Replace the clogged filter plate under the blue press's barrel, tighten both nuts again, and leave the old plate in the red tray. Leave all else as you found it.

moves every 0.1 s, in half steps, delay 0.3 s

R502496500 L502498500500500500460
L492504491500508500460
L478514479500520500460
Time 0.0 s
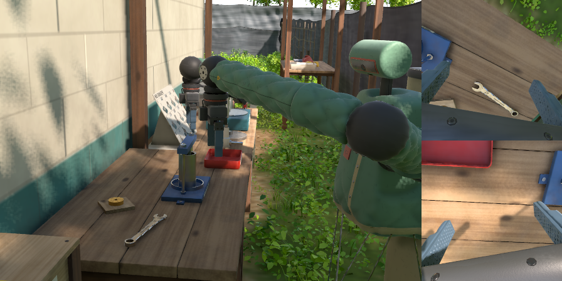C514 R484593696500600500516500401110e548557804 L505585574500600500516500401110e586547478

L460528464500540500460
R502498498 L441542451500560500460
L430550443500578500477e478546500
L425554440500590500500e476544502
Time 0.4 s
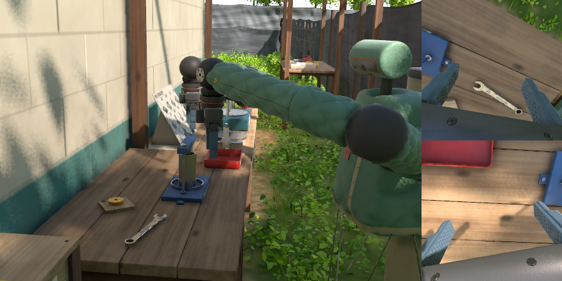C514 R484593696500600500516500401110e548557804 L503586572500600500510500401087e585549478

R504496499 L427552439500598502500e474544504
L432546443500596502500e473542507
L432546443500596502500e473540509
L430548443500598500500e468540514
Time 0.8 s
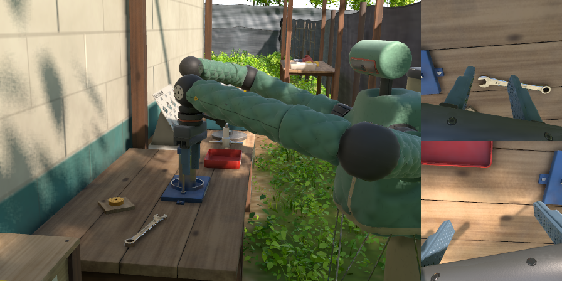C514 R484593696500600500516500401110e548557804 L487597560501600500452500412046e582557477

L432548445500596500500e468536515
L430548443500594502500
L429548441500588502500
L436544448498574502500
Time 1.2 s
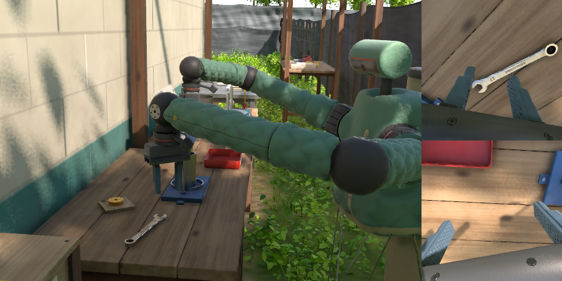C514 R484593696500600500516500401110e548557804 L473608548501600501407501462046e578565478

L446536456498556502500e464524524
L460526468500538502500e469518521
L474514478500524502500e475508518
L490506489e482506513
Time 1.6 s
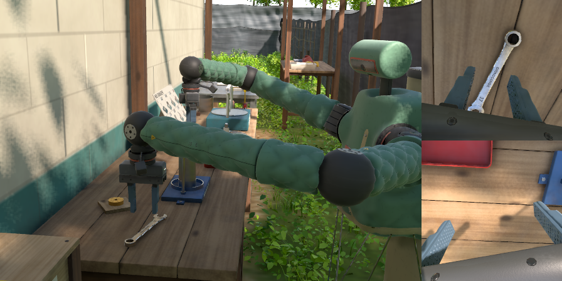C514 R484593696500600500516500401110e548557804 L459618537501600500402501519046e573571480

Le486506511
hold
hold
hold
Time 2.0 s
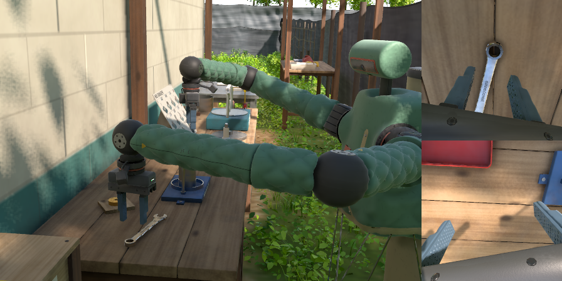C514 R484593696500600500516500401110e548557804 L454621533500600500406500533046e570573482

L502496502500502500500
L504494501
L504494501500500500500
hold
L502496500
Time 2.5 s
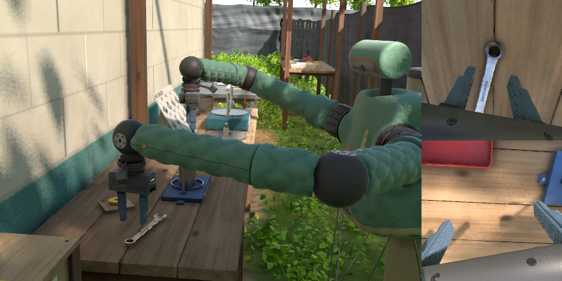C514 R484593696500600500516500401110e548557804 L454621533500600500406500533046e570573482

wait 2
L503506504
L506522509
L506536511
L506544511
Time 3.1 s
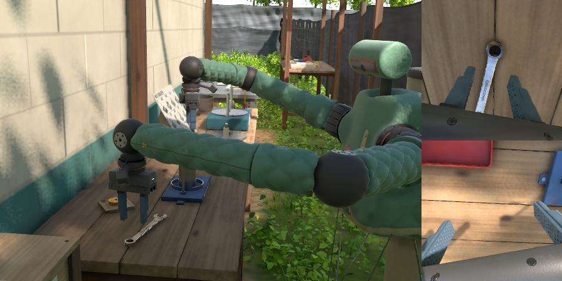C514 R484593696500600500516500401110e548557804 L454621533500600500406500533046e570573482

L506542509
L505536505
L504528501
L502520502
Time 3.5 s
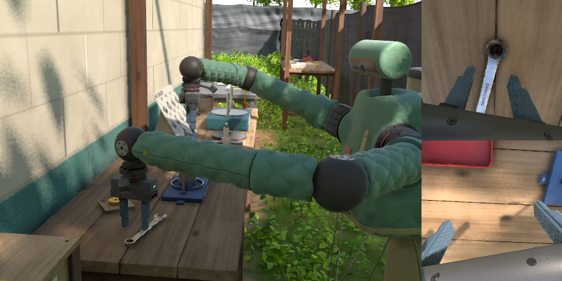C514 R484593696500600500516500401110e548557804 L455627535500600500406500533046e570576482

L502510502
hold
hold
L502500500500500500460
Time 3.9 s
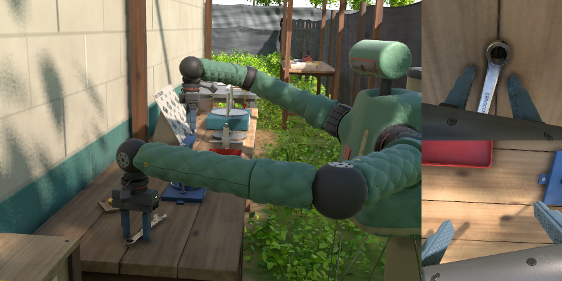C514 R484593696500600500516500401110e548557804 L455634536500600500406500533046e570579481

L502500500500500500460
L502500500500500500460
L502500500500500500460
L502500500500500500477
hold
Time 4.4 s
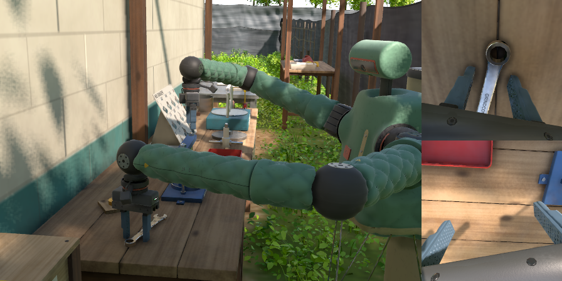C514 R484593696500600500516500401110e548557804 L455635536500600500406500533046e570579481

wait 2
R512490488 L502480500e489488510
R522480476 L500460502e488482512
R534470464 L489442516500506500500
R540464459 L477444534500512500500
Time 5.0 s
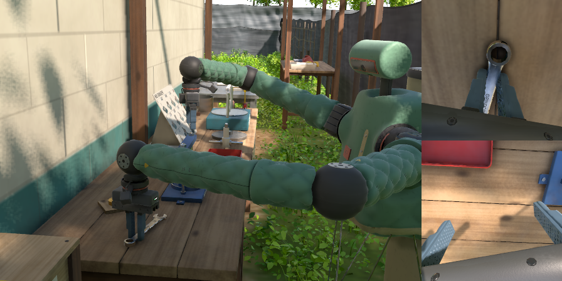C514 R484593696500600500516500401110e548557804 L455635536500600500406500533016e570579481

R537464457 L459446560500520500500
R532470462 L446452574500526500500e427482573
R526480473 L441458583500530500500e419484585
R519484481 L440458587500532500500e420486591
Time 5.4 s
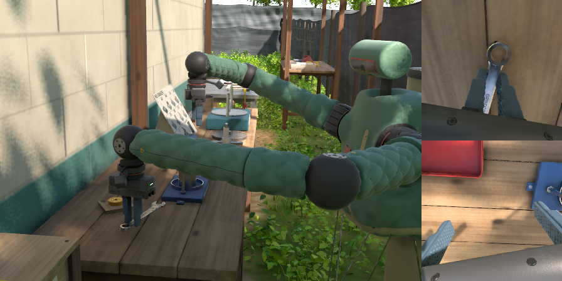C514 R491587689500600500516500401110e546554801 L452625541500600500408500538016e567575484

R513490492 L444464589500532500500e426492591
R507492495 L445462592502536502500e427492595
L453462593502538502500e433496594
L457460594500538500500e438492600
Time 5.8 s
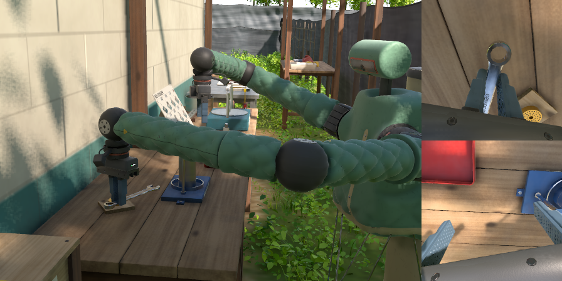C514 R495584683500600500516500401110e544550798 L439617558501600499418501557016e554570498

L464462597500538500500e442492601
L468460599500540500500e450492600
L476460599500542502500e451494597
L483460602500542502500e456490599
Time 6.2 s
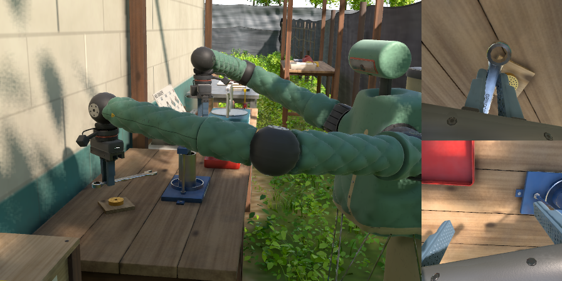C514 R495584683500600500516500401110e544550798 L430611575501600500433501575016e542567516

L491460603502540500500e460492598
L497460604502540500500e465492595
L505460601500540500500e471494590
L511460602500540500500e476492587
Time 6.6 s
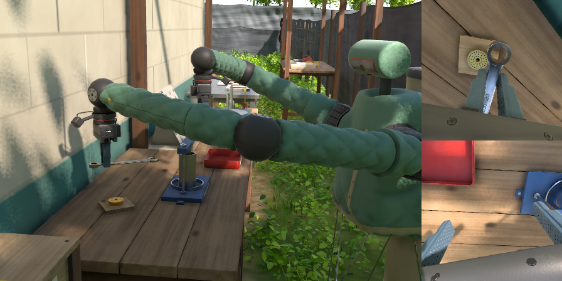C514 R495584683500600500516500401110e544550797 L424603596500600499458501591016e534563533

L517460603500540500500e478492585
L523462604502538500500e479492583
L531464602502536500500e484494576
L535464600500536500500e486494575
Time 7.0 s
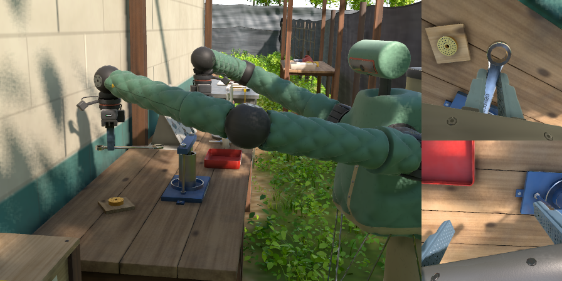C514 R495584683500600500516500401110e544550797 L424596617500600499485501599016e529560548

L541464597500534500500e488492573
L542464594500530500500e490492571
L544470592502528500500e489496569
L541478584502524500500e489498567
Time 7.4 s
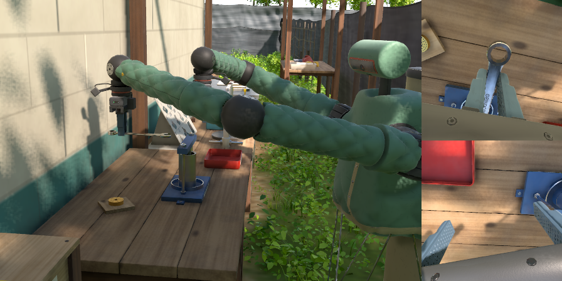C514 R495584683500600500516500401110e544550797 L430588641500600499515501599016e527556560

L533496565500518498500
R502496498 L524510547500512498500
L514520524500508500500
L507522507
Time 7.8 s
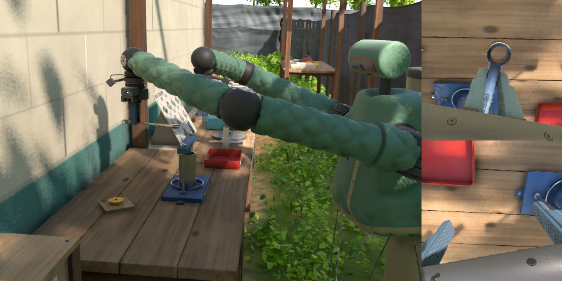C514 R495584683500600500516500401110e544550797 L437584657500600500532500595016e526553570

L504514499
hold
hold
hold
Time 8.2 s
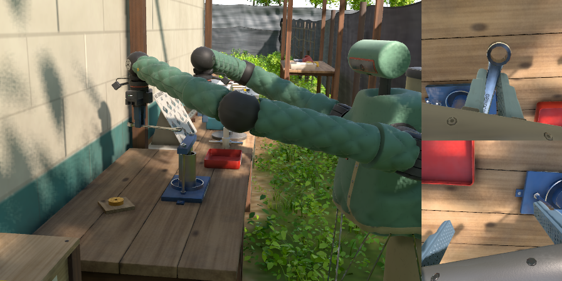C514 R495584683500600500516500401110e544550797 L440588664500600499538501592016e525555572

hold
hold
R504496497 L503496495
R503494495 L503496493
L503496495
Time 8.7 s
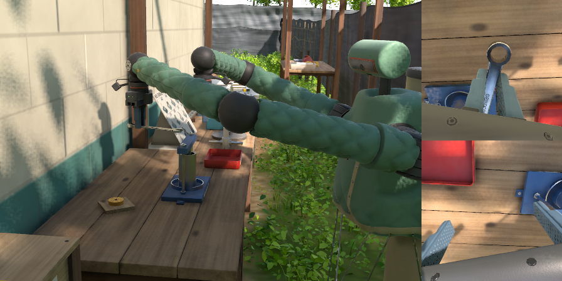C514 R495583683500600500516500401110e544550797 L440588664500600500538500593016e525555572

hold
hold
L515502506
R504496497 L528506510
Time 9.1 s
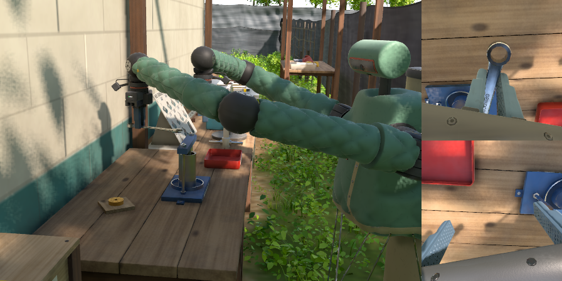C514 R495583683500600500516500401110e544549797 L440588664500600500538500593016e525555572

L532508511
L526504508
L521502505e497508509
L516500501e498502511
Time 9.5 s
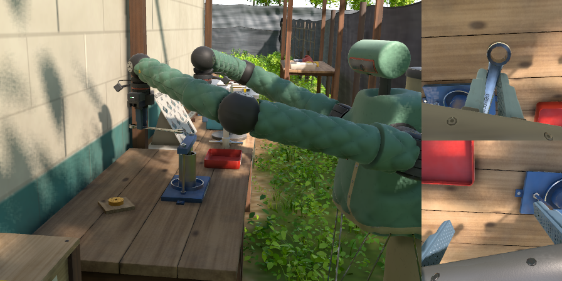C514 R495583683500600500516500401110e544549797 L442590665500600499538501593016e525556571

L512496498e498504511
L510496496
L509496494
L509496494
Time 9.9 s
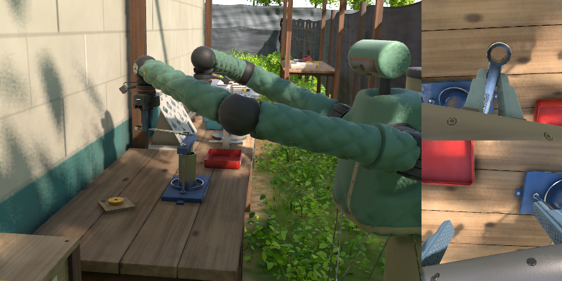C514 R495583683500600500516500401110e544549797 L446591666500600499538501593016e525556569

L509496494
L507496495
hold
L504496497
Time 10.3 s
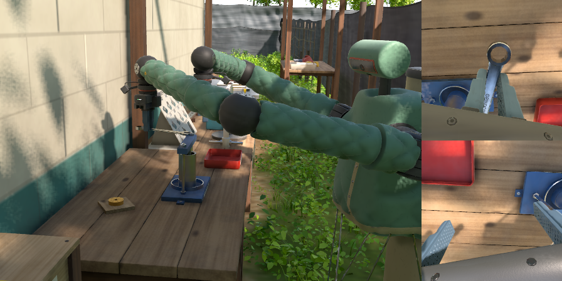C514 R495583683500600500516500401110e544549797 L447591666500600499538501592016e525556568

hold
hold
L510496496
L515496495
L517496495
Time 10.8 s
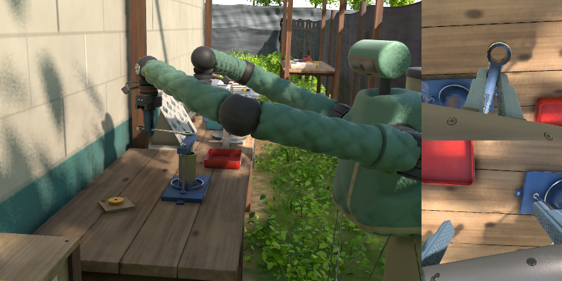C514 R495583683500600500516500401110e544549797 L448591665500600500538500593016e526556567

L514496498
L507498493500496498500
L501498482500488498500
L495496468500478500500
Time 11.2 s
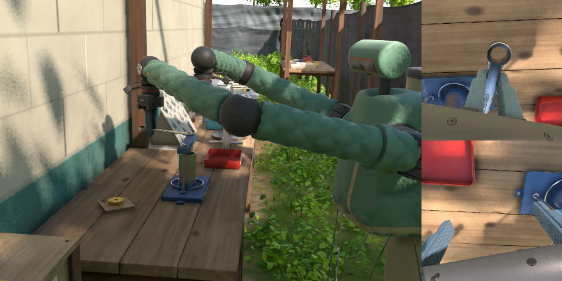C514 R495583683500600500516500401110e544549797 L450591665500600500537500593016e526556565

L493496461500472500500
L491496449500464500500e503502481
L493496446498462500500
L496496442498460500500
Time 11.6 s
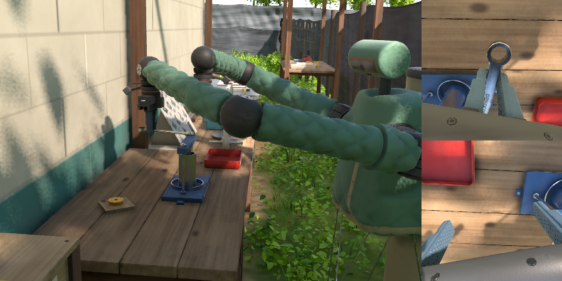C514 R495583683500600500516500401110e544549797 L450592663501600500533500595016e526557563

L501496443498460500500
L505496442498460500500
L509496446498462500500
L510496454498468500500e508500474
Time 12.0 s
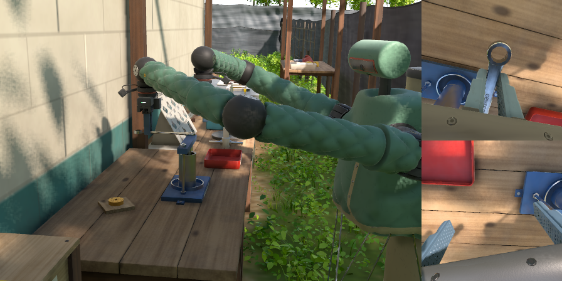C514 R495583683500600500516500401110e544549797 L448592655501600500509500600016e528556556

L511496460500472500500
L512496465500476500500
L511498472500480498500
L509498478500486498500
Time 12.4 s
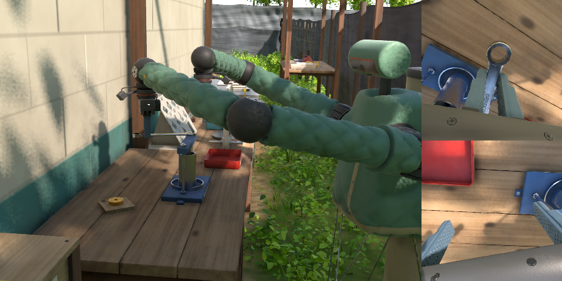C514 R495583683500600500516500401110e544549797 L449592642501600500478500598016e530555547

L508496485500490500500
hold
hold
hold
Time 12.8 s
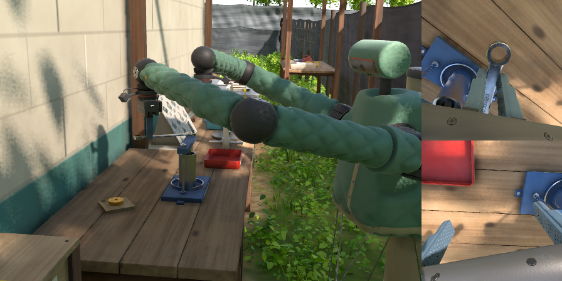C514 R495583683500600500516500401110e544549797 L451592638501600500465500594016e532555542

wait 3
L504496499
hold
hold
L503494504500504500500
L501494506500506500500
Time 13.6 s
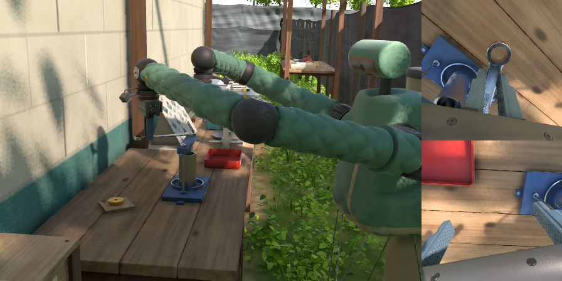C514 R495583683500600500516500401110e544549797 L451591636500600500462500592016e533555541

L498496500
L495496495
L490496488
L486496486
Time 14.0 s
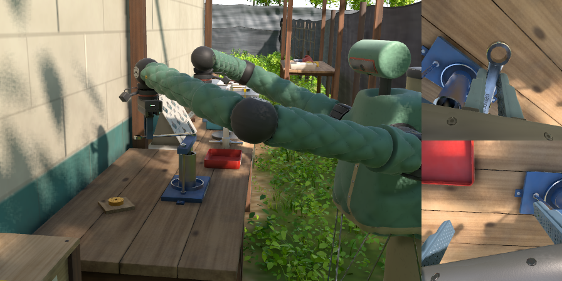C514 R495583683500600500516500401110e544549797 L451591637500600499464501593016e532555541

L483496483
L483492485e493504517
L490476488e495494519
L497462492e499490516
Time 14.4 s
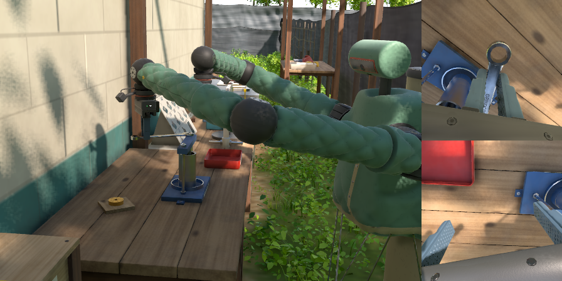C514 R495583683500600500516500401110e544549797 L449591636500600500464500593016e532555542

R504496499 L504458473500496500500e500494502
L504464451500494500500e507496483
L505474418502488500500e515500459
L504484406502486498500e520506450
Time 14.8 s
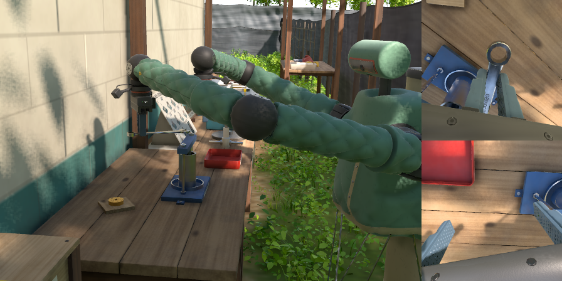C514 R495583683500600500516500401110e544550797 L446587633500600500464500593016e532553543

L506492393502482498500e521512444
L505494396500482500500e523512445
L505496396500482500500e524514447
L505496398500482500500e524514449
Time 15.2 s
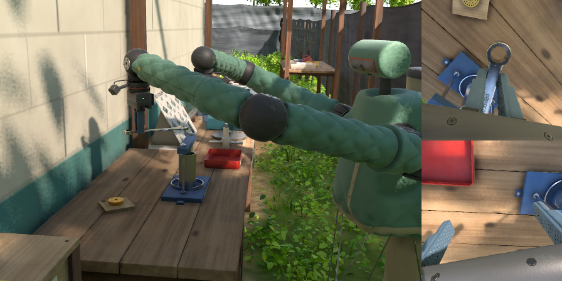C514 R495583683500600500516500401110e544549797 L446583617501600500456500590016e537551533

L506502402500484500500e522516452
L505508408500486500500e519518458
L505520430500490498500e515522469
L502526453500494498500
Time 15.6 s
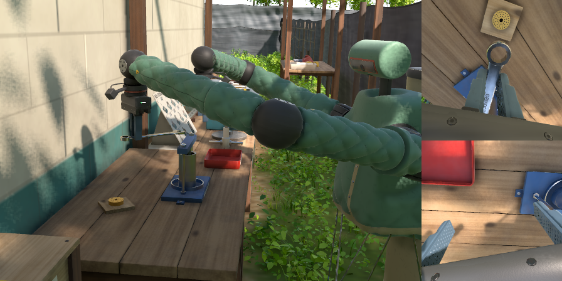C514 R495583683500600500516500401110e544550797 L447583596500600500445500584016e543552519

L504526477500496500500
L505522491
L504512497
hold
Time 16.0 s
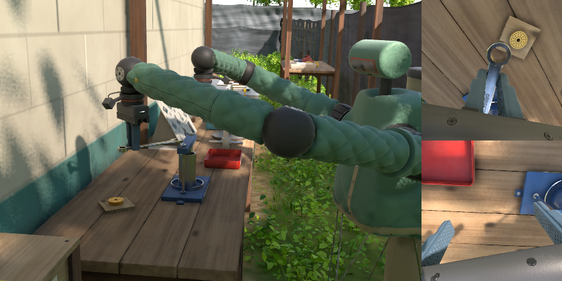C514 R495583683500600500516500401110e544550797 L447588583501600500440500580016e548555511

hold
hold
L505498505
L508500511
L510500512
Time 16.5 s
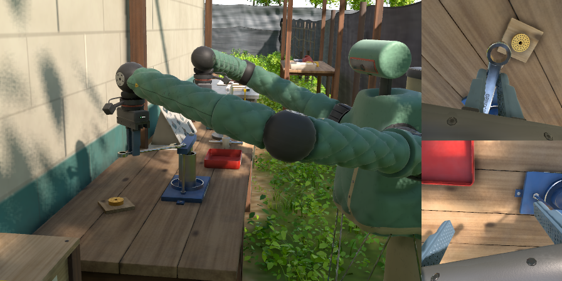C514 R495583683500600500516500401110e544550797 L447590582500600500439500579016e549557509

L510498509
L509498507
L507498505
L507496503
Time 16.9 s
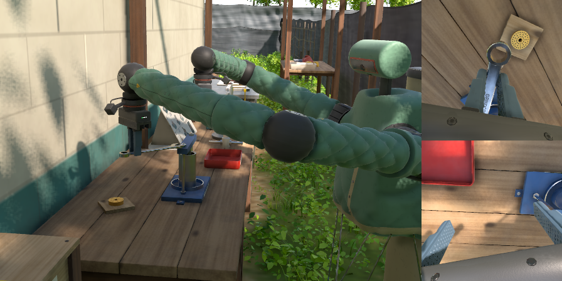C514 R495583683500600500516500401110e544550797 L448591584500600500439500579016e549557509

L508496501
L508496501
L508496501
hold
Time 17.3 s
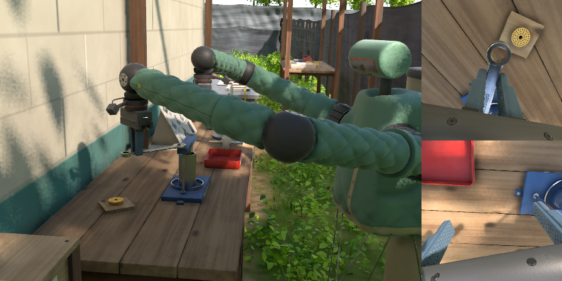C514 R495583683500600500516500401110e544550797 L449591585500600500440500580016e549557509

hold
hold
L509496503
L512498508
L514498510
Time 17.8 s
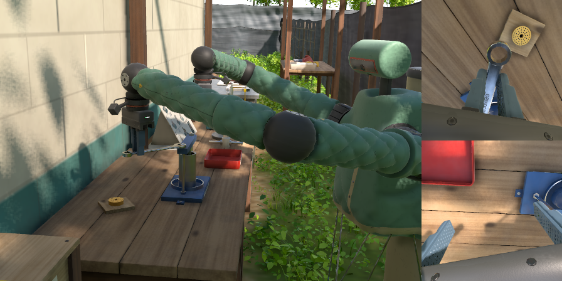C514 R495583683500600500516500401110e544550797 L450591586500600500439500579016e549557509

L512498508
L512500498502496498500
L516500487502488498500e502500498
L523496478500480500500e508500488
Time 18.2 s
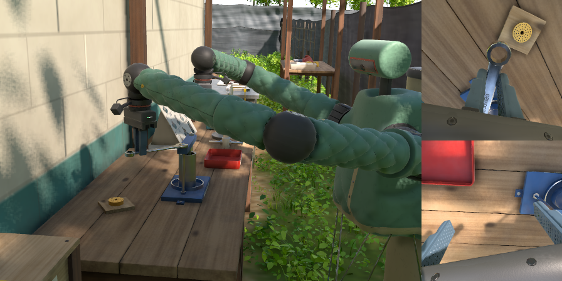C514 R495583683500600500516500401110e544550797 L452591587500600500439500579016e549558508

L532492470500472500500e515502479
L539494467500466500500e522502472
L543494466500464500500e522504472
L547494468500462498500e520504474
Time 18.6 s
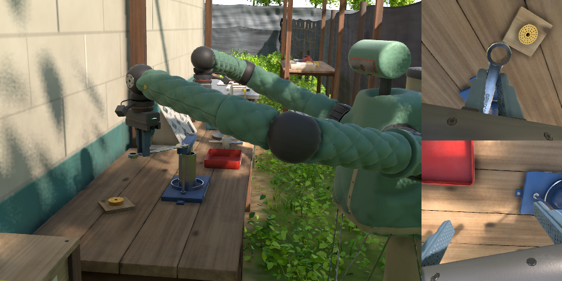C514 R495583683500600500516500401110e544550797 L454592585500600501431500572016e551557506

L550494471500462498500
L550494473500462498500
L547494478500466498500
L546496482500468498500
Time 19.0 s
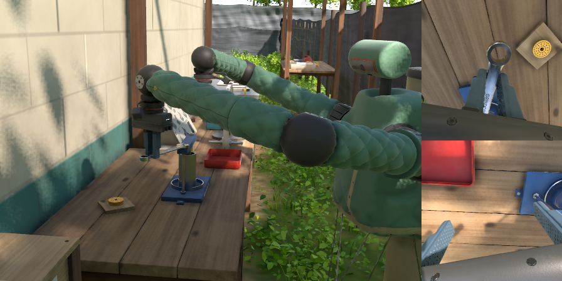C514 R496583683500600500516500401110e544550797 L461592580500600501416499555016e557557499

L542496487500470500500
L537496490500476500500e514498487
L531496493500480498500
L524494496500486498500
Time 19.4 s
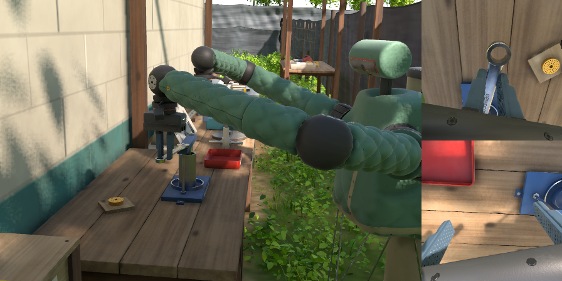C514 R496583683500600500516500401110e544550797 L472592575500600500404500528016e564556492

L516498497502492500500
L510498498502496500500
hold
hold
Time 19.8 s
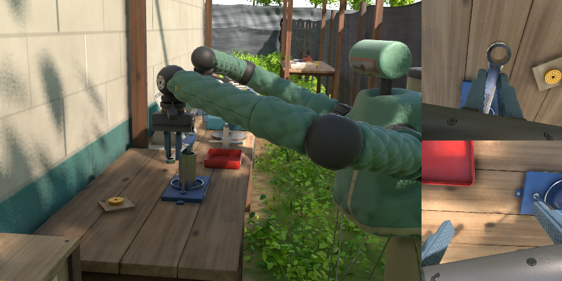C514 R495583683500600500516500401110e544550797 L476591574500600500401500515016e568555489

hold
R497494480500508500460 L500496500500504500500
R491492459500516500460e469482459 L494496499500508500500
R482490432500530500460e458470440 L495496497
R480490416500544502460 L502498489
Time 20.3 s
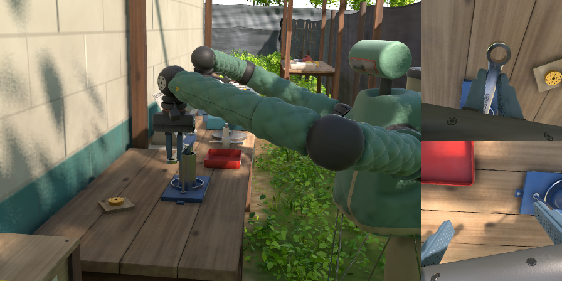C514 R495583683500600500516500401110e544550797 L477592574500600501401500513016e569555488

R476490407500552502460 L505496483
R476492407500554500460 L506496477
R478498418500546500500e456474420 L506494477
R483506434500536500500 L506492477
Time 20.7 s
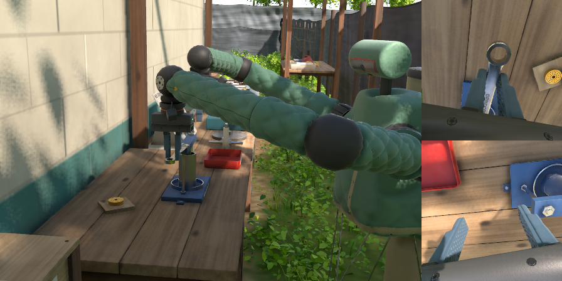C514 R492582671500600500496500400070e538544787 L476592573500600500401500516016e568556488

R491512457500524502500 L503476483
R496514476498514502500 L500466490
R498510490498506500500 L491482483e495498505
L478512467500502500500e494512501
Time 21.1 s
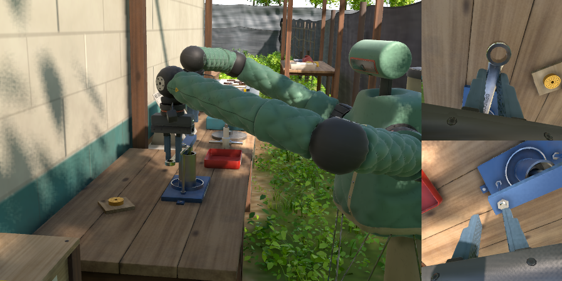C514 R487582656500600501467501406030e530538773 L477592569500600500401500517016e570556486

L465544451500506502500e491530497
R502498502 L462566442500508502500e493542493
L459578438500510500500e493546493
L461576438500510500500e491544495
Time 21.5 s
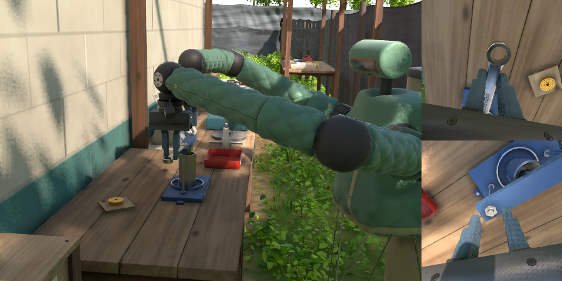C514 R486584651500600500458500409030e528538770 L475589564500600500401500517016e572556485

L462578442500510502500e488546498
L464576443500510502500e486546500
L465572451500510500500e485542505
L470566456500508500500e483538507
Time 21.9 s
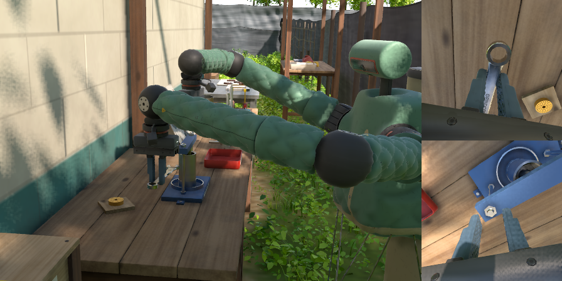C514 R486584651500600500458500409030e528538770 L466605551500600500403500524016e572563483

L476560466500506502500e483538507
L481556471500506502500e485534507
L489546482
L494540491500502500500
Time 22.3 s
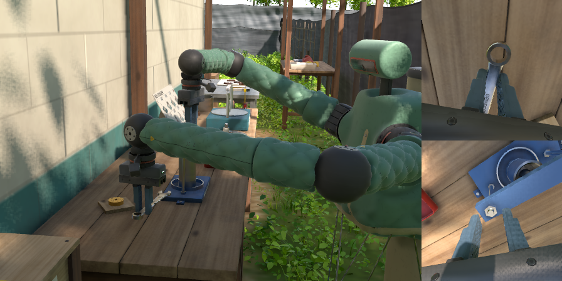C514 R486584651500600500458500409030e528538770 L459620541500600501405500530016e571571482

R502498502 L500532498
L500520502500500500524
L502508502
hold
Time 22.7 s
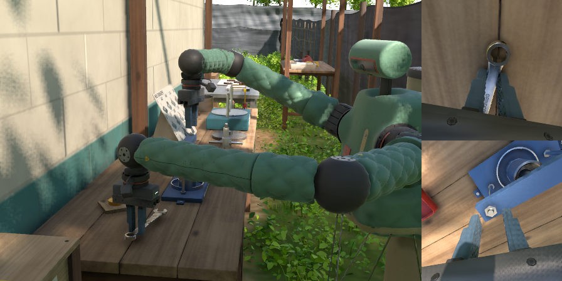C514 R486584651500600500458500409030e528538770 L456630536500600501405500533016e571576481

hold
hold
hold
hold
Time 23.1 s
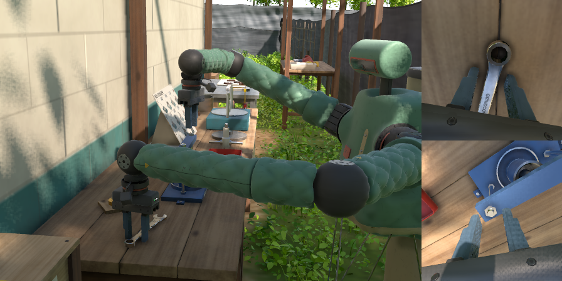C514 R486584651500600500458500409030e528538770 L455635536500600501406500533040e571577481

hold
R503498506
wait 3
R500514502
R500528502
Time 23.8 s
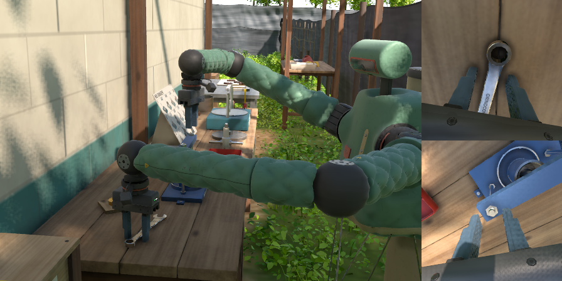C514 R486585651500600500458500409030e528538770 L455635536500600501406500533040e571577481

R500534502
R500524502500498502500
R500512502
R502502502
hold
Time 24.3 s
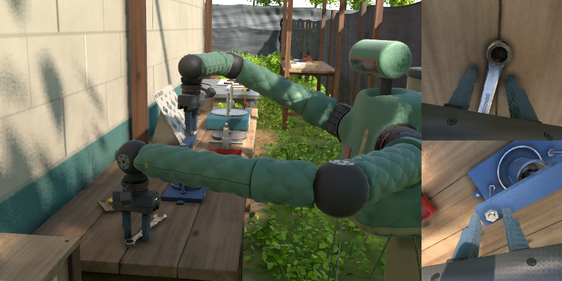C514 R486589651500600500458500409030e527540771 L455635536500600501406500533040e571577481

R502498502500500500479
hold
hold
hold
hold
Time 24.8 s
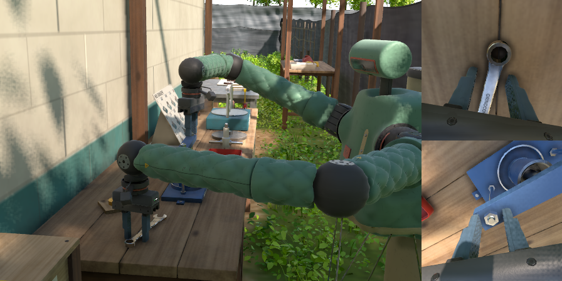C514 R486591651500600500459500409030e527541771 L455635536500600501406500533040e571577481

hold
R502496502500476500500e493508493 L502488502
R502496502500434500500 L502470502
R502496502500400500500e483532495 L503444506e488480512
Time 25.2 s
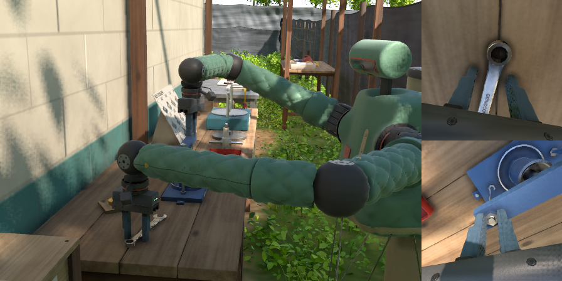C514 R486591651500600501459500409017e527541771 L455635536500600501406500533040e571577481

R502496502500388498500 L504420512500496500500e488472514
R502496502500384498500 L508404523500492500500e485462519
R502496502500384500500e483534493 L514400532500488500500
R502496502498388500500 L517400540500486500500
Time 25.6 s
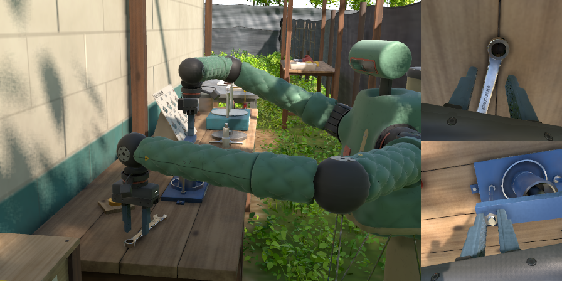C514 R486591651499600500507500400017e526544771 L456628536500600501405500533040e571575481

R502496502500386500500e485532492 L517400542498484500500
R502496502500384500500 L517402544500484500500
R500496502500384500500e487530494 L517404544500484500500
R500496502500386500500 L516418538500488500500
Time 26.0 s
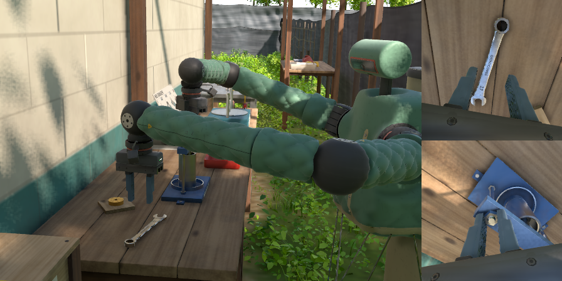C514 R486591651500600500570500428017e524550771 L458611541500600501403499526040e571566483

R500496502500386500500e487530492 L514428534500490500500e482470525
R500498502500386500500 L510446525e482476523
R500496502500386500500 L507458519500496498500
R500496502500388500500e487530492 L506476511
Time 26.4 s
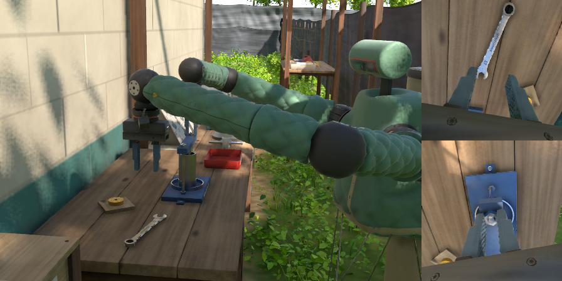C514 R486591651500600500599500512017e522555771 L461590550499600500401499515040e569558486

R500498502500388500500 L503488506500498500500
R500498502500384500500e488528492
R500498502500388500500
R500496502500386500500e488528490
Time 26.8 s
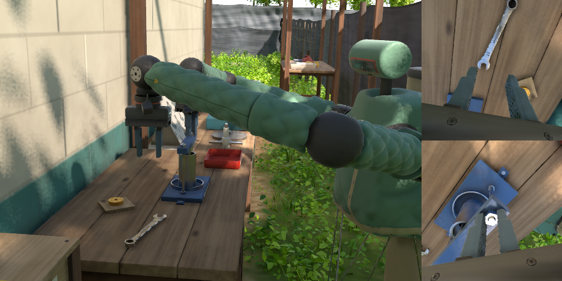C514 R486591651500600500568500573017e520560770 L462584554500600500401500512040e568554489

R500496502500388500500e490522491
R500498502498384500500
R500498502498388500500
R500498502500410500510e490524491
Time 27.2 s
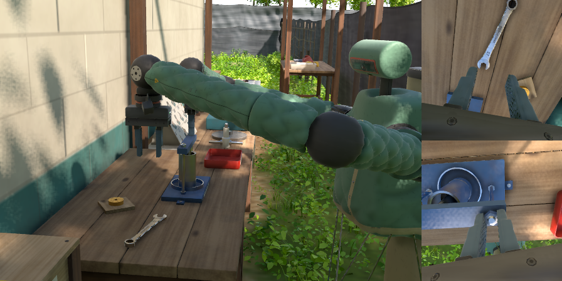C514 R486591651501600500484500599017e519565770 L462583554500600500401500511040e568554489

R500498502500450502500
hold
hold
R502496500500526500500
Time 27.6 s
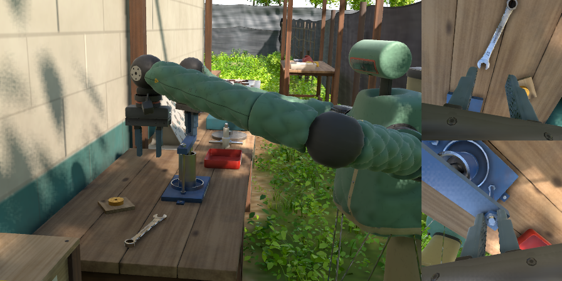C514 R486591652501600501424500566025e517569769 L462583554500600500401500511040e568554489

R502496500500568500500e499492496 L502496502
R502496500500600500500
R502496502498610500500e502488498
R502498502498614500500
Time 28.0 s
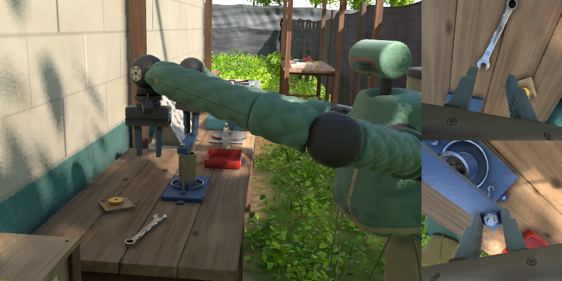C514 R486591651500600501431500573027e518568769 L462584554500600500401500511040e568554489

R502498502500612500500e504480501
R502498500500614500500
R502496502500616500500
R502496502500614500500e501486496
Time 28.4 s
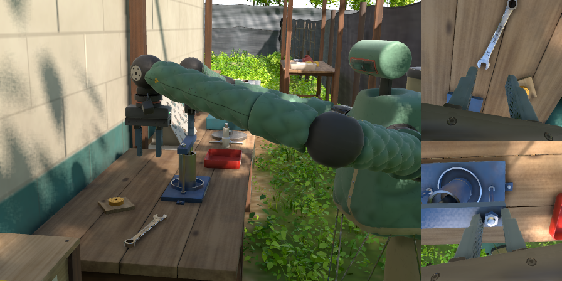C514 R486591652500600500502500600027e519565770 L462583554500600500401500511040e568554489

R502498502500616500500
R502496500500614500500e503478495
R502498500500614500500
R502496500500614500500
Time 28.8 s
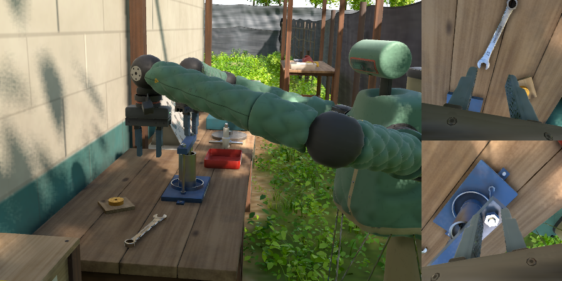C514 R486591652500600500566500575027e520560771 L462584554500600500401500511040e568554489

R502496502500616500500e503482495
R502496502500614500500
R502496502500616500500e503480495
R502498502500612500500
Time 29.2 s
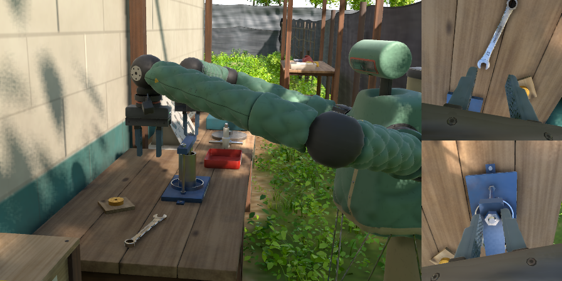C514 R486591651500600500600500494027e522555771 L462583554500600500401500511040e568554489

R502496502500616500500e505474493
R502498502500614500500
R502496500500614500500
R502498500500616500500e503478491
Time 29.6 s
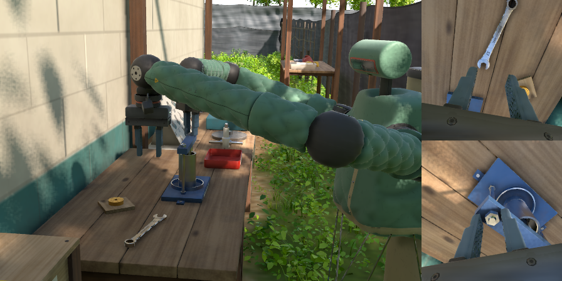C514 R486591652500600500565500424027e524550771 L462583554500600500401500511040e568554489

R502498502500616500500
R502496502500612502500e507474491
R502496502500612502500
R502496500500614500500e506474489
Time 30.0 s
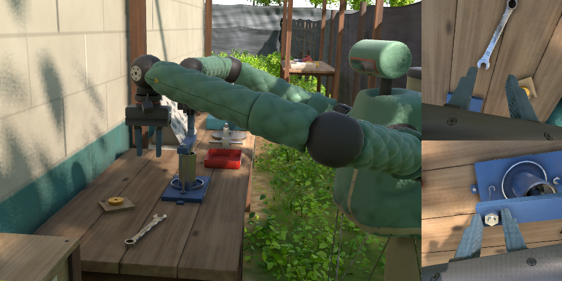C514 R486591651500600500489500401027e526544771 L462584554500600500401500511040e568554489

R502496502498614500500
R502498502500590500500
R502498502500548500500
hold
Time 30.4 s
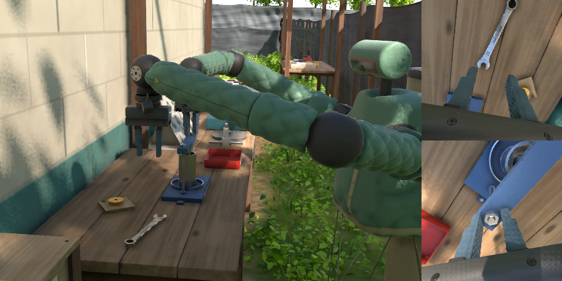C514 R486591651500600500421500439027e529538770 L462583554500600500401500511040e568554489

hold
R502496502500500500483
R502496502
hold
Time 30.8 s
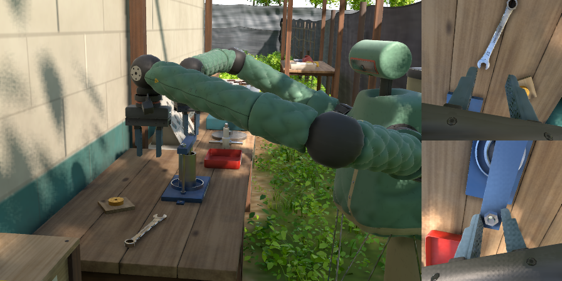C514 R486591651500600500406500466027e530535770 L462584554500600500401500511040e568554489

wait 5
L501496504
hold
hold
hold
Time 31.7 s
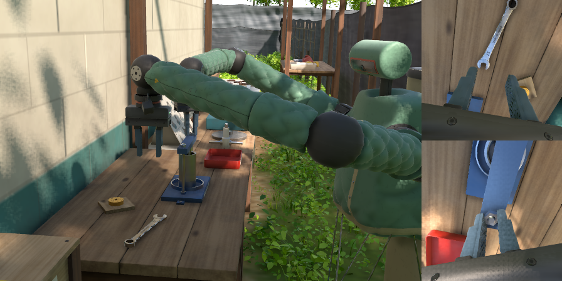C514 R486591652500600500406500466017e530535770 L462583554500600500401500511040e568554489

R500498502500454500500e489514494
R500498502500410500500 L502498502
R500498502500386500500e479536497
R502498502500386500500
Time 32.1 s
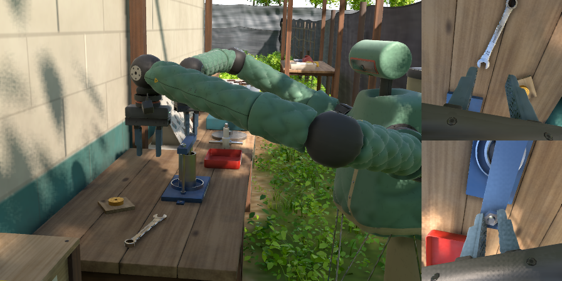C514 R486591652500600500406500466017e530535770 L462583554500600500401500511040e568554489

R502498502498386500500e481538495
R502498502500386500500
R502498502500386500500e481536493
R502498502500384500500
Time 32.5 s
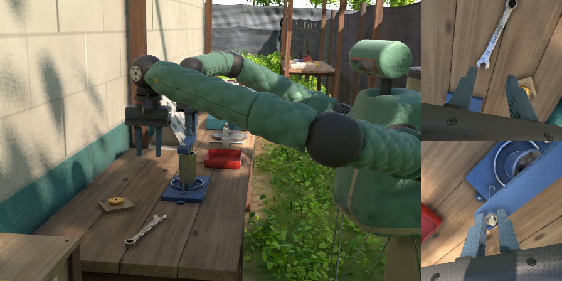C514 R486591651500600500450500413017e528540771 L462584554500600500401500511040e568554489

R502498502500386500500e483534493
R502498502500386500500
R502498502500388500500e485532492
R502498502500386500500
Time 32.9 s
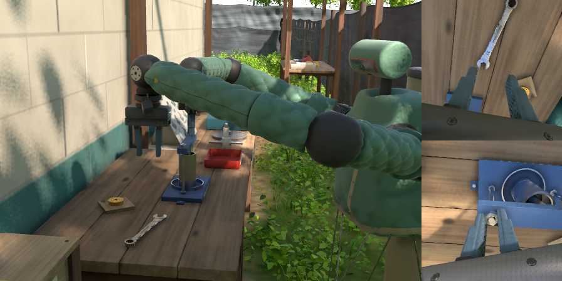C514 R486591651500600500528500404017e525546771 L462583554500600500401500511040e568553489

R500498502500386500500e485532492
R501496504500384500500
R501496504500386500500e487530492
R501496504500388500500
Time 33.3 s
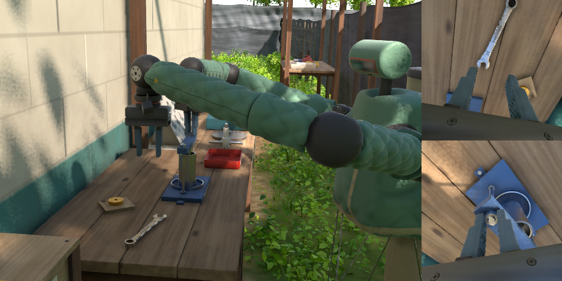C514 R486591651500600500588500453017e523552771 L462584554500600500401500511040e568554489

R500496502500386500500e486528490
R500496502500388500500
R500496502500386500500e488524490
R500496502500386500500
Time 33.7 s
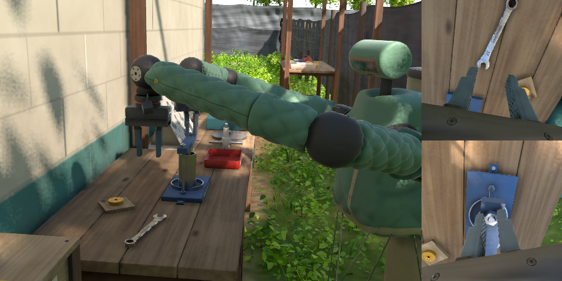C514 R486591651500600500597500523017e521557771 L462584554500600501401500511040e568554489

R500496502498386502500
R500496502498386500500e488528492
R500496502500386500500
R500498502500386502500e490522489
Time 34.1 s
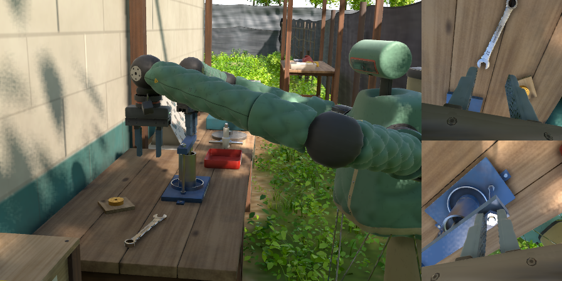C514 R486591651501600500543499590017e520561770 L462584554500600500401500511040e568554489

R500498502498386502500
R500498502498394500510
R500498502500430500500
hold
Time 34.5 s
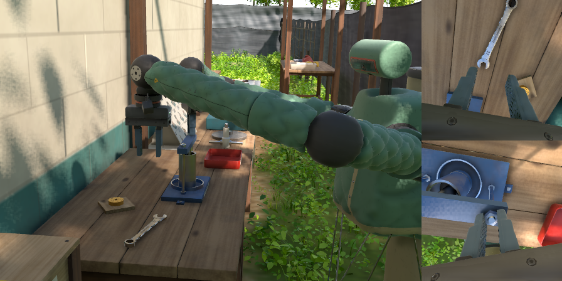C514 R486591651501600500474500596017e518566769 L462583554500600500401500511040e568554489

hold
R502496502500508500500e497500494
R502496502500544500500e499492496
R502496500500586500500
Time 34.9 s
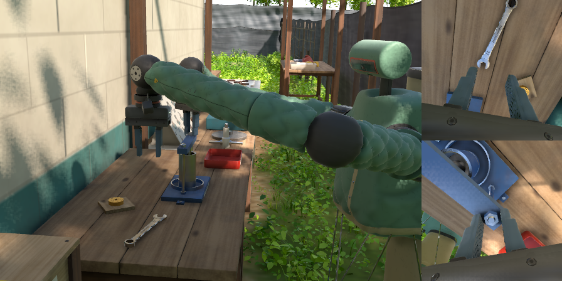C514 R486591652500600500423500564027e517569769 L462584554500600500401500511040e568554489

R502498500500610502500e502486500
R502498500500614502500
R502496502500612500500e502486498
R502496502498614500500
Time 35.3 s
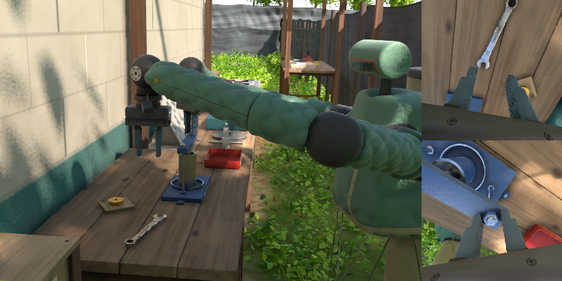C514 R486591652501600500445500584027e518567769 L462584554500600500401500511040e568554489

R502496502500614500500e504480499
R502498502500614500500
R502496500500614500500
R502498500500614500500e501484496
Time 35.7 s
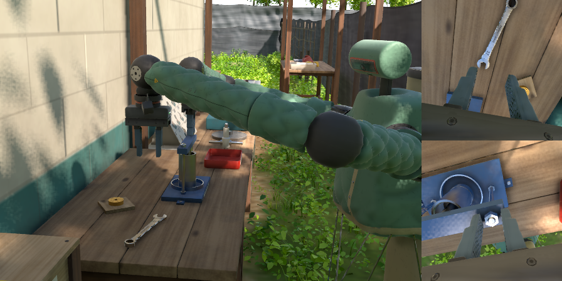C514 R486591652500600500523500597027e519563770 L462584554500600500401500511040e568554489

R502496500500614500500
R502496502500612500500e503480495
R502498502500614500500
R502496502500614500500e503480495
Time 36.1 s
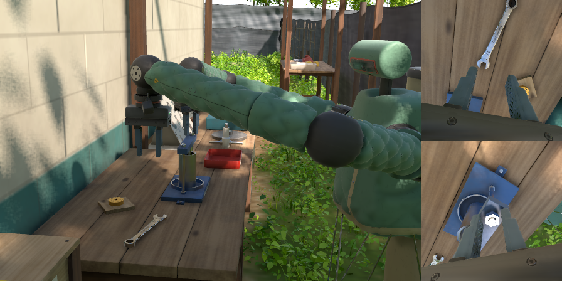C514 R486591651500600500586500551027e521558771 L462584554500600500401500511040e568554489

R502498502500614500500
R502496500500614500500e503478493
R502498502500616500500
R502494500500616500500e505476493
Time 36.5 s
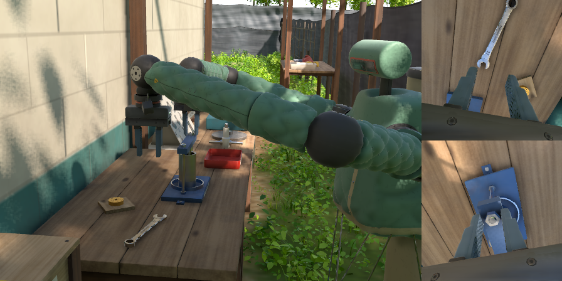C514 R486591652500600500599500484027e523553771 L462584554500600500401500511040e568554489

R502498502500614500500
R502496502500614500500e505476491
R502498502500614500500
R502496500500614502500e504474489
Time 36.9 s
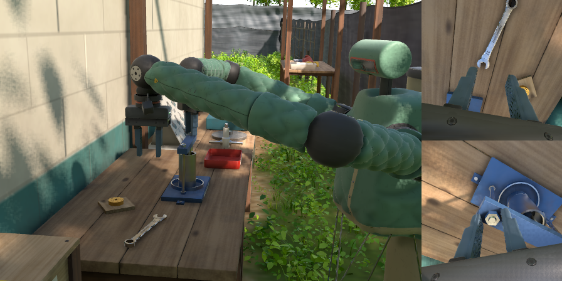C514 R486591651500600500548500412027e525548771 L462584554500600500401500511040e568554489

R502498500500614500500
R502496500500612500500e507472491
R502498502500614500500
R502496502500608502500
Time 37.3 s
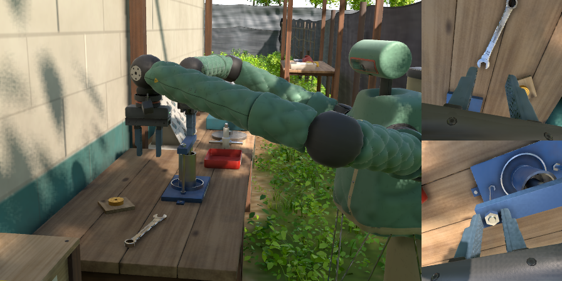C514 R486591652500600500469500405027e527542771 L462584554500600500401500511040e568554489

R502496502500568500500
R502496502500528500500
hold
R502498502500500500483
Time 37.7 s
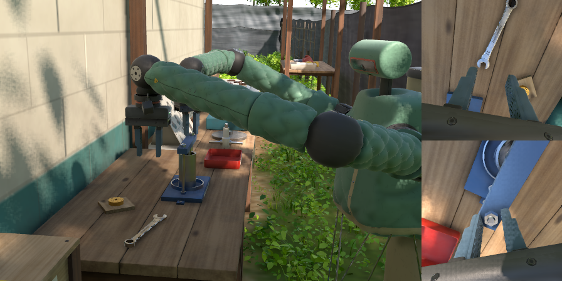C514 R486591651500600500416500446027e529536770 L462584554500600500401500511040e568554489

hold
hold
hold
hold
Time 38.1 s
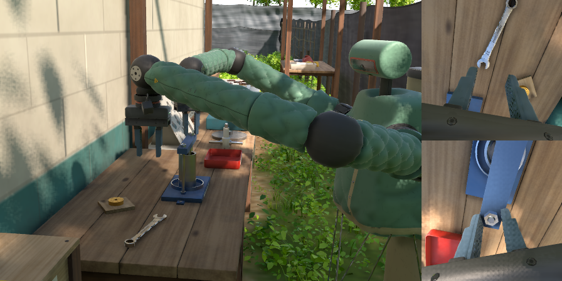C514 R486591651500600501406500466027e530535770 L462584554500600500401500511040e568554489

hold
R500496502498456500500e489514494
R500496502498410500500
R500496502500386500500
R502496502500386502500e481536495
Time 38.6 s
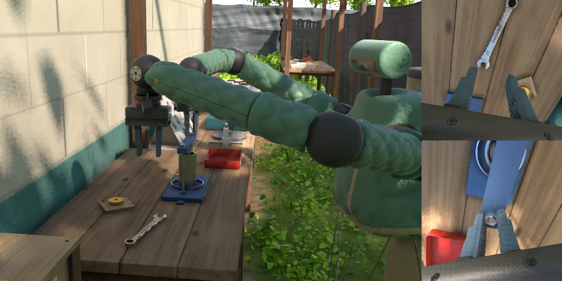C514 R486591651500600501406501466017e530535770 L462584554500600500401500511040e568554489

R502496500500386500500
R502496502500384500500e483534495
R502496502500386500500
R502496502500386500500e483534495
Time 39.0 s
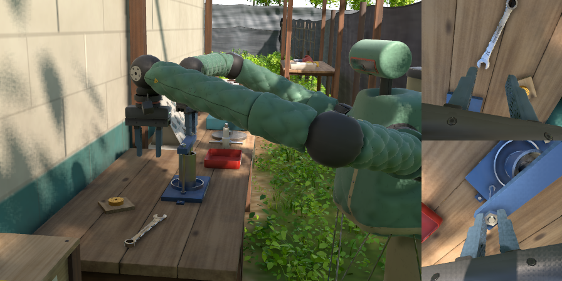C514 R486591651500600500441501419017e527540771 L462584554500600500401500511040e568554489

R502496502500388500500
R502496502500386500500e485530492
R502496502500384500500
R502496502500384500500e485534492
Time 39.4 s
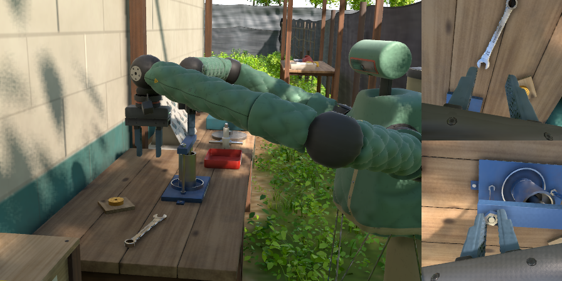C514 R486591651500600500528500404017e525546771 L462584554500600500401500511040e568554489

R500496502500384500500
R500496502500386500500e484532490
R500496502500388500500
R500496502500388500500e487528492
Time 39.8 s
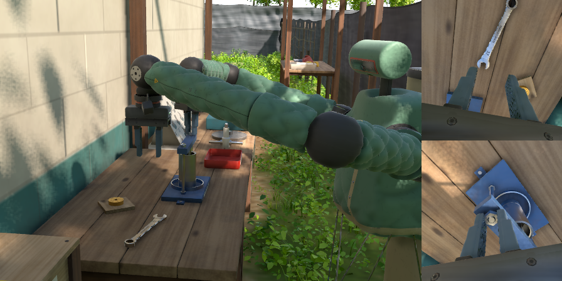C514 R486591651500600500589500454017e523552771 L462584554500600500401500511040e568554489

R501496504500384500500
R500496502500386500500e488526492
R500496502500386500500
R500496502500386500500e488526490
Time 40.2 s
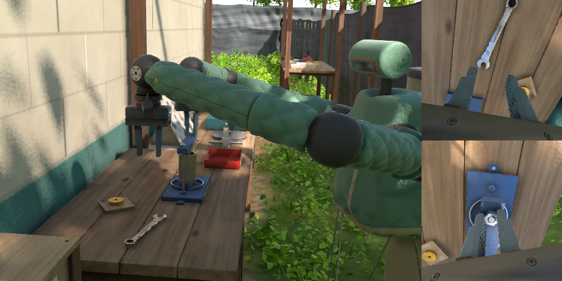C514 R486591651500600500598500522017e521557771 L462583554500600500401500511040e568554489

R500496502500388500500
R500496502500384502500e488528492
R500496502498386502500
R500496502498384500500e490524491
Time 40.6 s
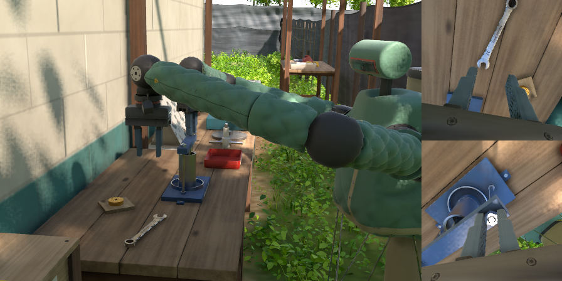C514 R486591651501600500543500590017e520562770 L462584554500600500401500511040e568554489

R500496502500386500500
R500498502500392500510e490522489
R500498502500430500500
hold
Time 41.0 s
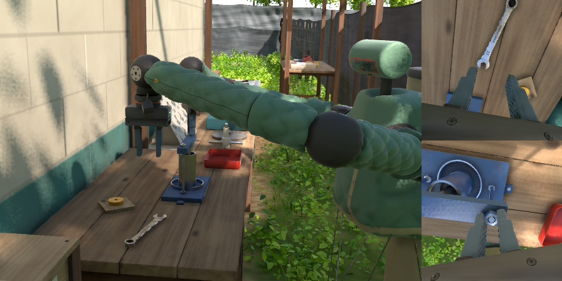C514 R486590651500600500465500594017e518566769 L462584554500600500401500511040e568554489

hold
R502496500500508500500
R502496500500546500500
R502496502500588502500e502488500
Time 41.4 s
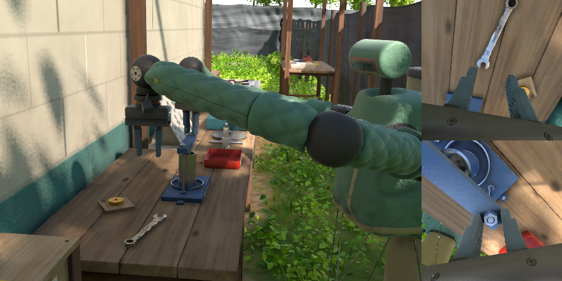C514 R486591652501600500423500564027e517569769 L462584554500600500401500511040e568554489

R502498502500614502500
R502496502498618500500e504482499
R502498500498620500500
R502496502500618500500
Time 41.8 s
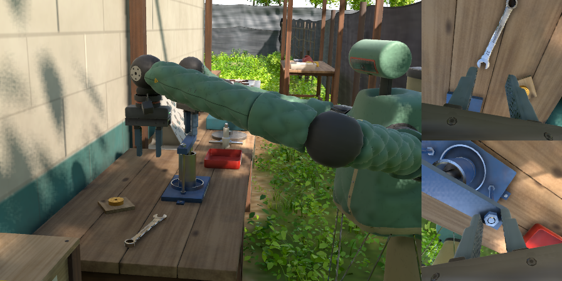C514 R486591652500600501446500584027e518567769 L462584554500600500401500511040e568554489

R502498500500618500500e501484496
R502496500500618500500
R502496502500616500500e503478495
R502498502500618500500
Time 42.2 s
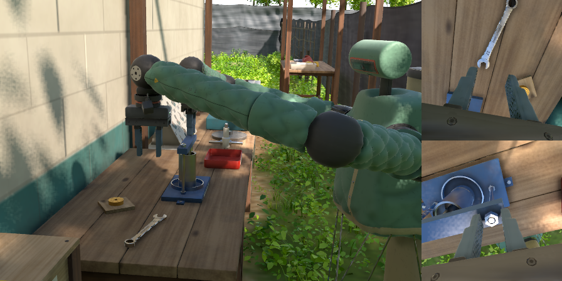C514 R486590652500600500517500599027e519563770 L462584554500600500401500511040e568554489

R502496502500618500500
R502496500500618500500e501484494
R502496500500616500500
R502496502500618500500e505474495
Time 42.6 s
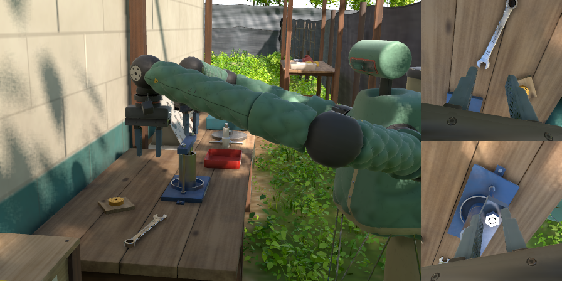C514 R486591652500600500590500544027e521558771 L462584554500600500401500511040e568554489

R502498502500620500500
R502496502500620500500
R502498502500616500500e503480493
R502498502500616500500
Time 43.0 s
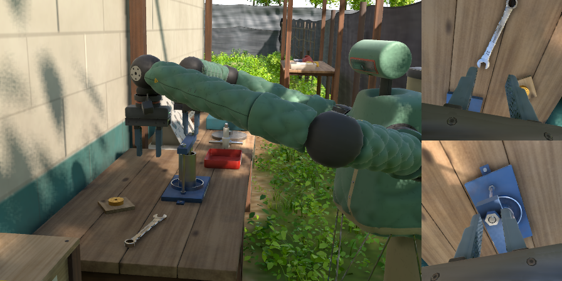C514 R486591651500600500593500464027e523553771 L462584554500600500401500511040e568554489

R502496500500618500500e505474491
R502496500500614500500
R502496500500572502500
R502498502
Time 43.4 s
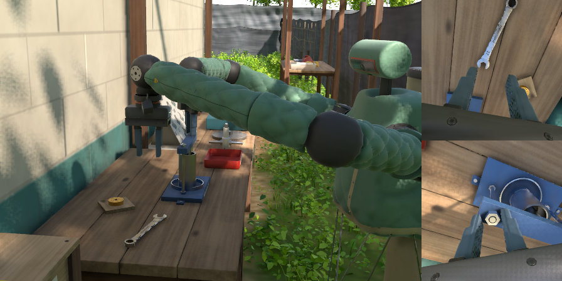C514 R486590652500600500536500407027e525547771 L462584554500600500401500511040e568554489

R502498502500504500500
R502498502498500500483
hold
R502496502500500500500
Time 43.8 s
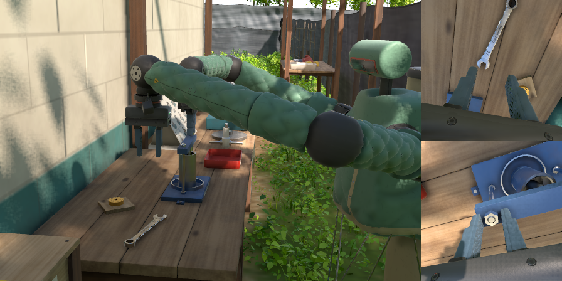C514 R486590651500600501483500401027e526543771 L462584554500600500401500511040e568554489

hold
hold
hold
hold
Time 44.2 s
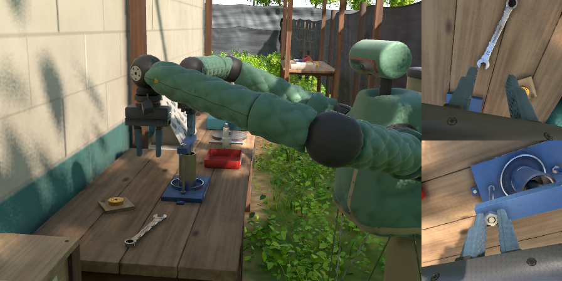C514 R486591651500600500483500402017e526543771 L462584554500600500401500511040e568554489

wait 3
R500494502500456500500e490512491
R500494502500412500500
R500494502500390500500
R500494502500390500500e483532493
R502494502500390500500
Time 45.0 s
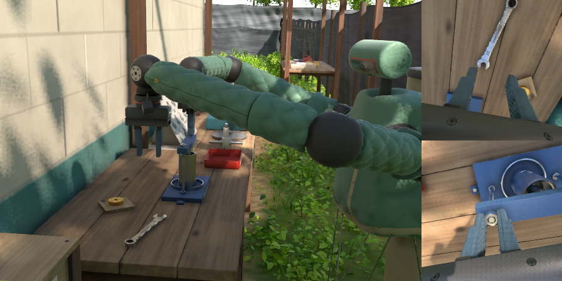C514 R486591651500600500502500400017e526544771 L462584554500600500401500511040e568554489

R500494502500388500500e487526494
R500494502498390500500
R500494502498390500500
R500494502500388502500e485534492
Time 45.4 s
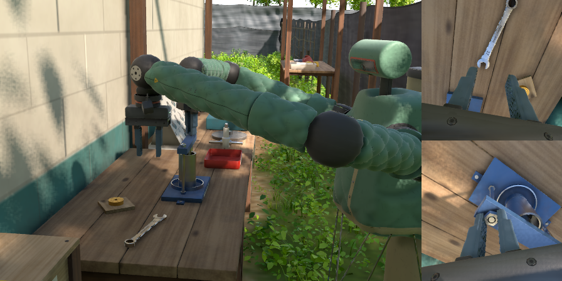C514 R486591651500600500572500430017e524549771 L462584554500600500401500511040e568553489

R500494502500388502500
R500494502500390500500e489524494
R500494502500390500500
R500494502500388500500
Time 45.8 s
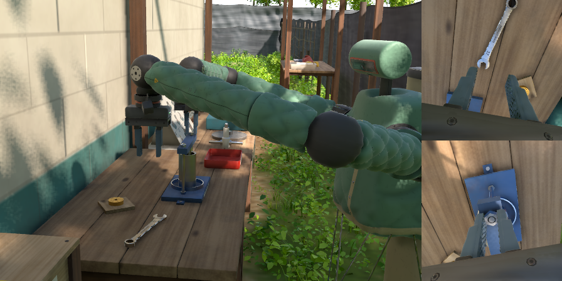C514 R486590651500600500600500502017e522555771 L462584554500600500401500511040e568554489

R500494502498392500500e488528492
R500494502498392500500
R500494502498392502500e490522491
R500494502500390502500
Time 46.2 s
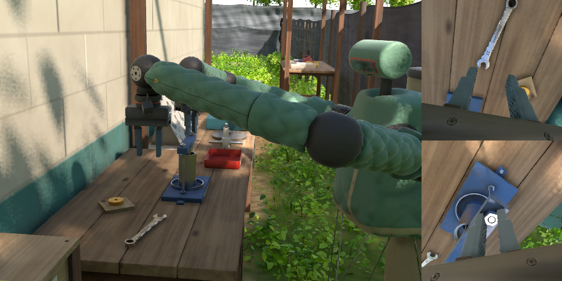C514 R486590651501600500576499565017e520560770 L462584554500600500401500511040e568554489

R500494502500394502500
R500492502500432500500
R500492502
hold
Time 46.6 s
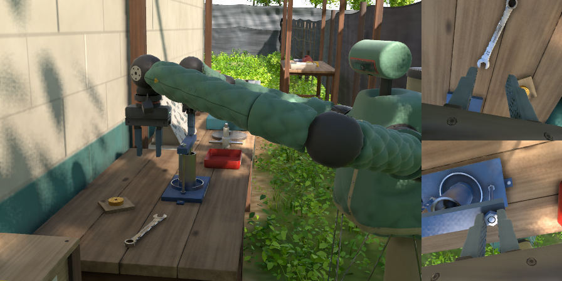C514 R486590651500600500500500600017e519564770 L462584554500600500401500511040e568554489

hold
hold
R502480502e504474497
R506468501498506502500e510452496
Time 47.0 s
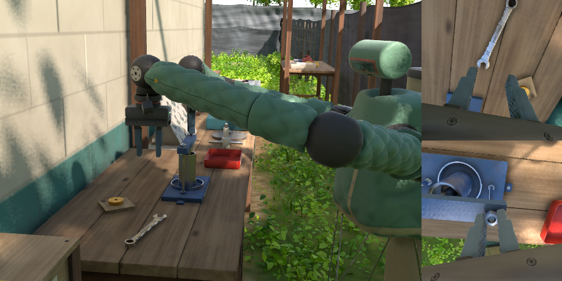C514 R486589651501600500479500598017e518566769 L462584554500600500401500511040e568554489

R522472498498520502500e510458500
R546496494500536500500e506480501
R563522491500560500500e505492503
R573544490500578500500e503502506
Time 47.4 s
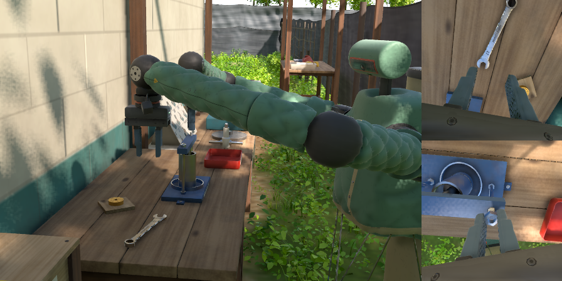C514 R486586652500600500480500598017e520560769 L462584554500600500401500511040e568554489

R573554490500590500500e501506504
R569560490500596500500e498508502
R560564492500598500500e498506500
R550566494500596500500e496510499
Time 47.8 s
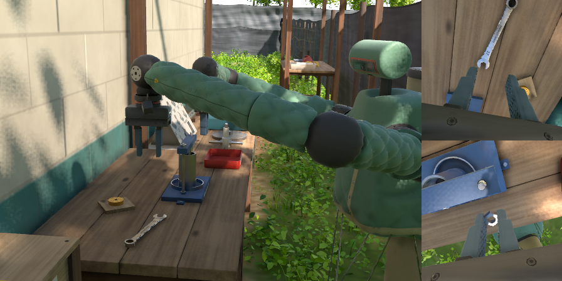C514 R499592649500600500526500597017e522556771 L462584554500600500401500511040e568554489

R540572495500594500500e493516497
R530578497500592500500
R518576499500586500500e487540496
R512574500500578500500
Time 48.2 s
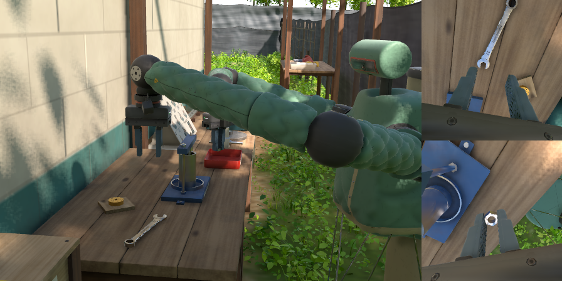C514 R510605648499600501581500558017e523556772 L462584554500600500401500511040e568554489

R506568499500564500500
R504562499500552500500
R502550500498536500500
R502540502498520500500
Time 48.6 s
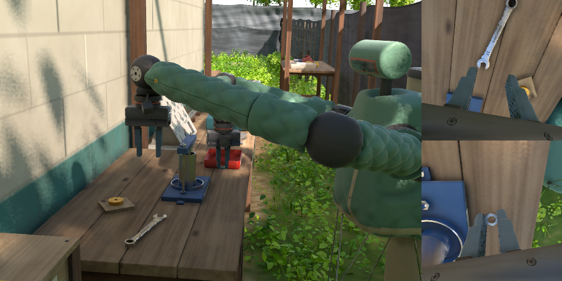C514 R514622647500600501600500505017e521562772 L462584554500600500401500511040e568554489

R502530502500510500500
R502522502
hold
R500502502
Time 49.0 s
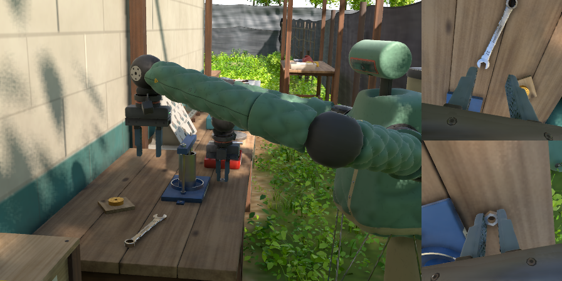C514 R514632647500600500598500482017e520567772 L462584554500600500401500511040e568554489

Re497500496
hold
hold
hold
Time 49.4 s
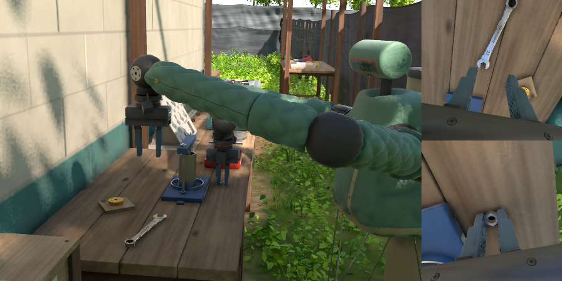C514 R514634647500600501598500481017e519569772 L462584554500600500401500511040e568554489

hold
R502498500500500500514
hold
hold
hold
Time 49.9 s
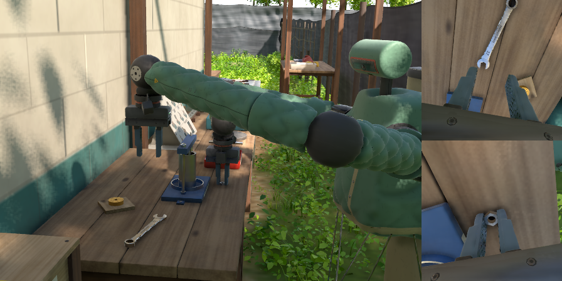C514 R514634647500600501598500481017e519568772 L462584554500600500401500511040e568554489

R502484502
R502464502
R502434502
R502410502e508462499
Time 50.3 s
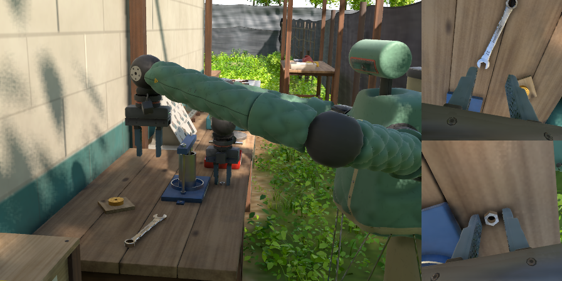C514 R514634647501600501598500481031e519568772 L462584554500600500401500511040e568554489

R500390498500506502500e509448494
R495382493500520502500e508444488
R485384480498544500500e502446475
R470398465500574500500e495442458
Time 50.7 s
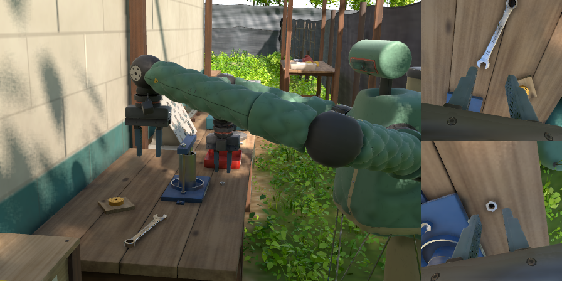C514 R514620647500600501598500481031e521563772 L462584554500600500401500511040e568554489

R455414451500594500500e490438441
R448432442500602500500e487444433
R445446438498606502500e486450429
R442456435500608502500e485454421
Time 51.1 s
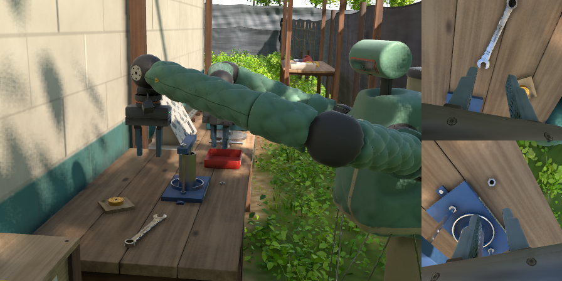C514 R509598642500600501584500445031e522549768 L462583554500600500401500511040e568554489

R440462433500606502500e486456417
R435464430500604502500e487458411
R438470431498594502500e487466411
R443478437498576502500e486480419
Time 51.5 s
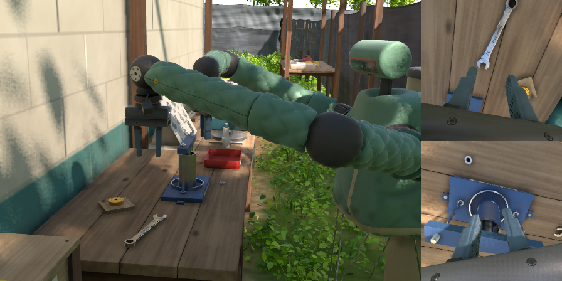C514 R497588629500600501524501403031e521537755 L462584554500600500401500511040e568554489

R456492453498552502500e485494434
R471504470
R486510486498506500500
hold
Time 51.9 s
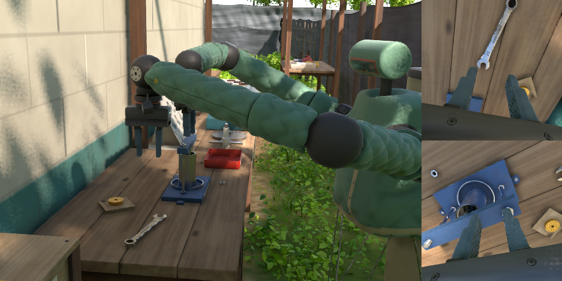C514 R484583615500600501464501407031e519528738 L462584554500600501401500511040e568554489

hold
R504496501500500502500
hold
R502498502500500500500
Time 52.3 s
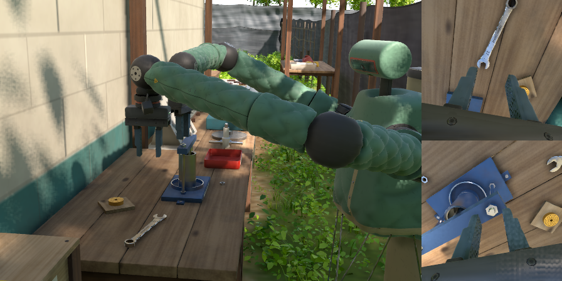C514 R481585612500600500458500409031e518528733 L462584554500600500401500511040e568554489

hold
R501500504
R501514504
R500528502500498500500
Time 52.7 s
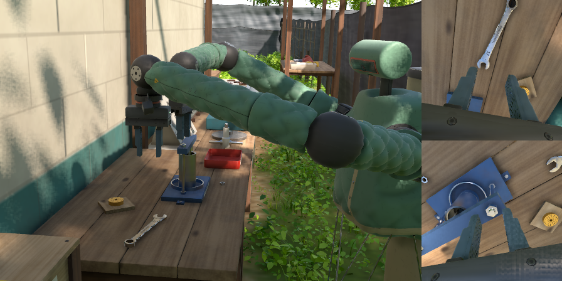C514 R482585612500600501458501409031e518528733 L462584554500600501401500511040e568554489

R500532502
R500526502
R503512504
R503502504
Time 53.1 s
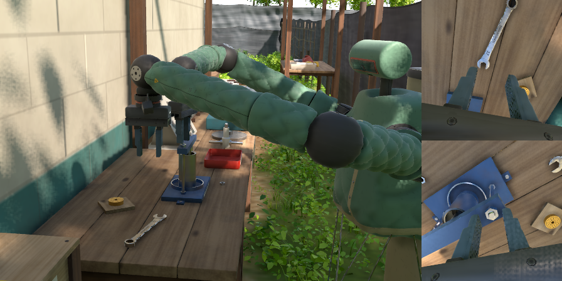C514 R481589612500600501459501409031e517530733 L462584554500600500401500511040e568554489

hold
R502496502500500500479
hold
hold
hold
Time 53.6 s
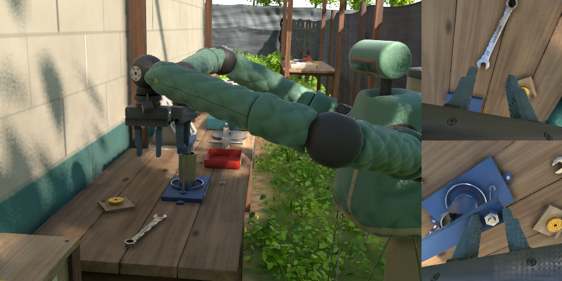C514 R481592612500600501459501409031e516532733 L462584554500600501401500511040e568554489

R501498504500492500500
R501498504500454500500e489520494
R501496504500414500500
R501496504500390500500e479544495
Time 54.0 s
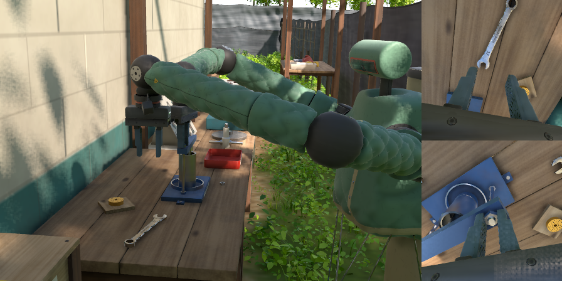C514 R481592612500600501459501409017e516532733 L462584554500600501401500511040e568554489

R501496504498384500500
R500496502498382500500e479548495
R501496504500386500500
R501496504500384500500e482540491
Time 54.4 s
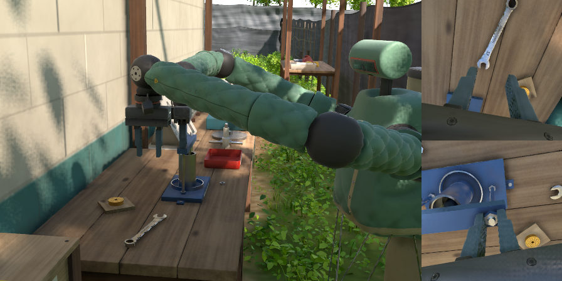C514 R481591612500600501497501400017e514536734 L462584554500600501401500511040e568554489

R501496504500386500500
R501496504500386500500e484538490
R501496504500386500500
R501496504500386500500e486538490
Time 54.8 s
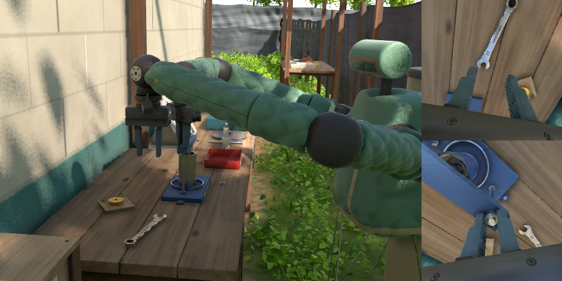C514 R481591612500600500579500439017e511544735 L462584554500600501401500511040e568553489

R501496504500382500500
R501496504500386500500e488534490
R501496504498384500500
R501496504498384500500e488534488
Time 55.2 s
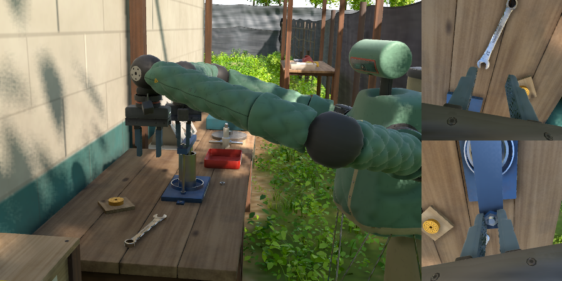C514 R481591612500600500599500515017e509550734 L462584554500600501401500511040e568553489

R499496504500384502500
R499496504500382502500e489530486
R499496504500386502500
R499496504500384502500e492526487
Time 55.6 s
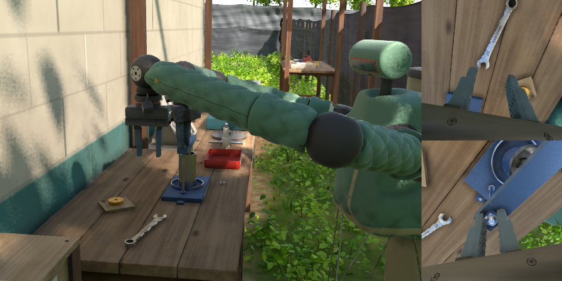C514 R481591612501600499566500575017e507556734 L462584554500600501401500511040e568553489

R498496502500386500500
R500496502498382500500e492526487
R500496502498392500510
R500498502498430502500
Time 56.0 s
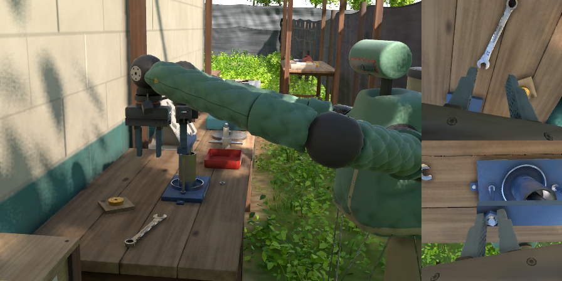C514 R481591612501600500480500598017e506561733 L462584554500600501401500511040e568554489

R500498502500472502500
hold
R502496502500508500500
R503496504498546500500e499498496
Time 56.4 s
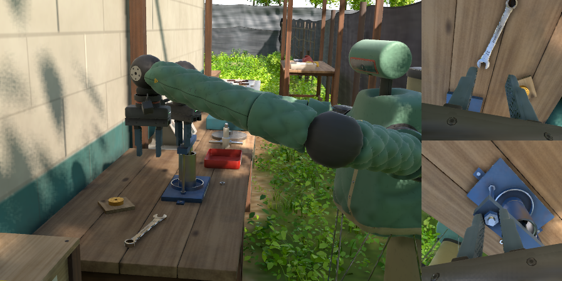C514 R481591612501600500423501564022e505565732 L462584554500600500401500511040e568554489

R503496504498586500500
R502496502500610500500e501488496
R502498502500612500500e503482495
R502496502500616500500
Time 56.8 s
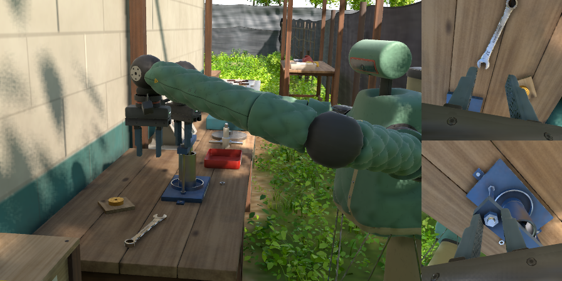C514 R481591612500600500427500568027e505564732 L462584554500600501401500511040e568553489

R502496502500612500500e504484497
R500498502500614500500
R500496502500614500500e503484495
R502498502500614500500
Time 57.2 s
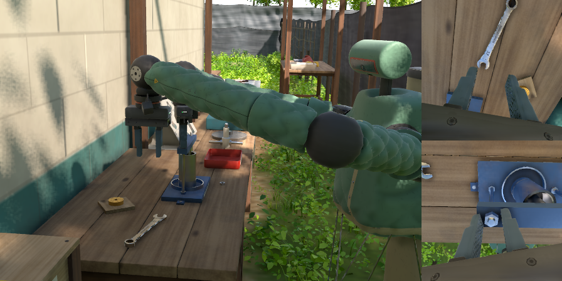C514 R481591612500600500497500600027e507559734 L462584554500600501401500511040e568554489

R502496502500616500500e503482493
R502496502500612500500
R503496504500614500500e505478495
R503498504500614500500
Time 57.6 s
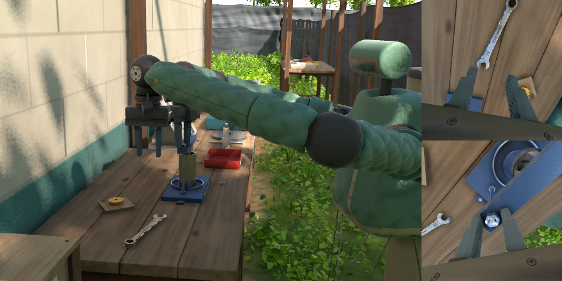C514 R481591612500600500571500571027e508554734 L462584554500600501401500511040e568554489

R502496502500614502500e507476493
R500496502500614500500
R502494502498614500500e507476491
R503498504498616500500
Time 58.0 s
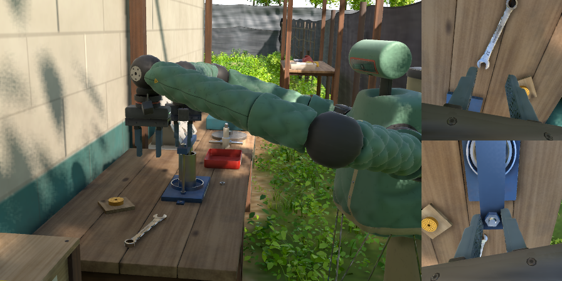C514 R481591612500600500600500499027e510549735 L462584554500600501401500511040e568554489

R503496504500614500500e507474491
R502498502500612500500
R500496502500612500500e508472487
R502498502500614500500
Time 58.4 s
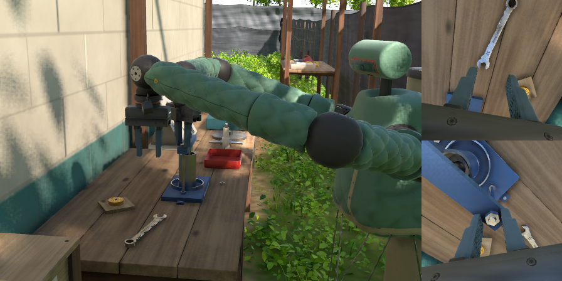C514 R481591612499600500568500427027e512542735 L462584554500600501401500511040e568554489

R503494504500616500500e510472486
R503496504500614500500
R501496504500616500500e512470486
R500498502500616500500
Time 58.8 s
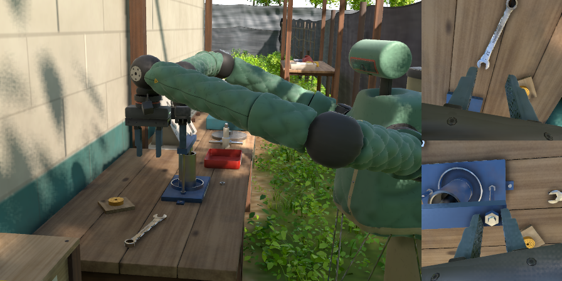C514 R481591612500600501505501400027e515535734 L462584554500600501401500511040e568554489

R502496502500604502500e513468482
R502496502500568502500
R502496502
hold
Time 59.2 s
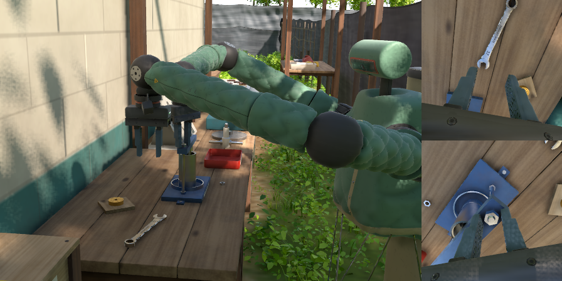C514 R481591612501600501424501435027e518527733 L462584554500600501401500511040e568554489

R500498502498500500483
hold
hold
hold
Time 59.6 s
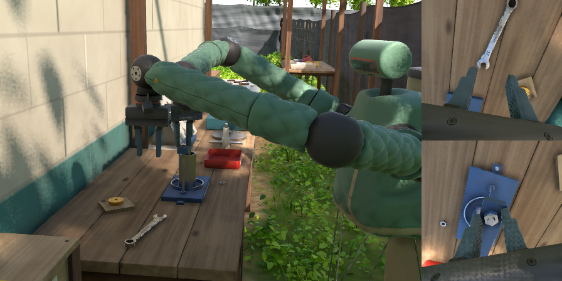C514 R481591612500600501408501461027e520523732 L462584554500600501401500511040e568554489

hold
hold
R502496502500454500500
R502496502500410500500e475544496
R502496502500386500500
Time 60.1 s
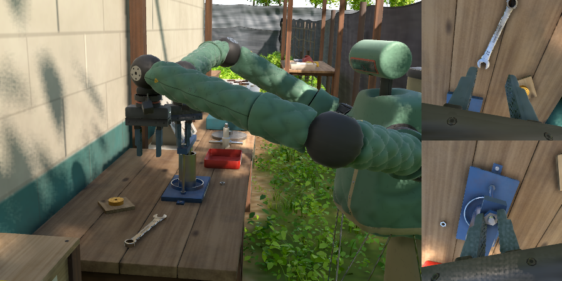C514 R481591612500600501408500461017e520524732 L462584554500600501401500511040e568554489

R502496502500386500500e475548496
R502496502500384500500
R502496502500384500500e477548496
R502496502500386498500
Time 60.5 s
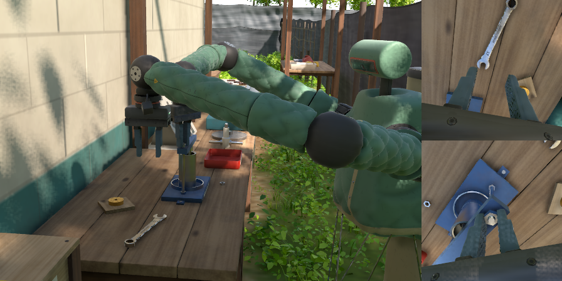C514 R481591612500600501437501422017e518529733 L462584554500600501401500511040e568554489

R503496504500384498500e479546493
R503496504500384500500
R503496504500388500500e483542493
R503496504500386500500
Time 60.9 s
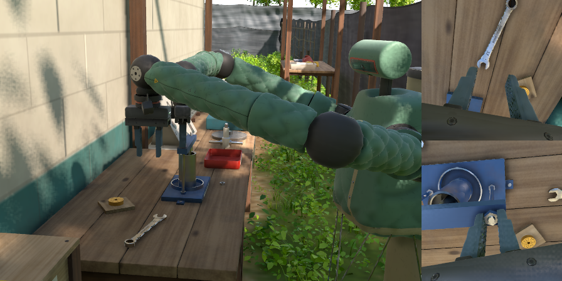C514 R481591612499600501503501400017e514537734 L462584554500600501401500511040e568554489

R503496504500388500500e484538490
R501496506500386500500
R501496506500388500500e486534490
R501496506500386500500
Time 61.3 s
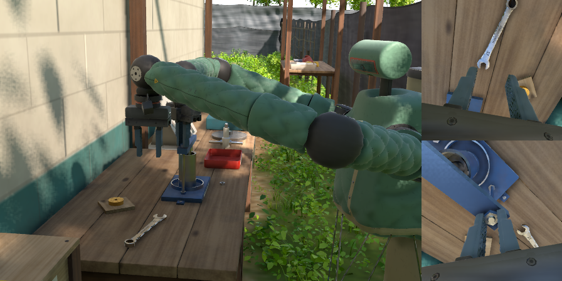C514 R481591611499600500581500441017e511544735 L462584554500600501401500511040e568554489

R501496506500386502500
R499496506500386502500e488534490
R499496504500386502500
R499496504500386502500e490528488
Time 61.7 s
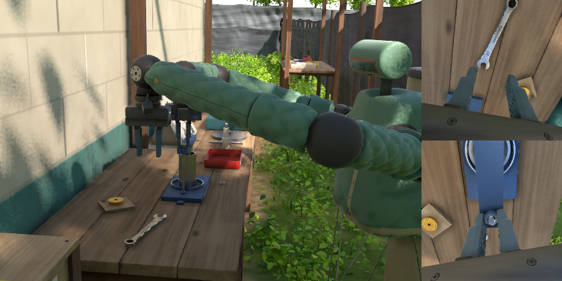C514 R481591611500600499598500518017e509550735 L462584554500600501401500511040e568553489

R499496504500386502500
R499496504500384502500
R499496504500386502500e489530486
R499496504500386502500
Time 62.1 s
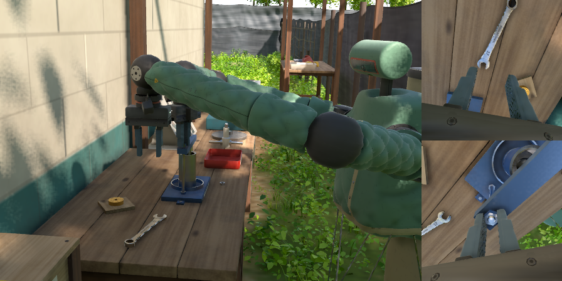C514 R482591611501600499556501583017e508556734 L462583554500600500401500511040e568554489

R498496502500386502500e492526487
R498496502500384502500
R498496502498394502510e494522491
R498498502498432500500
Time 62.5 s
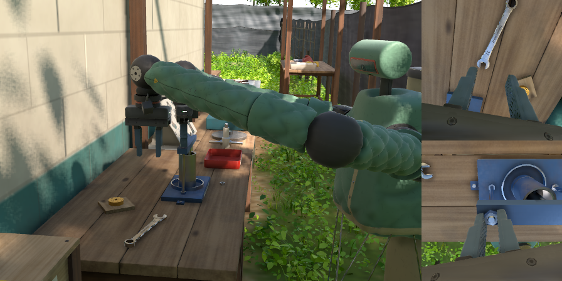C514 R482591612501600500479501598017e506561733 L462584554500600501401500511040e568553489

hold
hold
R502496502500508502500
R502496502500544502500
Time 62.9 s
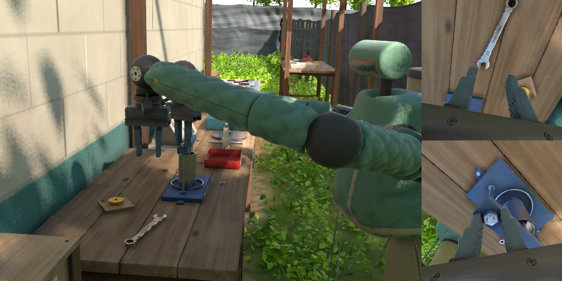C514 R481591612501600500421501561027e505564733 L462584554500600501401500511040e568554489

R502496502500586500500e499494494
R502498502500608500500
R502496502500612500500e501486496
R503498504500612500500
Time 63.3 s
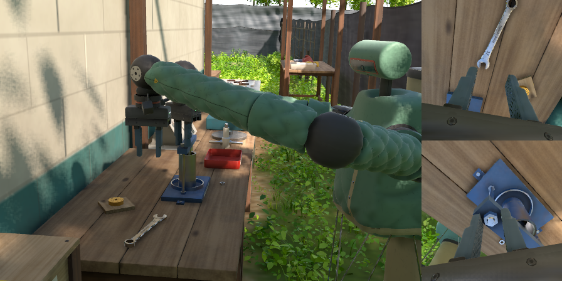C514 R481591612500600500428500569027e505564732 L462584554500600501401500511040e568554489

R501494504500614500500e503482495
R502496502500616500500
R502496502500614500500e506478497
R502498502500612500500
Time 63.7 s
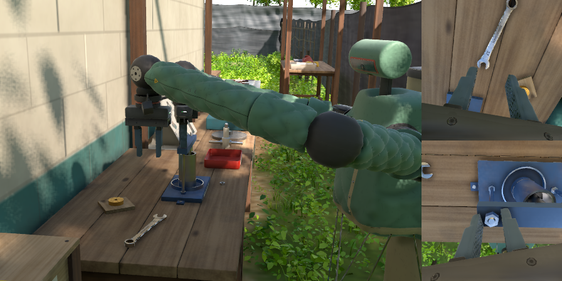C514 R481591612500600500486500599027e506560733 L462584554500600500401500511040e568553489

R500496502500616500500
R502496502500614500500e503482493
R502498502500616500500
R503496504500612500500e505478493
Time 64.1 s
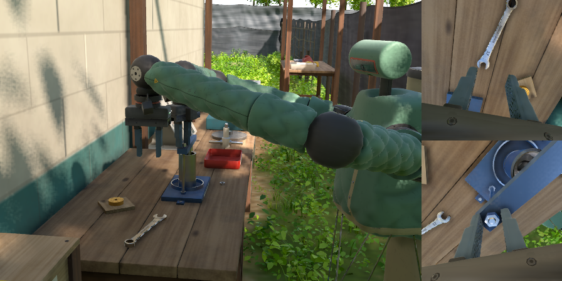C514 R481591612500600500570500572027e508554734 L462584554500600501401500511040e568554489

R502498502500616500500
R502496502500612502500e507476491
R502496502500614500500
R503496504500612500500e507476491
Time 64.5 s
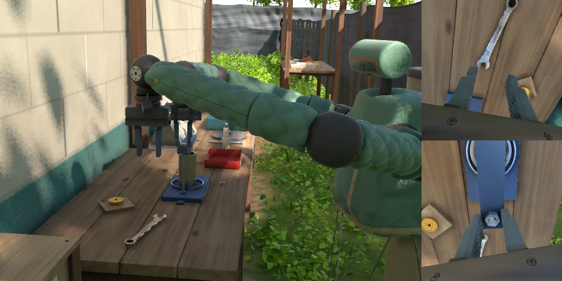C514 R481591612500600500600500498027e510549734 L462584554500600501401500511040e568553489

R501496504500614500500
R502496502500614500500e508472488
R502496502498614500500
R502496502500614500500e508474488
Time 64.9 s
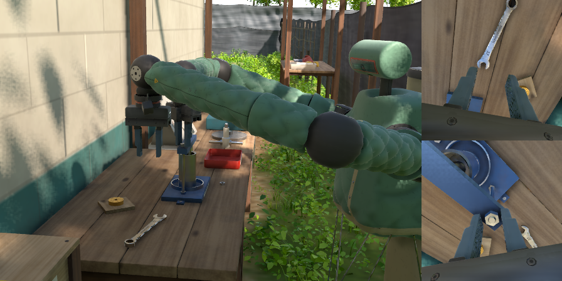C514 R481591612500600500576500435027e512543734 L462584554500600501401500511040e568554489

R501498504500616500500
R501498504500614500500e510470484
R503496504500614502500
R502496502500614502500e513468484
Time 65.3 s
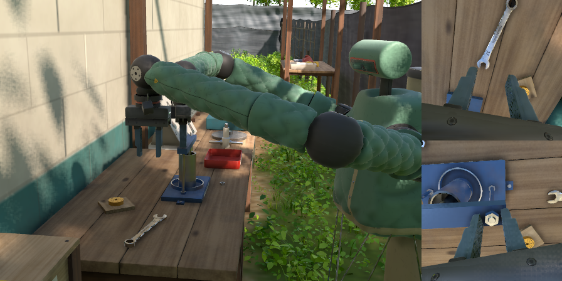C514 R481591612500600500505500400027e515535734 L462584554500600501401500511040e568554489

R502496502500606500500
R500496502500568500500
R502496502500528500500
hold
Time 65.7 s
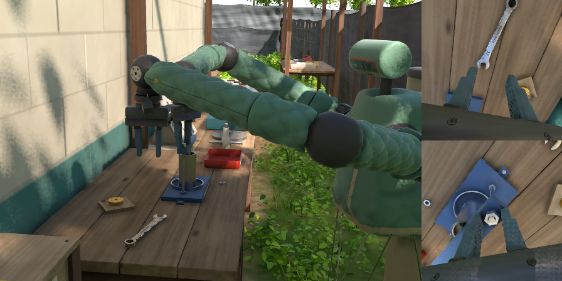C514 R481591612500600501431501427027e518527733 L462584554500600501401500511040e568554489

R503498504498500500483
hold
hold
R502496502
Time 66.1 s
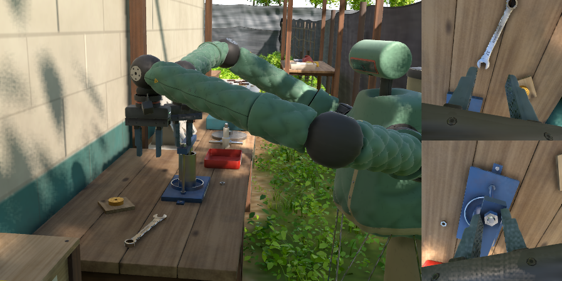C514 R481591612501600501408501461027e520524732 L462584554500600501401500511040e568554489

hold
hold
R502496500500456500500e486522490
R502496500500410500500
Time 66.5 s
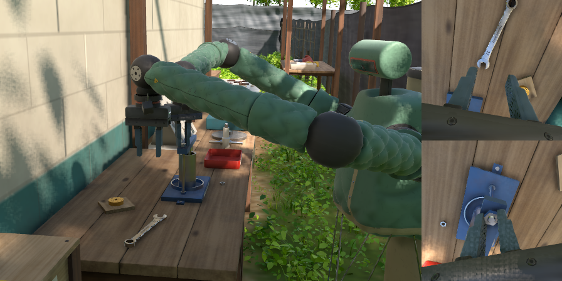C514 R481591612501600500408501461017e520525732 L462584554500600500401500511040e568554489

R502496502500386500500e473548496
R502496502500386500500
R502496502500384500500e475550496
R502496502500386498500
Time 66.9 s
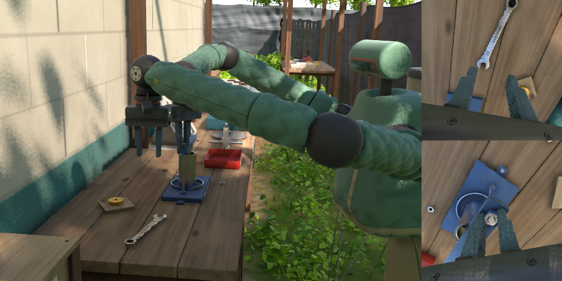C514 R481591612500600501430501429017e518527733 L462584554500600501401500511040e568554489

R502496502500388498500e479546495
R503496504500388500500
R503496504500388500500e481544495
R503496504500384498500
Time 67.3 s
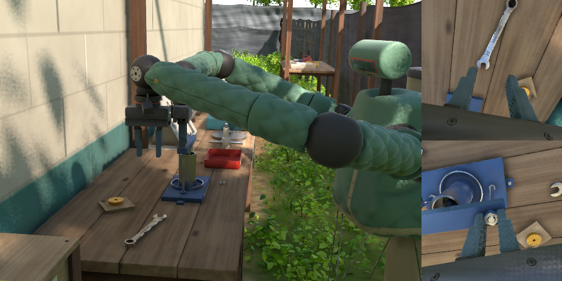C514 R481591612500600501504501400017e515536734 L462584554500600501401500511040e568554489

R503496504500386498500e483542493
R503496504500384500500
R503496506500384500500e487536492
R501496506500384500500
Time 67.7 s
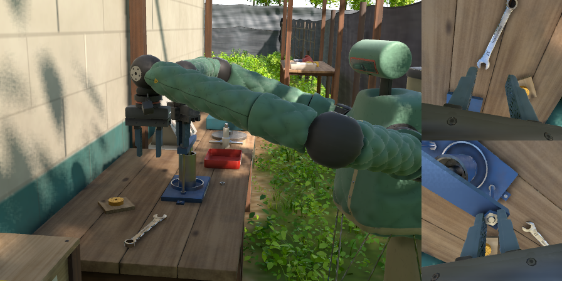C514 R481591611500600500574500433017e512543734 L462584554500600501401500511040e568553489

R501496506500386500500e486538490
R501496506500386500500
R499496506500388502500e488532488
R499496506500386502500
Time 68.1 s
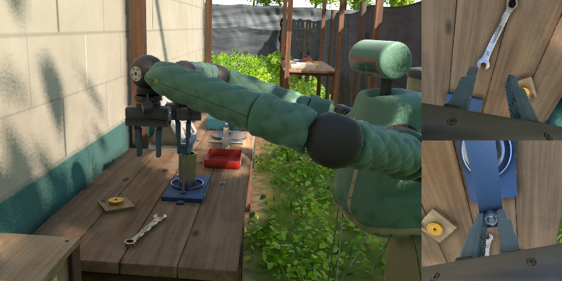C514 R481591611500600499600500509017e510549735 L462584554500600501401500511040e568554489

R499496504500386502500e490530488
R499496504500386502500
R499496504500386502500e490530488
R497496505500386502500
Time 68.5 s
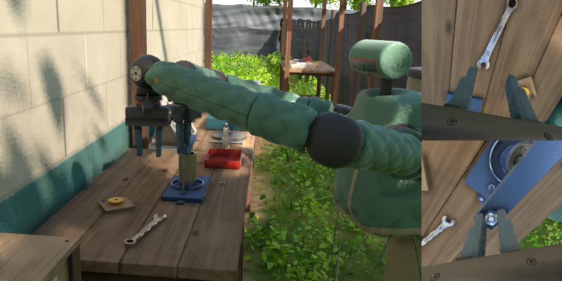C514 R482591611500600499563500577017e508555734 L462584554500600501401500511040e568553489

R497496505500386502500e492526489
R496496503500386500500
R496496503500386500500e492526487
R498496502498394502510
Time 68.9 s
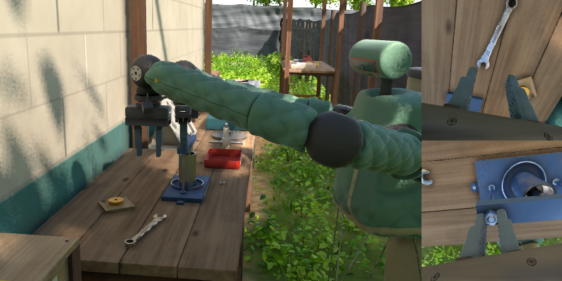C514 R482591612501600500498500600017e506560733 L462583554500600501401500511040e568553489

R498496502498432502500
R498496502498472500500
hold
R502496502500508500500
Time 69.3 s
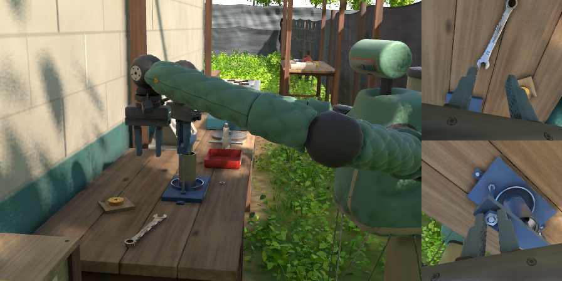C514 R481591612501600500423500564025e505564732 L462584554500600501401500511040e568553489

R502496502500548502500e501492496
R502498502500590502500
R503496504500612500500e502490500
R502498502500618500500e501488496
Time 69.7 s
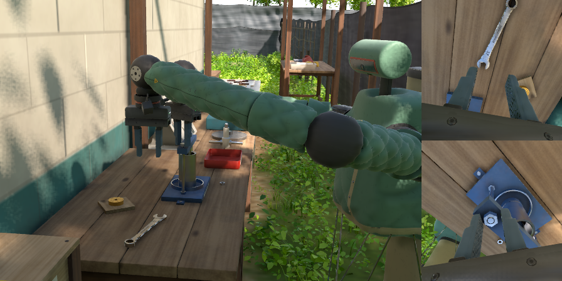C514 R481591612501600500423501564027e505565732 L462584554500600501401500511040e568553489

R500496502500618500500
R502498502500618500500e504484497
R502496502498618500500
R502496502500620500500e503482495
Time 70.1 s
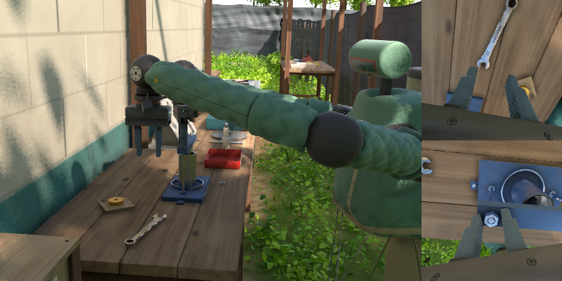C514 R481591612500600500490500600027e506561733 L462584554500600501401500511040e568553489

R502496502500616500500
R502498502500618500500e505476495
R503498504500618500500
R503496504500620500500e505478493
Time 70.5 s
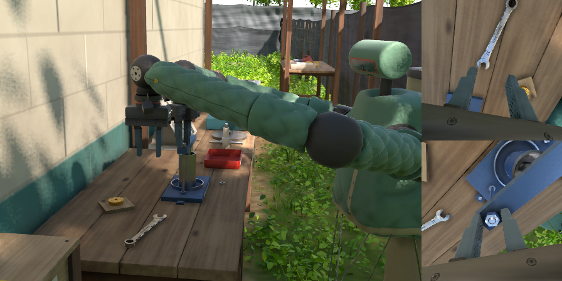C514 R481591612500600499568500574027e507556734 L462583554500600501401500511040e568554489

R502496502500616500500
R500496502500618500500e507474493
R500498502500620500500
R503496504500618500500
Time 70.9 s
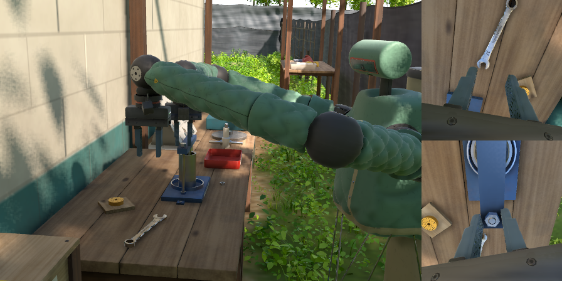C514 R481591612500600500600500500027e509550735 L462584554500600501401500511040e568554489

R502496502500620500500e506476489
R502496502500618500500
R502496502500620500500e510468488
R503498504500610500500
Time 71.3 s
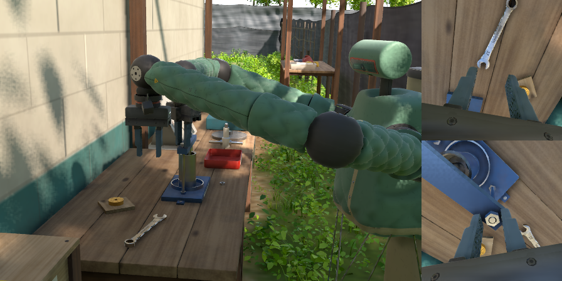C514 R481591612500600500567500426027e511544734 L462584554500600501401500511040e568554489

R501496504500572500500
R501498504500528500500
hold
R502496502500500500483
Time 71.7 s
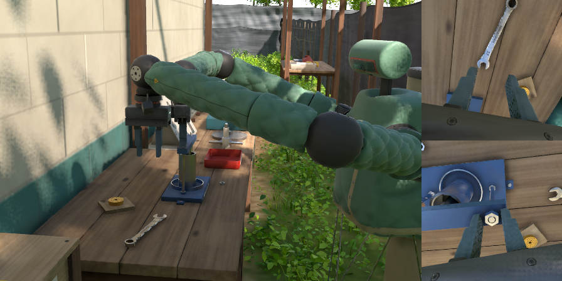C514 R481591612500600501494501400027e514536734 L462584554500600501401500511040e568554489

hold
hold
hold
hold
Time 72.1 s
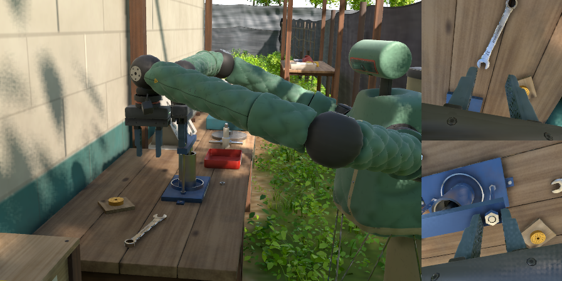C514 R481591612500600501488501401027e515535734 L462584554500600500401500511040e568554489

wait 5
R503498504
hold
hold
R503498504500458500500
R503498504500414500500e483538497
R503498504498394500500
R503498504498390500500e483540495
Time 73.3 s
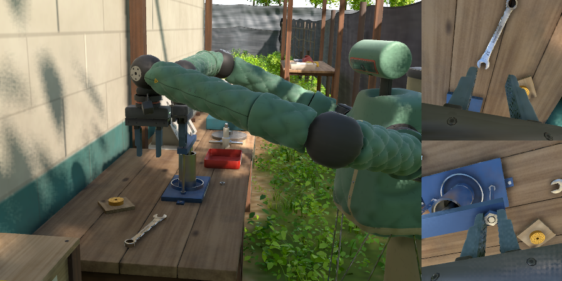C514 R481591612500600501488501401017e515535734 L462584554500600501401500511040e568554489

R503498506500390500500
R503498506500390500500e484538490
R503498506500390500500
R501498506500392500500e484538490
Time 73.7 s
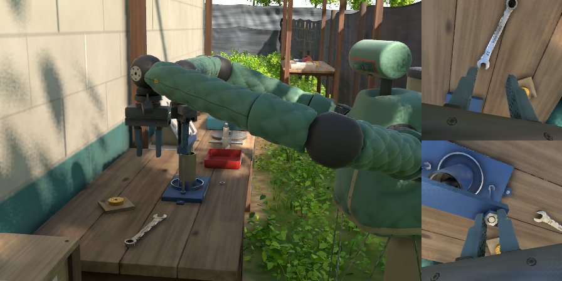C514 R481591612500600500544500410017e512541735 L462584554500600501401500511040e568554489

R501498506500390500500
R501498506500390502500e486536488
R501498506500388502500
R501498506500390502500e488534488
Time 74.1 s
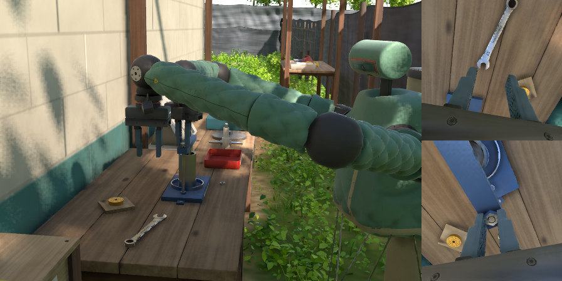C514 R481591611500600499597500475017e510548735 L462584554500600501401500511040e568553489

R501498506502390502500
R499498506500390502500e490528489
R499498506500390502500
R499498506500390502500
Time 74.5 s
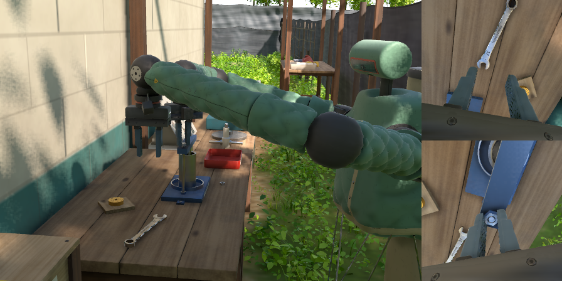C514 R481591611500600499587500549017e508554735 L462584554500600501401500511040e568554489

R499498506500388502500e489532486
R499498504500398502500
R499496504500432502500
R501494504
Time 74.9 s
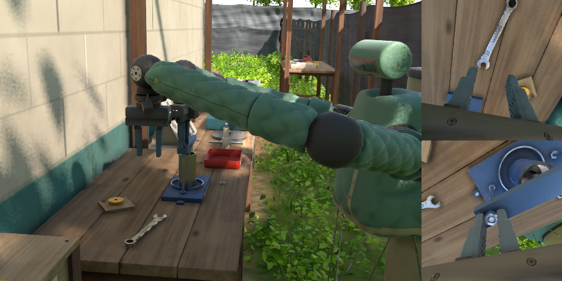C514 R482590612500600499537501593017e507559734 L462584554500600501401500511040e568554489

R501492504
hold
hold
hold
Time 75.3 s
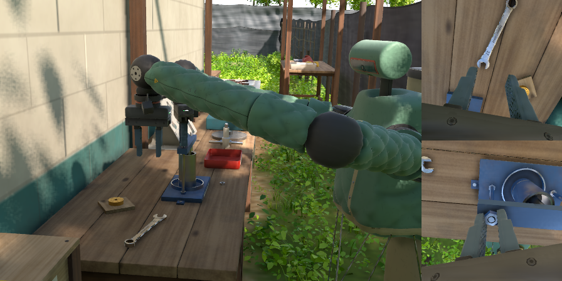C514 R482590612501600499480501598017e506562733 L462584554500600501401500511040e568554489

R501480504
R507466503
R527472502500512500500e501486492
R552500497500530500500e504482499
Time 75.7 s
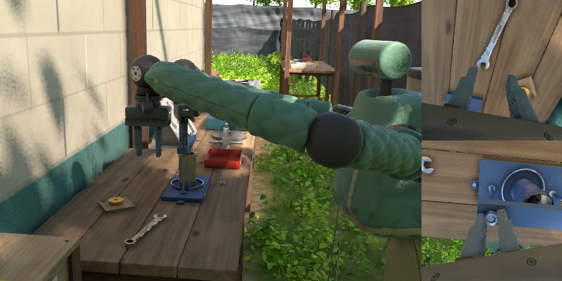C514 R481590612500600499480501598017e506561733 L462584554500600501401500511040e568554489

R570528494500556500500e512462508
R580546495500580500500e512466508
R576556495500594500500e505486505
R570566496500600498500e498506500
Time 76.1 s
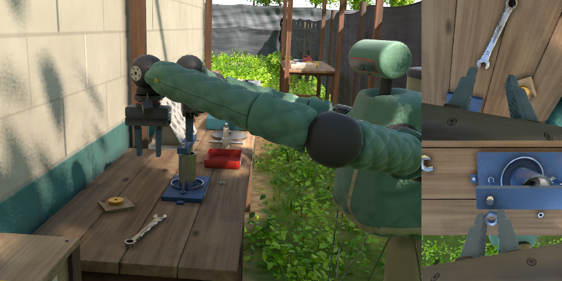C514 R488588612500600500494500600017e507557734 L462584554500600500401500511040e568553489

R557574499500598498500e495512497
R549586500500596498500
R536590500500574500500e485552492
R524590500500544500500e482562491
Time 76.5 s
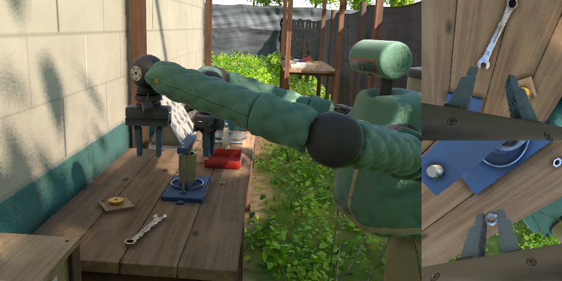C514 R503600610500600500556500583017e509551736 L462584554500600501401500511040e568554489

R512584500500520500500e485556492
R504570501e489544494
R502558502
R502548502
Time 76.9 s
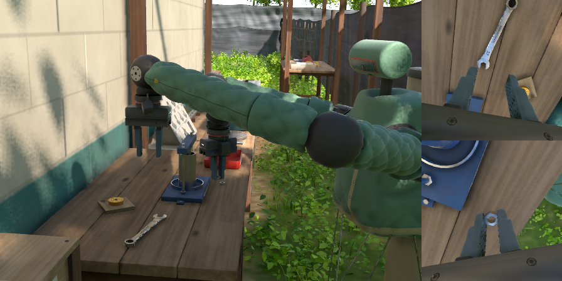C514 R509619610500600500586500551017e507558736 L462584554500600501401500511040e568554489

R502536502
R503526504
R502514502
hold
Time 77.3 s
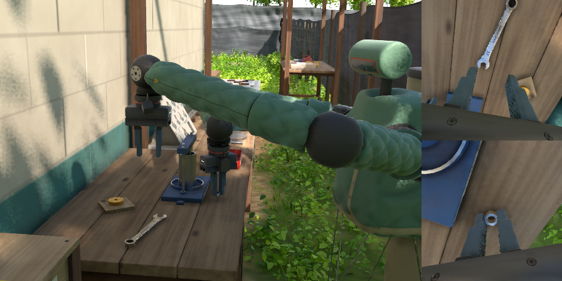C514 R509631610500600500587500549017e506565735 L462584554500600501401500511040e568554489

hold
hold
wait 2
R500498502
hold
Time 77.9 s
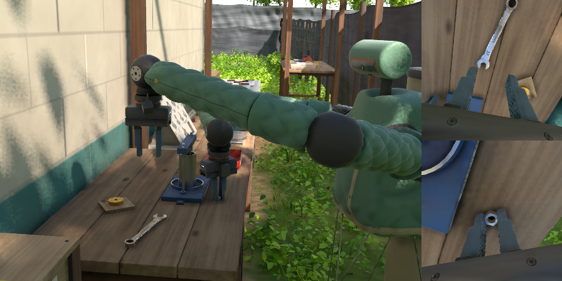C514 R509634610500600500587500550017e505567735 L462584554500600501401500511040e568554489

hold
R500498502500500500514
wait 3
R502494502 L503496504500500500520
R502480502500502500500 L507496519
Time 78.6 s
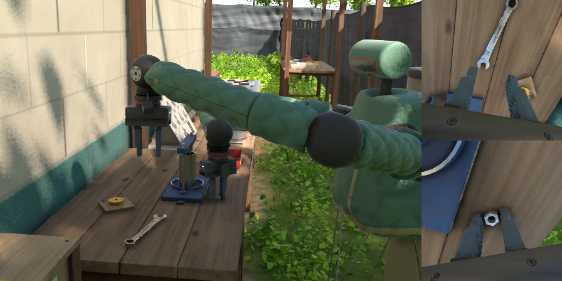C514 R509634610500600500587500550025e505567735 L462584554500600501401500511040e568554489

R505460505500504500500 L513496538
R512442522500516500500e509472519 L519496566
R524432547500530500500e517466540 L527494589
R536428567500546500500e525462563 L532494606
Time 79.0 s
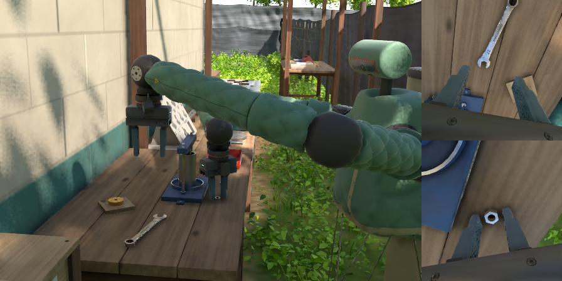C514 R509633610500600500587500549031e505567735 L462584555500600501401500511060e568554489

R543432578500556500500e530464572 L533494610
R544436584500562500500e535464577 L530496608e463492543
R545436586500568500500e542464580 L530496608e459490547
R547440585500570498500e546466581 L532496608e460490549
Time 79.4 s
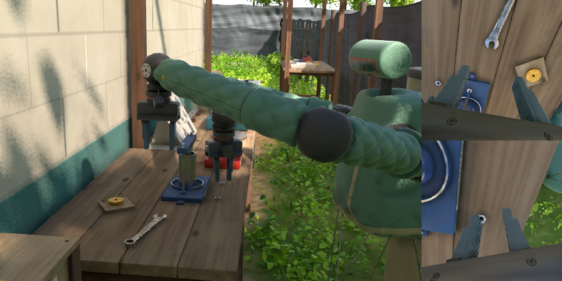C514 R514619619500600500596500527031e509559743 L468583574500600500401500511060e564552493

R547440585500570498500e550468581 L532496608e458494554
R547440585502564498500e552470580 L533496610e457492558
R544440584502560500500e556474580 L532496608e455490560
R541448574500550500500e552480568 L531498600498500500500
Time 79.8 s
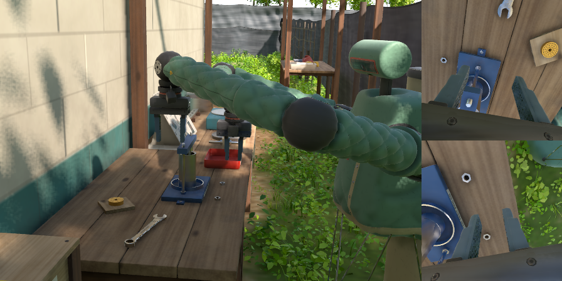C514 R523607636500600499598500479031e518550760 L474583596500600500401500511060e558548501

R535454561500540500500 L528500595
R526464544502526498500 L524506583
R517476530502516498500 L522512569
R510486512 L516522548
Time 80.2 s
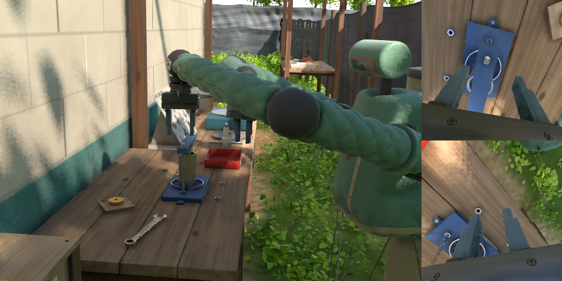C514 R531597651500600499584500446031e530543777 L479583615500600500401500511060e551545512

R507494503 L511532531
L508540513e486522511
L505542503e490524502
L504534499e492524499
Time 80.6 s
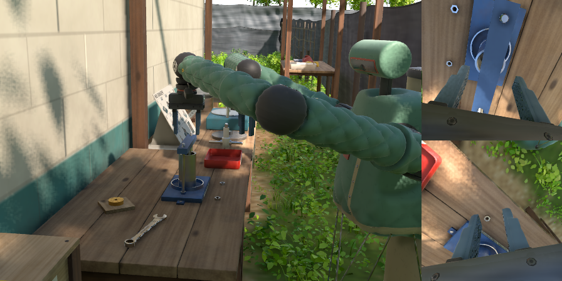C514 R534592659500600499576499435031e536541784 L483586630500600499401500511060e545545521

L502524500502502500460e490522502
L502512500500502500460
L502504498500500500460
L504500499500500500460
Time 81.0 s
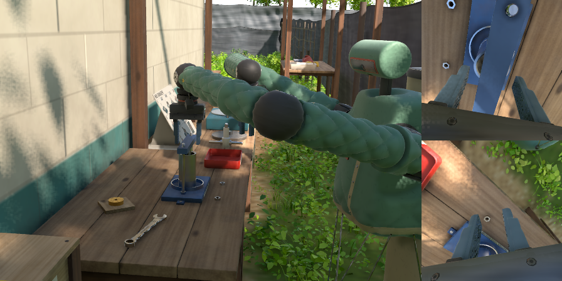C514 R534592659501600500576499435031e536542784 L484595632500600499401500511060e544548521

hold
hold
hold
hold
hold
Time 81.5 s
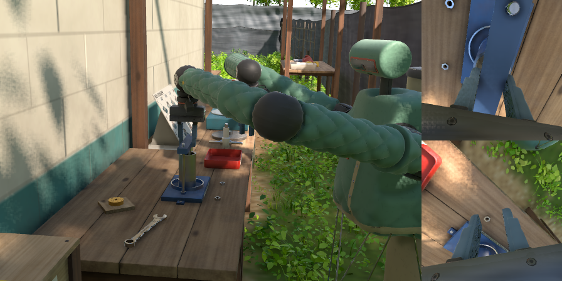C514 R534592659501600500576499435031e536541784 L484596632500600499401500512032e543549521

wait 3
R503496495
hold
hold
R504498497
hold
L502498498
L502484498
L502466498
L504434497
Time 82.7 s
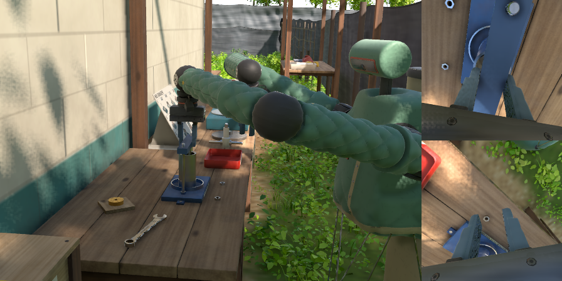C514 R535592658501600500576499435031e536541783 L484596632500600499401500512032e543549521

L504406499e507462515
L504386499
L505372495
L510372478e517460503
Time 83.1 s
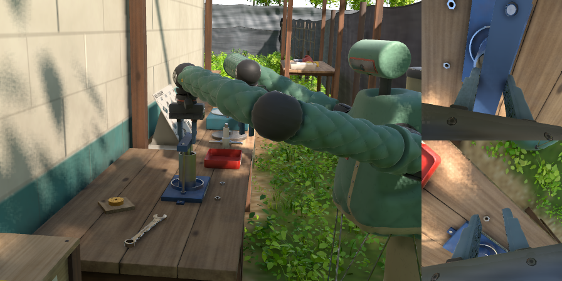C514 R534592658501600500576499435031e536541783 L483592632501600500401501512032e544547522

L517390455e527466481
L526424423e537486453
R501496496500502502540 L534454401e545502432
R488494490500502502540 L538482388e549520417
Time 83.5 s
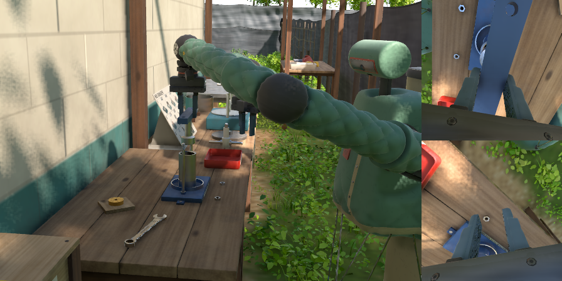C514 R535592658501600500576499435031e536541783 L484569631501600499401501512032e547537524

R471488483500500500540 L538498388e551528414
R449484472500500500540 L538508390e555530416
R431480463500500500522 L539512392500500500500e557536417
R417476455 L539510394e560536421
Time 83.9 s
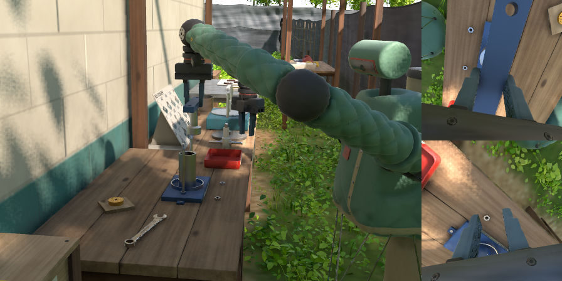C514 R534592657500600500576500434036e535541783 L490560613500600500401500512032e557536510

R411474450 L537508394e561536427
R408472448 L534506403e558532435
R409474450 L529504420e546530450
R409478452 L523500443e533522466
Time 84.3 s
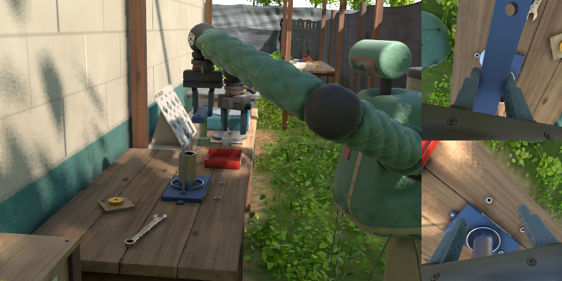C514 R520588651501600500576499435076e531540776 L498564591500600500401500512032e570541493

R409490454 L516496465500500500500e521516478
R414512458 L509492482e509508490
R425536464 Le498506498
R447558474
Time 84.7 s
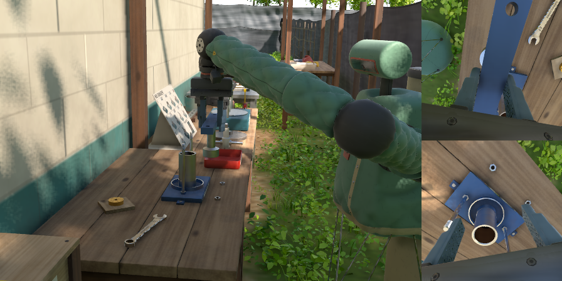C514 R503584641501600500576499435080e524539764 L503567574500600500401500512032e582547481

R474570488501500504500
R491572497e482536489
R500566500e485532492
R502552502e487530494
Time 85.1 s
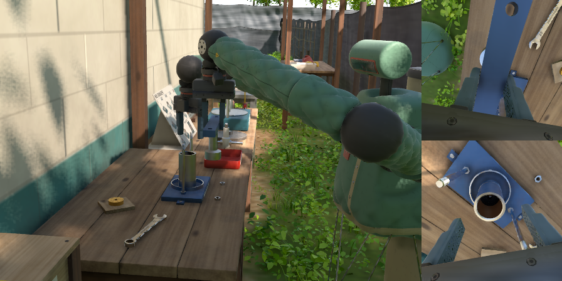C514 R485590632501600500576499435080e518542754 L504568571500600500401500512032e584547479

R503546504e487532494
R503536504e489528494
R502524502e491520493
R502512502
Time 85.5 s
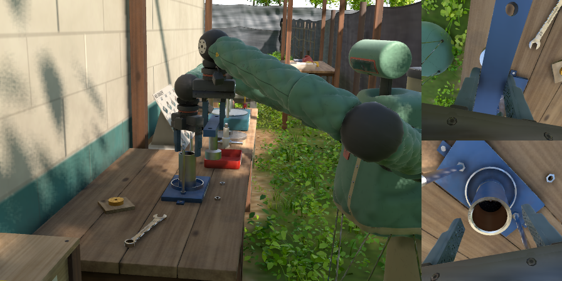C514 R484604631499600500576501435080e516547753 L504568571500600500401500512032e584547479

hold
hold
R502496502500500500460
R502496502500500500460
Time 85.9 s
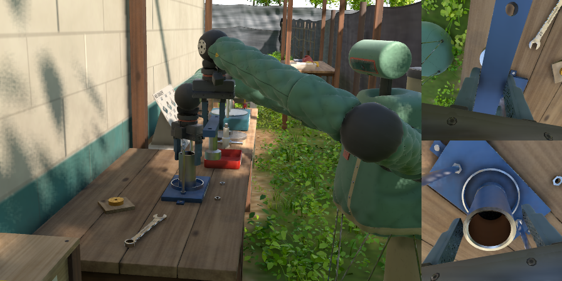C514 R484610631499600500576501435080e515550754 L504568571500600500401500512032e584547479

R502498502500500500460
R503498504498500500460
R504498501498500500490
R504498501500500500490
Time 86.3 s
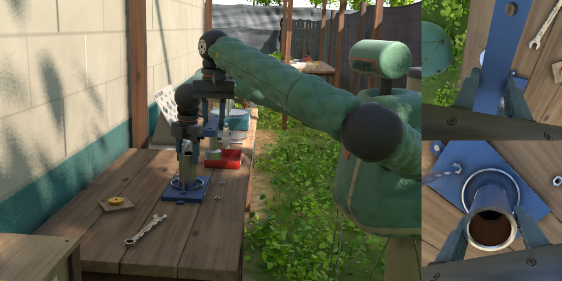C514 R484610631499600501576501435060e515550753 L504568571500600500401500512032e584547479

R504498501500500500490
hold
hold
hold
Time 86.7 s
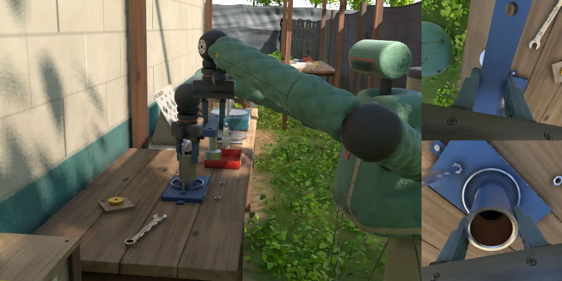C514 R484610631499600500576501434057e515550754 L504568571500600500401500512032e584547479

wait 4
L503488504
hold
hold
hold
R504476501
R504454501
R506432501
R516426499e504474489
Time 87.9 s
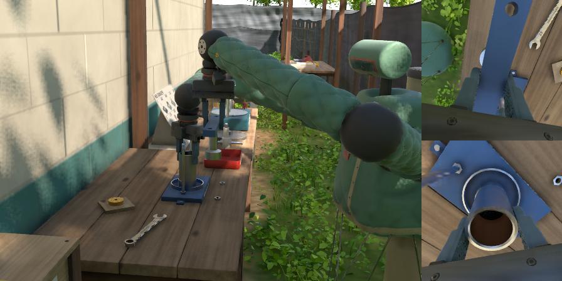C514 R484610631499600500576501435057e515550754 L504568571500600500401500512032e584547479

R546440496e507474491
R576460493e505480495
R598486494500500500500e504490497
R606506492500500498500e499496496
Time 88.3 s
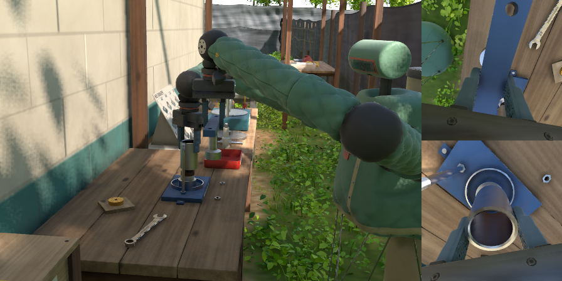C514 R485600631499600500576500435057e517546754 L504568571500600500401500512032e584547479

R588538493e493512493
R562558496e486526490
R536572498e482538491
R518568501e482540491
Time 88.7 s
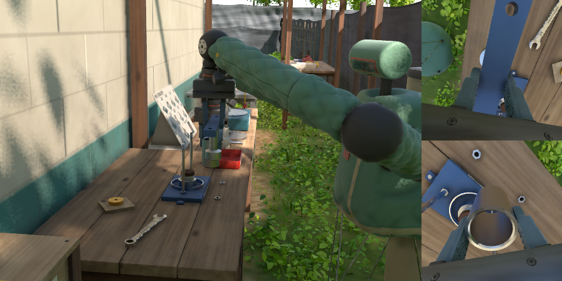C514 R505598629500600500576500435057e519542755 L504568571500600500401500512032e584547479

R509556503e485536492
R505546503e487532492
R502532502e488526492
R502520502e490520491
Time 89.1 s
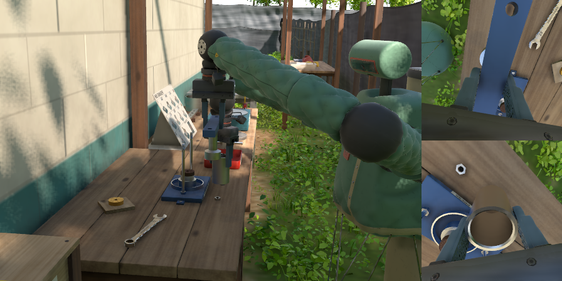C514 R511613628500600500576500435057e516547754 L504568571500600500401500512032e584547479

R502508502e493514493
Re495510495
hold
hold
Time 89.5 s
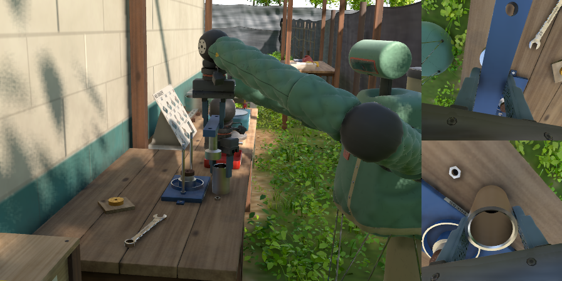C514 R512620628500600500576500435057e515551753 L504568571500600500401500512032e584547479

R503498504500500500518
hold
hold
hold
R500496502
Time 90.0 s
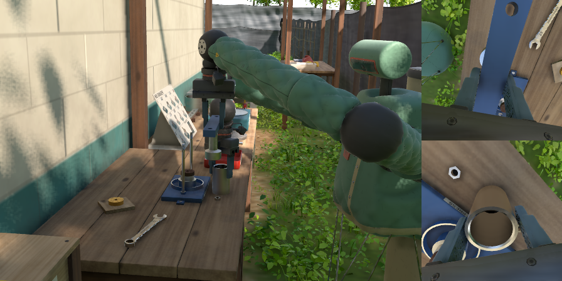C514 R512620628500600500576500435073e515551753 L504568571500600500401500512032e584547479

R502480502
R502460502500500500491
R500446502
R492442503
R468452505e504488497
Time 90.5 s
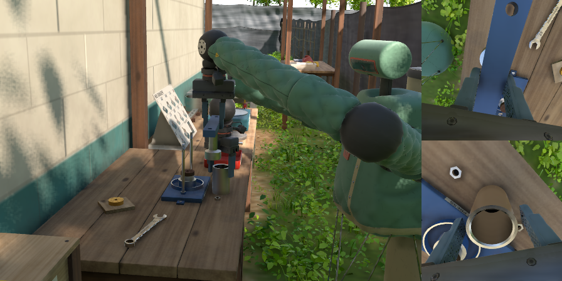C514 R512618628500600500576500435075e515551754 L504568571500600500401500512032e584547479

R443466510e500498498
R421484513e495510497
R411494515
R415506514
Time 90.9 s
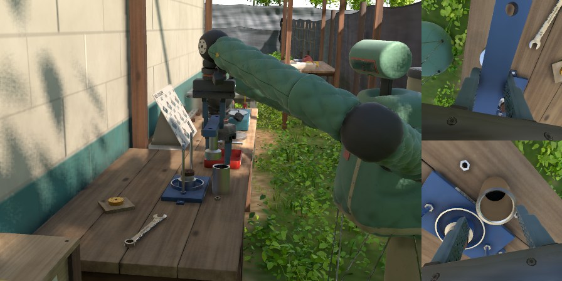C514 R509609628500600500576500435066e517546754 L504568571500600500401500512032e584547479

R427514510
R449526509
R466534506e488524492
R487540504
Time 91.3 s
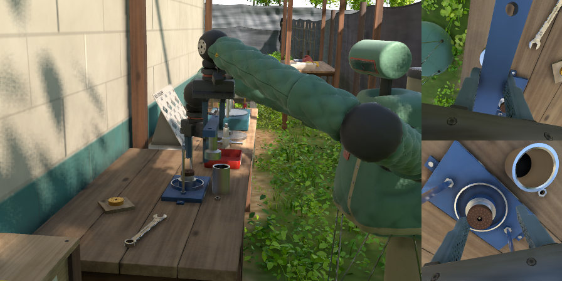C514 R490608631501600500576499434066e516549755 L504568571500600500401500512032e584548479

R496536503
R502530502
R502520502
R502510502
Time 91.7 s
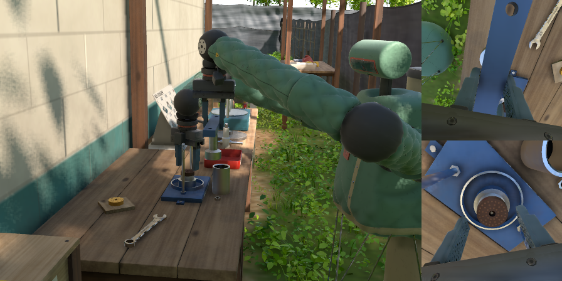C514 R484616632501600500576500435066e515552754 L504568571500600500401500512032e584547479

hold
hold
R502496502500500500469
hold
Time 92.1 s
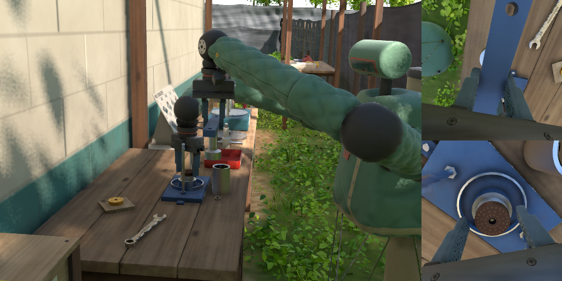C514 R484620632500600500576500435066e514555754 L504568571500600500401500512032e584547479

hold
hold
hold
hold
hold
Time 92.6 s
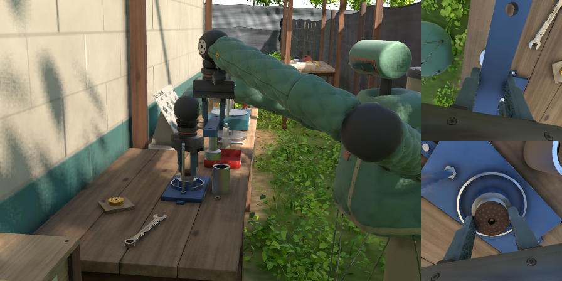C514 R484620631500600501576500435045e514555754 L504568571500600500401500512032e584547479

hold
hold
R503496504
R501496506
R501496506
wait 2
R501476506
R503454506
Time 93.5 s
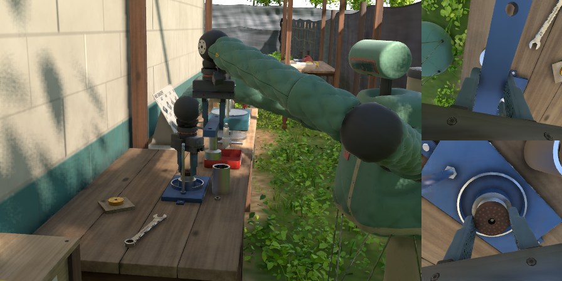C514 R484620632500600500576500435045e514555754 L504568571500600500401500512032e584547479

R512428510e508472499
R529420515e513466506
R555428527e521470527
R580456539e523486539
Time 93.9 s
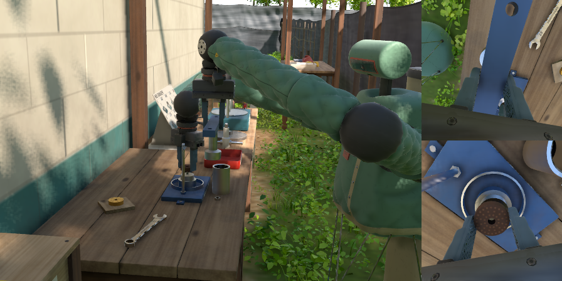C514 R483616632500600500576500435045e514554755 L504568571500600500401500512032e584547479

R591484548e522502549
R598502552e523508553
R597514557e526512557
R591518562e528516560
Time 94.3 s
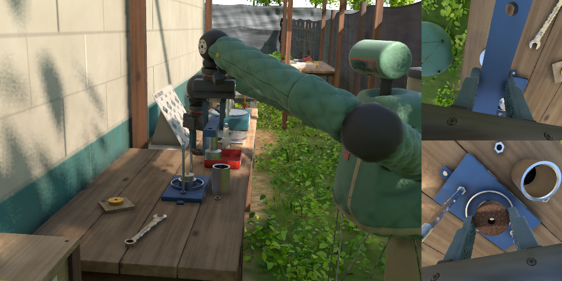C514 R496603638500600500576500435045e519547761 L504568571500600500401500512032e584547479

R583522573e534524569
R573522583e542528578
R556524592e549534585
R539524601e558542592
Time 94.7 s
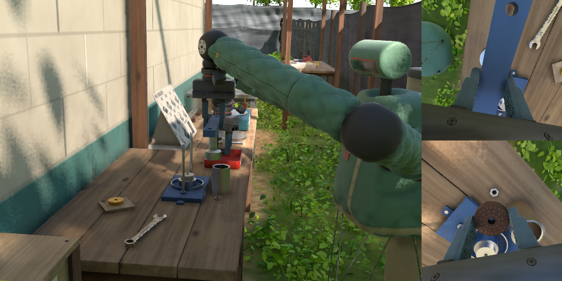C514 R514606650500600500576500435045e526548773 L504568571500600500401500512032e584548479

R520524606e565548595
R502524609e570552592
R486520608e573548585
R475520606e571548575
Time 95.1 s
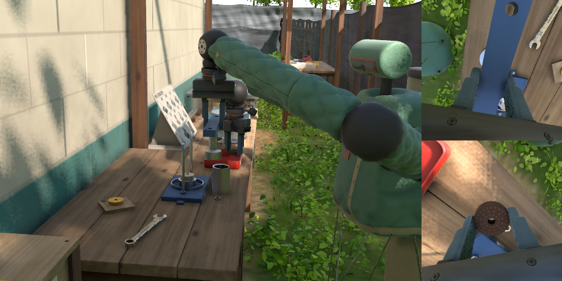C514 R524611666500600500576500435045e537553791 L504568571500600500401500512032e584547479

R470518600e568546566
R469516594e565542558
R471512582e552534542
R477508567e540528532
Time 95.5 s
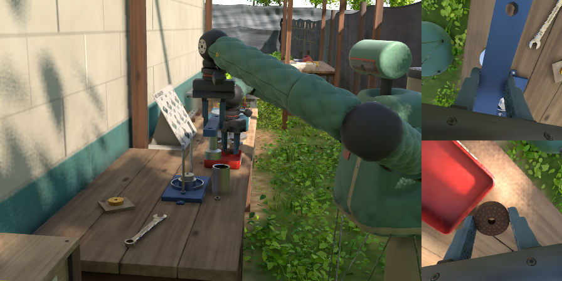C514 R521617690501600500576500435045e553563810 L504568571500600500401500512032e584548479

R482506550e528518522
R489504532
R494498515
hold
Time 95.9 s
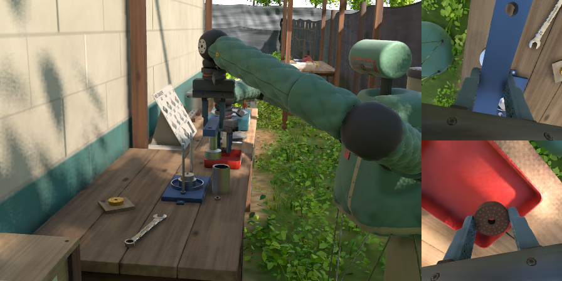C514 R515620706501600500576500435045e566570820 L504568571500600500401500512032e584547479

hold
hold
hold
hold
R503496495
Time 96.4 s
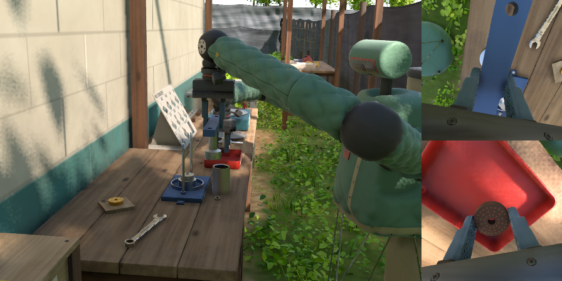C514 R514621710500600500576500435045e569572823 L504568571500600500401500512032e583548479

hold
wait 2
R502514500
R502534500
R504546499
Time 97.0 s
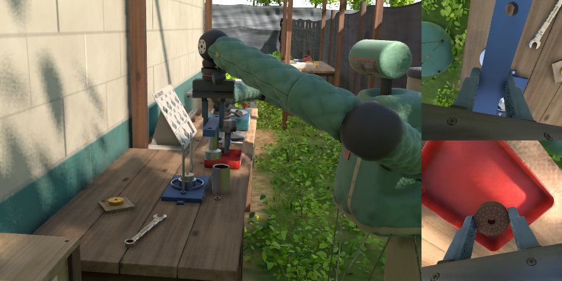C514 R514621709500600500576500435045e569572822 L504568571500600500401500512032e583548479

R504546497
R504536499
R502524500
R502510500
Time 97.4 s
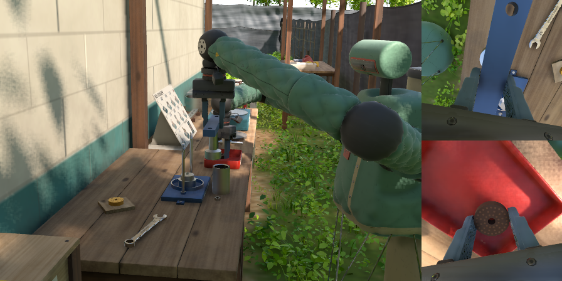C514 R514628709500600500576500435045e569574822 L504568571500600500401500512032e584548479

hold
hold
R502496498500500500517
hold
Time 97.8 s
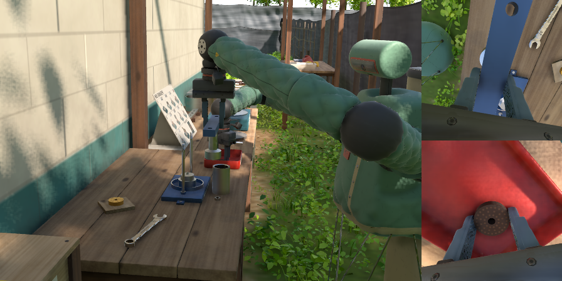C514 R514633709500600500576500435045e569576823 L504568571500600500401500512032e584548479

hold
R504498499
R504494499
R502476500
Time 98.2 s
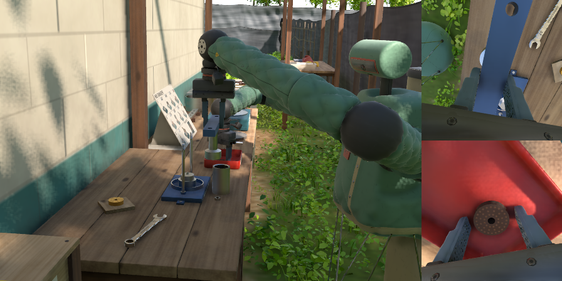C514 R514633709500600500576500435062e568576823 L504568571500600500401500512032e584548479

R500454498500500502506e493482495
R492446491e484476489
R479448481e468472477
R451460462
R428472445
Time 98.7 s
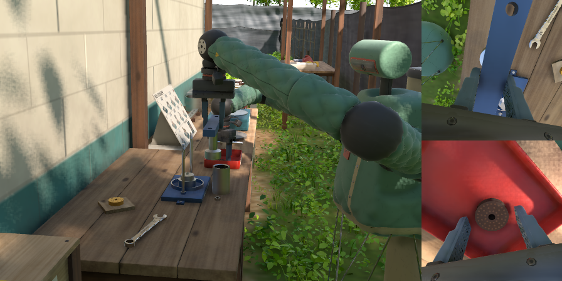C514 R514629709500600500576500435062e569575823 L504568571500600500401500512032e584548479

R411486432
R409492430e408476424
R409494426e409476418
R410494426e412480413
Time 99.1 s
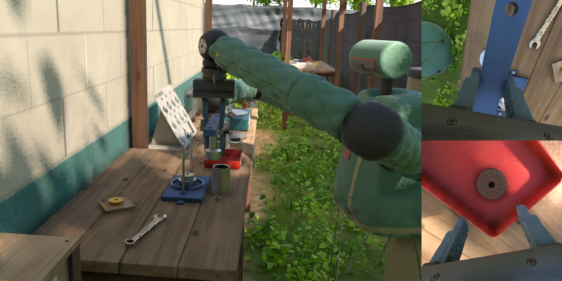C514 R504621702500600500576500435068e559569816 L504568571500600500401500512032e584548479

R416494423e416486411
R417496419e420488408
R421496414e423490403
R422496412e427494401
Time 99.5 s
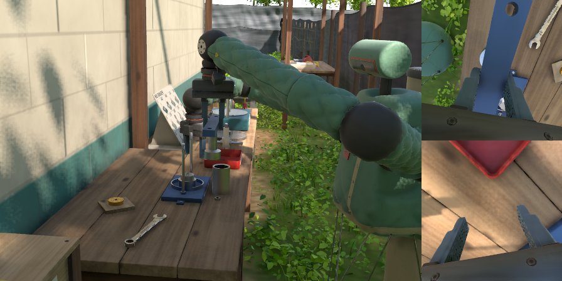C514 R485621688500600501576500435068e542564800 L504568571500600500401500512032e584547479

R428494411e430500398
R430494406e433500394
R435496403e439502393
R439496403498500502500e443504388
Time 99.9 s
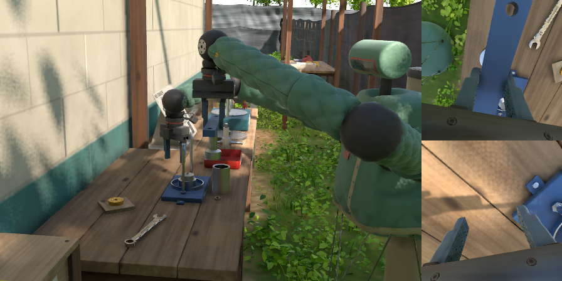C514 R468620670501600501576500435068e527561782 L504568571500600500401500512032e584547479

R445496400e449506387
R448496397e452506380
R454496396e455510376
R456496394e461514375
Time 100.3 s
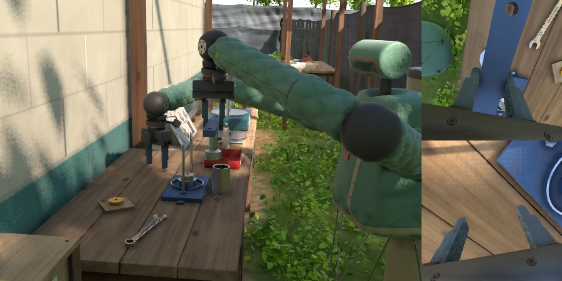C514 R454620650500600500576500435068e516560761 L504568571500600500401500512032e584547479

R459496391e466514372
R466496392e472516371
R470494392e478518370
R472494395e482522367
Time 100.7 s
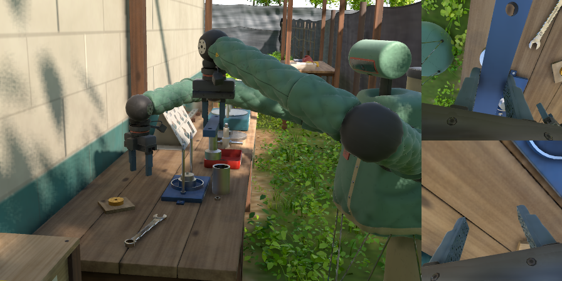C514 R444620628500600500576500435068e508559738 L504568571500600500401500512032e584547479

R474494407e490520380
R479496424e495520395
R485496446
R492496463
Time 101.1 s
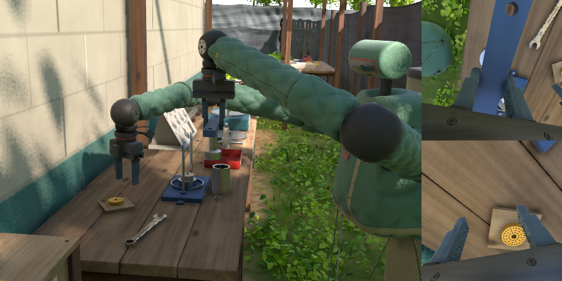C514 R438620608500600500576500435068e504561714 L504568571500600500401500512032e584547479

R497496482
hold
hold
hold
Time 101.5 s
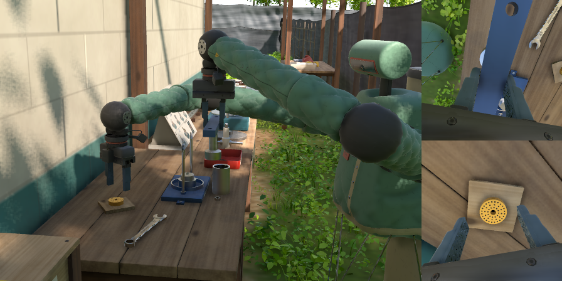C514 R433620593500600500576500435068e503562700 L504568571500600500401500512032e584547479

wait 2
R501496506
hold
R501496506
hold
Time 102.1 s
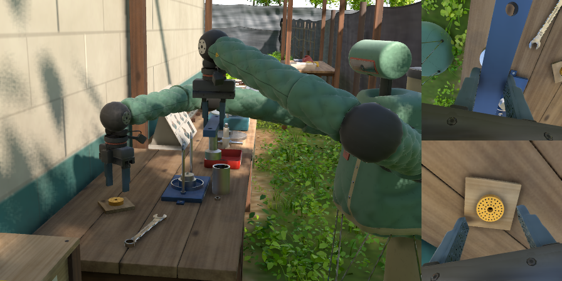C514 R433620592500600500576500435068e503562699 L504568571500600500401500512032e584547479

hold
R498514500
R495530497
R495542497500498500500
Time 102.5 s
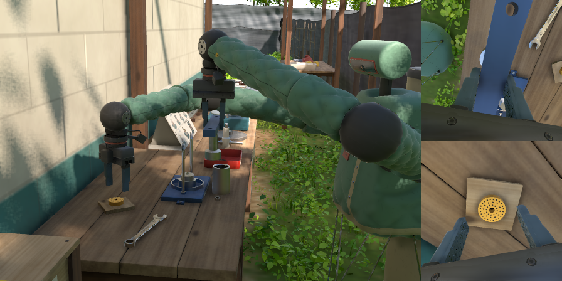C514 R433620592500600500576500435068e503562699 L504568571500600500401500512032e584547479

R498538498e496534474
R500532502e496528476
R503520504e496524478
Re499520484
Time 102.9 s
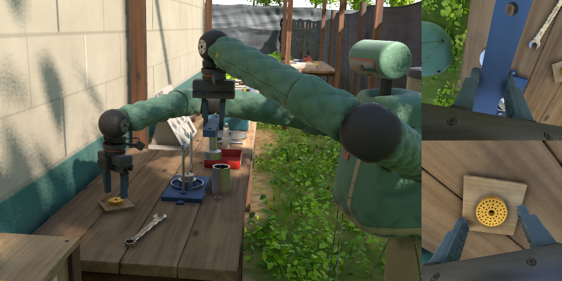C514 R432626591500600500576500435068e503565698 L504568571500600500401500512032e584547479

hold
R502496502
R502498502500500500467
hold
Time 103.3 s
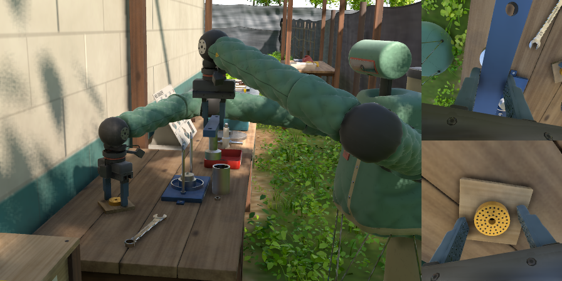C514 R432631591500600500576500435068e502568698 L504568571500600500401500512032e584547479

hold
hold
hold
hold
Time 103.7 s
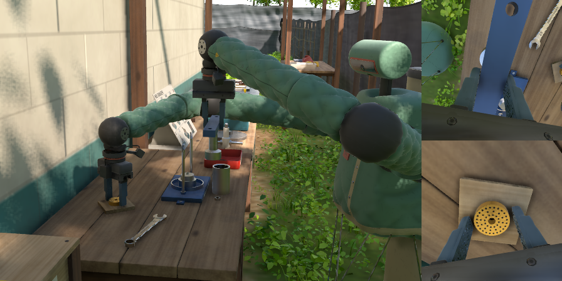C514 R431631591500600500576500435046e502568698 L504568571500600500401500512032e584547479

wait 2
R505474505
R508454513
R522438537
R539438560e503476556
R552442582e506474582
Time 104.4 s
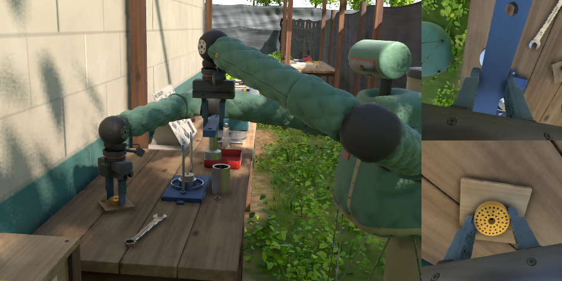C514 R432629592500600500576500435045e502567698 L504568571500600500401500512032e584547479

R560446591e512472593
R566452592
R573454585
R581456574e520484582
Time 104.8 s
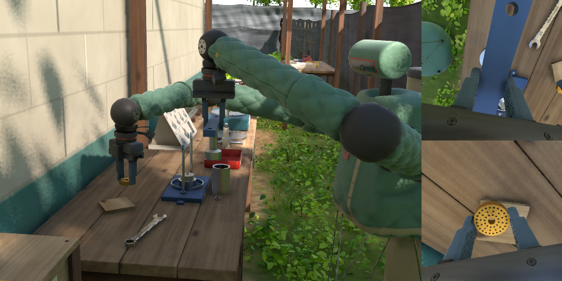C514 R440617604499600500576501435045e504560712 L504568571500600500401500512032e584547479

R590454564e523480575
R598454554500502498500e523478567
R605456545
R601472536
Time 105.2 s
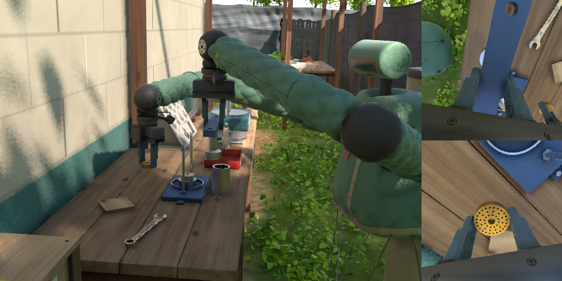C514 R452610619499600500576501435045e508554734 L504568571500600500401500512032e584547479

R594490531
R573520524e507512527
R552542518e501518518
R528550510
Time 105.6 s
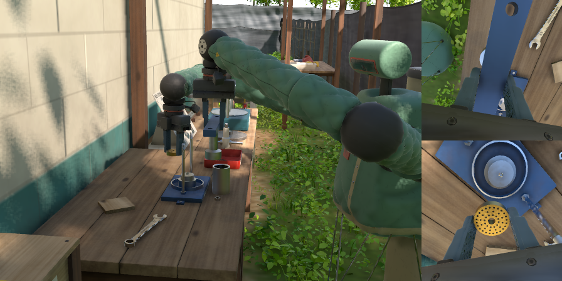C514 R475602629499600500576500435045e514549748 L505568571500600500401500512032e584547479

R513546504
R507538503
R503526504
R502510502
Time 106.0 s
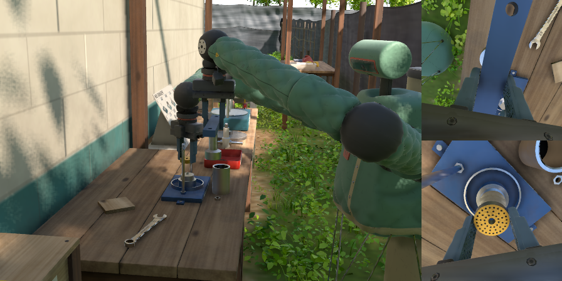C514 R483610632500600500576500435045e515550754 L504568571500600500401500512032e584547479

R502500502
hold
hold
R502500502
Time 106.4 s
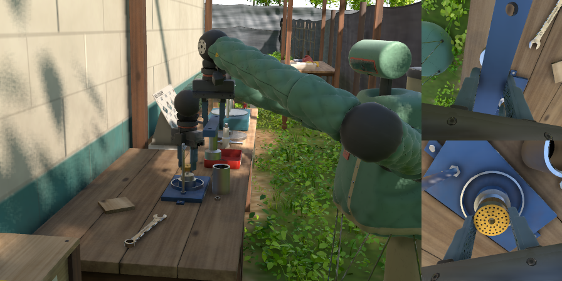C514 R484616632500600500576500435045e514554755 L504568571500600500401500512032e584547479

R500504502
R500508502
R500508502
R502508502
R502508502
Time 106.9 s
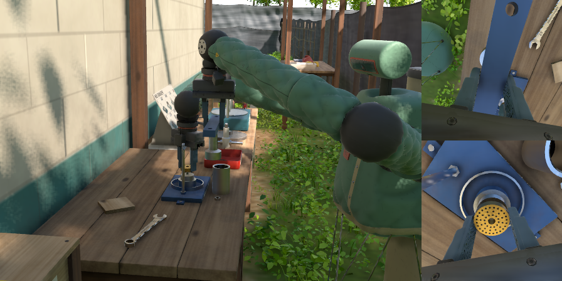C514 R484616632500600500576500435045e514554755 L504568571500600500401500512032e584547479

R503508504
R503508504
R502506502
hold
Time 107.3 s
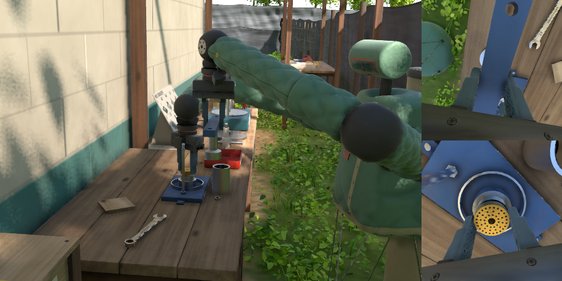C514 R483619632500600500576500435045e514556755 L504568571500600500401500512032e584547479

hold
hold
R502496502
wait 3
R503498504500500500519
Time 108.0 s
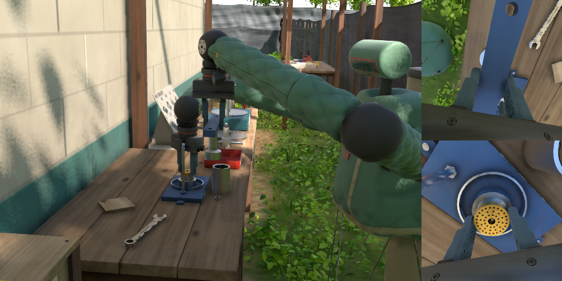C514 R484620632500600500576500435045e514557755 L504568571500600500401500512032e584547479

hold
hold
hold
R500492502
R502476502
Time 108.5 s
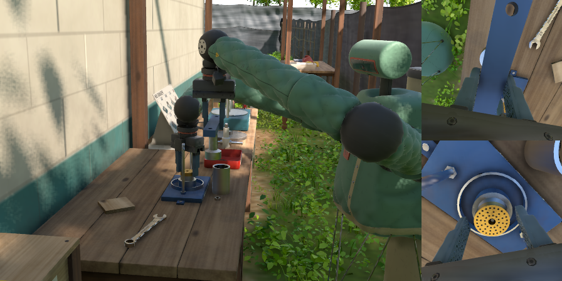C514 R484620632500600500576500435064e514557755 L504568571500600500401500512032e584547479

R506458501500500500516
R516438501
R535430500e508470497
R564440497
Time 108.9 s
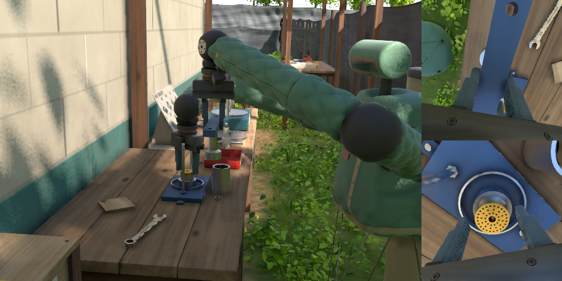C514 R484618632500600500576500435074e514556755 L504568571500600500401500512032e584547479

R586458496
R595478496
R589490497e502492498
R577504499e501492494
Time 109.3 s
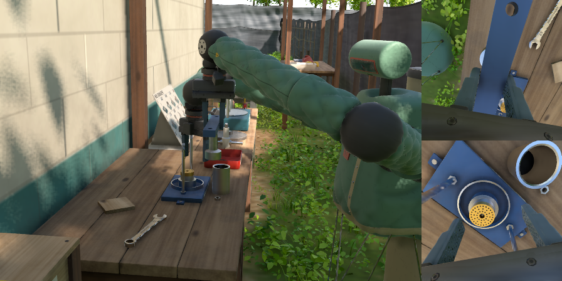C514 R490607631500600500576500435080e516549755 L504568571500600500401500512032e584547479

R561512500e497502492
R538516500
R520516501
hold
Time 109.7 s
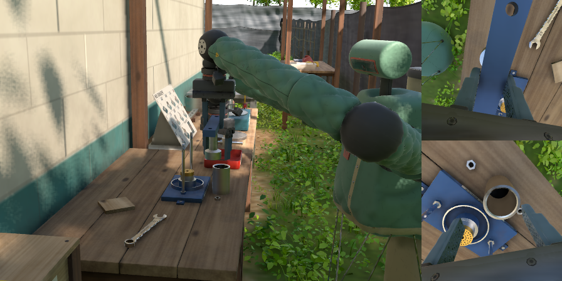C514 R509605630500600500576500435080e518546756 L504568571500600500401500512032e584547479

hold
R502496502
hold
hold
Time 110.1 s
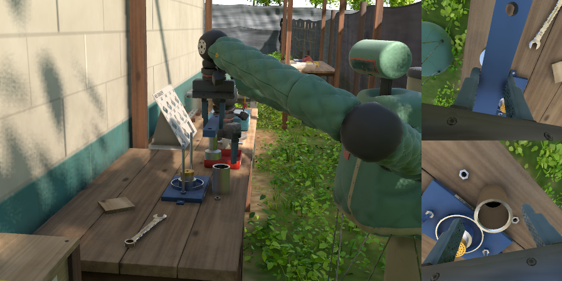C514 R513608630500600500576500435080e517547756 L504568571500600500401500512032e584547479

R497516496
R495534493
R495546493
R497544496
R500536500
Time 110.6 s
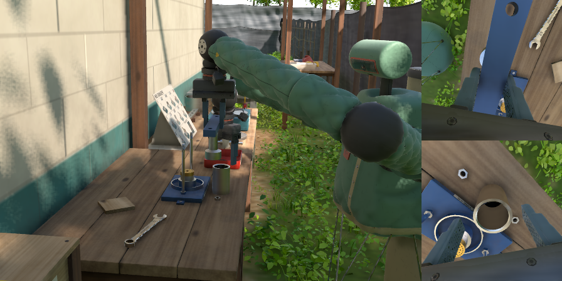C514 R513609630500600500576500435080e517547756 L504568571500600500401500512032e584547479

R502524502e493514493
R503510504
hold
hold
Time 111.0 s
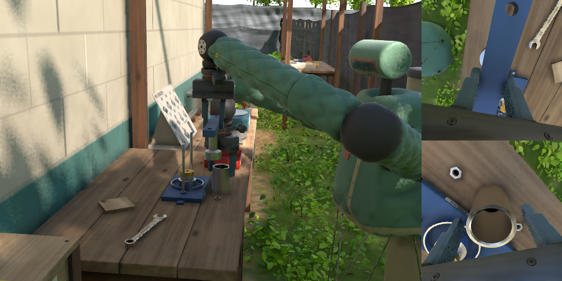C514 R512619628500600500576500434080e514553754 L504568571500600500401500512032e584547479

R502496502500500500460
R502498502500500500460
R502498502500500500460
R502496502500500500460
R502496502500500500460
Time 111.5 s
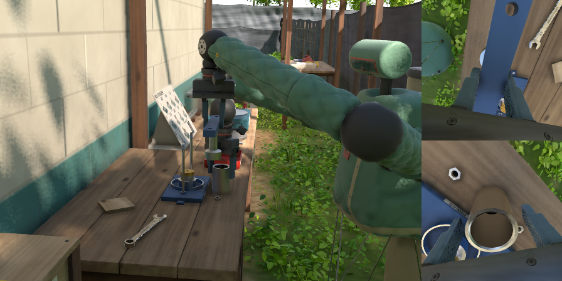C514 R512620628500600500576500435080e514552754 L504568571500600500401500512032e584547479

R502496502500500502490
R502496502500500500490
R500496502500500500490
hold
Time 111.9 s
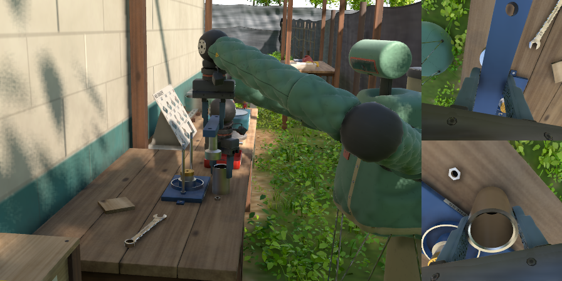C514 R512620628500600500576500434057e514553754 L504568571500600500401500512032e584547479

hold
R502496502
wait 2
R502474502
R500450502
R496416503
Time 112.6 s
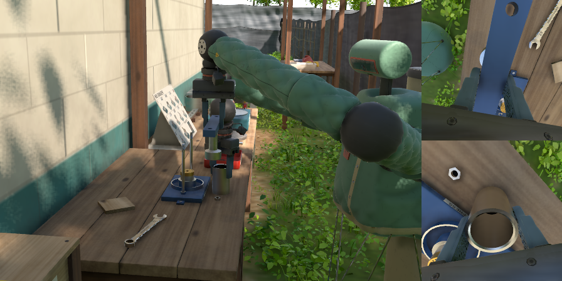C514 R512620628500600500576500435057e514553754 L504568571500600500401500512032e584547479

R488394504e512464498
R466396506e512466498
R442412508e508476497
R421442511e499496494
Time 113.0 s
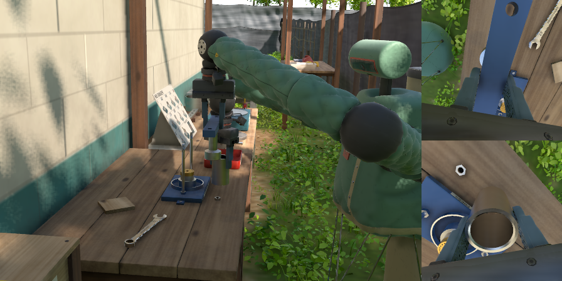C514 R511609628500600500576500435057e516549754 L504568571500600500401500512032e584547479

R413470513e492510491
R417492512e488520490
R429504512e486524488
R453516508e486524488
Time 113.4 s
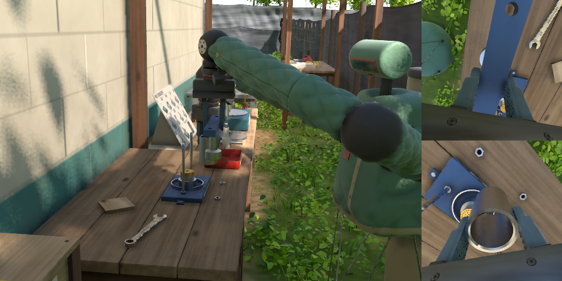C514 R501595629500600500576500435057e518543754 L504568571500600500401500512032e584547479

R473524507e488522490
R488524504
R499518504
R502508502
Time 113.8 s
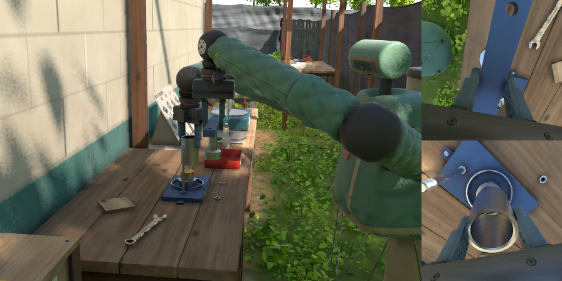C514 R485597631500600500576500435057e517546754 L504568571500600500401500512032e584547479

hold
hold
hold
R502496502
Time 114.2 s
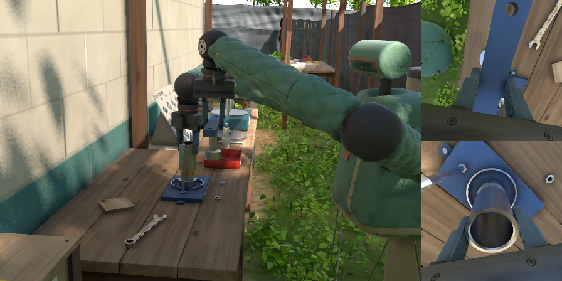C514 R484602631500600500576500434057e516548754 L504568571500600500401500512032e584547479

R502500502
R503504504
R503506504
R503506504
R504506501
R504506501
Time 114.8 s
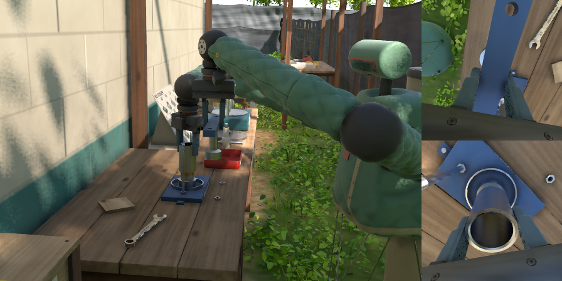C514 R484603631500600500576500434057e516549754 L504568571500600500401500512032e584547479

R502506502
R503506504
R503504504
R502504502
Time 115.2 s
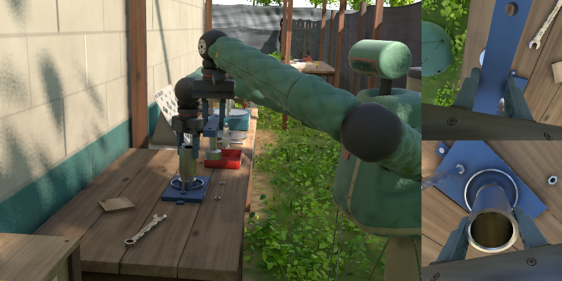C514 R484605631500600500576500434057e515550754 L504568571500600500401500512032e584547479

R502506502
R502506502
R502506502
R502504502
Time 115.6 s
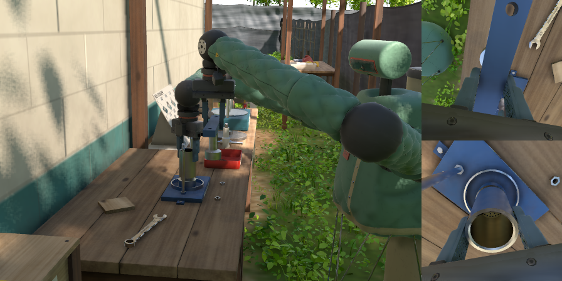C514 R484608632500600500576500434057e515551754 L504568571500600500401500512032e584547479

hold
hold
R502494502
hold
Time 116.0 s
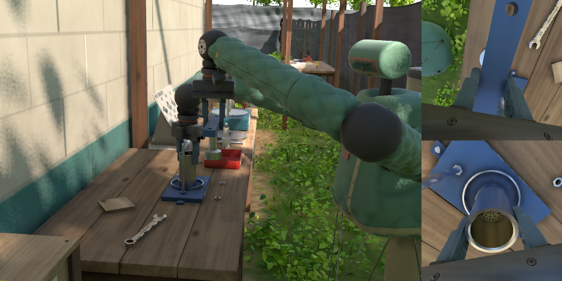C514 R484610631500600500576500434057e515553754 L504568571500600500401500512032e584547479

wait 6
R502496502500500500519
hold
hold
hold
hold
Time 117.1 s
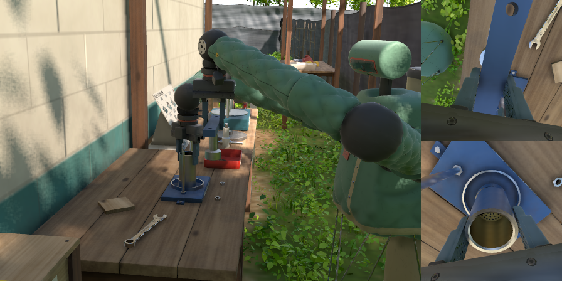C514 R484610631500600501576500434069e515553754 L504568571500600500401500512032e584547479

R503486504
R503468504
R502438502
R504414501e507468491
R515404508
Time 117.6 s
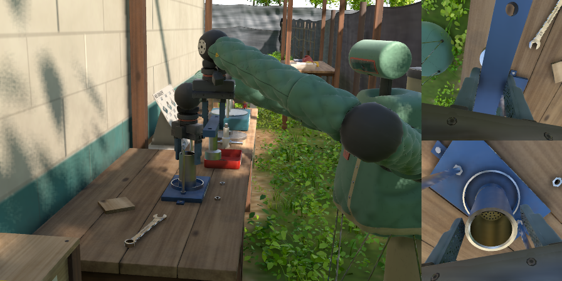C514 R484610631500600501576500434076e515553754 L504568571500600500401500512032e584547479

R532406519
R556426531 L500480510
R576454544e525484540 L497468521
R592482552e527494552 L491462542
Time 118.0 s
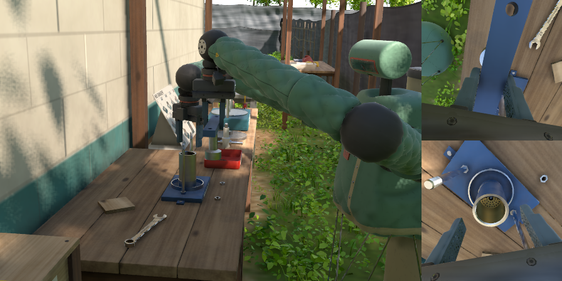C514 R486593632500600501576500435076e517546754 L504568571500600500401500512032e584547479

R596500555498500500500e528502556 L484466562
R596514551 L475474581
R598520551 L469480592
R595522549 L468484601e429480573
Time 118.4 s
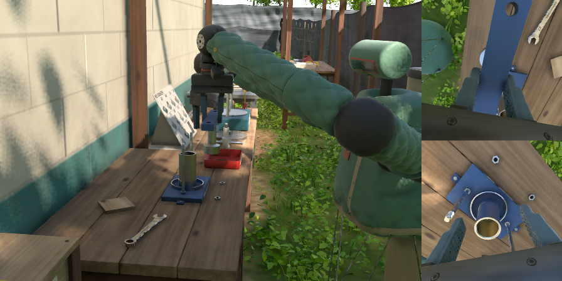C514 R501585641499600500576501434076e523541763 L503564576500600500401500512032e581545482

R593520549 L469484605e430478579
R582516543 L471484604e433480582
R571512537 L469486603e433484586
R553510526 L468492601e437488586
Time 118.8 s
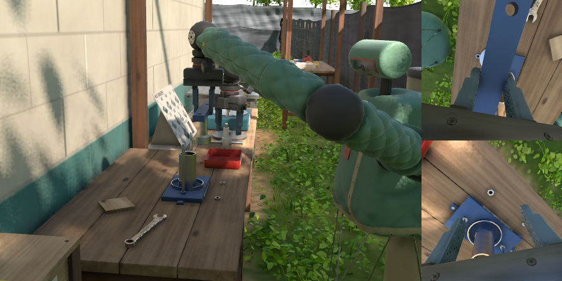C514 R520589651499600500576500434076e529542775 L496562595500600500401500512032e569541494

R538506518 L470496596e441494583
R522502509 L474508586e447502574
R511498502 L478520573e454510563
L485534553e463518547
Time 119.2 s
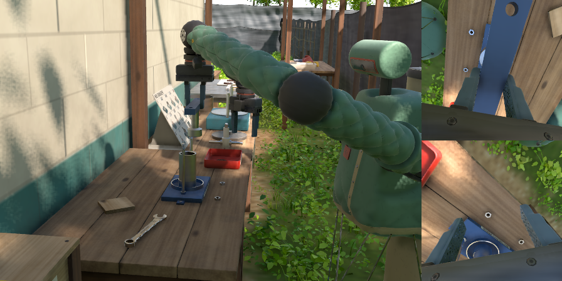C514 R532592657499600499576500434076e534544783 L490562613500600500401500512032e557536510

L490540536e471524531
L497538517e478526516
L501532506e485524507
L504526499e488520504
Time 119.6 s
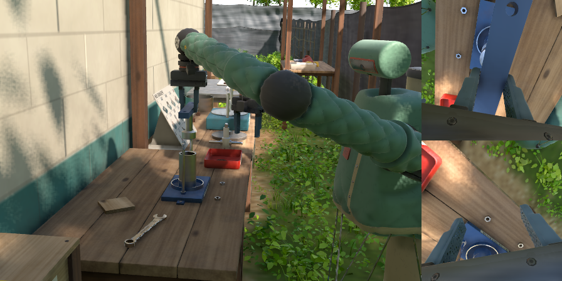C514 R535593659500600500576500435076e535544784 L485567630500600500401500512032e548536523

L504518497e490518504
L502504500e491512506
L502496500e493510505
Le495506505
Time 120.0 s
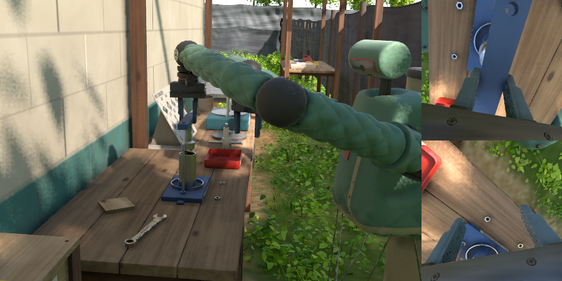C514 R535593659500600500576500435076e535544784 L484578632500600500401500512032e546540523

hold
hold
L504488497
R503498495
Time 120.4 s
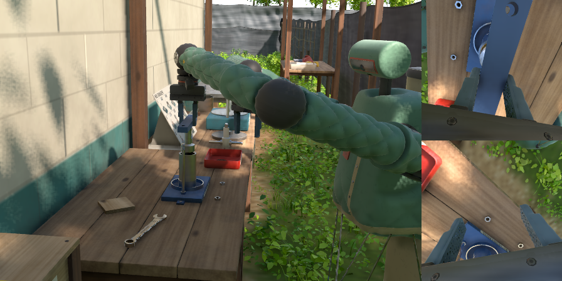C514 R535593659500600500576500435076e535544784 L484579632500600500401500512032e545541523

R503498493 L503488493
L503488493
R503496495
hold
hold
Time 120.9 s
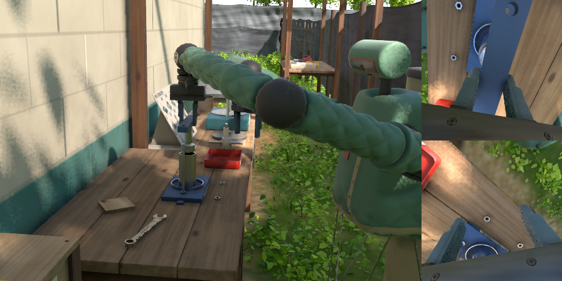C514 R535593658500600500576500435076e534544783 L484579632500600500401500512032e546541523

hold
L504492497
L504498497
L502502498
L502500500
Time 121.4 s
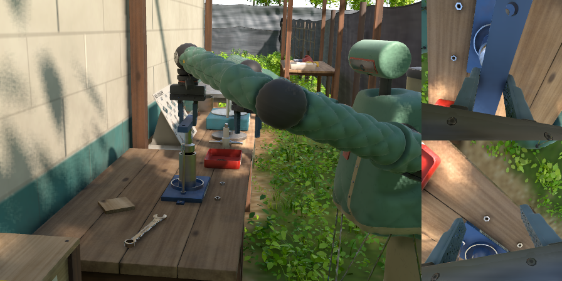C514 R535593658500600500576500435076e534544783 L484579632500600500401500512032e546541523

L502500500
L504500499
L504500499
L504500499
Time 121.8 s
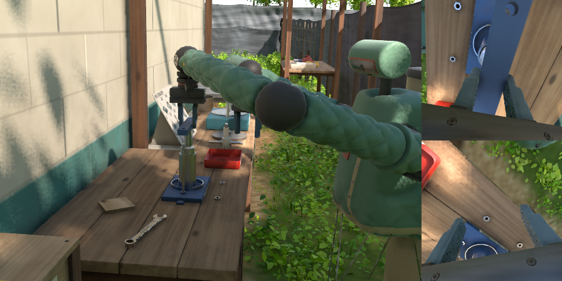C514 R535593658500600500576500435076e534544783 L484581632500600500401500512032e545543522

L504500499
L502500500
L502500500
L502502500e495506505
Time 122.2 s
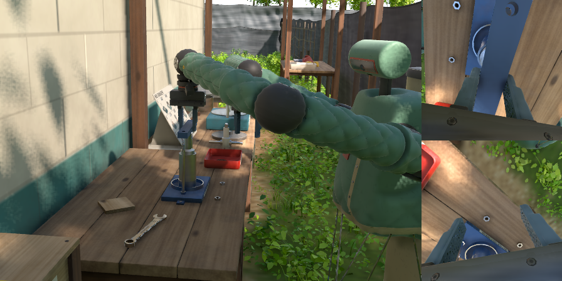C514 R535593658500600500576500435076e534544783 L484584632500600500401500512032e545544522

L504502499
L502500498
L502500500
L502500500
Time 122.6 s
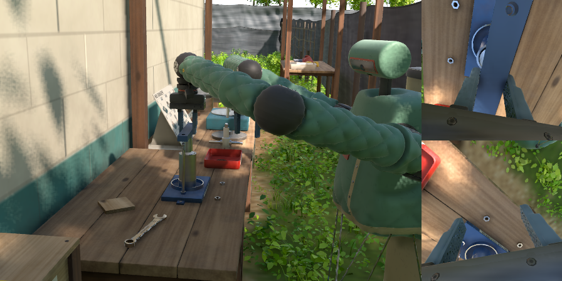C514 R535593658500600500576500435076e534544783 L484586632500600500401500512032e545545522

L502502500
L502502498
L502502498
L504500499
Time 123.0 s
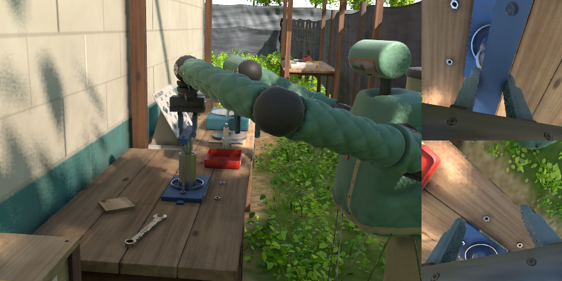C514 R535593658500600500576500435076e534544783 L484589632500600500401500512032e544545522

L504500499
L504500499
L502500498
L502500498
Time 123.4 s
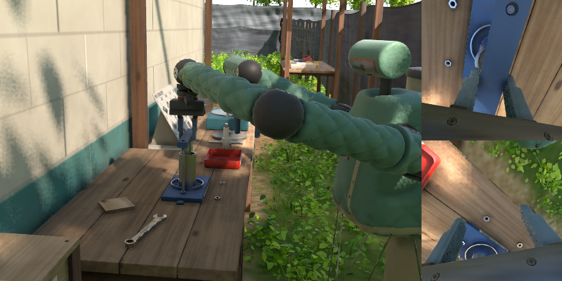C514 R535593658500600500576500435076e534544783 L484591632500600500401500512032e544547522

L504500499
L504502499
L504502499
L502502498
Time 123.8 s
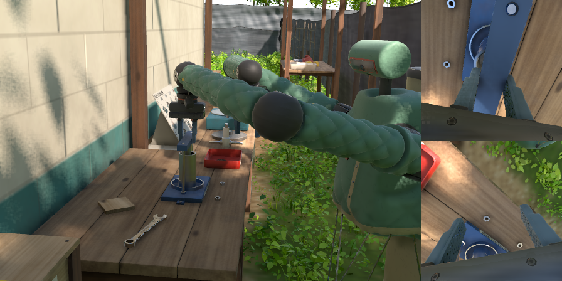C514 R535593658500600500576500435076e534544783 L484594632500600500401500512032e544548521

L502500498e495508505
L502496498e495506505
Le495506505
hold
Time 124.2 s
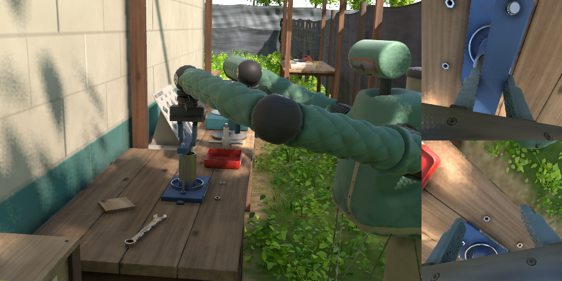C514 R535593658500600500576500435076e534544783 L484596632500600500401500512032e543550521

hold
L502490498
hold
hold
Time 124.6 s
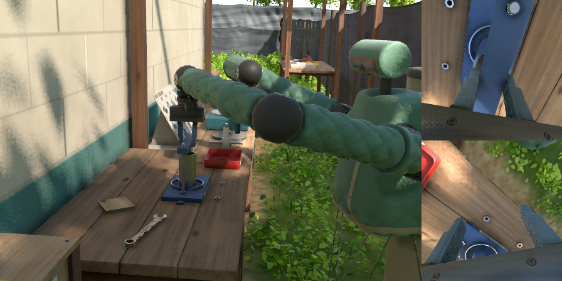C514 R535593658500600500576500435076e534544783 L484596632500600500401500512032e543549521

hold
hold
hold
hold
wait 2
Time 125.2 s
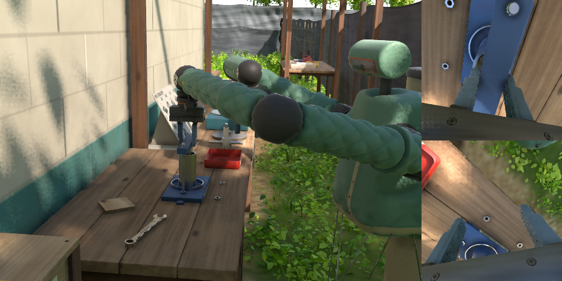C514 R535593658500600500576500435076e534544783 L484596632500600500401500512032e543550521

L504496497500500500524
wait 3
L502500500
hold
L502490500
L502472500
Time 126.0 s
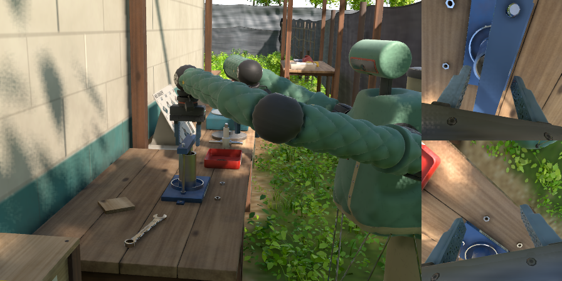C514 R535593658500600500576500435076e534544783 L484596632500600500401500512056e544550521

L501454492
L498440478
R498502490500502500460 L490442451e515486483
R492512475500508500500 L481458422e524496463
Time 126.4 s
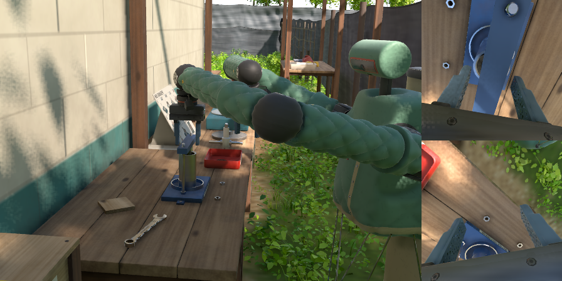C514 R535593658500600500576500435076e534544783 L484595632500600500401500512056e544549521

R480526453500518500500 L475482399e528512449
R470540432500530500500 L474500391e528524447
R462550417500540500500 L471510389e528528447
R459554412500548502500 L472514391e526528451
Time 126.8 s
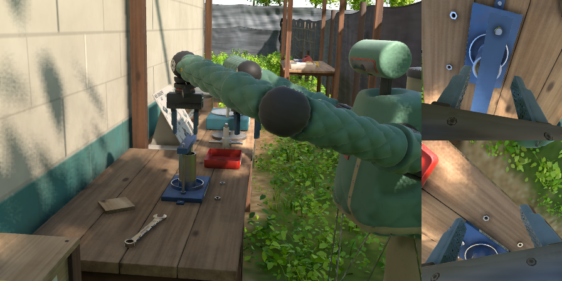C514 R534594656500600499574500433066e533544781 L481584623500600500401500512056e548545517

R459554412500552502500 L474512393e527528453
R461554413500552500500 L476512394e525528457
R461554413500552500500 L474512395e524528462
R461554411498550500500 L472512395e524526463
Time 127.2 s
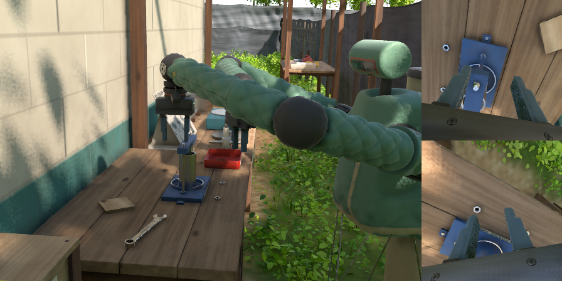C514 R526604641500600500554500416036e524543766 L475586601500600501401500512056e555549505

R462550417498544502500 L472512395e521526468
R466542431498536502500 L473512399e518524473
R475532445498526500500 L477512409e514524477
R484522464498516500500 L481508422e510520484
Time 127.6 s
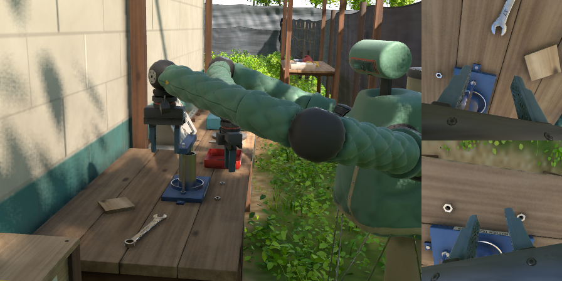C514 R518616623501600501520501402036e515544747 L469589579500600501401500512056e562554495

R488512480 L484504440
R497504492500504502500 L489502457
L494500477
L498498488
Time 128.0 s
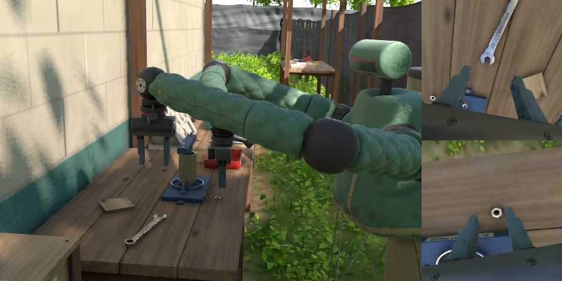C514 R512623610501600500500500400036e511546735 L464592560501600501401500512056e567557489

hold
hold
hold
hold
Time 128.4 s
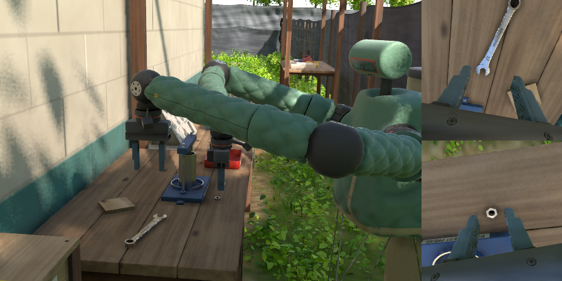C514 R511624609500600501499501400036e510546733 L462593553500600500401500512056e568558487

hold
R501498504 L501496506
R499498506 L501496508
L501496508
hold
R502496502
hold
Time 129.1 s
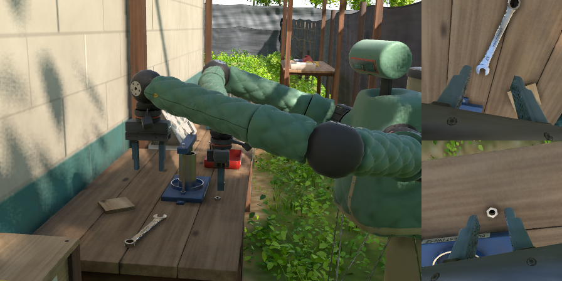C514 R511624610500600501499501400036e510546733 L462593553500600500401500512056e568558487

R500502502
R494516501
R490528502
R490534502
R496534503500498500500
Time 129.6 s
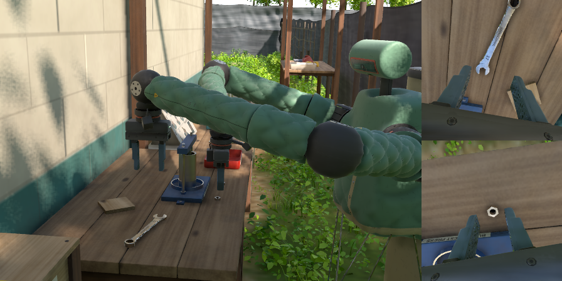C514 R511624610500600501499501400036e510546733 L462593554500600500401500512056e568558487

R500526502
R502516502
R502506502
hold
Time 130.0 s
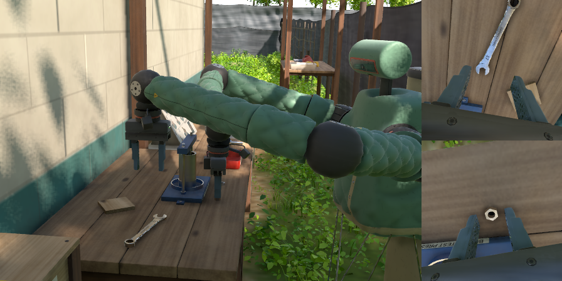C514 R509631610500600501499501400036e509550733 L462593554500600500401500512056e568558487

R502498502498500500473
hold
hold
hold
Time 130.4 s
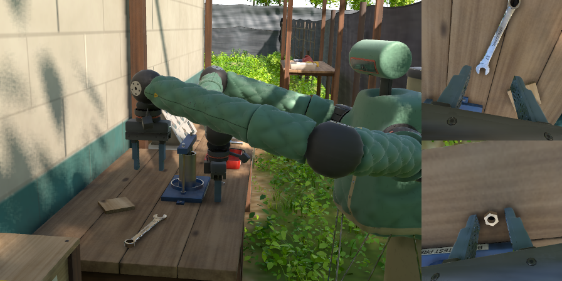C514 R509634610500600501500501400036e508552733 L462593554500600500401500512056e568558487

hold
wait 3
R500476502e501494496
R500450502e506482499
R502418502e511470502
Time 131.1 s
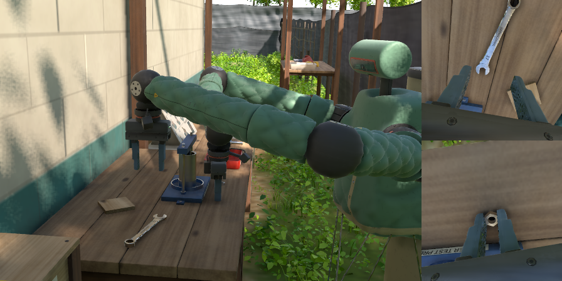C514 R509634610500600500500500400016e508552733 L462593554500600500401500512056e568558487

R502400502500498500500e512464502
R502390502500492500500e513464504
R500394502500478498500e512468500
R498418502502448498500e502494500
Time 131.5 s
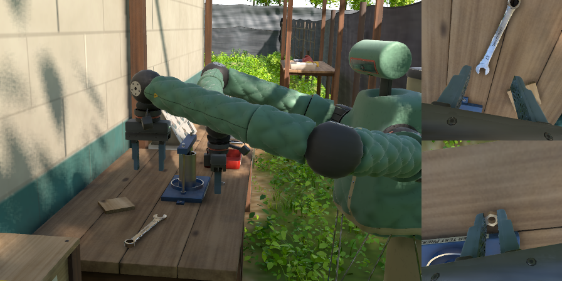C514 R509628610500600500499500400016e510547734 L462593554500600500401500512056e568558487

R496438503502420500500e493514497 L500498502
R494456503500402500500e488530498
R490460504500396500500e487530496
R490464504500394500500e487532494
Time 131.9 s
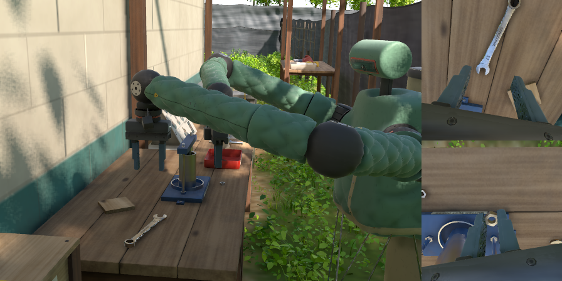C514 R509605610500600500518500402016e513539735 L462593554500600500401500512056e568558487

R490466502500396500500e487530492
R486468502500394500500e487534492
R484470503500396500500e487532492
R484474503500396500500e487534492
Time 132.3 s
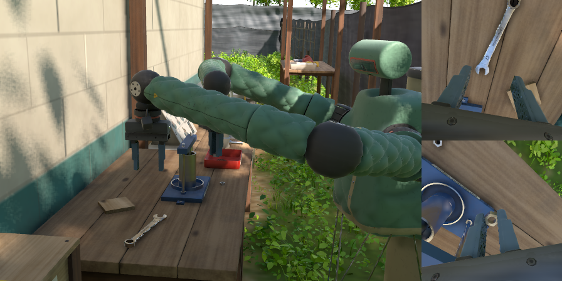C514 R507597610500600500577500436016e512543736 L462593554500600500401500512056e568558487

R482474503500396500500e486534490
R478476504500394502500e488532490
R478480504498394500500e488534490
R478480504498394500500e488534490
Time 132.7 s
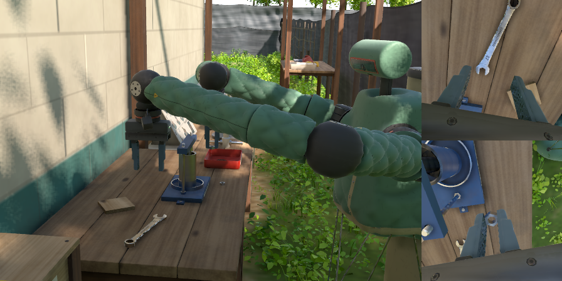C514 R503591610500600500600500506016e510548735 L462593554500600500401500512056e568558487

R474480504500394500500e488534488
R474482504500396502500e487534486
R472482505500394500500e489530486
R472486505500398500500e490530488
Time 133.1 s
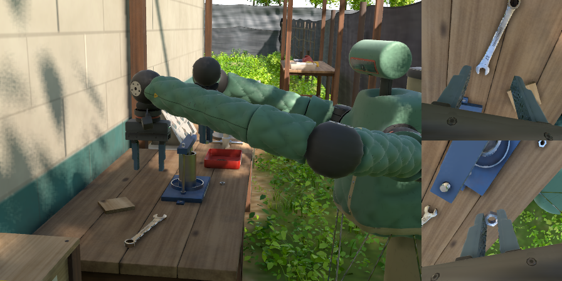C514 R498587610500600500569500573016e508553734 L462593554500600500401500512056e568558487

R470484505500400500500e492524487
R468486503498404500500e501492494
R470488505498414500500e504482497
R470488505498422502500e508470499
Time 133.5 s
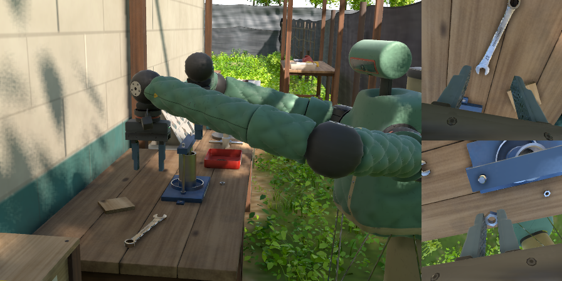C514 R493585611500600500512500599016e507558733 L462593554500600500401500512056e568558487

R472494505500434502500e503486493
R472504505500454500500e496506490
R478518504500476500500e490526489
R487524504e493522495
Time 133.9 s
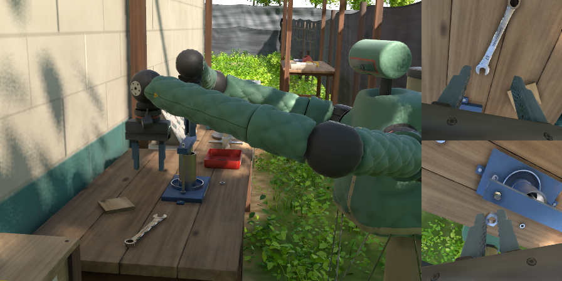C514 R487582611501600500449501586016e508554733 L462593554500600500401500512056e568558487

R496520503
R502510502
hold
hold
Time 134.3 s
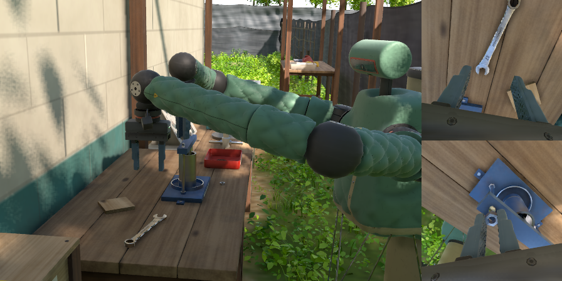C514 R481586612500600500427500568016e507555733 L462593554500600500401500512056e568558487

hold
hold
R503502504
R503506504
R503508504
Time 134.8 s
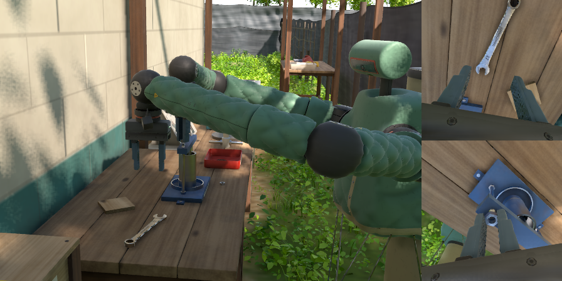C514 R481587611500600500427500568016e507555733 L462593554500600500401500512056e568558487

R502508502
R502510502
R502508502
hold
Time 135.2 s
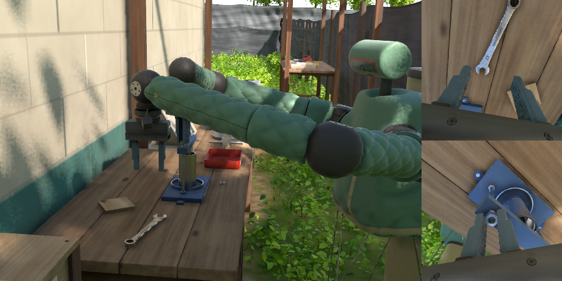C514 R481589612500600500427500568016e507556733 L462593554500600500401500512056e568558487

R503498504
hold
hold
hold
hold
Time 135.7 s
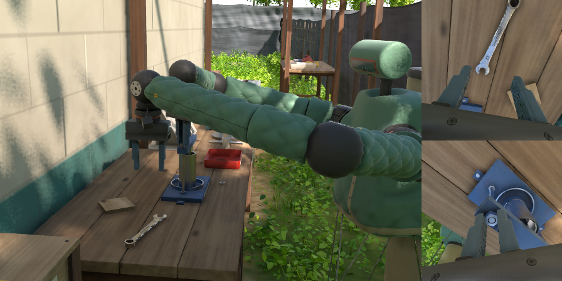C514 R481590612500600500427500568016e507557733 L462593554500600500401500512056e568558487

hold
R502498502500544500500
R503498504500588500500e501490494
R503498504500610500500
R503498504500612500500e503484493
R503498504500614500500e505480493
R502498502500614500500
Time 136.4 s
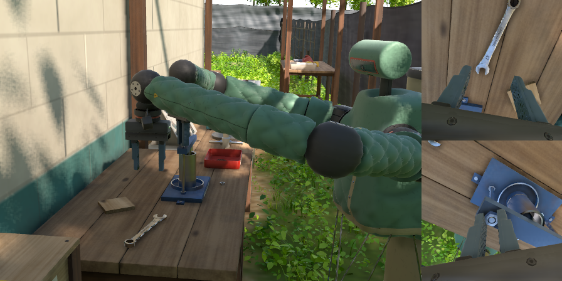C514 R481590612500600500450500587016e507556734 L462593554500600500401500512056e568558487

R502498502500612500500e505478491
R502498502500612500500
R502496502500614500500e504478489
R502496502500614500500e507476491
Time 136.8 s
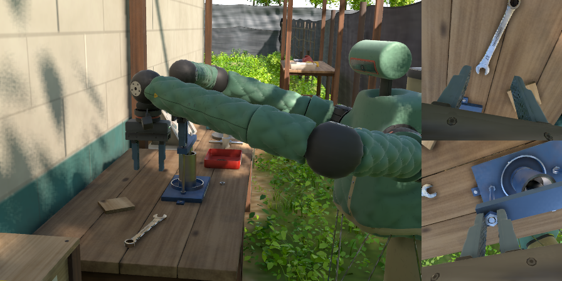C514 R481590612500600500527500596016e509551734 L462593554500600500401500512056e568559487

R502496502500614500500
R502496502500612500500e506476489
R500496502500614500500
R500496502500612500500e508474487
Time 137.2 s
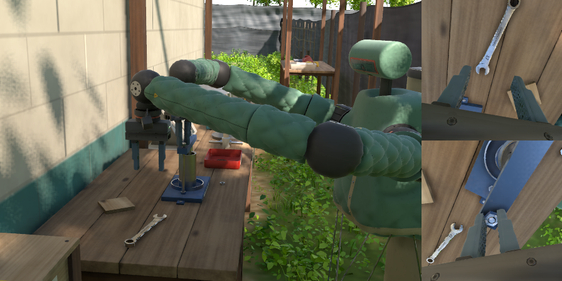C514 R481590612500600500588500548016e511544734 L462593554500600500401500512056e568558487

R500496502500614500500
R500496502500614500500e510470486
R500496502500614500500
R500496502500614502500e511468484
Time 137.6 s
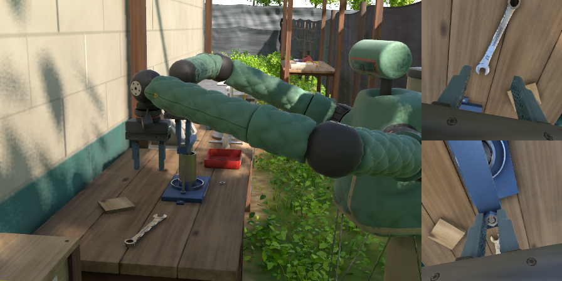C514 R481590612500600500596500471016e514538734 L462593554500600500401500512056e568558487

R500496502500614502500e513468484
R500496502500612500500
R500496502500614500500e515466481
R500496502500614502500
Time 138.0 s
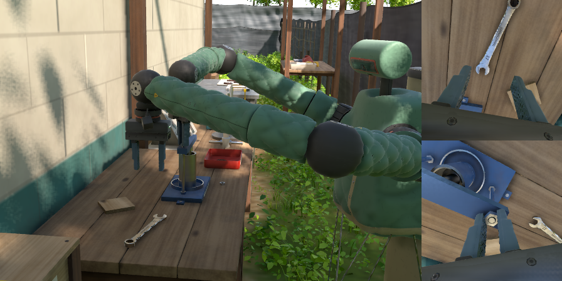C514 R482590612501600501554500416016e517530733 L462593554500600500401500512056e568558487

R500496502500612502500e516462477
R500496502500614502500
R500496502500612500500e520462472
R500496502500604500510
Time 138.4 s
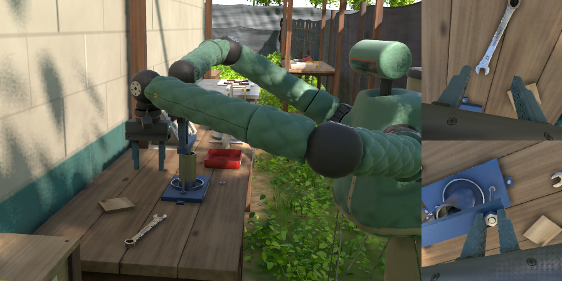C514 R482590612501600500468500405017e522521731 L462593554500600500401500512056e568559487

R501496504500570502500
hold
hold
R502498502500492500500
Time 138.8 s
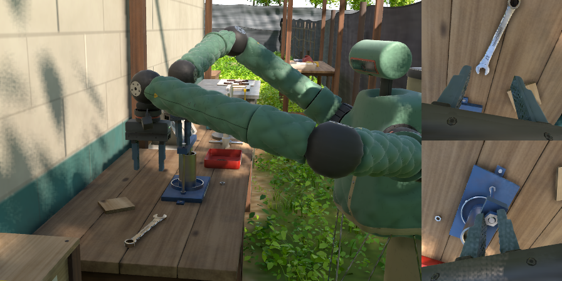C514 R481591611501600500410501456017e527512728 L462593554500600500401500512056e568559487

R502496502500456500500e479528495
R502498502500414500500
R501496504500390500500e463558506
R501498504500388500500
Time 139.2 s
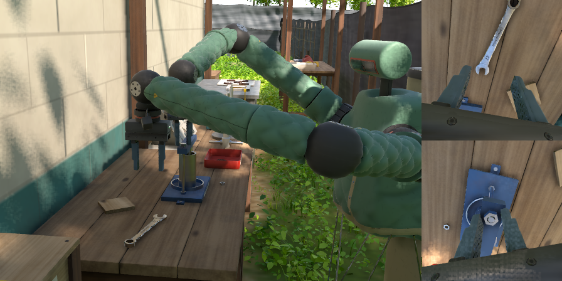C514 R481590612500600500406500467026e528510728 L462593554500600500401500512056e568558488

R502496502500386500500e466554502
R502498502500388500500
R502498502500386500500e471550499
R502500502500386500500
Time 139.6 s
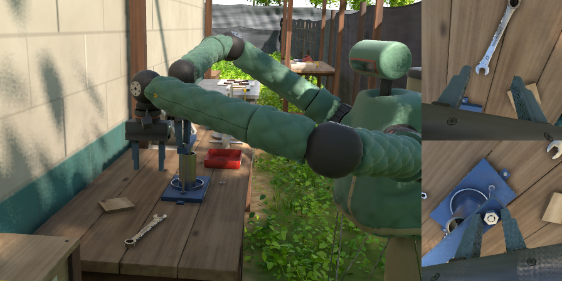C514 R481590612500600500449500414026e523519731 L462593554500600500401500512056e568559488

R502496502500386500500e473550496
R502498502500386500500
R503498504500388500500e477546496
R503498504500386500500
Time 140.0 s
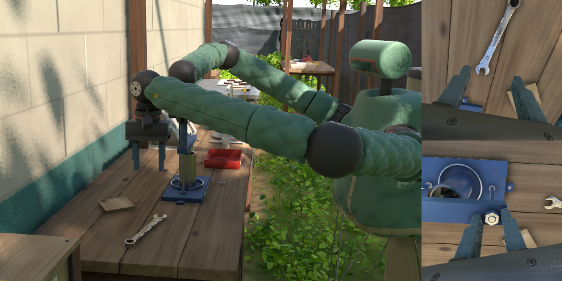C514 R481590612500600500526500403026e518528733 L462593554500600500401500512056e568558487

R502496502500384500500e481544493
R500498502500384500500
R502498502500388500500e483540495
R503496504500386500500
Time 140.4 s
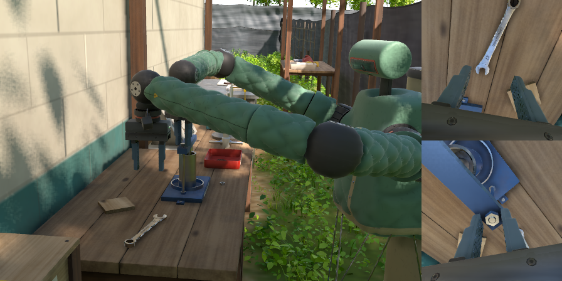C514 R481591612500600501582500443026e515536734 L462593554500600500401500512056e568558487

R502496502500388500500e482540491
R502498502500386500500
R502498502500386500500e484540489
R502498502500384500500
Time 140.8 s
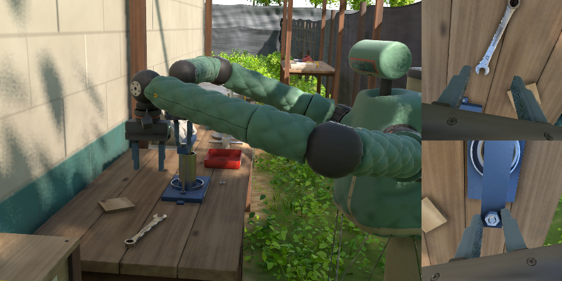C514 R481591612500600500598500520026e512543734 L462593554500600500401500512056e568558487

R502496502500384500500e488534490
R502498502498384500500
R502498502498388500500e488534492
R502498502500388500500
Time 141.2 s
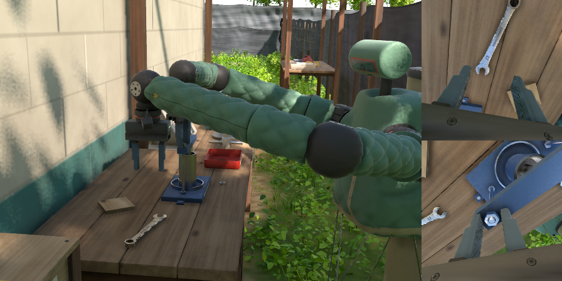C514 R481590612500600500554500584026e509550734 L462593554500600500401500512056e568558487

R502496502500384500500e487534486
R502498502500394500500
R501498504500432500500e492522489
R503498504500472500500
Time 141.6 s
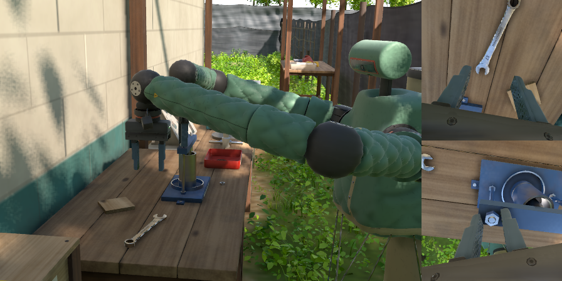C514 R481590612500600499475501597026e508555734 L462593554500600500401500512056e568558487

hold
R502496502498500500483
hold
hold
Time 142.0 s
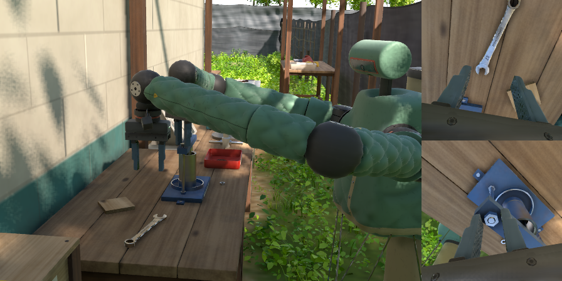C514 R481591612500600500424500565026e507558733 L462593554500600500401500512056e568558487

hold
hold
hold
hold
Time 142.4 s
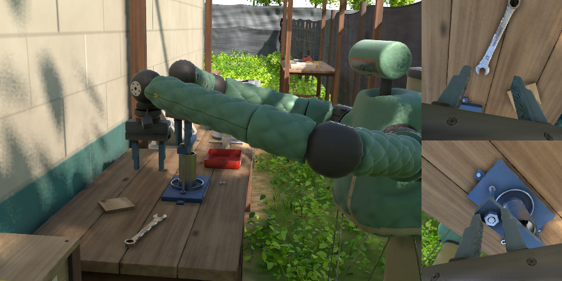C514 R481590612500600499424501565026e507559733 L462593554500600500401500512056e568558487

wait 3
R503498504500546500500e498498490
R503498504500590500500
R503498504500612500500e503482493
R503498504500614500500
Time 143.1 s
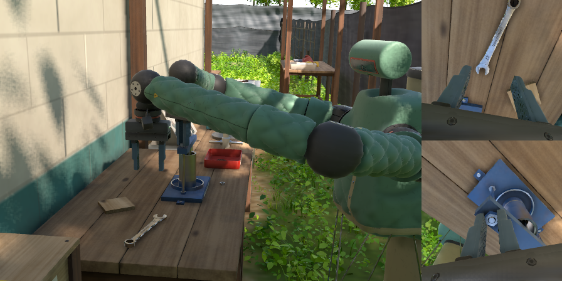C514 R481590612500600499424501565017e507559733 L462593554500600500401500512056e568558487

R502498502500616500500e505476493
R502498502500614500500
R502498502500612500500e505478491
R502498502500614500500
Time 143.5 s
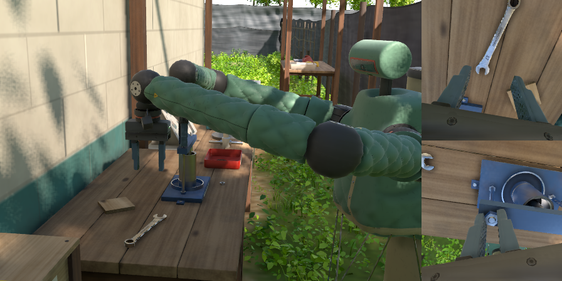C514 R481590612500600499484501599017e508554734 L462593554500600500401500512056e568558487

R502498502500616500500e507476491
R502498502500616500500
R502498502500614500500e506476489
R502498502500616500500
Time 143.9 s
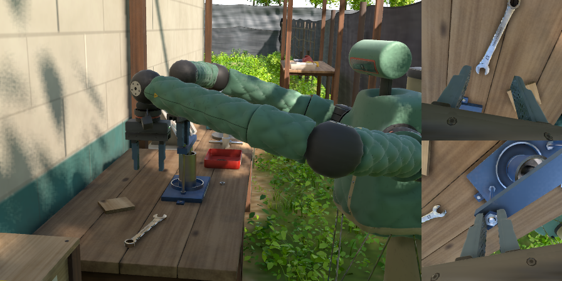C514 R481591612499600500560501580017e510548735 L462593554500600500401500512056e568558487

R502498502500614500500e506476487
R500498502500612500500
R500498502500612500500e508474488
R500498502500614500500
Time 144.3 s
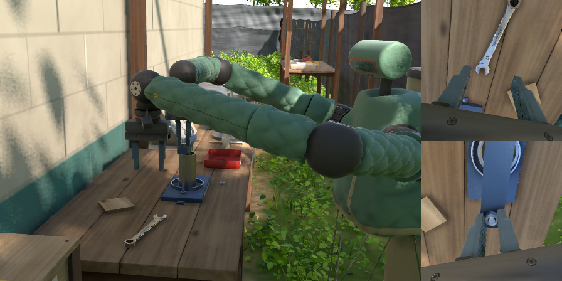C514 R481591612500600501599500511017e512541734 L462593554500600500401500512056e568558487

R500498502500616500500e512468488
R500498502500612502500
R500498502500616502500e514466486
R500498502500612502500
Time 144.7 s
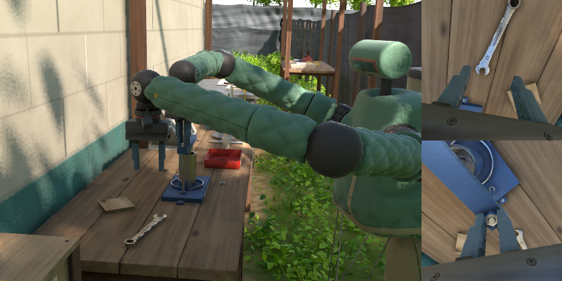C514 R481591612500600501577500436017e515535733 L462593554500600500401500512056e568558487

R500498502500616502500e513468484
R500498502500614500500e515466481
R500498502500614500500
R500498502500614502500e516464477
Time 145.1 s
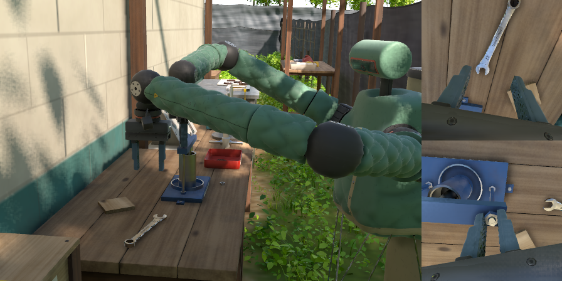C514 R482591612501600501508501400017e519526732 L462593554500600500401500512056e568558487

R500498502500616502500
R501496504500606502510e520462472
R501496504500568500500
R501496504500530500500
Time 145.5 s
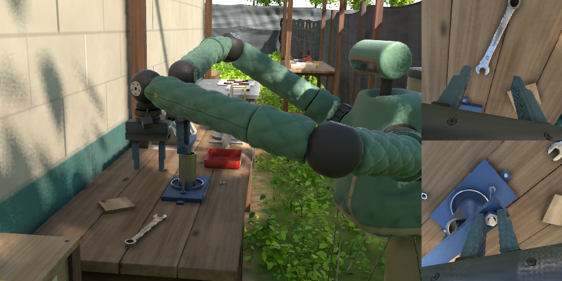C514 R481591612501600500433501426017e524518730 L462593554500600500401500512056e568558487

R501496504
R503496504500492502500
R502496502500452502500
R502496502500410500500e468548501
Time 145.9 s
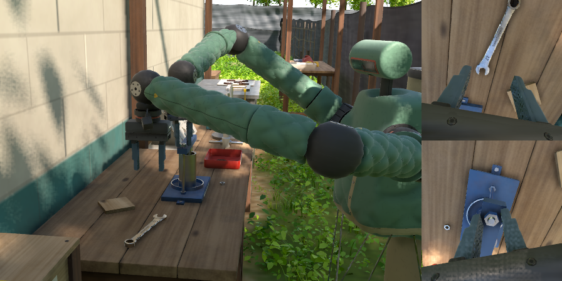C514 R481591612501600500405501468027e527511728 L462593553500600500401500512056e568558487

R500498502500388500500
R502498502500384500500e464558504
R502498502500382500500
R502496502500380500500e468556501
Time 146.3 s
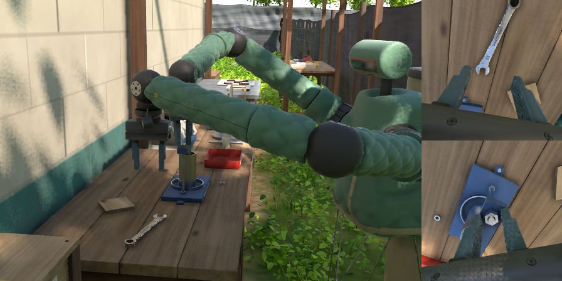C514 R481591612501600500420500440027e525515729 L462593554500600500401500512056e568558487

R503498504500382500500e471552499
R502498502500380500500
R502498502500380500500e473554496
R502498502500384500500
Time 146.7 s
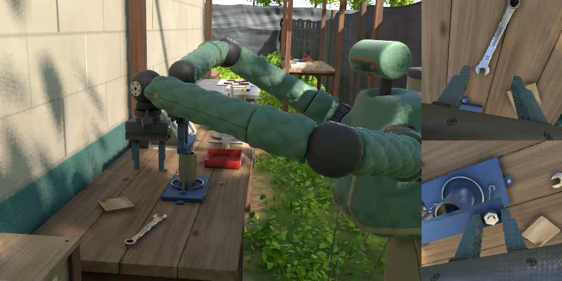C514 R481591612500600500490500401027e520525732 L462593554500600500401500512056e568558487

R503496504500384500500e477548496
R503498504500382500500e479544493
R501496504500380500500
R502498502500382500500e480546491
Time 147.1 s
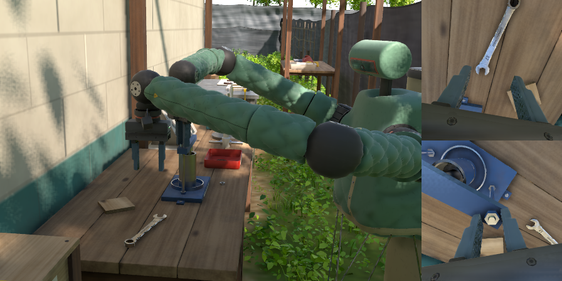C514 R481591612500600500568500426027e516534734 L462593554500600500401500512056e568559487

R502498502500382500500
R502498502500380500500e482542491
R502498502500382500500
R502496502500384500500e484538490
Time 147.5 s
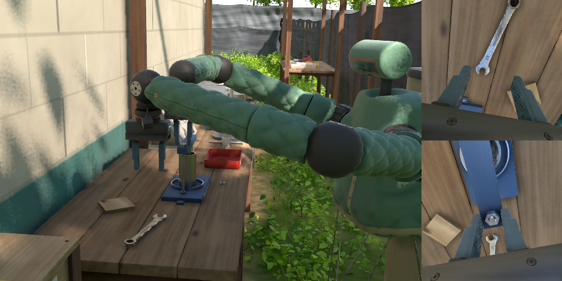C514 R481591612500600500600500500027e512541734 L462593554500600500401500512056e568558487

R502498502500382500500
R502496502500388500500e488532490
R502500502500426500500
hold
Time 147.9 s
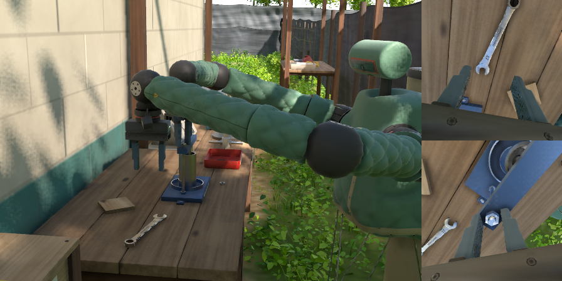C514 R481591612500600500567500574027e510548734 L462593554500600500401500512056e568558487

hold
R502496502498500500483
hold
R501496504500500500500
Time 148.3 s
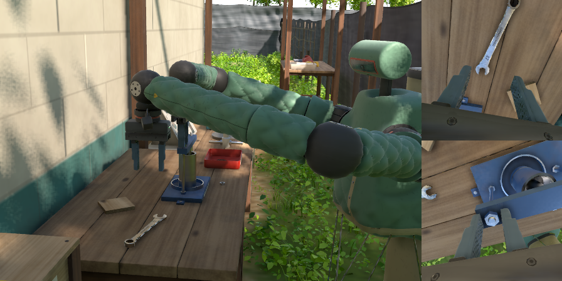C514 R481591612500600500519500598027e509552734 L462593554500600500401500512056e568559487

hold
hold
hold
R500496502500542500500
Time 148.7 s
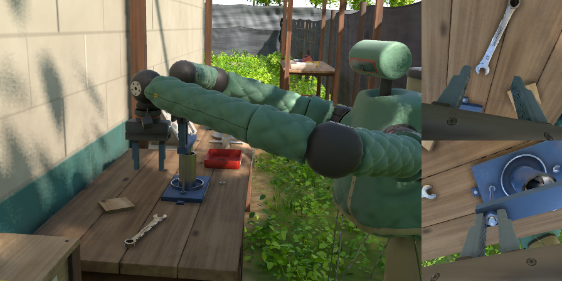C514 R481591612500600500519500598017e509552734 L462593554500600500401500512056e568558487

R502496502500584500500e501490492
R502496502500608502500
R500496502500610502500e507474493
R500496502500610500500
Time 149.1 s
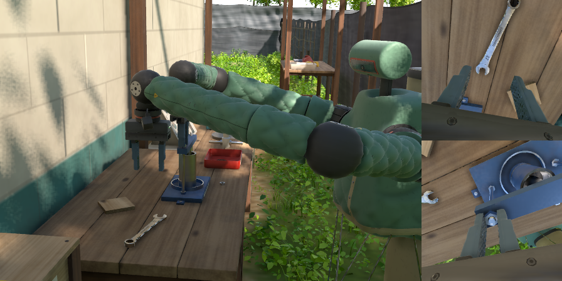C514 R481591612500600500536500593017e509551734 L462593554500600500401500512056e568559487

R500496502500606500500e507478491
R500496502500606500500
R500496502500608500500e506474489
R500496502500608500500
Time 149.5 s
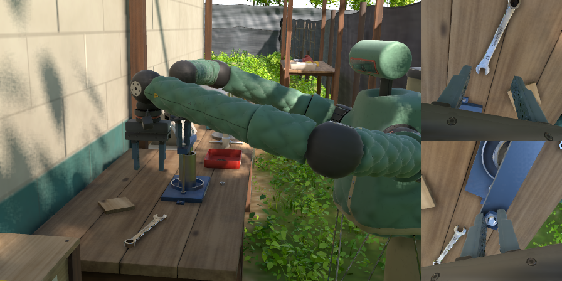C514 R481591612500600500587500550017e511546734 L462593554500600500401500512056e568559487

R500496502500610500500e508472488
R500496502500610500500
R500496502500608502500e510472486
R500496502500608502500
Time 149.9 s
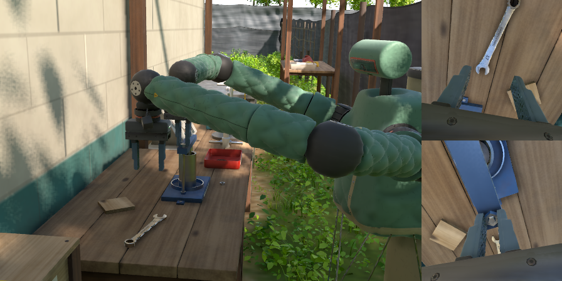C514 R481591612500600500595500468017e513539734 L462593554500600500401500512056e568558487

R500496502500608500500e511470484
R500496502500608500500
R500496502500608500500e513468482
R500496502500608502500
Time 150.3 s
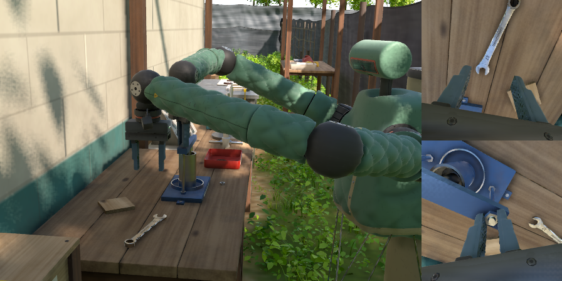C514 R481591612500600500555500416017e516532733 L462593554500600500401500512056e568558487

R500496502500608502500e515466479
R500496502500608500500
R500496502500608500500e516464477
R500496502500610500500
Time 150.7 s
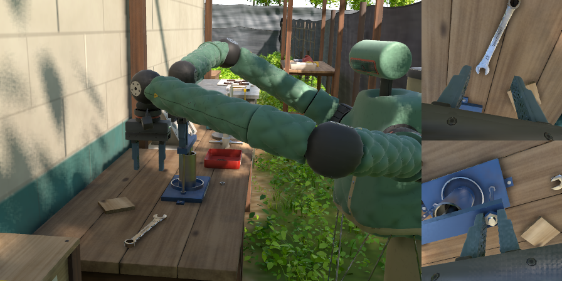C514 R481591612501600500472500404017e520524732 L462593554500600500401500512056e568559487

R500496502500602502510e518464473
R500496502500564502500
hold
R501496504500504500500
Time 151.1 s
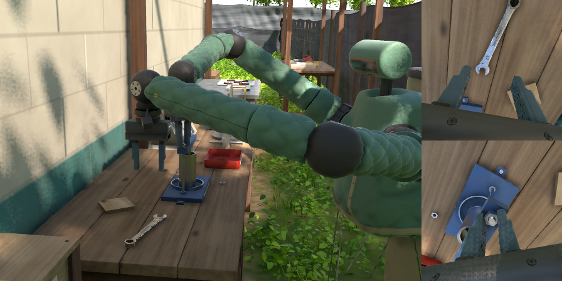C514 R481591612501600499414501449017e525516730 L462593554500600500401500512056e568558487

R503496504500492500500
R503496504500454500500
R502496502500410500500e468548501
R501500504500386500500
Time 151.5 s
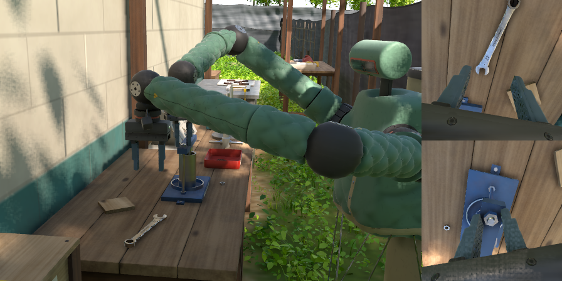C514 R481591612501600500405501468027e527512728 L462593554500600500401500512056e568559488

R502498502500380500500e464558504
R502500502500382500500
R502496502500380500500e469554499
R503498504500380500500
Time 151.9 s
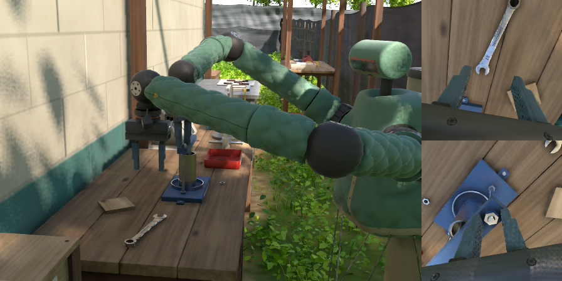C514 R481591612501600500434500425027e523518730 L462593554500600500401500512056e568558488

R502496502500384500500e473550498
R502500502500384500500
R502498502500382500500e477546496
R503498504500382500500
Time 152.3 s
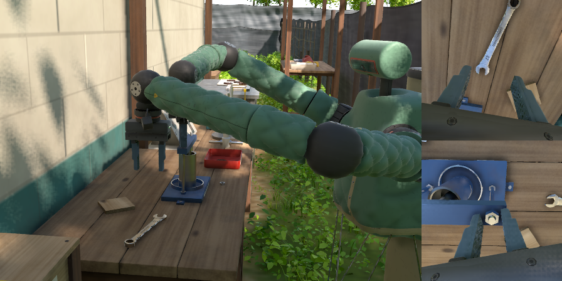C514 R481591612500600501522500403027e518528733 L462593554500600500401500512056e568558487

R502496502500382500500e481544493
R500498502500382500500
R502496502500384500500e481544493
R503498504500382500500e483540493
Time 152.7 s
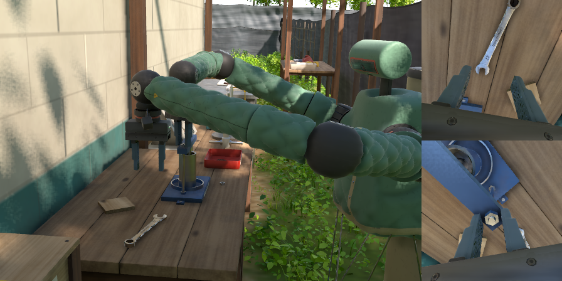C514 R481591612500600500587500451027e514536734 L462593554500600500401500512056e568558487

R502496502500380500500
R502498502500380500500e482544491
R502498502500380500500
R502498502500382500500e487538492
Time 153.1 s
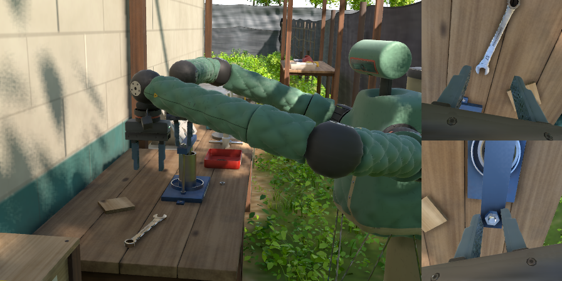C514 R481591612500600500598500521027e512543734 L462593554500600500401500512056e568558487

R502498502500388500500
R502496502500430500500
R503498504500470500500
hold
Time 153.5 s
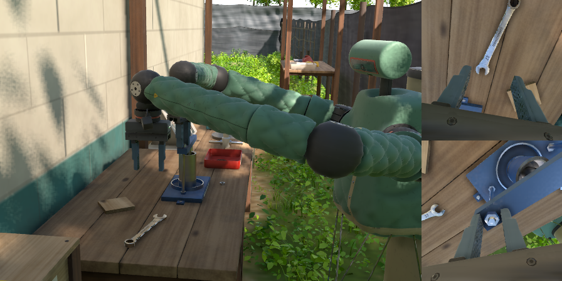C514 R481591612500600500549500587027e509550734 L462593554500600500401500512056e568558487

R502496502500500500483
hold
hold
hold
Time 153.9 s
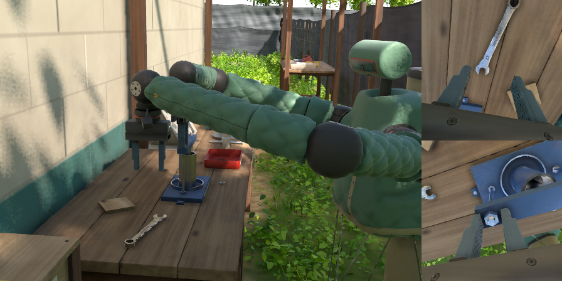C514 R481591612500600500519500598027e508553734 L462593554500600500401500512056e568558487

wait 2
R500498502498544500500e501492496
R500498502498588500500
R500498502500612500500
R500498502500612502500e505480491
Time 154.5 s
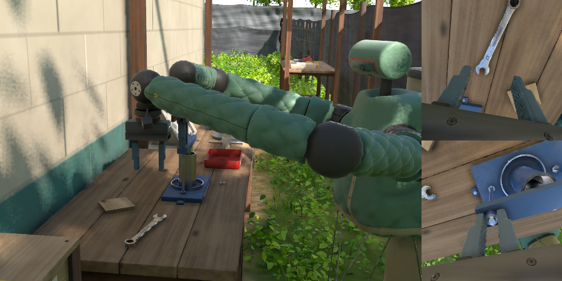C514 R481591612500600500519500598017e508553734 L462593554500600500401500512056e568558487

R500498502500612502500
R500498502500614500500e507474491
R500498502500614500500
R500498502500614500500e509472490
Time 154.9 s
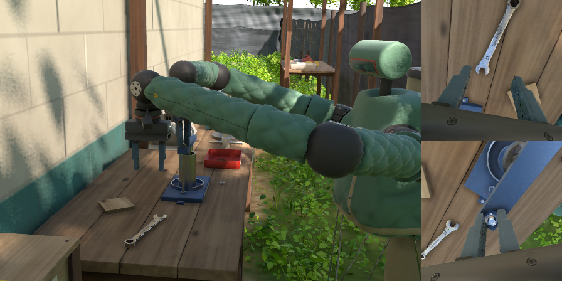C514 R481591612500600500583500556017e510548734 L462593554500600500401500512056e568559487

R500498502500612500500
R500498502500612502500e508474488
R500498502500612502500e510470488
R500498502500614502500
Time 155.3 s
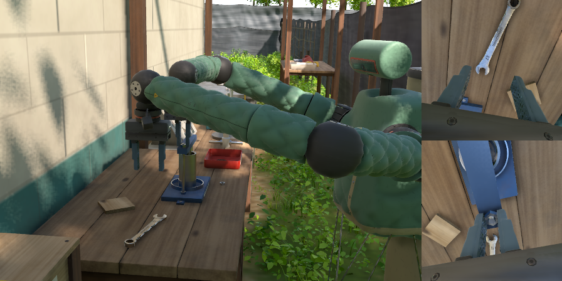C514 R481591612500600500598500479017e512541734 L462593554500600500401500512056e568558487

R500498502500614500500e510472486
R500498502500612500500
R500498502500614500500e513468484
R500498502500612502500
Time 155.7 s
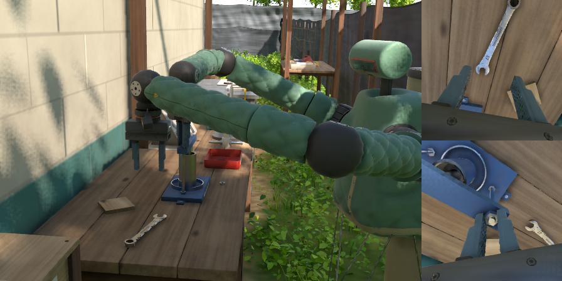C514 R481591612500600500562500421017e515534733 L462593554500600500401500512056e568558487

R500498502500614502500e515464481
R500498502500614500500
R500498502500612500500e516462477
R500498502500604500500
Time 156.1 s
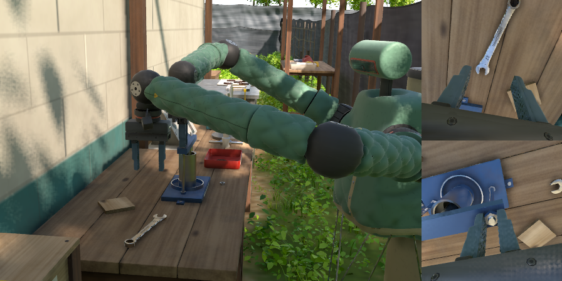C514 R481591612501600500477500403017e519526732 L462593554500600500401500512056e568559487

R500498502500570502500
hold
hold
R500498502500500500500
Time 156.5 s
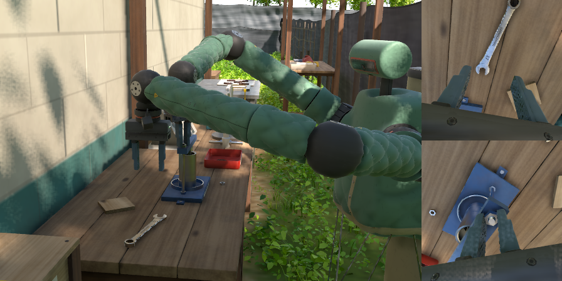C514 R481591612501600500417501444017e524517730 L462593554500600500401500512056e568558487

R502498502
hold
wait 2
R502498502500500500500
hold
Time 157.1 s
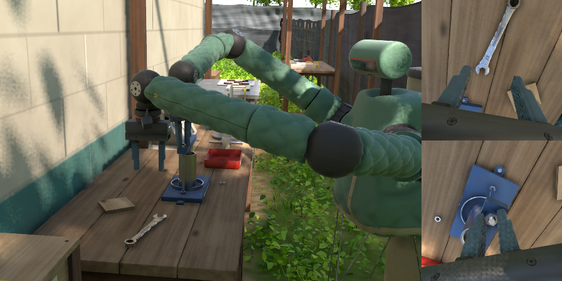C514 R481591612501600500414501449017e525515729 L462593554500600500401500512056e568558487

hold
hold
R502498502500500500514
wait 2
R503496504
R503496504500500500506
R501484504500498500500
R501466504498496500500
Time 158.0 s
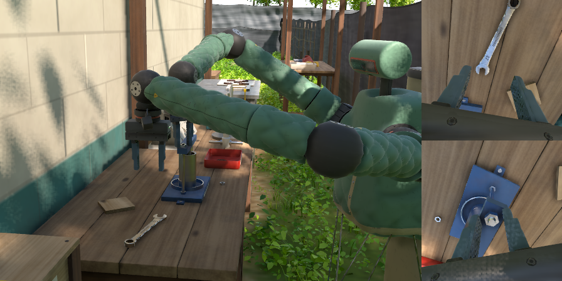C514 R481591611501600500414501449031e525515729 L462593554500600500401500512056e568558487

R510454512498490500500
R525454526500480500500
R544474545500468500500e507506541
R559504563500456500500e506518562
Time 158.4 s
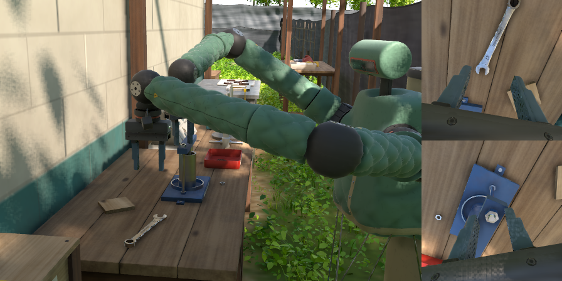C514 R481589612501600500415501448037e525515730 L462593554500600500401500512056e568558487

R569530576500444500500e503534577
R569542576500438500500e497544578
R569548576500434500500e497552578
R569550572500432500500e498554573
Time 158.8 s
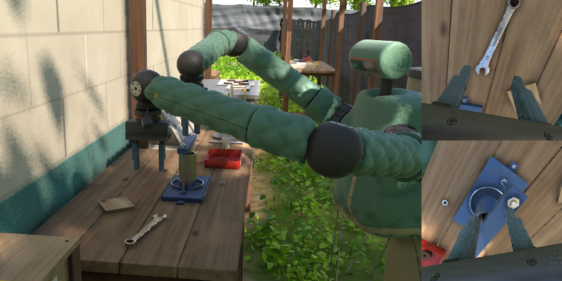C514 R489584620500600500427500431037e528514740 L462593554500600500401500512056e568558488

R566558568500432500500e497558567
R561566563500432500500e494562562
R550576555502436498500e490564548
R540584544502442498500e486566537
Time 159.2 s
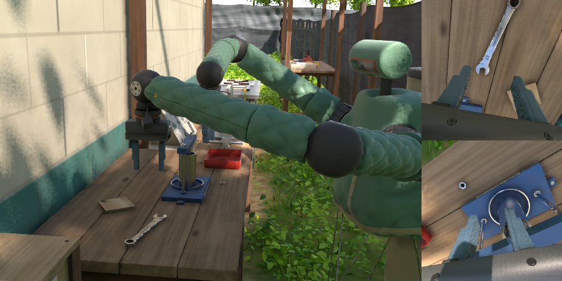C514 R503594635500600500465500406037e530522757 L462593554500600500401500512056e568559487

R527586530500450500500e481562521
R517578515500460500500e477556508
R509560507500472500500e479540497
R505542503500484500500
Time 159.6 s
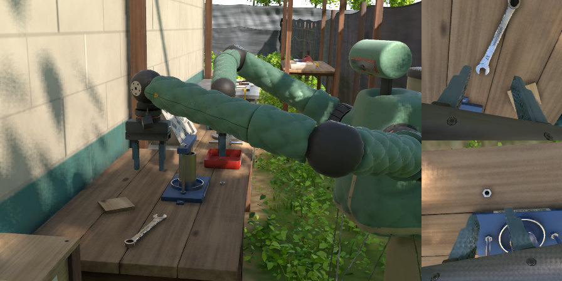C514 R512607645500600500506500400037e530534769 L462593554500600500401500512056e568559487

R502522502500492500500
R502508502
hold
hold
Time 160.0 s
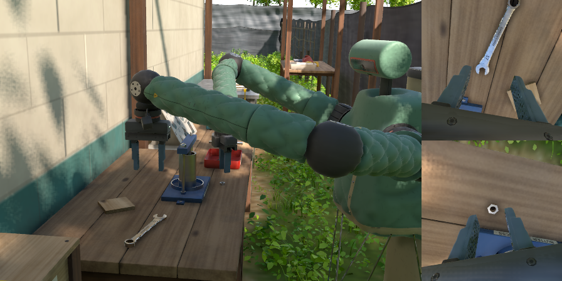C514 R515622648500600500531500405037e527541771 L462593554500600500401500512056e568558487

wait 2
R496512499
R489526496
R489536496
R496536499
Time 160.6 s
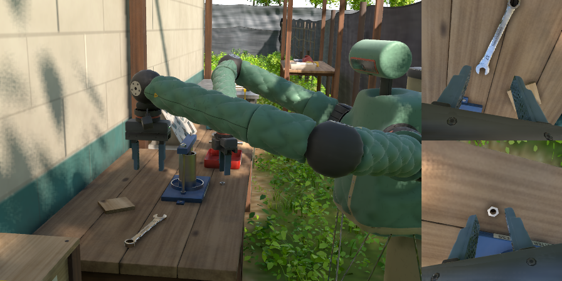C514 R515624648500600500533500406037e527542771 L462593554500600500401500512056e568558487

R500530500
R502520502
R502508502e495506493
hold
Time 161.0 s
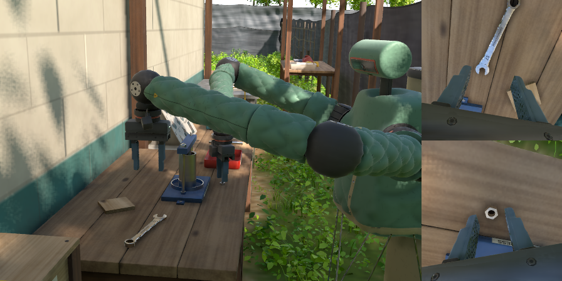C514 R513630647500600500533500406037e524546769 L462593554500600500401500512056e568558487

hold
R502498500500500500473
hold
hold
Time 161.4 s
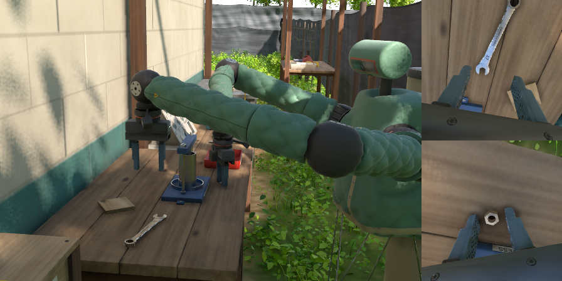C514 R513634647500600500533500406037e524546769 L462593554500600500401500512056e568559487

R502498502
hold
hold
hold
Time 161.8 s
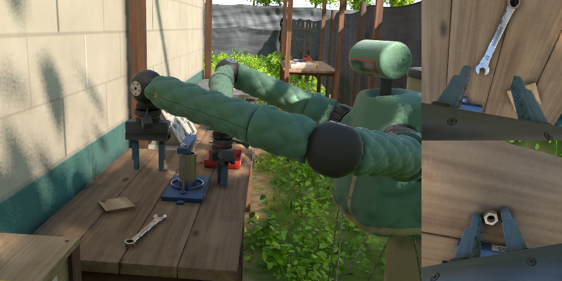C514 R513634647500600500533500406017e524546768 L462593554500600500401500512056e568559487

hold
R502478502
R502454502
R502424502
R500408500500496500500e515468504
R498400502500486500500e517466503
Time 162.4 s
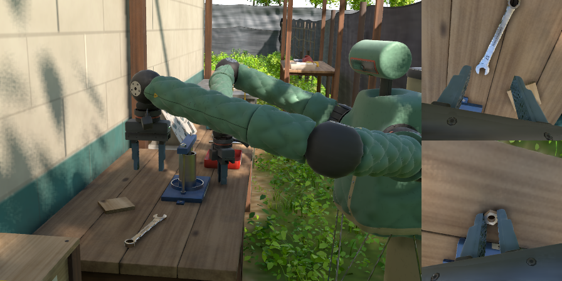C514 R513632647500600500533500406017e524546769 L462593554500600500401500512056e568559487

R496400501500470500500e513474504
R492418503500442500500e505494503
R488432502500416500500e496508501
R485446505500402500500e492518499
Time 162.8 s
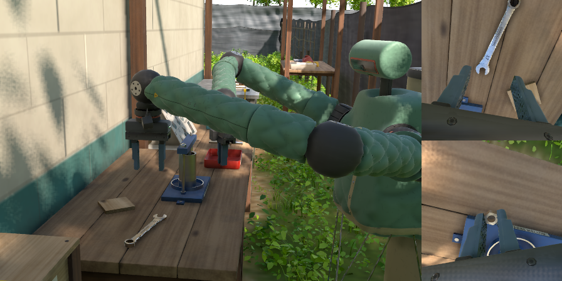C514 R513616647500600500537500407017e528539771 L462593554500600500401500512056e568559487

R482452503500400500500e488522498
R481458505500400500500e488524498
R477462506500400500500e485526496
R475464506500402500500e485528494
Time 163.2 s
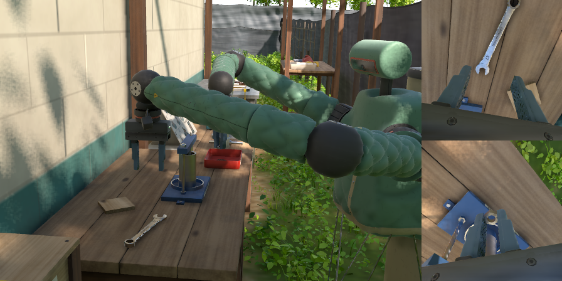C514 R510601648500600500583500445017e529538772 L462593554500600500401500512056e568559487

R472466505500400500500e483530493
R470470505500398500500e483530493
R468470505500402502500e485524492
R469470507500402502500e484526490
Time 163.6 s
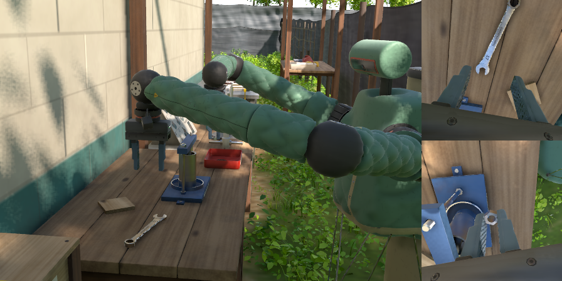C514 R505593648501600500599499512017e528542773 L462593554500600500401500512056e568558487

R467472508500404500500e482530489
R465476508500412500500e484526489
R464478506500422500500e484522489
R464478506498430500500e486520486
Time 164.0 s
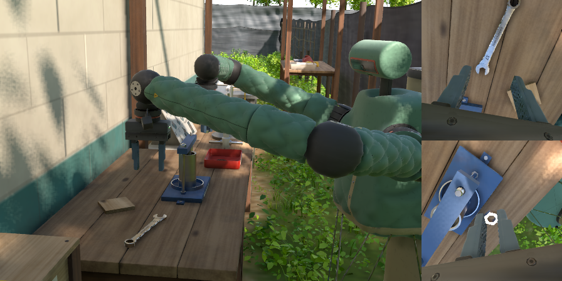C514 R498587650500600500568500573017e526546772 L462593554500600500401500512056e568559487

R468484505500442500500e486518486
R471500507500462502500
R476512504500482502500
R488518504500494500500
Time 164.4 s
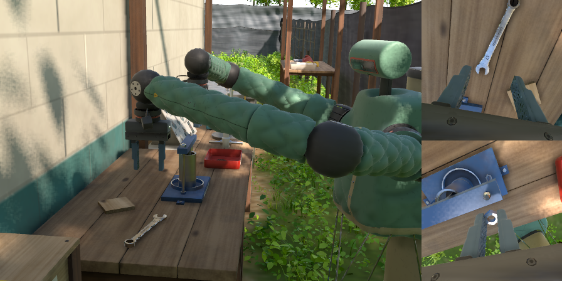C514 R490583651501600500521500598017e524550771 L462593554500600500401500512056e568558487

R498518502
R502510502
hold
hold
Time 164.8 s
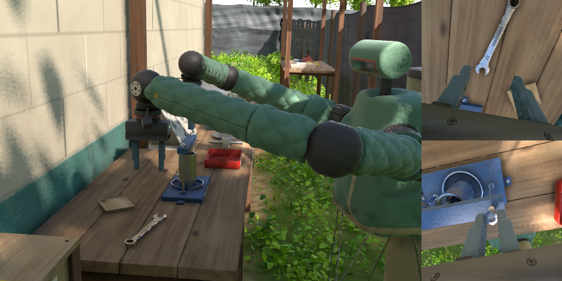C514 R486586651501600500508500600017e522553770 L462593554500600500401500512056e568558487

hold
hold
R502498500
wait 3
R504500501
R504504501
R502508500
R500510500
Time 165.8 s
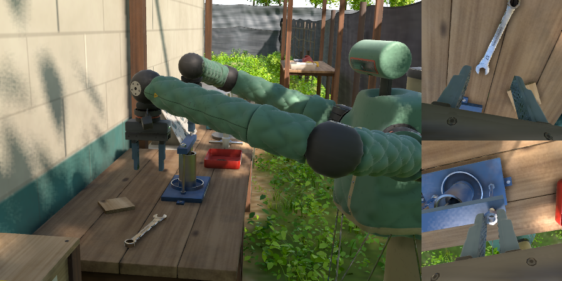C514 R486587651500600500508500600017e522554770 L462593554500600500401500512056e568558487

R502498502
R502492502
hold
hold
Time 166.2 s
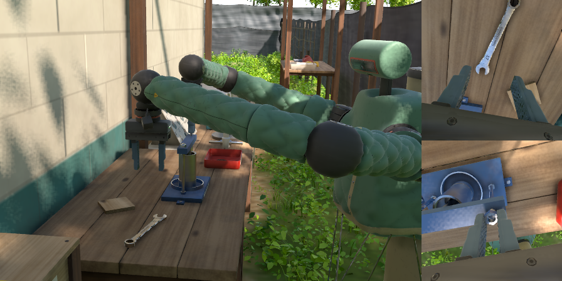C514 R486589651500600500508500600017e522554770 L462593554500600500401500512056e568558487

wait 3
R502498500
R502500500
R502502502
R502504502
R502504502
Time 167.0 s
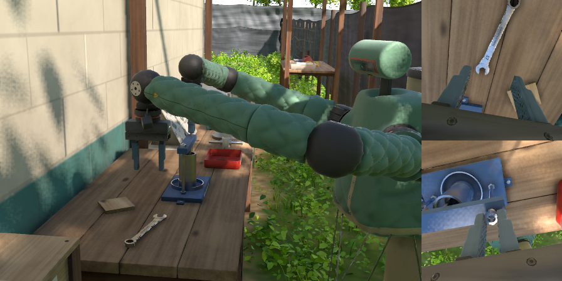C514 R486588651500600500508500600017e522554770 L462593554500600500401500512056e568558487

R502502500
R502502500
R502502500
R502504502
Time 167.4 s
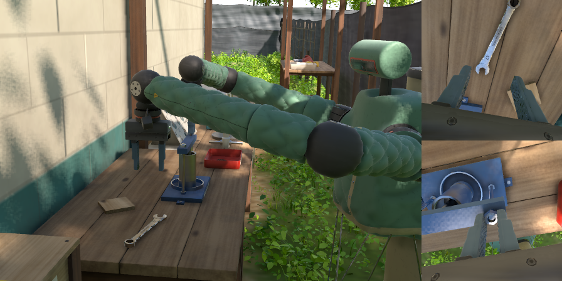C514 R486590651500600500508500600017e522555770 L462593554500600500401500512056e568558487

hold
hold
hold
hold
R502502500
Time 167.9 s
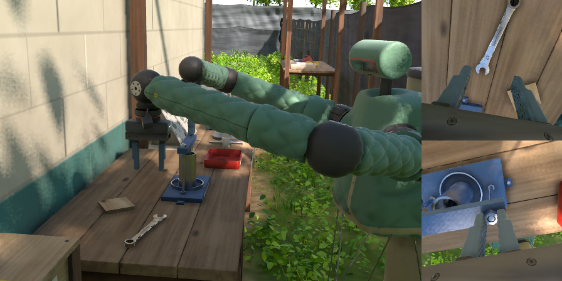C514 R486590651500600500508500600017e522555771 L462593554500600500401500512056e568558487

hold
R500502502
hold
R502502502
R504502501
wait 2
R504502499
R506502497
R504502497
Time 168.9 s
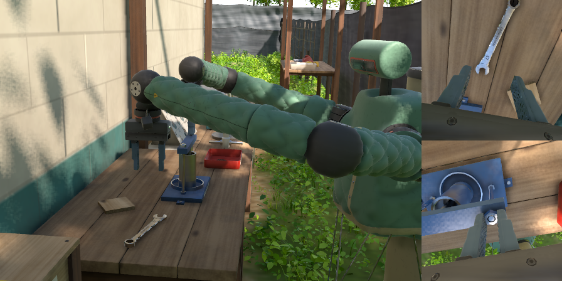C514 R486590651500600500508500600017e522555771 L462593554500600500401500512056e568559487

hold
R502502498
R501502496
R499502496
R498502498
R498502500
R498502502
R501504504
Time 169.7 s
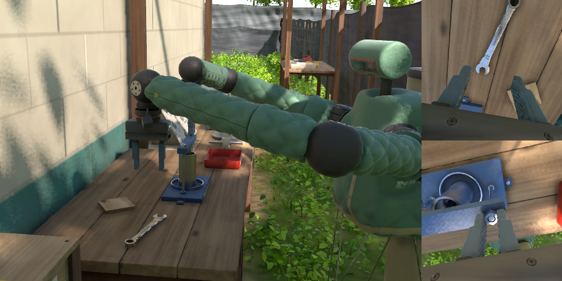C514 R486590651500600501508499600017e521555770 L462593554500600500401500512056e568558487

R503502504
R505502505
hold
R507502503
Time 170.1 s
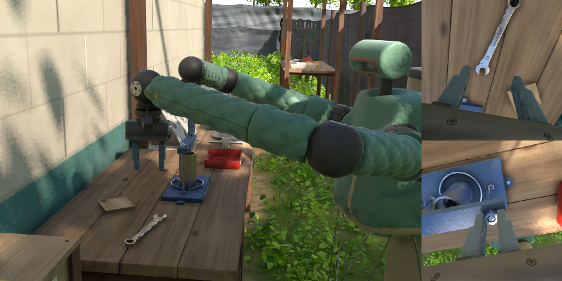C514 R486590651501600500508499600017e522556770 L462593554500600500401500512056e568559487

hold
R505502503
R502498502500500500500
hold
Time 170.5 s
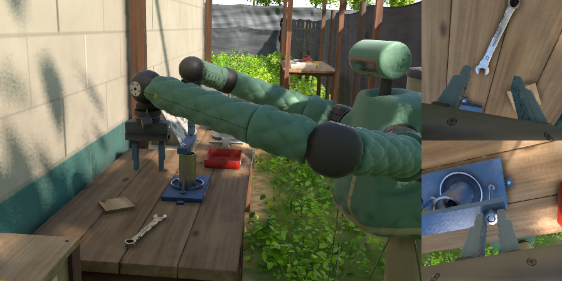C514 R486590651500600500508500600017e522556771 L462593554500600500401500512056e568558487

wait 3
R503498504500544500500 L498512490500502500490
R503498504500588500500e501488496 L494530477500506500500
R503498504500612500500 L487554460500512500500
R503498504500614500500e505476495 L484566450500516500500
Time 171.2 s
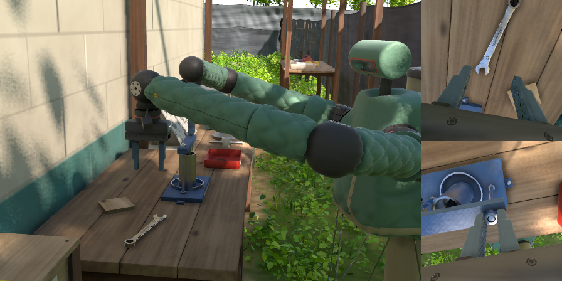C514 R486590651500600500508500600017e522556771 L462593554500600500401500512056e568558487

R503498504500612500500 L481574446500518500500
R505498503502614500500e503478493 L481574446500518500500e495540495
R505498505502616500500 L484566452500516502500e493536497
R505498505500616500500 L487554460498512502500e496528499
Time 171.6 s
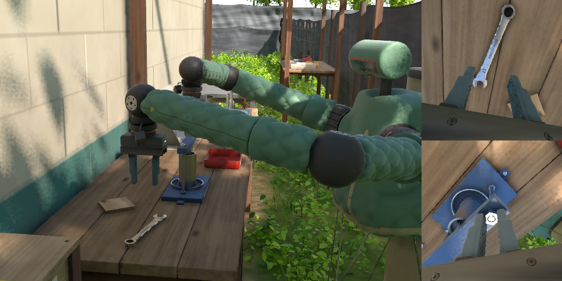C514 R486590651500600500569500572017e523552771 L459603546501600500402500519046e569564485

R505498505500614498500 L491538471498508500500
R505498505500614498500e505476491 L495524483500506500500
R507498505502614498500 L499510492
R507498505502614498500e506472489
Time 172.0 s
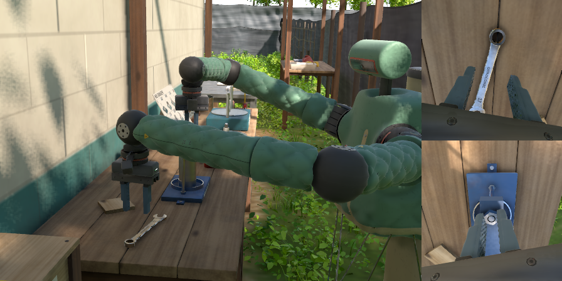C514 R486590651499600500599501511017e525546771 L456616537500600501404500529046e570570482

R507496505500614498500
R507496505500612498500e507474491
R509496505500614498500
R509496503502614498500e506470487
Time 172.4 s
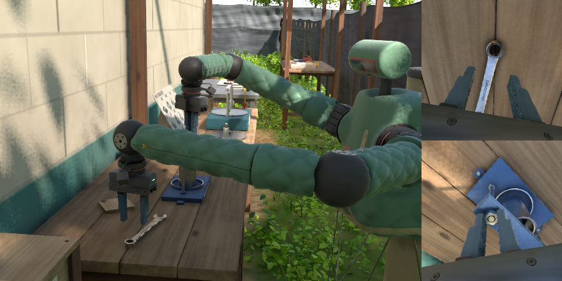C514 R486590651499600500570500428017e528540771 L454621533500600501405500533046e571572482

R509496503502614498500e505472483
R509496503500614498500e508470485
R509496503500612498500e508472485
R509496503500612498500e507470483
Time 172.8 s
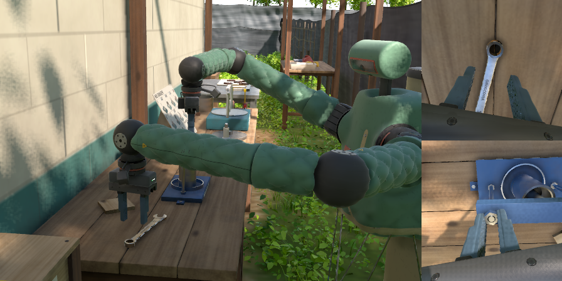C514 R486590651499600500498500400017e531533770 L454621533500600500405500533046e571572482

R508496501500614498500e507470481
R508496501500606498510e507470479
R506496501500570498500e501482484
R506496501500530498500
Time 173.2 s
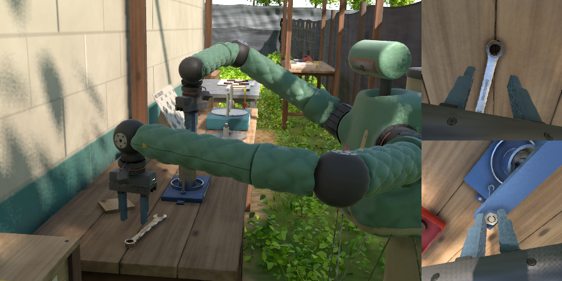C514 R486590652499600500427499432017e534526769 L454621533500600500405500533046e571572482

hold
R500500502500494498500
R500500502500456500500
R502498502500414500500e476536500
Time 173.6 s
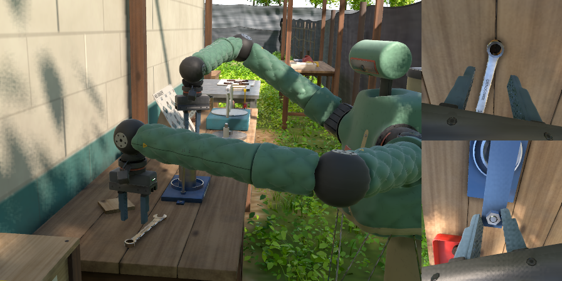C514 R487590651500600500403500475027e537521768 L455621533500600501405500532046e571572482

R503498504500392500500
R503496504500386500500e474544502
R503498504500386500500
R502498502500386500500e475542498
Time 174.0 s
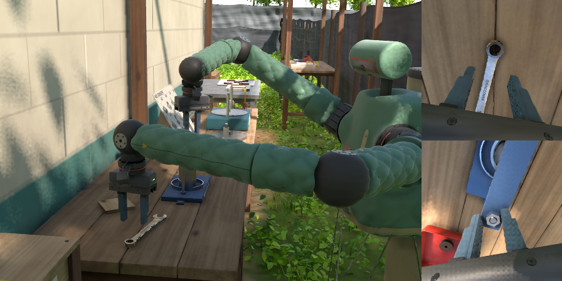C514 R487590651500600500410500457027e535524768 L454621533500600501405500532046e571572482

R500498502500388500500
R502496502500384500500e477538496
R502498502500386500500
R502498502500384500500e479536495
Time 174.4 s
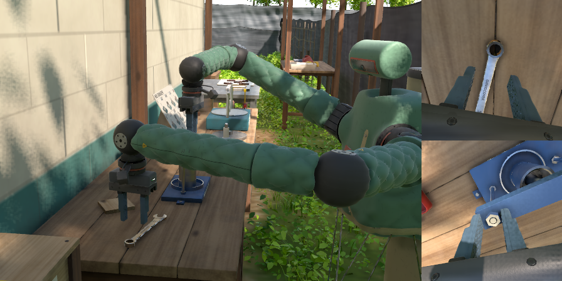C514 R487590652500600500477500403027e531532770 L454621533500600500405500532046e571572482

R502500502500388498500
R502498502500388500500e481534493
R502498502500386500500
R502496502500384500500e483534493
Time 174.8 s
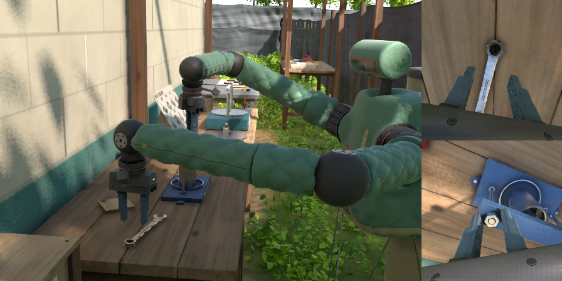C514 R487590652500600500556500417027e528539771 L454621533500600500405500532046e571572482

R502498502500386500500
R500498502500386500500e483534493
R500498502500386500500
R502496502500386500500e485530492
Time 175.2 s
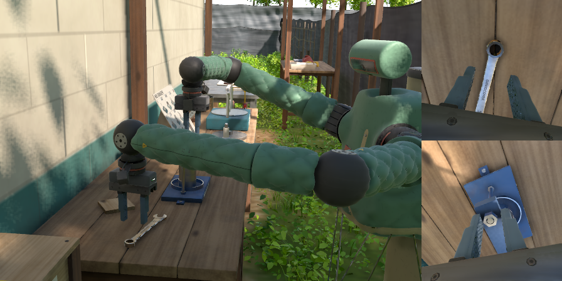C514 R487590652500600500598500482027e526545771 L454621533500600500405500532046e571572482

R502498502500388500500
R502498502500386500500e487528494
R502498502500386500500
R502496502498386500500
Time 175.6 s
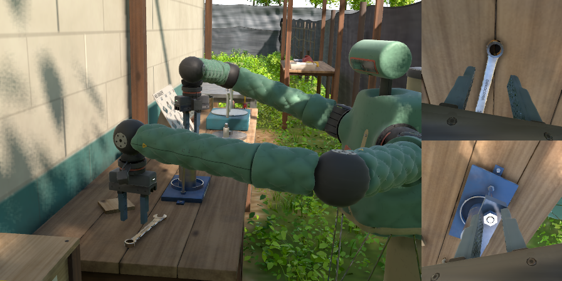C514 R486590652500600500586500550027e524551771 L454621533500600500405500533046e571572482

R502498502500388500500e486530490
R502498502500388500500
R502496500500388500500e488524492
R502498502500392500500
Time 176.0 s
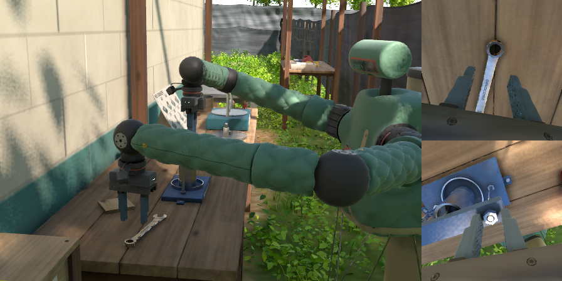C514 R487590652500600500514500599027e522556771 L454621533500600500405500532046e571572482

R502498502500430500500
R502498502498470500500
hold
R502498502500500500483
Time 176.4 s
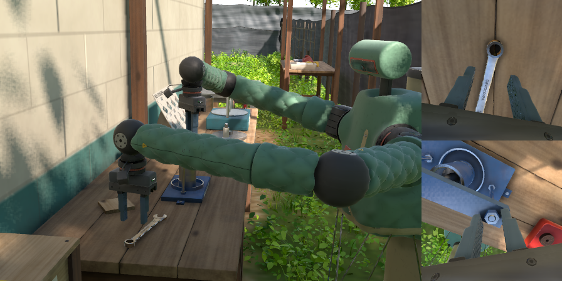C514 R486590652500600500440500580027e520560770 L454621533500600500405500533046e571572482

hold
hold
hold
hold
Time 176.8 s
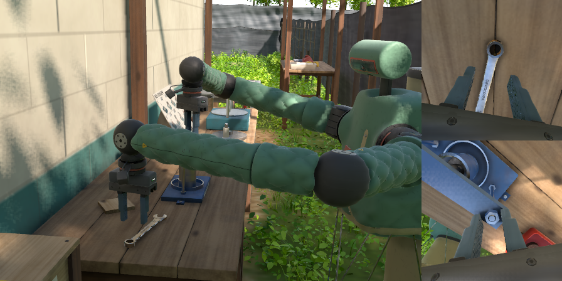C514 R487590652500600500430500571027e520562770 L454621533500600500405500532046e571572482

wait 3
L502496500
hold
L502496500
hold
hold
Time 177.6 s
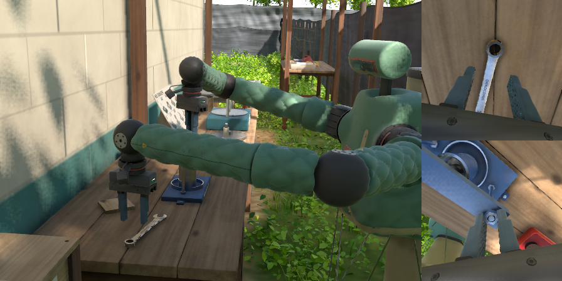C514 R486590652500600500430500572017e520561770 L454621533500600500405500533046e571572482

R504498499500546500500 L503512506
R504498499500590500500e501484496 L506526511
R502498500498614500500 L506540513
R502498502498616500500 L506540511
R502498502500614500500e501486496 L504540510500498500500
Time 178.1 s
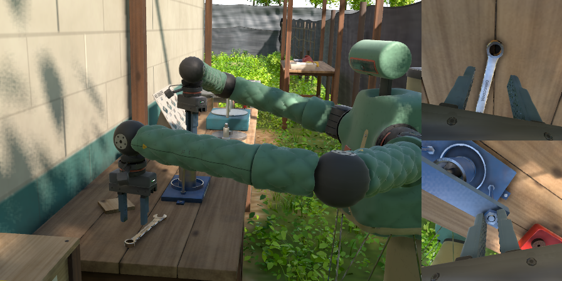C514 R486590652500600500445500584017e520561770 L455623534500600500405500533046e571572482

R502498502500612500500e503478493 L501532506
R502498502500614500500 L503524504
R503498504500614500500e503480493 L502516502500500500460
R503498504500612500500 L502506502500500500460
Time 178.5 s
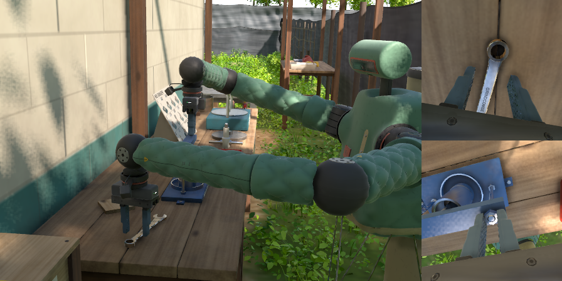C514 R486590651500600500513500599017e522557771 L455630535500600500405500532046e570576481

R503498506500614500500e503480493 L502500502498500500460
R503498506500616500500e505476493 L502498502498500500471
R505498505500614498500
R505498505502612498500e503480491
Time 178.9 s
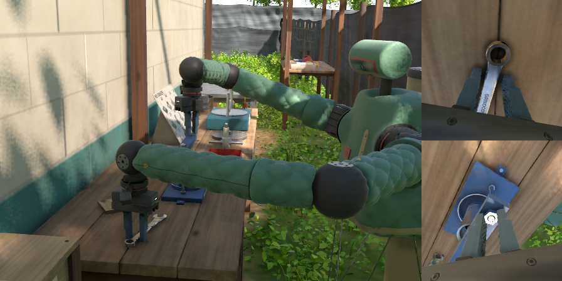C514 R486591651499600500580501560017e523551771 L455635536500600501405500532029e570578481

R505498505502612498500
R507498505502614498500e504474489
R507498505502614498500
R507498505502616498500e506472489
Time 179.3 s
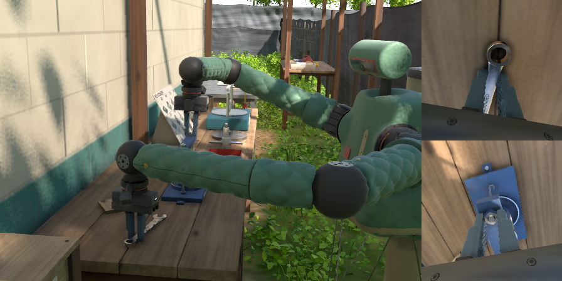C514 R486591651499600500596501474017e526546771 L455635536500600500405500532016e570578481

R509498505500614498500
R509498505500614498500e506472489
R509498505500614498500e506472487
R509498503500616498500e506470485
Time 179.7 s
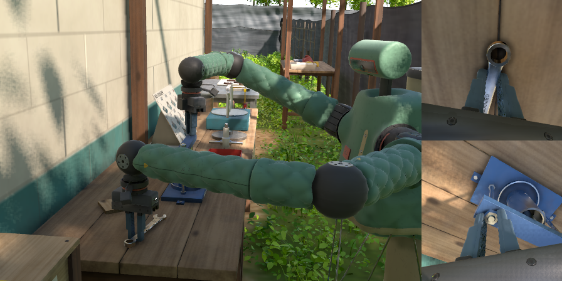C514 R486591651499600500557500418017e528539771 L455635536500600500405500532016e570578481

R509498503499616496500e506472485
R509498503499614496500e507470483
R509498503500612498500e507472483
R508496501500614498500e507470481
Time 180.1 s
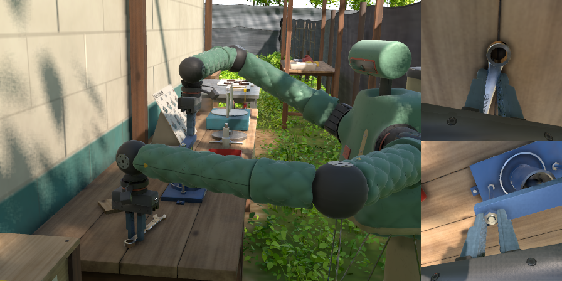C514 R486591651499600500469500405017e531532770 L455635536500600500405500532016e570578481

R508496501500604498510e505472479
R508496501500570498500
hold
hold
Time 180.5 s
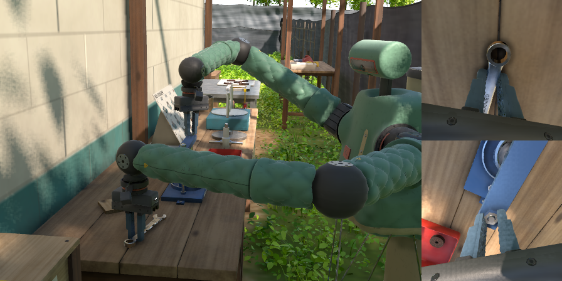C514 R486591652499600500415499447017e535525769 L455635536500600500405500532016e570578481

R502498502500492500500
R500500502500456500500
R500498502500414500500e475536498
R500498502500390500500
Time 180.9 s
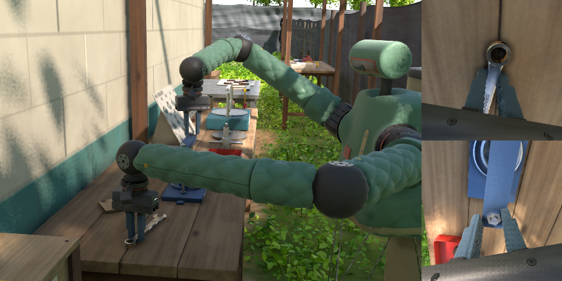C514 R487590651500600500403500475027e536522768 L455635536500600500405500532016e570578481

R502498502500386500500e473544498
R502498502500386500500
R502496502500386500500e475542498
R502498502500386500500
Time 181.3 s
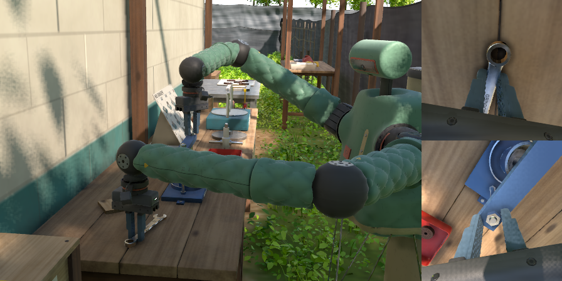C514 R487591651500600500434500425027e534527769 L455635536500600500405500532016e570578481

R502498502500388500500e479536495
R500500502500388500500
R500498502500388500500e479536493
R502498502500384500500
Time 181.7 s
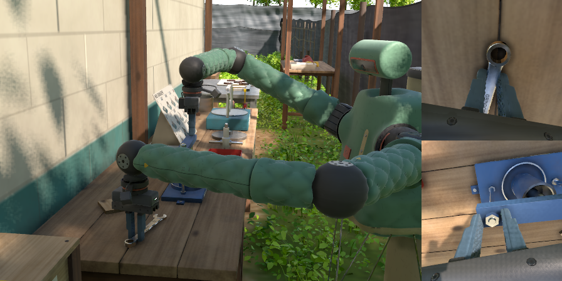C514 R487591651500600500508500400027e530535771 L455635536500600500405500532016e570578481

R502496502500384500500e481534493
R502498502500384500500
R502498502500388500500e483532493
R502498502500386500500
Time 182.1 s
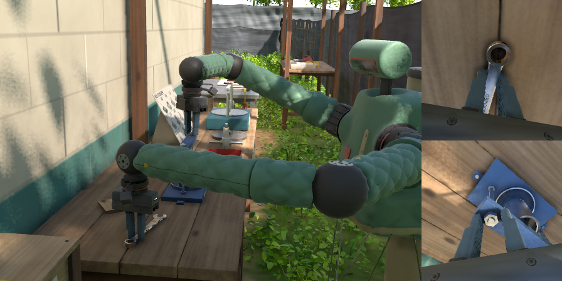C514 R486591651500600500570500429027e527541771 L455635536500600500405500532016e570578481

R502496502500386500500e485530492
R502498502500384500500
R502498502500386500500e485532492
R500498502500386500500
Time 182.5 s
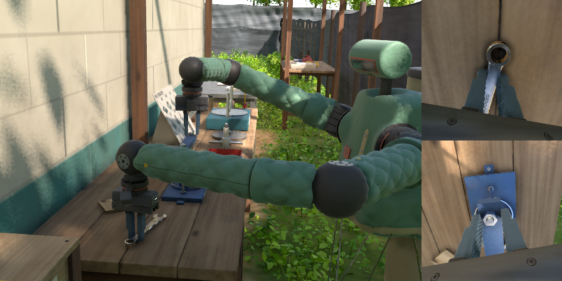C514 R487590651500600500599500512027e525547771 L455635536500600500405500532016e570578481

R500498502500386502500e487528492
R502498502500388500500
R502496502500386500500e487530492
R502498502500384500500
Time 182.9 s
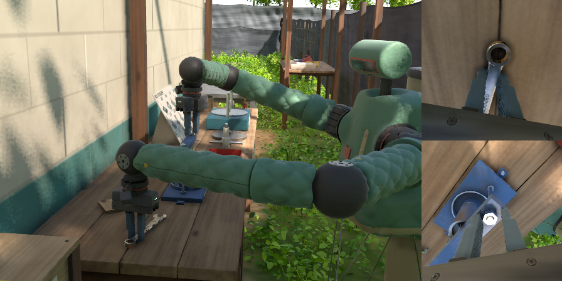C514 R486591652500600500560500580027e523553771 L455635536500600500405500532016e570578481

R502498500498388500500e486530490
R502498502500388500500
R502498502500392500500e488526490
R502498502500432500500
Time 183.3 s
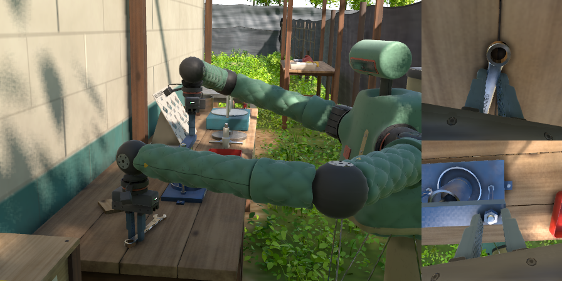C514 R486591652500600500494500600027e521558771 L455635536500600500405500532016e570578481

hold
R502498502500496500500
R502498502500500500483
hold
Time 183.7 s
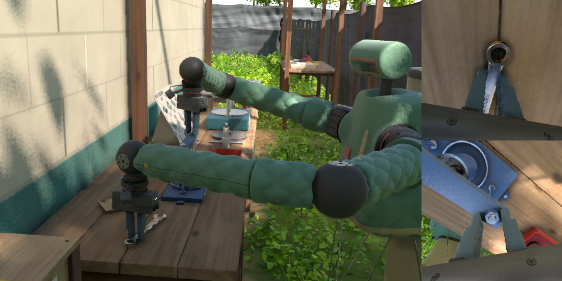C514 R487591652500600500431500572027e520562770 L455635536500600500405500532016e570578481

hold
hold
hold
hold
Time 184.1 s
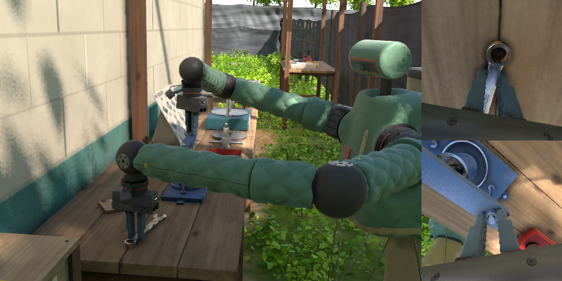C514 R486591652500600500430500572017e520562770 L455635536500600500405500532016e570578481

R502498500500544500500 L502480502
R502498500500590500500e501484496 L503458504
R502498500500614500500 L505430515
R502498502500614500500 L509416529e487470516
R502498502500614500500 L513408542e481464521
R502498502500616502500 L517402552e482460523
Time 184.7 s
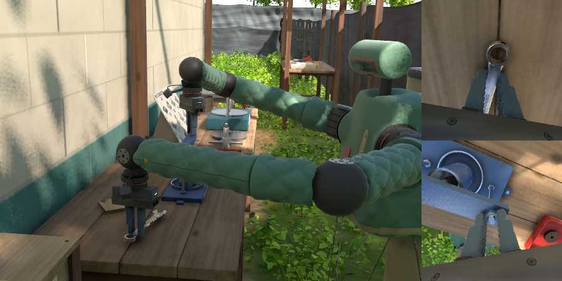C514 R486591652500600500463500593017e520560771 L455630536500600500405500532016e570577481

R503498504500616502500 L519406556e478464526
R503498504500612500500 L520410558e480468526
R503498504500616500500e503478495 L518412560e477468530
R503498506500614500500 L517416556e475470531
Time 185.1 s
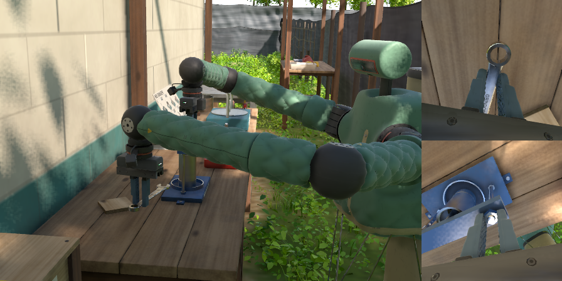C514 R486591651500600500541500591017e522555771 L458612544500600500405500532016e569569484

R503498506500614500500 L516426548e478474528
R503498506502612500500 L515440540e480478526
R505498505502614498500 L509456531
R505498505502616498500e505474493 L507468519
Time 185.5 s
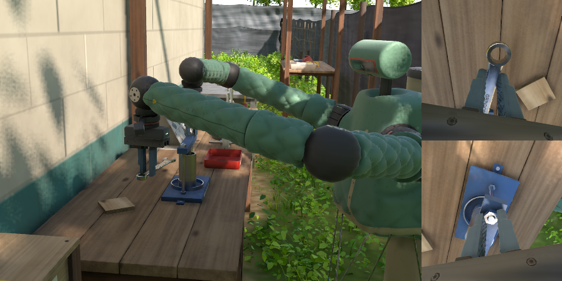C514 R486591651499600499594501533017e524550771 L461595555500600500405500532016e567561488

R507498505500616498500 L506482511
R507498507502612498500 L505490505502500500500
R507498507502614498500e504476489
R509498505502614498500e506470489
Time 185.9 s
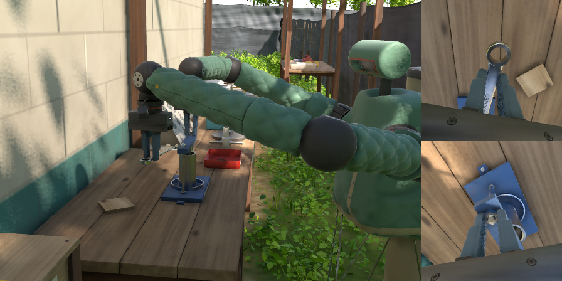C514 R486591651500600500589500455017e526544771 L463588561500600500405500532016e566556490

R509498505502614498500e506472487
R509498505502614498500e506474487
R509498505500614498500e506474487
R509498503500614498500e506472487
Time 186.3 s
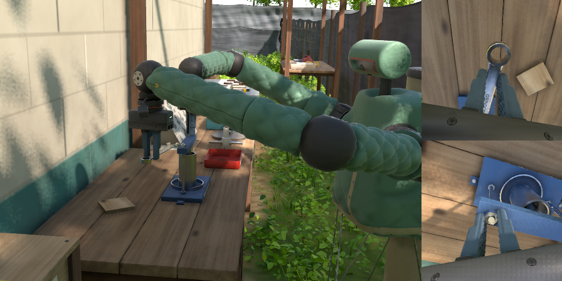C514 R486591651499600500529500404017e529538771 L463587561501600500405500532016e566556490

R509498503500614498500e506472485
R509498503500612498500e507472483
R508496501500612498500e507470483
R508496501500606498510e505472481
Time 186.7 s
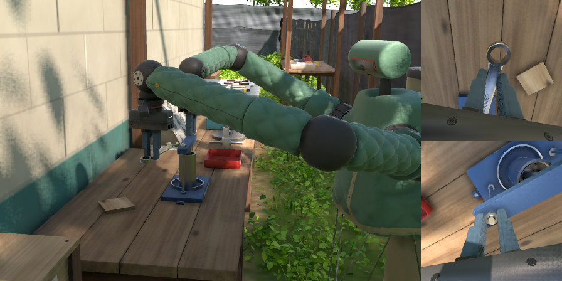C514 R486591652499600500451499413017e532531770 L463587561500600500405500532016e566556490

R508496501500568498500e499484484
R506496501500528498500e494498487
L500496502
R500498500500492500500
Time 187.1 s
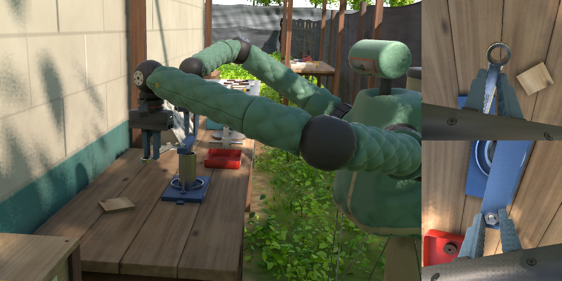C514 R486591652499600500404499471026e535523768 L463587561500600500405500532016e566556490

R502498500500452500500
R502498502500410500500e476538500
R502498502500384500500
R502498502500382500500e474544500
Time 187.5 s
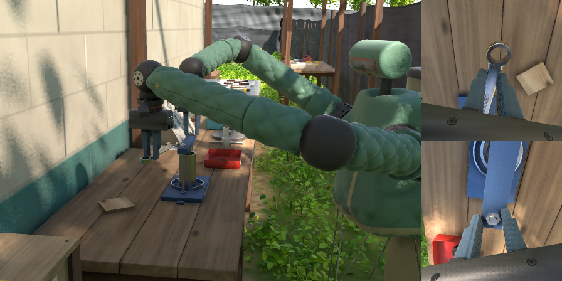C514 R486591652500600500403500474027e536522768 L463587561500600500405500532016e565556491

R502498502500382500500
R502496502500382500500e475544498
R502498500500382500500
R502498500500382500500e477540494
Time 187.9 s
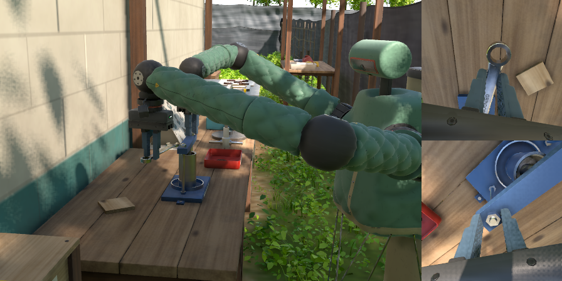C514 R486591652500600500444500417027e532530770 L463587561500600500405500532016e565556491

R502498502500380500500
R502496502500384500500e481534493
R502498502500380500500
R502496500500382500500e480534491
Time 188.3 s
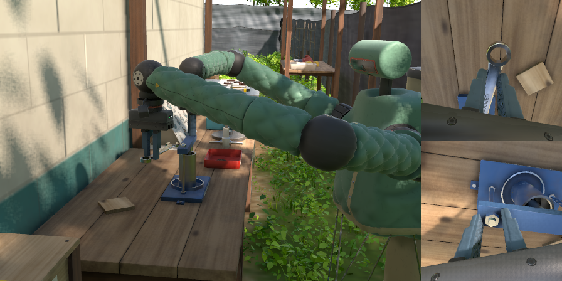C514 R486591651500600500525500403027e529537771 L463587561500600500405500532016e565556491

R502500500500380500500
R502498500500382500500e483532493
R502498502500380500500
R502496502500382500500e485530492
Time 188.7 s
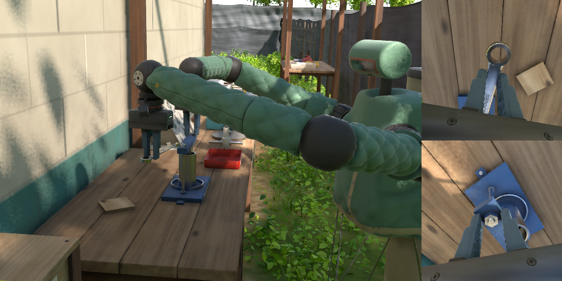C514 R486591652500600500592500462027e526544771 L463587561500600500405500532016e565556491

R502498502500382500500
R502496500500382502500
R502498500500382502500e484532490
R502498500500390500500
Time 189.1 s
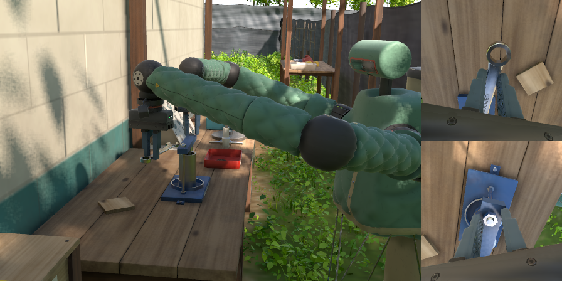C514 R486591652500600500590500543027e524550771 L463587561500600500405500532016e565556491

R502496502500428500500
R502498502
hold
R504498499500500500483
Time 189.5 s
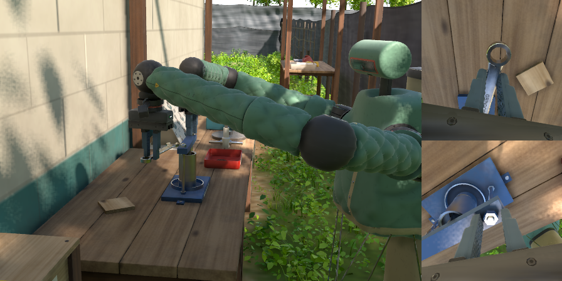C514 R486591652500600500533500594027e522555771 L463587561500600500405500532016e565556491

hold
hold
hold
hold
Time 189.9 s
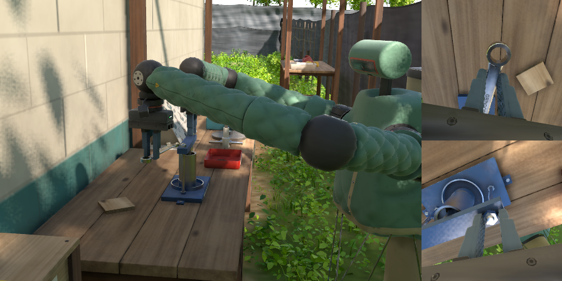C514 R486591651500600500527500596017e522556771 L463587561500600500405500532016e565556491

hold
R503496504500546500500e499492494
R503496504500594500500
R503498504500620500500e503480493
R503498504500618500500
R503498506500618500500e505476493
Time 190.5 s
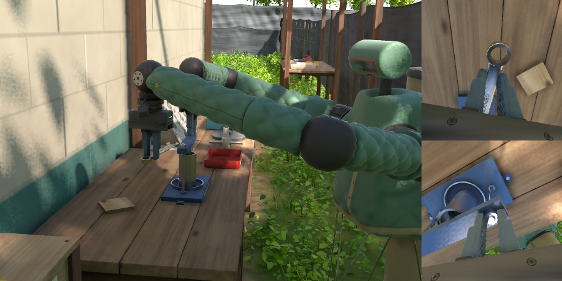C514 R486591651500600500536500593017e522555771 L463587561500600500405500532016e566556490

R503498506500618498500
R505498505502622498500e505474493
R505498505502620498500
R505496505502620498500e505474491
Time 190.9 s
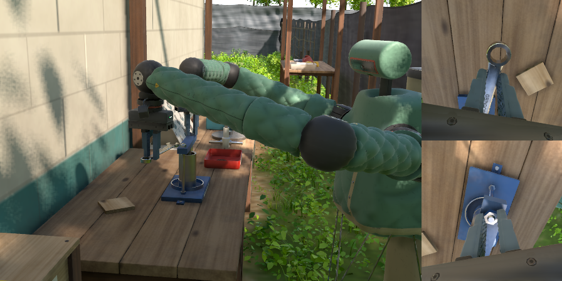C514 R486591651499600499596501527017e524550771 L463587561500600500405500532016e566556490

R507496505502618498500
R507496505502618498500e506472489
R507496505502620498500
R509496505502620498500e506470489
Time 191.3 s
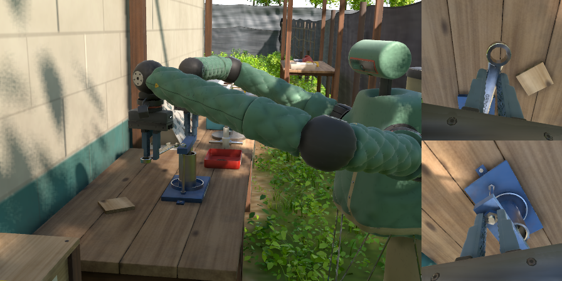C514 R486591651500600499584500446017e526544771 L463587561500600500405500532016e566556490

R509496505500620498500e506470489
R509496505500620498500e508468487
R509496503500620498500e508470485
R509496503502620498500e505472483
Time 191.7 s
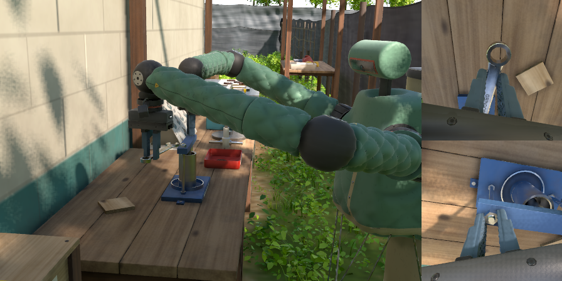C514 R486591651499600500517500401017e529538771 L463587561500600500405500532016e566556490

R509496503500612498500e505472483
R508496501500574498500
hold
hold
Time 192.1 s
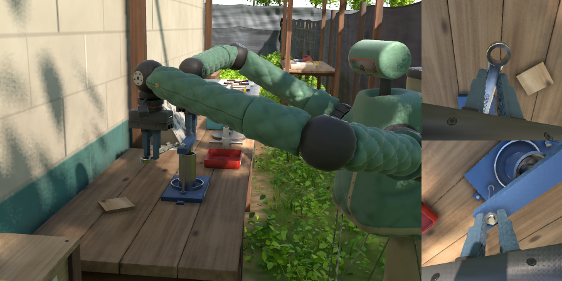C514 R486591652499600500438499421017e532530770 L463587561500600500405500532016e566556490

hold
R502498502500500500500
hold
hold
hold
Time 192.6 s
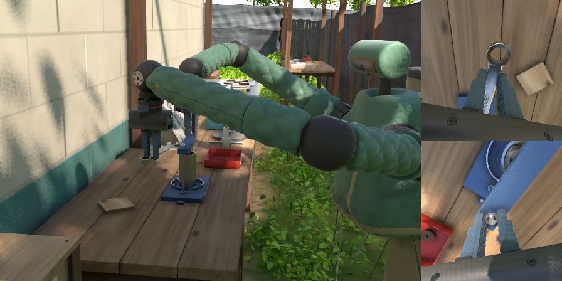C514 R486591652499600500423499436017e534527769 L463587561500600500405500532016e566556490

R502498502500500500500
hold
hold
hold
R502498502500500500514
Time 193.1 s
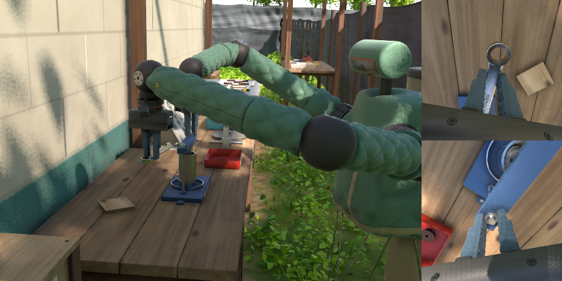C514 R486591652499600500423499436017e533527769 L463587561500600500405500532016e565556490

hold
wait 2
R502492500500502500500 L504492501
R506476499500504498500 L513482504500494500500
R513462504 L530472507500486500500
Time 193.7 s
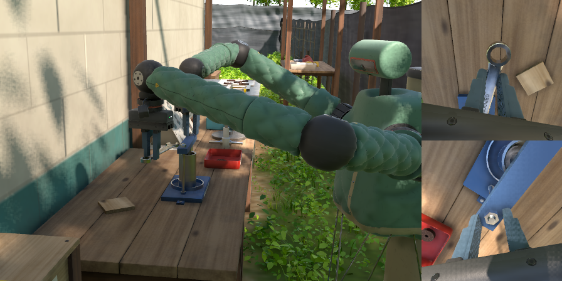C514 R486591652499600500424499436031e533527769 L463587561500600500405500532016e565556491

R529458517 L555472513500474500500
R548464534 L576478518500464500500e525494480
R568474554 L591488521500456500500e532494474
R582486563500500498500e541508560 L595494525502452500500e536494472
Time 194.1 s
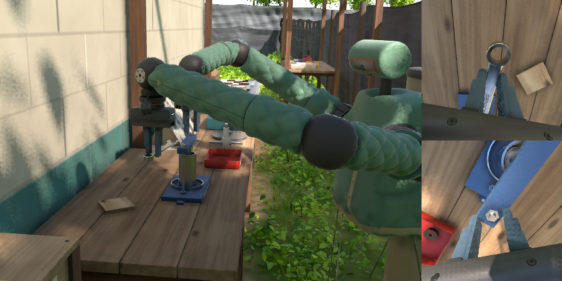C514 R487588652500600500422500437031e534526770 L465585562500600500404500527016e567555490

R584494567e543514564 L591504523502454500500
R582500563502500498500e541518560 L581510521502460500500
R570502557e535520553 L563522516500468498500
R559500547e527518542 L542530509500478498500
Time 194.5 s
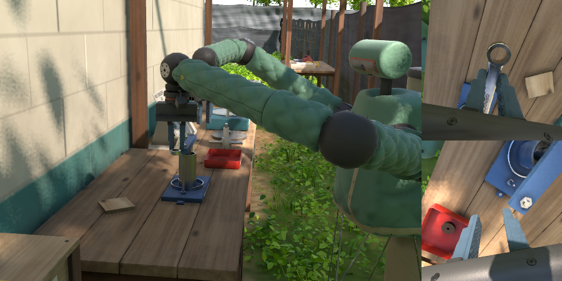C514 R497583659500600500422499437031e542526780 L480583565500600500400500503016e575552483

R542498533e519514529 L521530505
R530500519 L508524501502498500500
R518500509 L502514500
L502502500
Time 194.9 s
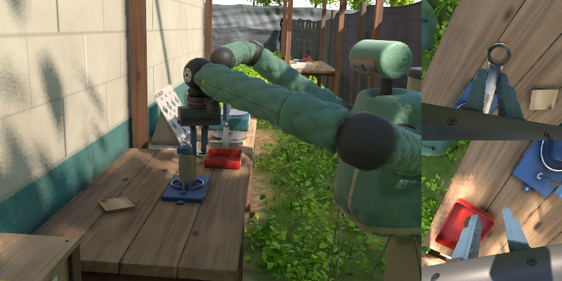C514 R513583673500600500422500437031e552529793 L495587569500600499403500475016e581553479

hold
hold
L495494505
L489494510
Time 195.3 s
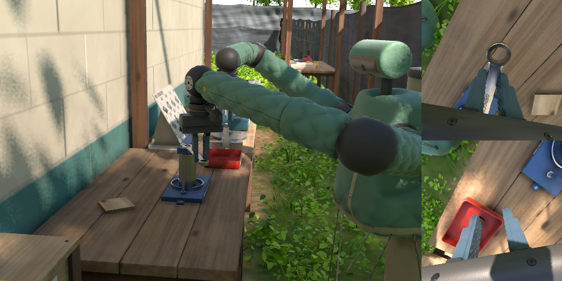C514 R517583675501600500422501437031e554530796 L496591569500600500403500474016e581555478

L490496512
L493498509
L497498507
L499498506
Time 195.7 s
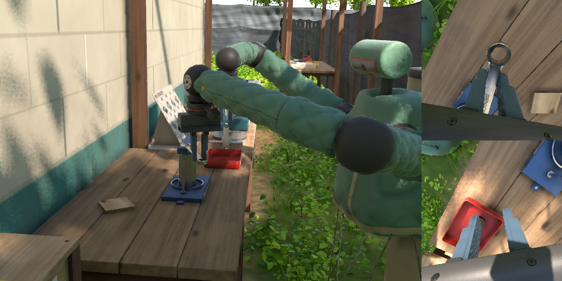C514 R517583675501600500422501437031e554530796 L494591570500600500403500474016e580554479

L501498508
L501498508
L501496508
L503496506
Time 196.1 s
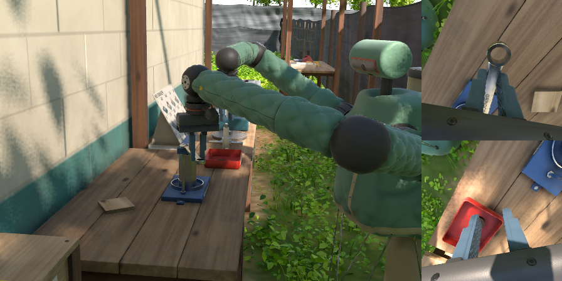C514 R517583675501600500422501437031e554530796 L493591571500600500403500475016e579554480

L503496504
hold
hold
L499498506
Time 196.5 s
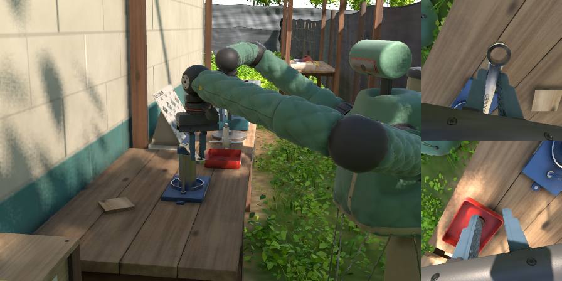C514 R517583675501600500422501437031e554530796 L493591573500600500403500474016e578554481

L496498513
L494500515
L496498511
L490496504500508500500
L484496499500514500500
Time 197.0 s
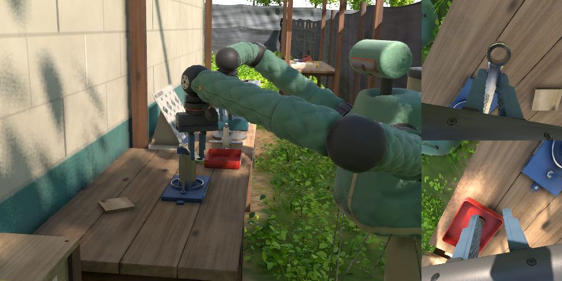C514 R517583675501600500422501437031e554530796 L493591574500600500403500474016e577554482

L475496494500522500500
L464500494502528502500e476508516
L457498495500534502500
L453498498500536502500
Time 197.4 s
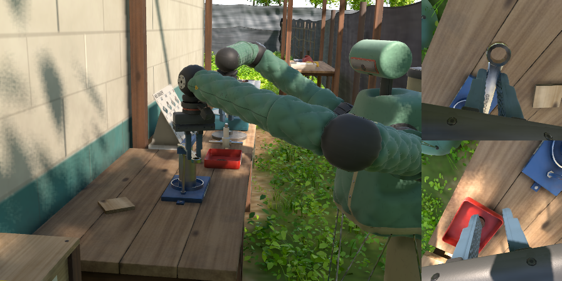C514 R517583675501600500422501437031e554530796 L490591575500600500402500479016e575554483

L450498502500538502500
L450498506500538502500
L451498508500538502500
L451496512500538502500e460504537
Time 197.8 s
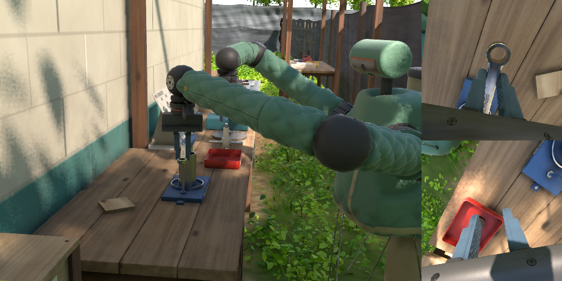C514 R517583675501600500422501437031e554530796 L482591574500600500400500502016e571555486

L452496516500538502500
L453496520500538502500
L453496524500538502500
L456496526500538502500
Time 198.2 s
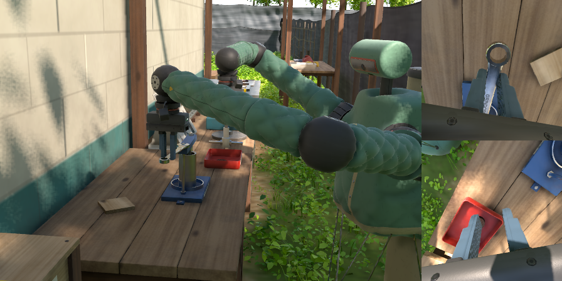C514 R517583675501600500422501437031e554530796 L472591575501600500404500529016e564557491

L456496530500538502500
L459496533500538502500e459506547
L460498537502540502500e460504549
L464498539502538502500
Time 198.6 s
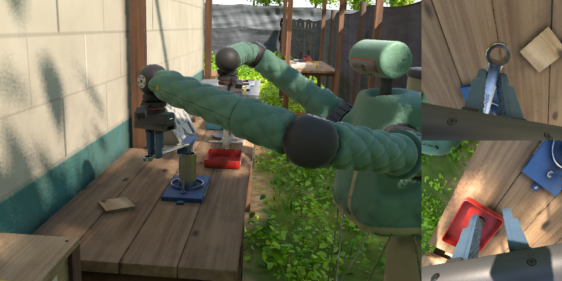C514 R517583675501600500422501437031e554530796 L462591579501600500416501554016e557557499

L466498540502538502500
L469496544503538504500
L473496543503536504500
L478498540500532502500
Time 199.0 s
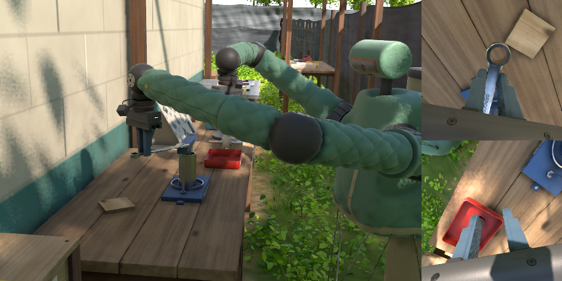C514 R517583675501600500422501437031e554530796 L454591585501600500433501574016e550557507

L484496535500526502500
L489498530502522502500
L492498524502516502500e484504525
L495496519503512504500
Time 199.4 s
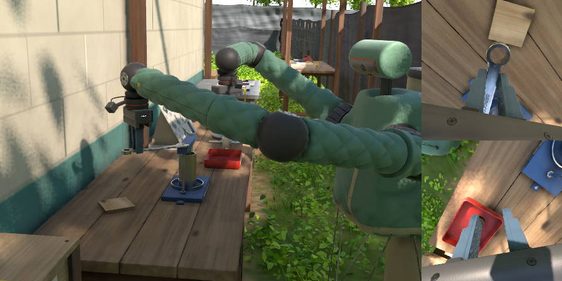C514 R517583675501600500422501437031e554530796 L449591592501600500451500587016e545558514

L496496515503508504500
hold
hold
hold
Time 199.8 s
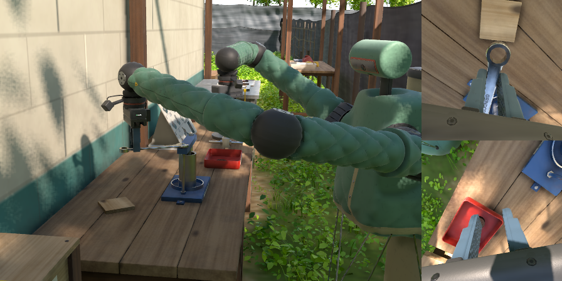C514 R517583675501600500422501437031e554530796 L446591597501600500464501593016e543558518

L504496499502496502500
L505496493502492502500
L503496491
L498496490500494500500
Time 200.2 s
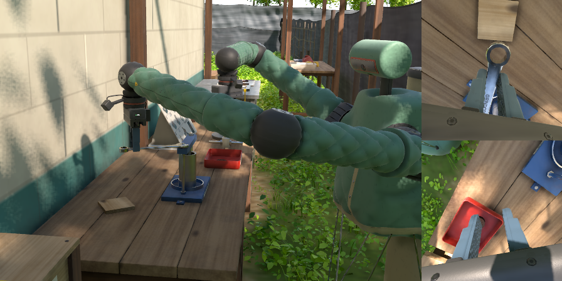C514 R517583675501600500422501437031e554530796 L446591598500600500466500594016e542558518

L492496487
L487496484
L483496483
L483492485
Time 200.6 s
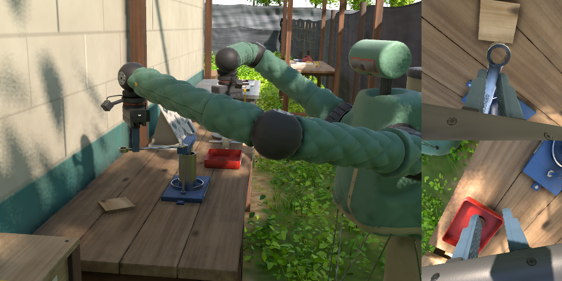C514 R517583676501600500422501437031e554530796 L446592597500600500463500593016e543558517

L490478491
L500462498500496500500
L520456513500484500500e495480517
L540460532500472500500e500478512
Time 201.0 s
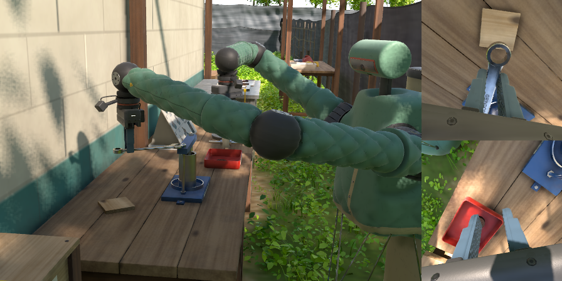C514 R517583676501600500422501437031e554530796 L442591593500600500462500592016e542559518

L559472549500460500500e499484508
L567482560500452500500e499492506
L567498562502450500500e497496507
L565508558502452498500e497498507
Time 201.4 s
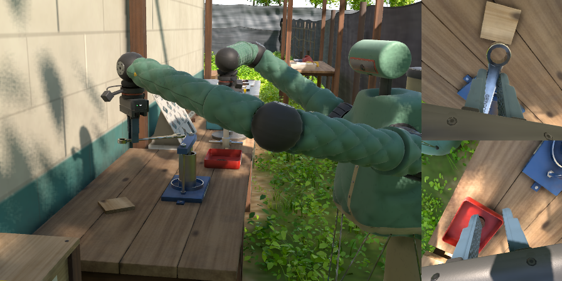C514 R517583676501600500422501437031e554530796 L445584596500600500452500588016e543554519

L552520544502462498500
L538528532502474498500
L521532517502486500500
L511524504500494500500
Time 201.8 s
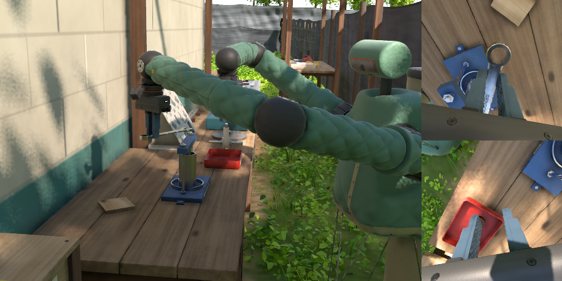C514 R517583676501600500422501437031e554530796 L459584610500600500423500564016e545551518

L504510497
hold
hold
hold
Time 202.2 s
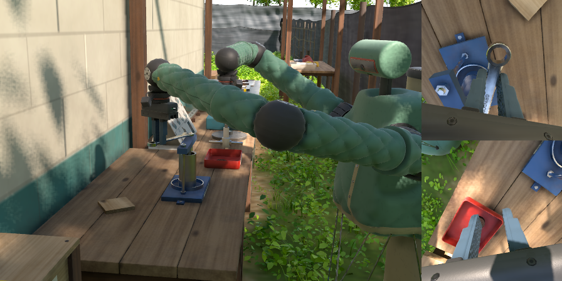C514 R517583676501600500422501437031e554530796 L463590613500600500418500557016e544553518

hold
hold
L504498497
hold
L504498497502500500500
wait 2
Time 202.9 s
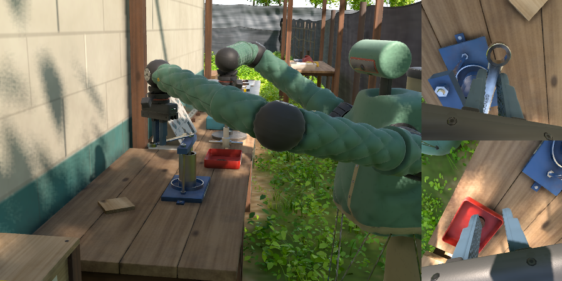C514 R517583676501600500422501437031e554530796 L463591613500600500418500557016e544553517

L501496504
L498496511
L500496514
L504498512
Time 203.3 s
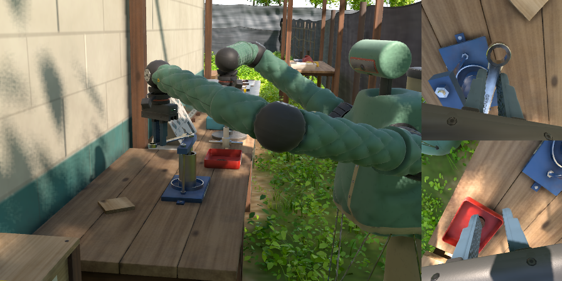C514 R517583676501600500422501437031e554530796 L463591613500600500418500557016e544554517

L505498505
L505498503
L507496503
L509496505
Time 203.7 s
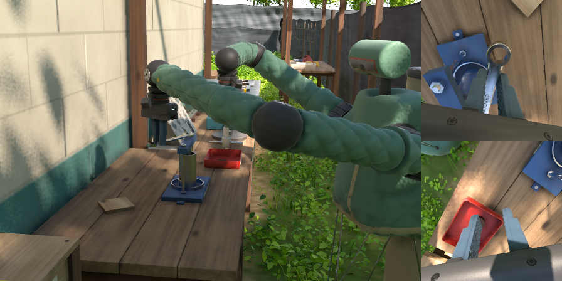C514 R517583676501600500422501437031e554530796 L463591615500600500418500557016e543554519

L509496505
L507496503
L506496501
L504496499
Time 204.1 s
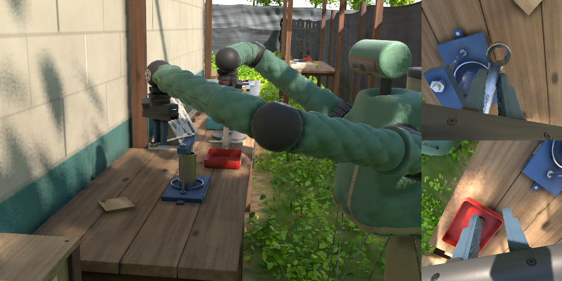C514 R517583675501600500422501437031e554530796 L463591616500600500418500557016e543554519

hold
hold
L505496505
L508498511e490500516
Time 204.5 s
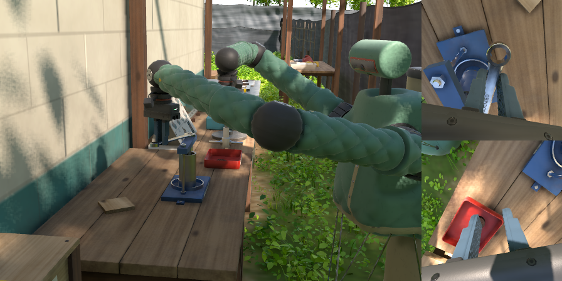C514 R517583676501600500422501437031e554530796 L464591617500600500418500557016e543554519

L508498513
L504496512500502500500
L499496508500506500500
L490498512502514500500
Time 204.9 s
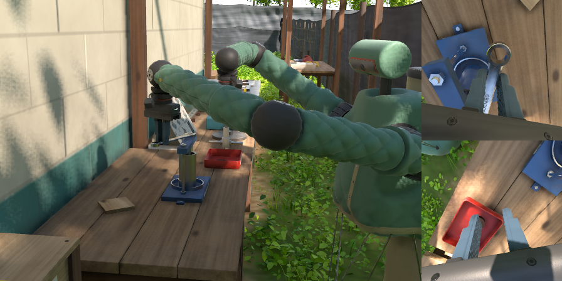C514 R517583676501600500422501437031e554530796 L464591618500600500418500557016e543553520

L481498517502522500500
L473496523500528500500
L469496532500534500500
L466496538500538502500
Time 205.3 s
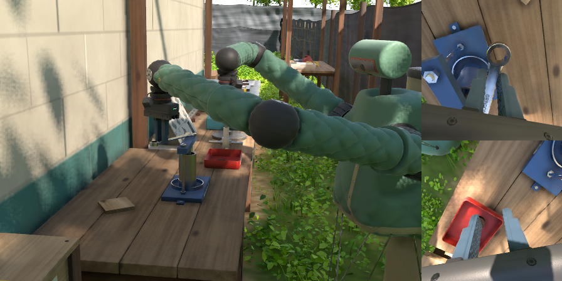C514 R517583676501600500422501437031e554530796 L464591620500600500420500560016e542553522

L468496540500538502500e473506555
L470498541502538502500
L475496545502538502500
L477496546502538502500
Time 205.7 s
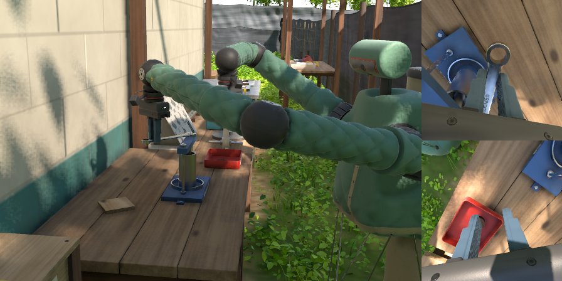C514 R517583676501600500422501437031e554530796 L457591627501600500439501579016e537555530

L480496550502540502500
L482496552502540502500
L487498553502540502500e477512559
L491498554502540502500e481510556
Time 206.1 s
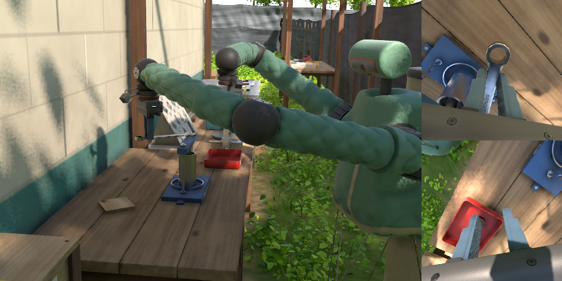C514 R517583675501600500422501437031e554530796 L451591635501600500461501592016e533555539

L493498556502540502500e483510556
L497498553502538502500
L500496551502536502500
L504496546502532502500
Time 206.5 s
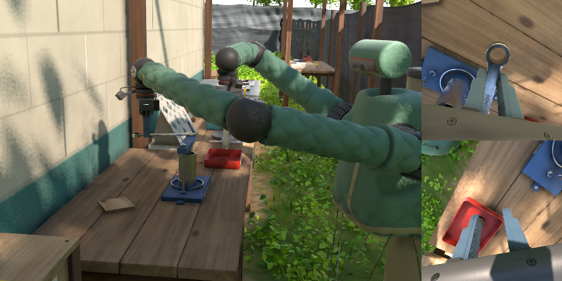C514 R517583676501600500422501437031e554530796 L448591645501600499487501599016e529556549

L507496541504528501500
L508496535504524501500
L507496527502518502500
L508496521502514502500
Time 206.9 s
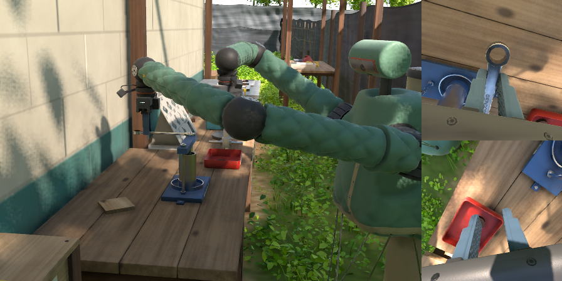C514 R517583676501600500422501437031e554530796 L448591653501600499508501600016e527557557

L507496515
hold
hold
L504496499502496502500
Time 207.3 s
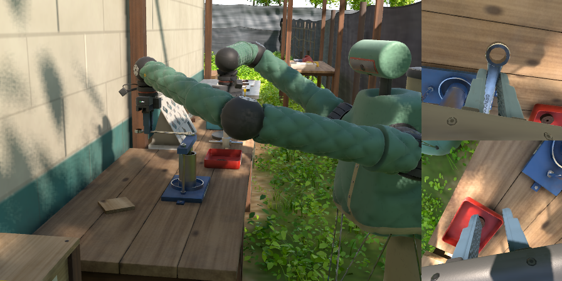C514 R517583676501600500422501437031e554530796 L448591658501600499521501598016e526557561

L503496491502490502500e498504500
L498498488502490500500
L494496491
L487496494
L481496495
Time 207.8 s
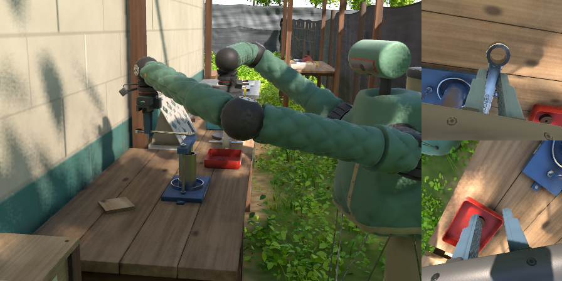C514 R517583676501600500422501437031e554530796 L448592658500600500519500598016e526557560

L477496494
L479492495
L487476496
L495464493500498500500
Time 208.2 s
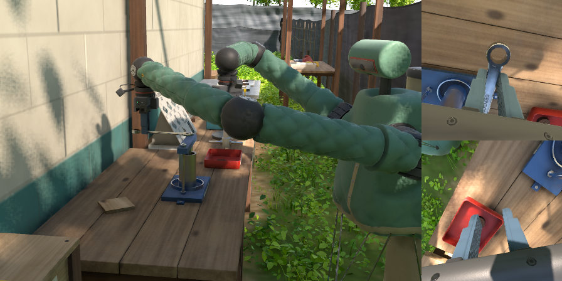C514 R517583676501600500422501437031e554529796 L445592656501600500516499599016e526557561

L491466473500494500500e502488510
L479478447500488500500
L467496422500482500500
L460514407500476500500
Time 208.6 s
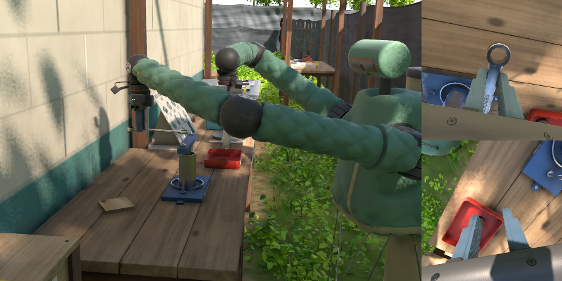C514 R517583676501600500422501437031e554529795 L442588656501600500515499599016e526556563

L457526404500474500500e502522473
L459528401500472500500
L465526398498468500500
L470530395500466500500
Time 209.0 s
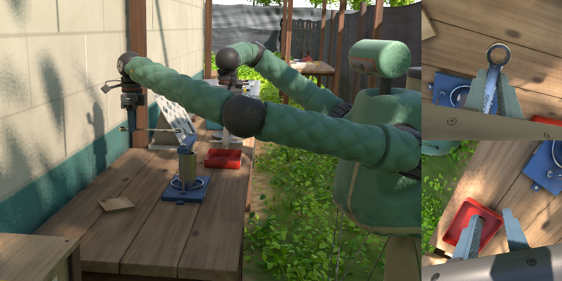C514 R517583675501600500422501437031e554529795 L437587644500600500506499600016e527556557

L477532396500466500500e504528465
L482534393500464500500e504528463
L488530394500464500500e511522458
L498532391500462500500
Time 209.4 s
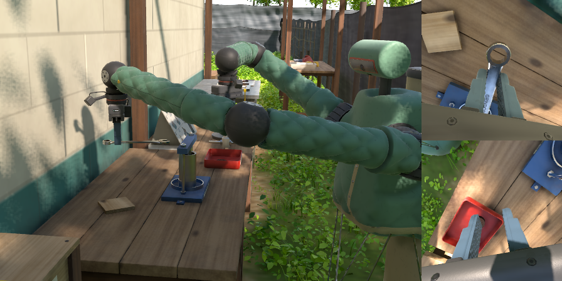C514 R517583676501600500422501437031e554529796 L427594622500600500482500598016e529560548

L507532395500464500500
L513536394500464498500e519528446
L523536395500462498500
L531532395500462498500
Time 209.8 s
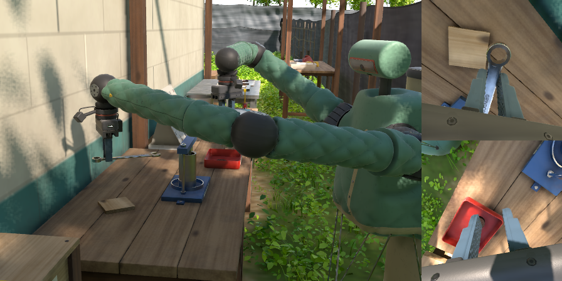C514 R517583676501600500422501437031e554530796 L424602600500600500457499590016e533563535

L538530398500464500500e539528429
L544530401500464500500e539524431
L555530404500464500500e548524425
L559534407502466498500e553524426
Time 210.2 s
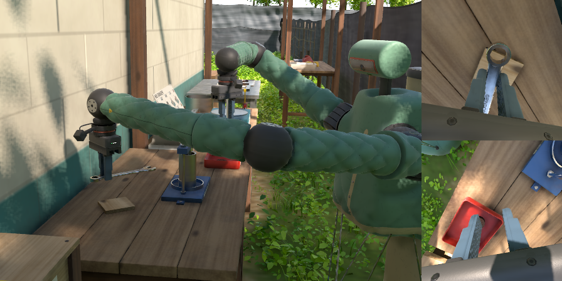C514 R517583676501600500422501437031e554530796 L428610579500600500435500576016e540567519

L560532413502470498500
L561528417500472498500
L560528423500474500500
L555530432502478500500
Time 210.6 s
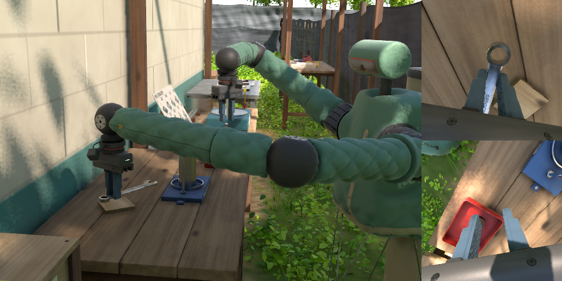C514 R517583676501600500422501437031e554530796 L438617559500600500418500557016e551571502

L547530443502482500500e542520459
L539528455500486498500e528516473
L525530469500490498500e516518485
L515536483500494498500e503522495
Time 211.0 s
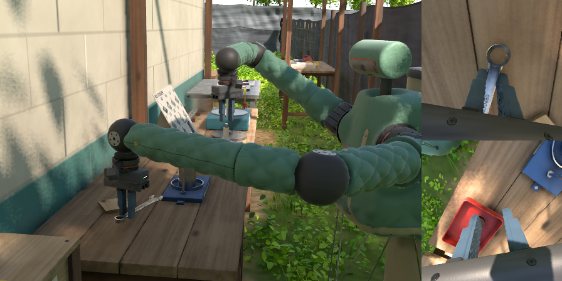C514 R517583675501600500422501437031e554530796 L450624543500600500409500541016e564575487

L507530493500496500500
L504522499500498502524
L502510502
hold
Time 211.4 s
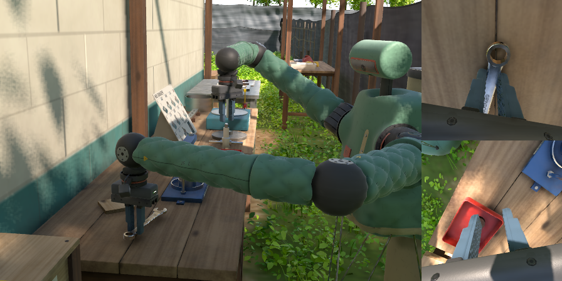C514 R517583675501600500422501437031e554530796 L455630536500600500406500534016e570578482

hold
L502494502
L502478500
L502458500500500500530
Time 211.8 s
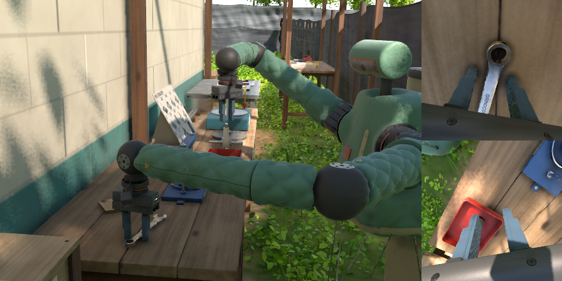C514 R517583675501600500422501437031e554530796 L455635536500600500405500532040e571579481

L502434500
L502422502e486470514
L500422502e485466517
L502432502
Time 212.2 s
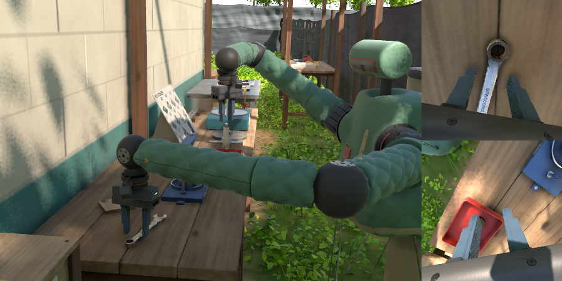C514 R517583675501600500422501437031e554530796 L455630535500600501405500532055e571578481

L502448500
L502462500
L502480500
hold
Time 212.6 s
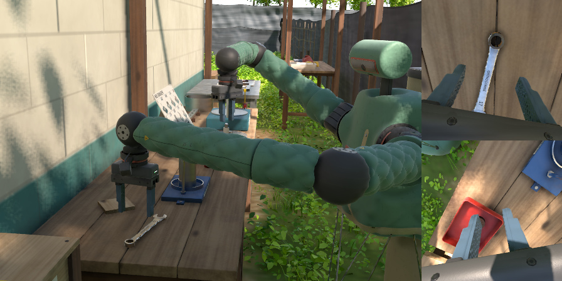C514 R517583675501600500422501437031e554530796 L455615536500600500405500533070e570571482

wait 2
L502496502
hold
L501496504
hold
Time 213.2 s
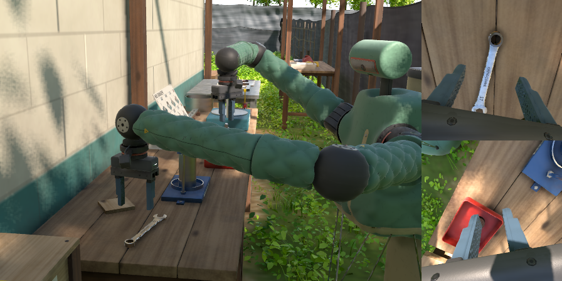C514 R517583675501600500422501437031e554530796 L455612536500600500405500532070e570570482

hold
hold
hold
L504496501
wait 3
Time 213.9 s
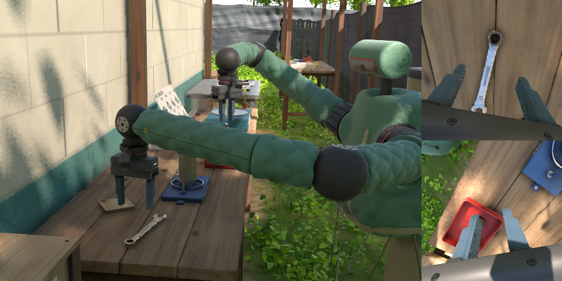C514 R517583675501600500422501437031e554530796 L455612536500600500405500533070e570570483

hold
hold
hold
hold
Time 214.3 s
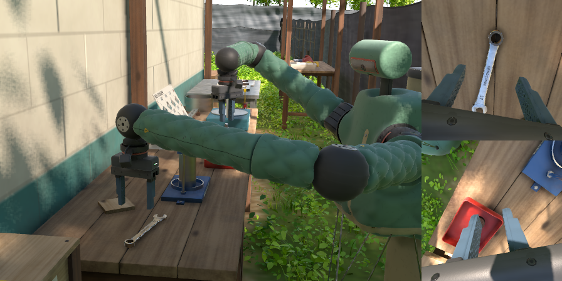C514 R517583675501600500422501437031e554530796 L455612536500600500405500532070e570570483

hold
hold
hold
hold
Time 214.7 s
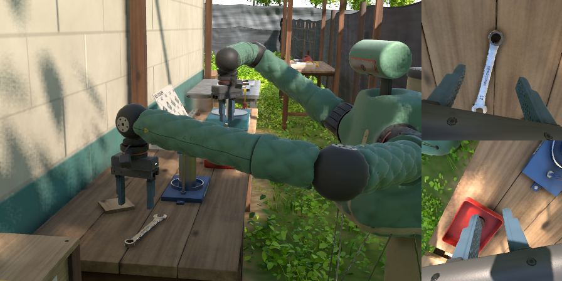C514 R517583675501600500422501437031e554530796 L455612536500600500405500533070e570570483

done
